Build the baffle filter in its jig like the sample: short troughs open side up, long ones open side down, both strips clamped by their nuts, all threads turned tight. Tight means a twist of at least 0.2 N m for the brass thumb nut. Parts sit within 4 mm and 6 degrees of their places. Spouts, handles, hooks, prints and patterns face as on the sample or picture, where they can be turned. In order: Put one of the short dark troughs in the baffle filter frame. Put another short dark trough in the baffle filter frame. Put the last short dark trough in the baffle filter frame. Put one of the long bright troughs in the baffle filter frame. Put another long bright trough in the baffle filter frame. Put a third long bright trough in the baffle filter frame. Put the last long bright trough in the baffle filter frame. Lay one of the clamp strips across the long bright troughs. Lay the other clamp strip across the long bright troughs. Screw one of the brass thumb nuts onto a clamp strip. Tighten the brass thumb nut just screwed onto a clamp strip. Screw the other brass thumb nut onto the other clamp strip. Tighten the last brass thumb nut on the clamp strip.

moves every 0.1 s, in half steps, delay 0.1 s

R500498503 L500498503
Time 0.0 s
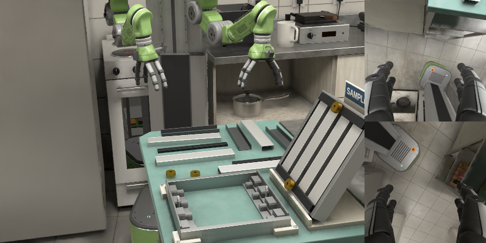C520 R466630713511599498555492417126t518426647i518574647m482574647r482426647e437595783 L568630702496600493403495476126t518574647i518426647m482426647r482574647e537595770

R498500501
R494502499498500501500
R488504494497498505500
R479508489493496508500
R471510482489494511500
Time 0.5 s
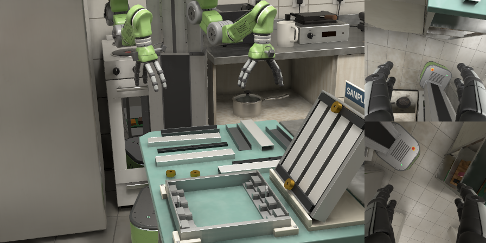C520 R465630712509600497555493417126t518426647i518574647m482574647r482426647e437596783 L568630702496600494403495476126t518574647i518426647m482426647r482574647e537594770

R463512478487494515500
R456512473485492520500
R447514468484490522500e498510504
R442512462483488526500e498508504
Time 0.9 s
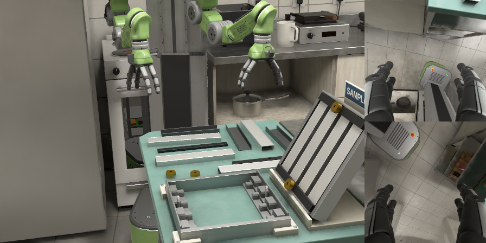C520 R456633706497599487561491421126t518426647i518574647m482574647r482426647e437599783 L568630702496600494403495476126t518574647i518426647m482426647r482574647e537594770

R437510458479488529500e497512505
R431506455477486533500
R426500451476484537500
R424494448475482540500
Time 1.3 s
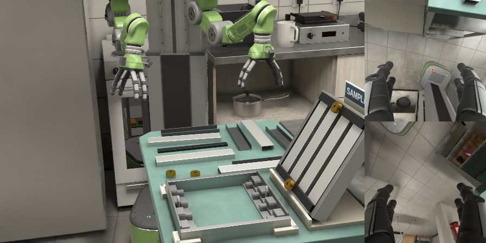C520 R441635696478593472570495429126t518426647i518574647m482574647r482426647e436602784 L568630702496600494403495476126t518574647i518426647m482426647r482574647e537595770

R424486445473480544500
R426478444473478547500
R431468445473476549500
R438460444471474551500
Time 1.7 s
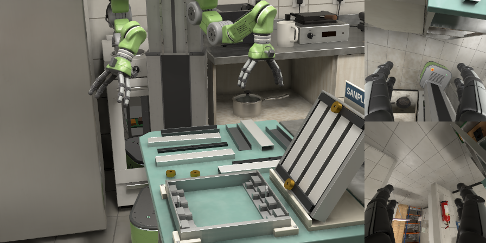C520 R427632684459579453579505439126t518426647i518574647m482574647r482426647e435606785 L568630702496600494403495476126t518574647i518426647m482426647r482574647e537595770

R447452445474472554500
R458446449473470557500
R470440452473468559500
R484434457474466561500
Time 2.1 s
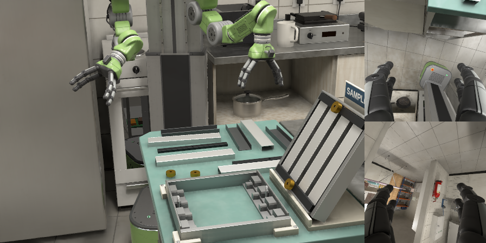C520 R414621670446545428584529455126t518426647i518574647m482574647r482426647e434611789 L568630702496600494403495476126t518574647i518426647m482426647r482574647e537595770

R498426458475464563500
R512422463475464565500
R525418467475464568500
R539416472475464568500
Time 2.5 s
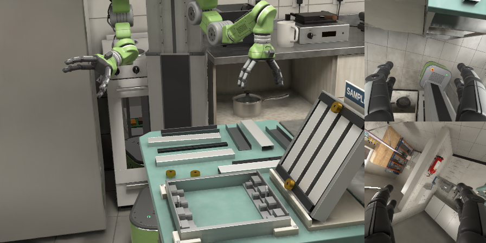C520 R415604660455507411573560468126t518426647i518574647m482574647r482426647e433614791 L568630702496600494403495476126t518574647i518426647m482426647r482574647e537595770

R550412476475466573500
R559412482475468575500
R566418487476468577500
R569428491478470578500
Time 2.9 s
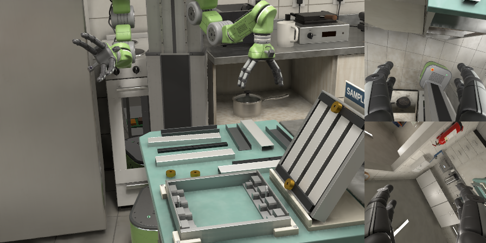C520 R427585655484474405541586469126t518426647i518574647m482574647r482426647e433617789 L568630702496600494403495476126t518574647i518426647m482426647r482574647e537595770

R570442496480472579500e496514472
R570458501482474580500
R566476507483476579500
R562496508486476580500
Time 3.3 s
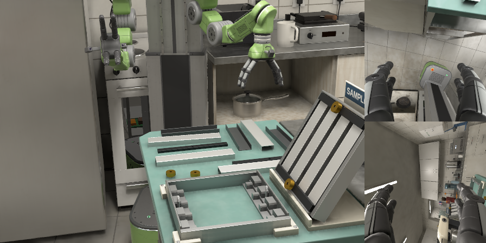C520 R443574654522462410495591460126t518426647i518574647m482574647r482426647e432619784 L568630702496600494403495476126t518574647i518426647m482426647r482574647e537595770

R552514508489478577500
R540530509492480575500
R530544509494480573500
R517554509497482571500
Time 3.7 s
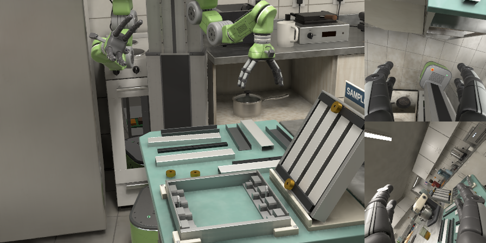C520 R455579656553476418455574449126t518426647i518574647m482574647r482426647e430618779 L568630702496600494403495476126t518574647i518426647m482426647r482574647e537595770

R505560509500484568500
R494564512502486564500
R484564512504486560500
R475564514508486555500
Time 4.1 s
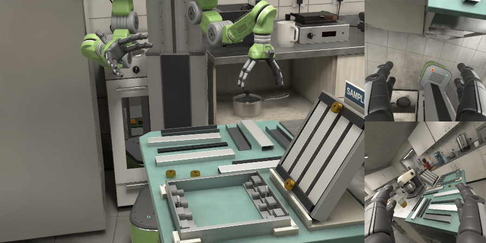C520 R456591658565501424433548443126t518426647i518574647m482574647r482426647e429617776 L568630702496600494403495476126t518574647i518426647m482426647r482574647e537595770

R468560515508488552500
R463554514507490548500
R463550514508490542500
R461546515508492537500
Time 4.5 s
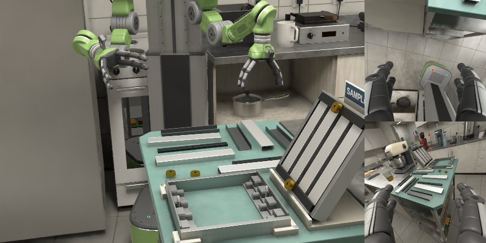C520 R449607661565533432424520438126t518426647i518574647m482574647r482426647e426615772 L568630702496600494403495476126t518574647i518426647m482426647r482574647e537595770

R463538514507494532500
R464532513508494529500
R469524512506496523500
R474520513505496519500
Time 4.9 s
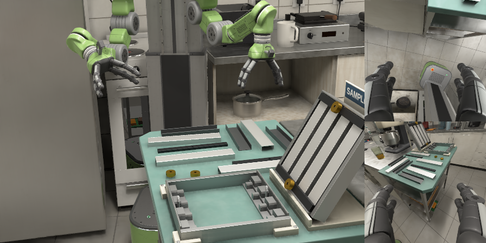C520 R440616663559551437425505434126t518426647i518574647m482574647r482426647e425614771 L568630702496600494403495476126t518574647i518426647m482426647r482574647e537595770

R482514509504498515500
R488508507502498509500
Re494528482
R497500502501500502500
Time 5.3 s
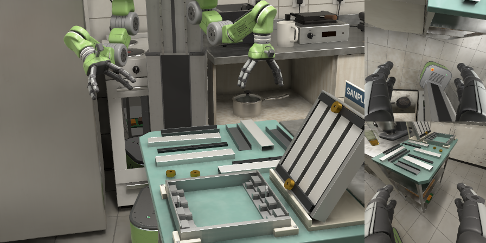C520 R437619665555557439426500433126t518426647i518574647m482574647r482426647e424613770 L568630702496600494403495476126t518574647i518426647m482426647r482574647e537595770

hold
hold
R501500502
B502499501
B506494505
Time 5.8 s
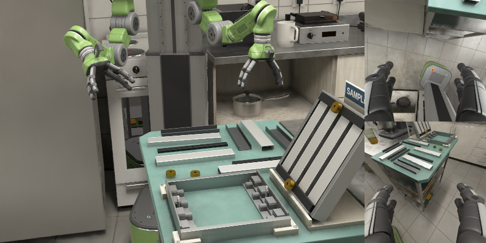C520 R437619664555557439425500433126t518426647i518574647m482574647r482426647e424613770 L568630702496600494403495476126t518574647i518426647m482426647r482574647e537595770

B513487511
B521480517
B529475523
R492504496 B535469528
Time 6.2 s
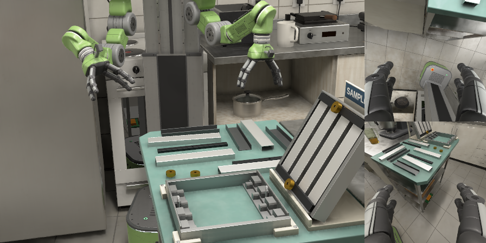C520 R436618660556557440427499431126t518426647i518574647m482574647r482426647e420613764 L566630701496600493404494473126t518574647i518426647m482426647r482574647e532595767

B540465532
B545461535
B549458538
B551456540
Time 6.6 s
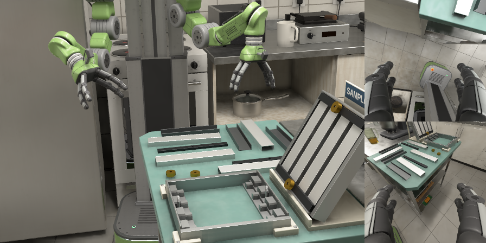C520 R433619640562557446434500425126t518426647i518574647m482574647r482426647e408613744 L559630693497600493407495465126t518574647i518426647m482426647r482574647e520595757

B552455541
B553455542
B552455541
B549457539
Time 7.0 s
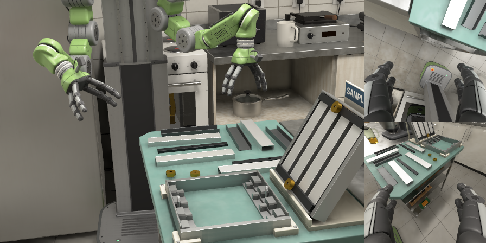C520 R432619612568557455445500416126t518426647i518574647m482574647r482426647e392613707 L549630682498600493412495452126t518574647i518426647m482426647r482574647e500595738

B547459537
B543463534
B538467530
B531472525
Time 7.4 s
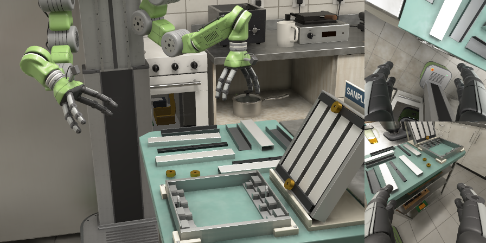C520 R434619590573557463454500411126t518426647i518574647m482574647r482426647e384613682 L543630672499600493418495443126t518574647i518426647m482426647r482574647e489595723

B526477521
B519483515
B511490509
B504496504
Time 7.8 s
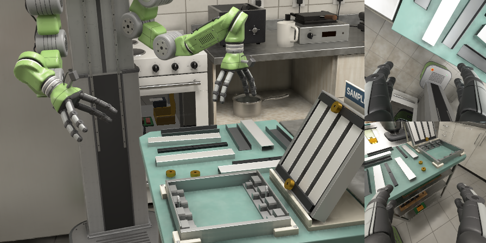C520 R436619579575557467459500409126t518426647i518574647m482574647r482426647e382613671 L541630667499600493421495439126t518574647i518426647m482426647r482574647e485595717

B501498504
B501495509
B502491516
B503486523
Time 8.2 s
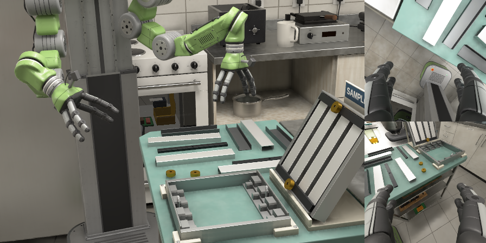C520 R439618579575557468461500408126t518426647i518574647m482574647r482426647e382613668 L541630669499600492423494437126t518574647i518426647m482426647r482574647e483595717

B504483529
B505479535
B507476541
B508473546
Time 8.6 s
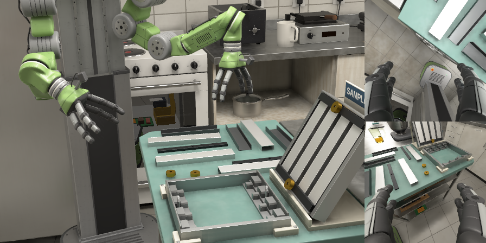C520 R444619576578557474469500405126t518426647i518574647m482574647r482426647e381613662 L539630674500600493428495431126t518574647i518426647m482426647r482574647e478595718

B508471552
B509468557
B510465562
B511462566
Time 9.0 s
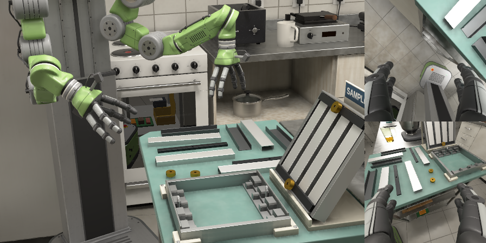C520 R458619575581557488486500401126t518426647i518574647m482574647r482426647e381613646 L535630688501600492441494420126t518574647i518426647m482426647r482574647e466595720

B511460570
B512458574
B513456577
B514455580
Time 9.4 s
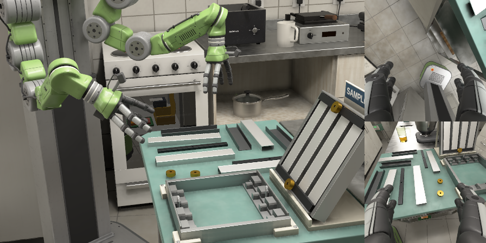C520 R475619576582557506507500400126t518426647i518574647m482574647r482426647e385613629 L526630703503600493459495409126t518574647i518426647m482426647r482574647e452595719

B514454582
B515453584
B515451585
B515451586
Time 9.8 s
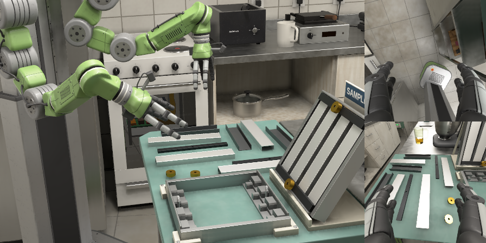C520 R494619582578557525531500405126t518426647i518574647m482574647r482426647e394613610 L513630717504600494483494402126t518574647i518426647m482426647r482574647e436595715

B515452586
B515451587
B515451586
B514452584
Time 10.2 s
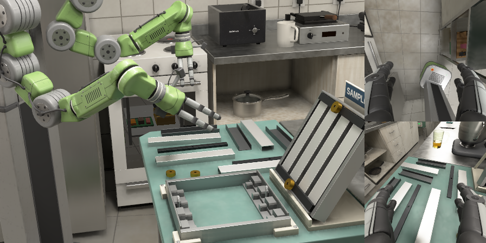C520 R512619592569557545554500416126t518426647i518574647m482574647r482426647e408613595 L495630728506600495509495401126t518574647i518426647m482426647r482574647e422595706

B514453583
B514455581
B514456579
B513458575
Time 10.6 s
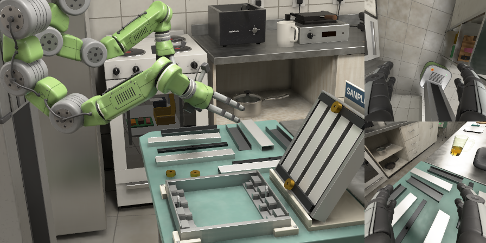C520 R526619607556557560573500432126t518426647i518574647m482574647r482426647e424613583 L476630734507600497533495406126t518574647i518426647m482426647r482574647e411595695

B512459571
B511461568
B510464563
B509466559
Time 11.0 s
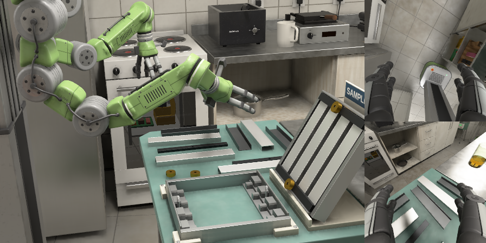C520 R535619621542557570586500449126t518426647i518574647m482574647r482426647e439613577 L460630735507600498552495415126t518574647i518426647m482426647r482574647e403595684

B509469554
B508472550
B507476543
B505478538
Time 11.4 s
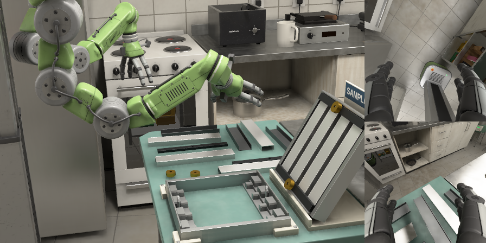C520 R539619633530557576593500463126t518426647i518574647m482574647r482426647e451613575 L447630734508600500565495424126t518574647i518426647m482426647r482574647e400595675

B504482531
B503485525
B503489519
B502493513
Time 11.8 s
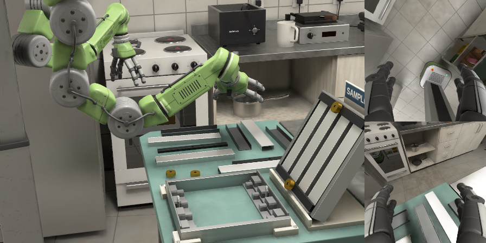C520 R541619639524557578596500471126t518426647i518574647m482574647r482426647e457613574 L441630732508600500571495429126t518574647i518426647m482426647r482574647e399595670

hold
hold
hold
hold
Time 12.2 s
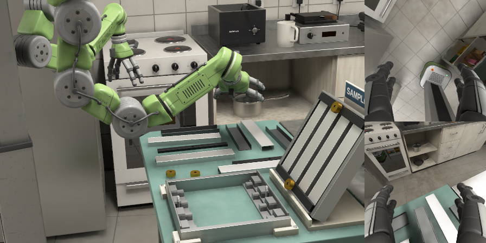C520 R541619641522557579596500473126t518426647i518574647m482574647r482426647e458613574 L439630732507600500572495431126t518574647i518426647m482426647r482574647e398595669

hold
hold
hold
hold
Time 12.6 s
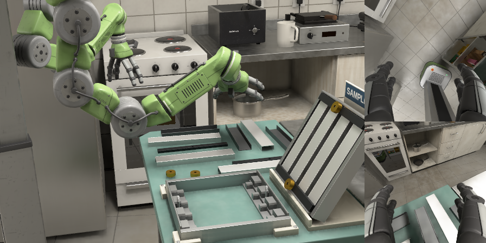C520 R541619641522557579596500473126t518426647i518574647m482574647r482426647e458613574 L439630732508600500572495431126t518574647i518426647m482426647r482574647e398595669

hold
R509504498498498501500t500501500i500499500m500499500r500501500 L502508503498494494500
R519508495496496501500t500507500i500494500m500494500r500506500 L509518508497486490500
R526512495494496502500t500512500i500488500m500488500r500512500 L515526513495480484500
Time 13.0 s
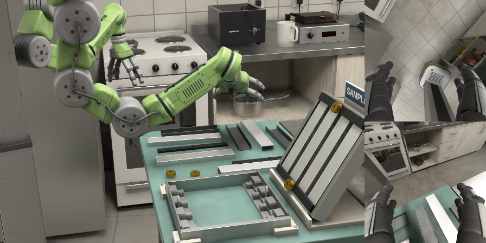C520 R542620641521558579597500474126t518427647i518573647m482573647r482427647e461612575 L440631732510599499574492433126t518574647i518426647m482426647r482574647e398596670

R529514495494496502500t500511500i500489500m500489500r500511500 L520530520494474479500
R537514492494492502500t500509499i500489499m500489499r500511499 L520528525494472477500
R544514488491490502500t500506500i500489500m500489500r500511500 L517524528494470477500
R549512485490490503500t500505500i500489500m500489500r500511500 L516520530496470475500
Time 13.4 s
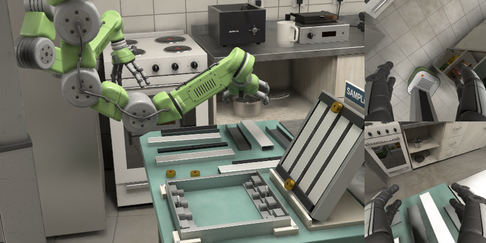C520 R549622640517561577597501478105t518439647i518560647m482560647r482440647e467610575 L444637736523597498582480447126t518574647i518426647m482426647r482574647e398599671

R549510482490488503500t500505500i500488500m500488500r500512500 L514518535499470476500
R548508477490486503500t500507500i500489500m500489500r500511500 L511514537499470476500
R546506474490486503500t500508500i500489500m500489500r500511500 L510512538499470476500
R543504471490486503500t500508500i500488500m500488500r500512500 L506508541500470477500
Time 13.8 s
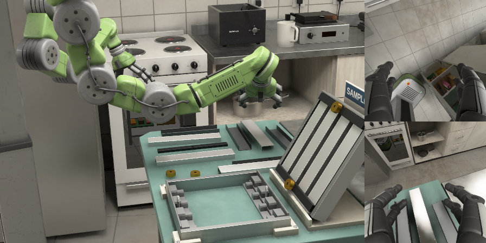C520 R561626636507568573599502489082t518448647i518545647m482545647r482455647e484600577 L448641745542591503587461469126t518574647i518426647m482426647r482574647e397604673

R537504469490484500500t500509500i500488500m500488500r500512500 L502506544502470476500
R530504467492484499500t500509500i500490500m500490500r500510500 L499504547502470476500
R526504465493484501500t500509500i500495500m500495500r500505500 L495502549503470478500
R520504464493484501500t500510500i500497500m500497500r500503500 L491500550503470478500
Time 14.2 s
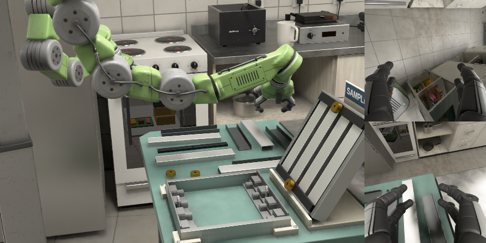C520 R568627630499572569600503499061t518457647i518534647m482534647r482466647e493594576 L449642754553584512584448486126t518574647i518426647m482426647r482574647e396606674

R513506465493484498500t500502500i500495499m500495499r500505499 L487498551504470476500
R507510464495484497500t500510498i500483496m500483496r500517496 L484492554507470477500
R504512466495486497500t500504500i500499500m500499500r500501500 L479490554507470477500
R502510473498488497500t500507499i500495499m500495499r500505499e510488497 L477488551507472479500e494518502
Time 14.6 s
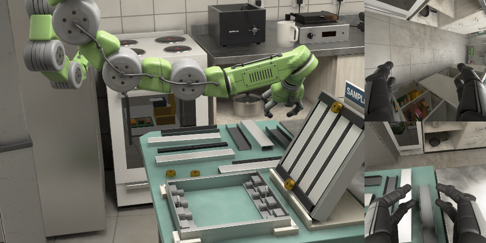C520 R571629623491575566599502511046t518465646i518527646m482527646r482473646e500587574 L447642766562573527576435502126t518574647i518426647m482426647r482574647e395609674

R500506480498492497500t500500501i500508502m500508502r500492502e511494494 L475486545506474482500e498512501
R499504486499494498500 L479488534505480486500
R497504487499494498500i500506501m500506501r500494501 L484490522505488491500
L493494511503494495500
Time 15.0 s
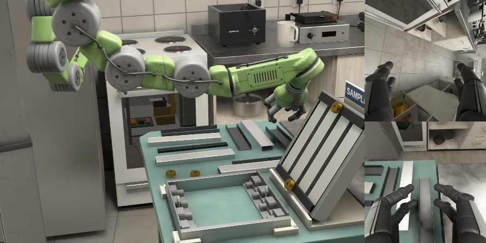C520 R572631618487576564598501519043t518469647i518528647m482528647r482472647e502585572 L442639777565563543564424513126t518574647i518426647m482426647r482574647e393611674

R498500497
hold
hold
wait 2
R496498498 L498498497
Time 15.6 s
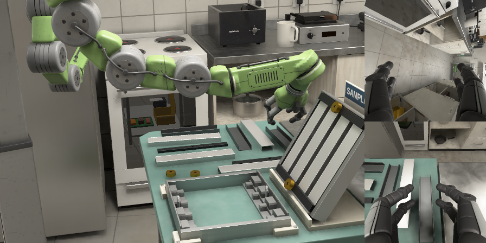C520 R572632617487576563598500520045t518469647i518530647m482530647r482470647e502585572 L442638778565561544563423513126t518574647i518426647m482426647r482574647e393611674

R496496498
hold
hold
hold
R499518498
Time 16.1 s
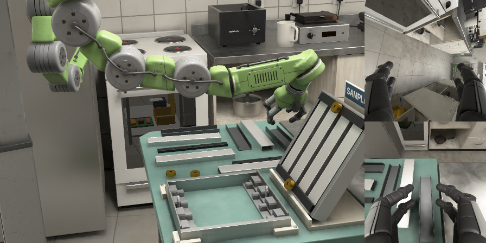C520 R571631617487576563598500520045t518469647i518530647m482530647r482470647e502585572 L442638778565561544563423513126t518574647i518426647m482426647r482574647e393611674

R499538498
R499544498
R499540498499500498500
R497534500
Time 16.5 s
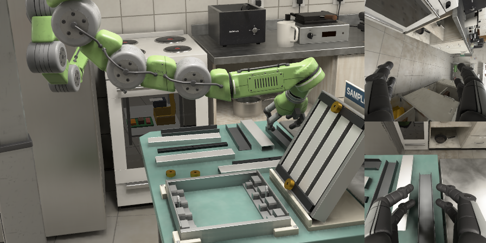C520 R572639617487576563598500520045t518469647i518531647m482531647r482469647e503587572 L442638778565561544563423513126t518574647i518426647m482426647r482574647e393611674

R497526500
R497512500
R496504498
hold
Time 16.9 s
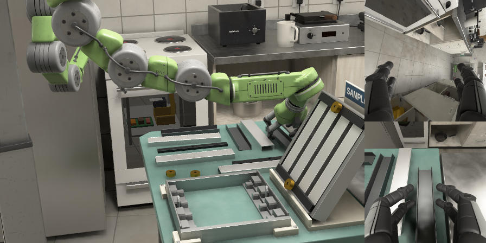C520 R572644617487577563598500520045t518469647i518531647m482531647r482469647e503588572 L442638778565561544563423513126t518574647i518426647m482426647r482574647e393611674

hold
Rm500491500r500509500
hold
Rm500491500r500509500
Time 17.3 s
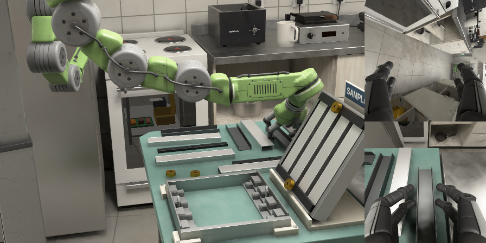C520 R572644617487577563598500520045t518469647i518531647m482527647r482474647e503588572 L442638778565561544563423513126t518574647i518426647m482426647r482574647e393611674

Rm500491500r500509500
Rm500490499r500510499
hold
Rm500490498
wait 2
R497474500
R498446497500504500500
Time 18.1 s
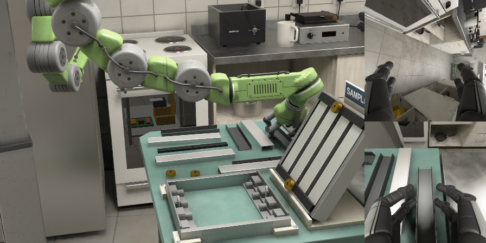C520 R571642617487577563598500520045t518469647i518531647m482526648r482474648e502588572 L442638778565561544563423513126t518574647i518426647m482426647r482574647e393611674

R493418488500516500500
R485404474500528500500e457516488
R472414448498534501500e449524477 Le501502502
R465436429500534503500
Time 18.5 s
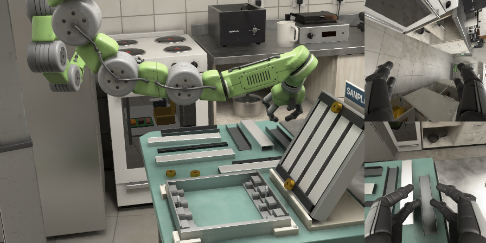C520 R570626613497577563600499505045t518469647i518531647m482517646r482483647e497590571 L442638778565561544563423513126t518574647i518426647m482426647r482574647e393611674

R474468447500522503500
hold
R500502497
R501500502500500500500t500504500i500497500m500507500r500493500
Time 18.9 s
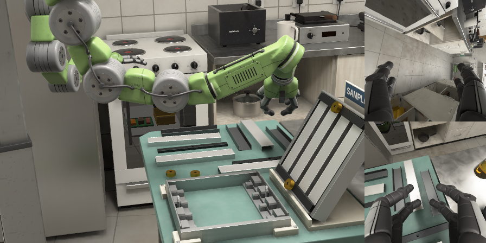C520 R566620605505578563600500492045t518469647i518531647m482516646r482483647e489593567 L442638778565561544563423513126t518574647i518426647m482426647r482574647e393611674

R502502509500496500500t500501500i500500499m500514500r500486500
R506506521502490499500i500501500
R514516537502482499500t500498500i500501500
R524528550502474499500
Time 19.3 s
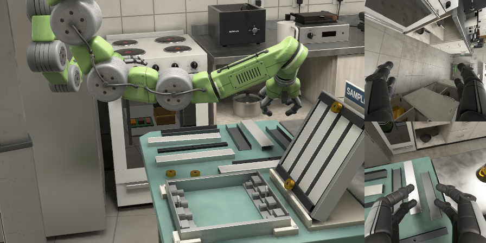C520 R568622608502577563600500497044t518470647i518530646m482528646r482472647e491592567 L442638778565561544563423513126t518574647i518426647m482426647r482574647e393611674

R523540548502472499500
R516548533502476499500
R508544517502484499500
R501530504500492500500
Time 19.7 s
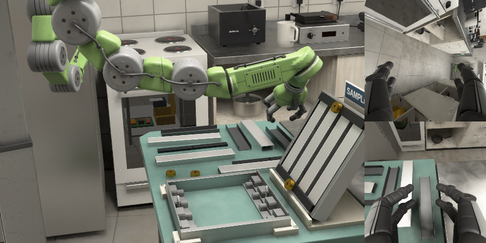C520 R572632617489576563599501517045t518469647i518530646m482530646r482469647e502586572 L442639778565561544563424513126t518574647i518426647m482426647r482574647e393611674

R496516498
hold
hold
hold
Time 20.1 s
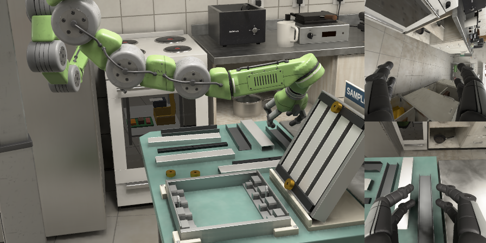C520 R572634617488577563598501518045t518469647i518530646m482530646r482469647e502586572 L442638778565561544563423513126t518574647i518426647m482426647r482574647e393611674

hold
hold
R496514498500500497500
R496528498
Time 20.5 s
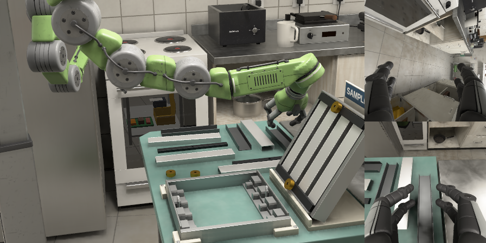C520 R572634617488577563598500518045t518469647i518530646m482530646r482469647e502586572 L442638778565561544563423513126t518574647i518426647m482426647r482574647e393611674

R496534498
R496532498
R497528500
R499520498
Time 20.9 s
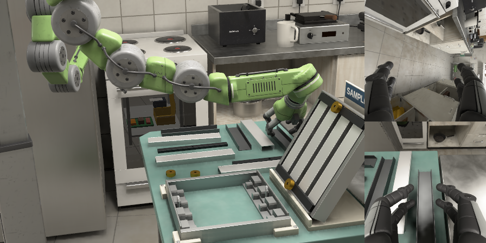C520 R572642617489577563598500518045t518469647i518530646m482530646r482469647e502589572 L442638778565561544563423513126t518574647i518426647m482426647r482574647e393611674

R499510498
hold
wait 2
Rm500492500r500509500
hold
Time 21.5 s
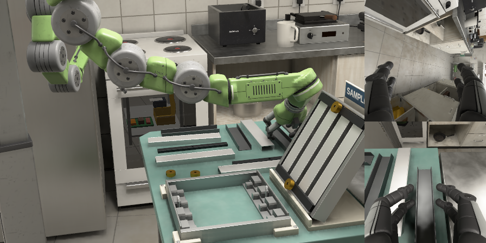C520 R572644617489577563598499518045t518469647i518530646m482530646r482470647e502589572 L442638778565561544563423513126t518574647i518426647m482426647r482574647e393611674

Rm500492500r500509500
Rm500491500r500509500
Rr500510499
Rm500490499
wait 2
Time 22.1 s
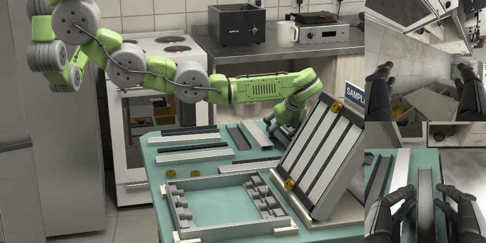C520 R572644617489577563598499518045t518469647i518530646m482526648r482474648e502589572 L442638778565561544563423513126t518574647i518426647m482426647r482574647e393611674

hold
R496476498
R495448497500504500500
R493416488500516500500
R485402474500528500500
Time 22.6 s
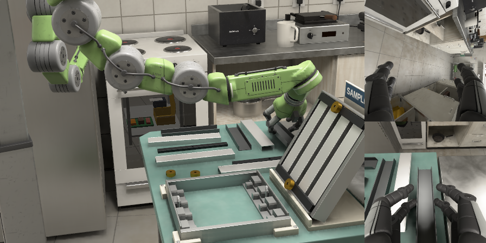C520 R571637617491577563599500515045t518469647i518530646m482526648r482474648e501589572 L442638778565561544563423513126t518574647i518426647m482426647r482574647e393611674

R473412450498534501500e452522477
R462434426500534503500
R458464408500534503500
R455486398500536503500
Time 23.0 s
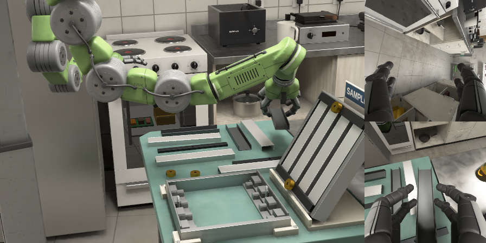C520 R565620602508578563599500487045t518469647i518530646m482526648r482474648e487595565 L442638778565561544563423513126t518574647i518426647m482426647r482574647e393611674

R454498396500534503500
R453500397498534501500
R453500397497534502500
R451500396497534502500
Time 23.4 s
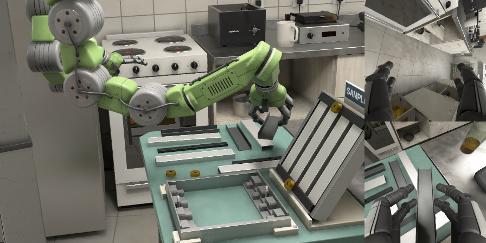C520 R556620580523578558593500462045t518469647i518530646m482526648r482474648e472601559 L442638778565561544563423513126t518574647i518426647m482426647r482574647e393611674

R453500397498536501500
R453500397498536501500e449516484
R454500396498534504500e456512486
R454500396498534504500e460508485
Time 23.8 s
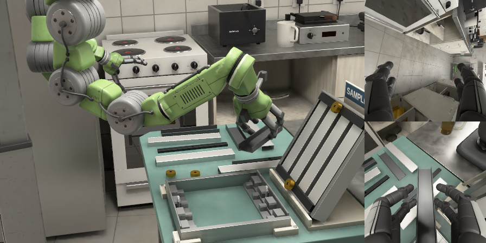C520 R547620558536579549580501439045t518469647i518530646m482526648r482474648e461604555 L442638778565561544563423513126t518574647i518426647m482426647r482574647e393611674

R454500396498536501500e461508490
R453500397497536502500e464508490
R453500397497536502500e471504489
R453498397497536502500e473504488
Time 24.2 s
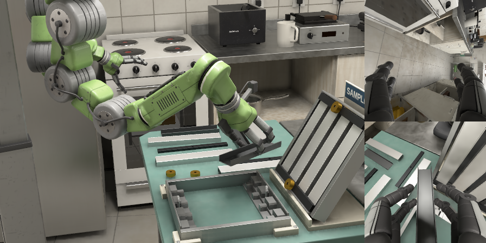C520 R538620536547580537561501421045t518469647i518530646m482526648r482474648e453605552 L442638778565561544563423513126t518574647i518426647m482426647r482574647e393611674

R453500397498536501500e477504487
R453500397498536501500e480502485
R454504396497536502500e485504484
R456510402497534502500e489508483 Le500500500
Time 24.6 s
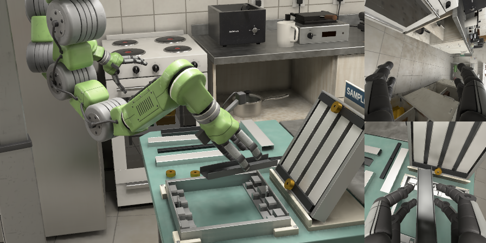C520 R529620514554581523538500408045t518469647i518530646m482526648r482474648e449606549 L442638778565561544563423513126t518574647i518426647m482426647r482574647e393612674

R462530416497534502500
R469546435496530501500
R482548464497520500500
R493538488498510501500
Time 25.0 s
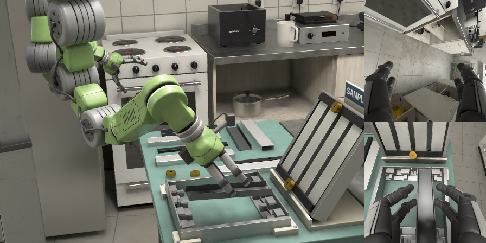C520 R523627500557582511520499402045t518469647i518530646m482526648r482474648e447609548 L442638778565561544563423513126t518574647i518426647m482426647r482574647e393612674

R499522498498504501500
hold
hold
hold
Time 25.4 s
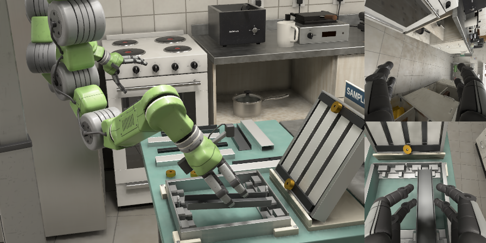C520 R523631499557582509517499401045t518469647i518530646m482526648r482474648e446611550 L442638778565561544563423513126t518574647i518426647m482426647r482574647e393611674

hold
R497514500500502500500
R499530498
R499534498501502502500
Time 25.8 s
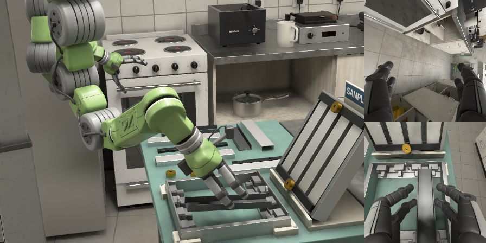C520 R523634499557582509516499401045t518469647i518530646m482526648r482474648e445612550 L442638778565561544563423513126t518574647i518426647m482426647r482574647e393611674

R500528500
R501522502
R503516500
R502512499
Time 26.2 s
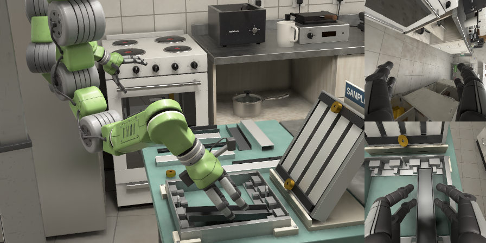C520 R524640499556582509516500401045t518469647i518530646m482526648r482474648e445614551 L442638778565561544563423513126t518574647i518426647m482426647r482574647e393611674

R499512498
R498508501
R498502501
hold
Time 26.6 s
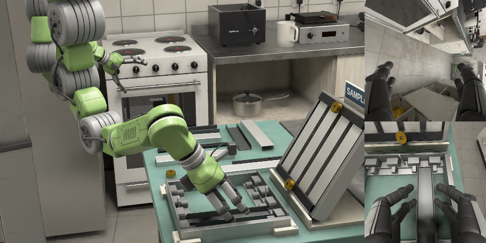C520 R524642499556582509516500401045t518469647i518530646m482526648r482474648e444615552 L442638778565561544563423513126t518574647i518426647m482426647r482574647e393611674

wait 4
R500500500
hold
hold
hold
Rm500506500r500497500
Rm500509500r500495500
Rm500510500r500494500
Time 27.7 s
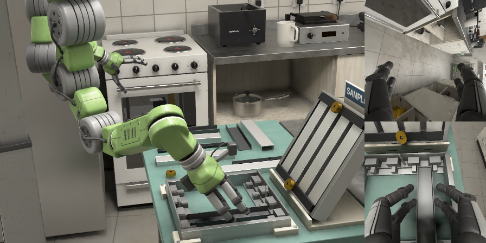C520 R524642499556582509516500401045t518469647i518530646m482528649r482473648e444615552 L442638778565561544563423513126t518574647i518426647m482426647r482574647e393611674

Rm500505500r500497500
Rm500499499r500500499
Rm500495498r500502499
Rm500495498
Rm500498499
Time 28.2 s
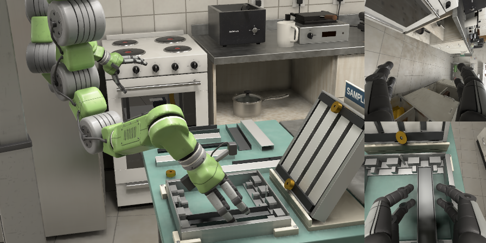C520 R524642499556582509516500401045t518469647i518530646m482531647r482471648e444615552 L442638778565561544563423513126t518574647i518426647m482426647r482574647e393611674

Rr500500499
Rm500501500
hold
Rm500501500
R497496500r500498500
R498476501500498500500
R501452507502496499500
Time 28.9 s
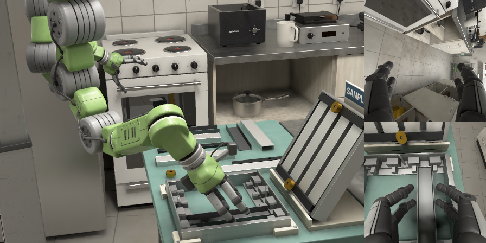C520 R524641499556582509516500401045t518469647i518530646m482531647r482470647e445614551 L442638778565561544563423513126t518574647i518426647m482426647r482574647e393612674

R505438532503484498500
R507438561505470496500
R510450581505462496500
R513468594506462495500e503490513 Le500498500
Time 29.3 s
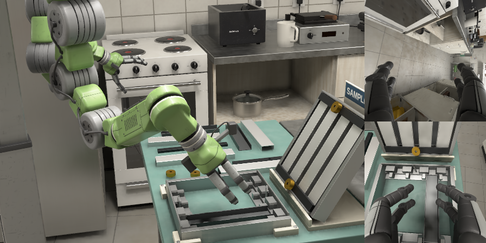C520 R525629508556581518530501405045t518469647i518530646m482531647r482470647e446609551 L442638778565561544563423513126t518574647i518426647m482426647r482574647e393612674

R513484601508462497500e499496518
R515490603508460497500e499498518
R515496603509460495500
R515500603509462495500
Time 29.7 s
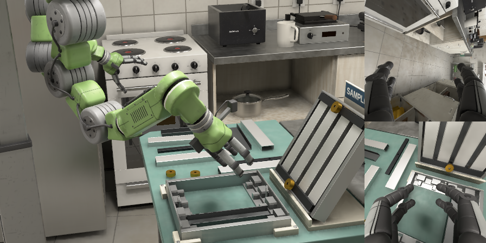C520 R528625530550579536555503417045t518469647i518530646m482531647r482469647e446609555 L442638778565561544563423513126t518574647i518426647m482426647r482574647e393611674

R514500606506462495500
R514500606506460495500
R513500604509460495500
R515502603509462495500
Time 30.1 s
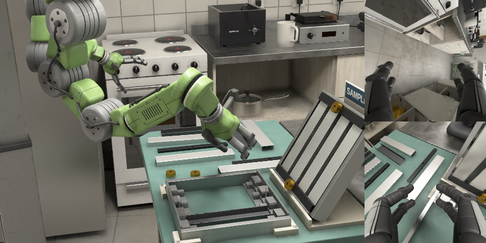C520 R531625553540575553576505436045t518469647i518530646m482531647r482469647e447608559 L442638778565561544563423513126t518574647i518426647m482426647r482574647e393611674

R515500603506462495500
R515500603506462495500e525506509 Le500498500
R516500604509462495500
R516500604509462495500
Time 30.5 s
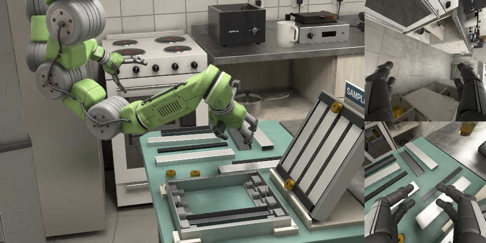C520 R534626575526572565591505459045t518469647i518530646m482531647r482469647e452609561 L442639778565561544563423513126t518574647i518426647m482426647r482574647e393611674

R516500604506462495500
R515502603506462495500
R515504603508462494500
R515508603508464494500
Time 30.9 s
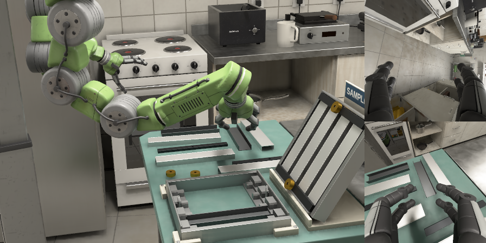C520 R536626595510568572598504483045t518469647i518530646m482531647r482469647e458608563 L442638778565561544563423513126t518574647i518426647m482426647r482574647e393610674

R514516596508466497500
R511524583506468498500
R507530551505478496500
R502530519
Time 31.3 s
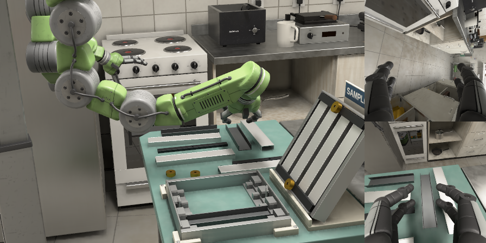C520 R539630617491565576599501511045t518469647i518530646m482531647r482469647e469606568 L442638778565561544563423513126t518574647i518426647m482426647r482574647e393610674

R500520503502498499500
R497506500
hold
hold
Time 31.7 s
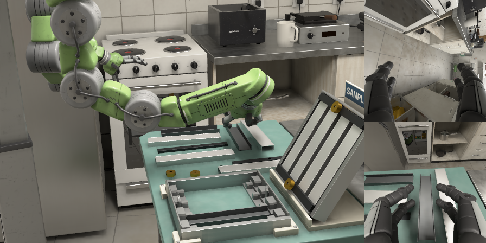C520 R539634619489564576599500514045t518469647i518530646m482531647r482469647e469607569 L442638778565561544563423513126t518574647i518426647m482426647r482574647e393610674

R500520497
R499540498499502498500
R498542507
R495532517
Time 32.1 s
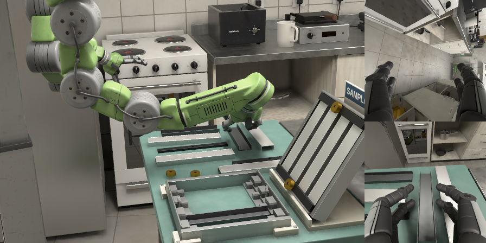C520 R539639619490564576599500513045t518469647i518530646m482531647r482469647e468610569 L442638778565561544563423513126t518574647i518426647m482426647r482574647e393610674

R496520524
R496512524
R497506515
hold
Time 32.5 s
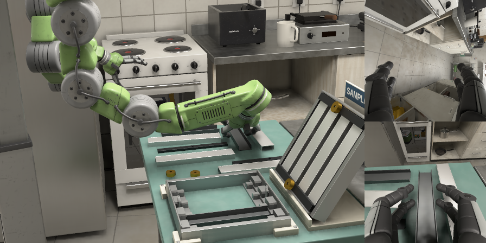C520 R538643623491564576599500513045t518469647i518530646m482531647r482469647e468611570 L442638778565561544563423513126t518574647i518426647m482426647r482574647e393610674

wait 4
R498498497
hold
hold
hold
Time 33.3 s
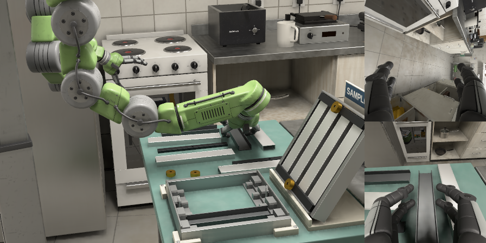C520 R538643624491564576599500513045t518469647i518530646m482531647r482469647e467611570 L442638778565561544563423513126t518574647i518426647m482426647r482574647e393610674

Rm500491500r500509500
hold
Rm500491500r500509500
R499498498m500491500r500509500
Rm500490499r500510499
hold
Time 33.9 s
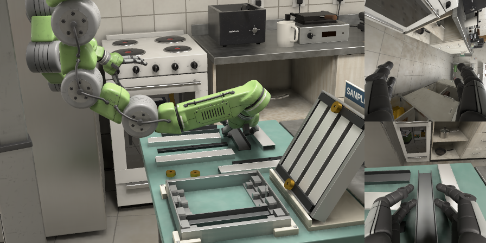C520 R538643624491564576599500513045t518469647i518530646m482526648r482474648e467611570 L442638778565561544563423513126t518574647i518426647m482426647r482574647e393610674

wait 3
R499478498
R502456496500502500500e507494499 Le500498500
R511440489500514500500
R520438480498528501500
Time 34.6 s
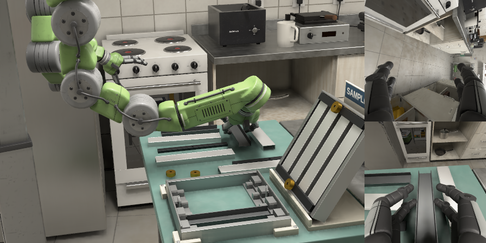C520 R539638623492565576599500511045t518469647i518530646m482526648r482474648e468610570 L442638778565561544563423513126t518574647i518426647m482426647r482574647e393610674

R531444468498534501500
R542458460498536501500
R550472456498536501500
R553482454498536501500
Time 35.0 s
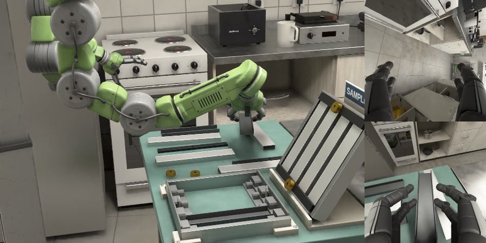C520 R547627616510566575599501485045t518469647i518530646m482526648r482474648e467608568 L442638778565561544563423513126t518574647i518426647m482426647r482574647e393610674

R554490452498536501500
R554494452497536500500
R554496452497536500500
R554496452497536500500
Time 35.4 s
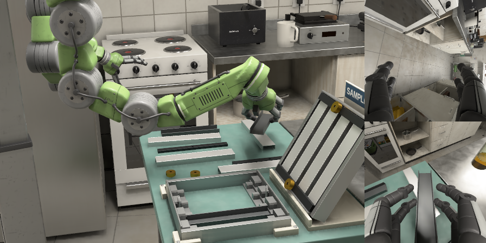C520 R558626608526567570593502463045t518469647i518530646m482526648r482474648e468608566 L442638778565561544563423513126t518574647i518426647m482426647r482574647e393610674

R553498454497536502500
R553498454497536502500
R550500456497536500500
R545500460497532500500
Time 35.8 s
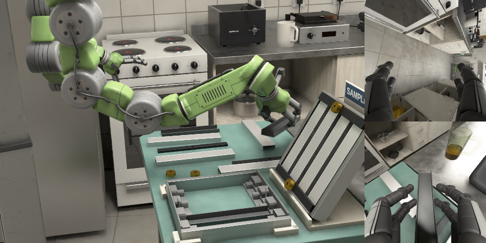C520 R572625596544569558578502438045t518469647i518530646m482526648r482474648e472607565 L442638778565561544563423513126t518574647i518426647m482426647r482574647e393610674

R532498470497522500500
R521498481499514498500
R508498491499508498500
hold
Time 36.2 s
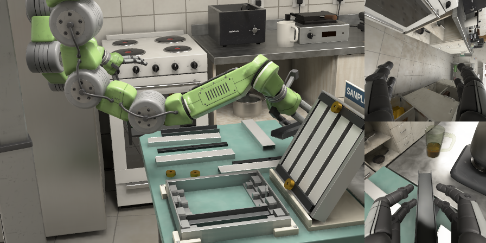C520 R579626591552569550568501427045t518469647i518530646m482526648r482474648e474606565 L442638778565561544563423513126t518574647i518426647m482426647r482574647e393610674

R497498500
hold
B499500500
B493502496
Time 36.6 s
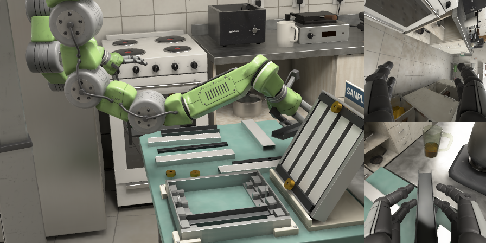C520 R579626591552569549568501426045t518469647i518530646m482526648r482474648e473606565 L442638778565561544563423513126t518574647i518426647m482426647r482574647e393610674

B482504489
B469508481
B458511475
B448514469
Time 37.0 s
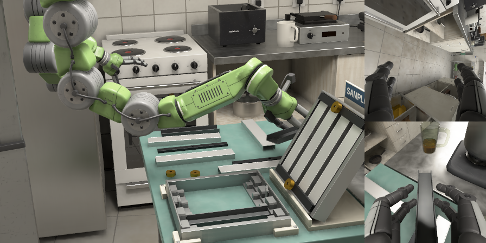C520 R571627582554570547565501424045t518469647i518530646m482526648r482474648e459607559 L441639774567562542564424511126t518574647i518426647m482426647r482574647e385610672

B442515466
B438516463
B439517463
B441516464
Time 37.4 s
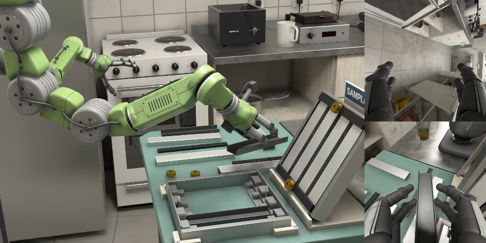C520 R544625562558569542558501418045t518469647i518530646m482526648r482474648e436606550 L431638766571561536564423505126t518574647i518426647m482426647r482574647e370610669

B446515468
B454512473
B464509478
B476506485
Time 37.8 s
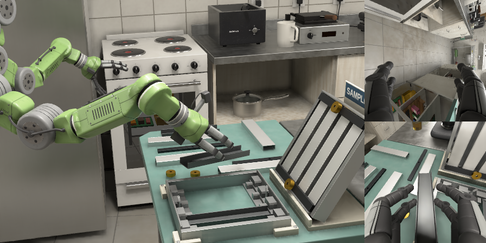C520 R515625545562569536550501413045t518469647i518530646m482526648r482474648e407606543 L423638758574561529564423499126t518574647i518426647m482426647r482574647e353610668

B489503493
hold
hold
hold
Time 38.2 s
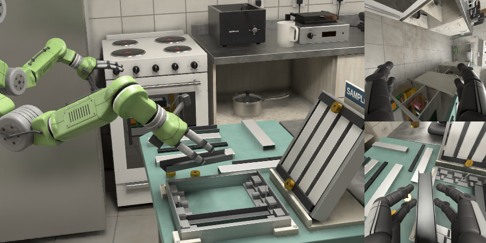C520 R507625540563569534547501412045t518469647i518530646m482526648r482474648e398606542 L421638756575561526564423497126t518574647i518426647m482426647r482574647e348610668

hold
hold
hold
hold
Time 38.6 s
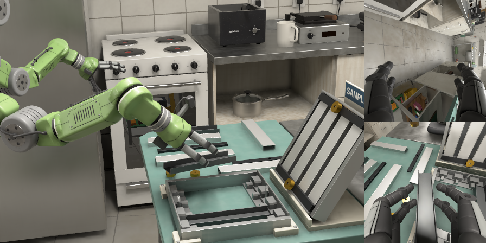C520 R508626540563569535547501412045t518469647i518530646m482526648r482474648e398606542 L421638756574561527564423497126t518574647i518426647m482426647r482574647e348610668

hold
hold
R507498487500508500500
R515496473500516500500
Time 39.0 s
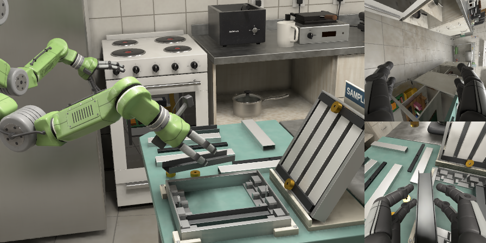C520 R508626540563570534547501412045t518469647i518530646m482526648r482474648e399606542 L422638756574561526564423497126t518574647i518426647m482426647r482574647e348610668

R525496460498524501500
R533500451498532501500
R536508452498534501500
R531516458498530501500
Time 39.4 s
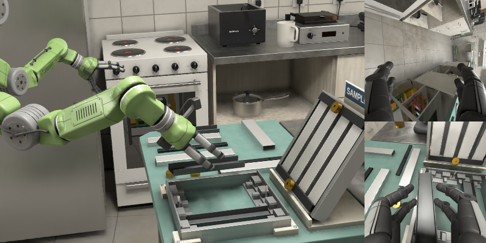C520 R513626532567570523532501405045t518469647i518530646m482526648r482474648e401605541 L421638756574561527564423497126t518574647i518426647m482426647r482574647e348610668

R517522474498520501500
R505522491497510500500
R499514498
hold
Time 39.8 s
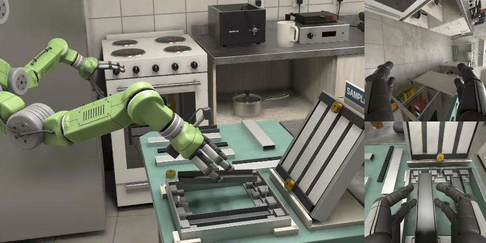C520 R518631526569571512517500401045t518469647i518530646m482526648r482474648e403605541 L422638756574561527564423497126t518574647i518426647m482426647r482574647e348610668

R496498501500500500500
hold
R497500500
R497514500
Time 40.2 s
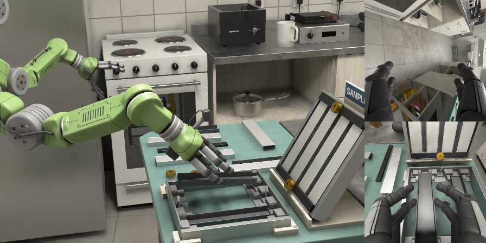C520 R518631526569571512517500401045t518469647i518530646m482526648r482474648e403605541 L421638756574561527564423497126t518574647i518426647m482426647r482574647e348610668

R497528500
R498530501
R498526501
R500520500503500500500
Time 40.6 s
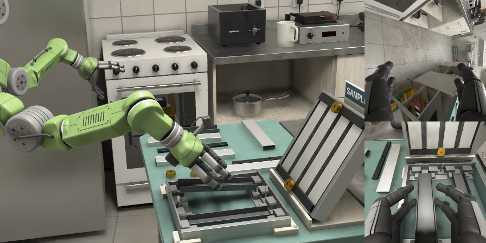C520 R518636526569571512517500401045t518469647i518530646m482526648r482474648e402607541 L422638756574561527564423497126t518574647i518426647m482426647r482574647e348610668

R501516502
R501514502
R500510500
R497504500
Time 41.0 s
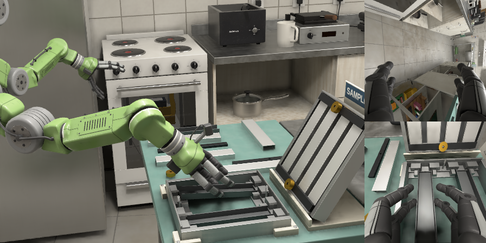C520 R519640527569571513517501401045t518469647i518530646m482526648r482474648e403607541 L422638756574561527564423497126t518574647i518426647m482426647r482574647e348610668

R497500500
hold
hold
Rm500505500r500498500
Rm500508500r500496500
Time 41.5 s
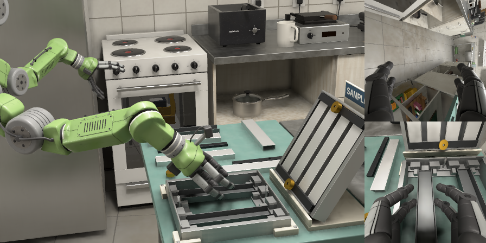C520 R519641527569571513517501401045t518469647i518530646m482526648r482474648e402608541 L421638756574561527564423497126t518574647i518426647m482426647r482574647e348610668

Rm500510500r500495500
Rm500506500r500497500
Rm500500499r500499499
Rm500497499r500501499
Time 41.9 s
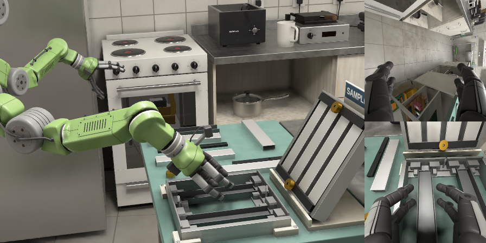C520 R519641527569571513517501401045t518469647i518530646m482533648r482471648e402608541 L421638756574561527564423497126t518574647i518426647m482426647r482574647e348610668

hold
Rm500498499r500500499
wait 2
R498476501m500499500r500499500
R498452507r500499500
R494436535500500497500
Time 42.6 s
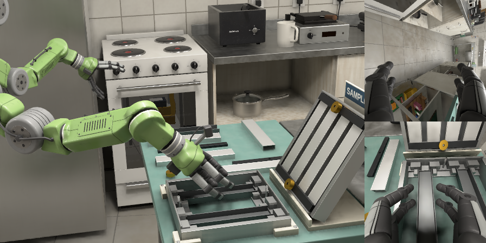C520 R519640527569571513517501401045t518469647i518530646m482531647r482471647e402607541 L422638756574561527564423497126t518574647i518426647m482426647r482574647e348610668

R488438565499500496500
R485452588499502496500
R485470601501502494500
R484484606
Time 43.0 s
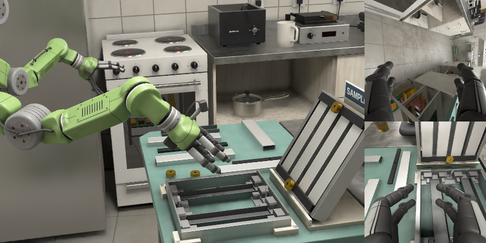C520 R516627542571569512516500401045t518469647i518530646m482530647r482470647e399607549 L421638756574561527564423497126t518574647i518426647m482426647r482574647e348610668

R484492606502500496500
R485496604501500494500
R485498604501500494500
R484498606501500494500e486514534 Le500498500
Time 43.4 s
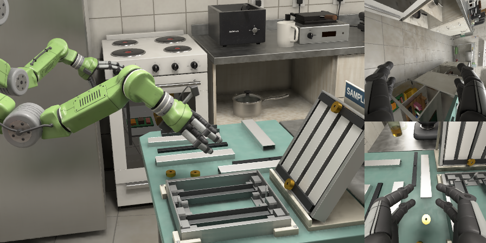C520 R513625565574567511515500401045t518469647i518530646m482530647r482470647e394609557 L422638756574561527564423497126t518574647i518426647m482426647r482574647e348610668

R483500608501498494500
R483500605501498494500
R485498604502500496500
R483500605502500496500
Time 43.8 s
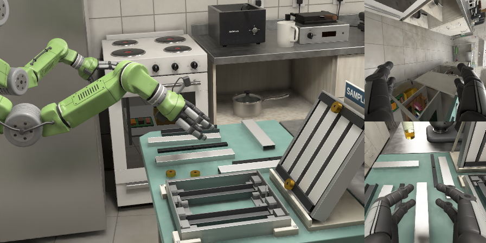C520 R510625585576564512516500401045t518469647i518530646m482530647r482470647e391611562 L421638756574561526564423497126t518574647i518426647m482426647r482574647e348610668

R484500606501500494500
R483500605501500494500
R483502605501500494500
R485502604501500494500
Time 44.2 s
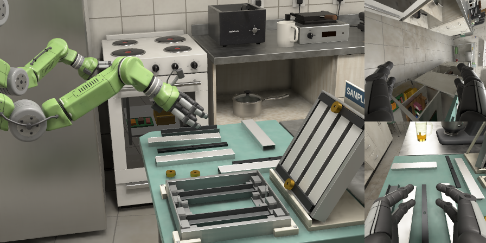C520 R506626611578561511515499401045t518469647i518530646m482530647r482470647e391610572 L421638756574561527564423497126t518574647i518426647m482426647r482574647e348610668

R483508602502500496500
R486516595502500496500
R486524582502500496500
R490530549
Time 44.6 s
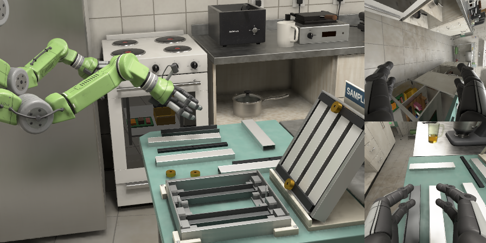C520 R503628632580558511514499401045t518469647i518530646m482530647r482470647e393609581 L421638756574561527564423497126t518574647i518426647m482426647r482574647e348610668

R495530517
R498518501502498499500
hold
hold
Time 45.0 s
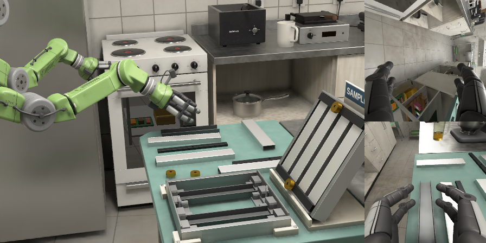C520 R503633637581557512515500401045t518469647i518530646m482530647r482470647e392610581 L421638756574561526564423497126t518574647i518426647m482426647r482574647e348610668

R498498497500500500500
R498502497e500490500 Le500490500
R498514497
R498528497
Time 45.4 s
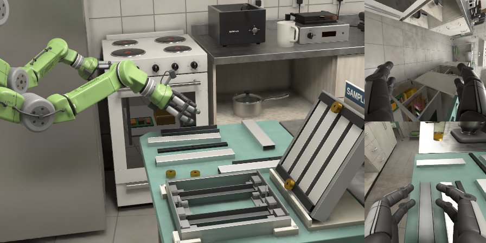C520 R503634637581557512515500401045t518469647i518530646m482530647r482470647e392609581 L421638756574561526564423497126t518574647i518426647m482426647r482574647e348609668

R496534495
R498530497
R498528497
R498522497
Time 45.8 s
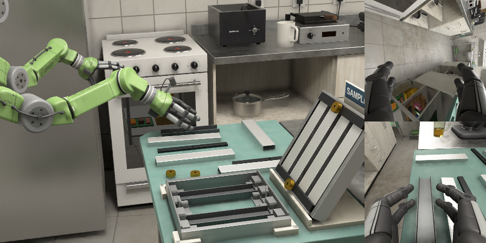C520 R502641637581557512515500401045t518469647i518530646m482530647r482470647e391610581 L421638756574561526564423497126t518574647i518426647m482426647r482574647e348609667

hold
R499502498
hold
hold
Rm500491500r500509500
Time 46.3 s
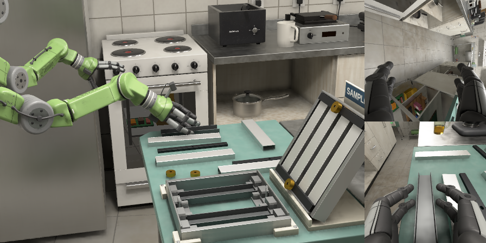C520 R502643637581557512515500401045t518469647i518530646m482530647r482470647e391611581 L421638756574561526564423497126t518574647i518426647m482426647r482574647e348609667

hold
Rm500491500r500509500
Rm500490499r500510499
Rm500489498r500511498
hold
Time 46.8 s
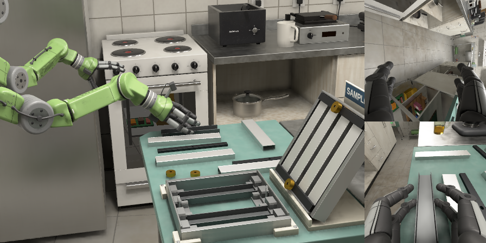C520 R502643637581557512515500401045t518469647i518530646m482526648r482474648e391611581 L421638756574561526564423497126t518574647i518426647m482426647r482574647e348609667

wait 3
R498474497
R500450490
R504430466500500500500
R506428437500500503500
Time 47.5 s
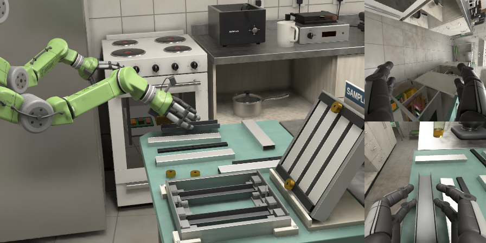C520 R503635634581557512515500401045t518469647i518530646m482526648r482474648e391609579 L422639756574561526564423497126t518574647i518426647m482426647r482574647e348609667

R509440411
R511462397
R512480392500500503500
R512488389
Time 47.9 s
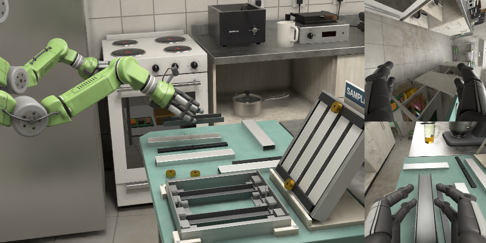C520 R505626616580559512515500401045t518469647i518530646m482526648r482474648e390609573 L421638756574561526564423497126t518574647i518426647m482426647r482574647e348609667

R515494389500500503500
R515496389
R512496389498500501500
R512498389
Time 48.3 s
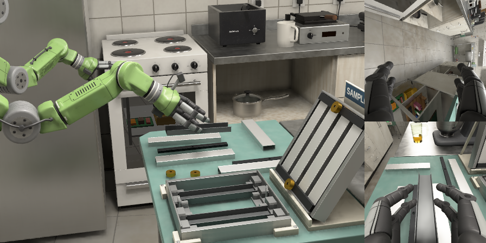C520 R509625590579560513516500401045t518469647i518530646m482526648r482474648e388610563 L421638756574561526564423497126t518574647i518426647m482426647r482574647e348609668

R512500389500500503500
R512498389
R513498391
R513498391498500501500
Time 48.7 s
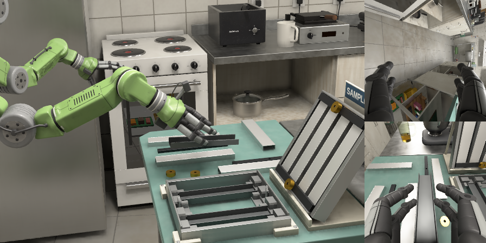C520 R512625567578561513516500401045t518469647i518530646m482526648r482474648e390610556 L421638756574561526564423497126t518574647i518426647m482426647r482574647e348609668

R512498389
R511498390500502503500
R512498392500502503500
R512498389500500503500
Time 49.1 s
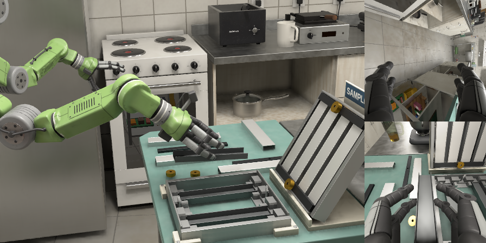C520 R516625543577563513516500401045t518469647i518530646m482526648r482474648e394608548 L421638756574561526564423497126t518574647i518426647m482426647r482574647e348609668

R512500389
R512502392498500501500
R510506399
R508510410500500503500
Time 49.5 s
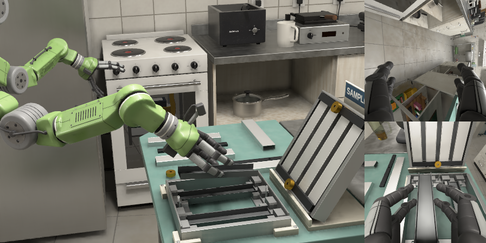C520 R519626520576564513517500401045t518469647i518530646m482526648r482474648e401604539 L422638756574561526564423497126t518574647i518426647m482426647r482574647e348609668

R504518441
R502522473
R498516494
hold
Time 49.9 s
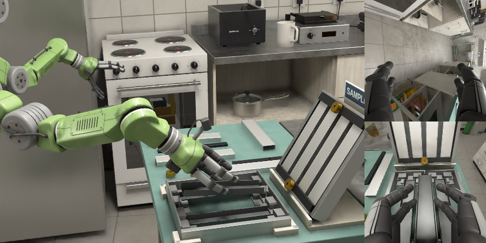C520 R520631512575565513517500401045t518469647i518530646m482526648r482474648e403602535 L422638756574561527564423497126t518574647i518426647m482426647r482574647e348609668

hold
R498498501
R498502501
R498518501
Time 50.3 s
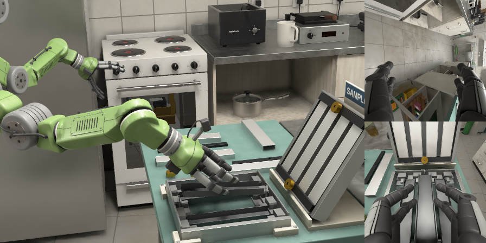C520 R520631512575565513517500401045t518469647i518530646m482526648r482474648e403603535 L421638756574561526564423497126t518574647i518426647m482426647r482574647e348609668

R498532501498500501500
R500536503
R501528502
R500522500
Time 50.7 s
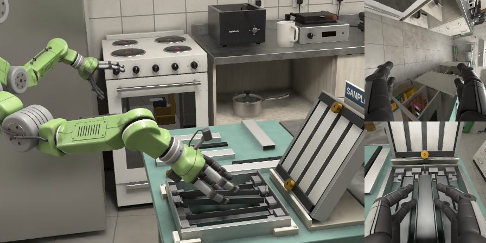C520 R520637513575565513517500401045t518469647i518530646m482526648r482474648e403604536 L422638756574561527564423497126t518574647i518426647m482426647r482574647e348609668

R500516500
hold
R498500501
hold
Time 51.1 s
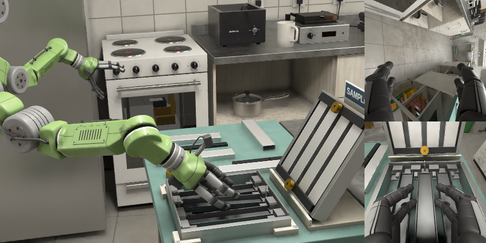C520 R521640513575565512517500401045t518469647i518530646m482526648r482474648e403605536 L421638756574561527564423497126t518574647i518426647m482426647r482574647e348609668

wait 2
Rm500505500r500498500
Rm500508500r500496500
Rm500510500r500495500
Rm500507500r500497500
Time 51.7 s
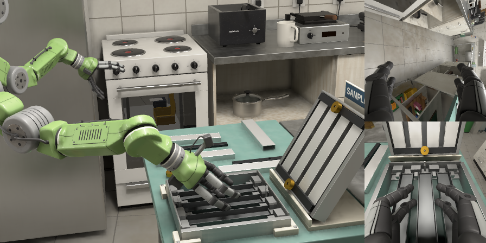C520 R521640513575565512517500401045t518469647i518530646m482531648r482472648e403605536 L421638756574561527564423497126t518574647i518426647m482426647r482574647e348609668

Rm500504500r500499500
Rm500502501r500500501
Rm500499501r500501501
Rm500497501r500502501
Rm500496501
Rm500495500
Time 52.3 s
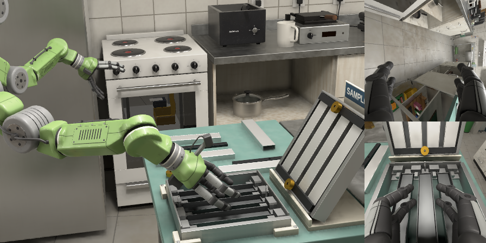C520 R521640513575565512517500401045t518469647i518530646m482529649r482473649e403605536 L421638756574561527564423497126t518574647i518426647m482426647r482574647e348609668

Rm500499499r500500499
Rm500501499r500498499
Rm500504498
Rm500503499
R498488501m500502499r500497499
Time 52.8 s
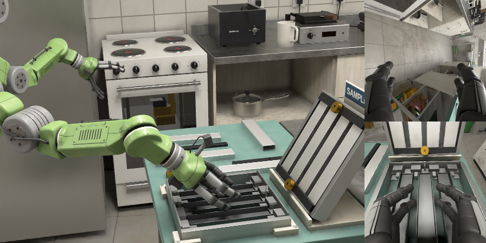C520 R521640513575565512517500401045t518469647i518530646m482529648r482472648e403605536 L422638756574561527564423497126t518574647i518426647m482426647r482574647e348609668

R498468501e504500499 Le500498500
R507450515r500498499
R520440538500500497500
R534444560501500494500
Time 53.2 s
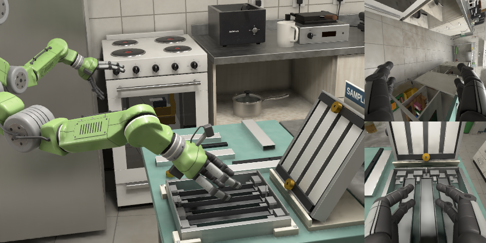C520 R523631517575564512517500401045t518469647i518530646m482530647r482470647e405603537 L421638756574561527564423497126t518574647i518426647m482426647r482574647e348608667

R542460576
R547476585502500496500
R546488588501500494500
R546494588501500494500
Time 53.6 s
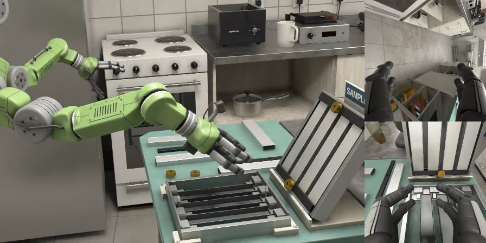C520 R533626534577562513517500401045t518469647i518530646m482530647r482470647e410601543 L422638756574561527564423497126t518574647i518426647m482426647r482574647e348608667

R545498587501500494500
R547502585501500494500
R547506585502500496500
R543510581502500496500
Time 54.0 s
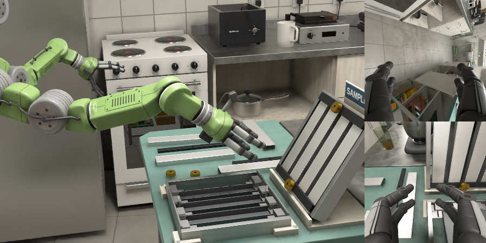C520 R542626551579560513516500401045t518469647i518530646m482530647r482470647e415598549 L421638756574561527564423497126t518574647i518426647m482426647r482574647e348608667

R537520573501500494500
R525528551
R510530523500500497500
R500522503
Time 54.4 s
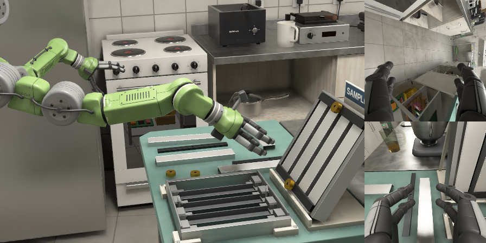C520 R549632565581558513516500401045t518469647i518530646m482530647r482470647e421595555 L422639756574561526564423497126t518574647i518426647m482426647r482574647e348608667

hold
hold
R499500498
hold
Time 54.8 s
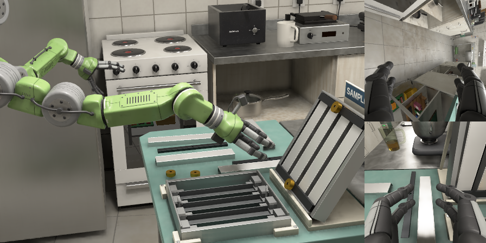C520 R549633564581557513516500401045t518469647i518530646m482530647r482470647e421596555 L421638756574561527564423497126t518574647i518426647m482426647r482574647e348608667

hold
R497514500
R496530498
R496536498
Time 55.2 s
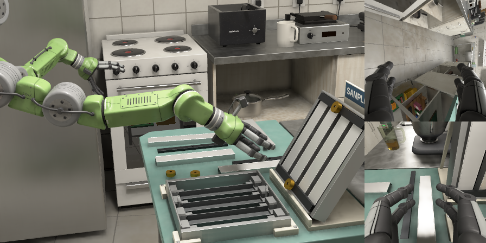C520 R549637565581557513516500401045t518469647i518530646m482530647r482470647e421596555 L421638756574561526564423497126t518574647i518426647m482426647r482574647e348608667

R499532498
R499526498
R497520500
R497510500
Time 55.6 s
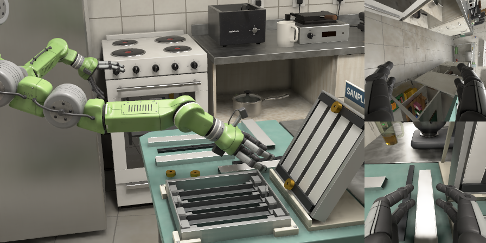C520 R549642564581557513516500401045t518469647i518530646m482530647r482470647e422597555 L422638756574561526564423497126t518574647i518426647m482426647r482574647e348608667

R497502500
hold
hold
Rm500491500r500509500
hold
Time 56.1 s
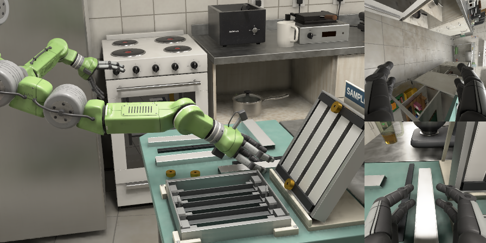C520 R549643564581557513516500401045t518469647i518530646m482529647r482471647e422597555 L421638756574561526564423497126t518574647i518426647m482426647r482574647e348608667

Rm500490500r500509500
Rm500490499r500510499
Rm500489498r500511498
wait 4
R496474498
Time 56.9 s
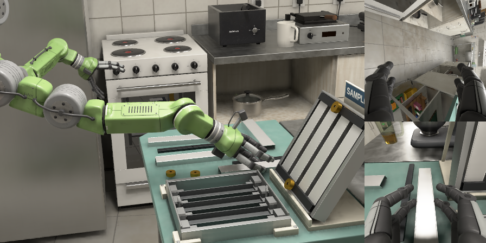C520 R549643564581557513516500401045t518469647i518530646m482526648r482474648e422597555 L421638756574561526564423497126t518574647i518426647m482426647r482574647e348608667

R493448498
R478422497497500500500
R455416495494500499500
R427434488494500499500
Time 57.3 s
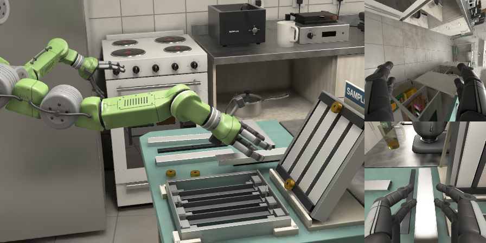C520 R545630564581557512516498401045t518469647i518530646m482526648r482474648e416598555 L422638756574561526564423497126t518574647i518426647m482426647r482574647e348608667

R409464477494500499500
R415488450493500498500
R433496421492500499500
R455500401493498501500
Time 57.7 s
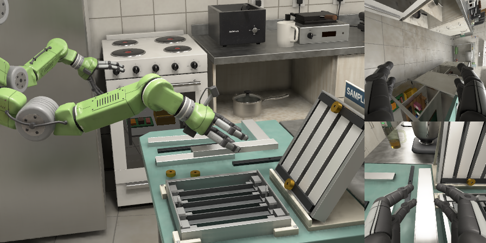C520 R529625556582557510516493402045t518469647i518530646m482526648r482474648e404605554 L421638756574561526564423497126t518574647i518426647m482426647r482574647e348608667

R472500393494498499500
R482500390493500498500
R488500390492500499500
R492498389492500499500
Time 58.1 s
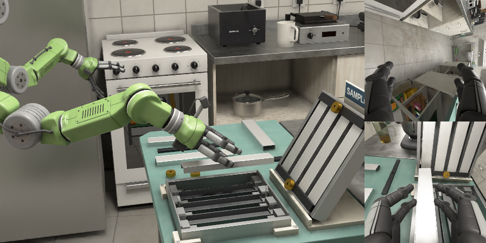C520 R524626531582557507517487402045t518469647i518530646m482526648r482474648e399606545 L422638756574561526564423497126t518574647i518426647m482426647r482574647e348608668

R494498388493502498500
R495498390494502499500
R493498391493500501500
R495498397492500499500
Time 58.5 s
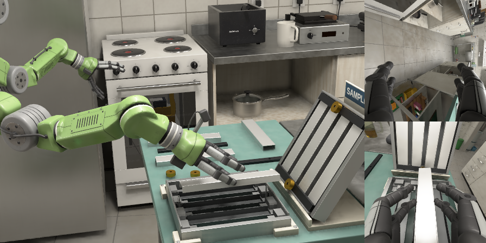C520 R524625507582557504517483403045t518469647i518530646m482526648r482474648e403603535 L421638756574561526564423497126t518574647i518426647m482426647r482574647e348608668

R494502408
R496510440496502498500
R496516472
R497512492
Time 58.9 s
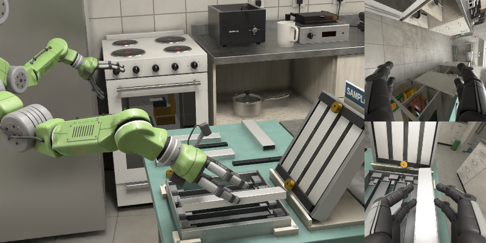C520 R523628493583556502517480404045t518469647i518530646m482526648r482474648e405602529 L422638756574561527564423497126t518574647i518426647m482426647r482574647e348608668

hold
hold
hold
hold
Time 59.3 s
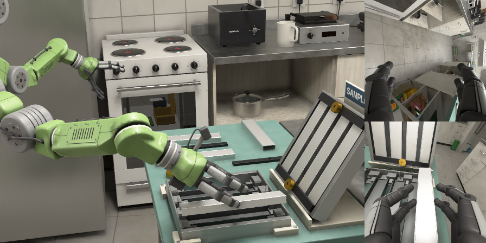C520 R523629493583556502516479404045t518469647i518530646m482526648r482474648e404602529 L422638756574561527564423497126t518574647i518426647m482426647r482574647e348608668

hold
hold
R497496502
hold
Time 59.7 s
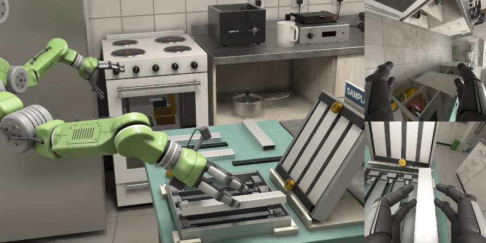C520 R523628493583556502516479404045t518469647i518530646m482526648r482474648e404602529 L422638756574561527564423497126t518574647i518426647m482426647r482574647e348608667

hold
hold
R498512501
R498526501
R498532501
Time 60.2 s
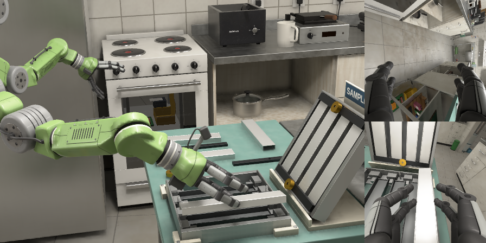C520 R523631493583556502516479404045t518469647i518530646m482526648r482474648e404603530 L421638756574561527564423497126t518574647i518426647m482426647r482574647e348608668

R497526500500500500500
R496522501
R497518500
hold
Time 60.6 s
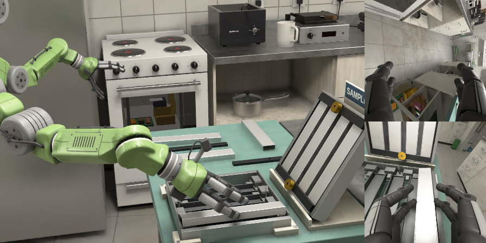C520 R523636493583556502516480403045t518469647i518530646m482526648r482474648e404604530 L422638756574561527564423497126t518574647i518426647m482426647r482574647e348608668

R497502500
hold
hold
Rm500502500r500496500
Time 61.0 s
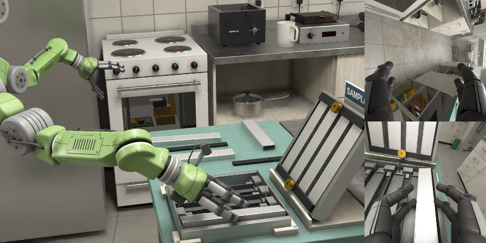C520 R523637493583556502516480403045t518469647i518530646m482526648r482474648e404604530 L422638756574561527564423497126t518574647i518426647m482426647r482574647e348608668

Rm500504500r500492500
Rm500505500r500490500
hold
R498500501m500501499r500500499
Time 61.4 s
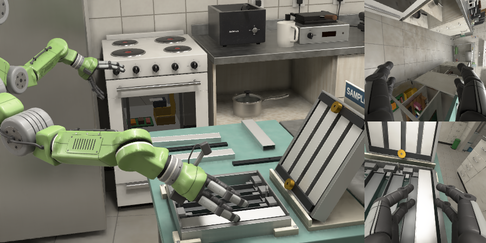C520 R523637493583556502516479404045t518469647i518530646m482529648r482466648e404604530 L421638756574561527564423497126t518574647i518426647m482426647r482574647e348608668

Rr500503499
Rr500504499
Rm500500499
hold
hold
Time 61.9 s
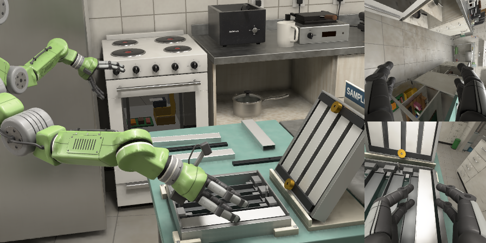C520 R523637493583556502516479404045t518469647i518530646m482529647r482468647e404604530 L422638756574561527564423497126t518574647i518426647m482426647r482574647e348608668

R495474504m500501500e503502500 Le500498500
R495452514e499500506
R490446546503500500500m500501500e489502521
R483454579507500502500e480510536 Le501502502
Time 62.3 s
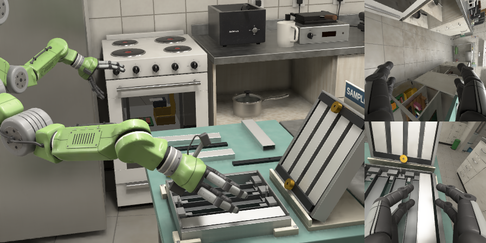C520 R523630497583556502516480403045t518469647i518530646m482530647r482469647e403604532 L422638756574561527564423497126t518574647i518426647m482426647r482574647e348608667

R479468600507498502500e473518544
R478482608506498501500
R479490610506500501500
R478496608508500501500
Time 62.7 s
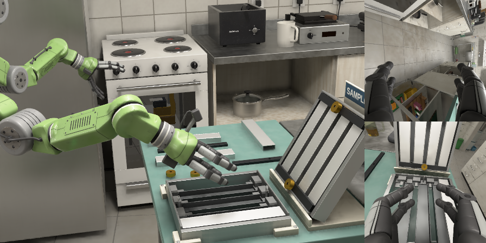C520 R518625520582557505517485403045t518469647i518530646m482530647r482469647e396608542 L421638756574561527564423497126t518574647i518426647m482426647r482574647e348608667

R478498608508498501500
R478500608508498501500
R480498607508498501500
R479500606508500501500
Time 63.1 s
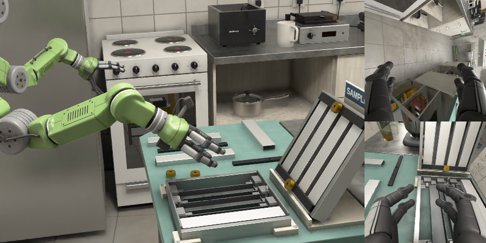C520 R514625540581558508517490402045t518469647i518530646m482530647r482469647e391610548 L421638756574561527564423497126t518574647i518426647m482426647r482574647e348608667

R477500607506500501500
R478500608507498499500
R480502607508498501500
R479508606508498501500
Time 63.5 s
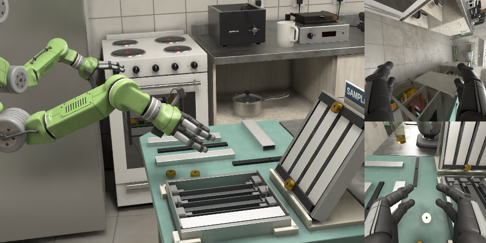C520 R509626566581557512517496402045t518469647i518530646m482530647r482469647e384612556 L421638756574561527564423497126t518574647i518426647m482426647r482574647e348608667

R480516597506500501500
R481524583506500501500
R488530553
R495530519503498500500
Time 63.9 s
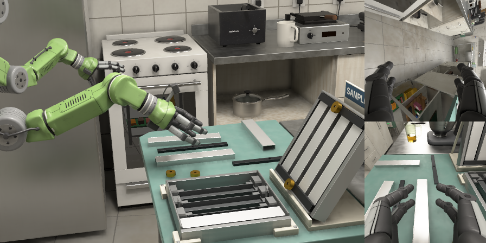C520 R505630583581558513517499401045t518469647i518530646m482530647r482469647e382613559 L421638756574561526564423497126t518574647i518426647m482426647r482574647e348608667

R498520501
hold
hold
hold
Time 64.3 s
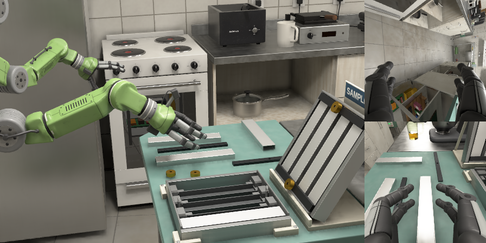C520 R505633584581558514518500402045t518469647i518530646m482530647r482469647e381614559 L421638756574561526564423497126t518574647i518426647m482426647r482574647e348608668

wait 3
R498500497
hold
hold
R499498498
hold
R499506498
R499522498
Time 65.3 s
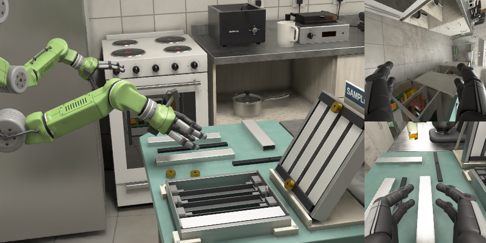C520 R505634584580558514518500402045t518469647i518530646m482530647r482469647e381614559 L421638756574561526564423497126t518574647i518426647m482426647r482574647e348608668

R499532498502502499500
R499534498
R500530500
R499526498
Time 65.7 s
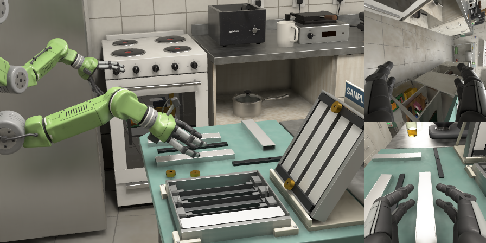C520 R505641584581557514517500401045t518469647i518530646m482530647r482469647e380616559 L421638756574561526564423497126t518574647i518426647m482426647r482574647e348608668

R499516498
hold
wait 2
Rm500491500r500510500
hold
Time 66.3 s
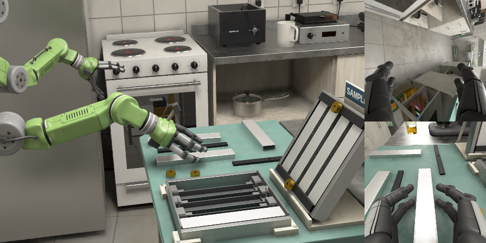C520 R505643584581557514517500401045t518469647i518530646m482530647r482469647e380616559 L421638756574561526564423497126t518574647i518426647m482426647r482574647e348608668

Rm500491500
Rm500491499r500509498
Rm500490499r500511498
hold
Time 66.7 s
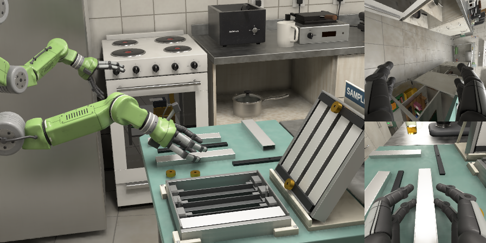C520 R505643584581557514517500401045t518469647i518530646m482525648r482473648e380616559 L421638756574561526564423497126t518574647i518426647m482426647r482574647e348608668

hold
Rm500490498
hold
hold
R498476497
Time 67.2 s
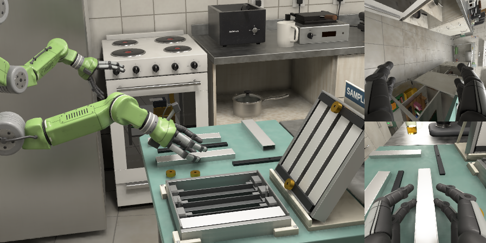C520 R505643584581557514517500401045t518469647i518530646m482525648r482474648e380616559 L421638756574561526564423497126t518574647i518426647m482426647r482574647e348608668

R498452491501500502500
R505430468506500501500
R510426441508500501500
R514440418511500501500e525490480
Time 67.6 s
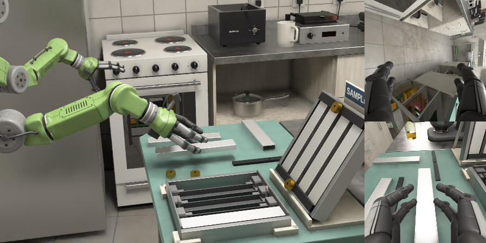C520 R507631578580557516517504401045t518469647i518530646m482526648r482474648e382613558 L421638756574561526564423497126t518574647i518426647m482426647r482574647e348608668

R518462402511502501500
R520480393511502501500
R522490392510502503500
R521498390510502503500
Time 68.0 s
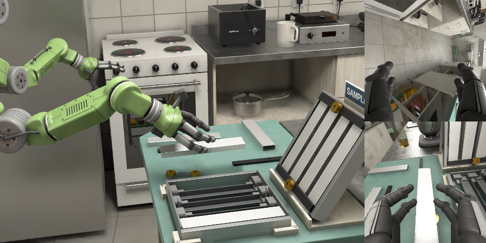C520 R511626559580557520516511402045t518469647i518530646m482526648r482474648e386612554 L421638756574561526564423497126t518574647i518426647m482426647r482574647e348609668

R519498394511500501500
R517498398511500501500
R515500409508502501500
R510510439506502501500
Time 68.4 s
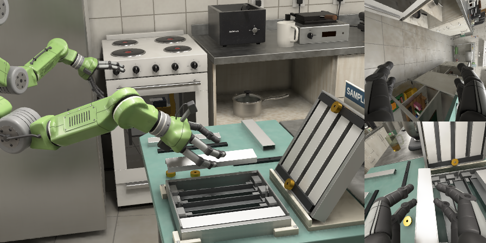C520 R516626535579557524516520403045t518469647i518530646m482526648r482474648e395608543 L421638756574561526564423497126t518574647i518426647m482426647r482574647e348609668

R502516470
R498512491
hold
hold
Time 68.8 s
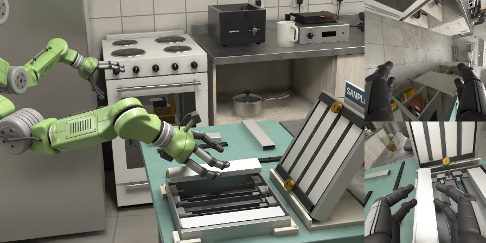C520 R517628531579556525515521403045t518469647i518530646m482526648r482474648e396608542 L422638756574561526564423497126t518574647i518426647m482426647r482574647e348609668

hold
hold
hold
R498510501
R498524501
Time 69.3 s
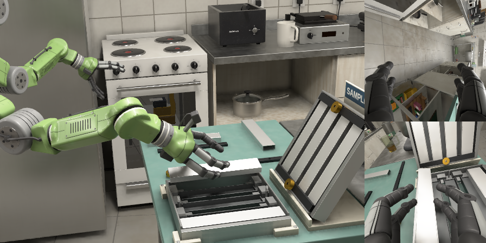C520 R517628531579556525515521403045t518469647i518530646m482526648r482474648e396608542 L422638756574561526564423497126t518574647i518426647m482426647r482574647e348609668

R498530501
R499526498
R497522500
R497518500
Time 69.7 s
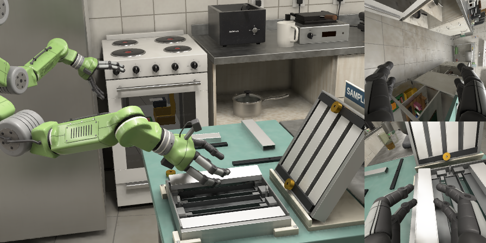C520 R517635532579556525515521403045t518469647i518530646m482526648r482474648e395610542 L422638756574561526564423497126t518574647i518426647m482426647r482574647e348609668

R497510500
hold
hold
R498498501501500502500
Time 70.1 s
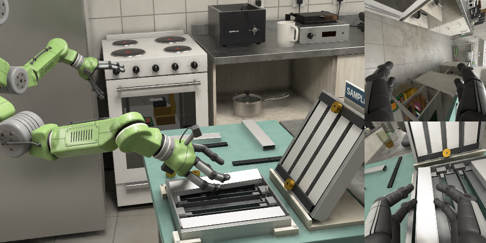C520 R517637532579556525515521403045t518469647i518530646m482526649r482474648e395610542 L422638756574561527564423497126t518574647i518426647m482426647r482574647e348609668

hold
hold
hold
hold
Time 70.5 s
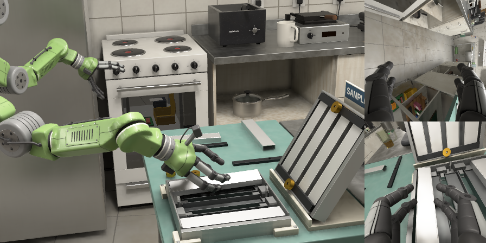C520 R517637532578557525515521403045t518469647i518530646m482526649r482475648e395610542 L422638756574561527564423497126t518574647i518426647m482426647r482574647e348609668

hold
R497496502
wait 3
Rm500506500r500494500
Rm500509500r500491500
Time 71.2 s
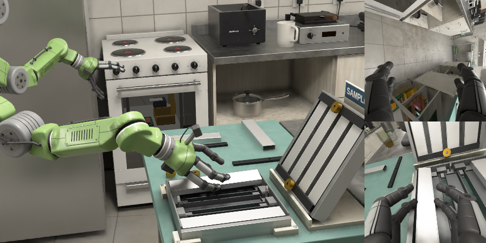C520 R517637532579557525515521403045t518469647i518530646m482527649r482475648e395610542 L422638756574561527564423497126t518574647i518426647m482426647r482574647e348609668

Rm500510500r500491500
Rm500505499r500496499
Rm500499499r500501499
Rm500496498r500503499
hold
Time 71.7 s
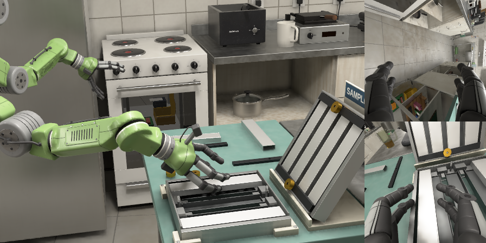C520 R517637532578557525515521403045t518469647i518530646m482533648r482469647e395610542 L421638756574561527564423497126t518574647i518426647m482426647r482574647e348609668

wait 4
R499500498
hold
hold
hold
R497476502m500499500
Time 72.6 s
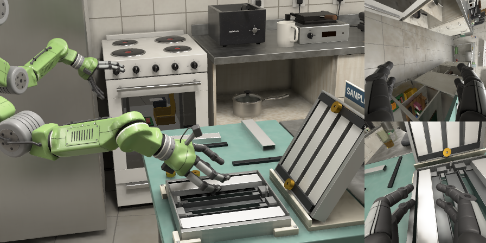C520 R517637532578557525515521403045t518469647i518530646m482531647r482470647e395610542 L421638756574561526564423497126t518574647i518426647m482426647r482574647e348609668

R494456512
R488450543496502498500
R482456578493502498500
R478468596493502498500
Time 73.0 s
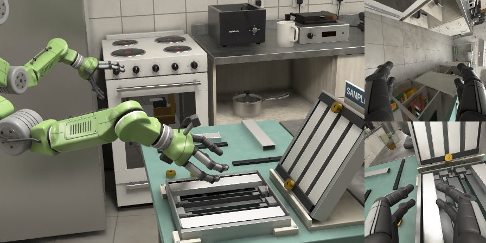C520 R515629538579557523514519403045t518469647i518530646m482531647r482470647e392609546 L422638756574561527564423497126t518574647i518426647m482426647r482574647e348609668

R478480601494502499500
R477490604494500499500
R477496604493500498500
R477498604493502498500
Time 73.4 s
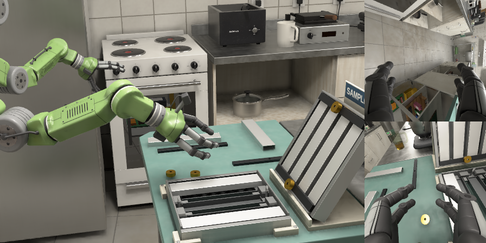C520 R511625560580557519513514402045t518469647i518530646m482531647r482470647e386611554 L421638756574561527564423497126t518574647i518426647m482426647r482574647e348609668

R476498603494502499500
R476498605494500499500
R476500603493500498500
R476500603493502498500
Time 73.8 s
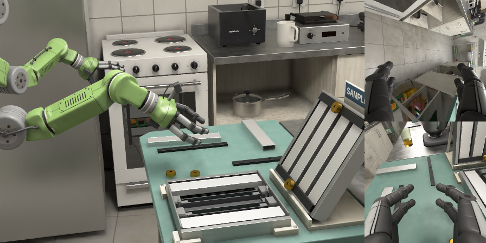C520 R506625579580557516512510401045t518469647i518530646m482531647r482470647e383611558 L421638756574561527564423497126t518574647i518426647m482426647r482574647e348609668

R476502603493502501500
R476504603493500501500
R478506601494500499500
R479516593494500499500
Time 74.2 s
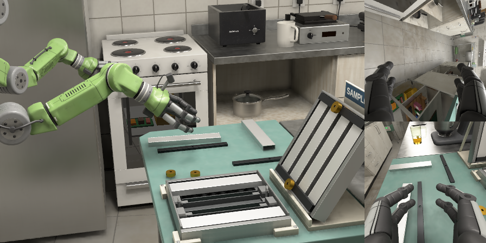C520 R501626602581557511511504401045t518469647i518530646m482531647r482470647e382611565 L421638756574561527564423497126t518574647i518426647m482426647r482574647e348609668

R482524580496500498500
R487530548496500498500
R494530518
R497516500
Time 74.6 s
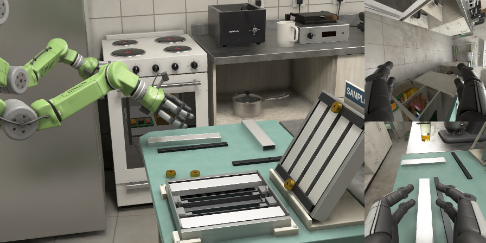C520 R497632619582557508510499401045t518469647i518530646m482531647r482470647e383611571 L421639756574561526564423497126t518574647i518426647m482426647r482574647e348609668

R499506496
hold
hold
R499514498
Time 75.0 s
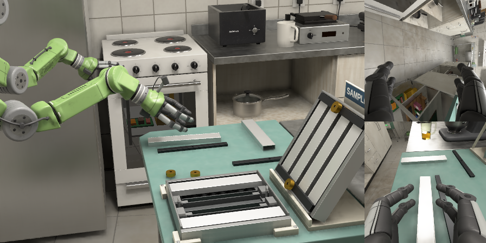C520 R497633619582557508510500401045t518469647i518530646m482531647r482470647e383611571 L421638756574561526564423497126t518574647i518426647m482426647r482574647e348609668

R498528497501502502500
R498534497
R499532498
R499528498
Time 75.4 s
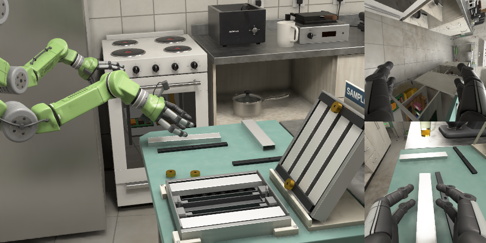C520 R497639619581558508509500400045t518469647i518530646m482531647r482470647e383613571 L421638756574561526564423497126t518574647i518426647m482426647r482574647e348609668

R498522497
R498510497
hold
hold
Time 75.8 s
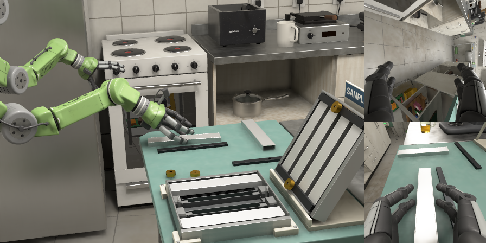C520 R497643619581558508509500400045t518469647i518530646m482531647r482470647e383613571 L421638756574561526564423497126t518574647i518426647m482426647r482574647e348609668

hold
hold
R500498497
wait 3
Rm500491500r500510500
hold
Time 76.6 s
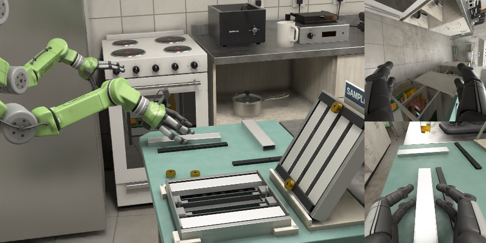C520 R498643619581558508509500400045t518469647i518530646m482531647r482470647e383613571 L421638756574561526564423497126t518574647i518426647m482426647r482574647e348609668

Rm500491500r500509500
Rm500491499r500511498
Rm500490499r500512497
hold
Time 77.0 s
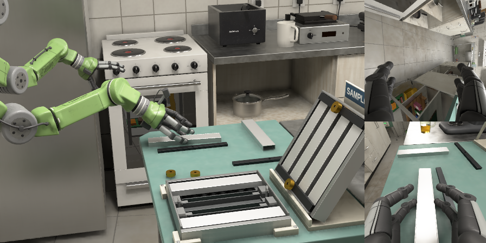C520 R498643619581558508509500400045t518469647i518530646m482526648r482475648e383613571 L421638756574561526564423497126t518574647i518426647m482426647r482574647e348609668

hold
Rm500490498
hold
hold
R499476496
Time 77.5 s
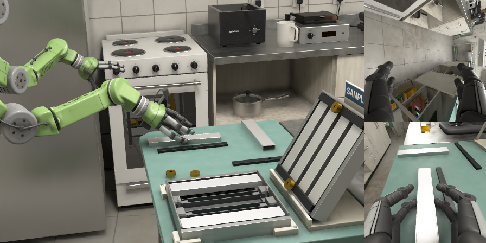C520 R498643619581558508509500400045t518469647i518530646m482526648r482475648e383613571 L421638756574561526564423497126t518574647i518426647m482426647r482574647e348609668

R500452490
R506430465
R509430437500498500500
R515442415
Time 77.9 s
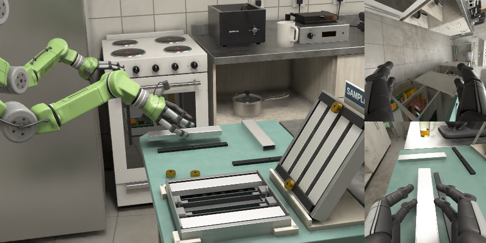C520 R499633614581558508510500400045t518469647i518530646m482526648r482475648e383611568 L422639756574561526564423497126t518574647i518426647m482426647r482574647e348609668

R518464400
R520480393500498500500
R520488393
R519494391
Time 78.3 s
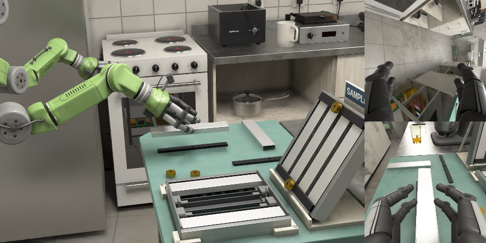C520 R503626593581558510512500401045t518469647i518530646m482526648r482475648e382611562 L421638756574561526564423497126t518574647i518426647m482426647r482574647e348609668

R519496391
R519498391500500500500
R519498391
R519498391500498500500
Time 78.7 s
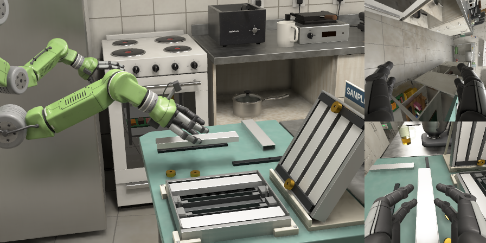C520 R508625570581558510512501401045t518469647i518530646m482527648r482475648e384610556 L421638756574561526564423497126t518574647i518426647m482426647r482574647e348609668

R520500393
R520498393
R519498391499500498500
R519498391
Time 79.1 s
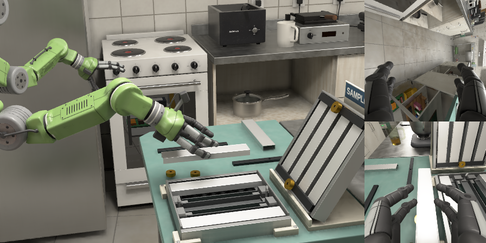C520 R512626550581558511514501401045t518469647i518530646m482527648r482475648e388609552 L421638756574561526564423497126t518574647i518426647m482426647r482574647e348609668

R519498394500500500500
R517498398500498500500
R514500410
R509506440
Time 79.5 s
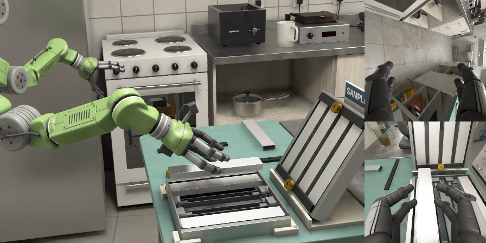C520 R518626525581557513515501401045t518469647i518530646m482527648r482475648e396606541 L422638756574561526564423497126t518574647i518426647m482426647r482574647e348609668

R502514470
R498510491
hold
R498496501
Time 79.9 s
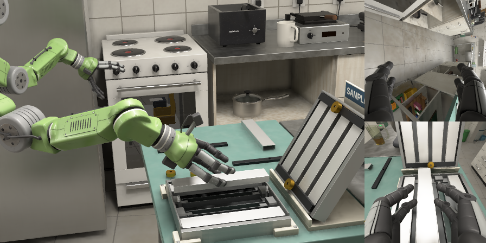C520 R519628519581557513515501401045t518469647i518530646m482527648r482475648e397605539 L422638756574561527564423497126t518574647i518426647m482426647r482574647e348609668

hold
hold
hold
hold
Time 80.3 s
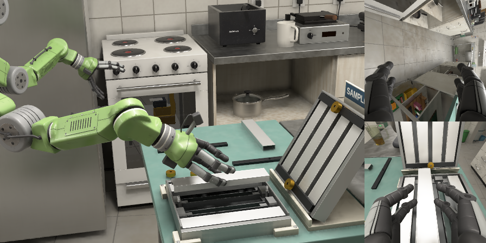C520 R519628519581557512515500401045t518469647i518530646m482527648r482475648e397605540 L422638756574561526564423497126t518574647i518426647m482426647r482574647e348609668

R497498502
hold
hold
hold
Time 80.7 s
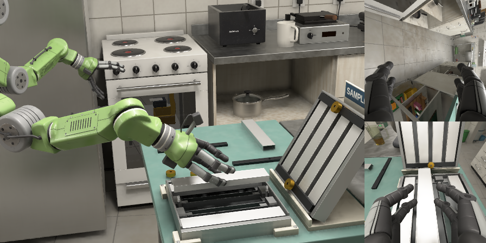C520 R519628519581557512515500401045t518469647i518530646m482527648r482475648e397605540 L421638756574561527564423497126t518574647i518426647m482426647r482574647e348609668

R497512500498500501500
R498528501
R498532501
R497530500
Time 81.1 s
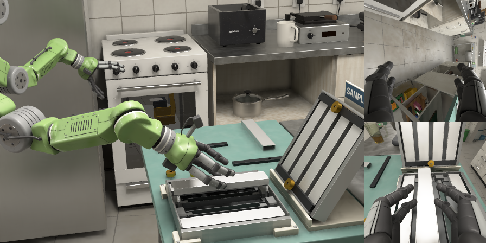C520 R519631520581558512515500401045t518469647i518530646m482527648r482475648e397606540 L421638756574561527564423497126t518574647i518426647m482426647r482574647e348609668

R497524500
R497520500
R497510500
hold
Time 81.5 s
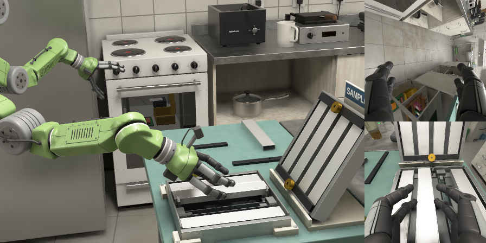C520 R519638520581558512515500401045t518469647i518530646m482527648r482475648e397608540 L422638756574561527564423497126t518574647i518426647m482426647r482574647e348609668

hold
Rm500506500r500494500
Rm500509500r500491500
Rm500510500r500491500
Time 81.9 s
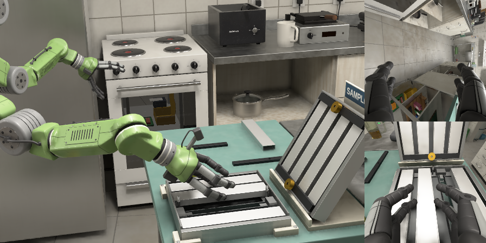C520 R519638520581558512515500401045t518469647i518530646m482528648r482473648e397608540 L421638756574561527564423497126t518574647i518426647m482426647r482574647e348609668

Rm500505499r500495499
Rm500498500r500498500
Rr500499500
Rm500496500r500501501
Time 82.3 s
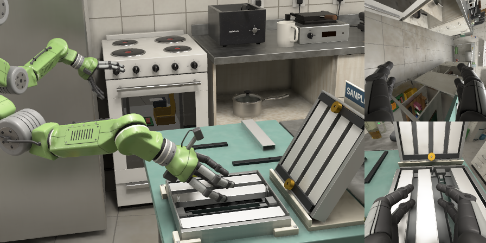C520 R519638519581558512515500401045t518469647i518530646m482535648r482470647e397608540 L422638756574561527564423497126t518574647i518426647m482426647r482574647e348609668

Rm500497500r500502501
Rr500503501
Rr500504501
Rr500501500
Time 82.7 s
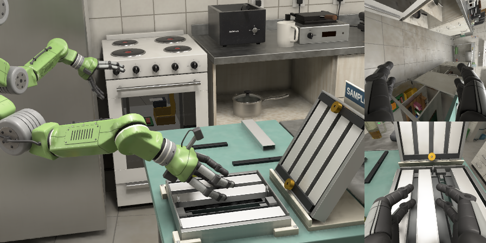C520 R519638520581558512515500401045t518469647i518530646m482531648r482471648e397608540 L421638756574561526564423497126t518574647i518426647m482426647r482574647e348609668

Rm500500499r500499499
R498494501r500496498
R497476502
R496456508500496500500
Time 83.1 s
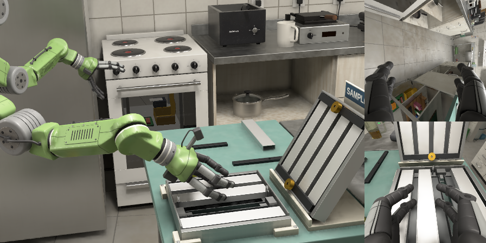C520 R519637520581558512515500401045t518469647i518530646m482530647r482472647e397608540 L421638756574561527564423497126t518574647i518426647m482426647r482574647e348609668

R490452526500482500500m500500499
R483460544500468500500
R480472556500462500500
R481480560500460500500
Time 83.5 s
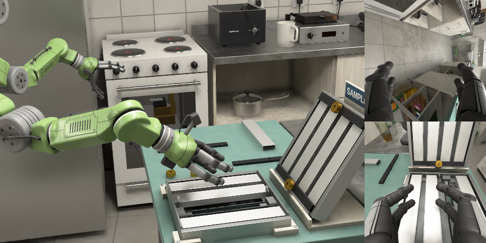C520 R517629525579558521526500404045t518469647i518530646m482530647r482469647e397606540 L421638756574561526564423497126t518574647i518426647m482426647r482574647e348609668

R478490563503460500500
R478492563503460500500
R479494564500460500500
R479494564500458500500
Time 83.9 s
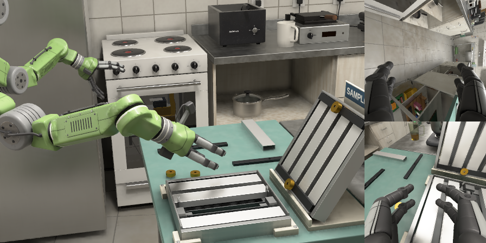C520 R512626539570558543552500415045t518469647i518530646m482530646r482469647e398604540 L422638756574561526564423497126t518574647i518426647m482426647r482574647e348609668

R479498564503458500500
R479500564503460500500
R479500564500460500500
R479498564500460500500
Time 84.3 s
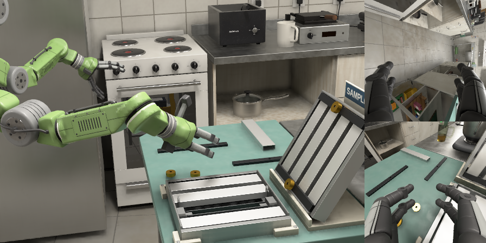C520 R508625553554557561575500434045t518469647i518530646m482530646r482469647e402602540 L421638756574561526564423497126t518574647i518426647m482426647r482574647e348609668

R481498566500460500500
R481498566500462500500
R481498566501462502500
R479498564501460502500
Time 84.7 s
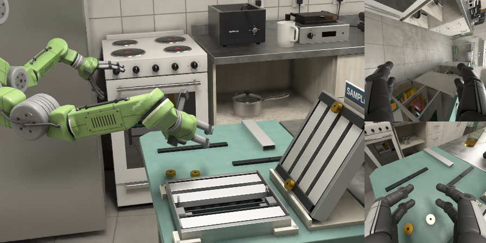C520 R503625568535558574591499458045t518469647i518530646m482530646r482469647e407598542 L421638756574561527564423497126t518574647i518426647m482426647r482574647e348609668

R481500563500460500500
R481500563500462500500
R481500566500462500500
R481500566500462500500
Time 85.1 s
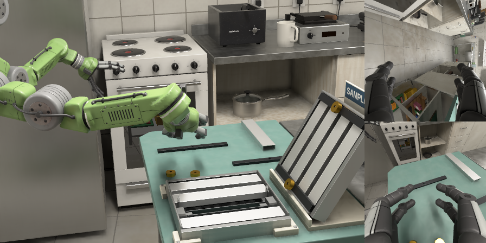C520 R499626582512558581599500486045t518469647i518530646m482530646r482469647e415593545 L422638756574561527564423497126t518574647i518426647m482426647r482574647e348609668

R481502563500462500500
R484504554500466500500
R489512534500478500500
R492518516500490500500
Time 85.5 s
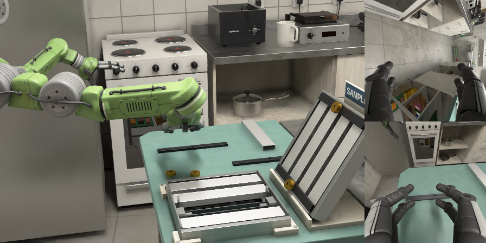C520 R494627597488558581599500515045t518469647i518530646m482530646r482469647e425586551 L422638756574561527564423497126t518574647i518426647m482426647r482574647e348609667

R495514504
hold
hold
hold
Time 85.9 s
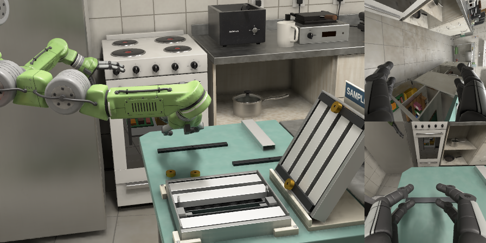C520 R494629598486558581598500517045t518469647i518530646m482530646r482469647e425587551 L421638756574561526564423497126t518574647i518426647m482426647r482574647e348609667

R497498500
B505501500
B513504500
B522507500
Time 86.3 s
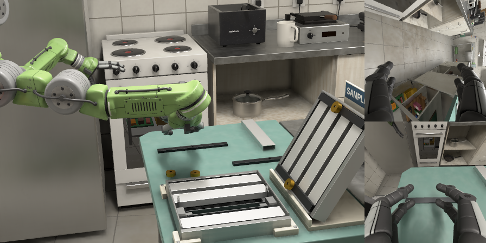C520 R495629598486558581599500517045t518469647i518530646m482530646r482469647e428587552 L423638757575561527564423497126t518574647i518426647m482426647r482574647e350609669

B531509500
B539511500
B545513500
B549515500
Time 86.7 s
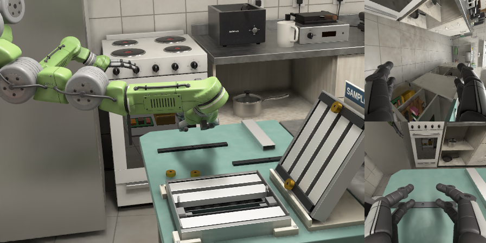C520 R510629606486558581599500517045t518469647i518530646m482530646r482469647e442587559 L438638764574561527564423497126t518574647i518426647m482426647r482574647e365609676

B552516500
B553516500
B552515500
B551515500
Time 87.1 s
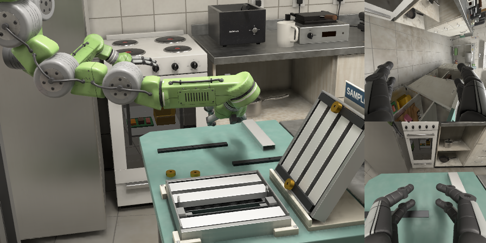C520 R531629617486558580599500517045t518469647i518530646m482530646r482469647e463587570 L459639775574561526564423497126t518574647i518426647m482426647r482574647e386609686

B548514500
B543513499
B536511499
B528509500
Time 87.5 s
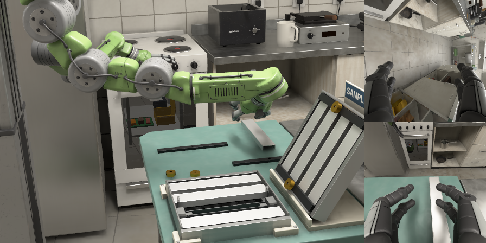C520 R549630625486558580599500517045t518469647i518530646m482530646r482469647e480587578 L478639783574562526564424497126t518574647i518426647m482426647r482574647e404609695

R492494496502500499500 B519506501
B510503500
hold
hold
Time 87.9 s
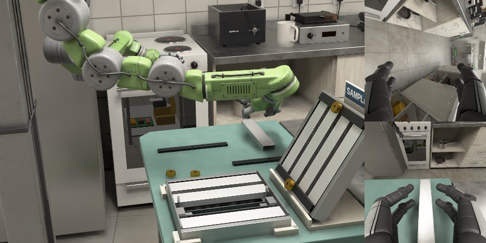C520 R554629628486557581599500517045t518469647i518530646m482530646r482469647e485587581 L482639786574561526564423497126t518574647i518426647m482426647r482574647e409609697

hold
R500500500
hold
hold
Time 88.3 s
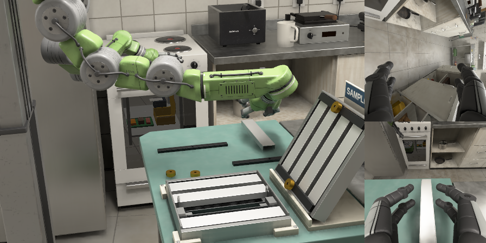C520 R554629627486557581599500517045t518469647i518530646m482530646r482469647e485587581 L482638786574561526564423497126t518574647i518426647m482426647r482574647e408609697

hold
hold
hold
R498520497
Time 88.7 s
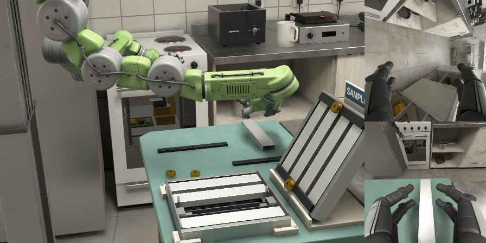C520 R554629627486557581599500517045t518469647i518530646m482530646r482469647e485587581 L482638786574561526564423497126t518574647i518426647m482426647r482574647e409609697

R499542498
R500550497
R500544497
R498538497
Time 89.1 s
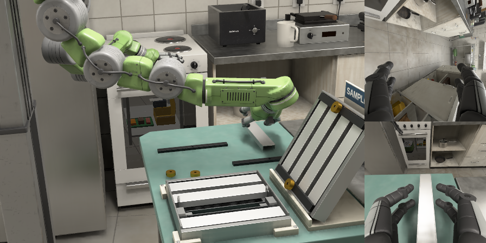C520 R554639627486557581598500517045t518469647i518530646m482530646r482469647e487589581 L482638786574561526564423497126t518574647i518426647m482426647r482574647e409609697

R496528498
R497514500
hold
hold
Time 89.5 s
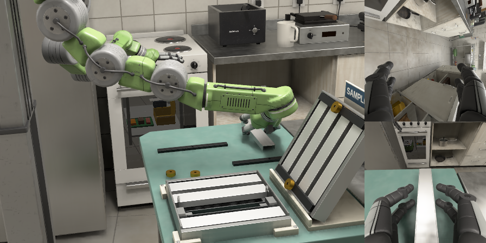C520 R554643627486557581599500517045t518469647i518530646m482530646r482469647e488589580 L482638786574561526564423497126t518574647i518426647m482426647r482574647e409609697

hold
Rm500492501r500509500
hold
R496498498m500491500
Rm500490499r500508500
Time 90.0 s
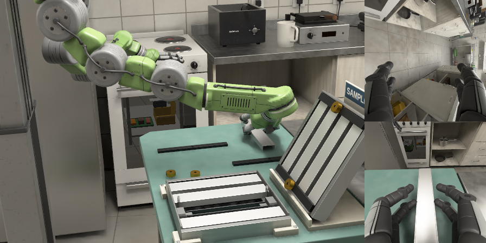C520 R554643627486557581599500517045t518469647i518530646m482527648r482474647e487590581 L482638786574561526564423497126t518574647i518426647m482426647r482574647e409609697

Rm500489498r500510499
Rr500511498
hold
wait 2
R496476498
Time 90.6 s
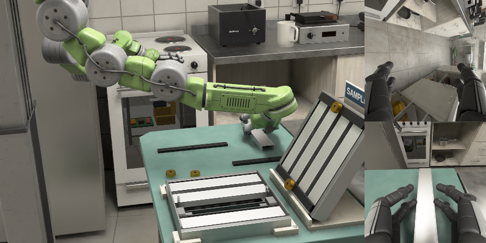C520 R554643627486557581599500517045t518469647i518530646m482526648r482474648e487590580 L482638786574561526564423497126t518574647i518426647m482426647r482574647e409609697

R495450491500504500500
R490432467500518500500
R478430439500530500500
R467442416502536499500
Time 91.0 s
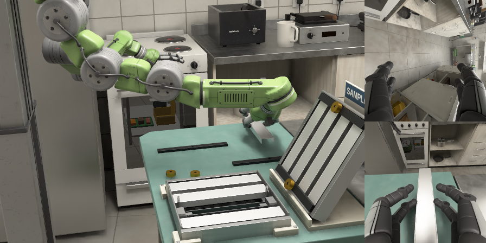C520 R553633622493558581600500508045t518469647i518530646m482526648r482474648e478592578 L482639786574561526564423497126t518574647i518426647m482426647r482574647e409609697

R465460400503538500500
R466480395503538500500e428530470
R467490396501536502500e432530475
R467496396501536502500
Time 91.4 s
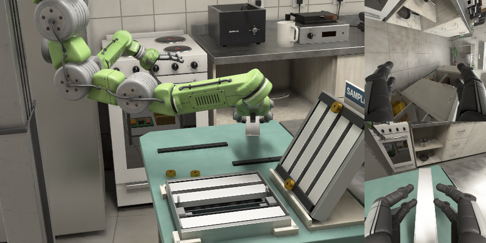C520 R548626604514557581599499483045t518469647i518530646m482526648r482474648e465597573 L482638786575561526564423497126t518574647i518426647m482426647r482574647e409609697

R466498395500538500500
R466500395500538500500
R464500396500538500500
R464500396500538500500
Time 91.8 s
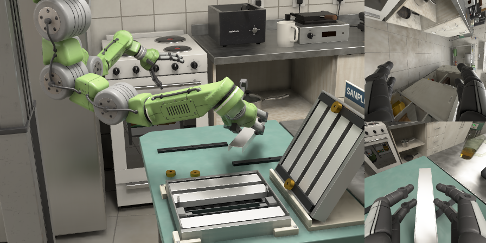C520 R542625582535557574590500457045t518469647i518530646m482526648r482474648e451602569 L482638786574561526564423497126t518574647i518426647m482426647r482574647e409609697

R466500395500538500500
R467500396500538500500
R467498396500538500500
R467500396500538500500
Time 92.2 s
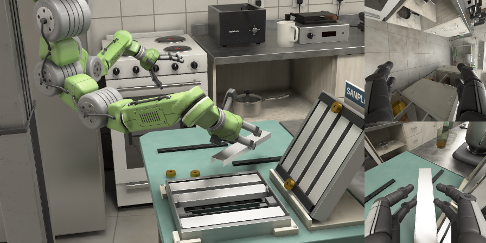C520 R535625556557557559572500431045t518469647i518530646m482526648r482474648e440604567 L482638786574561526564423497126t518574647i518426647m482426647r482574647e409609697

R467500396500538500500
R465500397498538501500
R465498397498538501500
R468498398500538500500
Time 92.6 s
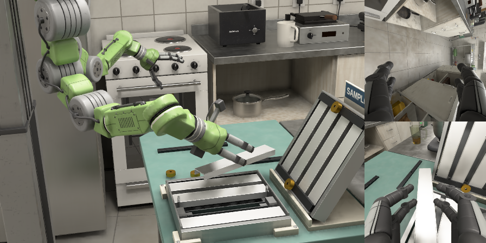C520 R529625536569557544553500415045t518469647i518530646m482526648r482474648e436605566 L482638786574561526564423497126t518574647i518426647m482426647r482574647e409609697

R468500398500538500500
R470500404498538501500
R473502414497534500500
R480508442499522498500
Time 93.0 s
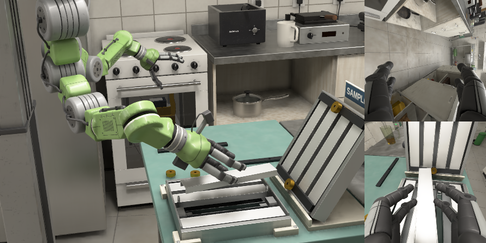C520 R523626512579558521525501403045t518469647i518530646m482526648r482474648e433605562 L482638786574561526564423497126t518574647i518426647m482426647r482574647e409609697

R488514471500512500500
R495512491
hold
hold
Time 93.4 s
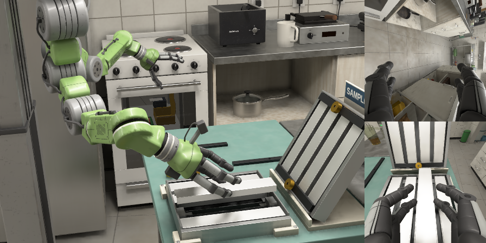C520 R521628505581557514517500402045t518469647i518530646m482526648r482474648e433606562 L482638786574561526564423497126t518574647i518426647m482426647r482574647e409609697

hold
R498512501499500498500
R500526500
R500532500500500497500
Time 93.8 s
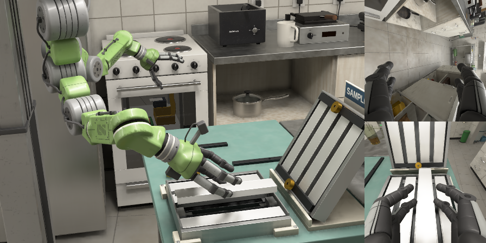C520 R521630506581557514517500402045t518469647i518530646m482526648r482474648e432607563 L482638786574561526564423497126t518574647i518426647m482426647r482574647e409609697

R499530498
R497528500
R497520500
R496510501
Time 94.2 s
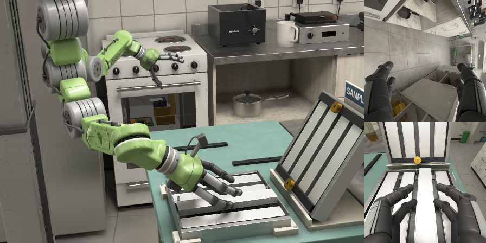C520 R521637505581556514517500402045t518469647i518530646m482526648r482474648e432609563 L482638785574561526564423497126t518574647i518426647m482426647r482574647e409609697

hold
R498498501
hold
Rm500505500r500498500
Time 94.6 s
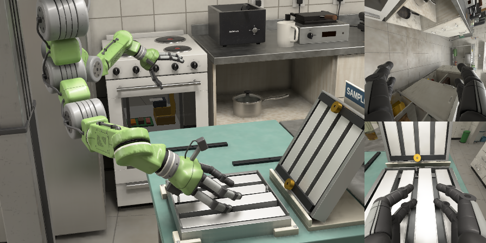C520 R521638506581556514517500402045t518469647i518530646m482526648r482474648e432609563 L482638786574561526564423497126t518574647i518426647m482426647r482574647e409609697

Rm500508500r500496500
Rm500510500r500495500
Rm500506500r500497500
Rm500503500r500501500
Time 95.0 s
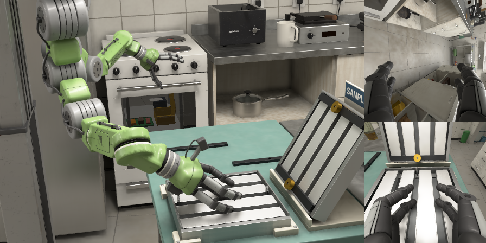C520 R521637506581556514517500402045t518469647i518530646m482531648r482471648e432609563 L482638786574561526564423497126t518574647i518426647m482426647r482574647e409609697

Rm500501501r500502500
Rm500499501r500503500
Rm500497501r500501500
Rm500495501
Rm500498500r500499500
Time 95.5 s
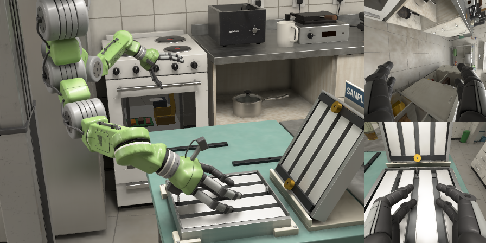C520 R521637506581556514517500401045t518469647i518530646m482530649r482473648e432609563 L482638786574561526564423497126t518574647i518426647m482426647r482574647e409609697

Rm500501498r500498499
Rm500503498
hold
R498496501t500503500i500497500m500494499r500505499
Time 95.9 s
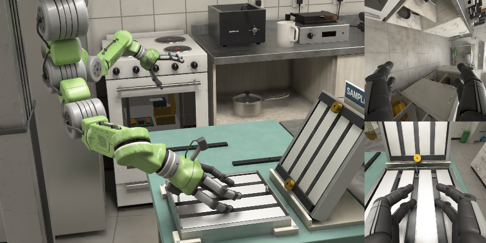C520 R521637506581556514517500402045t518469647i518530646m482529647r482472647e432609563 L482638786574561526564423497126t518574647i518426647m482426647r482574647e409609697

R500474503t500509500i500492500m500494499
R504454512499500506500t500511500i500490500r500506500e504492502
R522448544498500517500t500505500i500495500m500495500r500505500e510488513
R539452576495500529500t500504500i500495500m500495500r500505500
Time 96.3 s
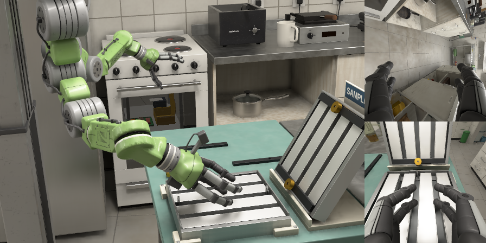C520 R522631508580559514517500401028t518478647i518523647m482524646r482477647e433607564 L482638785574561526564423497126t518574647i518426647m482426647r482574647e409609697

R548464594494500535500i500499500m500499500r500502500
R550478600496500536500t500506498i500493498m500494498r500506498
R550488600496500536500t500501500i500499500m500498500r500501500
R552492599494500535500t500499500
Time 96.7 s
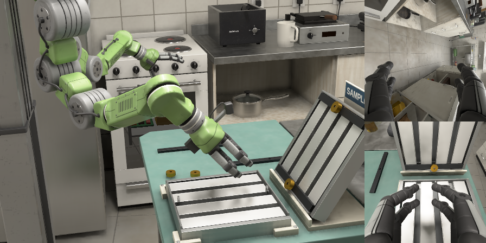C520 R532626528562578511517500401020t518482646i518519646m482520646r482481646e439601569 L482638786574561526564423497126t518574647i518426647m482426647r482574647e409609697

R552496599494500535500m500501501 L499498498
R552496599496500536500
R552498602496500536500
R552502602496500536500
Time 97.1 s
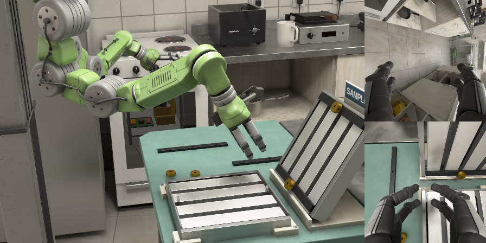C520 R543625549539592506517500401023t518480646i518520646m482519647r482481646e453593573 L482638786574561526564423497126t518574647i518426647m482426647r482574647e409609697

R553508601494500535500
R551514597494500535500e595452530
R544530585496500534500
R536542568495500529500
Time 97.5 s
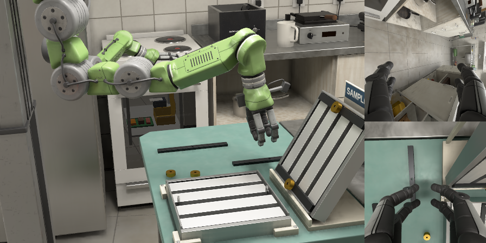C520 R553629571513599502517500401023t518480646i518520646m482519647r482481646e473582579 L482638786574561526564423497126t518574647i518426647m482426647r482574647e409609697

R521544540498500520500
R505536513
R497520500501500502500
hold
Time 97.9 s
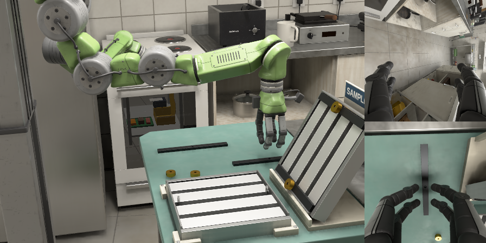C520 R557638578500600500517500401023t518480646i518520646m482519647r482481646e480580582 L482639786574561526564423497126t518574647i518426647m482426647r482574647e409609697

R499498498
hold
hold
hold
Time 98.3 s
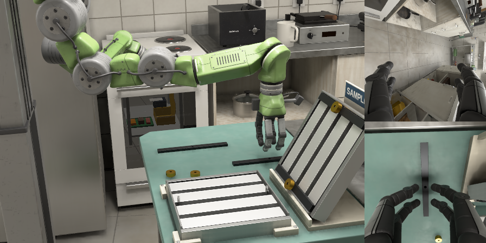C520 R557638578500600500517500401023t518480646i518520646m482519647r482481646e480580582 L482638786574561526564423497126t518574647i518426647m482426647r482574647e409609697

R499514498
R498530497500500497500
R498536497
R499532498
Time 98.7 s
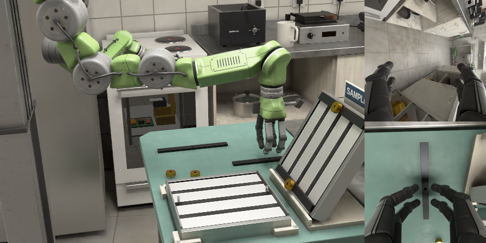C520 R557641578500600500517500401023t518480646i518520646m482519647r482481646e480582582 L482638786574561526564423497126t518574647i518426647m482426647r482574647e409609697

R499528498
R497522500
R497512500
hold
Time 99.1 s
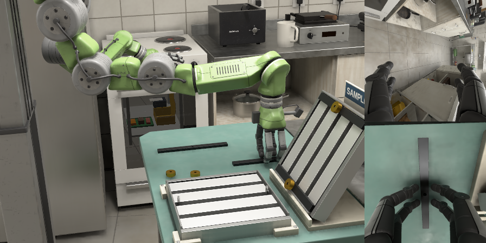C520 R557648578500600500517500401023t518480646i518520646m482519647r482481646e479585582 L482638786574561526564423497126t518574647i518426647m482426647r482574647e409609697

hold
Rt500502500i500498500m500497500r500502500
Rt500505500i500495500m500495500r500505500
hold
Rt500505500i500495500m500495500r500505500
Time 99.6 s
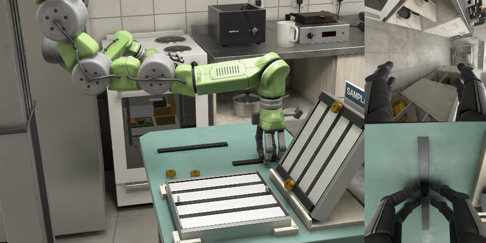C520 R557648578501600500517500401018t518483647i518517646m482517647r482483646e479585582 L482638786574561526564423497126t518574647i518426647m482426647r482574647e409609697

Rt500502500i500498500m500499500r500500501
Rt500509497i500487495m500487495r500513495
Rt500517491i500475487m500474487r500525487
Rt500524487i500466480m500465480r500534480
Rm500467481
Rt500518491i500474487m500472485r500528485
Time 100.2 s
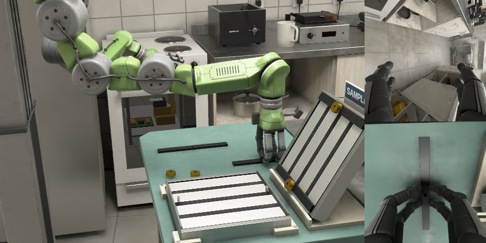C520 R557647578501600500517500401003t518491644i518510644m482510645r482488645e479585582 L482638786574561526564423497126t518574647i518426647m482426647r482574647e409609697

Ri500474485m500473484r500528484
Rt500517491i500472484m500472483r500529483
hold
R497502500
R497484500
R498460497501496502500
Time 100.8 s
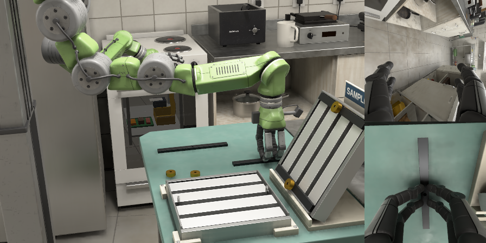C520 R557646578501600500517500401003t518491644i518510644m482510645r482488645e479584582 L482638786574561526564423497126t518574647i518426647m482426647r482574647e409609697

R498438494500482500500
R495432491500468500500
R492434483500464500500e503478495
R493438475500462500500e504480489
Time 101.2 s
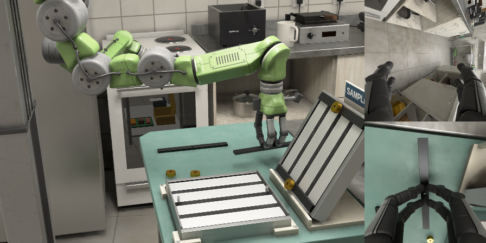C520 R556633576501600500535500406003t518491644i518510644m482510645r482488645e479579581 L482638786574561526564423497126t518574647i518426647m482426647r482574647e409609697

R490448462501462502500e505482483
R490458452501462502500
R488474443500462500500
R485486438500462500500
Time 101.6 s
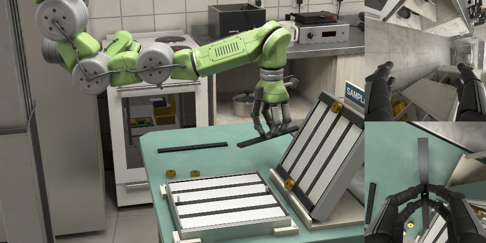C520 R555625568501600500557500418003t518491644i518510644m482510645r482488645e479577578 L482638786574561526564423497126t518574647i518426647m482426647r482574647e409609697

R482494435500464500500
R484496434500464500500
R485498435498462501500
R485500435498462501500
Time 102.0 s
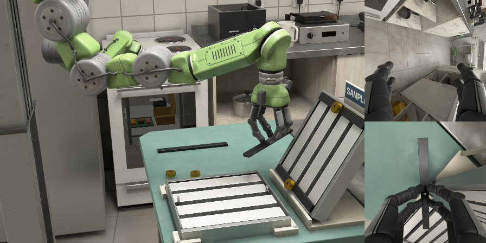C520 R552624554500600501578500437003t518491644i518510644m482510645r482488645e479578572 L482638786574561526564423497126t518574647i518426647m482426647r482574647e409609697

R485498435500462500500
R483498437500462500500
R483498437500462500500e502512470 Le501498502
R483500437500464500500
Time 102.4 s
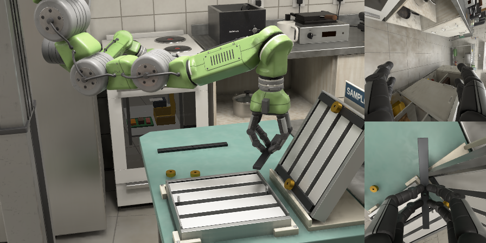C520 R550624541500600501592500462003t518491644i518510644m482510645r482488645e478578565 L482638786574561526564423497126t518574647i518426647m482426647r482574647e409609697

R485498435499464498500
R485498435497462500500
R483504437498462501500
R484512441500462500500
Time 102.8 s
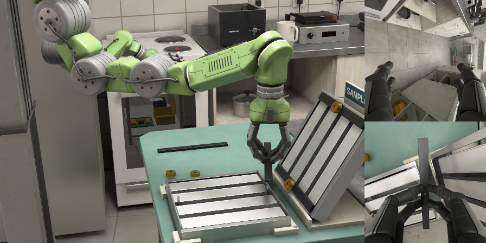C520 R547624527500600500599500489003t518491644i518510644m482510645r482488645e479580558 L482638786574561526564423497126t518574647i518426647m482426647r482574647e409609697

R487524451500464500500
R489532463499468498500
R491532479499480498500
R496528495500490500500
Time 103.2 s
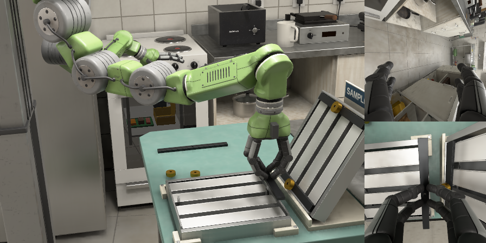C520 R545630517500600501599500513003t518491644i518510644m482510645r482488645e479583553 L482638785574561526564423497126t518574647i518426647m482426647r482574647e409609697

R498516501
hold
R497498502499500498500
hold
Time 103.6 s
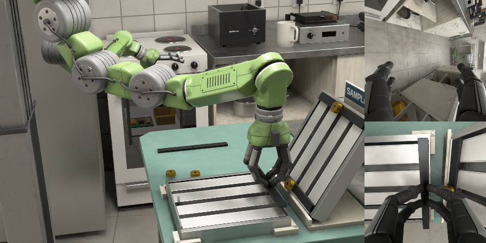C520 R545633517500600500599500516003t518491644i518510644m482510645r482488645e478585552 L482638786574561526564423497126t518574647i518426647m482426647r482574647e409609697

hold
hold
R498502501
R500506503
R500508503
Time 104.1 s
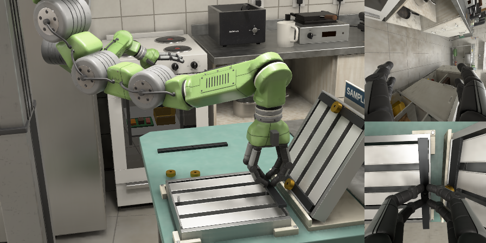C520 R545634517500600500599500516003t518491644i518510644m482510645r482488645e478586553 L482638785574561526564423497126t518574647i518426647m482426647r482574647e409609697

R498508501
R497510502
R497510502502500499500
R498510501
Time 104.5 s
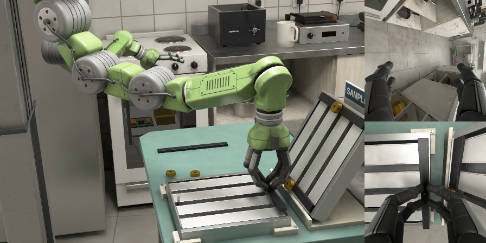C520 R545636517500600500599500516003t518491644i518510644m482510645r482488645e478587553 L482638785574561526564423497126t518574647i518426647m482426647r482574647e409609697

R497506500
hold
hold
hold
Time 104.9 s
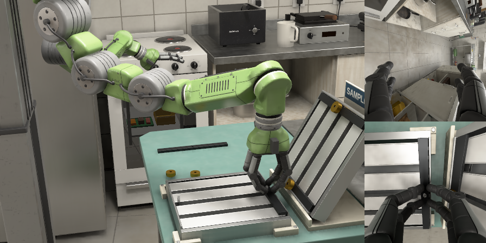C520 R545638517500600501599500516003t518491644i518510644m482510645r482488645e478588553 L482638785574561526564423497126t518574647i518426647m482426647r482574647e409609697

hold
Rt500503497i500488493m500487493r500514493
Rt500489500i500506499m500506499r500494499
Rt500491498
Rt500490499i500506499m500506499r500494499
Rt500495501i500509501m500509501r500491501
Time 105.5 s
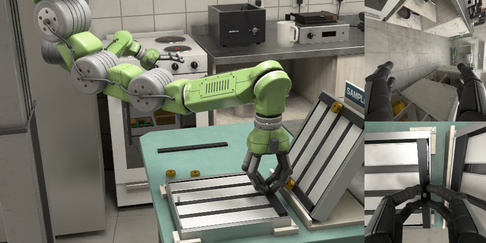C520 R545638517500600501599500516014t518483643i518514643m482514643r482485644e478588553 L482638785574561526564423497126t518574647i518426647m482426647r482574647e409609697

Rt500497503i500508502m500508502r500494502
Rt500499503i500505503m500506503r500497502
Rt500500502m500502502
Ri500500502r500501501
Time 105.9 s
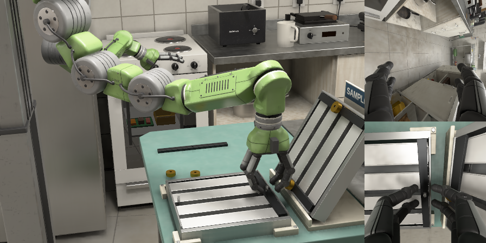C520 R545638517500600501599500516026t518479645i518521645m482521645r482478645e478588553 L482638785574561526564423497126t518574647i518426647m482426647r482574647e409609697

Rt500500501i500500501
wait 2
R498476507500498500500t500502500i500498500m500498500r500502500 Le500490500
R498456520500496500500t500503499i500496499m500497499r500504499
R495454555500484500500t500507498i500490497m500491498r500509497
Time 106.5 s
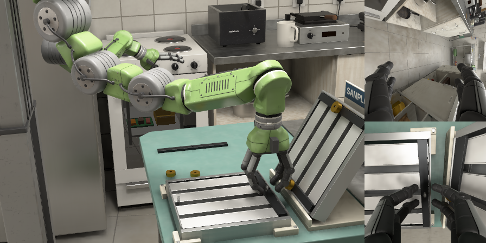C520 R545636517500600501599500517026t518479647i518521647m482521646r482479646e478587553 L482638785574561526564423497126t518574647i518426647m482426647r482574647e409608697

R489472590501474502500t500501500i500499500m500500501r500501500
R488478608500470500500t500498501i500502501m500501501r500498501
R489488615500468500500
R490494614501466502500
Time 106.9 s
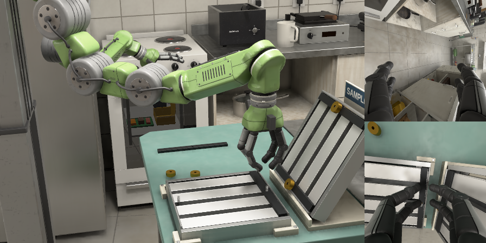C520 R543629536501600500594499535020t518482646i518518646m482518646r482482646e473588565 L482638786574561526564423497126t518574647i518426647m482426647r482574647e409607697

R489498613501466502500
R489500613501468502500
R489500613501468502500
R489498613501466502500
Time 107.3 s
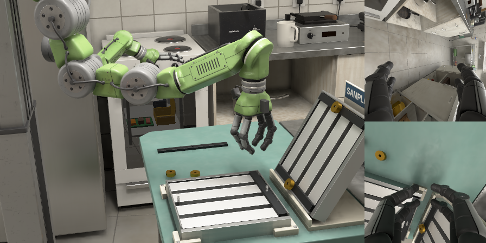C520 R541628561500600500583500556023t518480647i518519647m482519646r482481646e468589576 L482638786574561526564423497126t518574647i518426647m482426647r482574647e409607697

R491500611501466502500
R491500611501468502500
R491500611501468502500
R489498610500468500500
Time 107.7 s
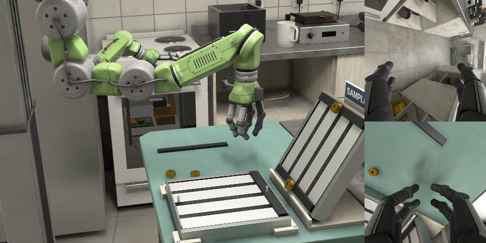C520 R539628585499600500567501575023t518480647i518519647m482519646r482481646e466589586 L482638786574561526564423497126t518574647i518426647m482426647r482574647e409607697

R489498610502468499500
R489500610503468500500
R491500611501468502500
R491498611500468500500
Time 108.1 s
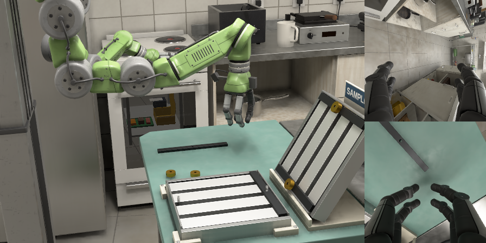C520 R537628609499600500547501588023t518480647i518519647m482519646r482481646e465589595 L482638786574561526564423497126t518574647i518426647m482426647r482574647e409607697

R489498610502468499500
R488500608503468500500
R489498610503468500500
R491498609502468499500e509472551 Le501502502
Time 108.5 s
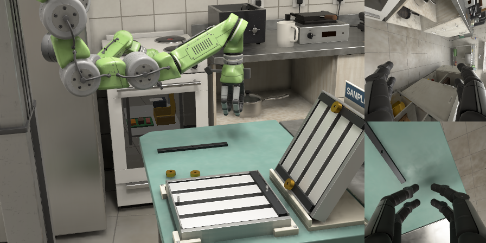C520 R535629630499600499527501596023t518480647i518519647m482519646r482481646e467587603 L482639786574561526564423497126t518574647i518426647m482426647r482574647e409607697

R491498609502468499500e511472553
R490500607502468499500
R490502607502468499500
R490504601502470499500
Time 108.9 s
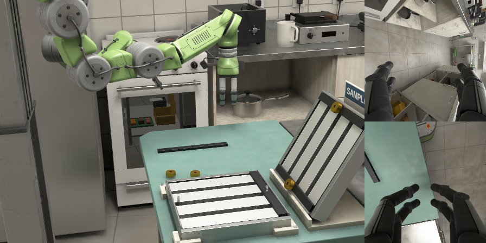C520 R533629657499600499501501600023t518480647i518519647m482519646r482481646e470582618 L482639786574561526564423497126t518574647i518426647m482426647r482574647e409608697

R490510591502472499500
R494518558502482499500
R497522525502492499500
R498516504
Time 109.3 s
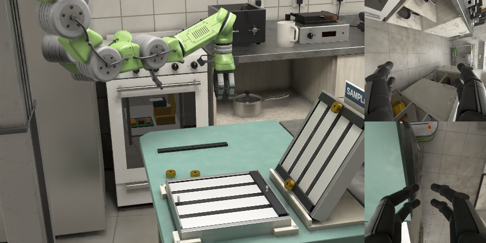C520 R531631673500600499484501599023t518480647i518519647m482519646r482481646e472579626 L482639786574561526564423497126t518574647i518426647m482426647r482574647e409608697

hold
hold
hold
hold
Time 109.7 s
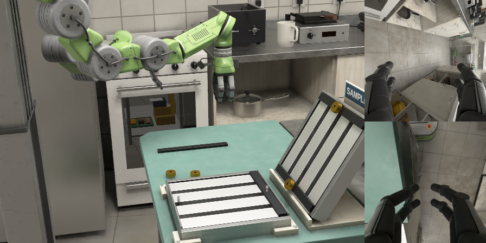C520 R531633674500600499483501599023t518480647i518519647m482519646r482481646e471581626 L482638786574561526564423497126t518574647i518426647m482426647r482574647e409608697

hold
hold
R498498494
hold
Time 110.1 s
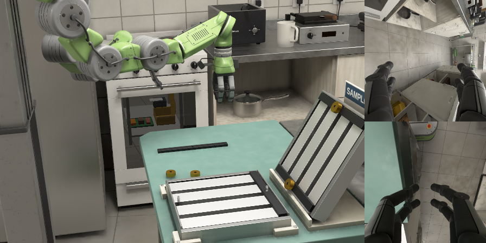C520 R531633674500600499483501599023t518480647i518519647m482519646r482481646e471581626 L482639786574561526564423497126t518574647i518426647m482426647r482574647e409608697

hold
R499498498500498500500
hold
B499498500
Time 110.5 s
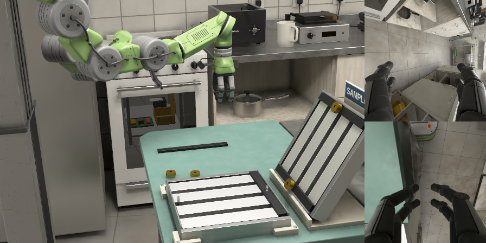C520 R531633674500600499483501598023t518480647i518519647m482519646r482481646e472581626 L482638786574561526564423497126t518574647i518426647m482426647r482574647e409608697

B494491500
R496498495 B488481500
B481470500
B476461500
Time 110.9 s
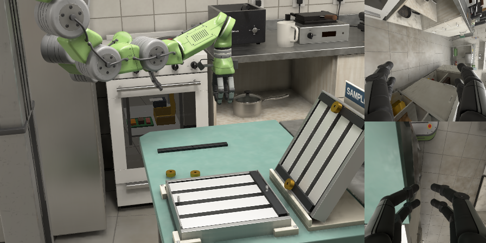C520 R529634669500600499483501598023t518480647i518519647m482519646r482481646e468581618 L480640781574562526564424497126t518574647i518426647m482426647r482574647e405608689

B472454500
B469449499
B466446499
B465444500
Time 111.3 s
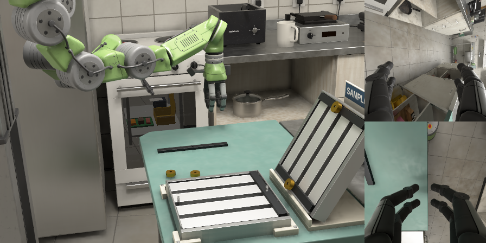C520 R520633645500600499483501599023t518480647i518519647m482519646r482481646e459581594 L471638757575561526564423497126t518574647i518426647m482426647r482574647e396608666

B465444500
B467447500
B469451499
B473457500
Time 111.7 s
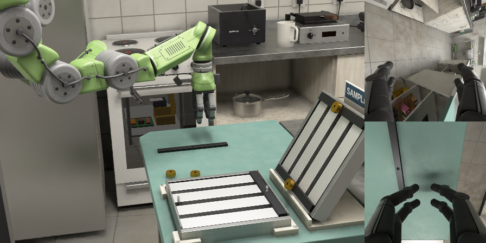C520 R509633620500600499483501599023t518480647i518519647m482519646r482481646e448581570 L460638732575561526564423497126t518574647i518426647m482426647r482574647e386608641

B478464500
B483473500
B489483500
hold
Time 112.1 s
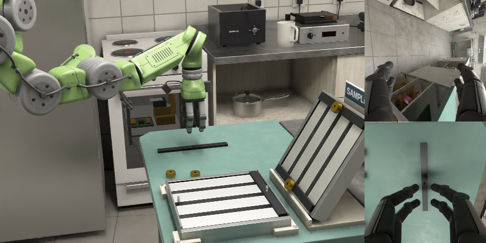C520 R503633603500600500483500599023t518480647i518519647m482519646r482481646e443581556 L454638716575561526564423496126t518574647i518426647m482426647r482574647e380608628

hold
hold
hold
hold
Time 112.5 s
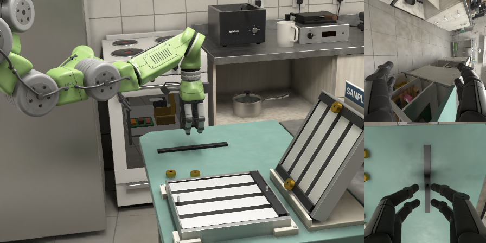C520 R503634604500600499483501599023t518480647i518519647m482519646r482481646e443581557 L454639717574562526564423497126t518574647i518426647m482426647r482574647e380608628

hold
hold
hold
hold
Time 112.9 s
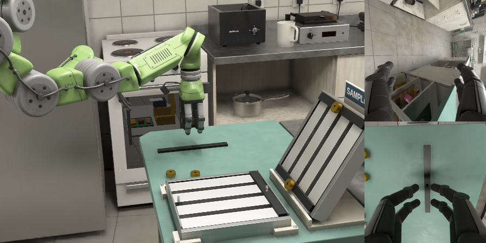C520 R503633603500600499483501599023t518480647i518519647m482519646r482481646e443581556 L453638716575561526564423497126t518574647i518426647m482426647r482574647e380608627

hold
R498522501
R497542502
R495552504
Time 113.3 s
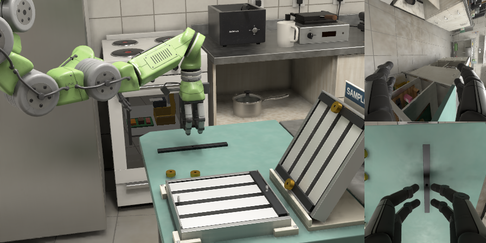C520 R503637604500600499483501599023t518480647i518519647m482519646r482481646e443583557 L454639716574561526564423497126t518574647i518426647m482426647r482574647e380608628

R497548502502502499500
R497542502
R498530501502500499500
R499514498
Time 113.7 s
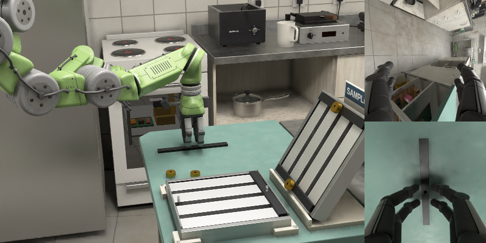C520 R502646605500600499484501599023t518480647i518519647m482519646r482481646e443586557 L454638716574561526564423497126t518574647i518426647m482426647r482574647e380608628

R498504497
hold
hold
Rt500505500i500495500m500496500r500505500
hold
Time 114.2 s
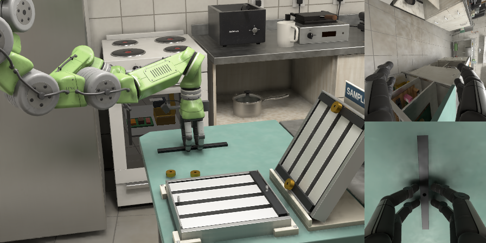C520 R502648605500600500483500599022t518480647i518519646m482519646r482481646e442587557 L454638716575561526564423497126t518574647i518426647m482426647r482574647e380608628

Rt500505500m500496500
Rt500506500i500495500m500496500r500505500
Rt500505498i500494498m500494498r500506498
Rt500514493i500480491m500481491r500519491
Rt500522488i500468482m500469483r500530483
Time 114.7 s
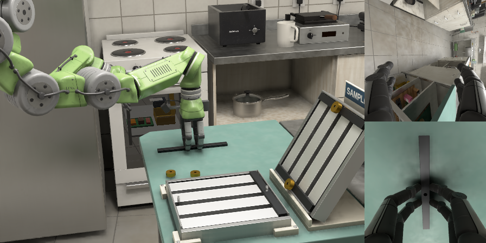C520 R502648605500600500483500599013t518486647i518515647m482515646r482486646e442586557 L454638716575561526564423497126t518574647i518426647m482426647r482574647e380608628

Rt500524487i500466480m500467481r500533481
hold
Rt500516491i500473485m500473485r500528484
Rt500517491i500472484m500472484r500529483
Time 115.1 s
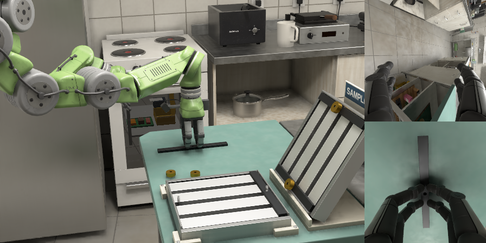C520 R503647606501600500483500599003t518491644i518510645m482511644r482489645e442586557 L454638716575561526564423497126t518574647i518426647m482426647r482574647e380608628

Rt500518490i500471483r500530482
hold
R498494494
R498470494
R498446484500490500500
R494432467500474500500
R490436445500466500500
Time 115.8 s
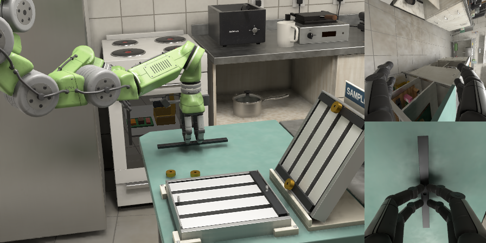C520 R502640603500600500478500598003t518491644i518510645m482511645r482489645e441585555 L454639716574561526564423497126t518574647i518426647m482426647r482574647e380608628

R490448429500462500500
R490466419498462501500
R489478415500462503500
R489486412500462503500
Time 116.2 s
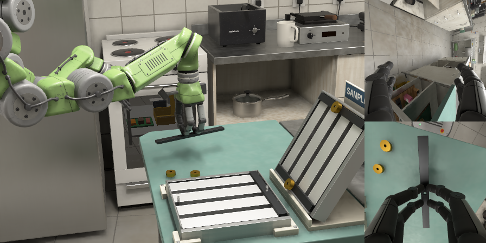C520 R501631591501600500456500590003t518491644i518510645m482511645r482489645e439586548 L454638716575561526564423497126t518574647i518426647m482426647r482574647e380608628

R490492409498460501500
R488496410500460500500e474506454 Le501502502
R488498410500462500500
R488498410498462501500
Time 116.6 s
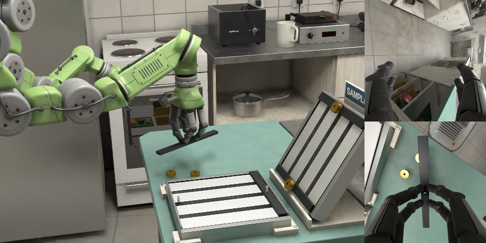C520 R499629570500600501429500571003t518491644i518510645m482511645r482489645e432589535 L454638716575561526564423497126t518574647i518426647m482426647r482574647e380608628

R488498410497462500500
R491498411497462500500
R489500412498462501500
R489500412500462500500
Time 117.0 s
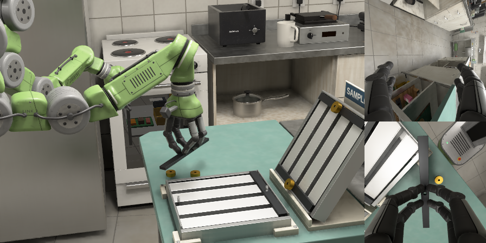C520 R497629551500600500412500548003t518491644i518510645m482511645r482489645e427592527 L454638716575561526564423497126t518574647i518426647m482426647r482574647e380608628

R489498412500462500500
R487498411498462501500
R487498411498462501500
R489500412500462500500
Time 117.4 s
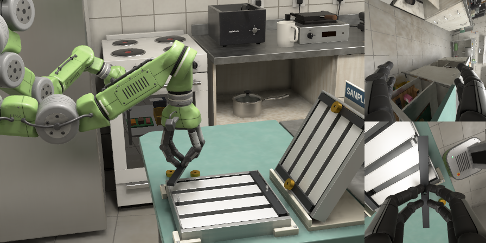C520 R495629533500600500402500522003t518491644i518510645m482511645r482489645e424594520 L454638716575561526564423497126t518574647i518426647m482426647r482574647e380608628

R489502412500464500500
R489502415498464501500
R488502420497466500500
R490510439499474498500
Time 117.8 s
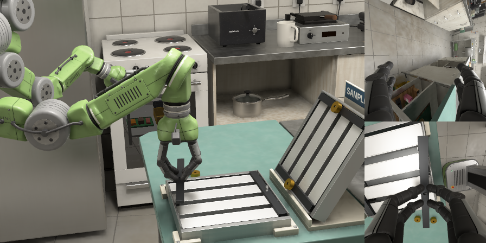C520 R493630514500600501400500494003t518491644i518510645m482511645r482489645e421595514 L454638716575561526564423497126t518574647i518426647m482426647r482574647e380608628

R493518465500484500500
R497516487
R499508496497498500500
hold
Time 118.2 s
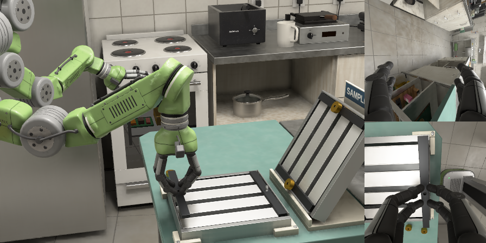C520 R493633508500600501401500484003t518491644i518510645m482511645r482489645e421598513 L454638716575561526564423497126t518574647i518426647m482426647r482574647e380608628

hold
hold
R497502500
R497506500503500500500
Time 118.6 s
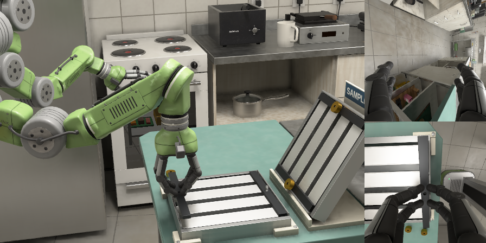C520 R493633508500600500401500484003t518491644i518510645m482511645r482489645e421598513 L454638716575561526564423497126t518574647i518426647m482426647r482574647e380608628

R497508502
R498508501
R497510500e497504500
R497510500e497504500
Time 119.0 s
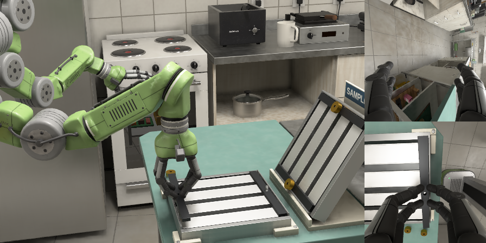C520 R493635508500600501401500484003t518491644i518510645m482511645r482489645e421600513 L454638716574561526564423497126t518574647i518426647m482426647r482574647e380608628

R497510500e497504500
R499510498e497504500
R499508498e497502500
Re497502500
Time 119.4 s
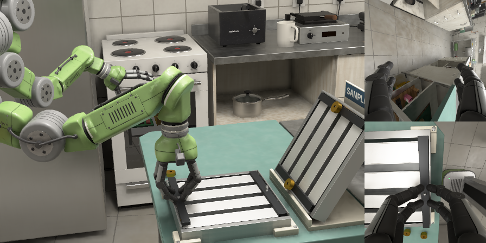C520 R493638508500600501401500484003t518491644i518510645m482511645r482489645e420600513 L454638716575561526564423497126t518574647i518426647m482426647r482574647e380608628

R497500500
hold
hold
Rt500491500i500503498m500503498r500498498
Rt500489500i500506499m500506499r500494499
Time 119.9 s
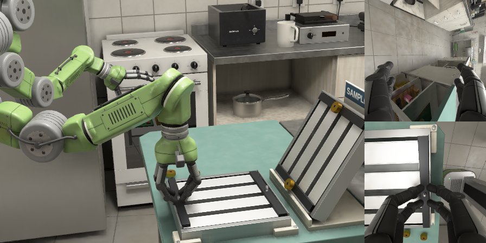C520 R492638508500600501401500484003t518491644i518510645m482511645r482489645e420601513 L454638716574561526564423497126t518574647i518426647m482426647r482574647e380608628

Rt500490499i500506499m500506499
Rt500493500i500507500m500507500r500492500
R499500498t500499502i500509502m500509502r500494502
Ri500506503m500506503r500497503
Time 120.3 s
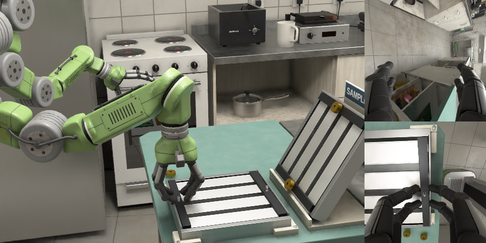C520 R492638508500600501401500484018t518481643i518515643m482516643r482483644e420600513 L454638716574561526564423497126t518574647i518426647m482426647r482574647e380608628

Rr500499502
Rt500500501r500501501
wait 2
Rm500499500
hold
R497496500t500499500i500498500m500498500
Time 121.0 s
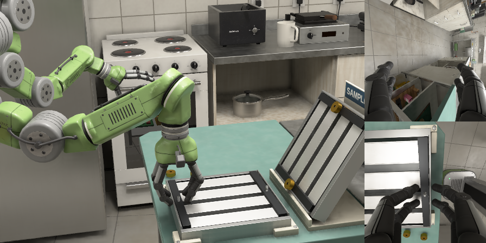C520 R492638508500600501401500484025t518481646i518522646m482522646r482480646e420601513 L454638716574561526564423497126t518574647i518426647m482426647r482574647e380608628

R498478501
R500462510i500499500
R508458539
R515464572
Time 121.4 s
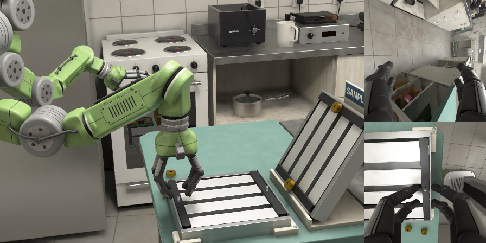C520 R493632512500600501401500484024t518480646i518520646m482520646r482480646e421596514 L454638716575561526564423497126t518574647i518426647m482426647r482574647e380608628

R520476591
R522486597e519466531 Le500502500
R521494598
R520498596
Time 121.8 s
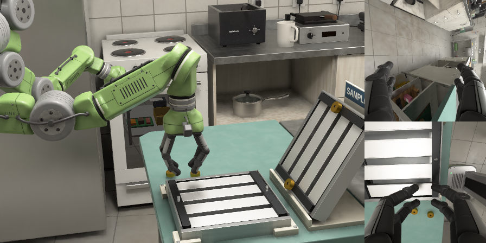C520 R497628530500600500401500484024t518480646i518520646m482520646r482480646e424591519 L454638716574561526564423497126t518574647i518426647m482426647r482574647e380609628

R520506596
R520510594
R519524582e523496536 Le500502500
R513534566500500497500
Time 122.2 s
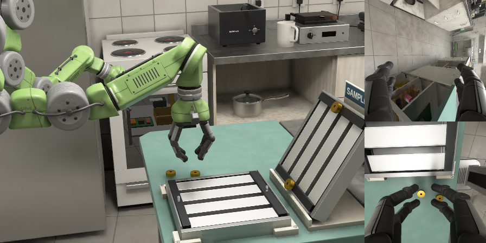C520 R502631552499600500401499484024t518480646i518520646m482520646r482480646e431587528 L454639716574561526564423497126t518574647i518426647m482426647r482574647e380609628

R507536538
R501530512
R498518497
hold
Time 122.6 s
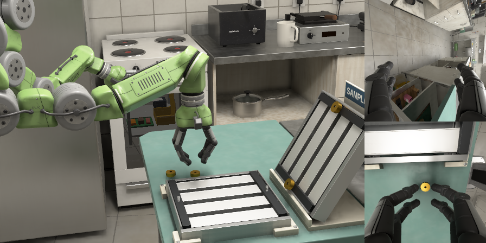C520 R503638558500600500401500484024t518480646i518520646m482520646r482480646e432590531 L454639716574561526564423497126t518574647i518426647m482426647r482574647e380609628

hold
hold
R500514497500498500500 Le501512502
R500528497
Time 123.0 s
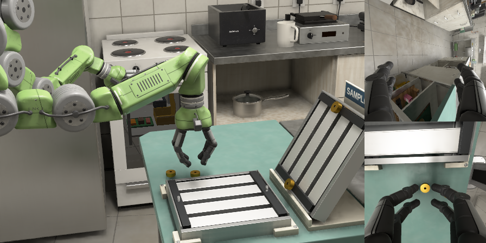C520 R503638557501600500401501484024t518480646i518520646m482520646r482480646e432590530 L454638716574561526564423497126t518574647i518426647m482426647r482574647e380609628

R498534497
R499530498501500502500
R498530497
R498522497
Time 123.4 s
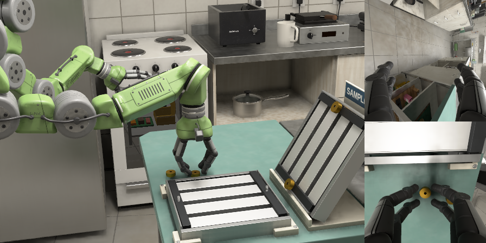C520 R503645557499600500401499483024t518480646i518520646m482520646r482480646e432594530 L454638716575561526564423497126t518574647i518426647m482426647r482574647e380610628

R499510498
R499502498
hold
hold
Rt500504500i500496500m500496500r500505500
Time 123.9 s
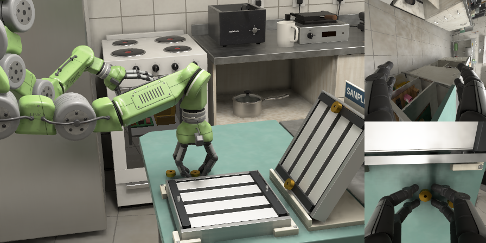C520 R503648557499600500401499483024t518480646i518520646m482520646r482480646e432596530 L454638716575561526564423497126t518574647i518426647m482426647r482574647e380610628

hold
Rt500504500i500496500m500496500
Rt500504500i500496500m500496500r500505500
Rt500504500i500496500m500496500r500505500
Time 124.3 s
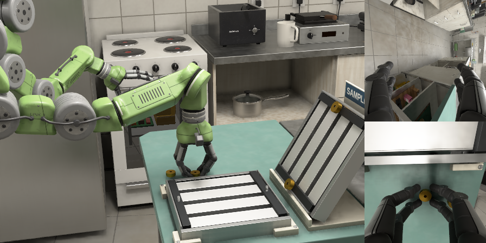C520 R503648557499600500401499483016t518484646i518516646m482516646r482485646e432596530 L454638716575561526564423497126t518574647i518426647m482426647r482574647e380610628

Rt500504500i500496500m500496500
Rt500504500i500496500m500496500r500505500
Rt500504500i500496500m500496500r500505500
Rt500504500i500496500m500496500r500505500
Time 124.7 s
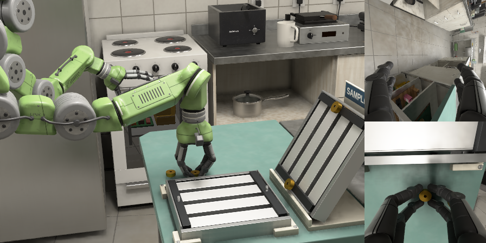C520 R503648557499600500401499483007t518489646i518512646m482512646r482490647e432596530 L454638716575561526564423497126t518574647i518426647m482426647r482574647e380610628

Rt500504500i500496500m500496500r500505500
Rt500504500i500496500m500496500
Rt500504500i500495500m500496500
Rt500503499i500495498m500494498r500507497
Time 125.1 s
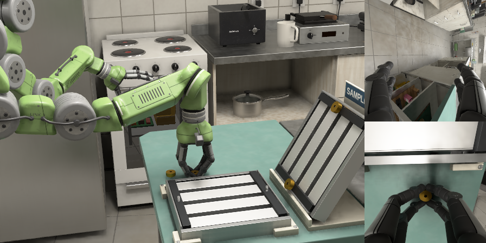C520 R503648557499600500401500483000t518494647i518508647m482508647r482494647e432596530 L454638716575561526564423497126t518574647i518426647m482426647r482574647e380610628

Rt500512493i500482490m500481490r500520489
Rt500521488i500470481m500469481r500532480
Rt500523486i500467478m500466477r500534476
Ri500471480m500469479r500531478
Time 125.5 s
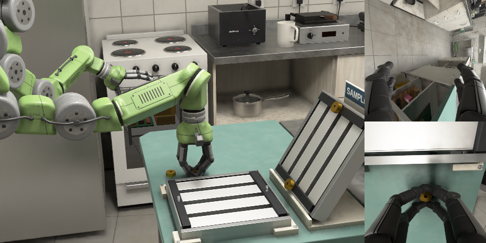C520 R503648557499600500401499483000t519497645i518503644m482504645r482498645e432596530 L454638716574561526564423497126t518574647i518426647m482426647r482574647e380610628

R499486498i500471481
R498464497
R495442484500494500500
R490426465500488500500
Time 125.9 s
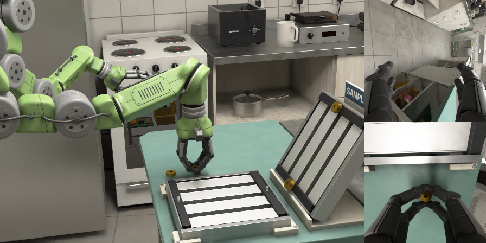C520 R503641556500600500402500482000t519497645i518503644m482504645r482498645e432593530 L454639716574561526564423497126t518574647i518426647m482426647r482574647e380610628

R486428440500484500500
R481444414500482500500
R477468399500480500500
R476484394500480500500e470494462 Le500502500
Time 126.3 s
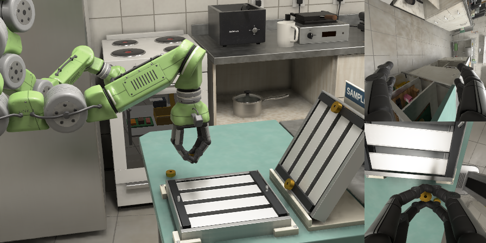C520 R500629540501600501405501469000t519497645i518503644m482504645r482498645e427589523 L454638716575561526564423497126t518574647i518426647m482426647r482574647e380610628

R475494393498482501500
R475500393498482501500
R475504397498482501500
R477506406498482501500
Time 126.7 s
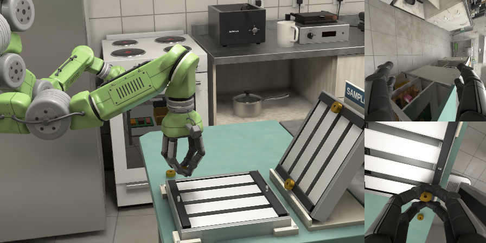C520 R496629521500600501409501458000t519497645i518503644m482504645r482498645e423589517 L454638716575561526564423497126t518574647i518426647m482426647r482574647e380611628

R482514428498486501500
R489522460
R495522484499498498500
hold
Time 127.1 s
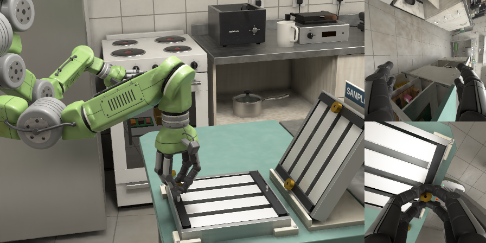C520 R493633508500600500413500450000t519497645i518503644m482504645r482498645e420594513 L454638716575561526564423497126t518574647i518426647m482426647r482574647e380611628

hold
hold
hold
R497506500498500501500
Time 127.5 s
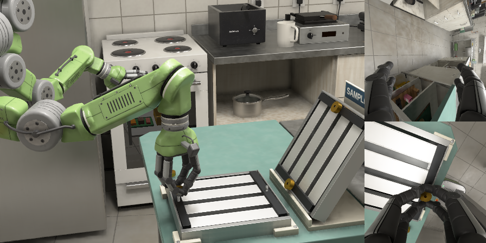C520 R493633508501600500413501450000t519497645i518503644m482504645r482498645e419594513 L454638716575561526564423497126t518574647i518426647m482426647r482574647e380611628

R496512501500500503500
R496512501
R497508500
R499504498
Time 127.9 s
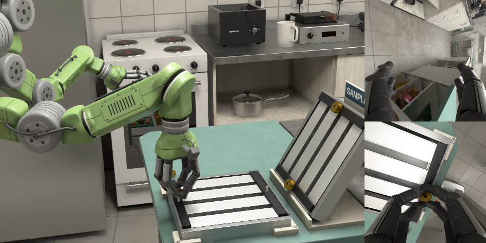C520 R493635508499600500413499450000t519497645i518503644m482504645r482498645e419595513 L454638716574561526564423497126t518574647i518426647m482426647r482574647e380611628

hold
hold
hold
R497502500500508500500
R497504500500518500500
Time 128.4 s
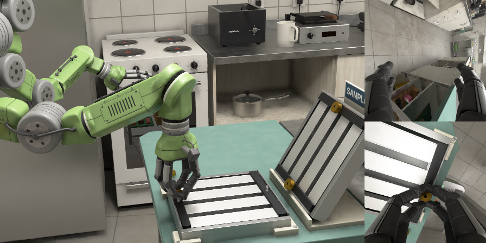C520 R493636508499600500413499450000t519497645i518503644m482504645r482498645e419595513 L454638716574561526564423497126t518574647i518426647m482426647r482574647e380611628

R497506500500528500500
R499504498500540500500
R497502500500566500500
R496500498500590500500t500519489i500474483m500471482r500528481
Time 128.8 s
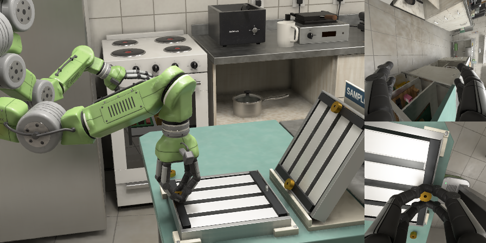C520 R493637508499600500403499475000t519496645i518503644m482505645r482498645e419594513 L454638716574561526564423497126t518574647i518426647m482426647r482574647e380611628

R497500500499602498500t500517490i500477486m500475485r500525484e497492500
R497500500499606498500t500519488i500474483m500472482r500528481
R497500500500606500500t499522486i500471481m500469479r500531478e500496500
R499500498500606500500e502500499
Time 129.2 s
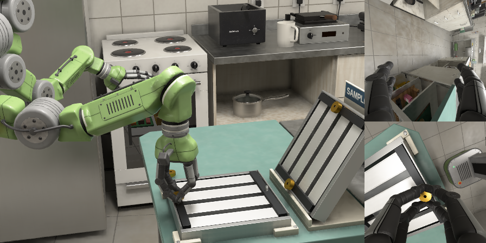C520 R493637508500600500412500548000t519495646i518503644m482505645r482498645e418592513 L454638716574561526564423497126t518574647i518426647m482426647r482574647e380611628

R499500498500606500500e502502499
R497500500500606500500e500502500
R499500498502608499500e500502500 Le500494500
R499500498500608500500t500524486e500502500
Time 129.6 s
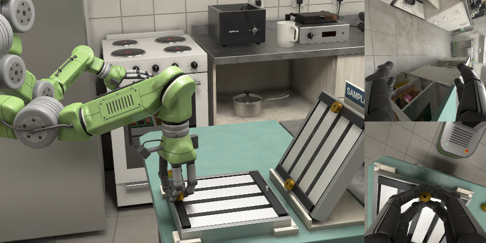C520 R493637508500600500471500596000t519494646i518503644m482505645r482498645e418592513 L454638716574561526564423497126t518574647i518426647m482426647r482574647e380611628

R498500497500608500500e500502500
R496500498500606500500r500531479e498502501
R497500500500606500500e498500501
R497500500500606500500e500500500
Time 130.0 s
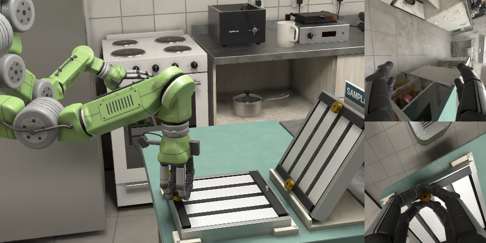C520 R493637508500600500548500588000t519494646i518503644m482505646r482499645e418593513 L454638716574561526564423497126t518574647i518426647m482426647r482574647e380611628

R496500498500606500500e500502500
R496500498500606500500e500500500
R497500500500606500500e500500500
R497500500500606500500e500502500
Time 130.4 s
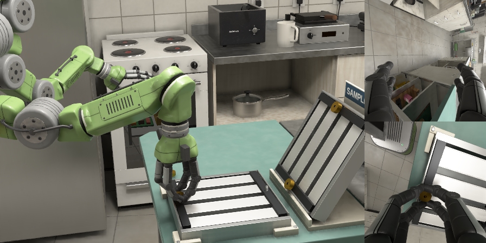C520 R493637508500600500593500538000t519494646i518503644m482506646r482498645e418593513 L454638716574561526564423497126t518574647i518426647m482426647r482574647e380611628

R497500500500606500500r500531478e500502500
R497500500499606498500m500466478e498500501
R499500498499608498500e500500500
R499498498502606499500e500502500
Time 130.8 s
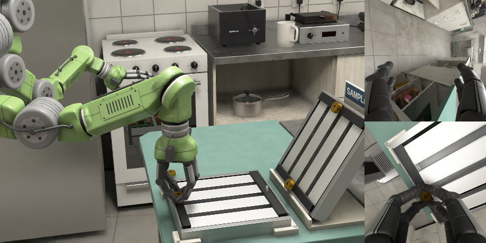C520 R493637508500600499588500452000t519494646i518503644m482507646r482498645e418593513 L454638716575561526564423497126t518574647i518426647m482426647r482574647e380611628

R497498500502606499500e502500499
R499500498500608500500e500500500
R499500498500606500500
R497498500500606500500e500498500 Le500498500
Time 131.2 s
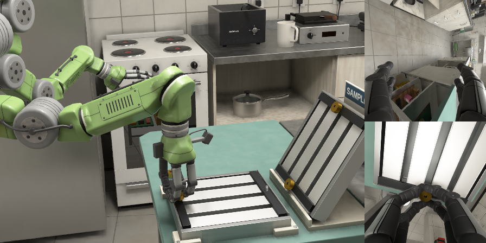C520 R493637508500600500528500404000t519494646i518503644m482507646r482498645e418592513 L454638716574561526564423497126t518574647i518426647m482426647r482574647e380611628

R497498500499606498500
R499500498499600498500e500494500
R497498500500564500500
hold
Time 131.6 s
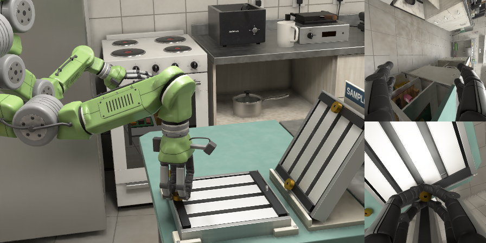C520 R493637508500600499457499410000t519494646i518503644m482507646r482498645e418591513 L454638716574561526564423497126t518574647i518426647m482426647r482574647e380610628

hold
hold
Rt499519490i500478487m500473484r500524485
Rt499518491i500480489m500474486r500523487
R499500498500492500500t499515492i500482490m500477488r500520488
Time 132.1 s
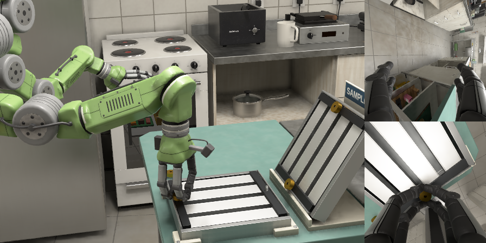C520 R493637508499600499453499412000t519493647i518503644m482507647r482498646e418590513 L454638716574561526564423497126t518574647i518426647m482426647r482574647e380610628

R497500500500478500500t500507496i500493496m500489494r500508495
R497500500500452500500t500496499i500506501m500502499r500493500
R497500500500420500500t500492500i500511502m500507500r500489501
R499498498502400499500i500511502r500490501
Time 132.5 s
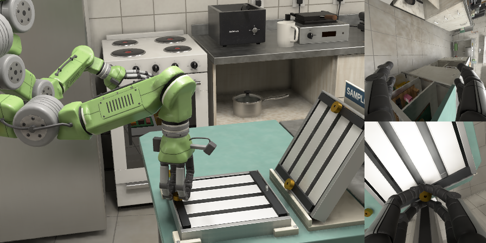C520 R493637508500600499487499401000t519491646i518507645m482509646r482493646e418592513 L454638716574561526564423497126t518574647i518426647m482426647r482574647e380610628

R499498498502394499500t500494501i500510502
R498498497500394500500i500504500
R497500500500394500500i500501500
R499500498500394500500i500499500e504506499
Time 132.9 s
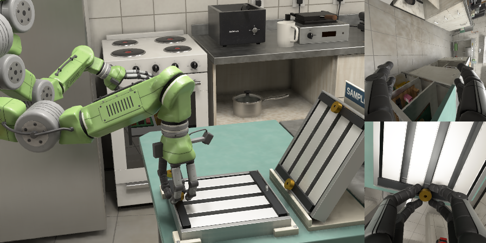C520 R493637508500600500561500420014t519485647i518515646m482514647r482486647e418596513 L454638716575561526564423497126t518574647i518426647m482426647r482574647e380610628

R499500498500394500500
R499498498500394500500e503502498
R499498498500392500500e502498499
R497500500500392500500e502496499
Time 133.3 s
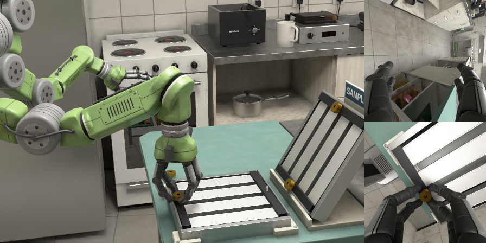C520 R493637508501600500599499487013t519485647i518515647m482514647r482486647e419596513 L454638716574561526564423497126t518574647i518426647m482426647r482574647e380610628

R497500500500394500500
R499500498500394500500e502498499 Le500502500
R499498498500394500500
R497498500500394500500
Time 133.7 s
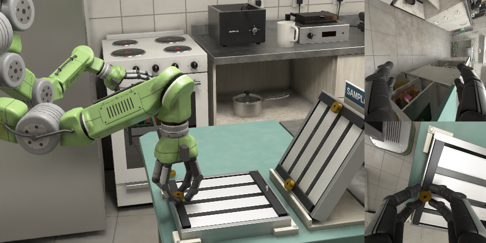C520 R493637508500600500579500561013t519485647i518515647m482514647r482486647e419596513 L454638716575561526564423497126t518574647i518426647m482426647r482574647e380610628

R499498498500394500500
R499500498500394500500
R499500498500394500500
R497500500500394500500
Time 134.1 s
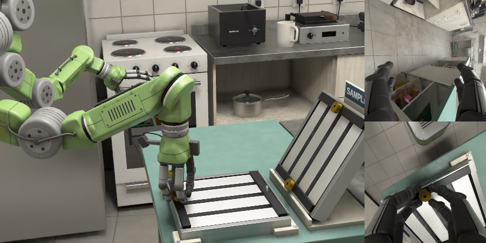C520 R493637508500600501513499599013t519485647i518515647m482514647r482486647e420599513 L454638716575561526564423497126t518574647i518426647m482426647r482574647e380610628

R497498500500394500500
R499498498500394500500
R499500498500392500500
R499500498500392500500
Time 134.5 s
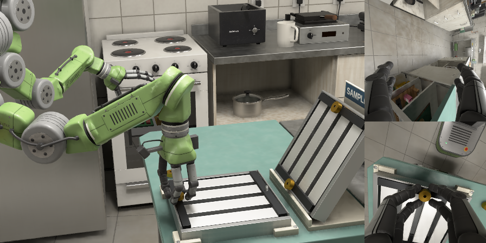C520 R493637508500600501447499585013t519485647i518515647m482514647r482486647e421601513 L454638716575561526564423497126t518574647i518426647m482426647r482574647e380610628

R497500500500394500500
R497498500500394500500
R496498498500394500500
R499500498500394500500
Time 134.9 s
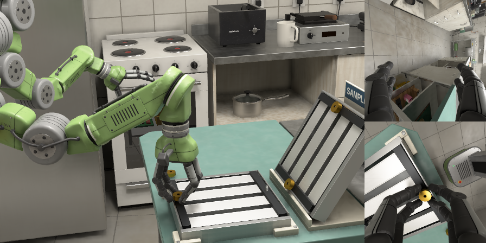C520 R493637508499600500401499512013t519485647i518515647m482514647r482486647e421602513 L454638716574561526564423497126t518574647i518426647m482426647r482574647e380610628

R499500498500394500500
R499498498500394500500
R497498500500394500500
R497498500502418499500
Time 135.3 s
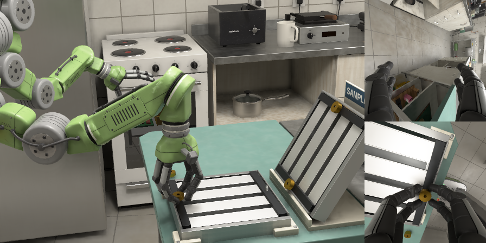C520 R493637508499600500421499438013t519485647i518515647m482514647r482486647e421602513 L454638716574561526564423497126t518574647i518426647m482426647r482574647e380610628

R499498498502458499500
hold
hold
hold
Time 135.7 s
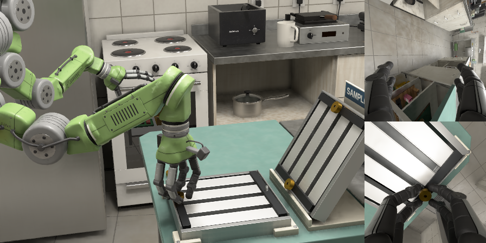C520 R493637508500600500434500425013t519485647i518515647m482514647r482486647e421602513 L454638716574561526564423497126t518574647i518426647m482426647r482574647e380610628

Rt500505500i500495500m500495500r500505500
R497500500500502500500
Rt500505500i500495500m500495500r500505500
R499500498500504500500t500505500i500495500m500494500r500506500
Rt500505500i500495500m500495500r500505500
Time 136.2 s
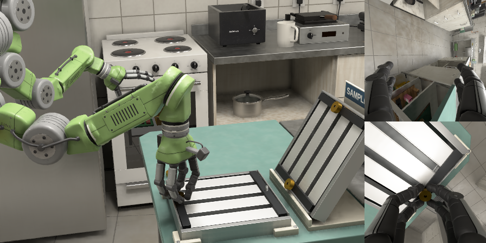C520 R493637508499600500433500426003t519491647i518509647m482509647r482491647e421602513 L454638716575561526564423497126t518574647i518426647m482426647r482574647e380610628

R498498497500506500500t500505500i500495500m500495500r500505500
R497498500499514498500t500504498i500493497m500493497r500507497
R497500500499528498500t500510494i500484491m500484491r500516491
R497500500500562500500t500514492i500479487m500478487r500522487
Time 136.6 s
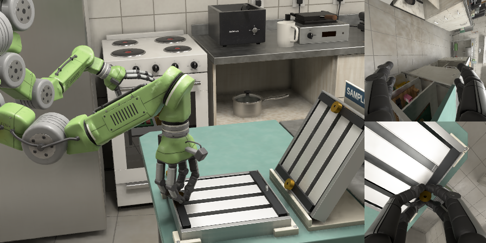C520 R493637508500600499427500432000t519494647i518507647m482506647r482494647e421602513 L454638716574561526564423497126t518574647i518426647m482426647r482574647e380610628

R499498498500592500500t500517491i500475486m500475485r500526485
R499496498500606500500t500516492i500477487m500476486r500524486
R497496500500610500500t499519489i500475484m500473483r500527483
R499498498500610500500t499521487i500472481m500470480r500530480
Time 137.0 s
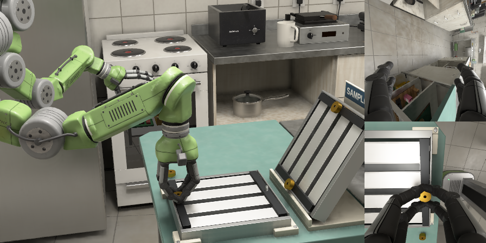C520 R493637508499600500400499502000t519495646i518502644m482504645r482497645e420597513 L454638716575561526564423497126t518574647i518426647m482426647r482574647e380610628

R499498498499610498500t499522486i500471480m500468478r500531479
R497496500499610498500
R497498500502610499500
R499498498502610499500t500523486
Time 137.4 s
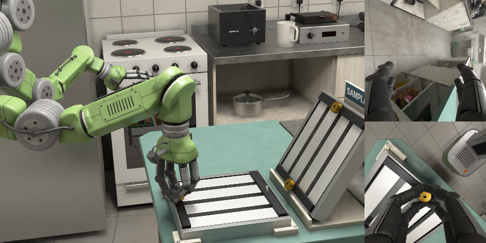C520 R493637508500600500426500567000t519495646i518502644m482504646r482497645e418594513 L454638716574561526564423497126t518574647i518426647m482426647r482574647e380610628

R499498498500610500500e497492500
R497498500500610500500i500472481e503506500 Le501502502
R499498498500610500500e503504500
R499498498500610500500e500498500
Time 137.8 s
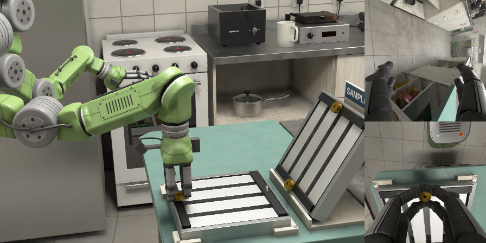C520 R493637508500600500497500600000t519494646i518502644m482505646r482498645e418592513 L454639716574561526564423497126t518574647i518426647m482426647r482574647e380610628

R496498498500610500500e500498500
R496498498500610500500e500500500
R497498500500610500500e502502499
R497498500500610500500e500500500
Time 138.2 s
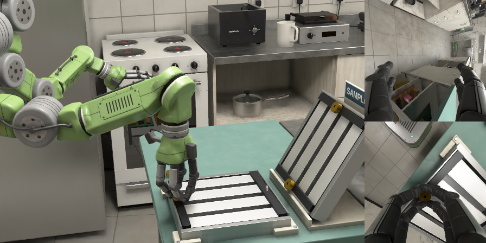C520 R493637508500600500578500563000t519494647i518501644m482506647r482498645e418592513 L454638716574561526564423497126t518574647i518426647m482426647r482574647e380610628

R496498498500610500500e500498500
R496498498500610500500e500500500
R497498500500612500500e500504500
R497498500500612500500e500500500
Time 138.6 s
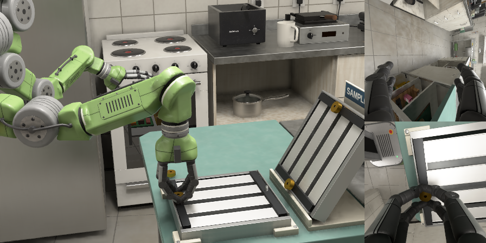C520 R493637508500600500600500497000t519494647i518501644m482507647r482498645e418592513 L454638716574561526564423497126t518574647i518426647m482426647r482574647e380610628

R497498500500610500500e500498500
R497498500499610498500e500500500
R497498500499610498500e500500500
R497498500502612499500e500500500
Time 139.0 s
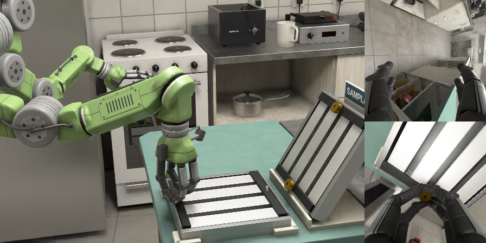C520 R493637508500600499566500425000t519492647i518501644m482507647r482498645e418592513 L454638716574561526564423497126t518574647i518426647m482426647r482574647e380610628

R497498500502610499500e502500499
R499498498500610500500e500498500
R497498500500602500500
R497498500500566500500e500496500 Le500496500
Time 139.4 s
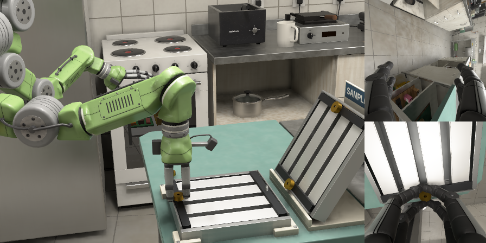C520 R493637508500600500483500401000t519492647i518501644m482507647r482498645e418591513 L454638716574561526564423497126t518574647i518426647m482426647r482574647e380610628

R497498500500526500500
hold
Rt500520489i500479488m500471483r500523486
R497498500499496498500t500519490i500482490m500474485r500521488
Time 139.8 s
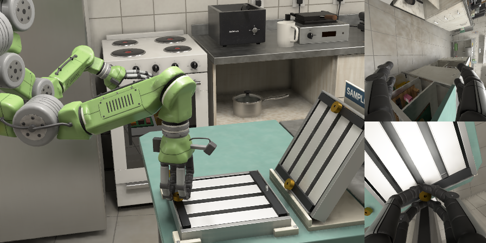C520 R493637508500600500472500404000t519493647i518500643m482507647r482498645e418591513 L454638716574561526564423497126t518574647i518426647m482426647r482574647e380609628

R497498500499484498500t499513493i500489494m500481489r500514492
R497498500500464500500t499501497i500503500m500495496r500499498
R497500500500432500500t499494499i500512502m500506499r500489501
R497500500500406500500t500491501i500513503m500507500r500489502
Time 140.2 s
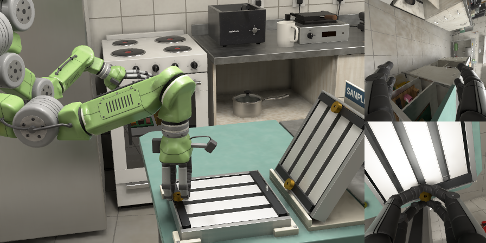C520 R493637508500600499499499400000t518494645i518504644m482508646r482494645e418592513 L454638716574561526564423497126t518574647i518426647m482426647r482574647e380609628

R497498500500392500500t500490502i500513503
R499498498500388500500t500496501
R499498498500390500500i500502500
R499500498500390500500t500501500m500501500e504506499
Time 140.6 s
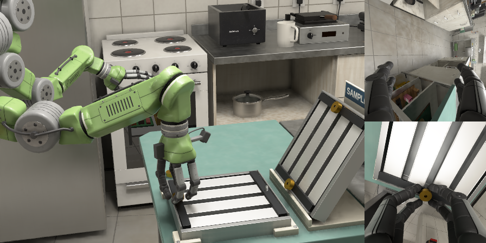C520 R493637508501600500564499423015t518485647i518516647m482514647r482486647e418595513 L454638716575561526564423497126t518574647i518426647m482426647r482574647e380609628

R499500498500388500500
R499500498500388500500i500499500e502496499 Le500502500
R499498498500390500500
R496498498500390500500e502496499 Le500502500
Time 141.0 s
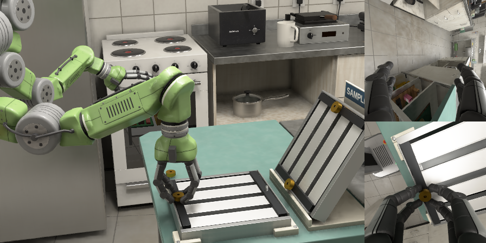C520 R493637508501600500600499504013t518486647i518515646m482514647r482486647e418596513 L454638716575561526564423497126t518574647i518426647m482426647r482574647e380609628

R499498498500388500500
R499500498498390501500
R499500498500390500500
R497500500500388500500
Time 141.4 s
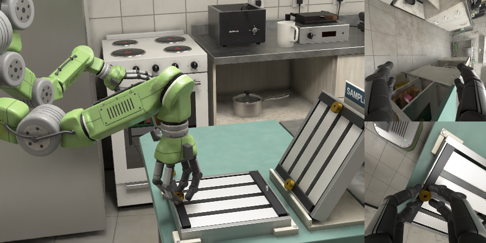C520 R493637508500600500565500576013t518486647i518514647m482514647r482486647e419598513 L454638716574561526564423497126t518574647i518426647m482426647r482574647e380610628

R497498500500388500500
R497498500500388500500
R499500498500390500500
R499500498500390500500
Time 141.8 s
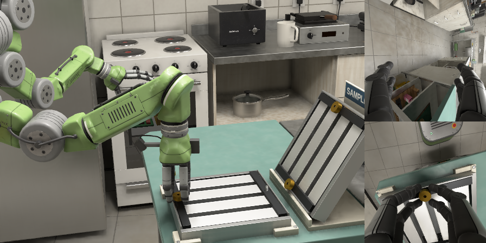C520 R493637508500600501488499599013t518486647i518514647m482514647r482486647e420601513 L454638716575561526564423497126t518574647i518426647m482426647r482574647e380610628

R499500498500390500500
R499498498498390501500
R499498498500390500500
R497498500500390500500
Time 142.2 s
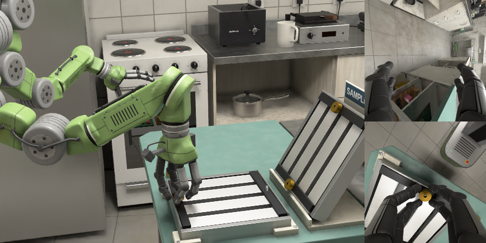C520 R493637508500600500426500567013t518486647i518514647m482514647r482486647e421602513 L454638716574561526564423497126t518574647i518426647m482426647r482574647e380610628

R497498500500388500500
R497500500500388500500
R499500498500390500500
R499498498500390500500
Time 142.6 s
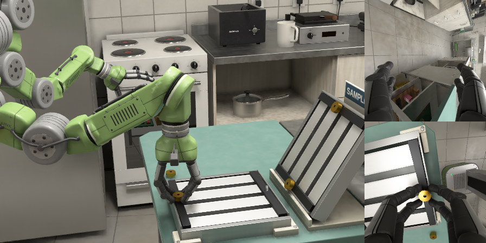C520 R493637508499600500402499481013t518486647i518514647m482514647r482486647e421602513 L454638716575561526564423497126t518574647i518426647m482426647r482574647e380610628

R499498498500390500500
R497500500500396500500
R497500500502434499500
R499498498502476499500
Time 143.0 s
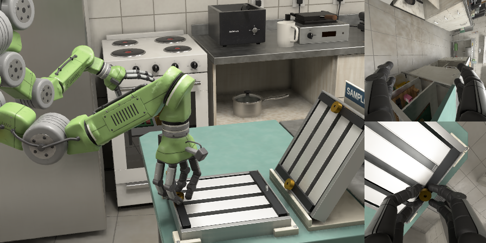C520 R493637508500600500436500423013t518486647i518514647m482514647r482486647e421602513 L454638716574561526564423497126t518574647i518426647m482426647r482574647e380610628

R499498498500496500500
hold
Re490480500
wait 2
Rt500503500i500497500m500497500r500504500
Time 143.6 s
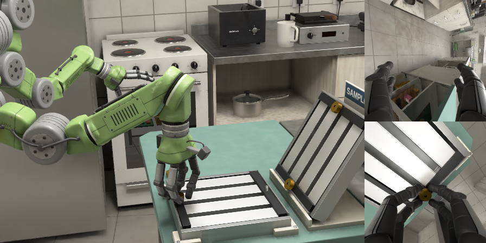C520 R493637508499600500437499422013t518486647i518514647m482514647r482486647e421602513 L454638716574561526564423497126t518574647i518426647m482426647r482574647e380610628

R499498498500502500500t500505500i500495500m500495500r500506500
Rt500505500m500495500
R499500498500502500500t500505500i500495500m500494500r500506500
R497500500500504500500t500505500i500495500m500494500r500506500
R497498500500506500500t500505500i500495500m500494500
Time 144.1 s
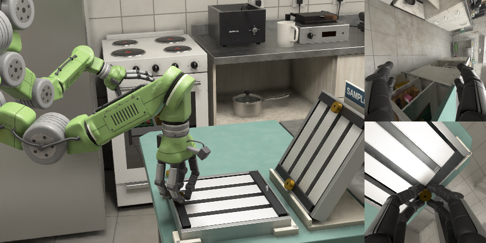C520 R493637508499600500436499423001t518492647i518509647m482509647r482492647e421602513 L454638716574561526564423497126t518574647i518426647m482426647r482574647e380610628

R498498497500514500500t500504498i500495498m500494497r500506497
R498500497500528500500t500511495i500485493m500485492r500516492
R497500500500562500500t500513494i500482491m500481490r500519490e493484501 Le500502500
R497500500500594500500t500515493i500479489m500478489r500522488
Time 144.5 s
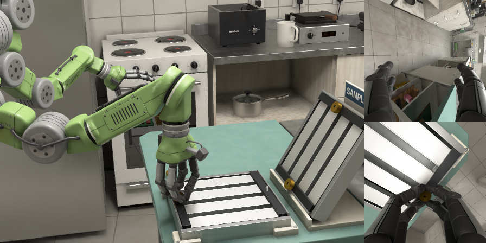C520 R493637508499600500424499435000t518494646i518506646m482506646r482495647e421600513 L454638716574561526564423497126t518574647i518426647m482426647r482574647e380610628

R497500500499608498500t500517491i500477487m500476487r500524486
R497498500499610498500t500519490i500474485m500473484r500528484
R497498500502610499500t500521488i500471482m500470481r500531481
R497498500502610499500t500523486i500469479m500467478r500533478
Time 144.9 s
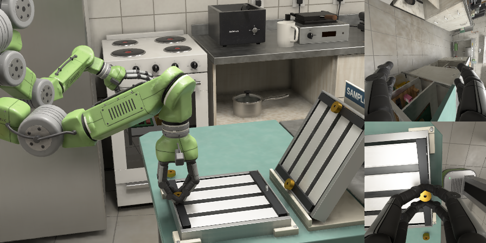C520 R493637508499600500400499498000t519495646i518505646m482505646r482495646e419597513 L454638716575561526564423497126t518574647i518426647m482426647r482574647e380610628

R497498500500610500500t500524485i500467478m500466477r500534476
R497498500500610500500
R499498498500612500500r500532477e497488500
R499498498500612500500e500498500
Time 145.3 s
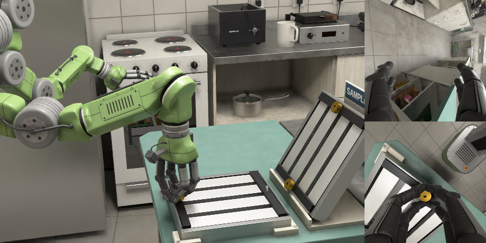C520 R493637508500600500438499578000t519495646i518505646m482504646r482497646e418591513 L454638716574561526564423497126t518574647i518426647m482426647r482574647e380610628

R497498500500610500500e500502500
R497498500500610500500e500502500
R499498498500612500500
R497498500500612500500e500496500
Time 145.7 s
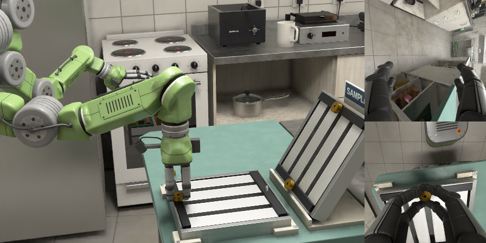C520 R493637508500600500505500600000t519495646i518505646m482504646r482497646e418592513 L454638716574561526564423497126t518574647i518426647m482426647r482574647e380610628

R496498498500612500500e500506500 Le500496500
R497498500500610500500
R497498500500610500500e500496500
R497498500500612500500e500506500
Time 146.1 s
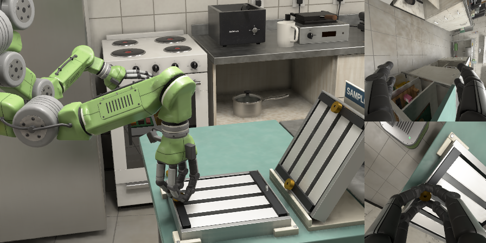C520 R493637508500600500576500565000t519495646i518505646m482505646r482497646e417591513 L454638716574561526564423497126t518574647i518426647m482426647r482574647e380610628

R497498500500612500500e503508500 Le501504502
R497498500500612500500r500531478
R497498500499610498500
R497498500499612498500
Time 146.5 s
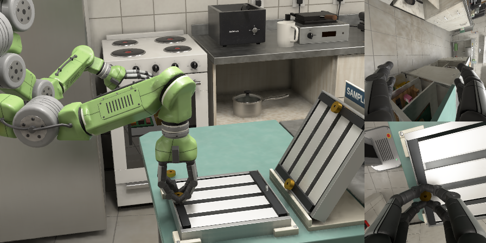C520 R493637508500600500598500478000t519495646i518505646m482506646r482498645e417590513 L454638716574561526564423497126t518574647i518426647m482426647r482574647e380610628

R497498500500612500500
R499498498502610499500
R499498498500610497500
R499498498499610498500m500464476
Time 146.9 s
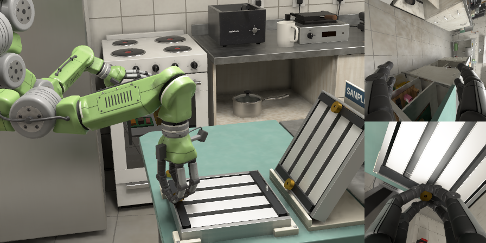C520 R493637508500600500550500414000t519495646i518505646m482507647r482498645e416587513 L454638716574561526564423497126t518574647i518426647m482426647r482574647e380610628

R499498498500610500500
R499498498500604500500
R497498500500566500500
R497498500500524500500
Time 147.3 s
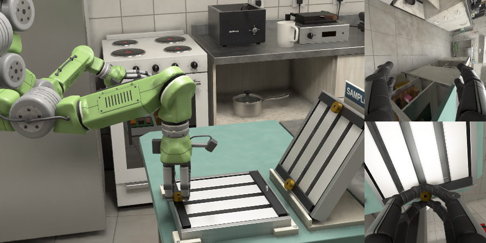C520 R493637508500600500483500401000t519495646i518505646m482507647r482498645e417586513 L454638716574561526564423497126t518574647i518426647m482426647r482574647e380610628

Rt499521487i500471481m500467479r500529481
Rt499517491i500476487m500473485r500523487
Ri500476486
Rm500472484r500524486
R496500498500492500500t500515492i500478488m500475486r500521488e502512499 Le500498500
R496500498500478500500t500506496i500490494m500488493r500508494e503522500 Le500496500
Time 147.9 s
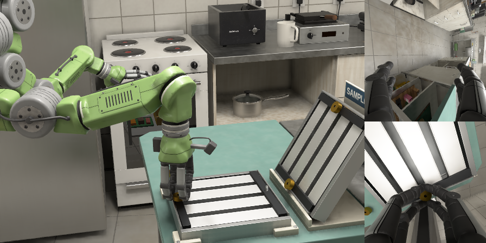C520 R493637508500600500474499404000t519495646i518505646m482507647r482497646e417587513 L454638716574561526564423497126t518574647i518426647m482426647r482574647e380610628

R497498500500450500500t500495499i500504499m500502498r500494499
R499498498500418500500t500491500i500509500m500508499r500489500
R499498498502400499500
R497498500500394500500m500506501
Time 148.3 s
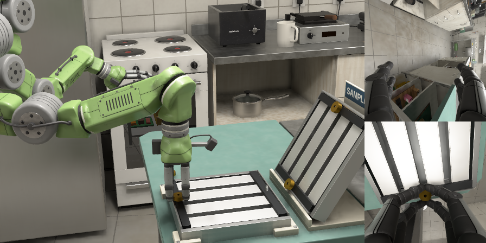C520 R493637508500600499518499402005t519489646i518510646m482510646r482490645e417591513 L454638716574561526564423497126t518574647i518426647m482426647r482574647e380610628

R497500500500390500500i500503501r500497501
R499500498500390500500
R499500498501390502500
R499500498500392500500
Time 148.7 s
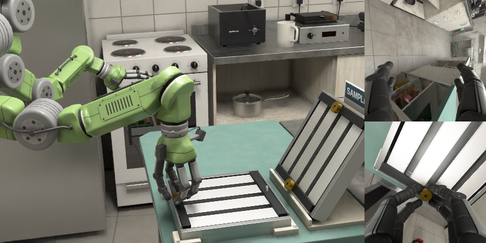C520 R493637508500600499578499437012t519486646i518514646m482514647r482486646e418594513 L454638716574561526564423497126t518574647i518426647m482426647r482574647e380610628

R499500498500392500500e503506500
R499498498500392500500
R499498498500392500500e503500498
R498500497500390500500e500494500 Le501506502
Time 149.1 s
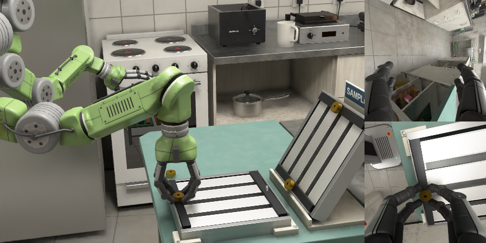C520 R493637508501600500598499522013t519486646i518515647m482514647r482485647e419596513 L454638716575561526564423497126t518574647i518426647m482426647r482574647e380609628

R498498497500390500500
R497500500500392500500e504502499
R500498500500392500500e503500500
R497500500500390500500e504498499
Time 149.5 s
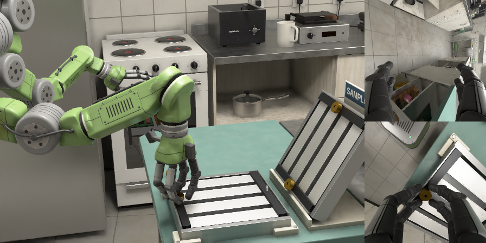C520 R493637508500600500552499585013t519486646i518515647m482514647r482485647e419596513 L454638716575561526564423497126t518574647i518426647m482426647r482574647e380610628

R497500500500390500500e502498499
R499500498500390500500e502498499
R499498498500392500500e504500499
R498498497500390500500e502500499
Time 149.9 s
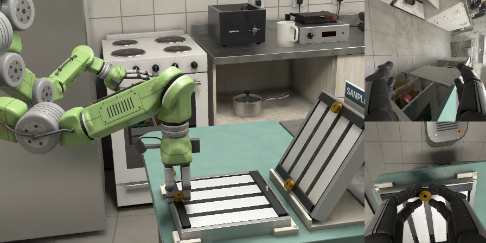C520 R493637508500600501484499599013t519486646i518515647m482514647r482485647e419595513 L454638716575561526564423497126t518574647i518426647m482426647r482574647e380610628

R497498500500390500500e502498499
R497500500500392500500e502498499
R499500498500390500500e502500499
R499500498500390500500e502500499
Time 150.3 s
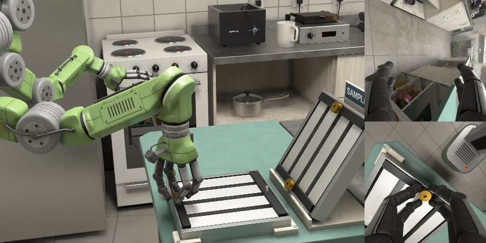C520 R493637508499600500412499548013t519486646i518515647m482514647r482485647e419595513 L454638716574561526564423497126t518574647i518426647m482426647r482574647e380610628

R499498498500392500500e500500500
R497498500500392500500
R497498500500390500500
R499500498502390499500
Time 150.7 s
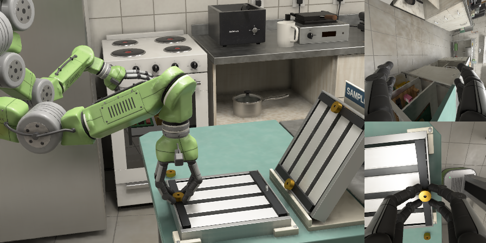C520 R493637508499600500405499470013t519486646i518515647m482514647r482485647e420597513 L454638716574561526564423497126t518574647i518426647m482426647r482574647e380610628

R499500498502416499500
R498500497500458500500
hold
hold
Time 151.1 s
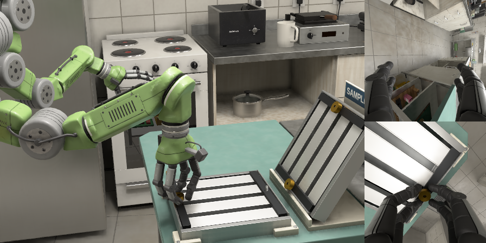C520 R493637508499600500430499429013t519486646i518515647m482514647r482485647e420599513 L454638716574561526564423497126t518574647i518426647m482426647r482574647e380610628

hold
Rt500505500i500495500m500495500r500505500
hold
R497498500500502500500i500495500m500495500r500505500
R497498500500504500500t500505500i500494500m500494500r500505500
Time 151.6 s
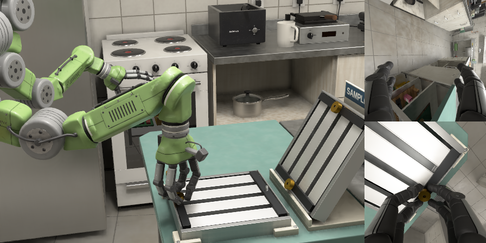C520 R493637507499600500430499429005t519490646i518511647m482511647r482489647e420599513 L454638716574561526564423497126t518574647i518426647m482426647r482574647e380610628

R499500498500504500500i500495500m500495500r500505500
R499500498500506500500t500504500i500495500m500495500r500505500
R499498498500514500500t500506498i500490496m500491496r500510496
R497498500500528500500t500515492i500478488m500478488r500522488
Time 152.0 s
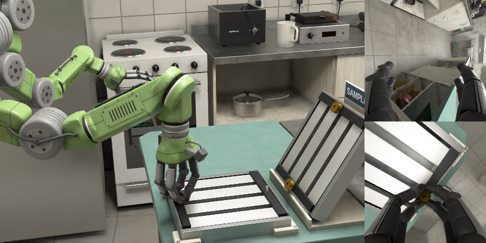C520 R493637508499600500428499431000t519493647i518507647m482507647r482492647e420599513 L454638716575561526564423497126t518574647i518426647m482426647r482574647e380610628

R499500498500562500500t500517491i500475486m500475486r500525486
R499500498499594498500t499514493i500479489m500482490r500518490
R498498497499610498500t499516492i500477487m500478488r500522488
R498498497502612499500t499518490i500474484m500475485r500525485
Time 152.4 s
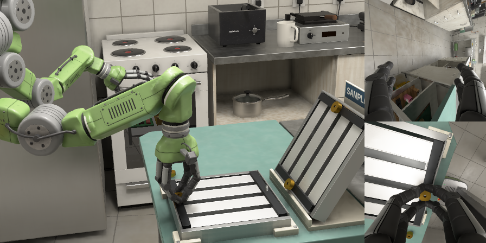C520 R493637508499600500406499467000t519495646i518505646m482504646r482496646e419596513 L454638716575561526564423497126t518574647i518426647m482426647r482574647e380610628

R498498497502612499500t500521488i500471481m500472482r500527482
R498498497500612500500t500523486i500468478m500469479r500530479e499488498
R498498497500612500500t500524486i500467478m500468478r500531479
R498498497500612500500r500531479e500496500
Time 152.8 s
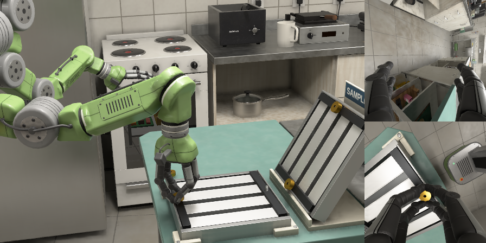C520 R493637508500600501412499548000t519495646i518505646m482504646r482497645e418592513 L454639716574561526564423497126t518574647i518426647m482426647r482574647e380610628

R498498497500612500500e503500500
R498498497500612500500i500467477e503504500
R498498497500612500500e503504500 Le501500502
R498498497500612500500e503502500
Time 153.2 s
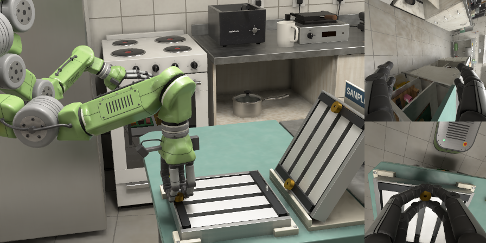C520 R493637508500600500486500599000t519495646i518505646m482504646r482497645e418592513 L454639716574561526564423497126t518574647i518426647m482426647r482574647e380611628

R498498497500612500500e502498499
R496500498500612500500m500466477e500498500
R496500498500612500500e500498500
R499500498500612500500e503500500
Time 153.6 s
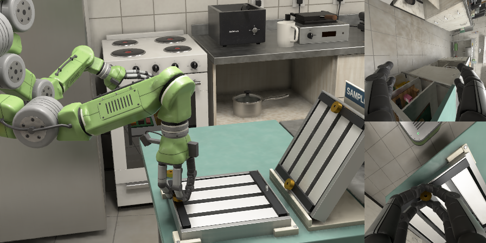C520 R493637508500600500555500583000t519495646i518505646m482506647r482497645e417592513 L454638716575561526564423497126t518574647i518426647m482426647r482574647e380610628

R499500498500612500500e503502500
R498498497500612500500e500504500
R498498497502614499500e500498500
R499500498502614499500e500498500
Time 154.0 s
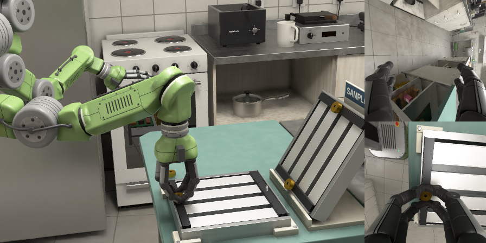C520 R493637508500600500600500506000t519495646i518505646m482506647r482497645e417592513 L454639716575561526564423497126t518574647i518426647m482426647r482574647e380610628

R498500497500612500500e503500500
R498498497500612500500e503500500
R498498497500612500500e503500500
R498498497500612500500e502502499
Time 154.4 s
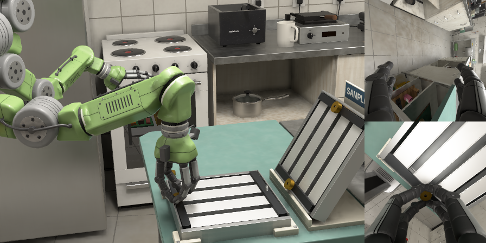C520 R493637508500600500572500430000t519495646i518505646m482506647r482497645e418592513 L454638716574561526564423497126t518574647i518426647m482426647r482574647e380610628

R498498497499614498500e503502500
R498498497499614498500e500496500
R498498497500612500500e500494500
R498500497500604500500e502496499
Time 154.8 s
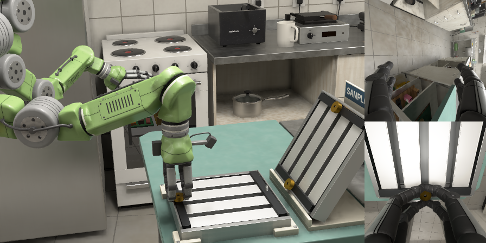C520 R493637508500600499497499400000t519495646i518505646m482506647r482496646e418591513 L454638716574561526564423497126t518574647i518426647m482426647r482574647e380610628

R498500497500566500500
R498498497500526500500
hold
hold
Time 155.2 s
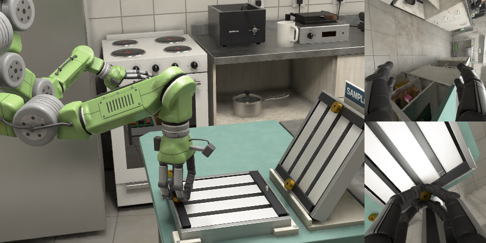C520 R493637508499600500458499409000t519495646i518505646m482506647r482496646e418591513 L454639716574561526564423497126t518574647i518426647m482426647r482574647e380610628

R498498497499484498500t499523486i500467478m500466477r500531479
R498498497499464498500t499516490i500476485m500476484r500521486
R498498497500434500500t499502497i500494495m500495495r500503496
R498498497501408502500t500492500i500508500m500508500r500490501e507520499 Le500498500
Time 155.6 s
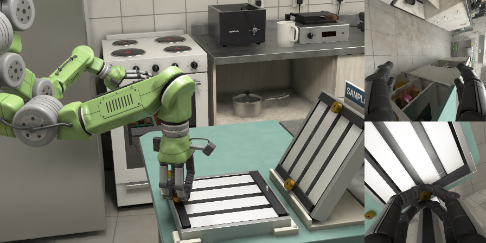C520 R493637508500600499475499403000t519495646i518505646m482505646r482497645e418592513 L454638716574561526564423497126t518574647i518426647m482426647r482574647e380610628

R499498498502394499500t500491501i500509501m500510501r500489502
R497498500502394499500t500491502i500510502m500508501
R497498500500394500500t500494501e503502500
R497500500500394500500t500498500i500502500e503494500 Le501508502
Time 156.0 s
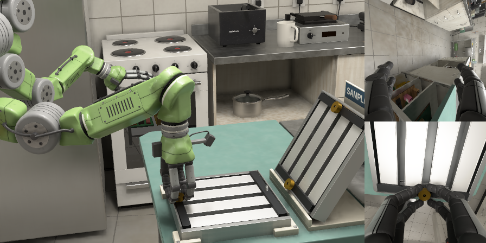C520 R492637508500600500549500413011t519486647i518513647m482513647r482487646e418596513 L454638716574561526564423497126t518574647i518426647m482426647r482574647e380609628

R499500498500394500500
R499500498500394500500t500501500e502500499
R500498500500394500500
R499500498500394500500e504502499
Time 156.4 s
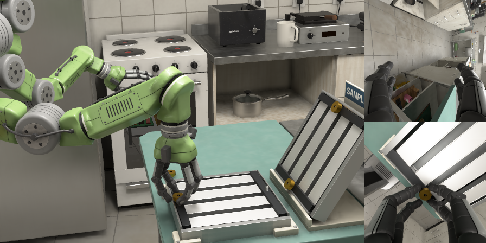C520 R493637508500600500596500473013t519485647i518514646m482514646r482486647e418596513 L454638716575561526564423497126t518574647i518426647m482426647r482574647e380610628

R497500500500392500500e502500499
R497498500500392500500e502496499
R497498500500394500500
R499500498500394500500e503498500 Le500502500
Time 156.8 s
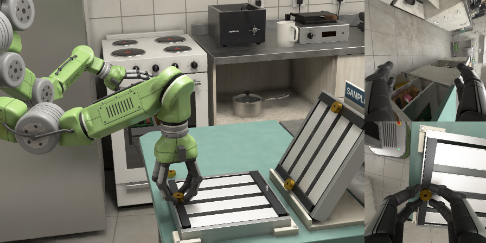C520 R493637508500600500592500540012t519486647i518514646m482514646r482486647e418596513 L454638716575561526564423497126t518574647i518426647m482426647r482574647e380609628

R499500498500394500500e500492500 Le500504500
R499500498500394500500
R499498498500394500500e503502500 Le500502500
R499498498500394500500e503498500
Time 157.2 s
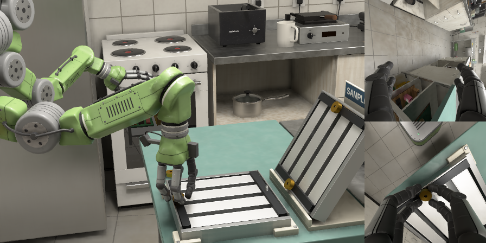C520 R493637508500600500527499596012t519486647i518514646m482514646r482486647e419596513 L454639716574561526564423497126t518574647i518426647m482426647r482574647e380610628

R497500500500392500500e500498500 Le500502500
R497500500500394500500
R497498500500394500500
R499498498500394500500
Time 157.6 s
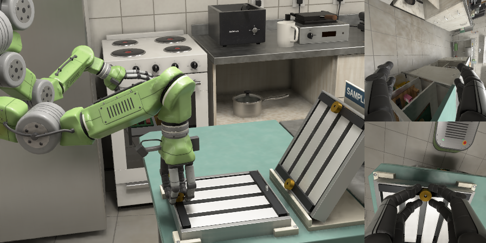C520 R493637508500600500451499587012t519486647i518514646m482514646r482486647e419597513 L454638716575561526564423497126t518574647i518426647m482426647r482574647e380610628

R499500498500394500500
R499500498500394500500
R499498498500394500500
R497498500500394500500
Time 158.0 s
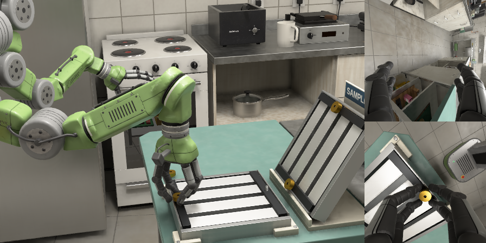C520 R493637508499600500407499536012t519486647i518514646m482514646r482486647e420599513 L454638716574561526564423497126t518574647i518426647m482426647r482574647e380610628

R497500500500394500500
R499498498500394500500
R499498498500394500500
R499498498500402500500
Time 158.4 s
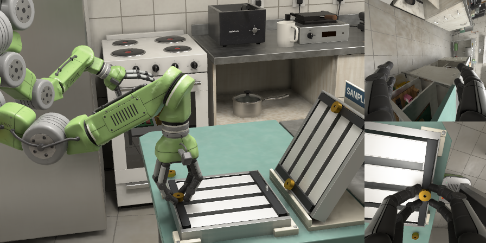C520 R493637508499600500413499451012t519486647i518514646m482514646r482486647e421602513 L454638716574561526564423497126t518574647i518426647m482426647r482574647e380610628

R497500500500438500500
hold
hold
R499498498502500499500
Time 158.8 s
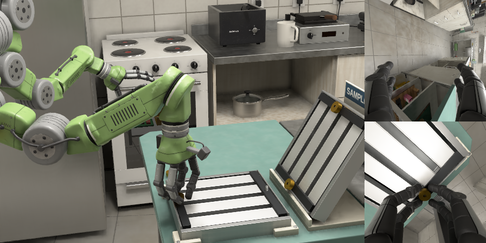C520 R493637508499600499437499422012t519486647i518514646m482514646r482486647e421602513 L454638716574561526564423497126t518574647i518426647m482426647r482574647e380610628

hold
hold
Rt500503500i500498500m500497500r500503500
R499500498500502500500t500505500i500495500m500495500r500505500
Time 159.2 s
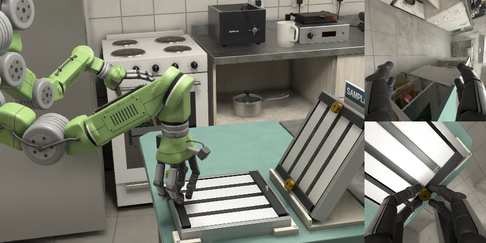C520 R493637508500600500437500422012t519486647i518514646m482514646r482486647e421602513 L454638716574561526564423497126t518574647i518426647m482426647r482574647e380610628

Rt500505500r500505500
R498498497500502500500t500505500i500495500m500495500r500505500
R496498498500504500500t500505500i500495500m500495500r500505500
R497500500500506500500t500505500i500495500m500495500r500505500
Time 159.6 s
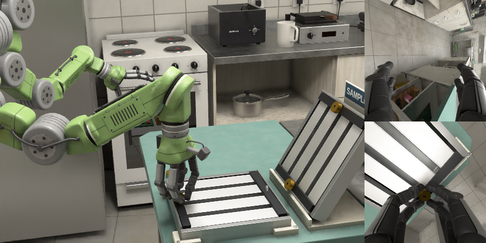C520 R493637508500600500436500423000t519493647i518508647m482508647r482491647e421602513 L454638716574561526564423497126t518574647i518426647m482426647r482574647e380610628

R499500498500514500500t500501500i500499500m500499500r500502499
R499500498500528500500t500509495i500487493m500487493r500514493
R497498500500562500500t500518490i500475485m500475485r500526485
R497498500500594500500t500512494i500483491m500483491r500518491
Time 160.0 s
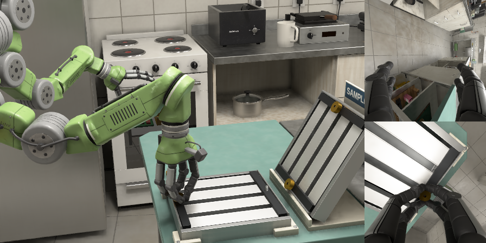C520 R493637508500600500424500435000t519495646i518506646m482506646r482494646e421602513 L454638716574561526564423497126t518574647i518426647m482426647r482574647e380610628

R499498498500608500500t500514493i500480490m500483491r500518490
R498498497500610500500t500516492i500478488m500479489r500521488
R498498497499612498500t499518490i500474485m500476486r500524486
R498498497499612498500t499521488i500472482m500473483r500527483
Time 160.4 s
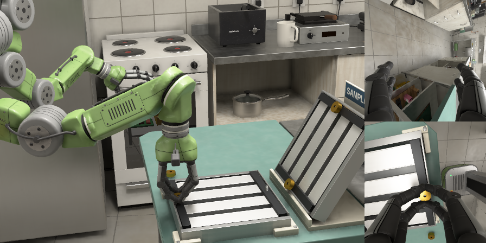C520 R493637508500600500402500519000t519495646i518505646m482504645r482497645e419596513 L454638716574561526564423497126t518574647i518426647m482426647r482574647e380610628

R498498497500610500500t499523487i500469480m500470481r500530481
R499498496500610500500t500524486i500468479m500469479r500531479
R498498497500610500500
R498498497500612500500e497490500
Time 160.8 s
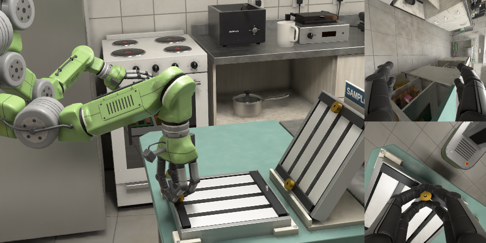C520 R493637508500600500446500584000t519496646i518505646m482504646r482498645e418591513 L454638716574561526564423497126t518574647i518426647m482426647r482574647e380610628

R498498497500612500500e500500500
R498498497500612500500e500504500
R496500498500610500500e500506500 Le501498502
R496500498500610500500m500467478
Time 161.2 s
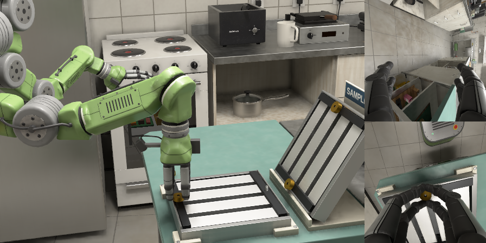C520 R493637508500600500526500597000t519496646i518505646m482506646r482497645e418592513 L454638716574561526564423497126t518574647i518426647m482426647r482574647e380611628

R498498497500610500500e500500500 Le500496500
R496498498500612500500r500529480e502504499
R499500498500612500500e500502500
R499500498500612500500m500466477e500500500
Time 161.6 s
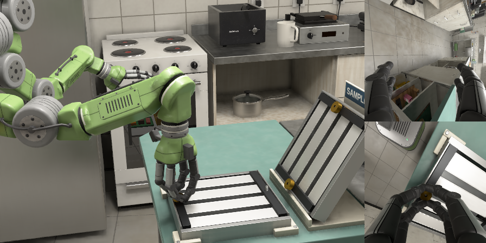C520 R493637508500600500588500548000t519496646i518505646m482506647r482498645e418591513 L454638716575561526564423497126t518574647i518426647m482426647r482574647e380610628

R499498498500612500500e500500500
R499500498500612500500e500500500
R500500497499610498500e500500500
R499498498499610498500e500500500
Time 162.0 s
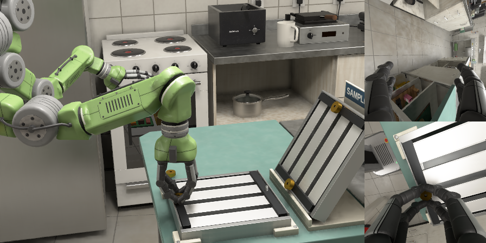C520 R493637508500600499595500468000t519496646i518505646m482507647r482498645e418591513 L454638716574561526564423497126t518574647i518426647m482426647r482574647e380610628

R498498497502612499500e500500500
R498500497502612499500t499521488i500471482m500468480r500526483e500500500
R496500498500612500500t499521487i500471481m500466478r500528481e500502500
R496498498500612500500t499522486i500470480m500466477r500529480e500498500
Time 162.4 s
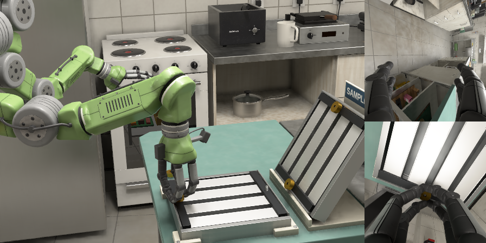C520 R493637508500600500541500409000t519496646i518503645m482506647r482499644e418591513 L454638716574561526564423497126t518574647i518426647m482426647r482574647e380610628

R498500497500612500500e500498500
R498500497500604500500m500465476
R498500497500566500500t500522487i500472482m500468479r500526483
R499500498t500524485i500470480m500464476r500528481
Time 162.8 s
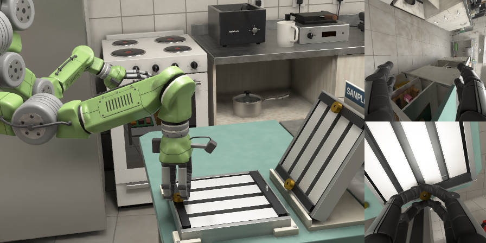C520 R492637508500600500474500404000t519495646i518503645m482508648r482499644e417590513 L454638716575561526564423497126t518574647i518426647m482426647r482574647e380610628

Ri500469479
hold
R500500500500498500500t499523486i500470480m500465476
R500500500500484500500t499514491i500481488m500475484r500517489
R500500500500466500500t499496498i500503498m500498495r500495499
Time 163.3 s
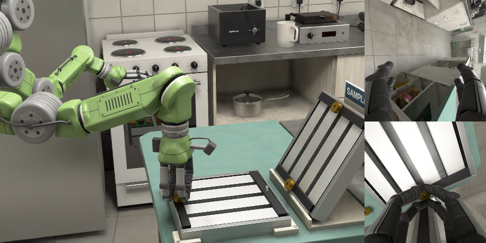C520 R492637507499600500474500403000t519495646i518504645m482508648r482499644e418590513 L454638716575561526564423497126t518574647i518426647m482426647r482574647e380610628

R497500500500438500500t499485500i500519501m500515499r500479502
R497500500500412500500t499483501i500520502m500516500r500478503
R497498500502400499500t500484501i500519502r500480503
R499498498500398500500t500492500i500509501r500490501
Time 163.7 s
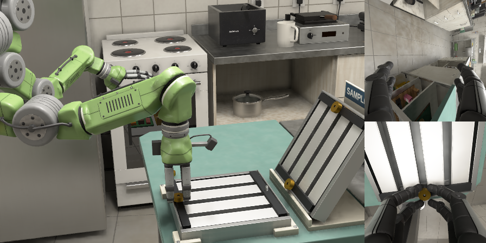C520 R493637508500600500525500403023t518480647i518519646m482519646r482482646e418592513 L454638716574561526564423497126t518574647i518426647m482426647r482574647e380610628

R499498498500398500500t500497500m500503500
R499500496500400500500r500499500
R501500494500398500500
R501500494500398500500e504506499
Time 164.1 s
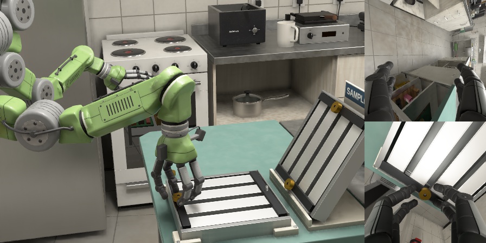C520 R493637507500600500584500446034t518475647i518525646m482524647r482475646e419596513 L454638716575561526564423497126t518574647i518426647m482426647r482574647e380610628

R501500494500398500500
R501500494500404500500e505502496
R501500492500426500500 Le500506500
R503500488500452500500
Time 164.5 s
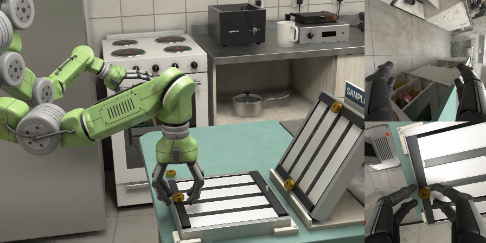C520 R493637506501600500600499508034t518475647i518525646m482524647r482475646e419596513 L454638716574561526564423497126t518574647i518426647m482426647r482574647e380609628

R505500486500464500500e511496494
R506498488500470500500e508488494
R501500492500482500500e503490498 Le500504500
hold
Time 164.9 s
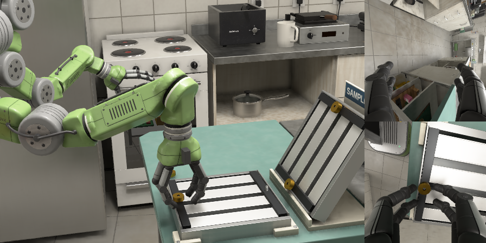C520 R495637504500600500592500539034t518475647i518525646m482524647r482475646e421595512 L454638716574561526564423497126t518574647i518426647m482426647r482574647e380610628

hold
hold
Rt500503500i500498500m500497500r500502500
Rt500505500i500495500m500495500r500504500
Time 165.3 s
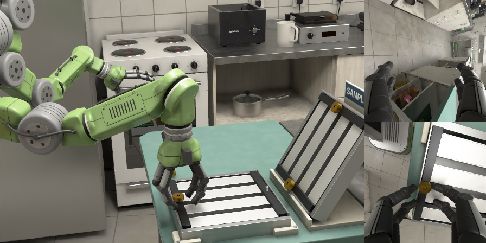C520 R495637504500600500592500540034t518475647i518525646m482524647r482475646e420595512 L454638716575561526564423497126t518574647i518426647m482426647r482574647e380610628

Rt500505500
Rt500505500i500495500m500495500r500504500
Rt500505500i500495500m500495500r500504500
Rt500501500i500495500m500495500r500504500
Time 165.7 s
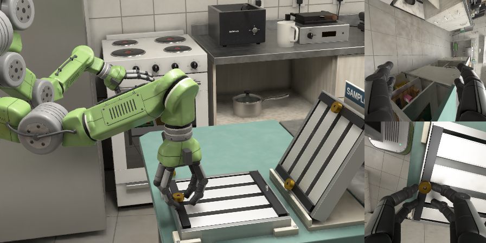C520 R495637504500600500592500540023t518481647i518520647m482518647r482480646e420595512 L454638716575561526564423497126t518574647i518426647m482426647r482574647e380610628

Ri500501500m500495500r500504500
Rt500499499i500500499m500495500r500504500
Rm500495500r500504500
Rm500495500r500504501
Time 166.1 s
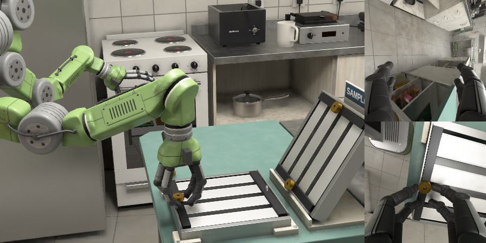C520 R495637504500600500592500540025t518479647i518520646m482512647r482485646e420595512 L454638716574561526564423497126t518574647i518426647m482426647r482574647e380610628

Rm500495500r500504500
Ri500501500m500495500r500505500
Rm500495500r500506500
Rm500496500r500505500
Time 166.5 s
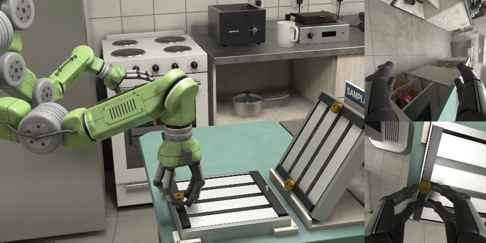C520 R495637504500600500592500540025t518479646i518521646m482508647r482489647e420595512 L454638716574561526564423497126t518574647i518426647m482426647r482574647e380610628

Rr500505500
Rt500504499i500495498m500494497r500506497
Rt500513495i500481493m500481489r500519490
Rt500522491i500469486m500469480r500530481
Rt500524489i500467483m500467477r500533478
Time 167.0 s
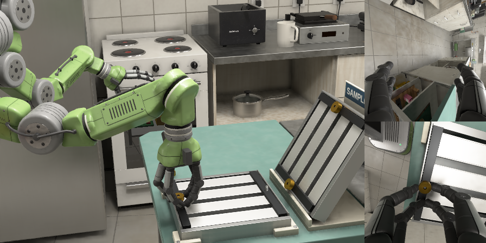C520 R495638504500600500592500540021t518482646i518518645m482504646r482493646e420595512 L454638716574561526564423497126t518574647i518426647m482426647r482574647e380610628

Rr500532479
Ri500468484
Rm500468478
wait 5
R496498498500516500500
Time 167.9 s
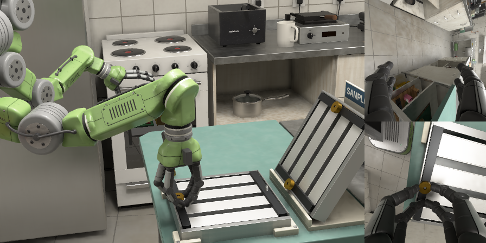C520 R495638504500600500591500540019t518482646i518518645m482503645r482494646e420595512 L454638716574561526564423497126t518574647i518426647m482426647r482574647e380610628

R493498498500532500500
R493498498502540499500
R493498498502540499500
R492498499500540500500
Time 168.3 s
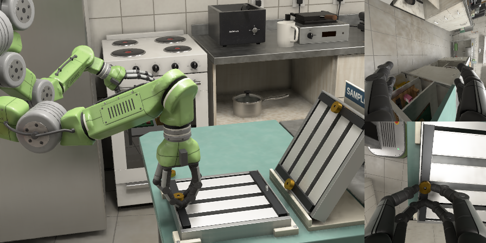C520 R494637503501600500598499519019t518482646i518517645m482503645r482494646e419594512 L454638716575561526564423497126t518574647i518426647m482426647r482574647e380610628

R492498499500538500500
R492498499500538500500
R492498499500540500500
R493498501500540500500
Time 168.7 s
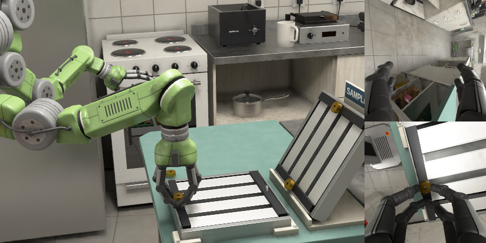C520 R492637503500600500600500491018t517483646i518517645m482503645r482494646e417592512 L454638716574561526564423497126t518574647i518426647m482426647r482574647e380610628

R493498501500538500500
R493498501502538499500e496502501
R491498502502540499500
R491498502500540500500
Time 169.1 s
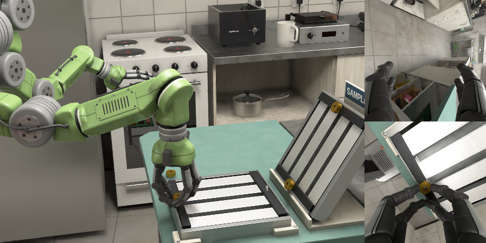C520 R491637504501600500593499463017t517483646i518517645m482503645r482494646e416592512 L454639716574561526564423497126t518574647i518426647m482426647r482574647e380611628

R492498503500540500500
R492498503500540500500
R494500502500538500500t502522489i499469484
R496498501500524500500i498469483
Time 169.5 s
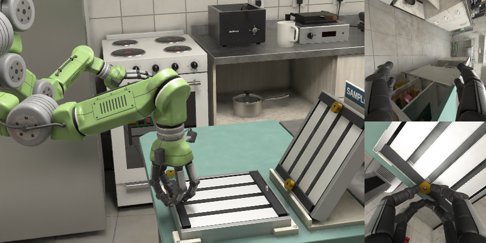C520 R490637504500600499579500439018t517483646i518517645m482503645r482494646e415590513 L454638716574561526564423497126t518574647i518426647m482426647r482574647e380611628

Ri498469484
Ri498469483
Ri498469484
R497498500500504500500i498469484
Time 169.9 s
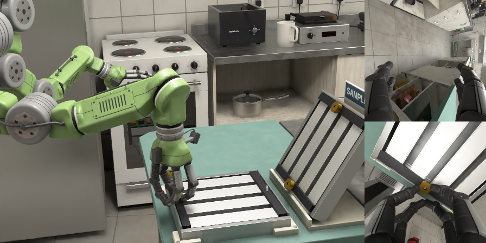C520 R490637505500600499575500434018t517483646i518517645m482503645r482494646e414590513 L454638716574561526564423497126t518574647i518426647m482426647r482574647e380611628

R494498499500518500500i498469484e500504500
R493500501502530499500i498469483e498514501 Le501502502
R493500501502524499500i498468483
Ri498468483
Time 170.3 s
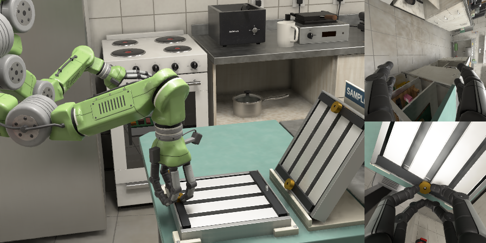C520 R489637505500600500565500424018t517483646i518517645m482503645r482494646e414591513 L454638716574561526564423497126t518574647i518426647m482426647r482574647e380611628

R497498500i498468483
Ri498468483
Rt501517493i498475489m500475485r500525486
Rt500506498i499491497m500491496r500509496
Rt500499500i500501500m500501500r500499500
Rt500499500m500501500r500499500
Rt501498500i500501500m500501500r500499500
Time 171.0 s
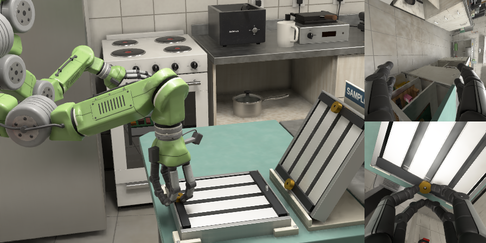C520 R489637505500600500564500423021t517482646i518519646m482505646r482492646e414591513 L454638716574561526564423497126t518574647i518426647m482426647r482574647e380611628

R498496497t500498500i500501500m500502500r500498500
R499492498t501494500i500505500m500507500r500493500
R499484498t501493500i500508500m500514500r500486500
R497480500i500506500m500516500
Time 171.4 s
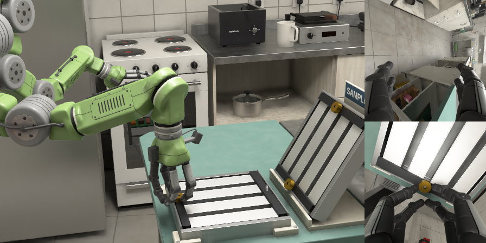C520 R489637505500600500564500423026t517479646i518521646m482507646r482490646e414591513 L454638716575561526564423497126t518574647i518426647m482426647r482574647e380611628

R497484500t501499500i500502500
Rt500502500i500498500
R499498498i500497500r500498500
hold
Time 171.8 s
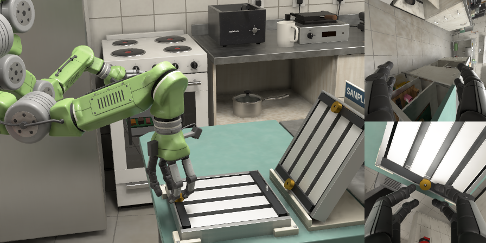C520 R489634505500600500564500423035t518475646i518526646m482522646r482478646e414589513 L454638716575561526564423497126t518574647i518426647m482426647r482574647e380611628

R499498498t500501500m500498500r500503500
R498484507t500504500i500496500m500497500
R498470517500496500500
R498474530500484500500t500501500m500497499r500503499e509508508 Le500498500
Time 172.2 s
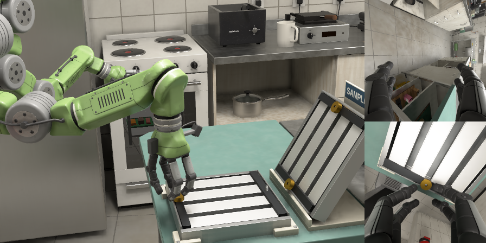C520 R489631507500600500565500424027t518479646i518522646m482521646r482480646e415589513 L454638716574561526564423497126t518574647i518426647m482426647r482574647e380611628

R496486544500470500500t500508498i500487496m500487496r500514496e506516511 Le500496500
R497494551500464500500t500501500i500498500m500498500r500502500e505514513 Le500496500
R497496551500462500500t500507498i500491497m500492497r500509497e504508512 Le500496500
R498498550500462500500t500497501i500505502m500506502r500493502
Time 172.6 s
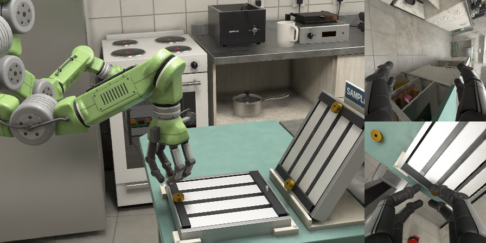C520 R489629516501600500579499439016t518483645i518515645m482514645r482486645e415591515 L454638716574561526564423497126t518574647i518426647m482426647r482574647e380611628

R495498549501464502500
R495498549501464502500
R498498550500462500500t500498501i500503501
R498498550500462500500
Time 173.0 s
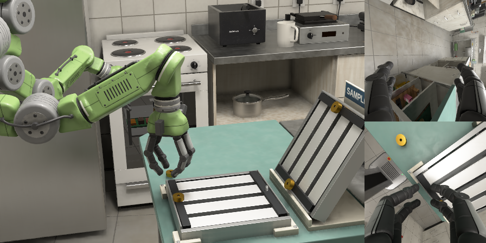C520 R488629528500600499594500466023t518480646i518519646m482519646r482481646e416592518 L454638716574561526564423497126t518574647i518426647m482426647r482574647e380610628

R497498551502464499500
R495502549503464500500
R495502549501462502500
R497500548500462500500
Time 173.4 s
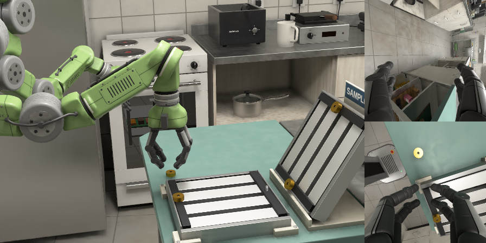C520 R488629539500600500600500494024t518480647i518519646m482519646r482481646e417592522 L454638716574561526564423497126t518574647i518426647m482426647r482574647e380610628

R497502548500464500500
R497504548502464499500
R495506549502462499500
R497510548500462500500
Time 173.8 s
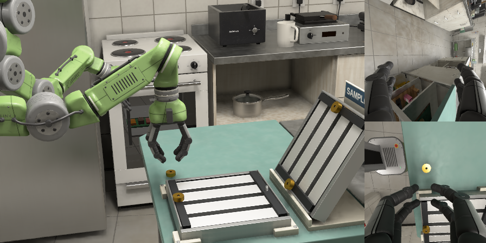C520 R487630550500600500598500521024t518480647i518519646m482519646r482481646e419593525 L454638716574561526564423497126t518574647i518426647m482426647r482574647e380610628

R497514545501464502500e508500517
R497520538501466502500e504500512
R498526530502470499500e500508510
R497530515502480499500e498514504
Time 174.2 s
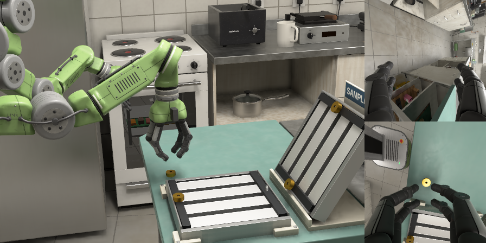C520 R487633558500600499590501543024t518480647i518519646m482519646r482481646e420593528 L454639716574561526564423497126t518574647i518426647m482426647r482574647e380610628

R498524504502490499500e497512500 Le501500502
R498514497
hold
hold
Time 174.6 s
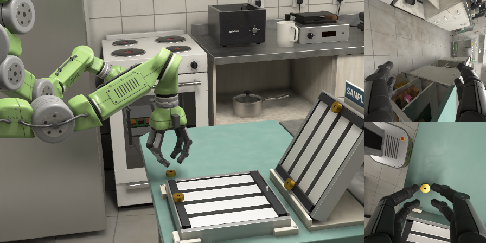C520 R487638559500600500587500549024t518480647i518519646m482519646r482481646e419596528 L454638716574561526564423497126t518574647i518426647m482426647r482574647e380610628

R499500498500500500500
R499502498
R499514498
R499526498
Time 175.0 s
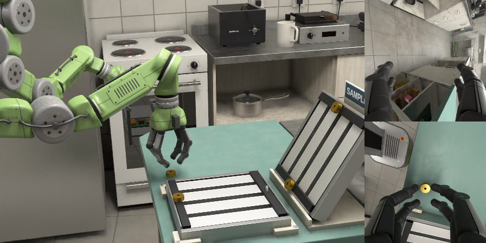C520 R487639560500600500587500549024t518480647i518519646m482519646r482481646e419597528 L454639716574561526564423497126t518574647i518426647m482426647r482574647e380610628

R499534498
R499532498
R499528498
R499522498
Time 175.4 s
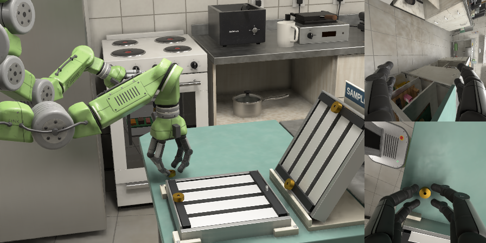C520 R487646560500600500587500549024t518480647i518519646m482519646r482481646e419600528 L454638716574561526564423497126t518574647i518426647m482426647r482574647e380610628

hold
R499502498
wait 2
Rt500503500i500498500m500498500r500502500
Rt500505500i500495500m500496500r500504500
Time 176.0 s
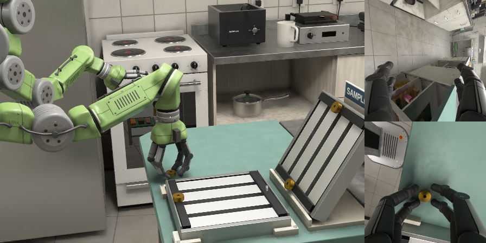C520 R487648560500600500587500549023t518480647i518519646m482519646r482481646e418601528 L454638716575561526564423497126t518574647i518426647m482426647r482574647e380610628

Rt500505500
Rt500505500i500495500m500496500r500505500
Rt500505500i500495500m500496500r500505500
Rt500505500i500495500m500496500
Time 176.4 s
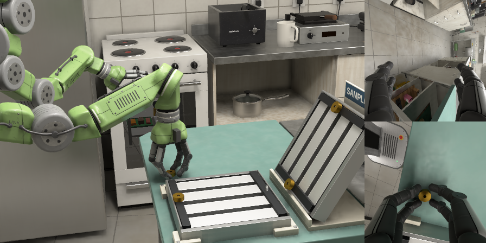C520 R487648560500600500587500549012t518486647i518514646m482515646r482485646e418601528 L454638716575561526564423497126t518574647i518426647m482426647r482574647e380610628

Rt500505500i500495500m500496500r500505500
Rt500505500i500495500m500496500r500505500
Rt500505500i500495500m500496500r500505500
Rt500505500i500495500m500496500r500505500
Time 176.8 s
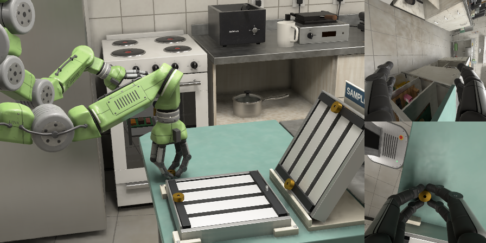C520 R487648560500600500587500549000t518493647i518508647m482510646r482491647e418601528 L454638716575561526564423497126t518574647i518426647m482426647r482574647e380610628

Ri500496500m500496500r500505500
Rm500496500
Ri500497499m500499500r500502499
Rt500512494i500483492m500486493r500515492
Rt500520489i500472483m500474485r500526484
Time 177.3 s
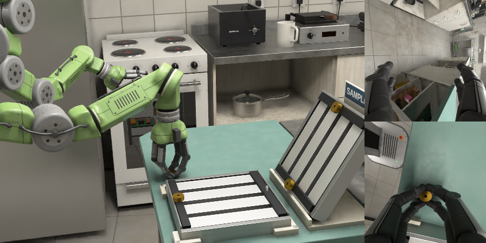C520 R487648560500600500587500549000t518494647i518507647m482508647r482494647e418601528 L454638716575561526564423497126t518574647i518426647m482426647r482574647e380610628

Rt500526484i500464476m500466478r500534477
Rt500523486m500470480r500529480
R498486497500498500500
R499464496i500468478r500529480
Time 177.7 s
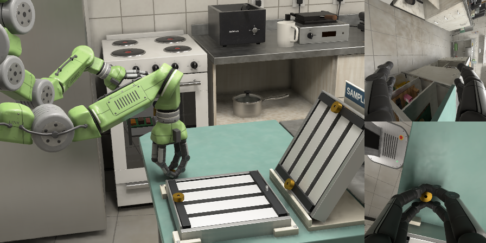C520 R487648560500600500587500549000t518497646i518504646m482505645r482498644e418601528 L454638716574561526564423497126t518574647i518426647m482426647r482574647e380610628

R502452496500490500500
R505456493500474500500
R510462490500464500500
R516466485500460500500e516476500
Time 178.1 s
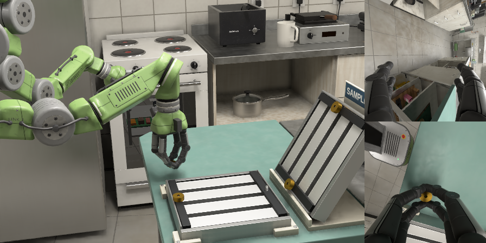C520 R487640559500600500582500557000t519497646i518504646m482505645r482498644e420597528 L454638716575561526564423497126t518574647i518426647m482426647r482574647e380610628

R520470484500460500500e517470499 Le501506502
R521476481500462500500e517474499
R523480477500462500500e520482500
R526480477500460500500t500523485e523484500
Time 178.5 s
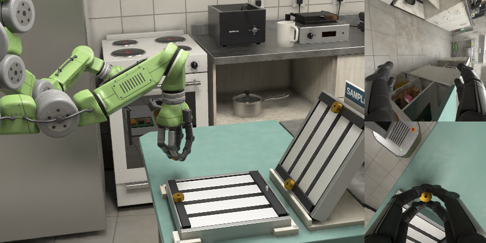C520 R492633556500600500559500581000t519497646i518504646m482505645r482498644e424591528 L454638716575561526564423497126t518574647i518426647m482426647r482574647e380610628

R526484477500460500500e522484498 Le500506500
R527486476500462500500e522486496
R527488476500462500500e523490497
R527490476502460499500e523490497
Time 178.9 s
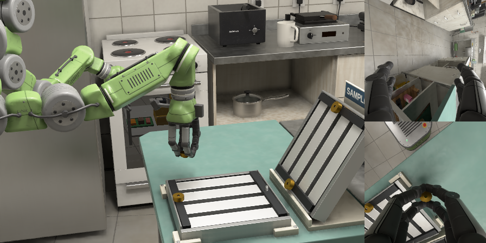C520 R498630552500600500537500593000t519497646i518504646m482505645r482498644e428589528 L454639716574561526564423497126t518574647i518426647m482426647r482574647e380611628

R527492476502460499500e523492494
R529492475499462498500
R529496475499462498500i500467477
R529494475500460500500
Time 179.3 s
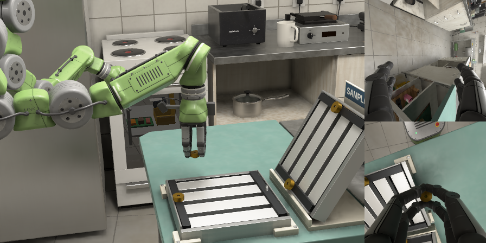C520 R505629546500600500505500600000t519498646i518504646m482505645r482498644e434587526 L454638716575561526564423497126t518574647i518426647m482426647r482574647e380611628

R529496475500460500500t499522486e528494496
R529498475500462500500e524492492
R526498475500462497500
R527498476500460497500
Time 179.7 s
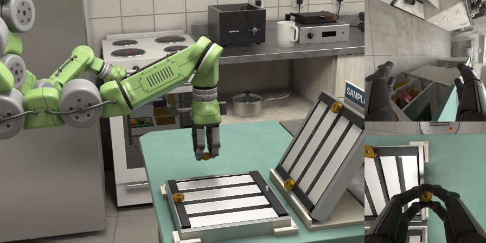C520 R511628542499600500479500598000t519498645i518505646m482505645r482498644e439586526 L454639716574561526564423497126t518574647i518426647m482426647r482574647e380611628

R529498475500460500500
R529498475500462500500
R529498475500462500500
R529498475499460498500
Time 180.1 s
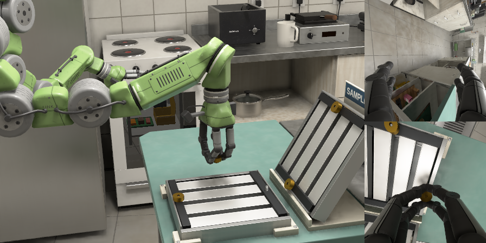C520 R518629536499600500449500586000t519498645i518505646m482505645r482498644e446586524 L454638716575561526564423497126t518574647i518426647m482426647r482574647e380611628

R527498476500460497500
R527498476502462499500
R527496476500462500500
R527498476499460498500
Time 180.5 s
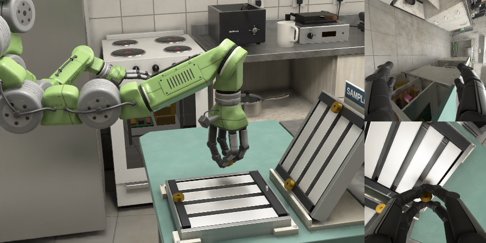C520 R525628532499600500426499568000t519498645i518505646m482505645r482498644e452585522 L454638716575561526564423497126t518574647i518426647m482426647r482574647e380611628

R529500475499460498500
R529498475500462500500
R527498476502462499500
R527500476500462497500
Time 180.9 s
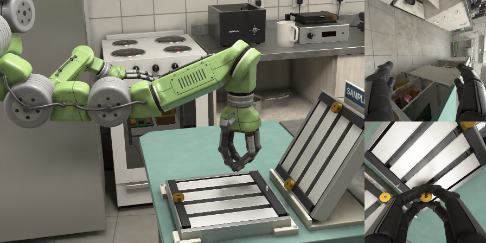C520 R532628527499600500410499543000t519498645i518505646m482505645r482498644e458583520 L454638716574561526564423497126t518574647i518426647m482426647r482574647e380611628

R527500476499460498500
R527498476500460500500
R527500476500460500500
R529502475500462497500
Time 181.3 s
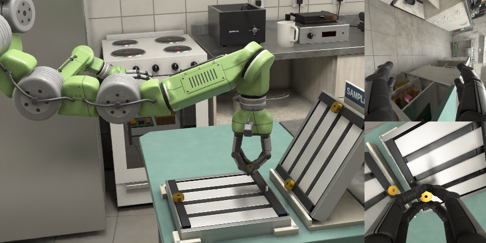C520 R538629522499600500401499515000t519498645i518505646m482505645r482498644e464580518 L454638716575561526564423497126t518574647i518426647m482426647r482574647e380611628

R527504476500462497500
R523504477499464498500
R516508482499472498500
R508516491500482500500
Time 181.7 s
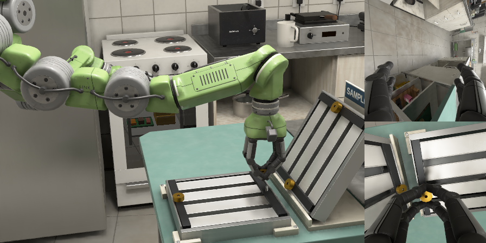C520 R544630517499600499401499488000t519498645i518505646m482505645r482498644e468576516 L454638716574561526564423497126t518574647i518426647m482426647r482574647e380611628

R500516497
R499508498500498497500
hold
hold
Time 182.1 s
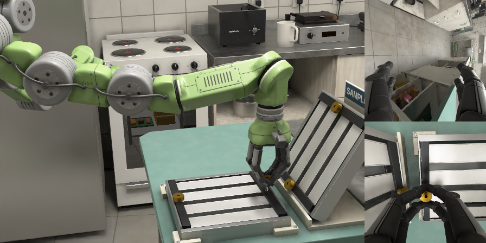C520 R545633517500600500401500483000t519498645i518505646m482505645r482498644e468577516 L454638716574561526564423497126t518574647i518426647m482426647r482574647e380611628

hold
hold
R496498501
hold
R496498501
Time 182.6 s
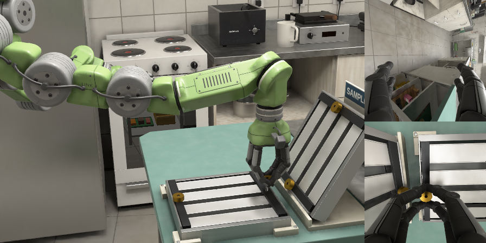C520 R545633517500600500401500483000t519498645i518505646m482505645r482498644e468577516 L454638716574561526564423497126t518574647i518426647m482426647r482574647e380611628

hold
hold
hold
R496504498501500502500
R498510497
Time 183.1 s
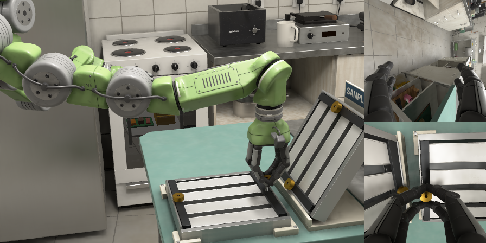C520 R545633517500600500401500483000t519498645i518505646m482505645r482498644e468577516 L454638716574561526564423497126t518574647i518426647m482426647r482574647e380611628

R498510497
R499506498
R496504498
hold
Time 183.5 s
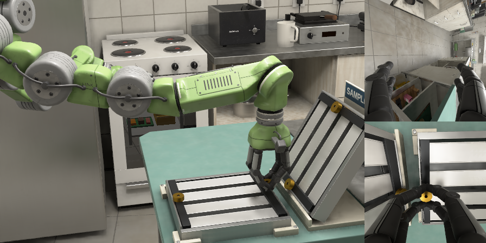C520 R545636517499600500401499483000t519498645i518505646m482505645r482498644e468577516 L454638716574561526564423497126t518574647i518426647m482426647r482574647e380611628

hold
hold
R497500500500508500500
R497502500500518500500
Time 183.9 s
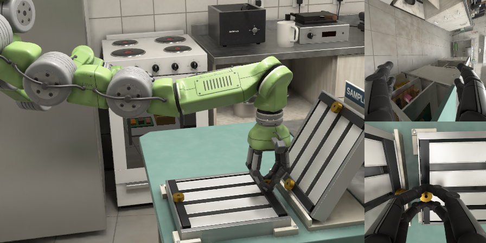C520 R545636517499600500401499485000t519499645i518505646m482505645r482498644e468577516 L454638716574561526564423497126t518574647i518426647m482426647r482574647e380611628

R497504500500528500500
R497504500500540500500
R497500500500564500500
R497498500499590498500
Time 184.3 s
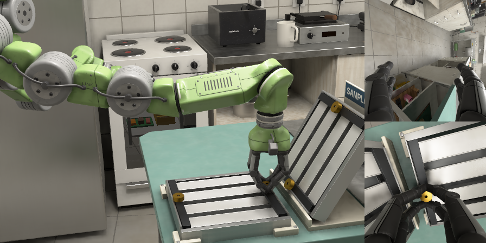C520 R545637517499600500401499517000t519498645i518505646m482505645r482498645e468576516 L454638716574561526564423497126t518574647i518426647m482426647r482574647e380611628

R497498500499602498500t500519489i500469480m500472482r500526483e498500501
R496498501502604499500t500520488i500468479m500471481r500527482
R496498501502604499500t500521487i500466477m500469479r500529480
R497498500500604500500
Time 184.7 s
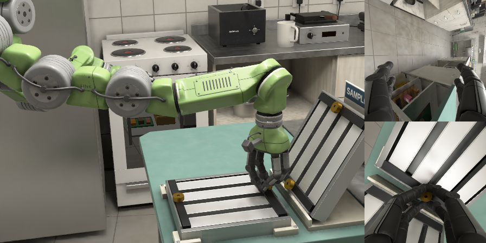C520 R545637516500600500440500580000t519498645i518505646m482505646r482499644e467576515 L454638716574561526564423497126t518574647i518426647m482426647r482574647e380612628

R498498501500604500500
R498498501500604500500
R498498501502604499500e500490503
R498498501502604499500
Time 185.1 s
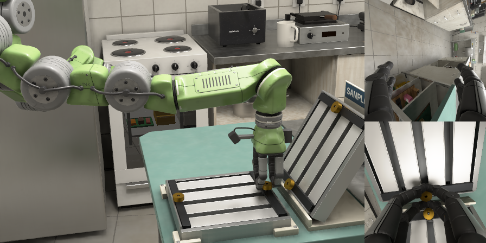C520 R545637516500600500503500600000t519498645i518505647m482506646r482499644e468574516 L454638716575561526564423497126t518574647i518426647m482426647r482574647e380612628

R498498501500606500500
R498498501500606500500e504488502
R501498502500604500500i500466476
R500498500500604500500
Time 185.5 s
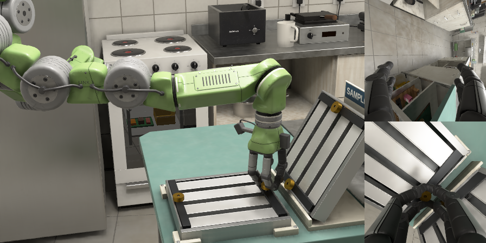C520 R545637517500600500578500562000t520498645i518506647m482507646r482499644e468571516 L454638716574561526564423497126t518574647i518426647m482426647r482574647e380611628

R496498498499604498500e498494501
R493498498499604498500m500467478e497504502
R494498499502604499500e501502502
R496498501502604499500e501500502
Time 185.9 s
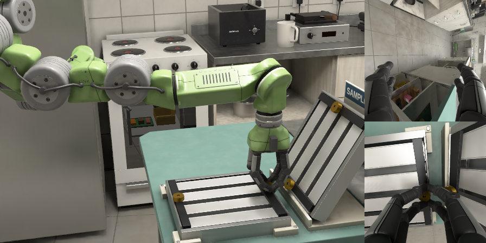C520 R545637517500600499600500500000t520499645i518507647m482508647r482499644e467570516 L454638716574561526564423497126t518574647i518426647m482426647r482574647e380611628

R496498501500604500500i500464475e504496502
R496498501500606500500e504498502
R497498502500604500500e502496503
R497498502500604500500e501498502
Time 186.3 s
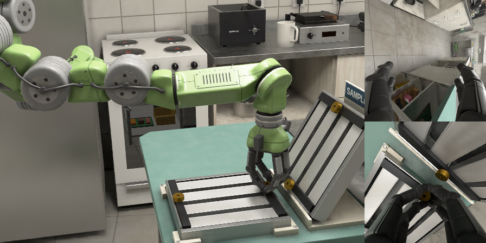C520 R545637516500600499564499423000t520499645i518508648m482508647r482499644e468570516 L454638716574561526564423497126t518574647i518426647m482426647r482574647e380611628

R498498501502604499500e501498502
R498498501502606499500e501496502
R498498501500606500500e504500502 Le501496502
R498500501500604500500
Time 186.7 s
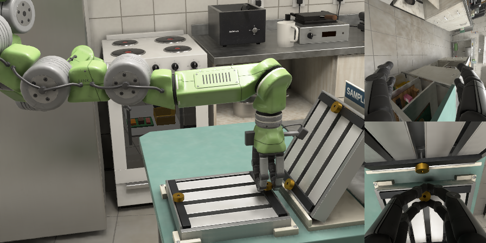C520 R545637516500600500492500400000t520500644i518507648m482508647r482499644e468570516 L454638716575561526564423497126t518574647i518426647m482426647r482574647e380611628

R500498503500604500500
R500498500500598500500e503496500 Le501498502
R500498500499562498500
R500498500499522498500
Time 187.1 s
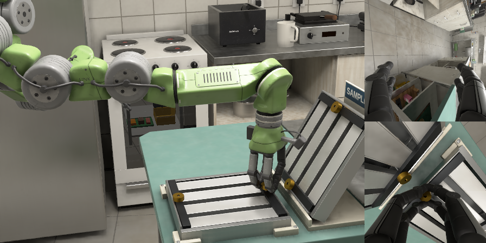C520 R545637517499600500434499425000t520500644i518508648m482508647r482499644e468570516 L454639716574561526564423497126t518574647i518426647m482426647r482574647e380611628

R499498498500504500500
hold
R499498498502496499500i500463475r500527481
R499498498502484499500t499512493i500472482m500474485r500519488
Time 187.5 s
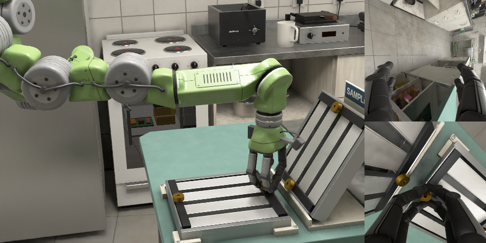C520 R545637517499600500433499426000t520500644i518508648m482508647r482499644e468570516 L454638716574561526564423497126t518574647i518426647m482426647r482574647e380611628

R499498498500466500500t499497499i500490493m500492495r500501498
R499498498500434500500t499487502i500504498m500505499r500488502
R499498498500406500500t499486503i500506499m500506500r500487503
R499498498500394500500i500506500
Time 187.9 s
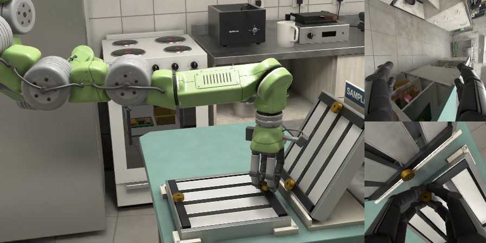C520 R545637517500600500472500404004t519490646i518510646m482511646r482491645e468571516 L454638716574561526564423497126t518574647i518426647m482426647r482574647e380611628

R497500500500392500500r500493502
R497498500500392500500t500499500r500498500
R494500499500392500500m500501500
R496498498500392500500
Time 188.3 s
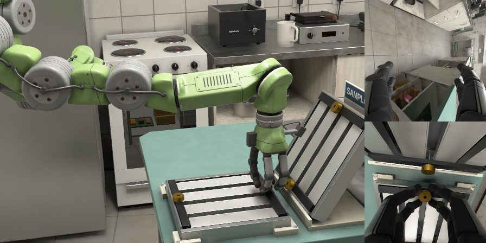C520 R545637517500600499549499413012t518486647i518514647m482514647r482486647e468574516 L454638716574561526564423497126t518574647i518426647m482426647r482574647e380611628

R496500498500392500500
R497498500500392500500
R497498500501392502500
R497498500501392502500
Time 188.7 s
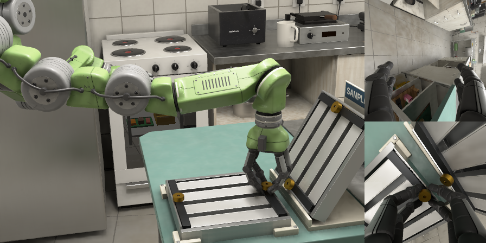C520 R545637517500600499597500474012t518486647i518514647m482514647r482486646e468576516 L454638716574561526564423497126t518574647i518426647m482426647r482574647e380611628

R496498498500392500500
R496500498500392500500
R497498500500394500500
R497498500500392500500
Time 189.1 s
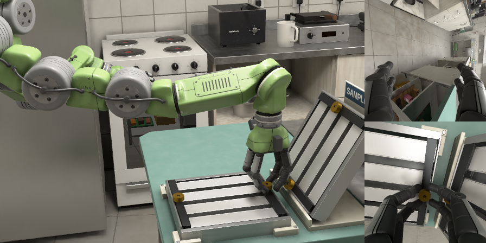C520 R545637517500600500586500551012t518486647i518514647m482514647r482486646e467578516 L454638716574561526564423497126t518574647i518426647m482426647r482574647e380611628

R497498500500392500500
R498498497500392500500
R496498498500392500500
R497498500500394500500
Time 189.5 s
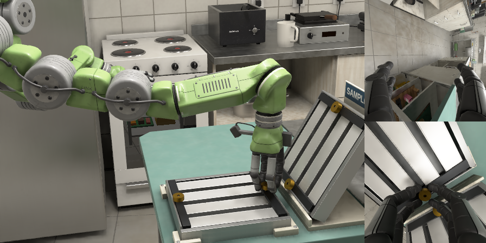C520 R545637517501600500524500597012t518486647i518514647m482514647r482486646e467579516 L454638716574561526564423497126t518574647i518426647m482426647r482574647e380611628

R497498500500392500500
R497498500500392500500
R496498498500392500500
R497498500500392500500
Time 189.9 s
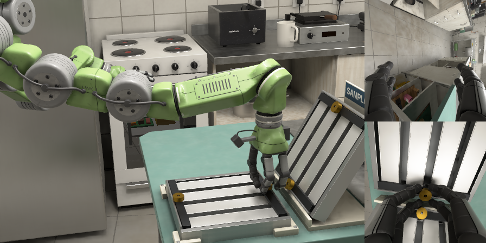C520 R545637517500600500447500585012t518486647i518514647m482514647r482486646e468580516 L454638716574561526564423497126t518574647i518426647m482426647r482574647e380611628

R497498500500392500500
R497498500500392500500
R497498500500392500500
R497498500500392500500
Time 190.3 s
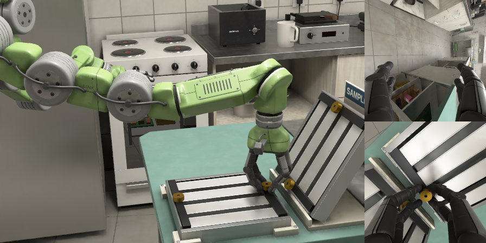C520 R545637517500600500402500521012t518486647i518514647m482514647r482486646e468580516 L454638716574561526564423497126t518574647i518426647m482426647r482574647e380611628

R496498498500392500500
R496498498500392500500
R496498498500400500500
R496498501500436500500
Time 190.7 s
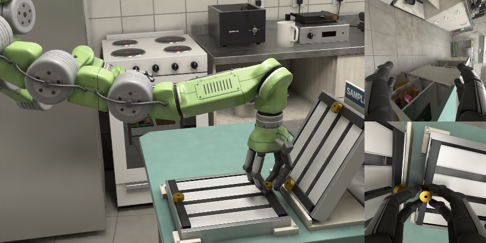C520 R545637517499600500415499447012t518486647i518514647m482514647r482486646e468580516 L454638716574561526564423497126t518574647i518426647m482426647r482574647e380611628

hold
hold
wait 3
R498498497
hold
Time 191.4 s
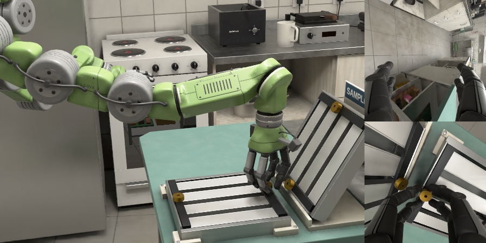C520 R545637517499600500421499438012t518486647i518514647m482514647r482486646e468580516 L454638716574561526564423497126t518574647i518426647m482426647r482574647e380611628

R496498498
hold
hold
Rt500503500i500497500m500497500r500503500
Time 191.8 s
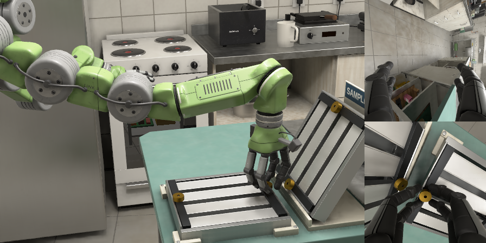C520 R545637517499600500421499438012t518486647i518514647m482514647r482486646e468580516 L454638716574561526564423497126t518574647i518426647m482426647r482574647e380611628

R499498498t500505500i500495500m500495500r500505500
R499498498500502500500t500505500i500495500m500495500
Rt500505500i500494500m500495500r500505500
R497500500500504500500t500505500i500494500m500500499r500505500
R497500500500506500500t500505500i500495500m500500499r500505500
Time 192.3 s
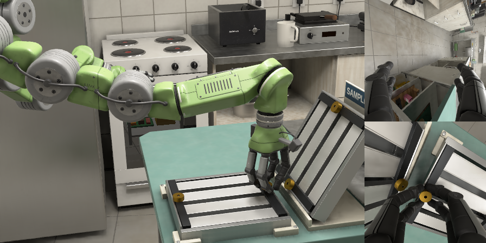C520 R545637516499600500421499439001t518492647i518509647m482511647r482491647e468580516 L454638716575561526564423497126t518574647i518426647m482426647r482574647e380611628

R497498500500514500500t500502499i500496498m500495498r500503498
R497498500502528499500t500509495i500486492m500483493r500513493
R496498498502560499500t500505497i500492496m500490497r500506497
R498498497500588500500t500504499i500494498m500494499r500504499
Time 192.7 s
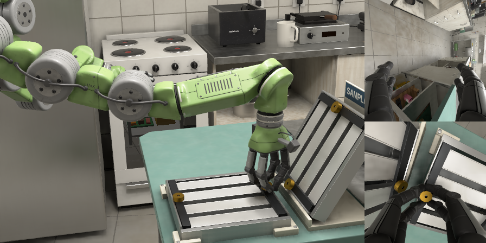C520 R545637517499600500411500454000t518494646i518506646m482507645r482495645e468580516 L454638716574561526564423497126t518574647i518426647m482426647r482574647e380611628

R498498497500602500500
R499498498499606498500t500503498i500495498r500503499
R497500500500606500500t500503498e500500503
R497498500500606500500t500511494i500483491m500482491r500515492
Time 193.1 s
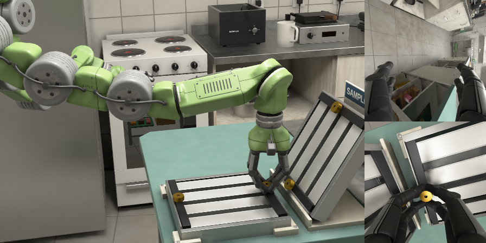C520 R545637517500600500401500517000t518494647i518506647m482508647r482495646e468579516 L454638716575561526564423497126t518574647i518426647m482426647r482574647e380611628

R497498500500606500500t500520488i500472482m500471482r500526483
R497498500500606500500t500525486i500466477m500466477r500531479
R497496500500606500500t500524486i500467478e503496500 Le501498502
R497496500500606500500
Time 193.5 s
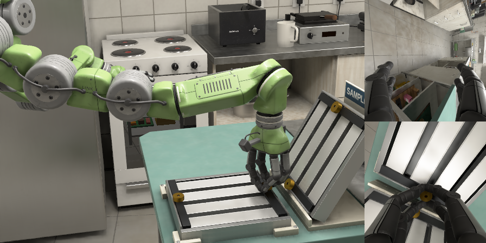C520 R545637516500600500442500581000t519495646i518505646m482506646r482496645e468579515 L454638716574561526564423497126t518574647i518426647m482426647r482574647e380611628

R498496501500606500500
R500496500500606500500
R500496500500606500500
R500496500500604497500e500496500
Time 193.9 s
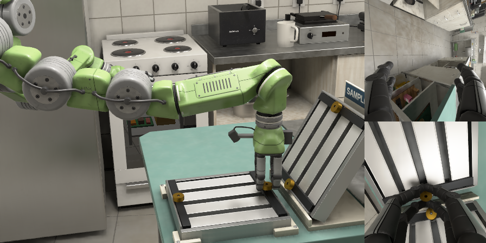C520 R545637516500600500525500597000t519495646i518505646m482506646r482497645e468577515 L454638716575561526564423497126t518574647i518426647m482426647r482574647e380611628

R500496500500606497500
R500496500500606500500
R499498498500606500500
R499496498500606500500
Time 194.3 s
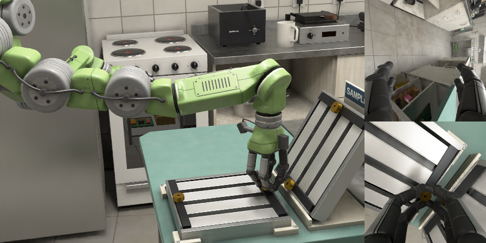C520 R545637517500600500586500551000t519495646i518504646m482506646r482497645e468576516 L454638716575561526564423497126t518574647i518426647m482426647r482574647e380611628

R499496498500606497500e500492500
R499498498499606498500
R499498498500606500500e501488502
R497498500500606500500
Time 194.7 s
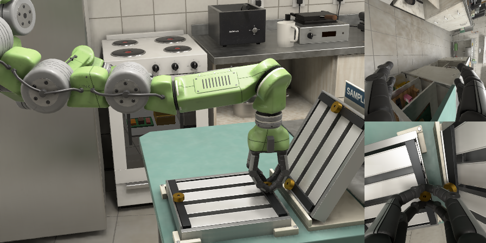C520 R545637517500600499599500486000t519495646i518504646m482506646r482497645e467574516 L454638716574561526564423497126t518574647i518426647m482426647r482574647e380611628

R497498500500606500500
R497498500500606500500e501484502
R497498500500606497500
R497498500499606498500
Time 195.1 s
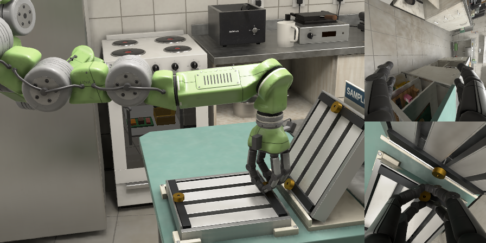C520 R545637516499600499560500420000t519495646i518504646m482506646r482497645e468571516 L454638716575561526564423497126t518574647i518426647m482426647r482574647e380611628

R498498501500606500500
R498498501500604500500
R498498501502604499500
R500496500500598497500
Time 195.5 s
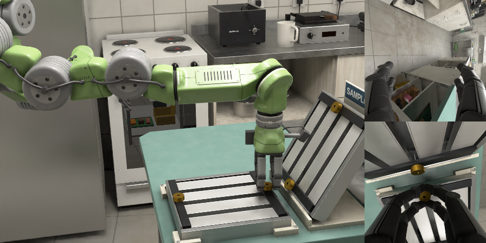C520 R545637516499600500477499403000t519495646i518505646m482506646r482497645e469565516 L454638716575561526564423497126t518574647i518426647m482426647r482574647e380611628

R500496500499562498500
R500498500500524500500
R500498500
hold
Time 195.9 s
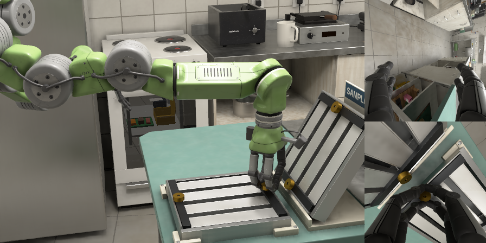C520 R545637516499600500443499418000t519495646i518505646m482506646r482497644e469562516 L454638716575561526564423497126t518574647i518426647m482426647r482574647e380611628

R499500498500500500500
hold
hold
hold
R499498498500482500500e498514501 Le501498502
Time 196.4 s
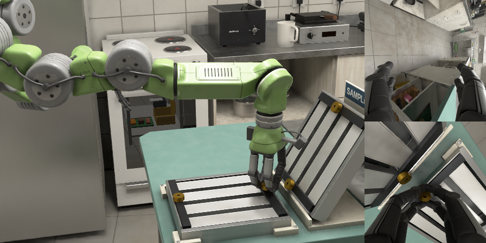C520 R545637516499600500442499418000t519495646i518505646m482506646r482497644e469562516 L454638716575561526564423497126t518574647i518426647m482426647r482574647e380611628

R500496500500462500500t500518490i500474484m500473484r500523486e497532500 Le501496502
R500498500502432499500t500504496i500491494m500491494r500506495
R499498498502404499500t500491500i500508500m500506500r500491501
R499496496500388500500t500487502i500513502m500512502r500486503
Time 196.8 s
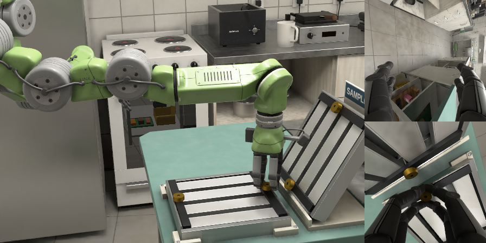C520 R545637517499600500484500401000t519495644i518504644m482504644r482496643e468568516 L454638716575561526564423497126t518574647i518426647m482426647r482574647e380611628

R500494497499384498500t500487502i500514503m500514503r500485504
R497498500500386500500t500494501i500508502m500511503r500489503
R494500499500388500500t500499500m500504501r500496501
R496498498500388500500i500500499m500500499r500500499
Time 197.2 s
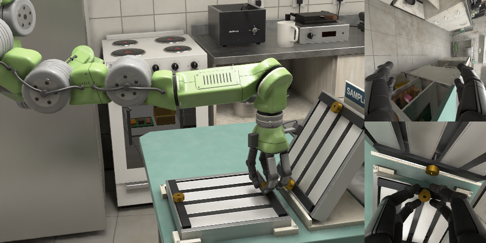C520 R545637517500600499554499416017t519483646i518516647m482517647r482482647e468571516 L454638716574561526564423497126t518574647i518426647m482426647r482574647e380611628

R496500498500388500500m500498499r500502499
R497498500500388500500t500501500r500502499
R497500500501388502500i500499500m500499500
R496498498501390502500m500499500r500501500
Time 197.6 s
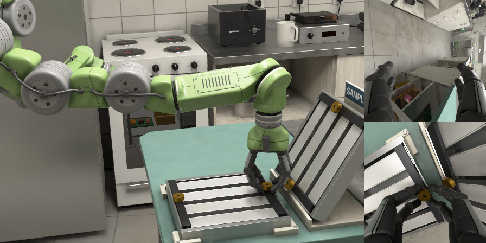C520 R545637517500600500600500493015t519484646i518516646m482516646r482484646e468575516 L454638716575561526564423497126t518574647i518426647m482426647r482574647e380611628

R498498497500388500500t500501500m500498500r500502500
R497500500500390500500m500499500
R497498500500390500500
R496498498500388500500
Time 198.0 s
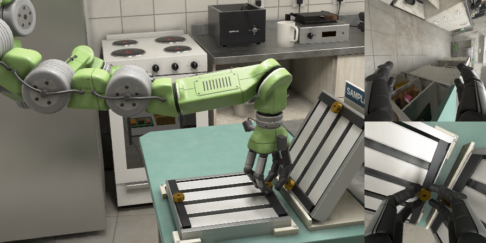C520 R545637517500600500573500568014t519485646i518515646m482515646r482485646e468577516 L454638716574561526564423497126t518574647i518426647m482426647r482574647e380611628

R496498498500388500500
R497498500500388500500
R497498500500388500500
R497498500500388500500
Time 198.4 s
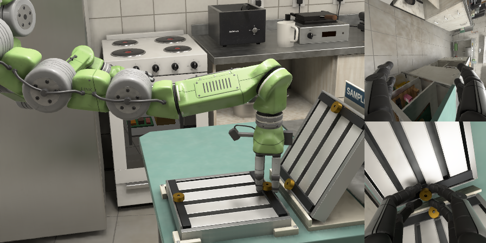C520 R545637516500600500509500600014t519485646i518515646m482515646r482486646e468578515 L454638716574561526564423497126t518574647i518426647m482426647r482574647e380611628

R497498500500390500500
R497498500500390500500
R496498498500388500500
R496498498500388500500
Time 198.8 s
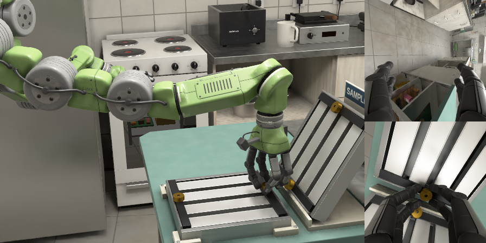C520 R545637516500600500434499575014t519485646i518515646m482515646r482486646e468579515 L454638716574561526564423497126t518574647i518426647m482426647r482574647e380611628

R497500500500388500500
R497498500500390500500
R497498500500388500500
R497498500500388500500
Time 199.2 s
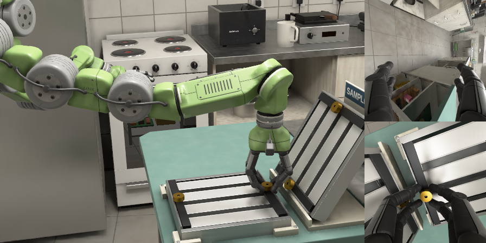C520 R545637516499600500400499491014t519485646i518515646m482515646r482486646e468580516 L454638716574561526564423497126t518574647i518426647m482426647r482574647e380611628

R496498501500396500500
R497498500500434500500
R496500498
hold
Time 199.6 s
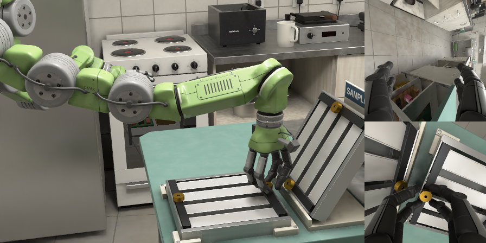C520 R545637517499600499417499445014t519485646i518515646m482515646r482486646e469580516 L454638716574561526564423497126t518574647i518426647m482426647r482574647e380611628

R496498498502500499500
hold
R497498500
Rt500502500i500498500m500498500r500502500
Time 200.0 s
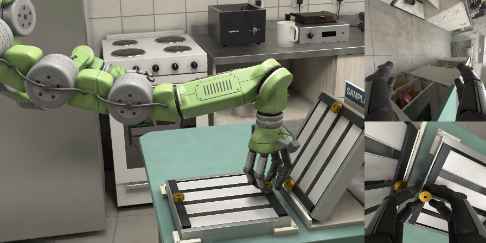C520 R545637516500600500417500445014t519485646i518515646m482515646r482486646e468581516 L454638716574561526564423497126t518574647i518426647m482426647r482574647e380611628

Rt500504500i500496500m500495500r500504500
R497498500500502500500t500504500i500496500
Rt500504500i500496500m500495500r500504500
R496498498500502500500t500504500i500496500m500495500r500504500
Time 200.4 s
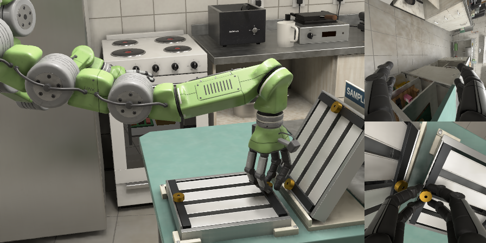C520 R545637517500600500416500445006t519490646i518511646m482511647r482489646e468581516 L454638716574561526564423497126t518574647i518426647m482426647r482574647e380611628

R496498498500504500500t500504500i500496500m500495500r500504500
R496498498500506500500t500504500i500495500m500494500r500505500
R497500500500514500500t500504500i500495500r500505500
R497500500500528500500t500503499i500495498m500493497r500505498
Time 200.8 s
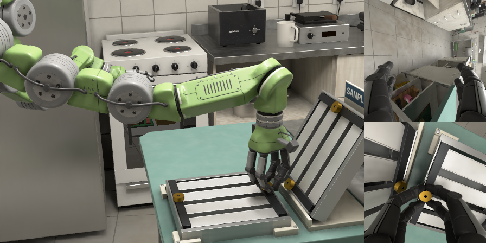C520 R545637517499600500413499450000t519494647i518507647m482508648r482493647e468581516 L454638716575561526564423497126t518574647i518426647m482426647r482574647e380611628

R499498498500560500500t500511495i500484492m500482491r500516492
R498498497500590500500t500505497i500493496m500490495r500507496
R498498497500602500500t500512494i500482491m500480490r500517491
R498498497500604500500t500520488i500471482m500469480r500528482
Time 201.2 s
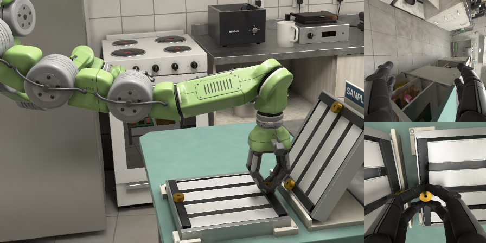C520 R545637517499600500400499505000t519495646i518506646m482507647r482495646e468580516 L454638716574561526564423497126t518574647i518426647m482426647r482574647e380611628

R499498498499606498500t500524486i500467478m500465476r500532478
R499496498499606498500m500465476r500531479
R496496498500606500500
R496496498500606500500t499522486
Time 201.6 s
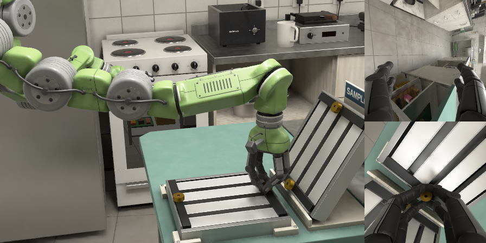C520 R545637516500600500433500574000t519496646i518505646m482506647r482497645e468578515 L454638716574561526564423497126t518574647i518426647m482426647r482574647e380611628

R497498500500606500500e498494501
R497498500500606500500
R497496500502606499500
R499496498500606500500
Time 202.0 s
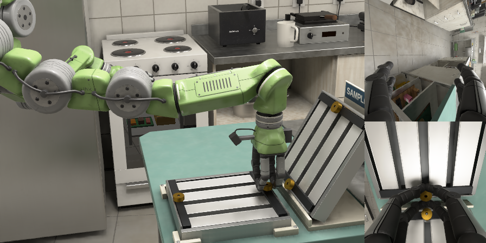C520 R545637516500600501505499600000t519496646i518505646m482506647r482497645e468577515 L454638716575561526564423497126t518574647i518426647m482426647r482574647e380611628

R499498498500606500500
R500496500499604498500e500490503
R500496500499604498500
R500496500500606500500
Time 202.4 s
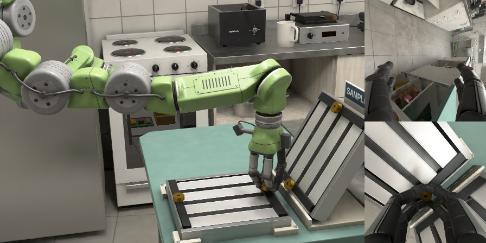C520 R545637516500600500573500568000t519496646i518505646m482506647r482496645e468575516 L454638716575561526564423497126t518574647i518426647m482426647r482574647e380611628

R499496498502606499500
R499496498500606497500e500488500
R499496498500606500500e501498502
R499496498500606500500
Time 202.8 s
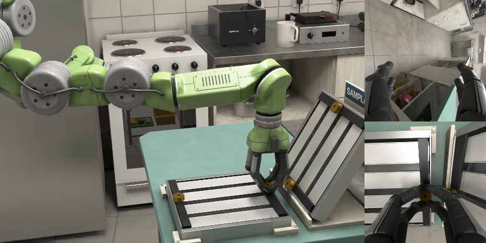C520 R545637517500600500600500507000t519495646i518505646m482506647r482496645e467572516 L454638716575561526564423497126t518574647i518426647m482426647r482574647e380611628

R499496498500606500500
R499496498499606498500
R499498498499606498500
R497498500500606500500
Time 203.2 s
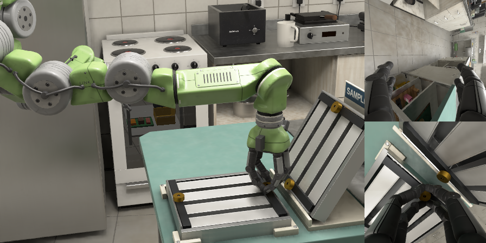C520 R545637516500600499569499427000t519496646i518505646m482506647r482497645e468568516 L454638716574561526564423497126t518574647i518426647m482426647r482574647e380611628

R497496500502606499500
R497498500500606497500
R497498500499604498500
R498496501500604500500
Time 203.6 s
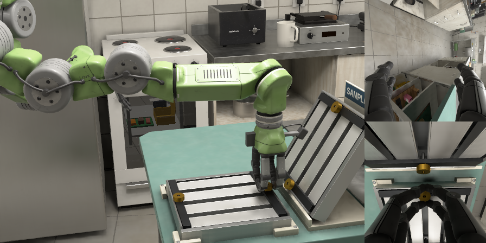C520 R545637516500600499498499400000t519496646i518505646m482506647r482497645e468564516 L454638716575561526564423497126t518574647i518426647m482426647r482574647e380611628

R498498501500606500500
R500498500500600500500
R500496500500562500500
R500496500502522499500
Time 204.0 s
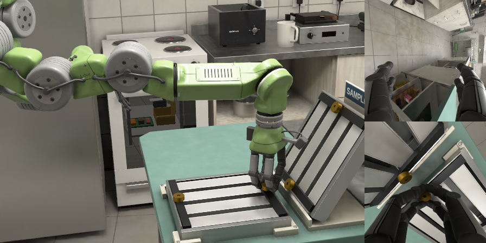C520 R545637516499600500438499422000t519496646i518505646m482506647r482497645e469563516 L454638716575561526564423497126t518574647i518426647m482426647r482574647e380611628

hold
hold
R497498500500500500500
hold
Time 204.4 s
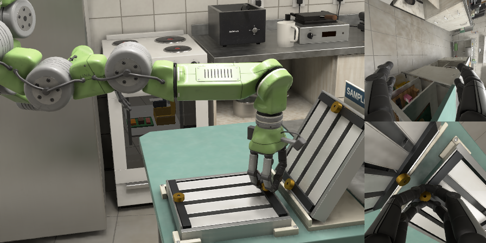C520 R545637516499600500436500423000t519496646i518505646m482506647r482497645e469563516 L454638716575561526564423497126t518574647i518426647m482426647r482574647e380611628

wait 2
R497498500500500500500
hold
Ri500469478r500529479
Rt500521487i500469479m500467477
Ri500470479r500528480
R497498500500488500500t500516488i500475482m500472480r500523483
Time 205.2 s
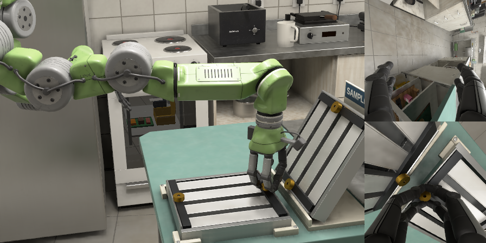C520 R545637516499600500435499424000t519496646i518505646m482506647r482497645e469563516 L454638716574561526564423497126t518574647i518426647m482426647r482574647e380611628

R500498500499472498500t500503495i500490493m500489491r500508493e498522501 Le501498502
R500496500499446498500t500490500i500508500m500507499r500490500
R499496498502418499500t500486502i500514503m500513502r500485503
R499496498501400502500i500514503m500512502r500486503
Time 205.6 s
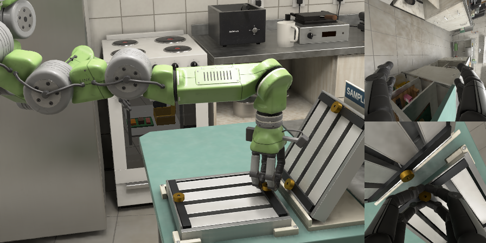C520 R545637517500600499459499409000t519491644i518507644m482508645r482493643e468567516 L454638716575561526564423497126t518574647i518426647m482426647r482574647e380611628

R496500498500392500500t500494501i500508502m500509502
R497498500500394500500t500499500m500502500r500498500
R494500499500394500500t500501500i500499500r500501500
R494498499500394500500t500502500m500498500
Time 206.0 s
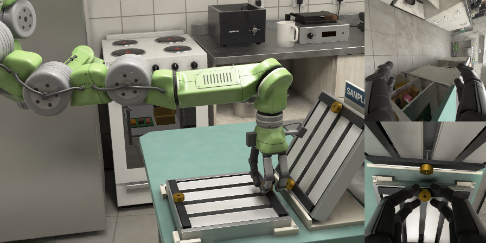C520 R545637517500600499535499406020t519482646i518518647m482518647r482482646e468570516 L454638716574561526564423497126t518574647i518426647m482426647r482574647e380611628

R496500498500394500500i500498500r500502500
R497498500500394500500m500498500
R497498500500396500500t500501501
R497500500500396500500i500499500r500501501
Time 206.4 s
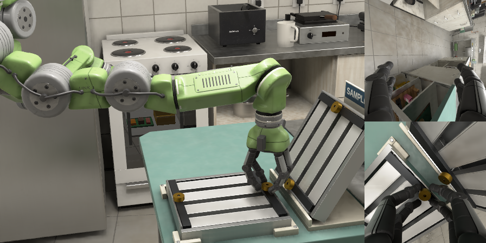C520 R545637517501600499595499467016t519484646i518516647m482516647r482484646e467575516 L454638716574561526564423497126t518574647i518426647m482426647r482574647e380611628

R496498498500394500500m500499500
R496498498501394502500t500501500r500501500
R496498498501394502500i500499500m500499500r500502500
R496498498500394500500
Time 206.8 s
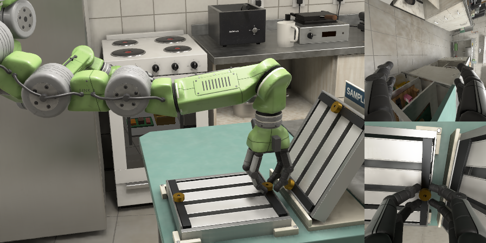C520 R545637516500600500590500543014t519485647i518515647m482515647r482485647e467577515 L454638716575561526564423497126t518574647i518426647m482426647r482574647e380611628

R497500500500394500500r500501500
R497498500500394500500
R497498500500394500500
R497500500500396500500
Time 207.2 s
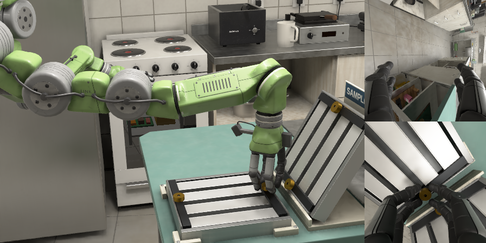C520 R545637517500600500542499591014t519485647i518515647m482515647r482486647e468578515 L454638716574561526564423497126t518574647i518426647m482426647r482574647e380611628

R497498500500394500500
R496498498500394500500
R496498498500394500500
R497498500500394500500
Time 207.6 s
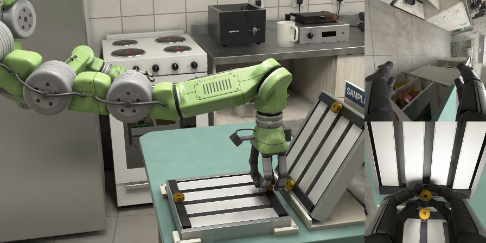C520 R545637516500600500457500590014t519485647i518515647m482515647r482486647e468580515 L454638716574561526564423497126t518574647i518426647m482426647r482574647e380611628

R497498500500394500500
R496498501500394500500
R497498500500394500500
R497498500502394499500
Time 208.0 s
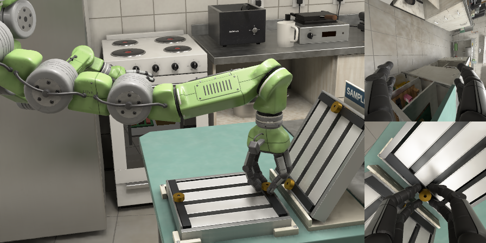C520 R545637517499600500406499534014t519485647i518515647m482515647r482486647e468581516 L454638716574561526564423497126t518574647i518426647m482426647r482574647e380611628

R496498498500396500500
R496500498500396500500
R497498500500394500500
R497498500500420500500
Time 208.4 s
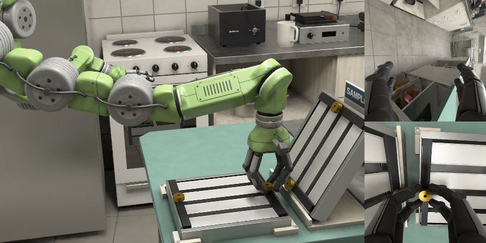C520 R545637516499600500409499458014t519485647i518515647m482515647r482486647e468582516 L454638716574561526564423497126t518574647i518426647m482426647r482574647e380611628

R497498500500464500500
Re500510500
hold
Rt500501500i500499500r500501500
Rt500506500i500495500m500495500r500505500
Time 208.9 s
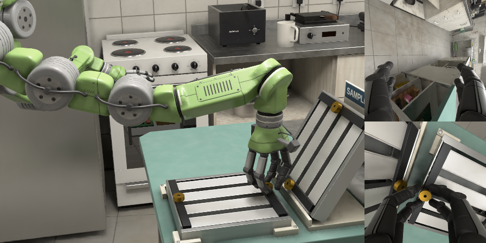C520 R545637517499600500417499444014t519485647i518515647m482515647r482486647e468582516 L454638716574561526564423497126t518574647i518426647m482426647r482574647e380611628

hold
Rt500506500i500494500m500495500r500505500
R496498498502502499500t499506500i500494500m500495500r500506500
R496498498502504499500t499505500i500494500m500495500r500505500
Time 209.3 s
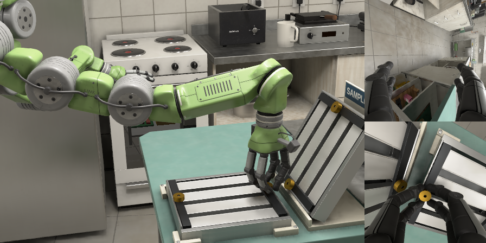C520 R545637517499600500417499444000t519492647i518509647m482510647r482491647e468582516 L454638716574561526564423497126t518574647i518426647m482426647r482574647e380611628

R497498500500504500500m500495500r500505500
R497498500500510500500t500506497i500491496m500492497r500509496
R497498500500520500500t500512494i500482491m500484492r500517491
R496498498500548500500t500516492i500477488m500479489r500522488
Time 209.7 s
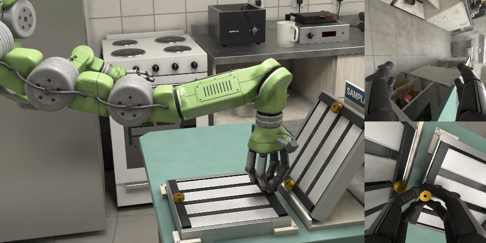C520 R545637517499600500412500452000t518495647i518506647m482506647r482494647e468582516 L454638716574561526564423497126t518574647i518426647m482426647r482574647e380611628

R496498498500580500500t500519490i500473484m500475485r500526485
R496498498500598500500i500477486m500478487r500522487
R496496498500604500500t500518490i500475485m500476486r500524486
R496496498500606500500t500521488i500472482m500473483r500526483
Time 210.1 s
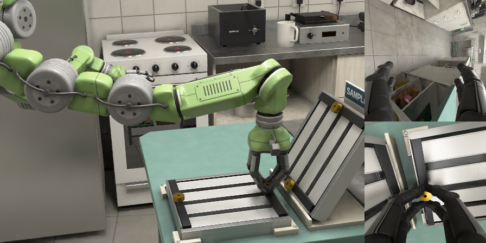C520 R545637517499600500401499515000t518496646i518503646m482504646r482498645e468581516 L454638716574561526564423497126t518574647i518426647m482426647r482574647e380611628

R496498498500606500500t500523487i500470480m500471481r500529481
R496498498500606500500t500523486m500470480
R496496498500606500500t500524485i500468478m500468478r500531479
R496496498500606500500t500521487i500472482m500472482r500526483e500492500
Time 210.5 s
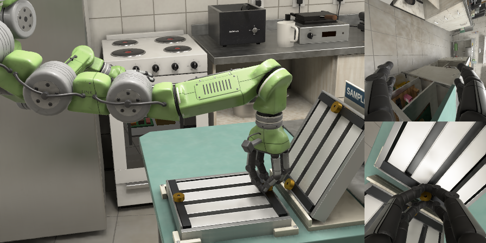C520 R545637517500600501441499581000t519496646i518503646m482504646r482498645e468579515 L454638716574561526564423497126t518574647i518426647m482426647r482574647e380611628

R496498498500606500500r500527483
R496496498500606500500
R496496498500606500500t499522487i500471481m500470481r500528482
R497498500500606500500
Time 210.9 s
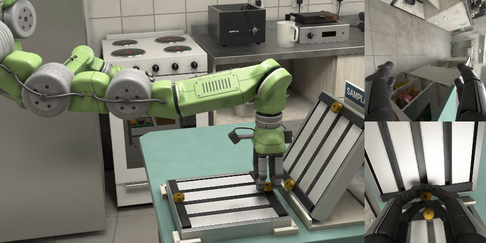C520 R545637517500600500515500599000t519496646i518503646m482505646r482498645e467577515 L454638716574561526564423497126t518574647i518426647m482426647r482574647e380611628

R497496500500606500500t499524485i500468478m500467478r500530479e501488502
R496496498500606500500t499521488i500472483m500472482r500525484
R496498498500606500500t499520489i500474484m500473483r500524485
R497498500500606500500t499519489
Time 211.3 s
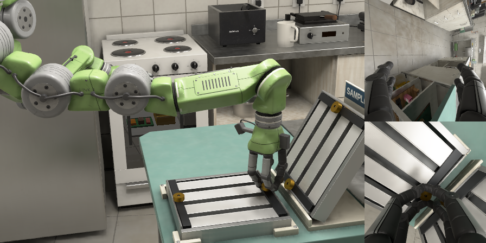C520 R545637517500600500580500560000t519496647i518503646m482506647r482498645e467575516 L454638716574561526564423497126t518574647i518426647m482426647r482574647e380611628

R497498500500604500500
R497498500499606498500m500473484r500523486e501500502 Le501498502
R497498500499606498500t500521488i500473483m500471482r500524485
R496498498502604499500e500500500
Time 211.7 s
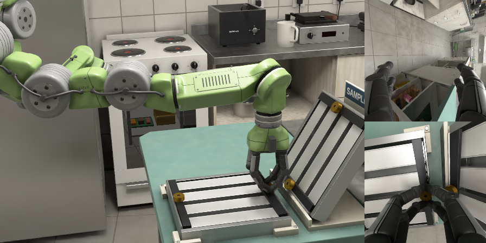C520 R545637517500600499599500486000t519495647i518503646m482506647r482499645e467573516 L454639716574561526564423497126t518574647i518426647m482426647r482574647e380611628

R496498498502606499500e502500499
R498498497500606500500e503496500
R498498497500606500500
R496498498500606500500
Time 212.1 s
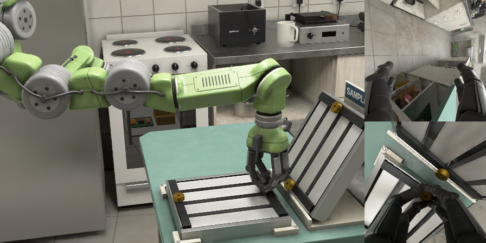C520 R545637517500600500561500420000t519494647i518503646m482507647r482500644e467572516 L454638716574561526564423497126t518574647i518426647m482426647r482574647e380611628

R496498498500606500500t499523487i500472482m500470481r500524484
R496498498500604500500
R496498498500604500500r500524485
R496498498500606500500t500526484i500468478m500464476r500529480
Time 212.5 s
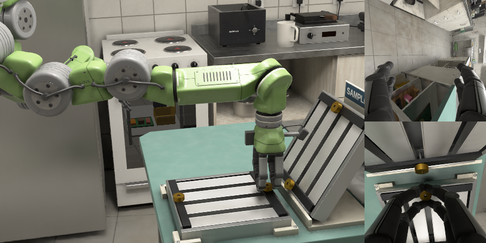C520 R545637517500600500488500401000t519494647i518503646m482507647r482500644e468566516 L454638716574561526564423497126t518574647i518426647m482426647r482574647e380611628

R496498498500606500500t500523487i500472482m500470481r500523485
R496498498500580500500
R496498498500538500500
Rt499523486m500468479r500524484
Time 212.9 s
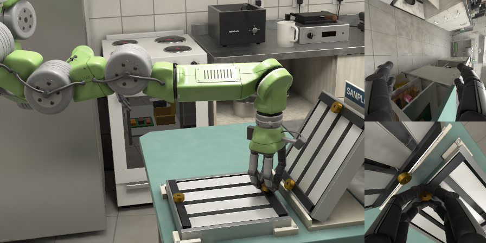C520 R545637517499600500438500422000t519494647i518503646m482507647r482500644e468564516 L454638716574561526564423497126t518574647i518426647m482426647r482574647e380611628

Rt499518491i500479488m500476487r500517491
Rt499517491m500477487r500516491
R496498498500490500500t500515492i500483490m500479489r500513493
R496498498500474500500t500505496i500494496m500491494r500501498
R496498498500448500500t500495499i500507500m500503499r500489502
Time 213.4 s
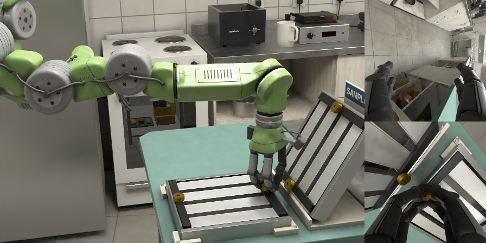C520 R545637517499600500441500419000t519494647i518504646m482507647r482500644e468565516 L454638716574561526564423497126t518574647i518426647m482426647r482574647e380611628

R496498498500418500500t499492500i500510501m500508500r500486503
R497498500500400500500
R497498500500396500500m500507501r500491502
R497498500500394500500r500497500
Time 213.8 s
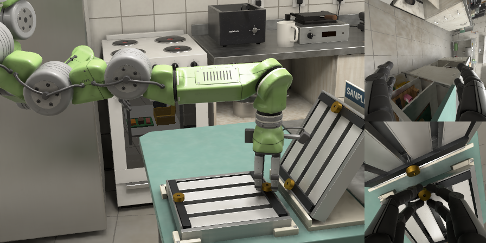C520 R545637517499600499498499400010t518486647i518513647m482513647r482487647e468568516 L454638716575561526564423497126t518574647i518426647m482426647r482574647e380611628

R497500500502394499500
R496500501502394499500
R496498498500394500500
R496496498500394500500
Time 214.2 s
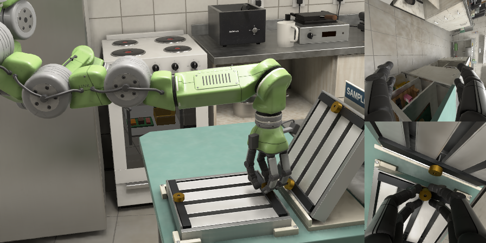C520 R545637517500600500569500428012t518486647i518514647m482515647r482485647e467573516 L454638716574561526564423497126t518574647i518426647m482426647r482574647e380611628

R497498500500396500500
R496500498500394500500
R497500500500394500500
R496500498500394500500
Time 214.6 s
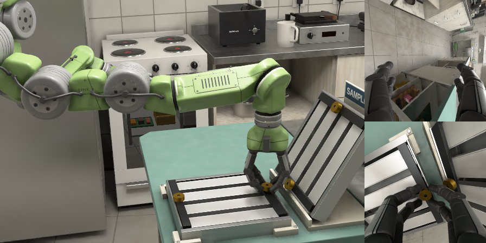C520 R545637516501600500600499498012t518486647i518514647m482515647r482485646e467576516 L454638716574561526564423497126t518574647i518426647m482426647r482574647e380611628

R497498500500394500500
R496498498500394500500
R497498500500394500500
R497498500500394500500
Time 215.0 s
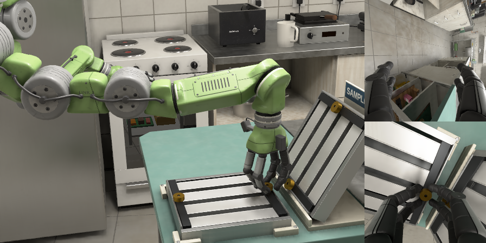C520 R545637517501600500579499561012t518486647i518514647m482515647r482485646e467578516 L454638716574561526564423497126t518574647i518426647m482426647r482574647e380611628

R497498500500396500500
R496498498500394500500
R496498498500394500500
R497498500500394500500
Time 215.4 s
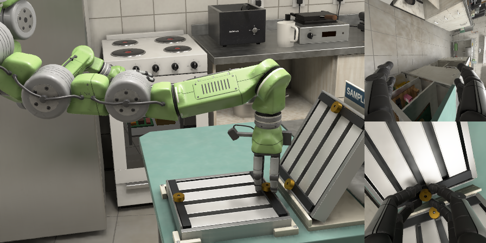C520 R545637516500600501503499600012t518486647i518514647m482515647r482485646e467580515 L454638716574561526564423497126t518574647i518426647m482426647r482574647e380611628

R497498500500396500500
R497498500500394500500
R497500500500394500500
R497498500500394500500
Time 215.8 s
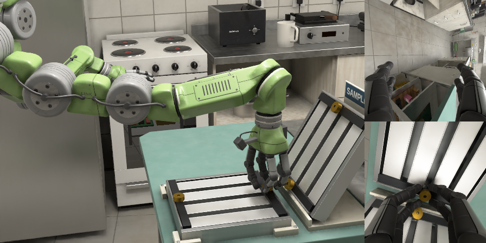C520 R545637517500600501432499573012t518486647i518514647m482515647r482485646e468581515 L454638716574561526564423497126t518574647i518426647m482426647r482574647e380611628

R497498500500394500500
R496498498500394500500
R494498499500394500500
R497498500502394499500
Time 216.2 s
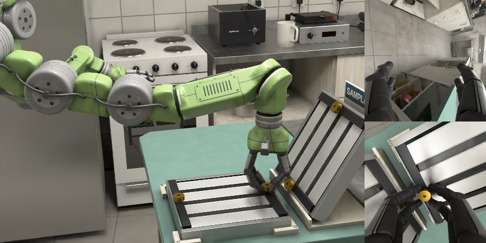C520 R545637516499600500400499504012t518486647i518514647m482515647r482485646e468582516 L454638716574561526564423497126t518574647i518426647m482426647r482574647e380611628

R497498500502394499500
R497496500499422498500
R496500498500464500500
R496500498500492500500
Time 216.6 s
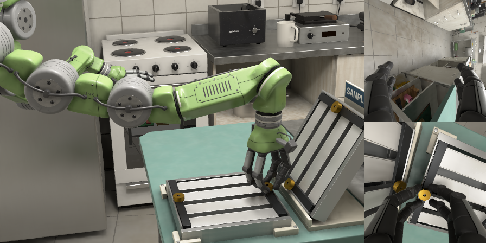C520 R544637517500600500418499443012t518486647i518514647m482515647r482485646e468583516 L454638716574561526564423497126t518574647i518426647m482426647r482574647e380611628

hold
Rt500502499i500499500m500499500
Rt500506499i500494500m500495500r500505500
R497498500
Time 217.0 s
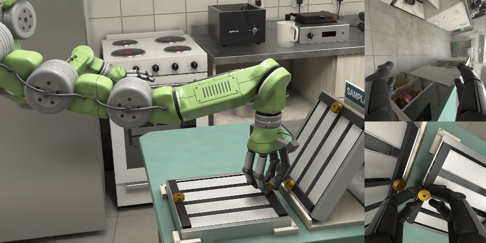C520 R544637517499600500418499443009t518488647i518513647m482514647r482486647e468583516 L454638716574561526564423497126t518574647i518426647m482426647r482574647e380611628

R497498500500502500500t500505500i500494500m500494500
Rt500505500i500494500m500494500r500505500
R496498498500504500500t500505500m500494500r500505500
R496498498500504500500r500505500
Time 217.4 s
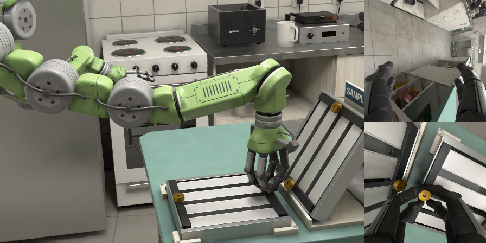C520 R545637517499600500418499443000t518492647i518507647m482508647r482491647e468583516 L454638716574561526564423497126t518574647i518426647m482426647r482574647e380611628

R496498501500510500500t500505498i500492497m500494497r500506498
R496498501500520500500t500510495i500484492m500486493r500514493
R496498498500546500500t500512493i500482490m500484491r500516491
R496498498500578500500t500516492i500478488m500480489r500520489
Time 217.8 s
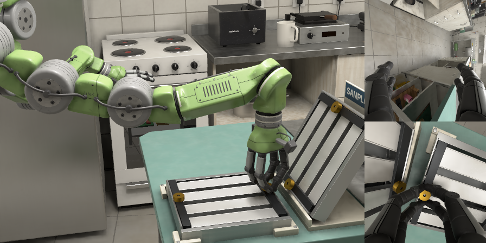C520 R545637516499600500411499454000t518495646i518502646m482505646r482493646e468583516 L454638716574561526564423497126t518574647i518426647m482426647r482574647e380611628

R496498501500600500500t500516492i500479488m500477487r500523488
R497498500499604498500t500519490i500476485m500474485r500526485
R496498498499604498500t500521487i500473482m500474483r500527483
R496498498502606499500t500523486i500470479m500471480r500529480
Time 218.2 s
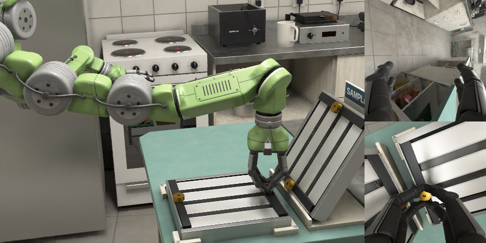C520 R545637517500600500403500523000t519495646i518502645m482502645r482496645e468582516 L454638716574561526564423497126t518574647i518426647m482426647r482574647e380611628

R496496498502606499500t500524485i500469478m500469479r500531479
R496498498500606500500m500469479
R496498498500606500500t499525485
R495496497500606500500e502490499
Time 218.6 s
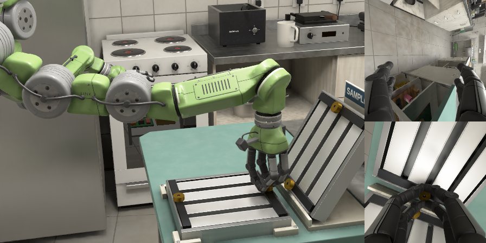C520 R545637517500600500447500585000t519494647i518502645m482502645r482496645e467580516 L454638716574561526564423497126t518574647i518426647m482426647r482574647e380611628

R495498497500606500500
R495498497500606500500
R495498497500606500500
R495498497500606500500
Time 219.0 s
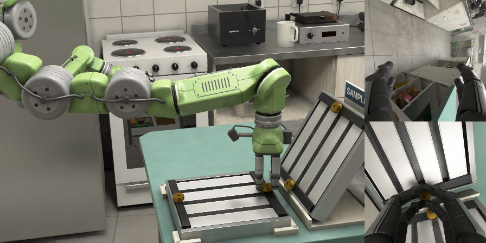C520 R545637517500600500532500595000t519494647i518501645m482503646r482496645e467577516 L454638716574561526564423497126t518574647i518426647m482426647r482574647e380611628

R495498497500604500500e502490499
R493498498500606500500
R494498499500606500500i500470479
R494498499500606500500m500467477
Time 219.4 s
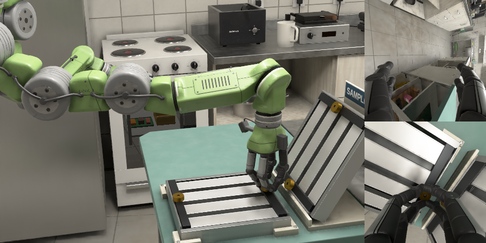C520 R545637517500600500585500553000t518494647i518501645m482504646r482496645e467575516 L454638716574561526564423497126t518574647i518426647m482426647r482574647e380611628

R494498499500606500500i500469479
R494498499500606500500i500470479
R494498499500606500500
R494498499502606499500
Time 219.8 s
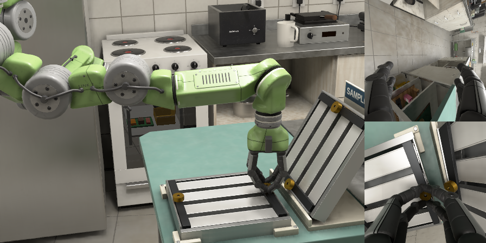C520 R545637517500600499595500469000t518493647i518501645m482505647r482496645e467569516 L454638716574561526564423497126t518574647i518426647m482426647r482574647e380611628

R496498498500606497500
R496498498500604500500
R496498498500606500500
R496498498500606500500i500472480
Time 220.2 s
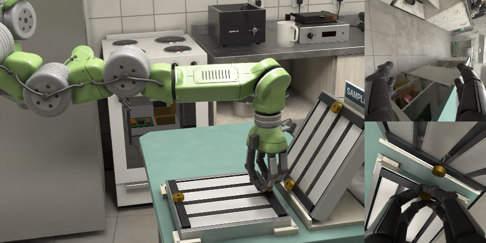C520 R544637517500600500546500411000t518493648i518499644m482505647r482496645e467565516 L454638716574561526564423497126t518574647i518426647m482426647r482574647e380611628

R498500497500606500500
R496500495500606500500r500528480
R495500494500606500500i500473481r500528481
R493502495500606500500
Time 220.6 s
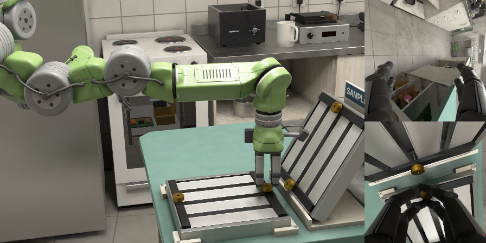C520 R545637517500600500479500402000t518491648i518498643m482506647r482498644e468565516 L454639716574561526564423497126t518574647i518426647m482426647r482574647e380611628

R493502495498578501500
R494502499500538500500
Re500556500
Rm500464475e501554502
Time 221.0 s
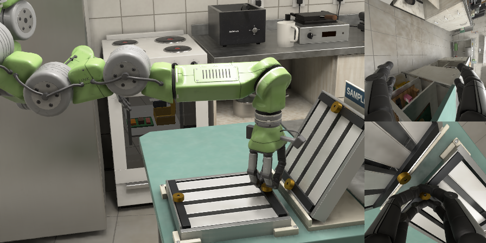C520 R545636516500600500438500421000t518492648i518499643m482507647r482498644e467565516 L454638716575561526564423497126t518574647i518426647m482426647r482574647e380611628

hold
hold
R497498500500500500500
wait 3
Rm500465475r500527481
R497500500500492500500t500524485i500477484m500468478r500523484
R496502501501478502500t500509492i500495494m500486489r500507493
R496502501501456502500t500490498i500518502m500510498r500485501
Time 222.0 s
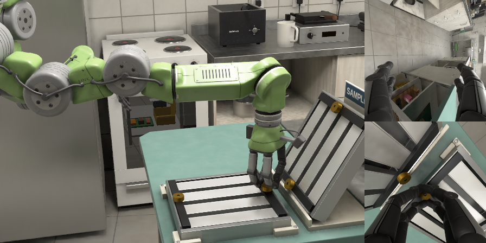C520 R545636516500600500442500419000t518491648i518499643m482506647r482498644e468565516 L454638716575561526564423497126t518574647i518426647m482426647r482574647e380611628

R496502501500430500500t500481499i500529504m500521500r500475503
R496500501500414500500m500521502
R494500499500408500500t500489501i500522504m500515502
R498498497500408500500t500498501i500507501m500505501r500495501
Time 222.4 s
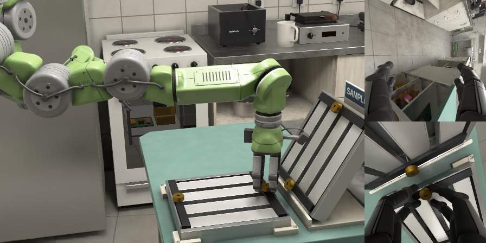C520 R544637517500600500490500400034t518474647i518524646m482524647r482476646e467569516 L454638716574561526564423497126t518574647i518426647m482426647r482574647e380611628

R496500495500408500500t500501500i500501500m500501500
R498498494500408500500i500497500m500499500r500501500
R496500495500408500500
R496498495500408500500t500501500i500498500
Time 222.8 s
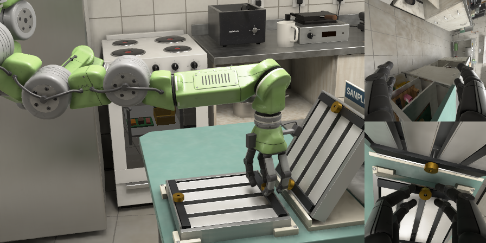C520 R544637516500600499555500417037t518474647i518527647m482526647r482473647e467572516 L454638716574561526564423497126t518574647i518426647m482426647r482574647e380611628

R495500494500408500500r500501500
R497500492500418500500i500499500m500499500
R495500491500442500500t500501500r500502500
R495500487500460500500i500499500m500499500
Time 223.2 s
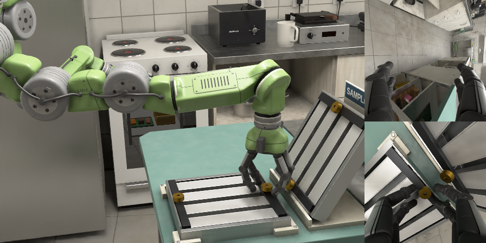C520 R544637515500600499594499465035t518475647i518526647m482526647r482474647e466575515 L454638716575561526564423497126t518574647i518426647m482426647r482574647e380611628

R495502484500466500500i500499500r500501500
R496502485500474500500
hold
R496500498
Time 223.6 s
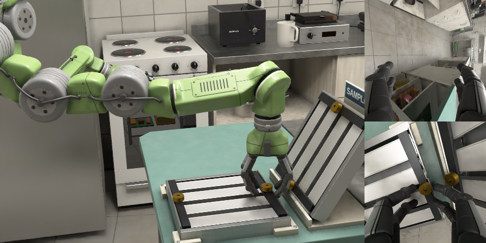C520 R544638512501600499599499486033t518475647i518525647m482524647r482476646e466576514 L454638716575561526564423497126t518574647i518426647m482426647r482574647e380611628

R497500500501500502500
Re504540499
Re502542499
hold
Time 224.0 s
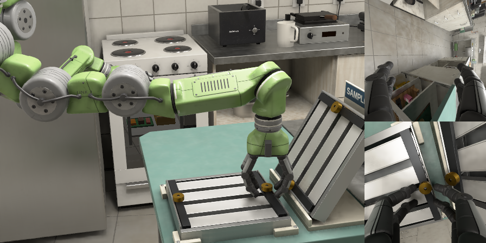C520 R544638512500600500599500486033t518475647i518525647m482524647r482476646e467576514 L454638716575561526564423497126t518574647i518426647m482426647r482574647e380611628

hold
Rt500505500i500495500m500495500r500505500
R496500498
Rt500505500i500495500m500495500r500505500
Rt500505500i500495500m500495500r500505500
Rt500505500i500499500m500495500r500505500
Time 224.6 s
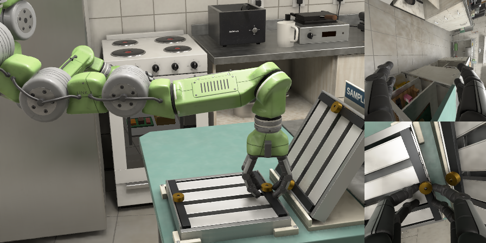C520 R544638512500600500599500486024t518480647i518521647m482520647r482480646e466576513 L454638716574561526564423497126t518574647i518426647m482426647r482574647e380611628

Rt501500500m500495500r500505500
Ri500500499m500495500r500505500
Rm500495500r500505500
Rm500495500r500505500
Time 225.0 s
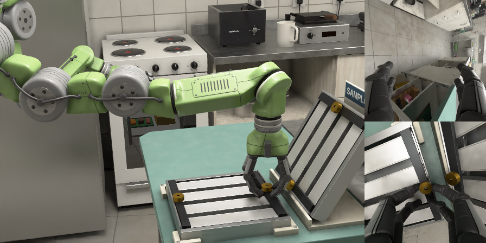C520 R544638512500600500599500486025t519481647i518522647m482514647r482486647e466576513 L454638716575561526564423497126t518574647i518426647m482426647r482574647e380611628

Rm500495500r500505500
Rm500495500r500505500
Rt499501500m500495500r500505500
Rm500495500r500505500
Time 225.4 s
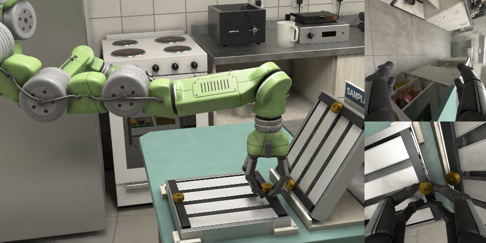C520 R544638512500600500599500486025t519481647i518521647m482510647r482491647e466576513 L454638716574561526564423497126t518574647i518426647m482426647r482574647e380611628

Rt500507497i500490497m500491496r500508496
Rt500517493i500477491m500480488r500520488
Rt500524488i500466483m500469479r500531479
Rt500524489i500466483m500470479r500531479
Ri500466483m500470480
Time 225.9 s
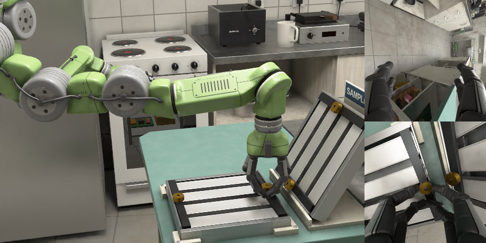C520 R544638512500600500599500486020t519483646i518519646m482505645r482495645e466576514 L454638716574561526564423497126t518574647i518426647m482426647r482574647e380611628

hold
Rt500519491i500472486m500475484r500526484
Rt500519492i500472487m500475485r500525485
Rt500522490i500468485m500472482r500529482
Rt499523489i500466483m500470480r500530480
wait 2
R495498497499514498500
R490498497499530498500
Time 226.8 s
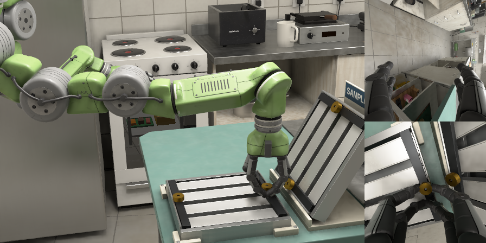C520 R544638512500600500599500486019t518484646i518519646m482505645r482495645e466576514 L454639716574561526564423497126t518574647i518426647m482426647r482574647e380611628

R490498497500538500500
R490498500500540500500
R490498500500540500500
R490498500500540500500
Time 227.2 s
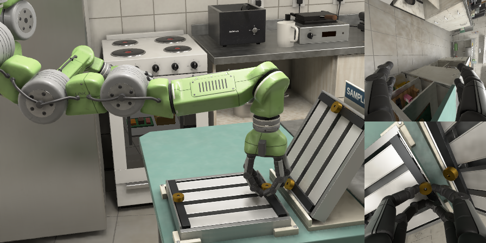C520 R543638513500600499591499459018t517484646i518518646m482505645r482495645e465576514 L454638716574561526564423497126t518574647i518426647m482426647r482574647e380611628

R490498500500540500500
R491498502500540500500
R492498503500540500500
R492500503502540499500
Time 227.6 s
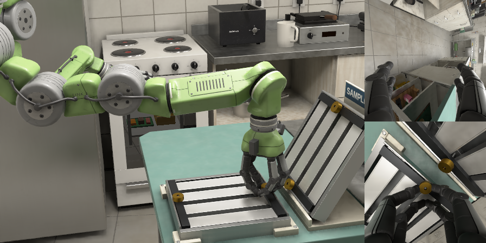C520 R541638513500600499576499435017t517484646i518518646m482505645r482495645e464575514 L454638716574561526564423497126t518574647i518426647m482426647r482574647e380611628

R492498503502540499500
R492498503501540502500
R494498505500540500500
R494498505500540500500
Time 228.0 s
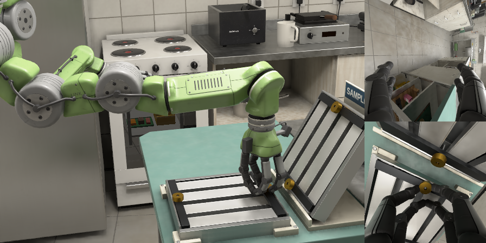C520 R541638514500600499554500416017t516484646i518518646m482505645r482495645e463573515 L454638716574561526564423497126t518574647i518426647m482426647r482574647e380611628

R495498507500540500500t503523489i499467483
R497498505500536500500i498467483
R495498504500524500500i498467483
Ri498467483
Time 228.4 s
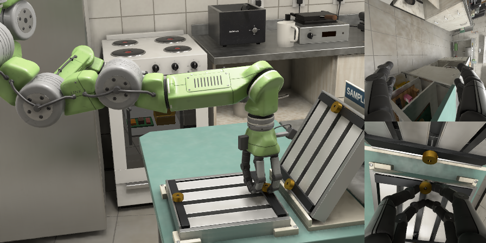C520 R540638515500600499530499405018t517484646i518518646m482505645r482495645e463572515 L454638716575561526564423497126t518574647i518426647m482426647r482574647e380611628

Ri498467482
Ri498467482
Ri498467482
Ri498467482
Rt501512495i499482493m500484491r500517491
Rt499500500i500499500m500499500r500501500
Rt500499500i500501500m500501500r500499500
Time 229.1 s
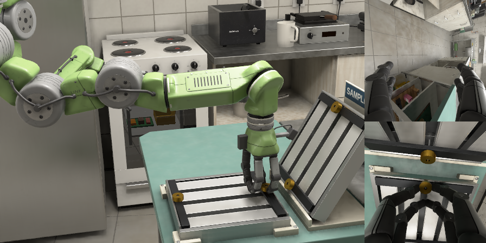C520 R540638515500600499529499404019t517484646i518519646m482506645r482495645e463572515 L454638716574561526564423497126t518574647i518426647m482426647r482574647e380611628

Rt500498500i500501500m500501500r500498500
R497498500t501498499i500501499m500501499r500498499
R497494500t500497500i500501500m500502500r500498500
R497486500t501493500i500507500m500512500r500489500
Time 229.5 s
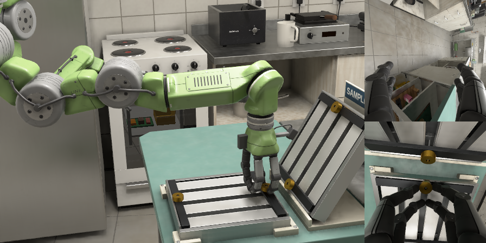C520 R540637515500600499528499404025t517481646i518522646m482508645r482492645e463571515 L454638716574561526564423497126t518574647i518426647m482426647r482574647e380611628

R496480498i500508500m500515501r500486501
R496482498t501497501i500505500r500487501
Ri500501500m500508501
R499496498t500501500i500497500
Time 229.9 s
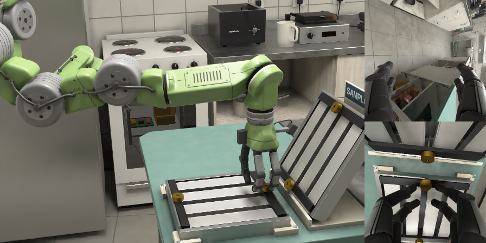C520 R540635515500600499528499404037t518475646i518528646m482521646r482479646e463570515 L454638716575561526564423497126t518574647i518426647m482426647r482574647e380611628

R499498498t500501500i500496500r500498500
Re500536500
hold
Ri500499500
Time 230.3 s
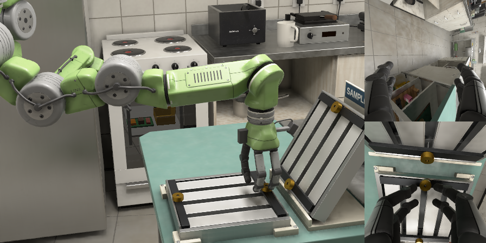C520 R540634515500600499528499404032t518477647i518524646m482523647r482477646e463571515 L454638716574561526564423497126t518574647i518426647m482426647r482574647e380611628

hold
R497488500t500494500i500505500m500506500r500494500 Le500488500
R497470500t500493500i500507500m500508500r500493500e500492500 Le500486500
R490452500i500506500e494498502
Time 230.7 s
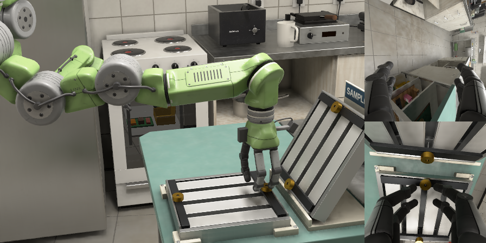C520 R540631515500600499528499404039t518472647i518527646m482527647r482473647e463569515 L454638716575561526564423497126t518574647i518426647m482426647r482574647e380609628

R475442504e484504502
R462436510m500501500e474506505
R447444513e464510506
R440454514e457500506 Le501500502
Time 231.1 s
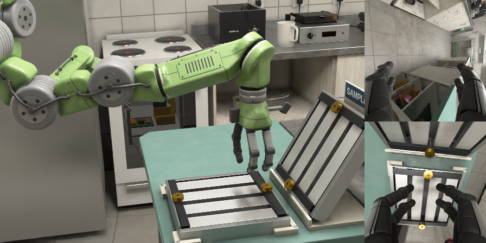C520 R533619517500600499528499404045t518470647i518530646m482531647r482470647e457572516 L454638716574561526564423497126t518574647i518426647m482426647r482574647e380609628

R440460514
R447468511
R462476507
R478486504
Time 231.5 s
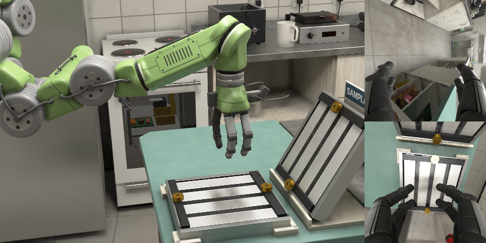C520 R523612520501600499528499404045t518470647i518530646m482531647r482470647e448570517 L454638716575561526564423497126t518574647i518426647m482426647r482574647e380610628

R490494503
hold
hold
R498498497
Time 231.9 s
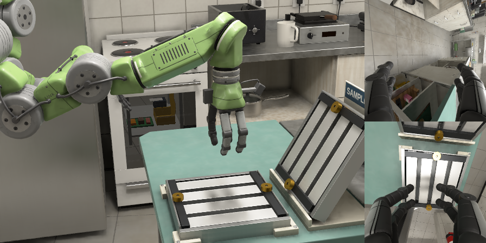C520 R522612520500600499528499404045t518470647i518530646m482531647r482470647e447569517 L454638716574561526564423497126t518574647i518426647m482426647r482574647e380610628

hold
hold
hold
hold
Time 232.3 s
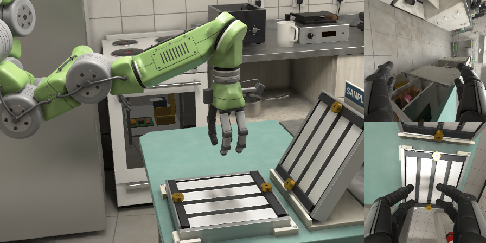C520 R521612520500600499528499404045t518470647i518530646m482531647r482470647e447569517 L454638716575561526564423497126t518574647i518426647m482426647r482574647e380610628

hold
hold
hold
hold
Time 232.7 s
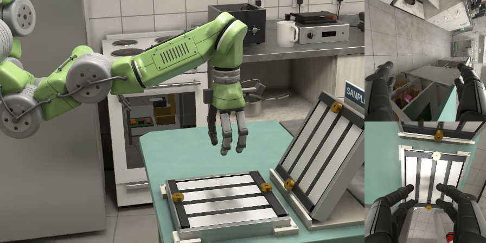C520 R522612520500600499528499404045t518470647i518530646m482531647r482470647e447569517 L454638716574561526564423497126t518574647i518426647m482426647r482574647e380610628

done
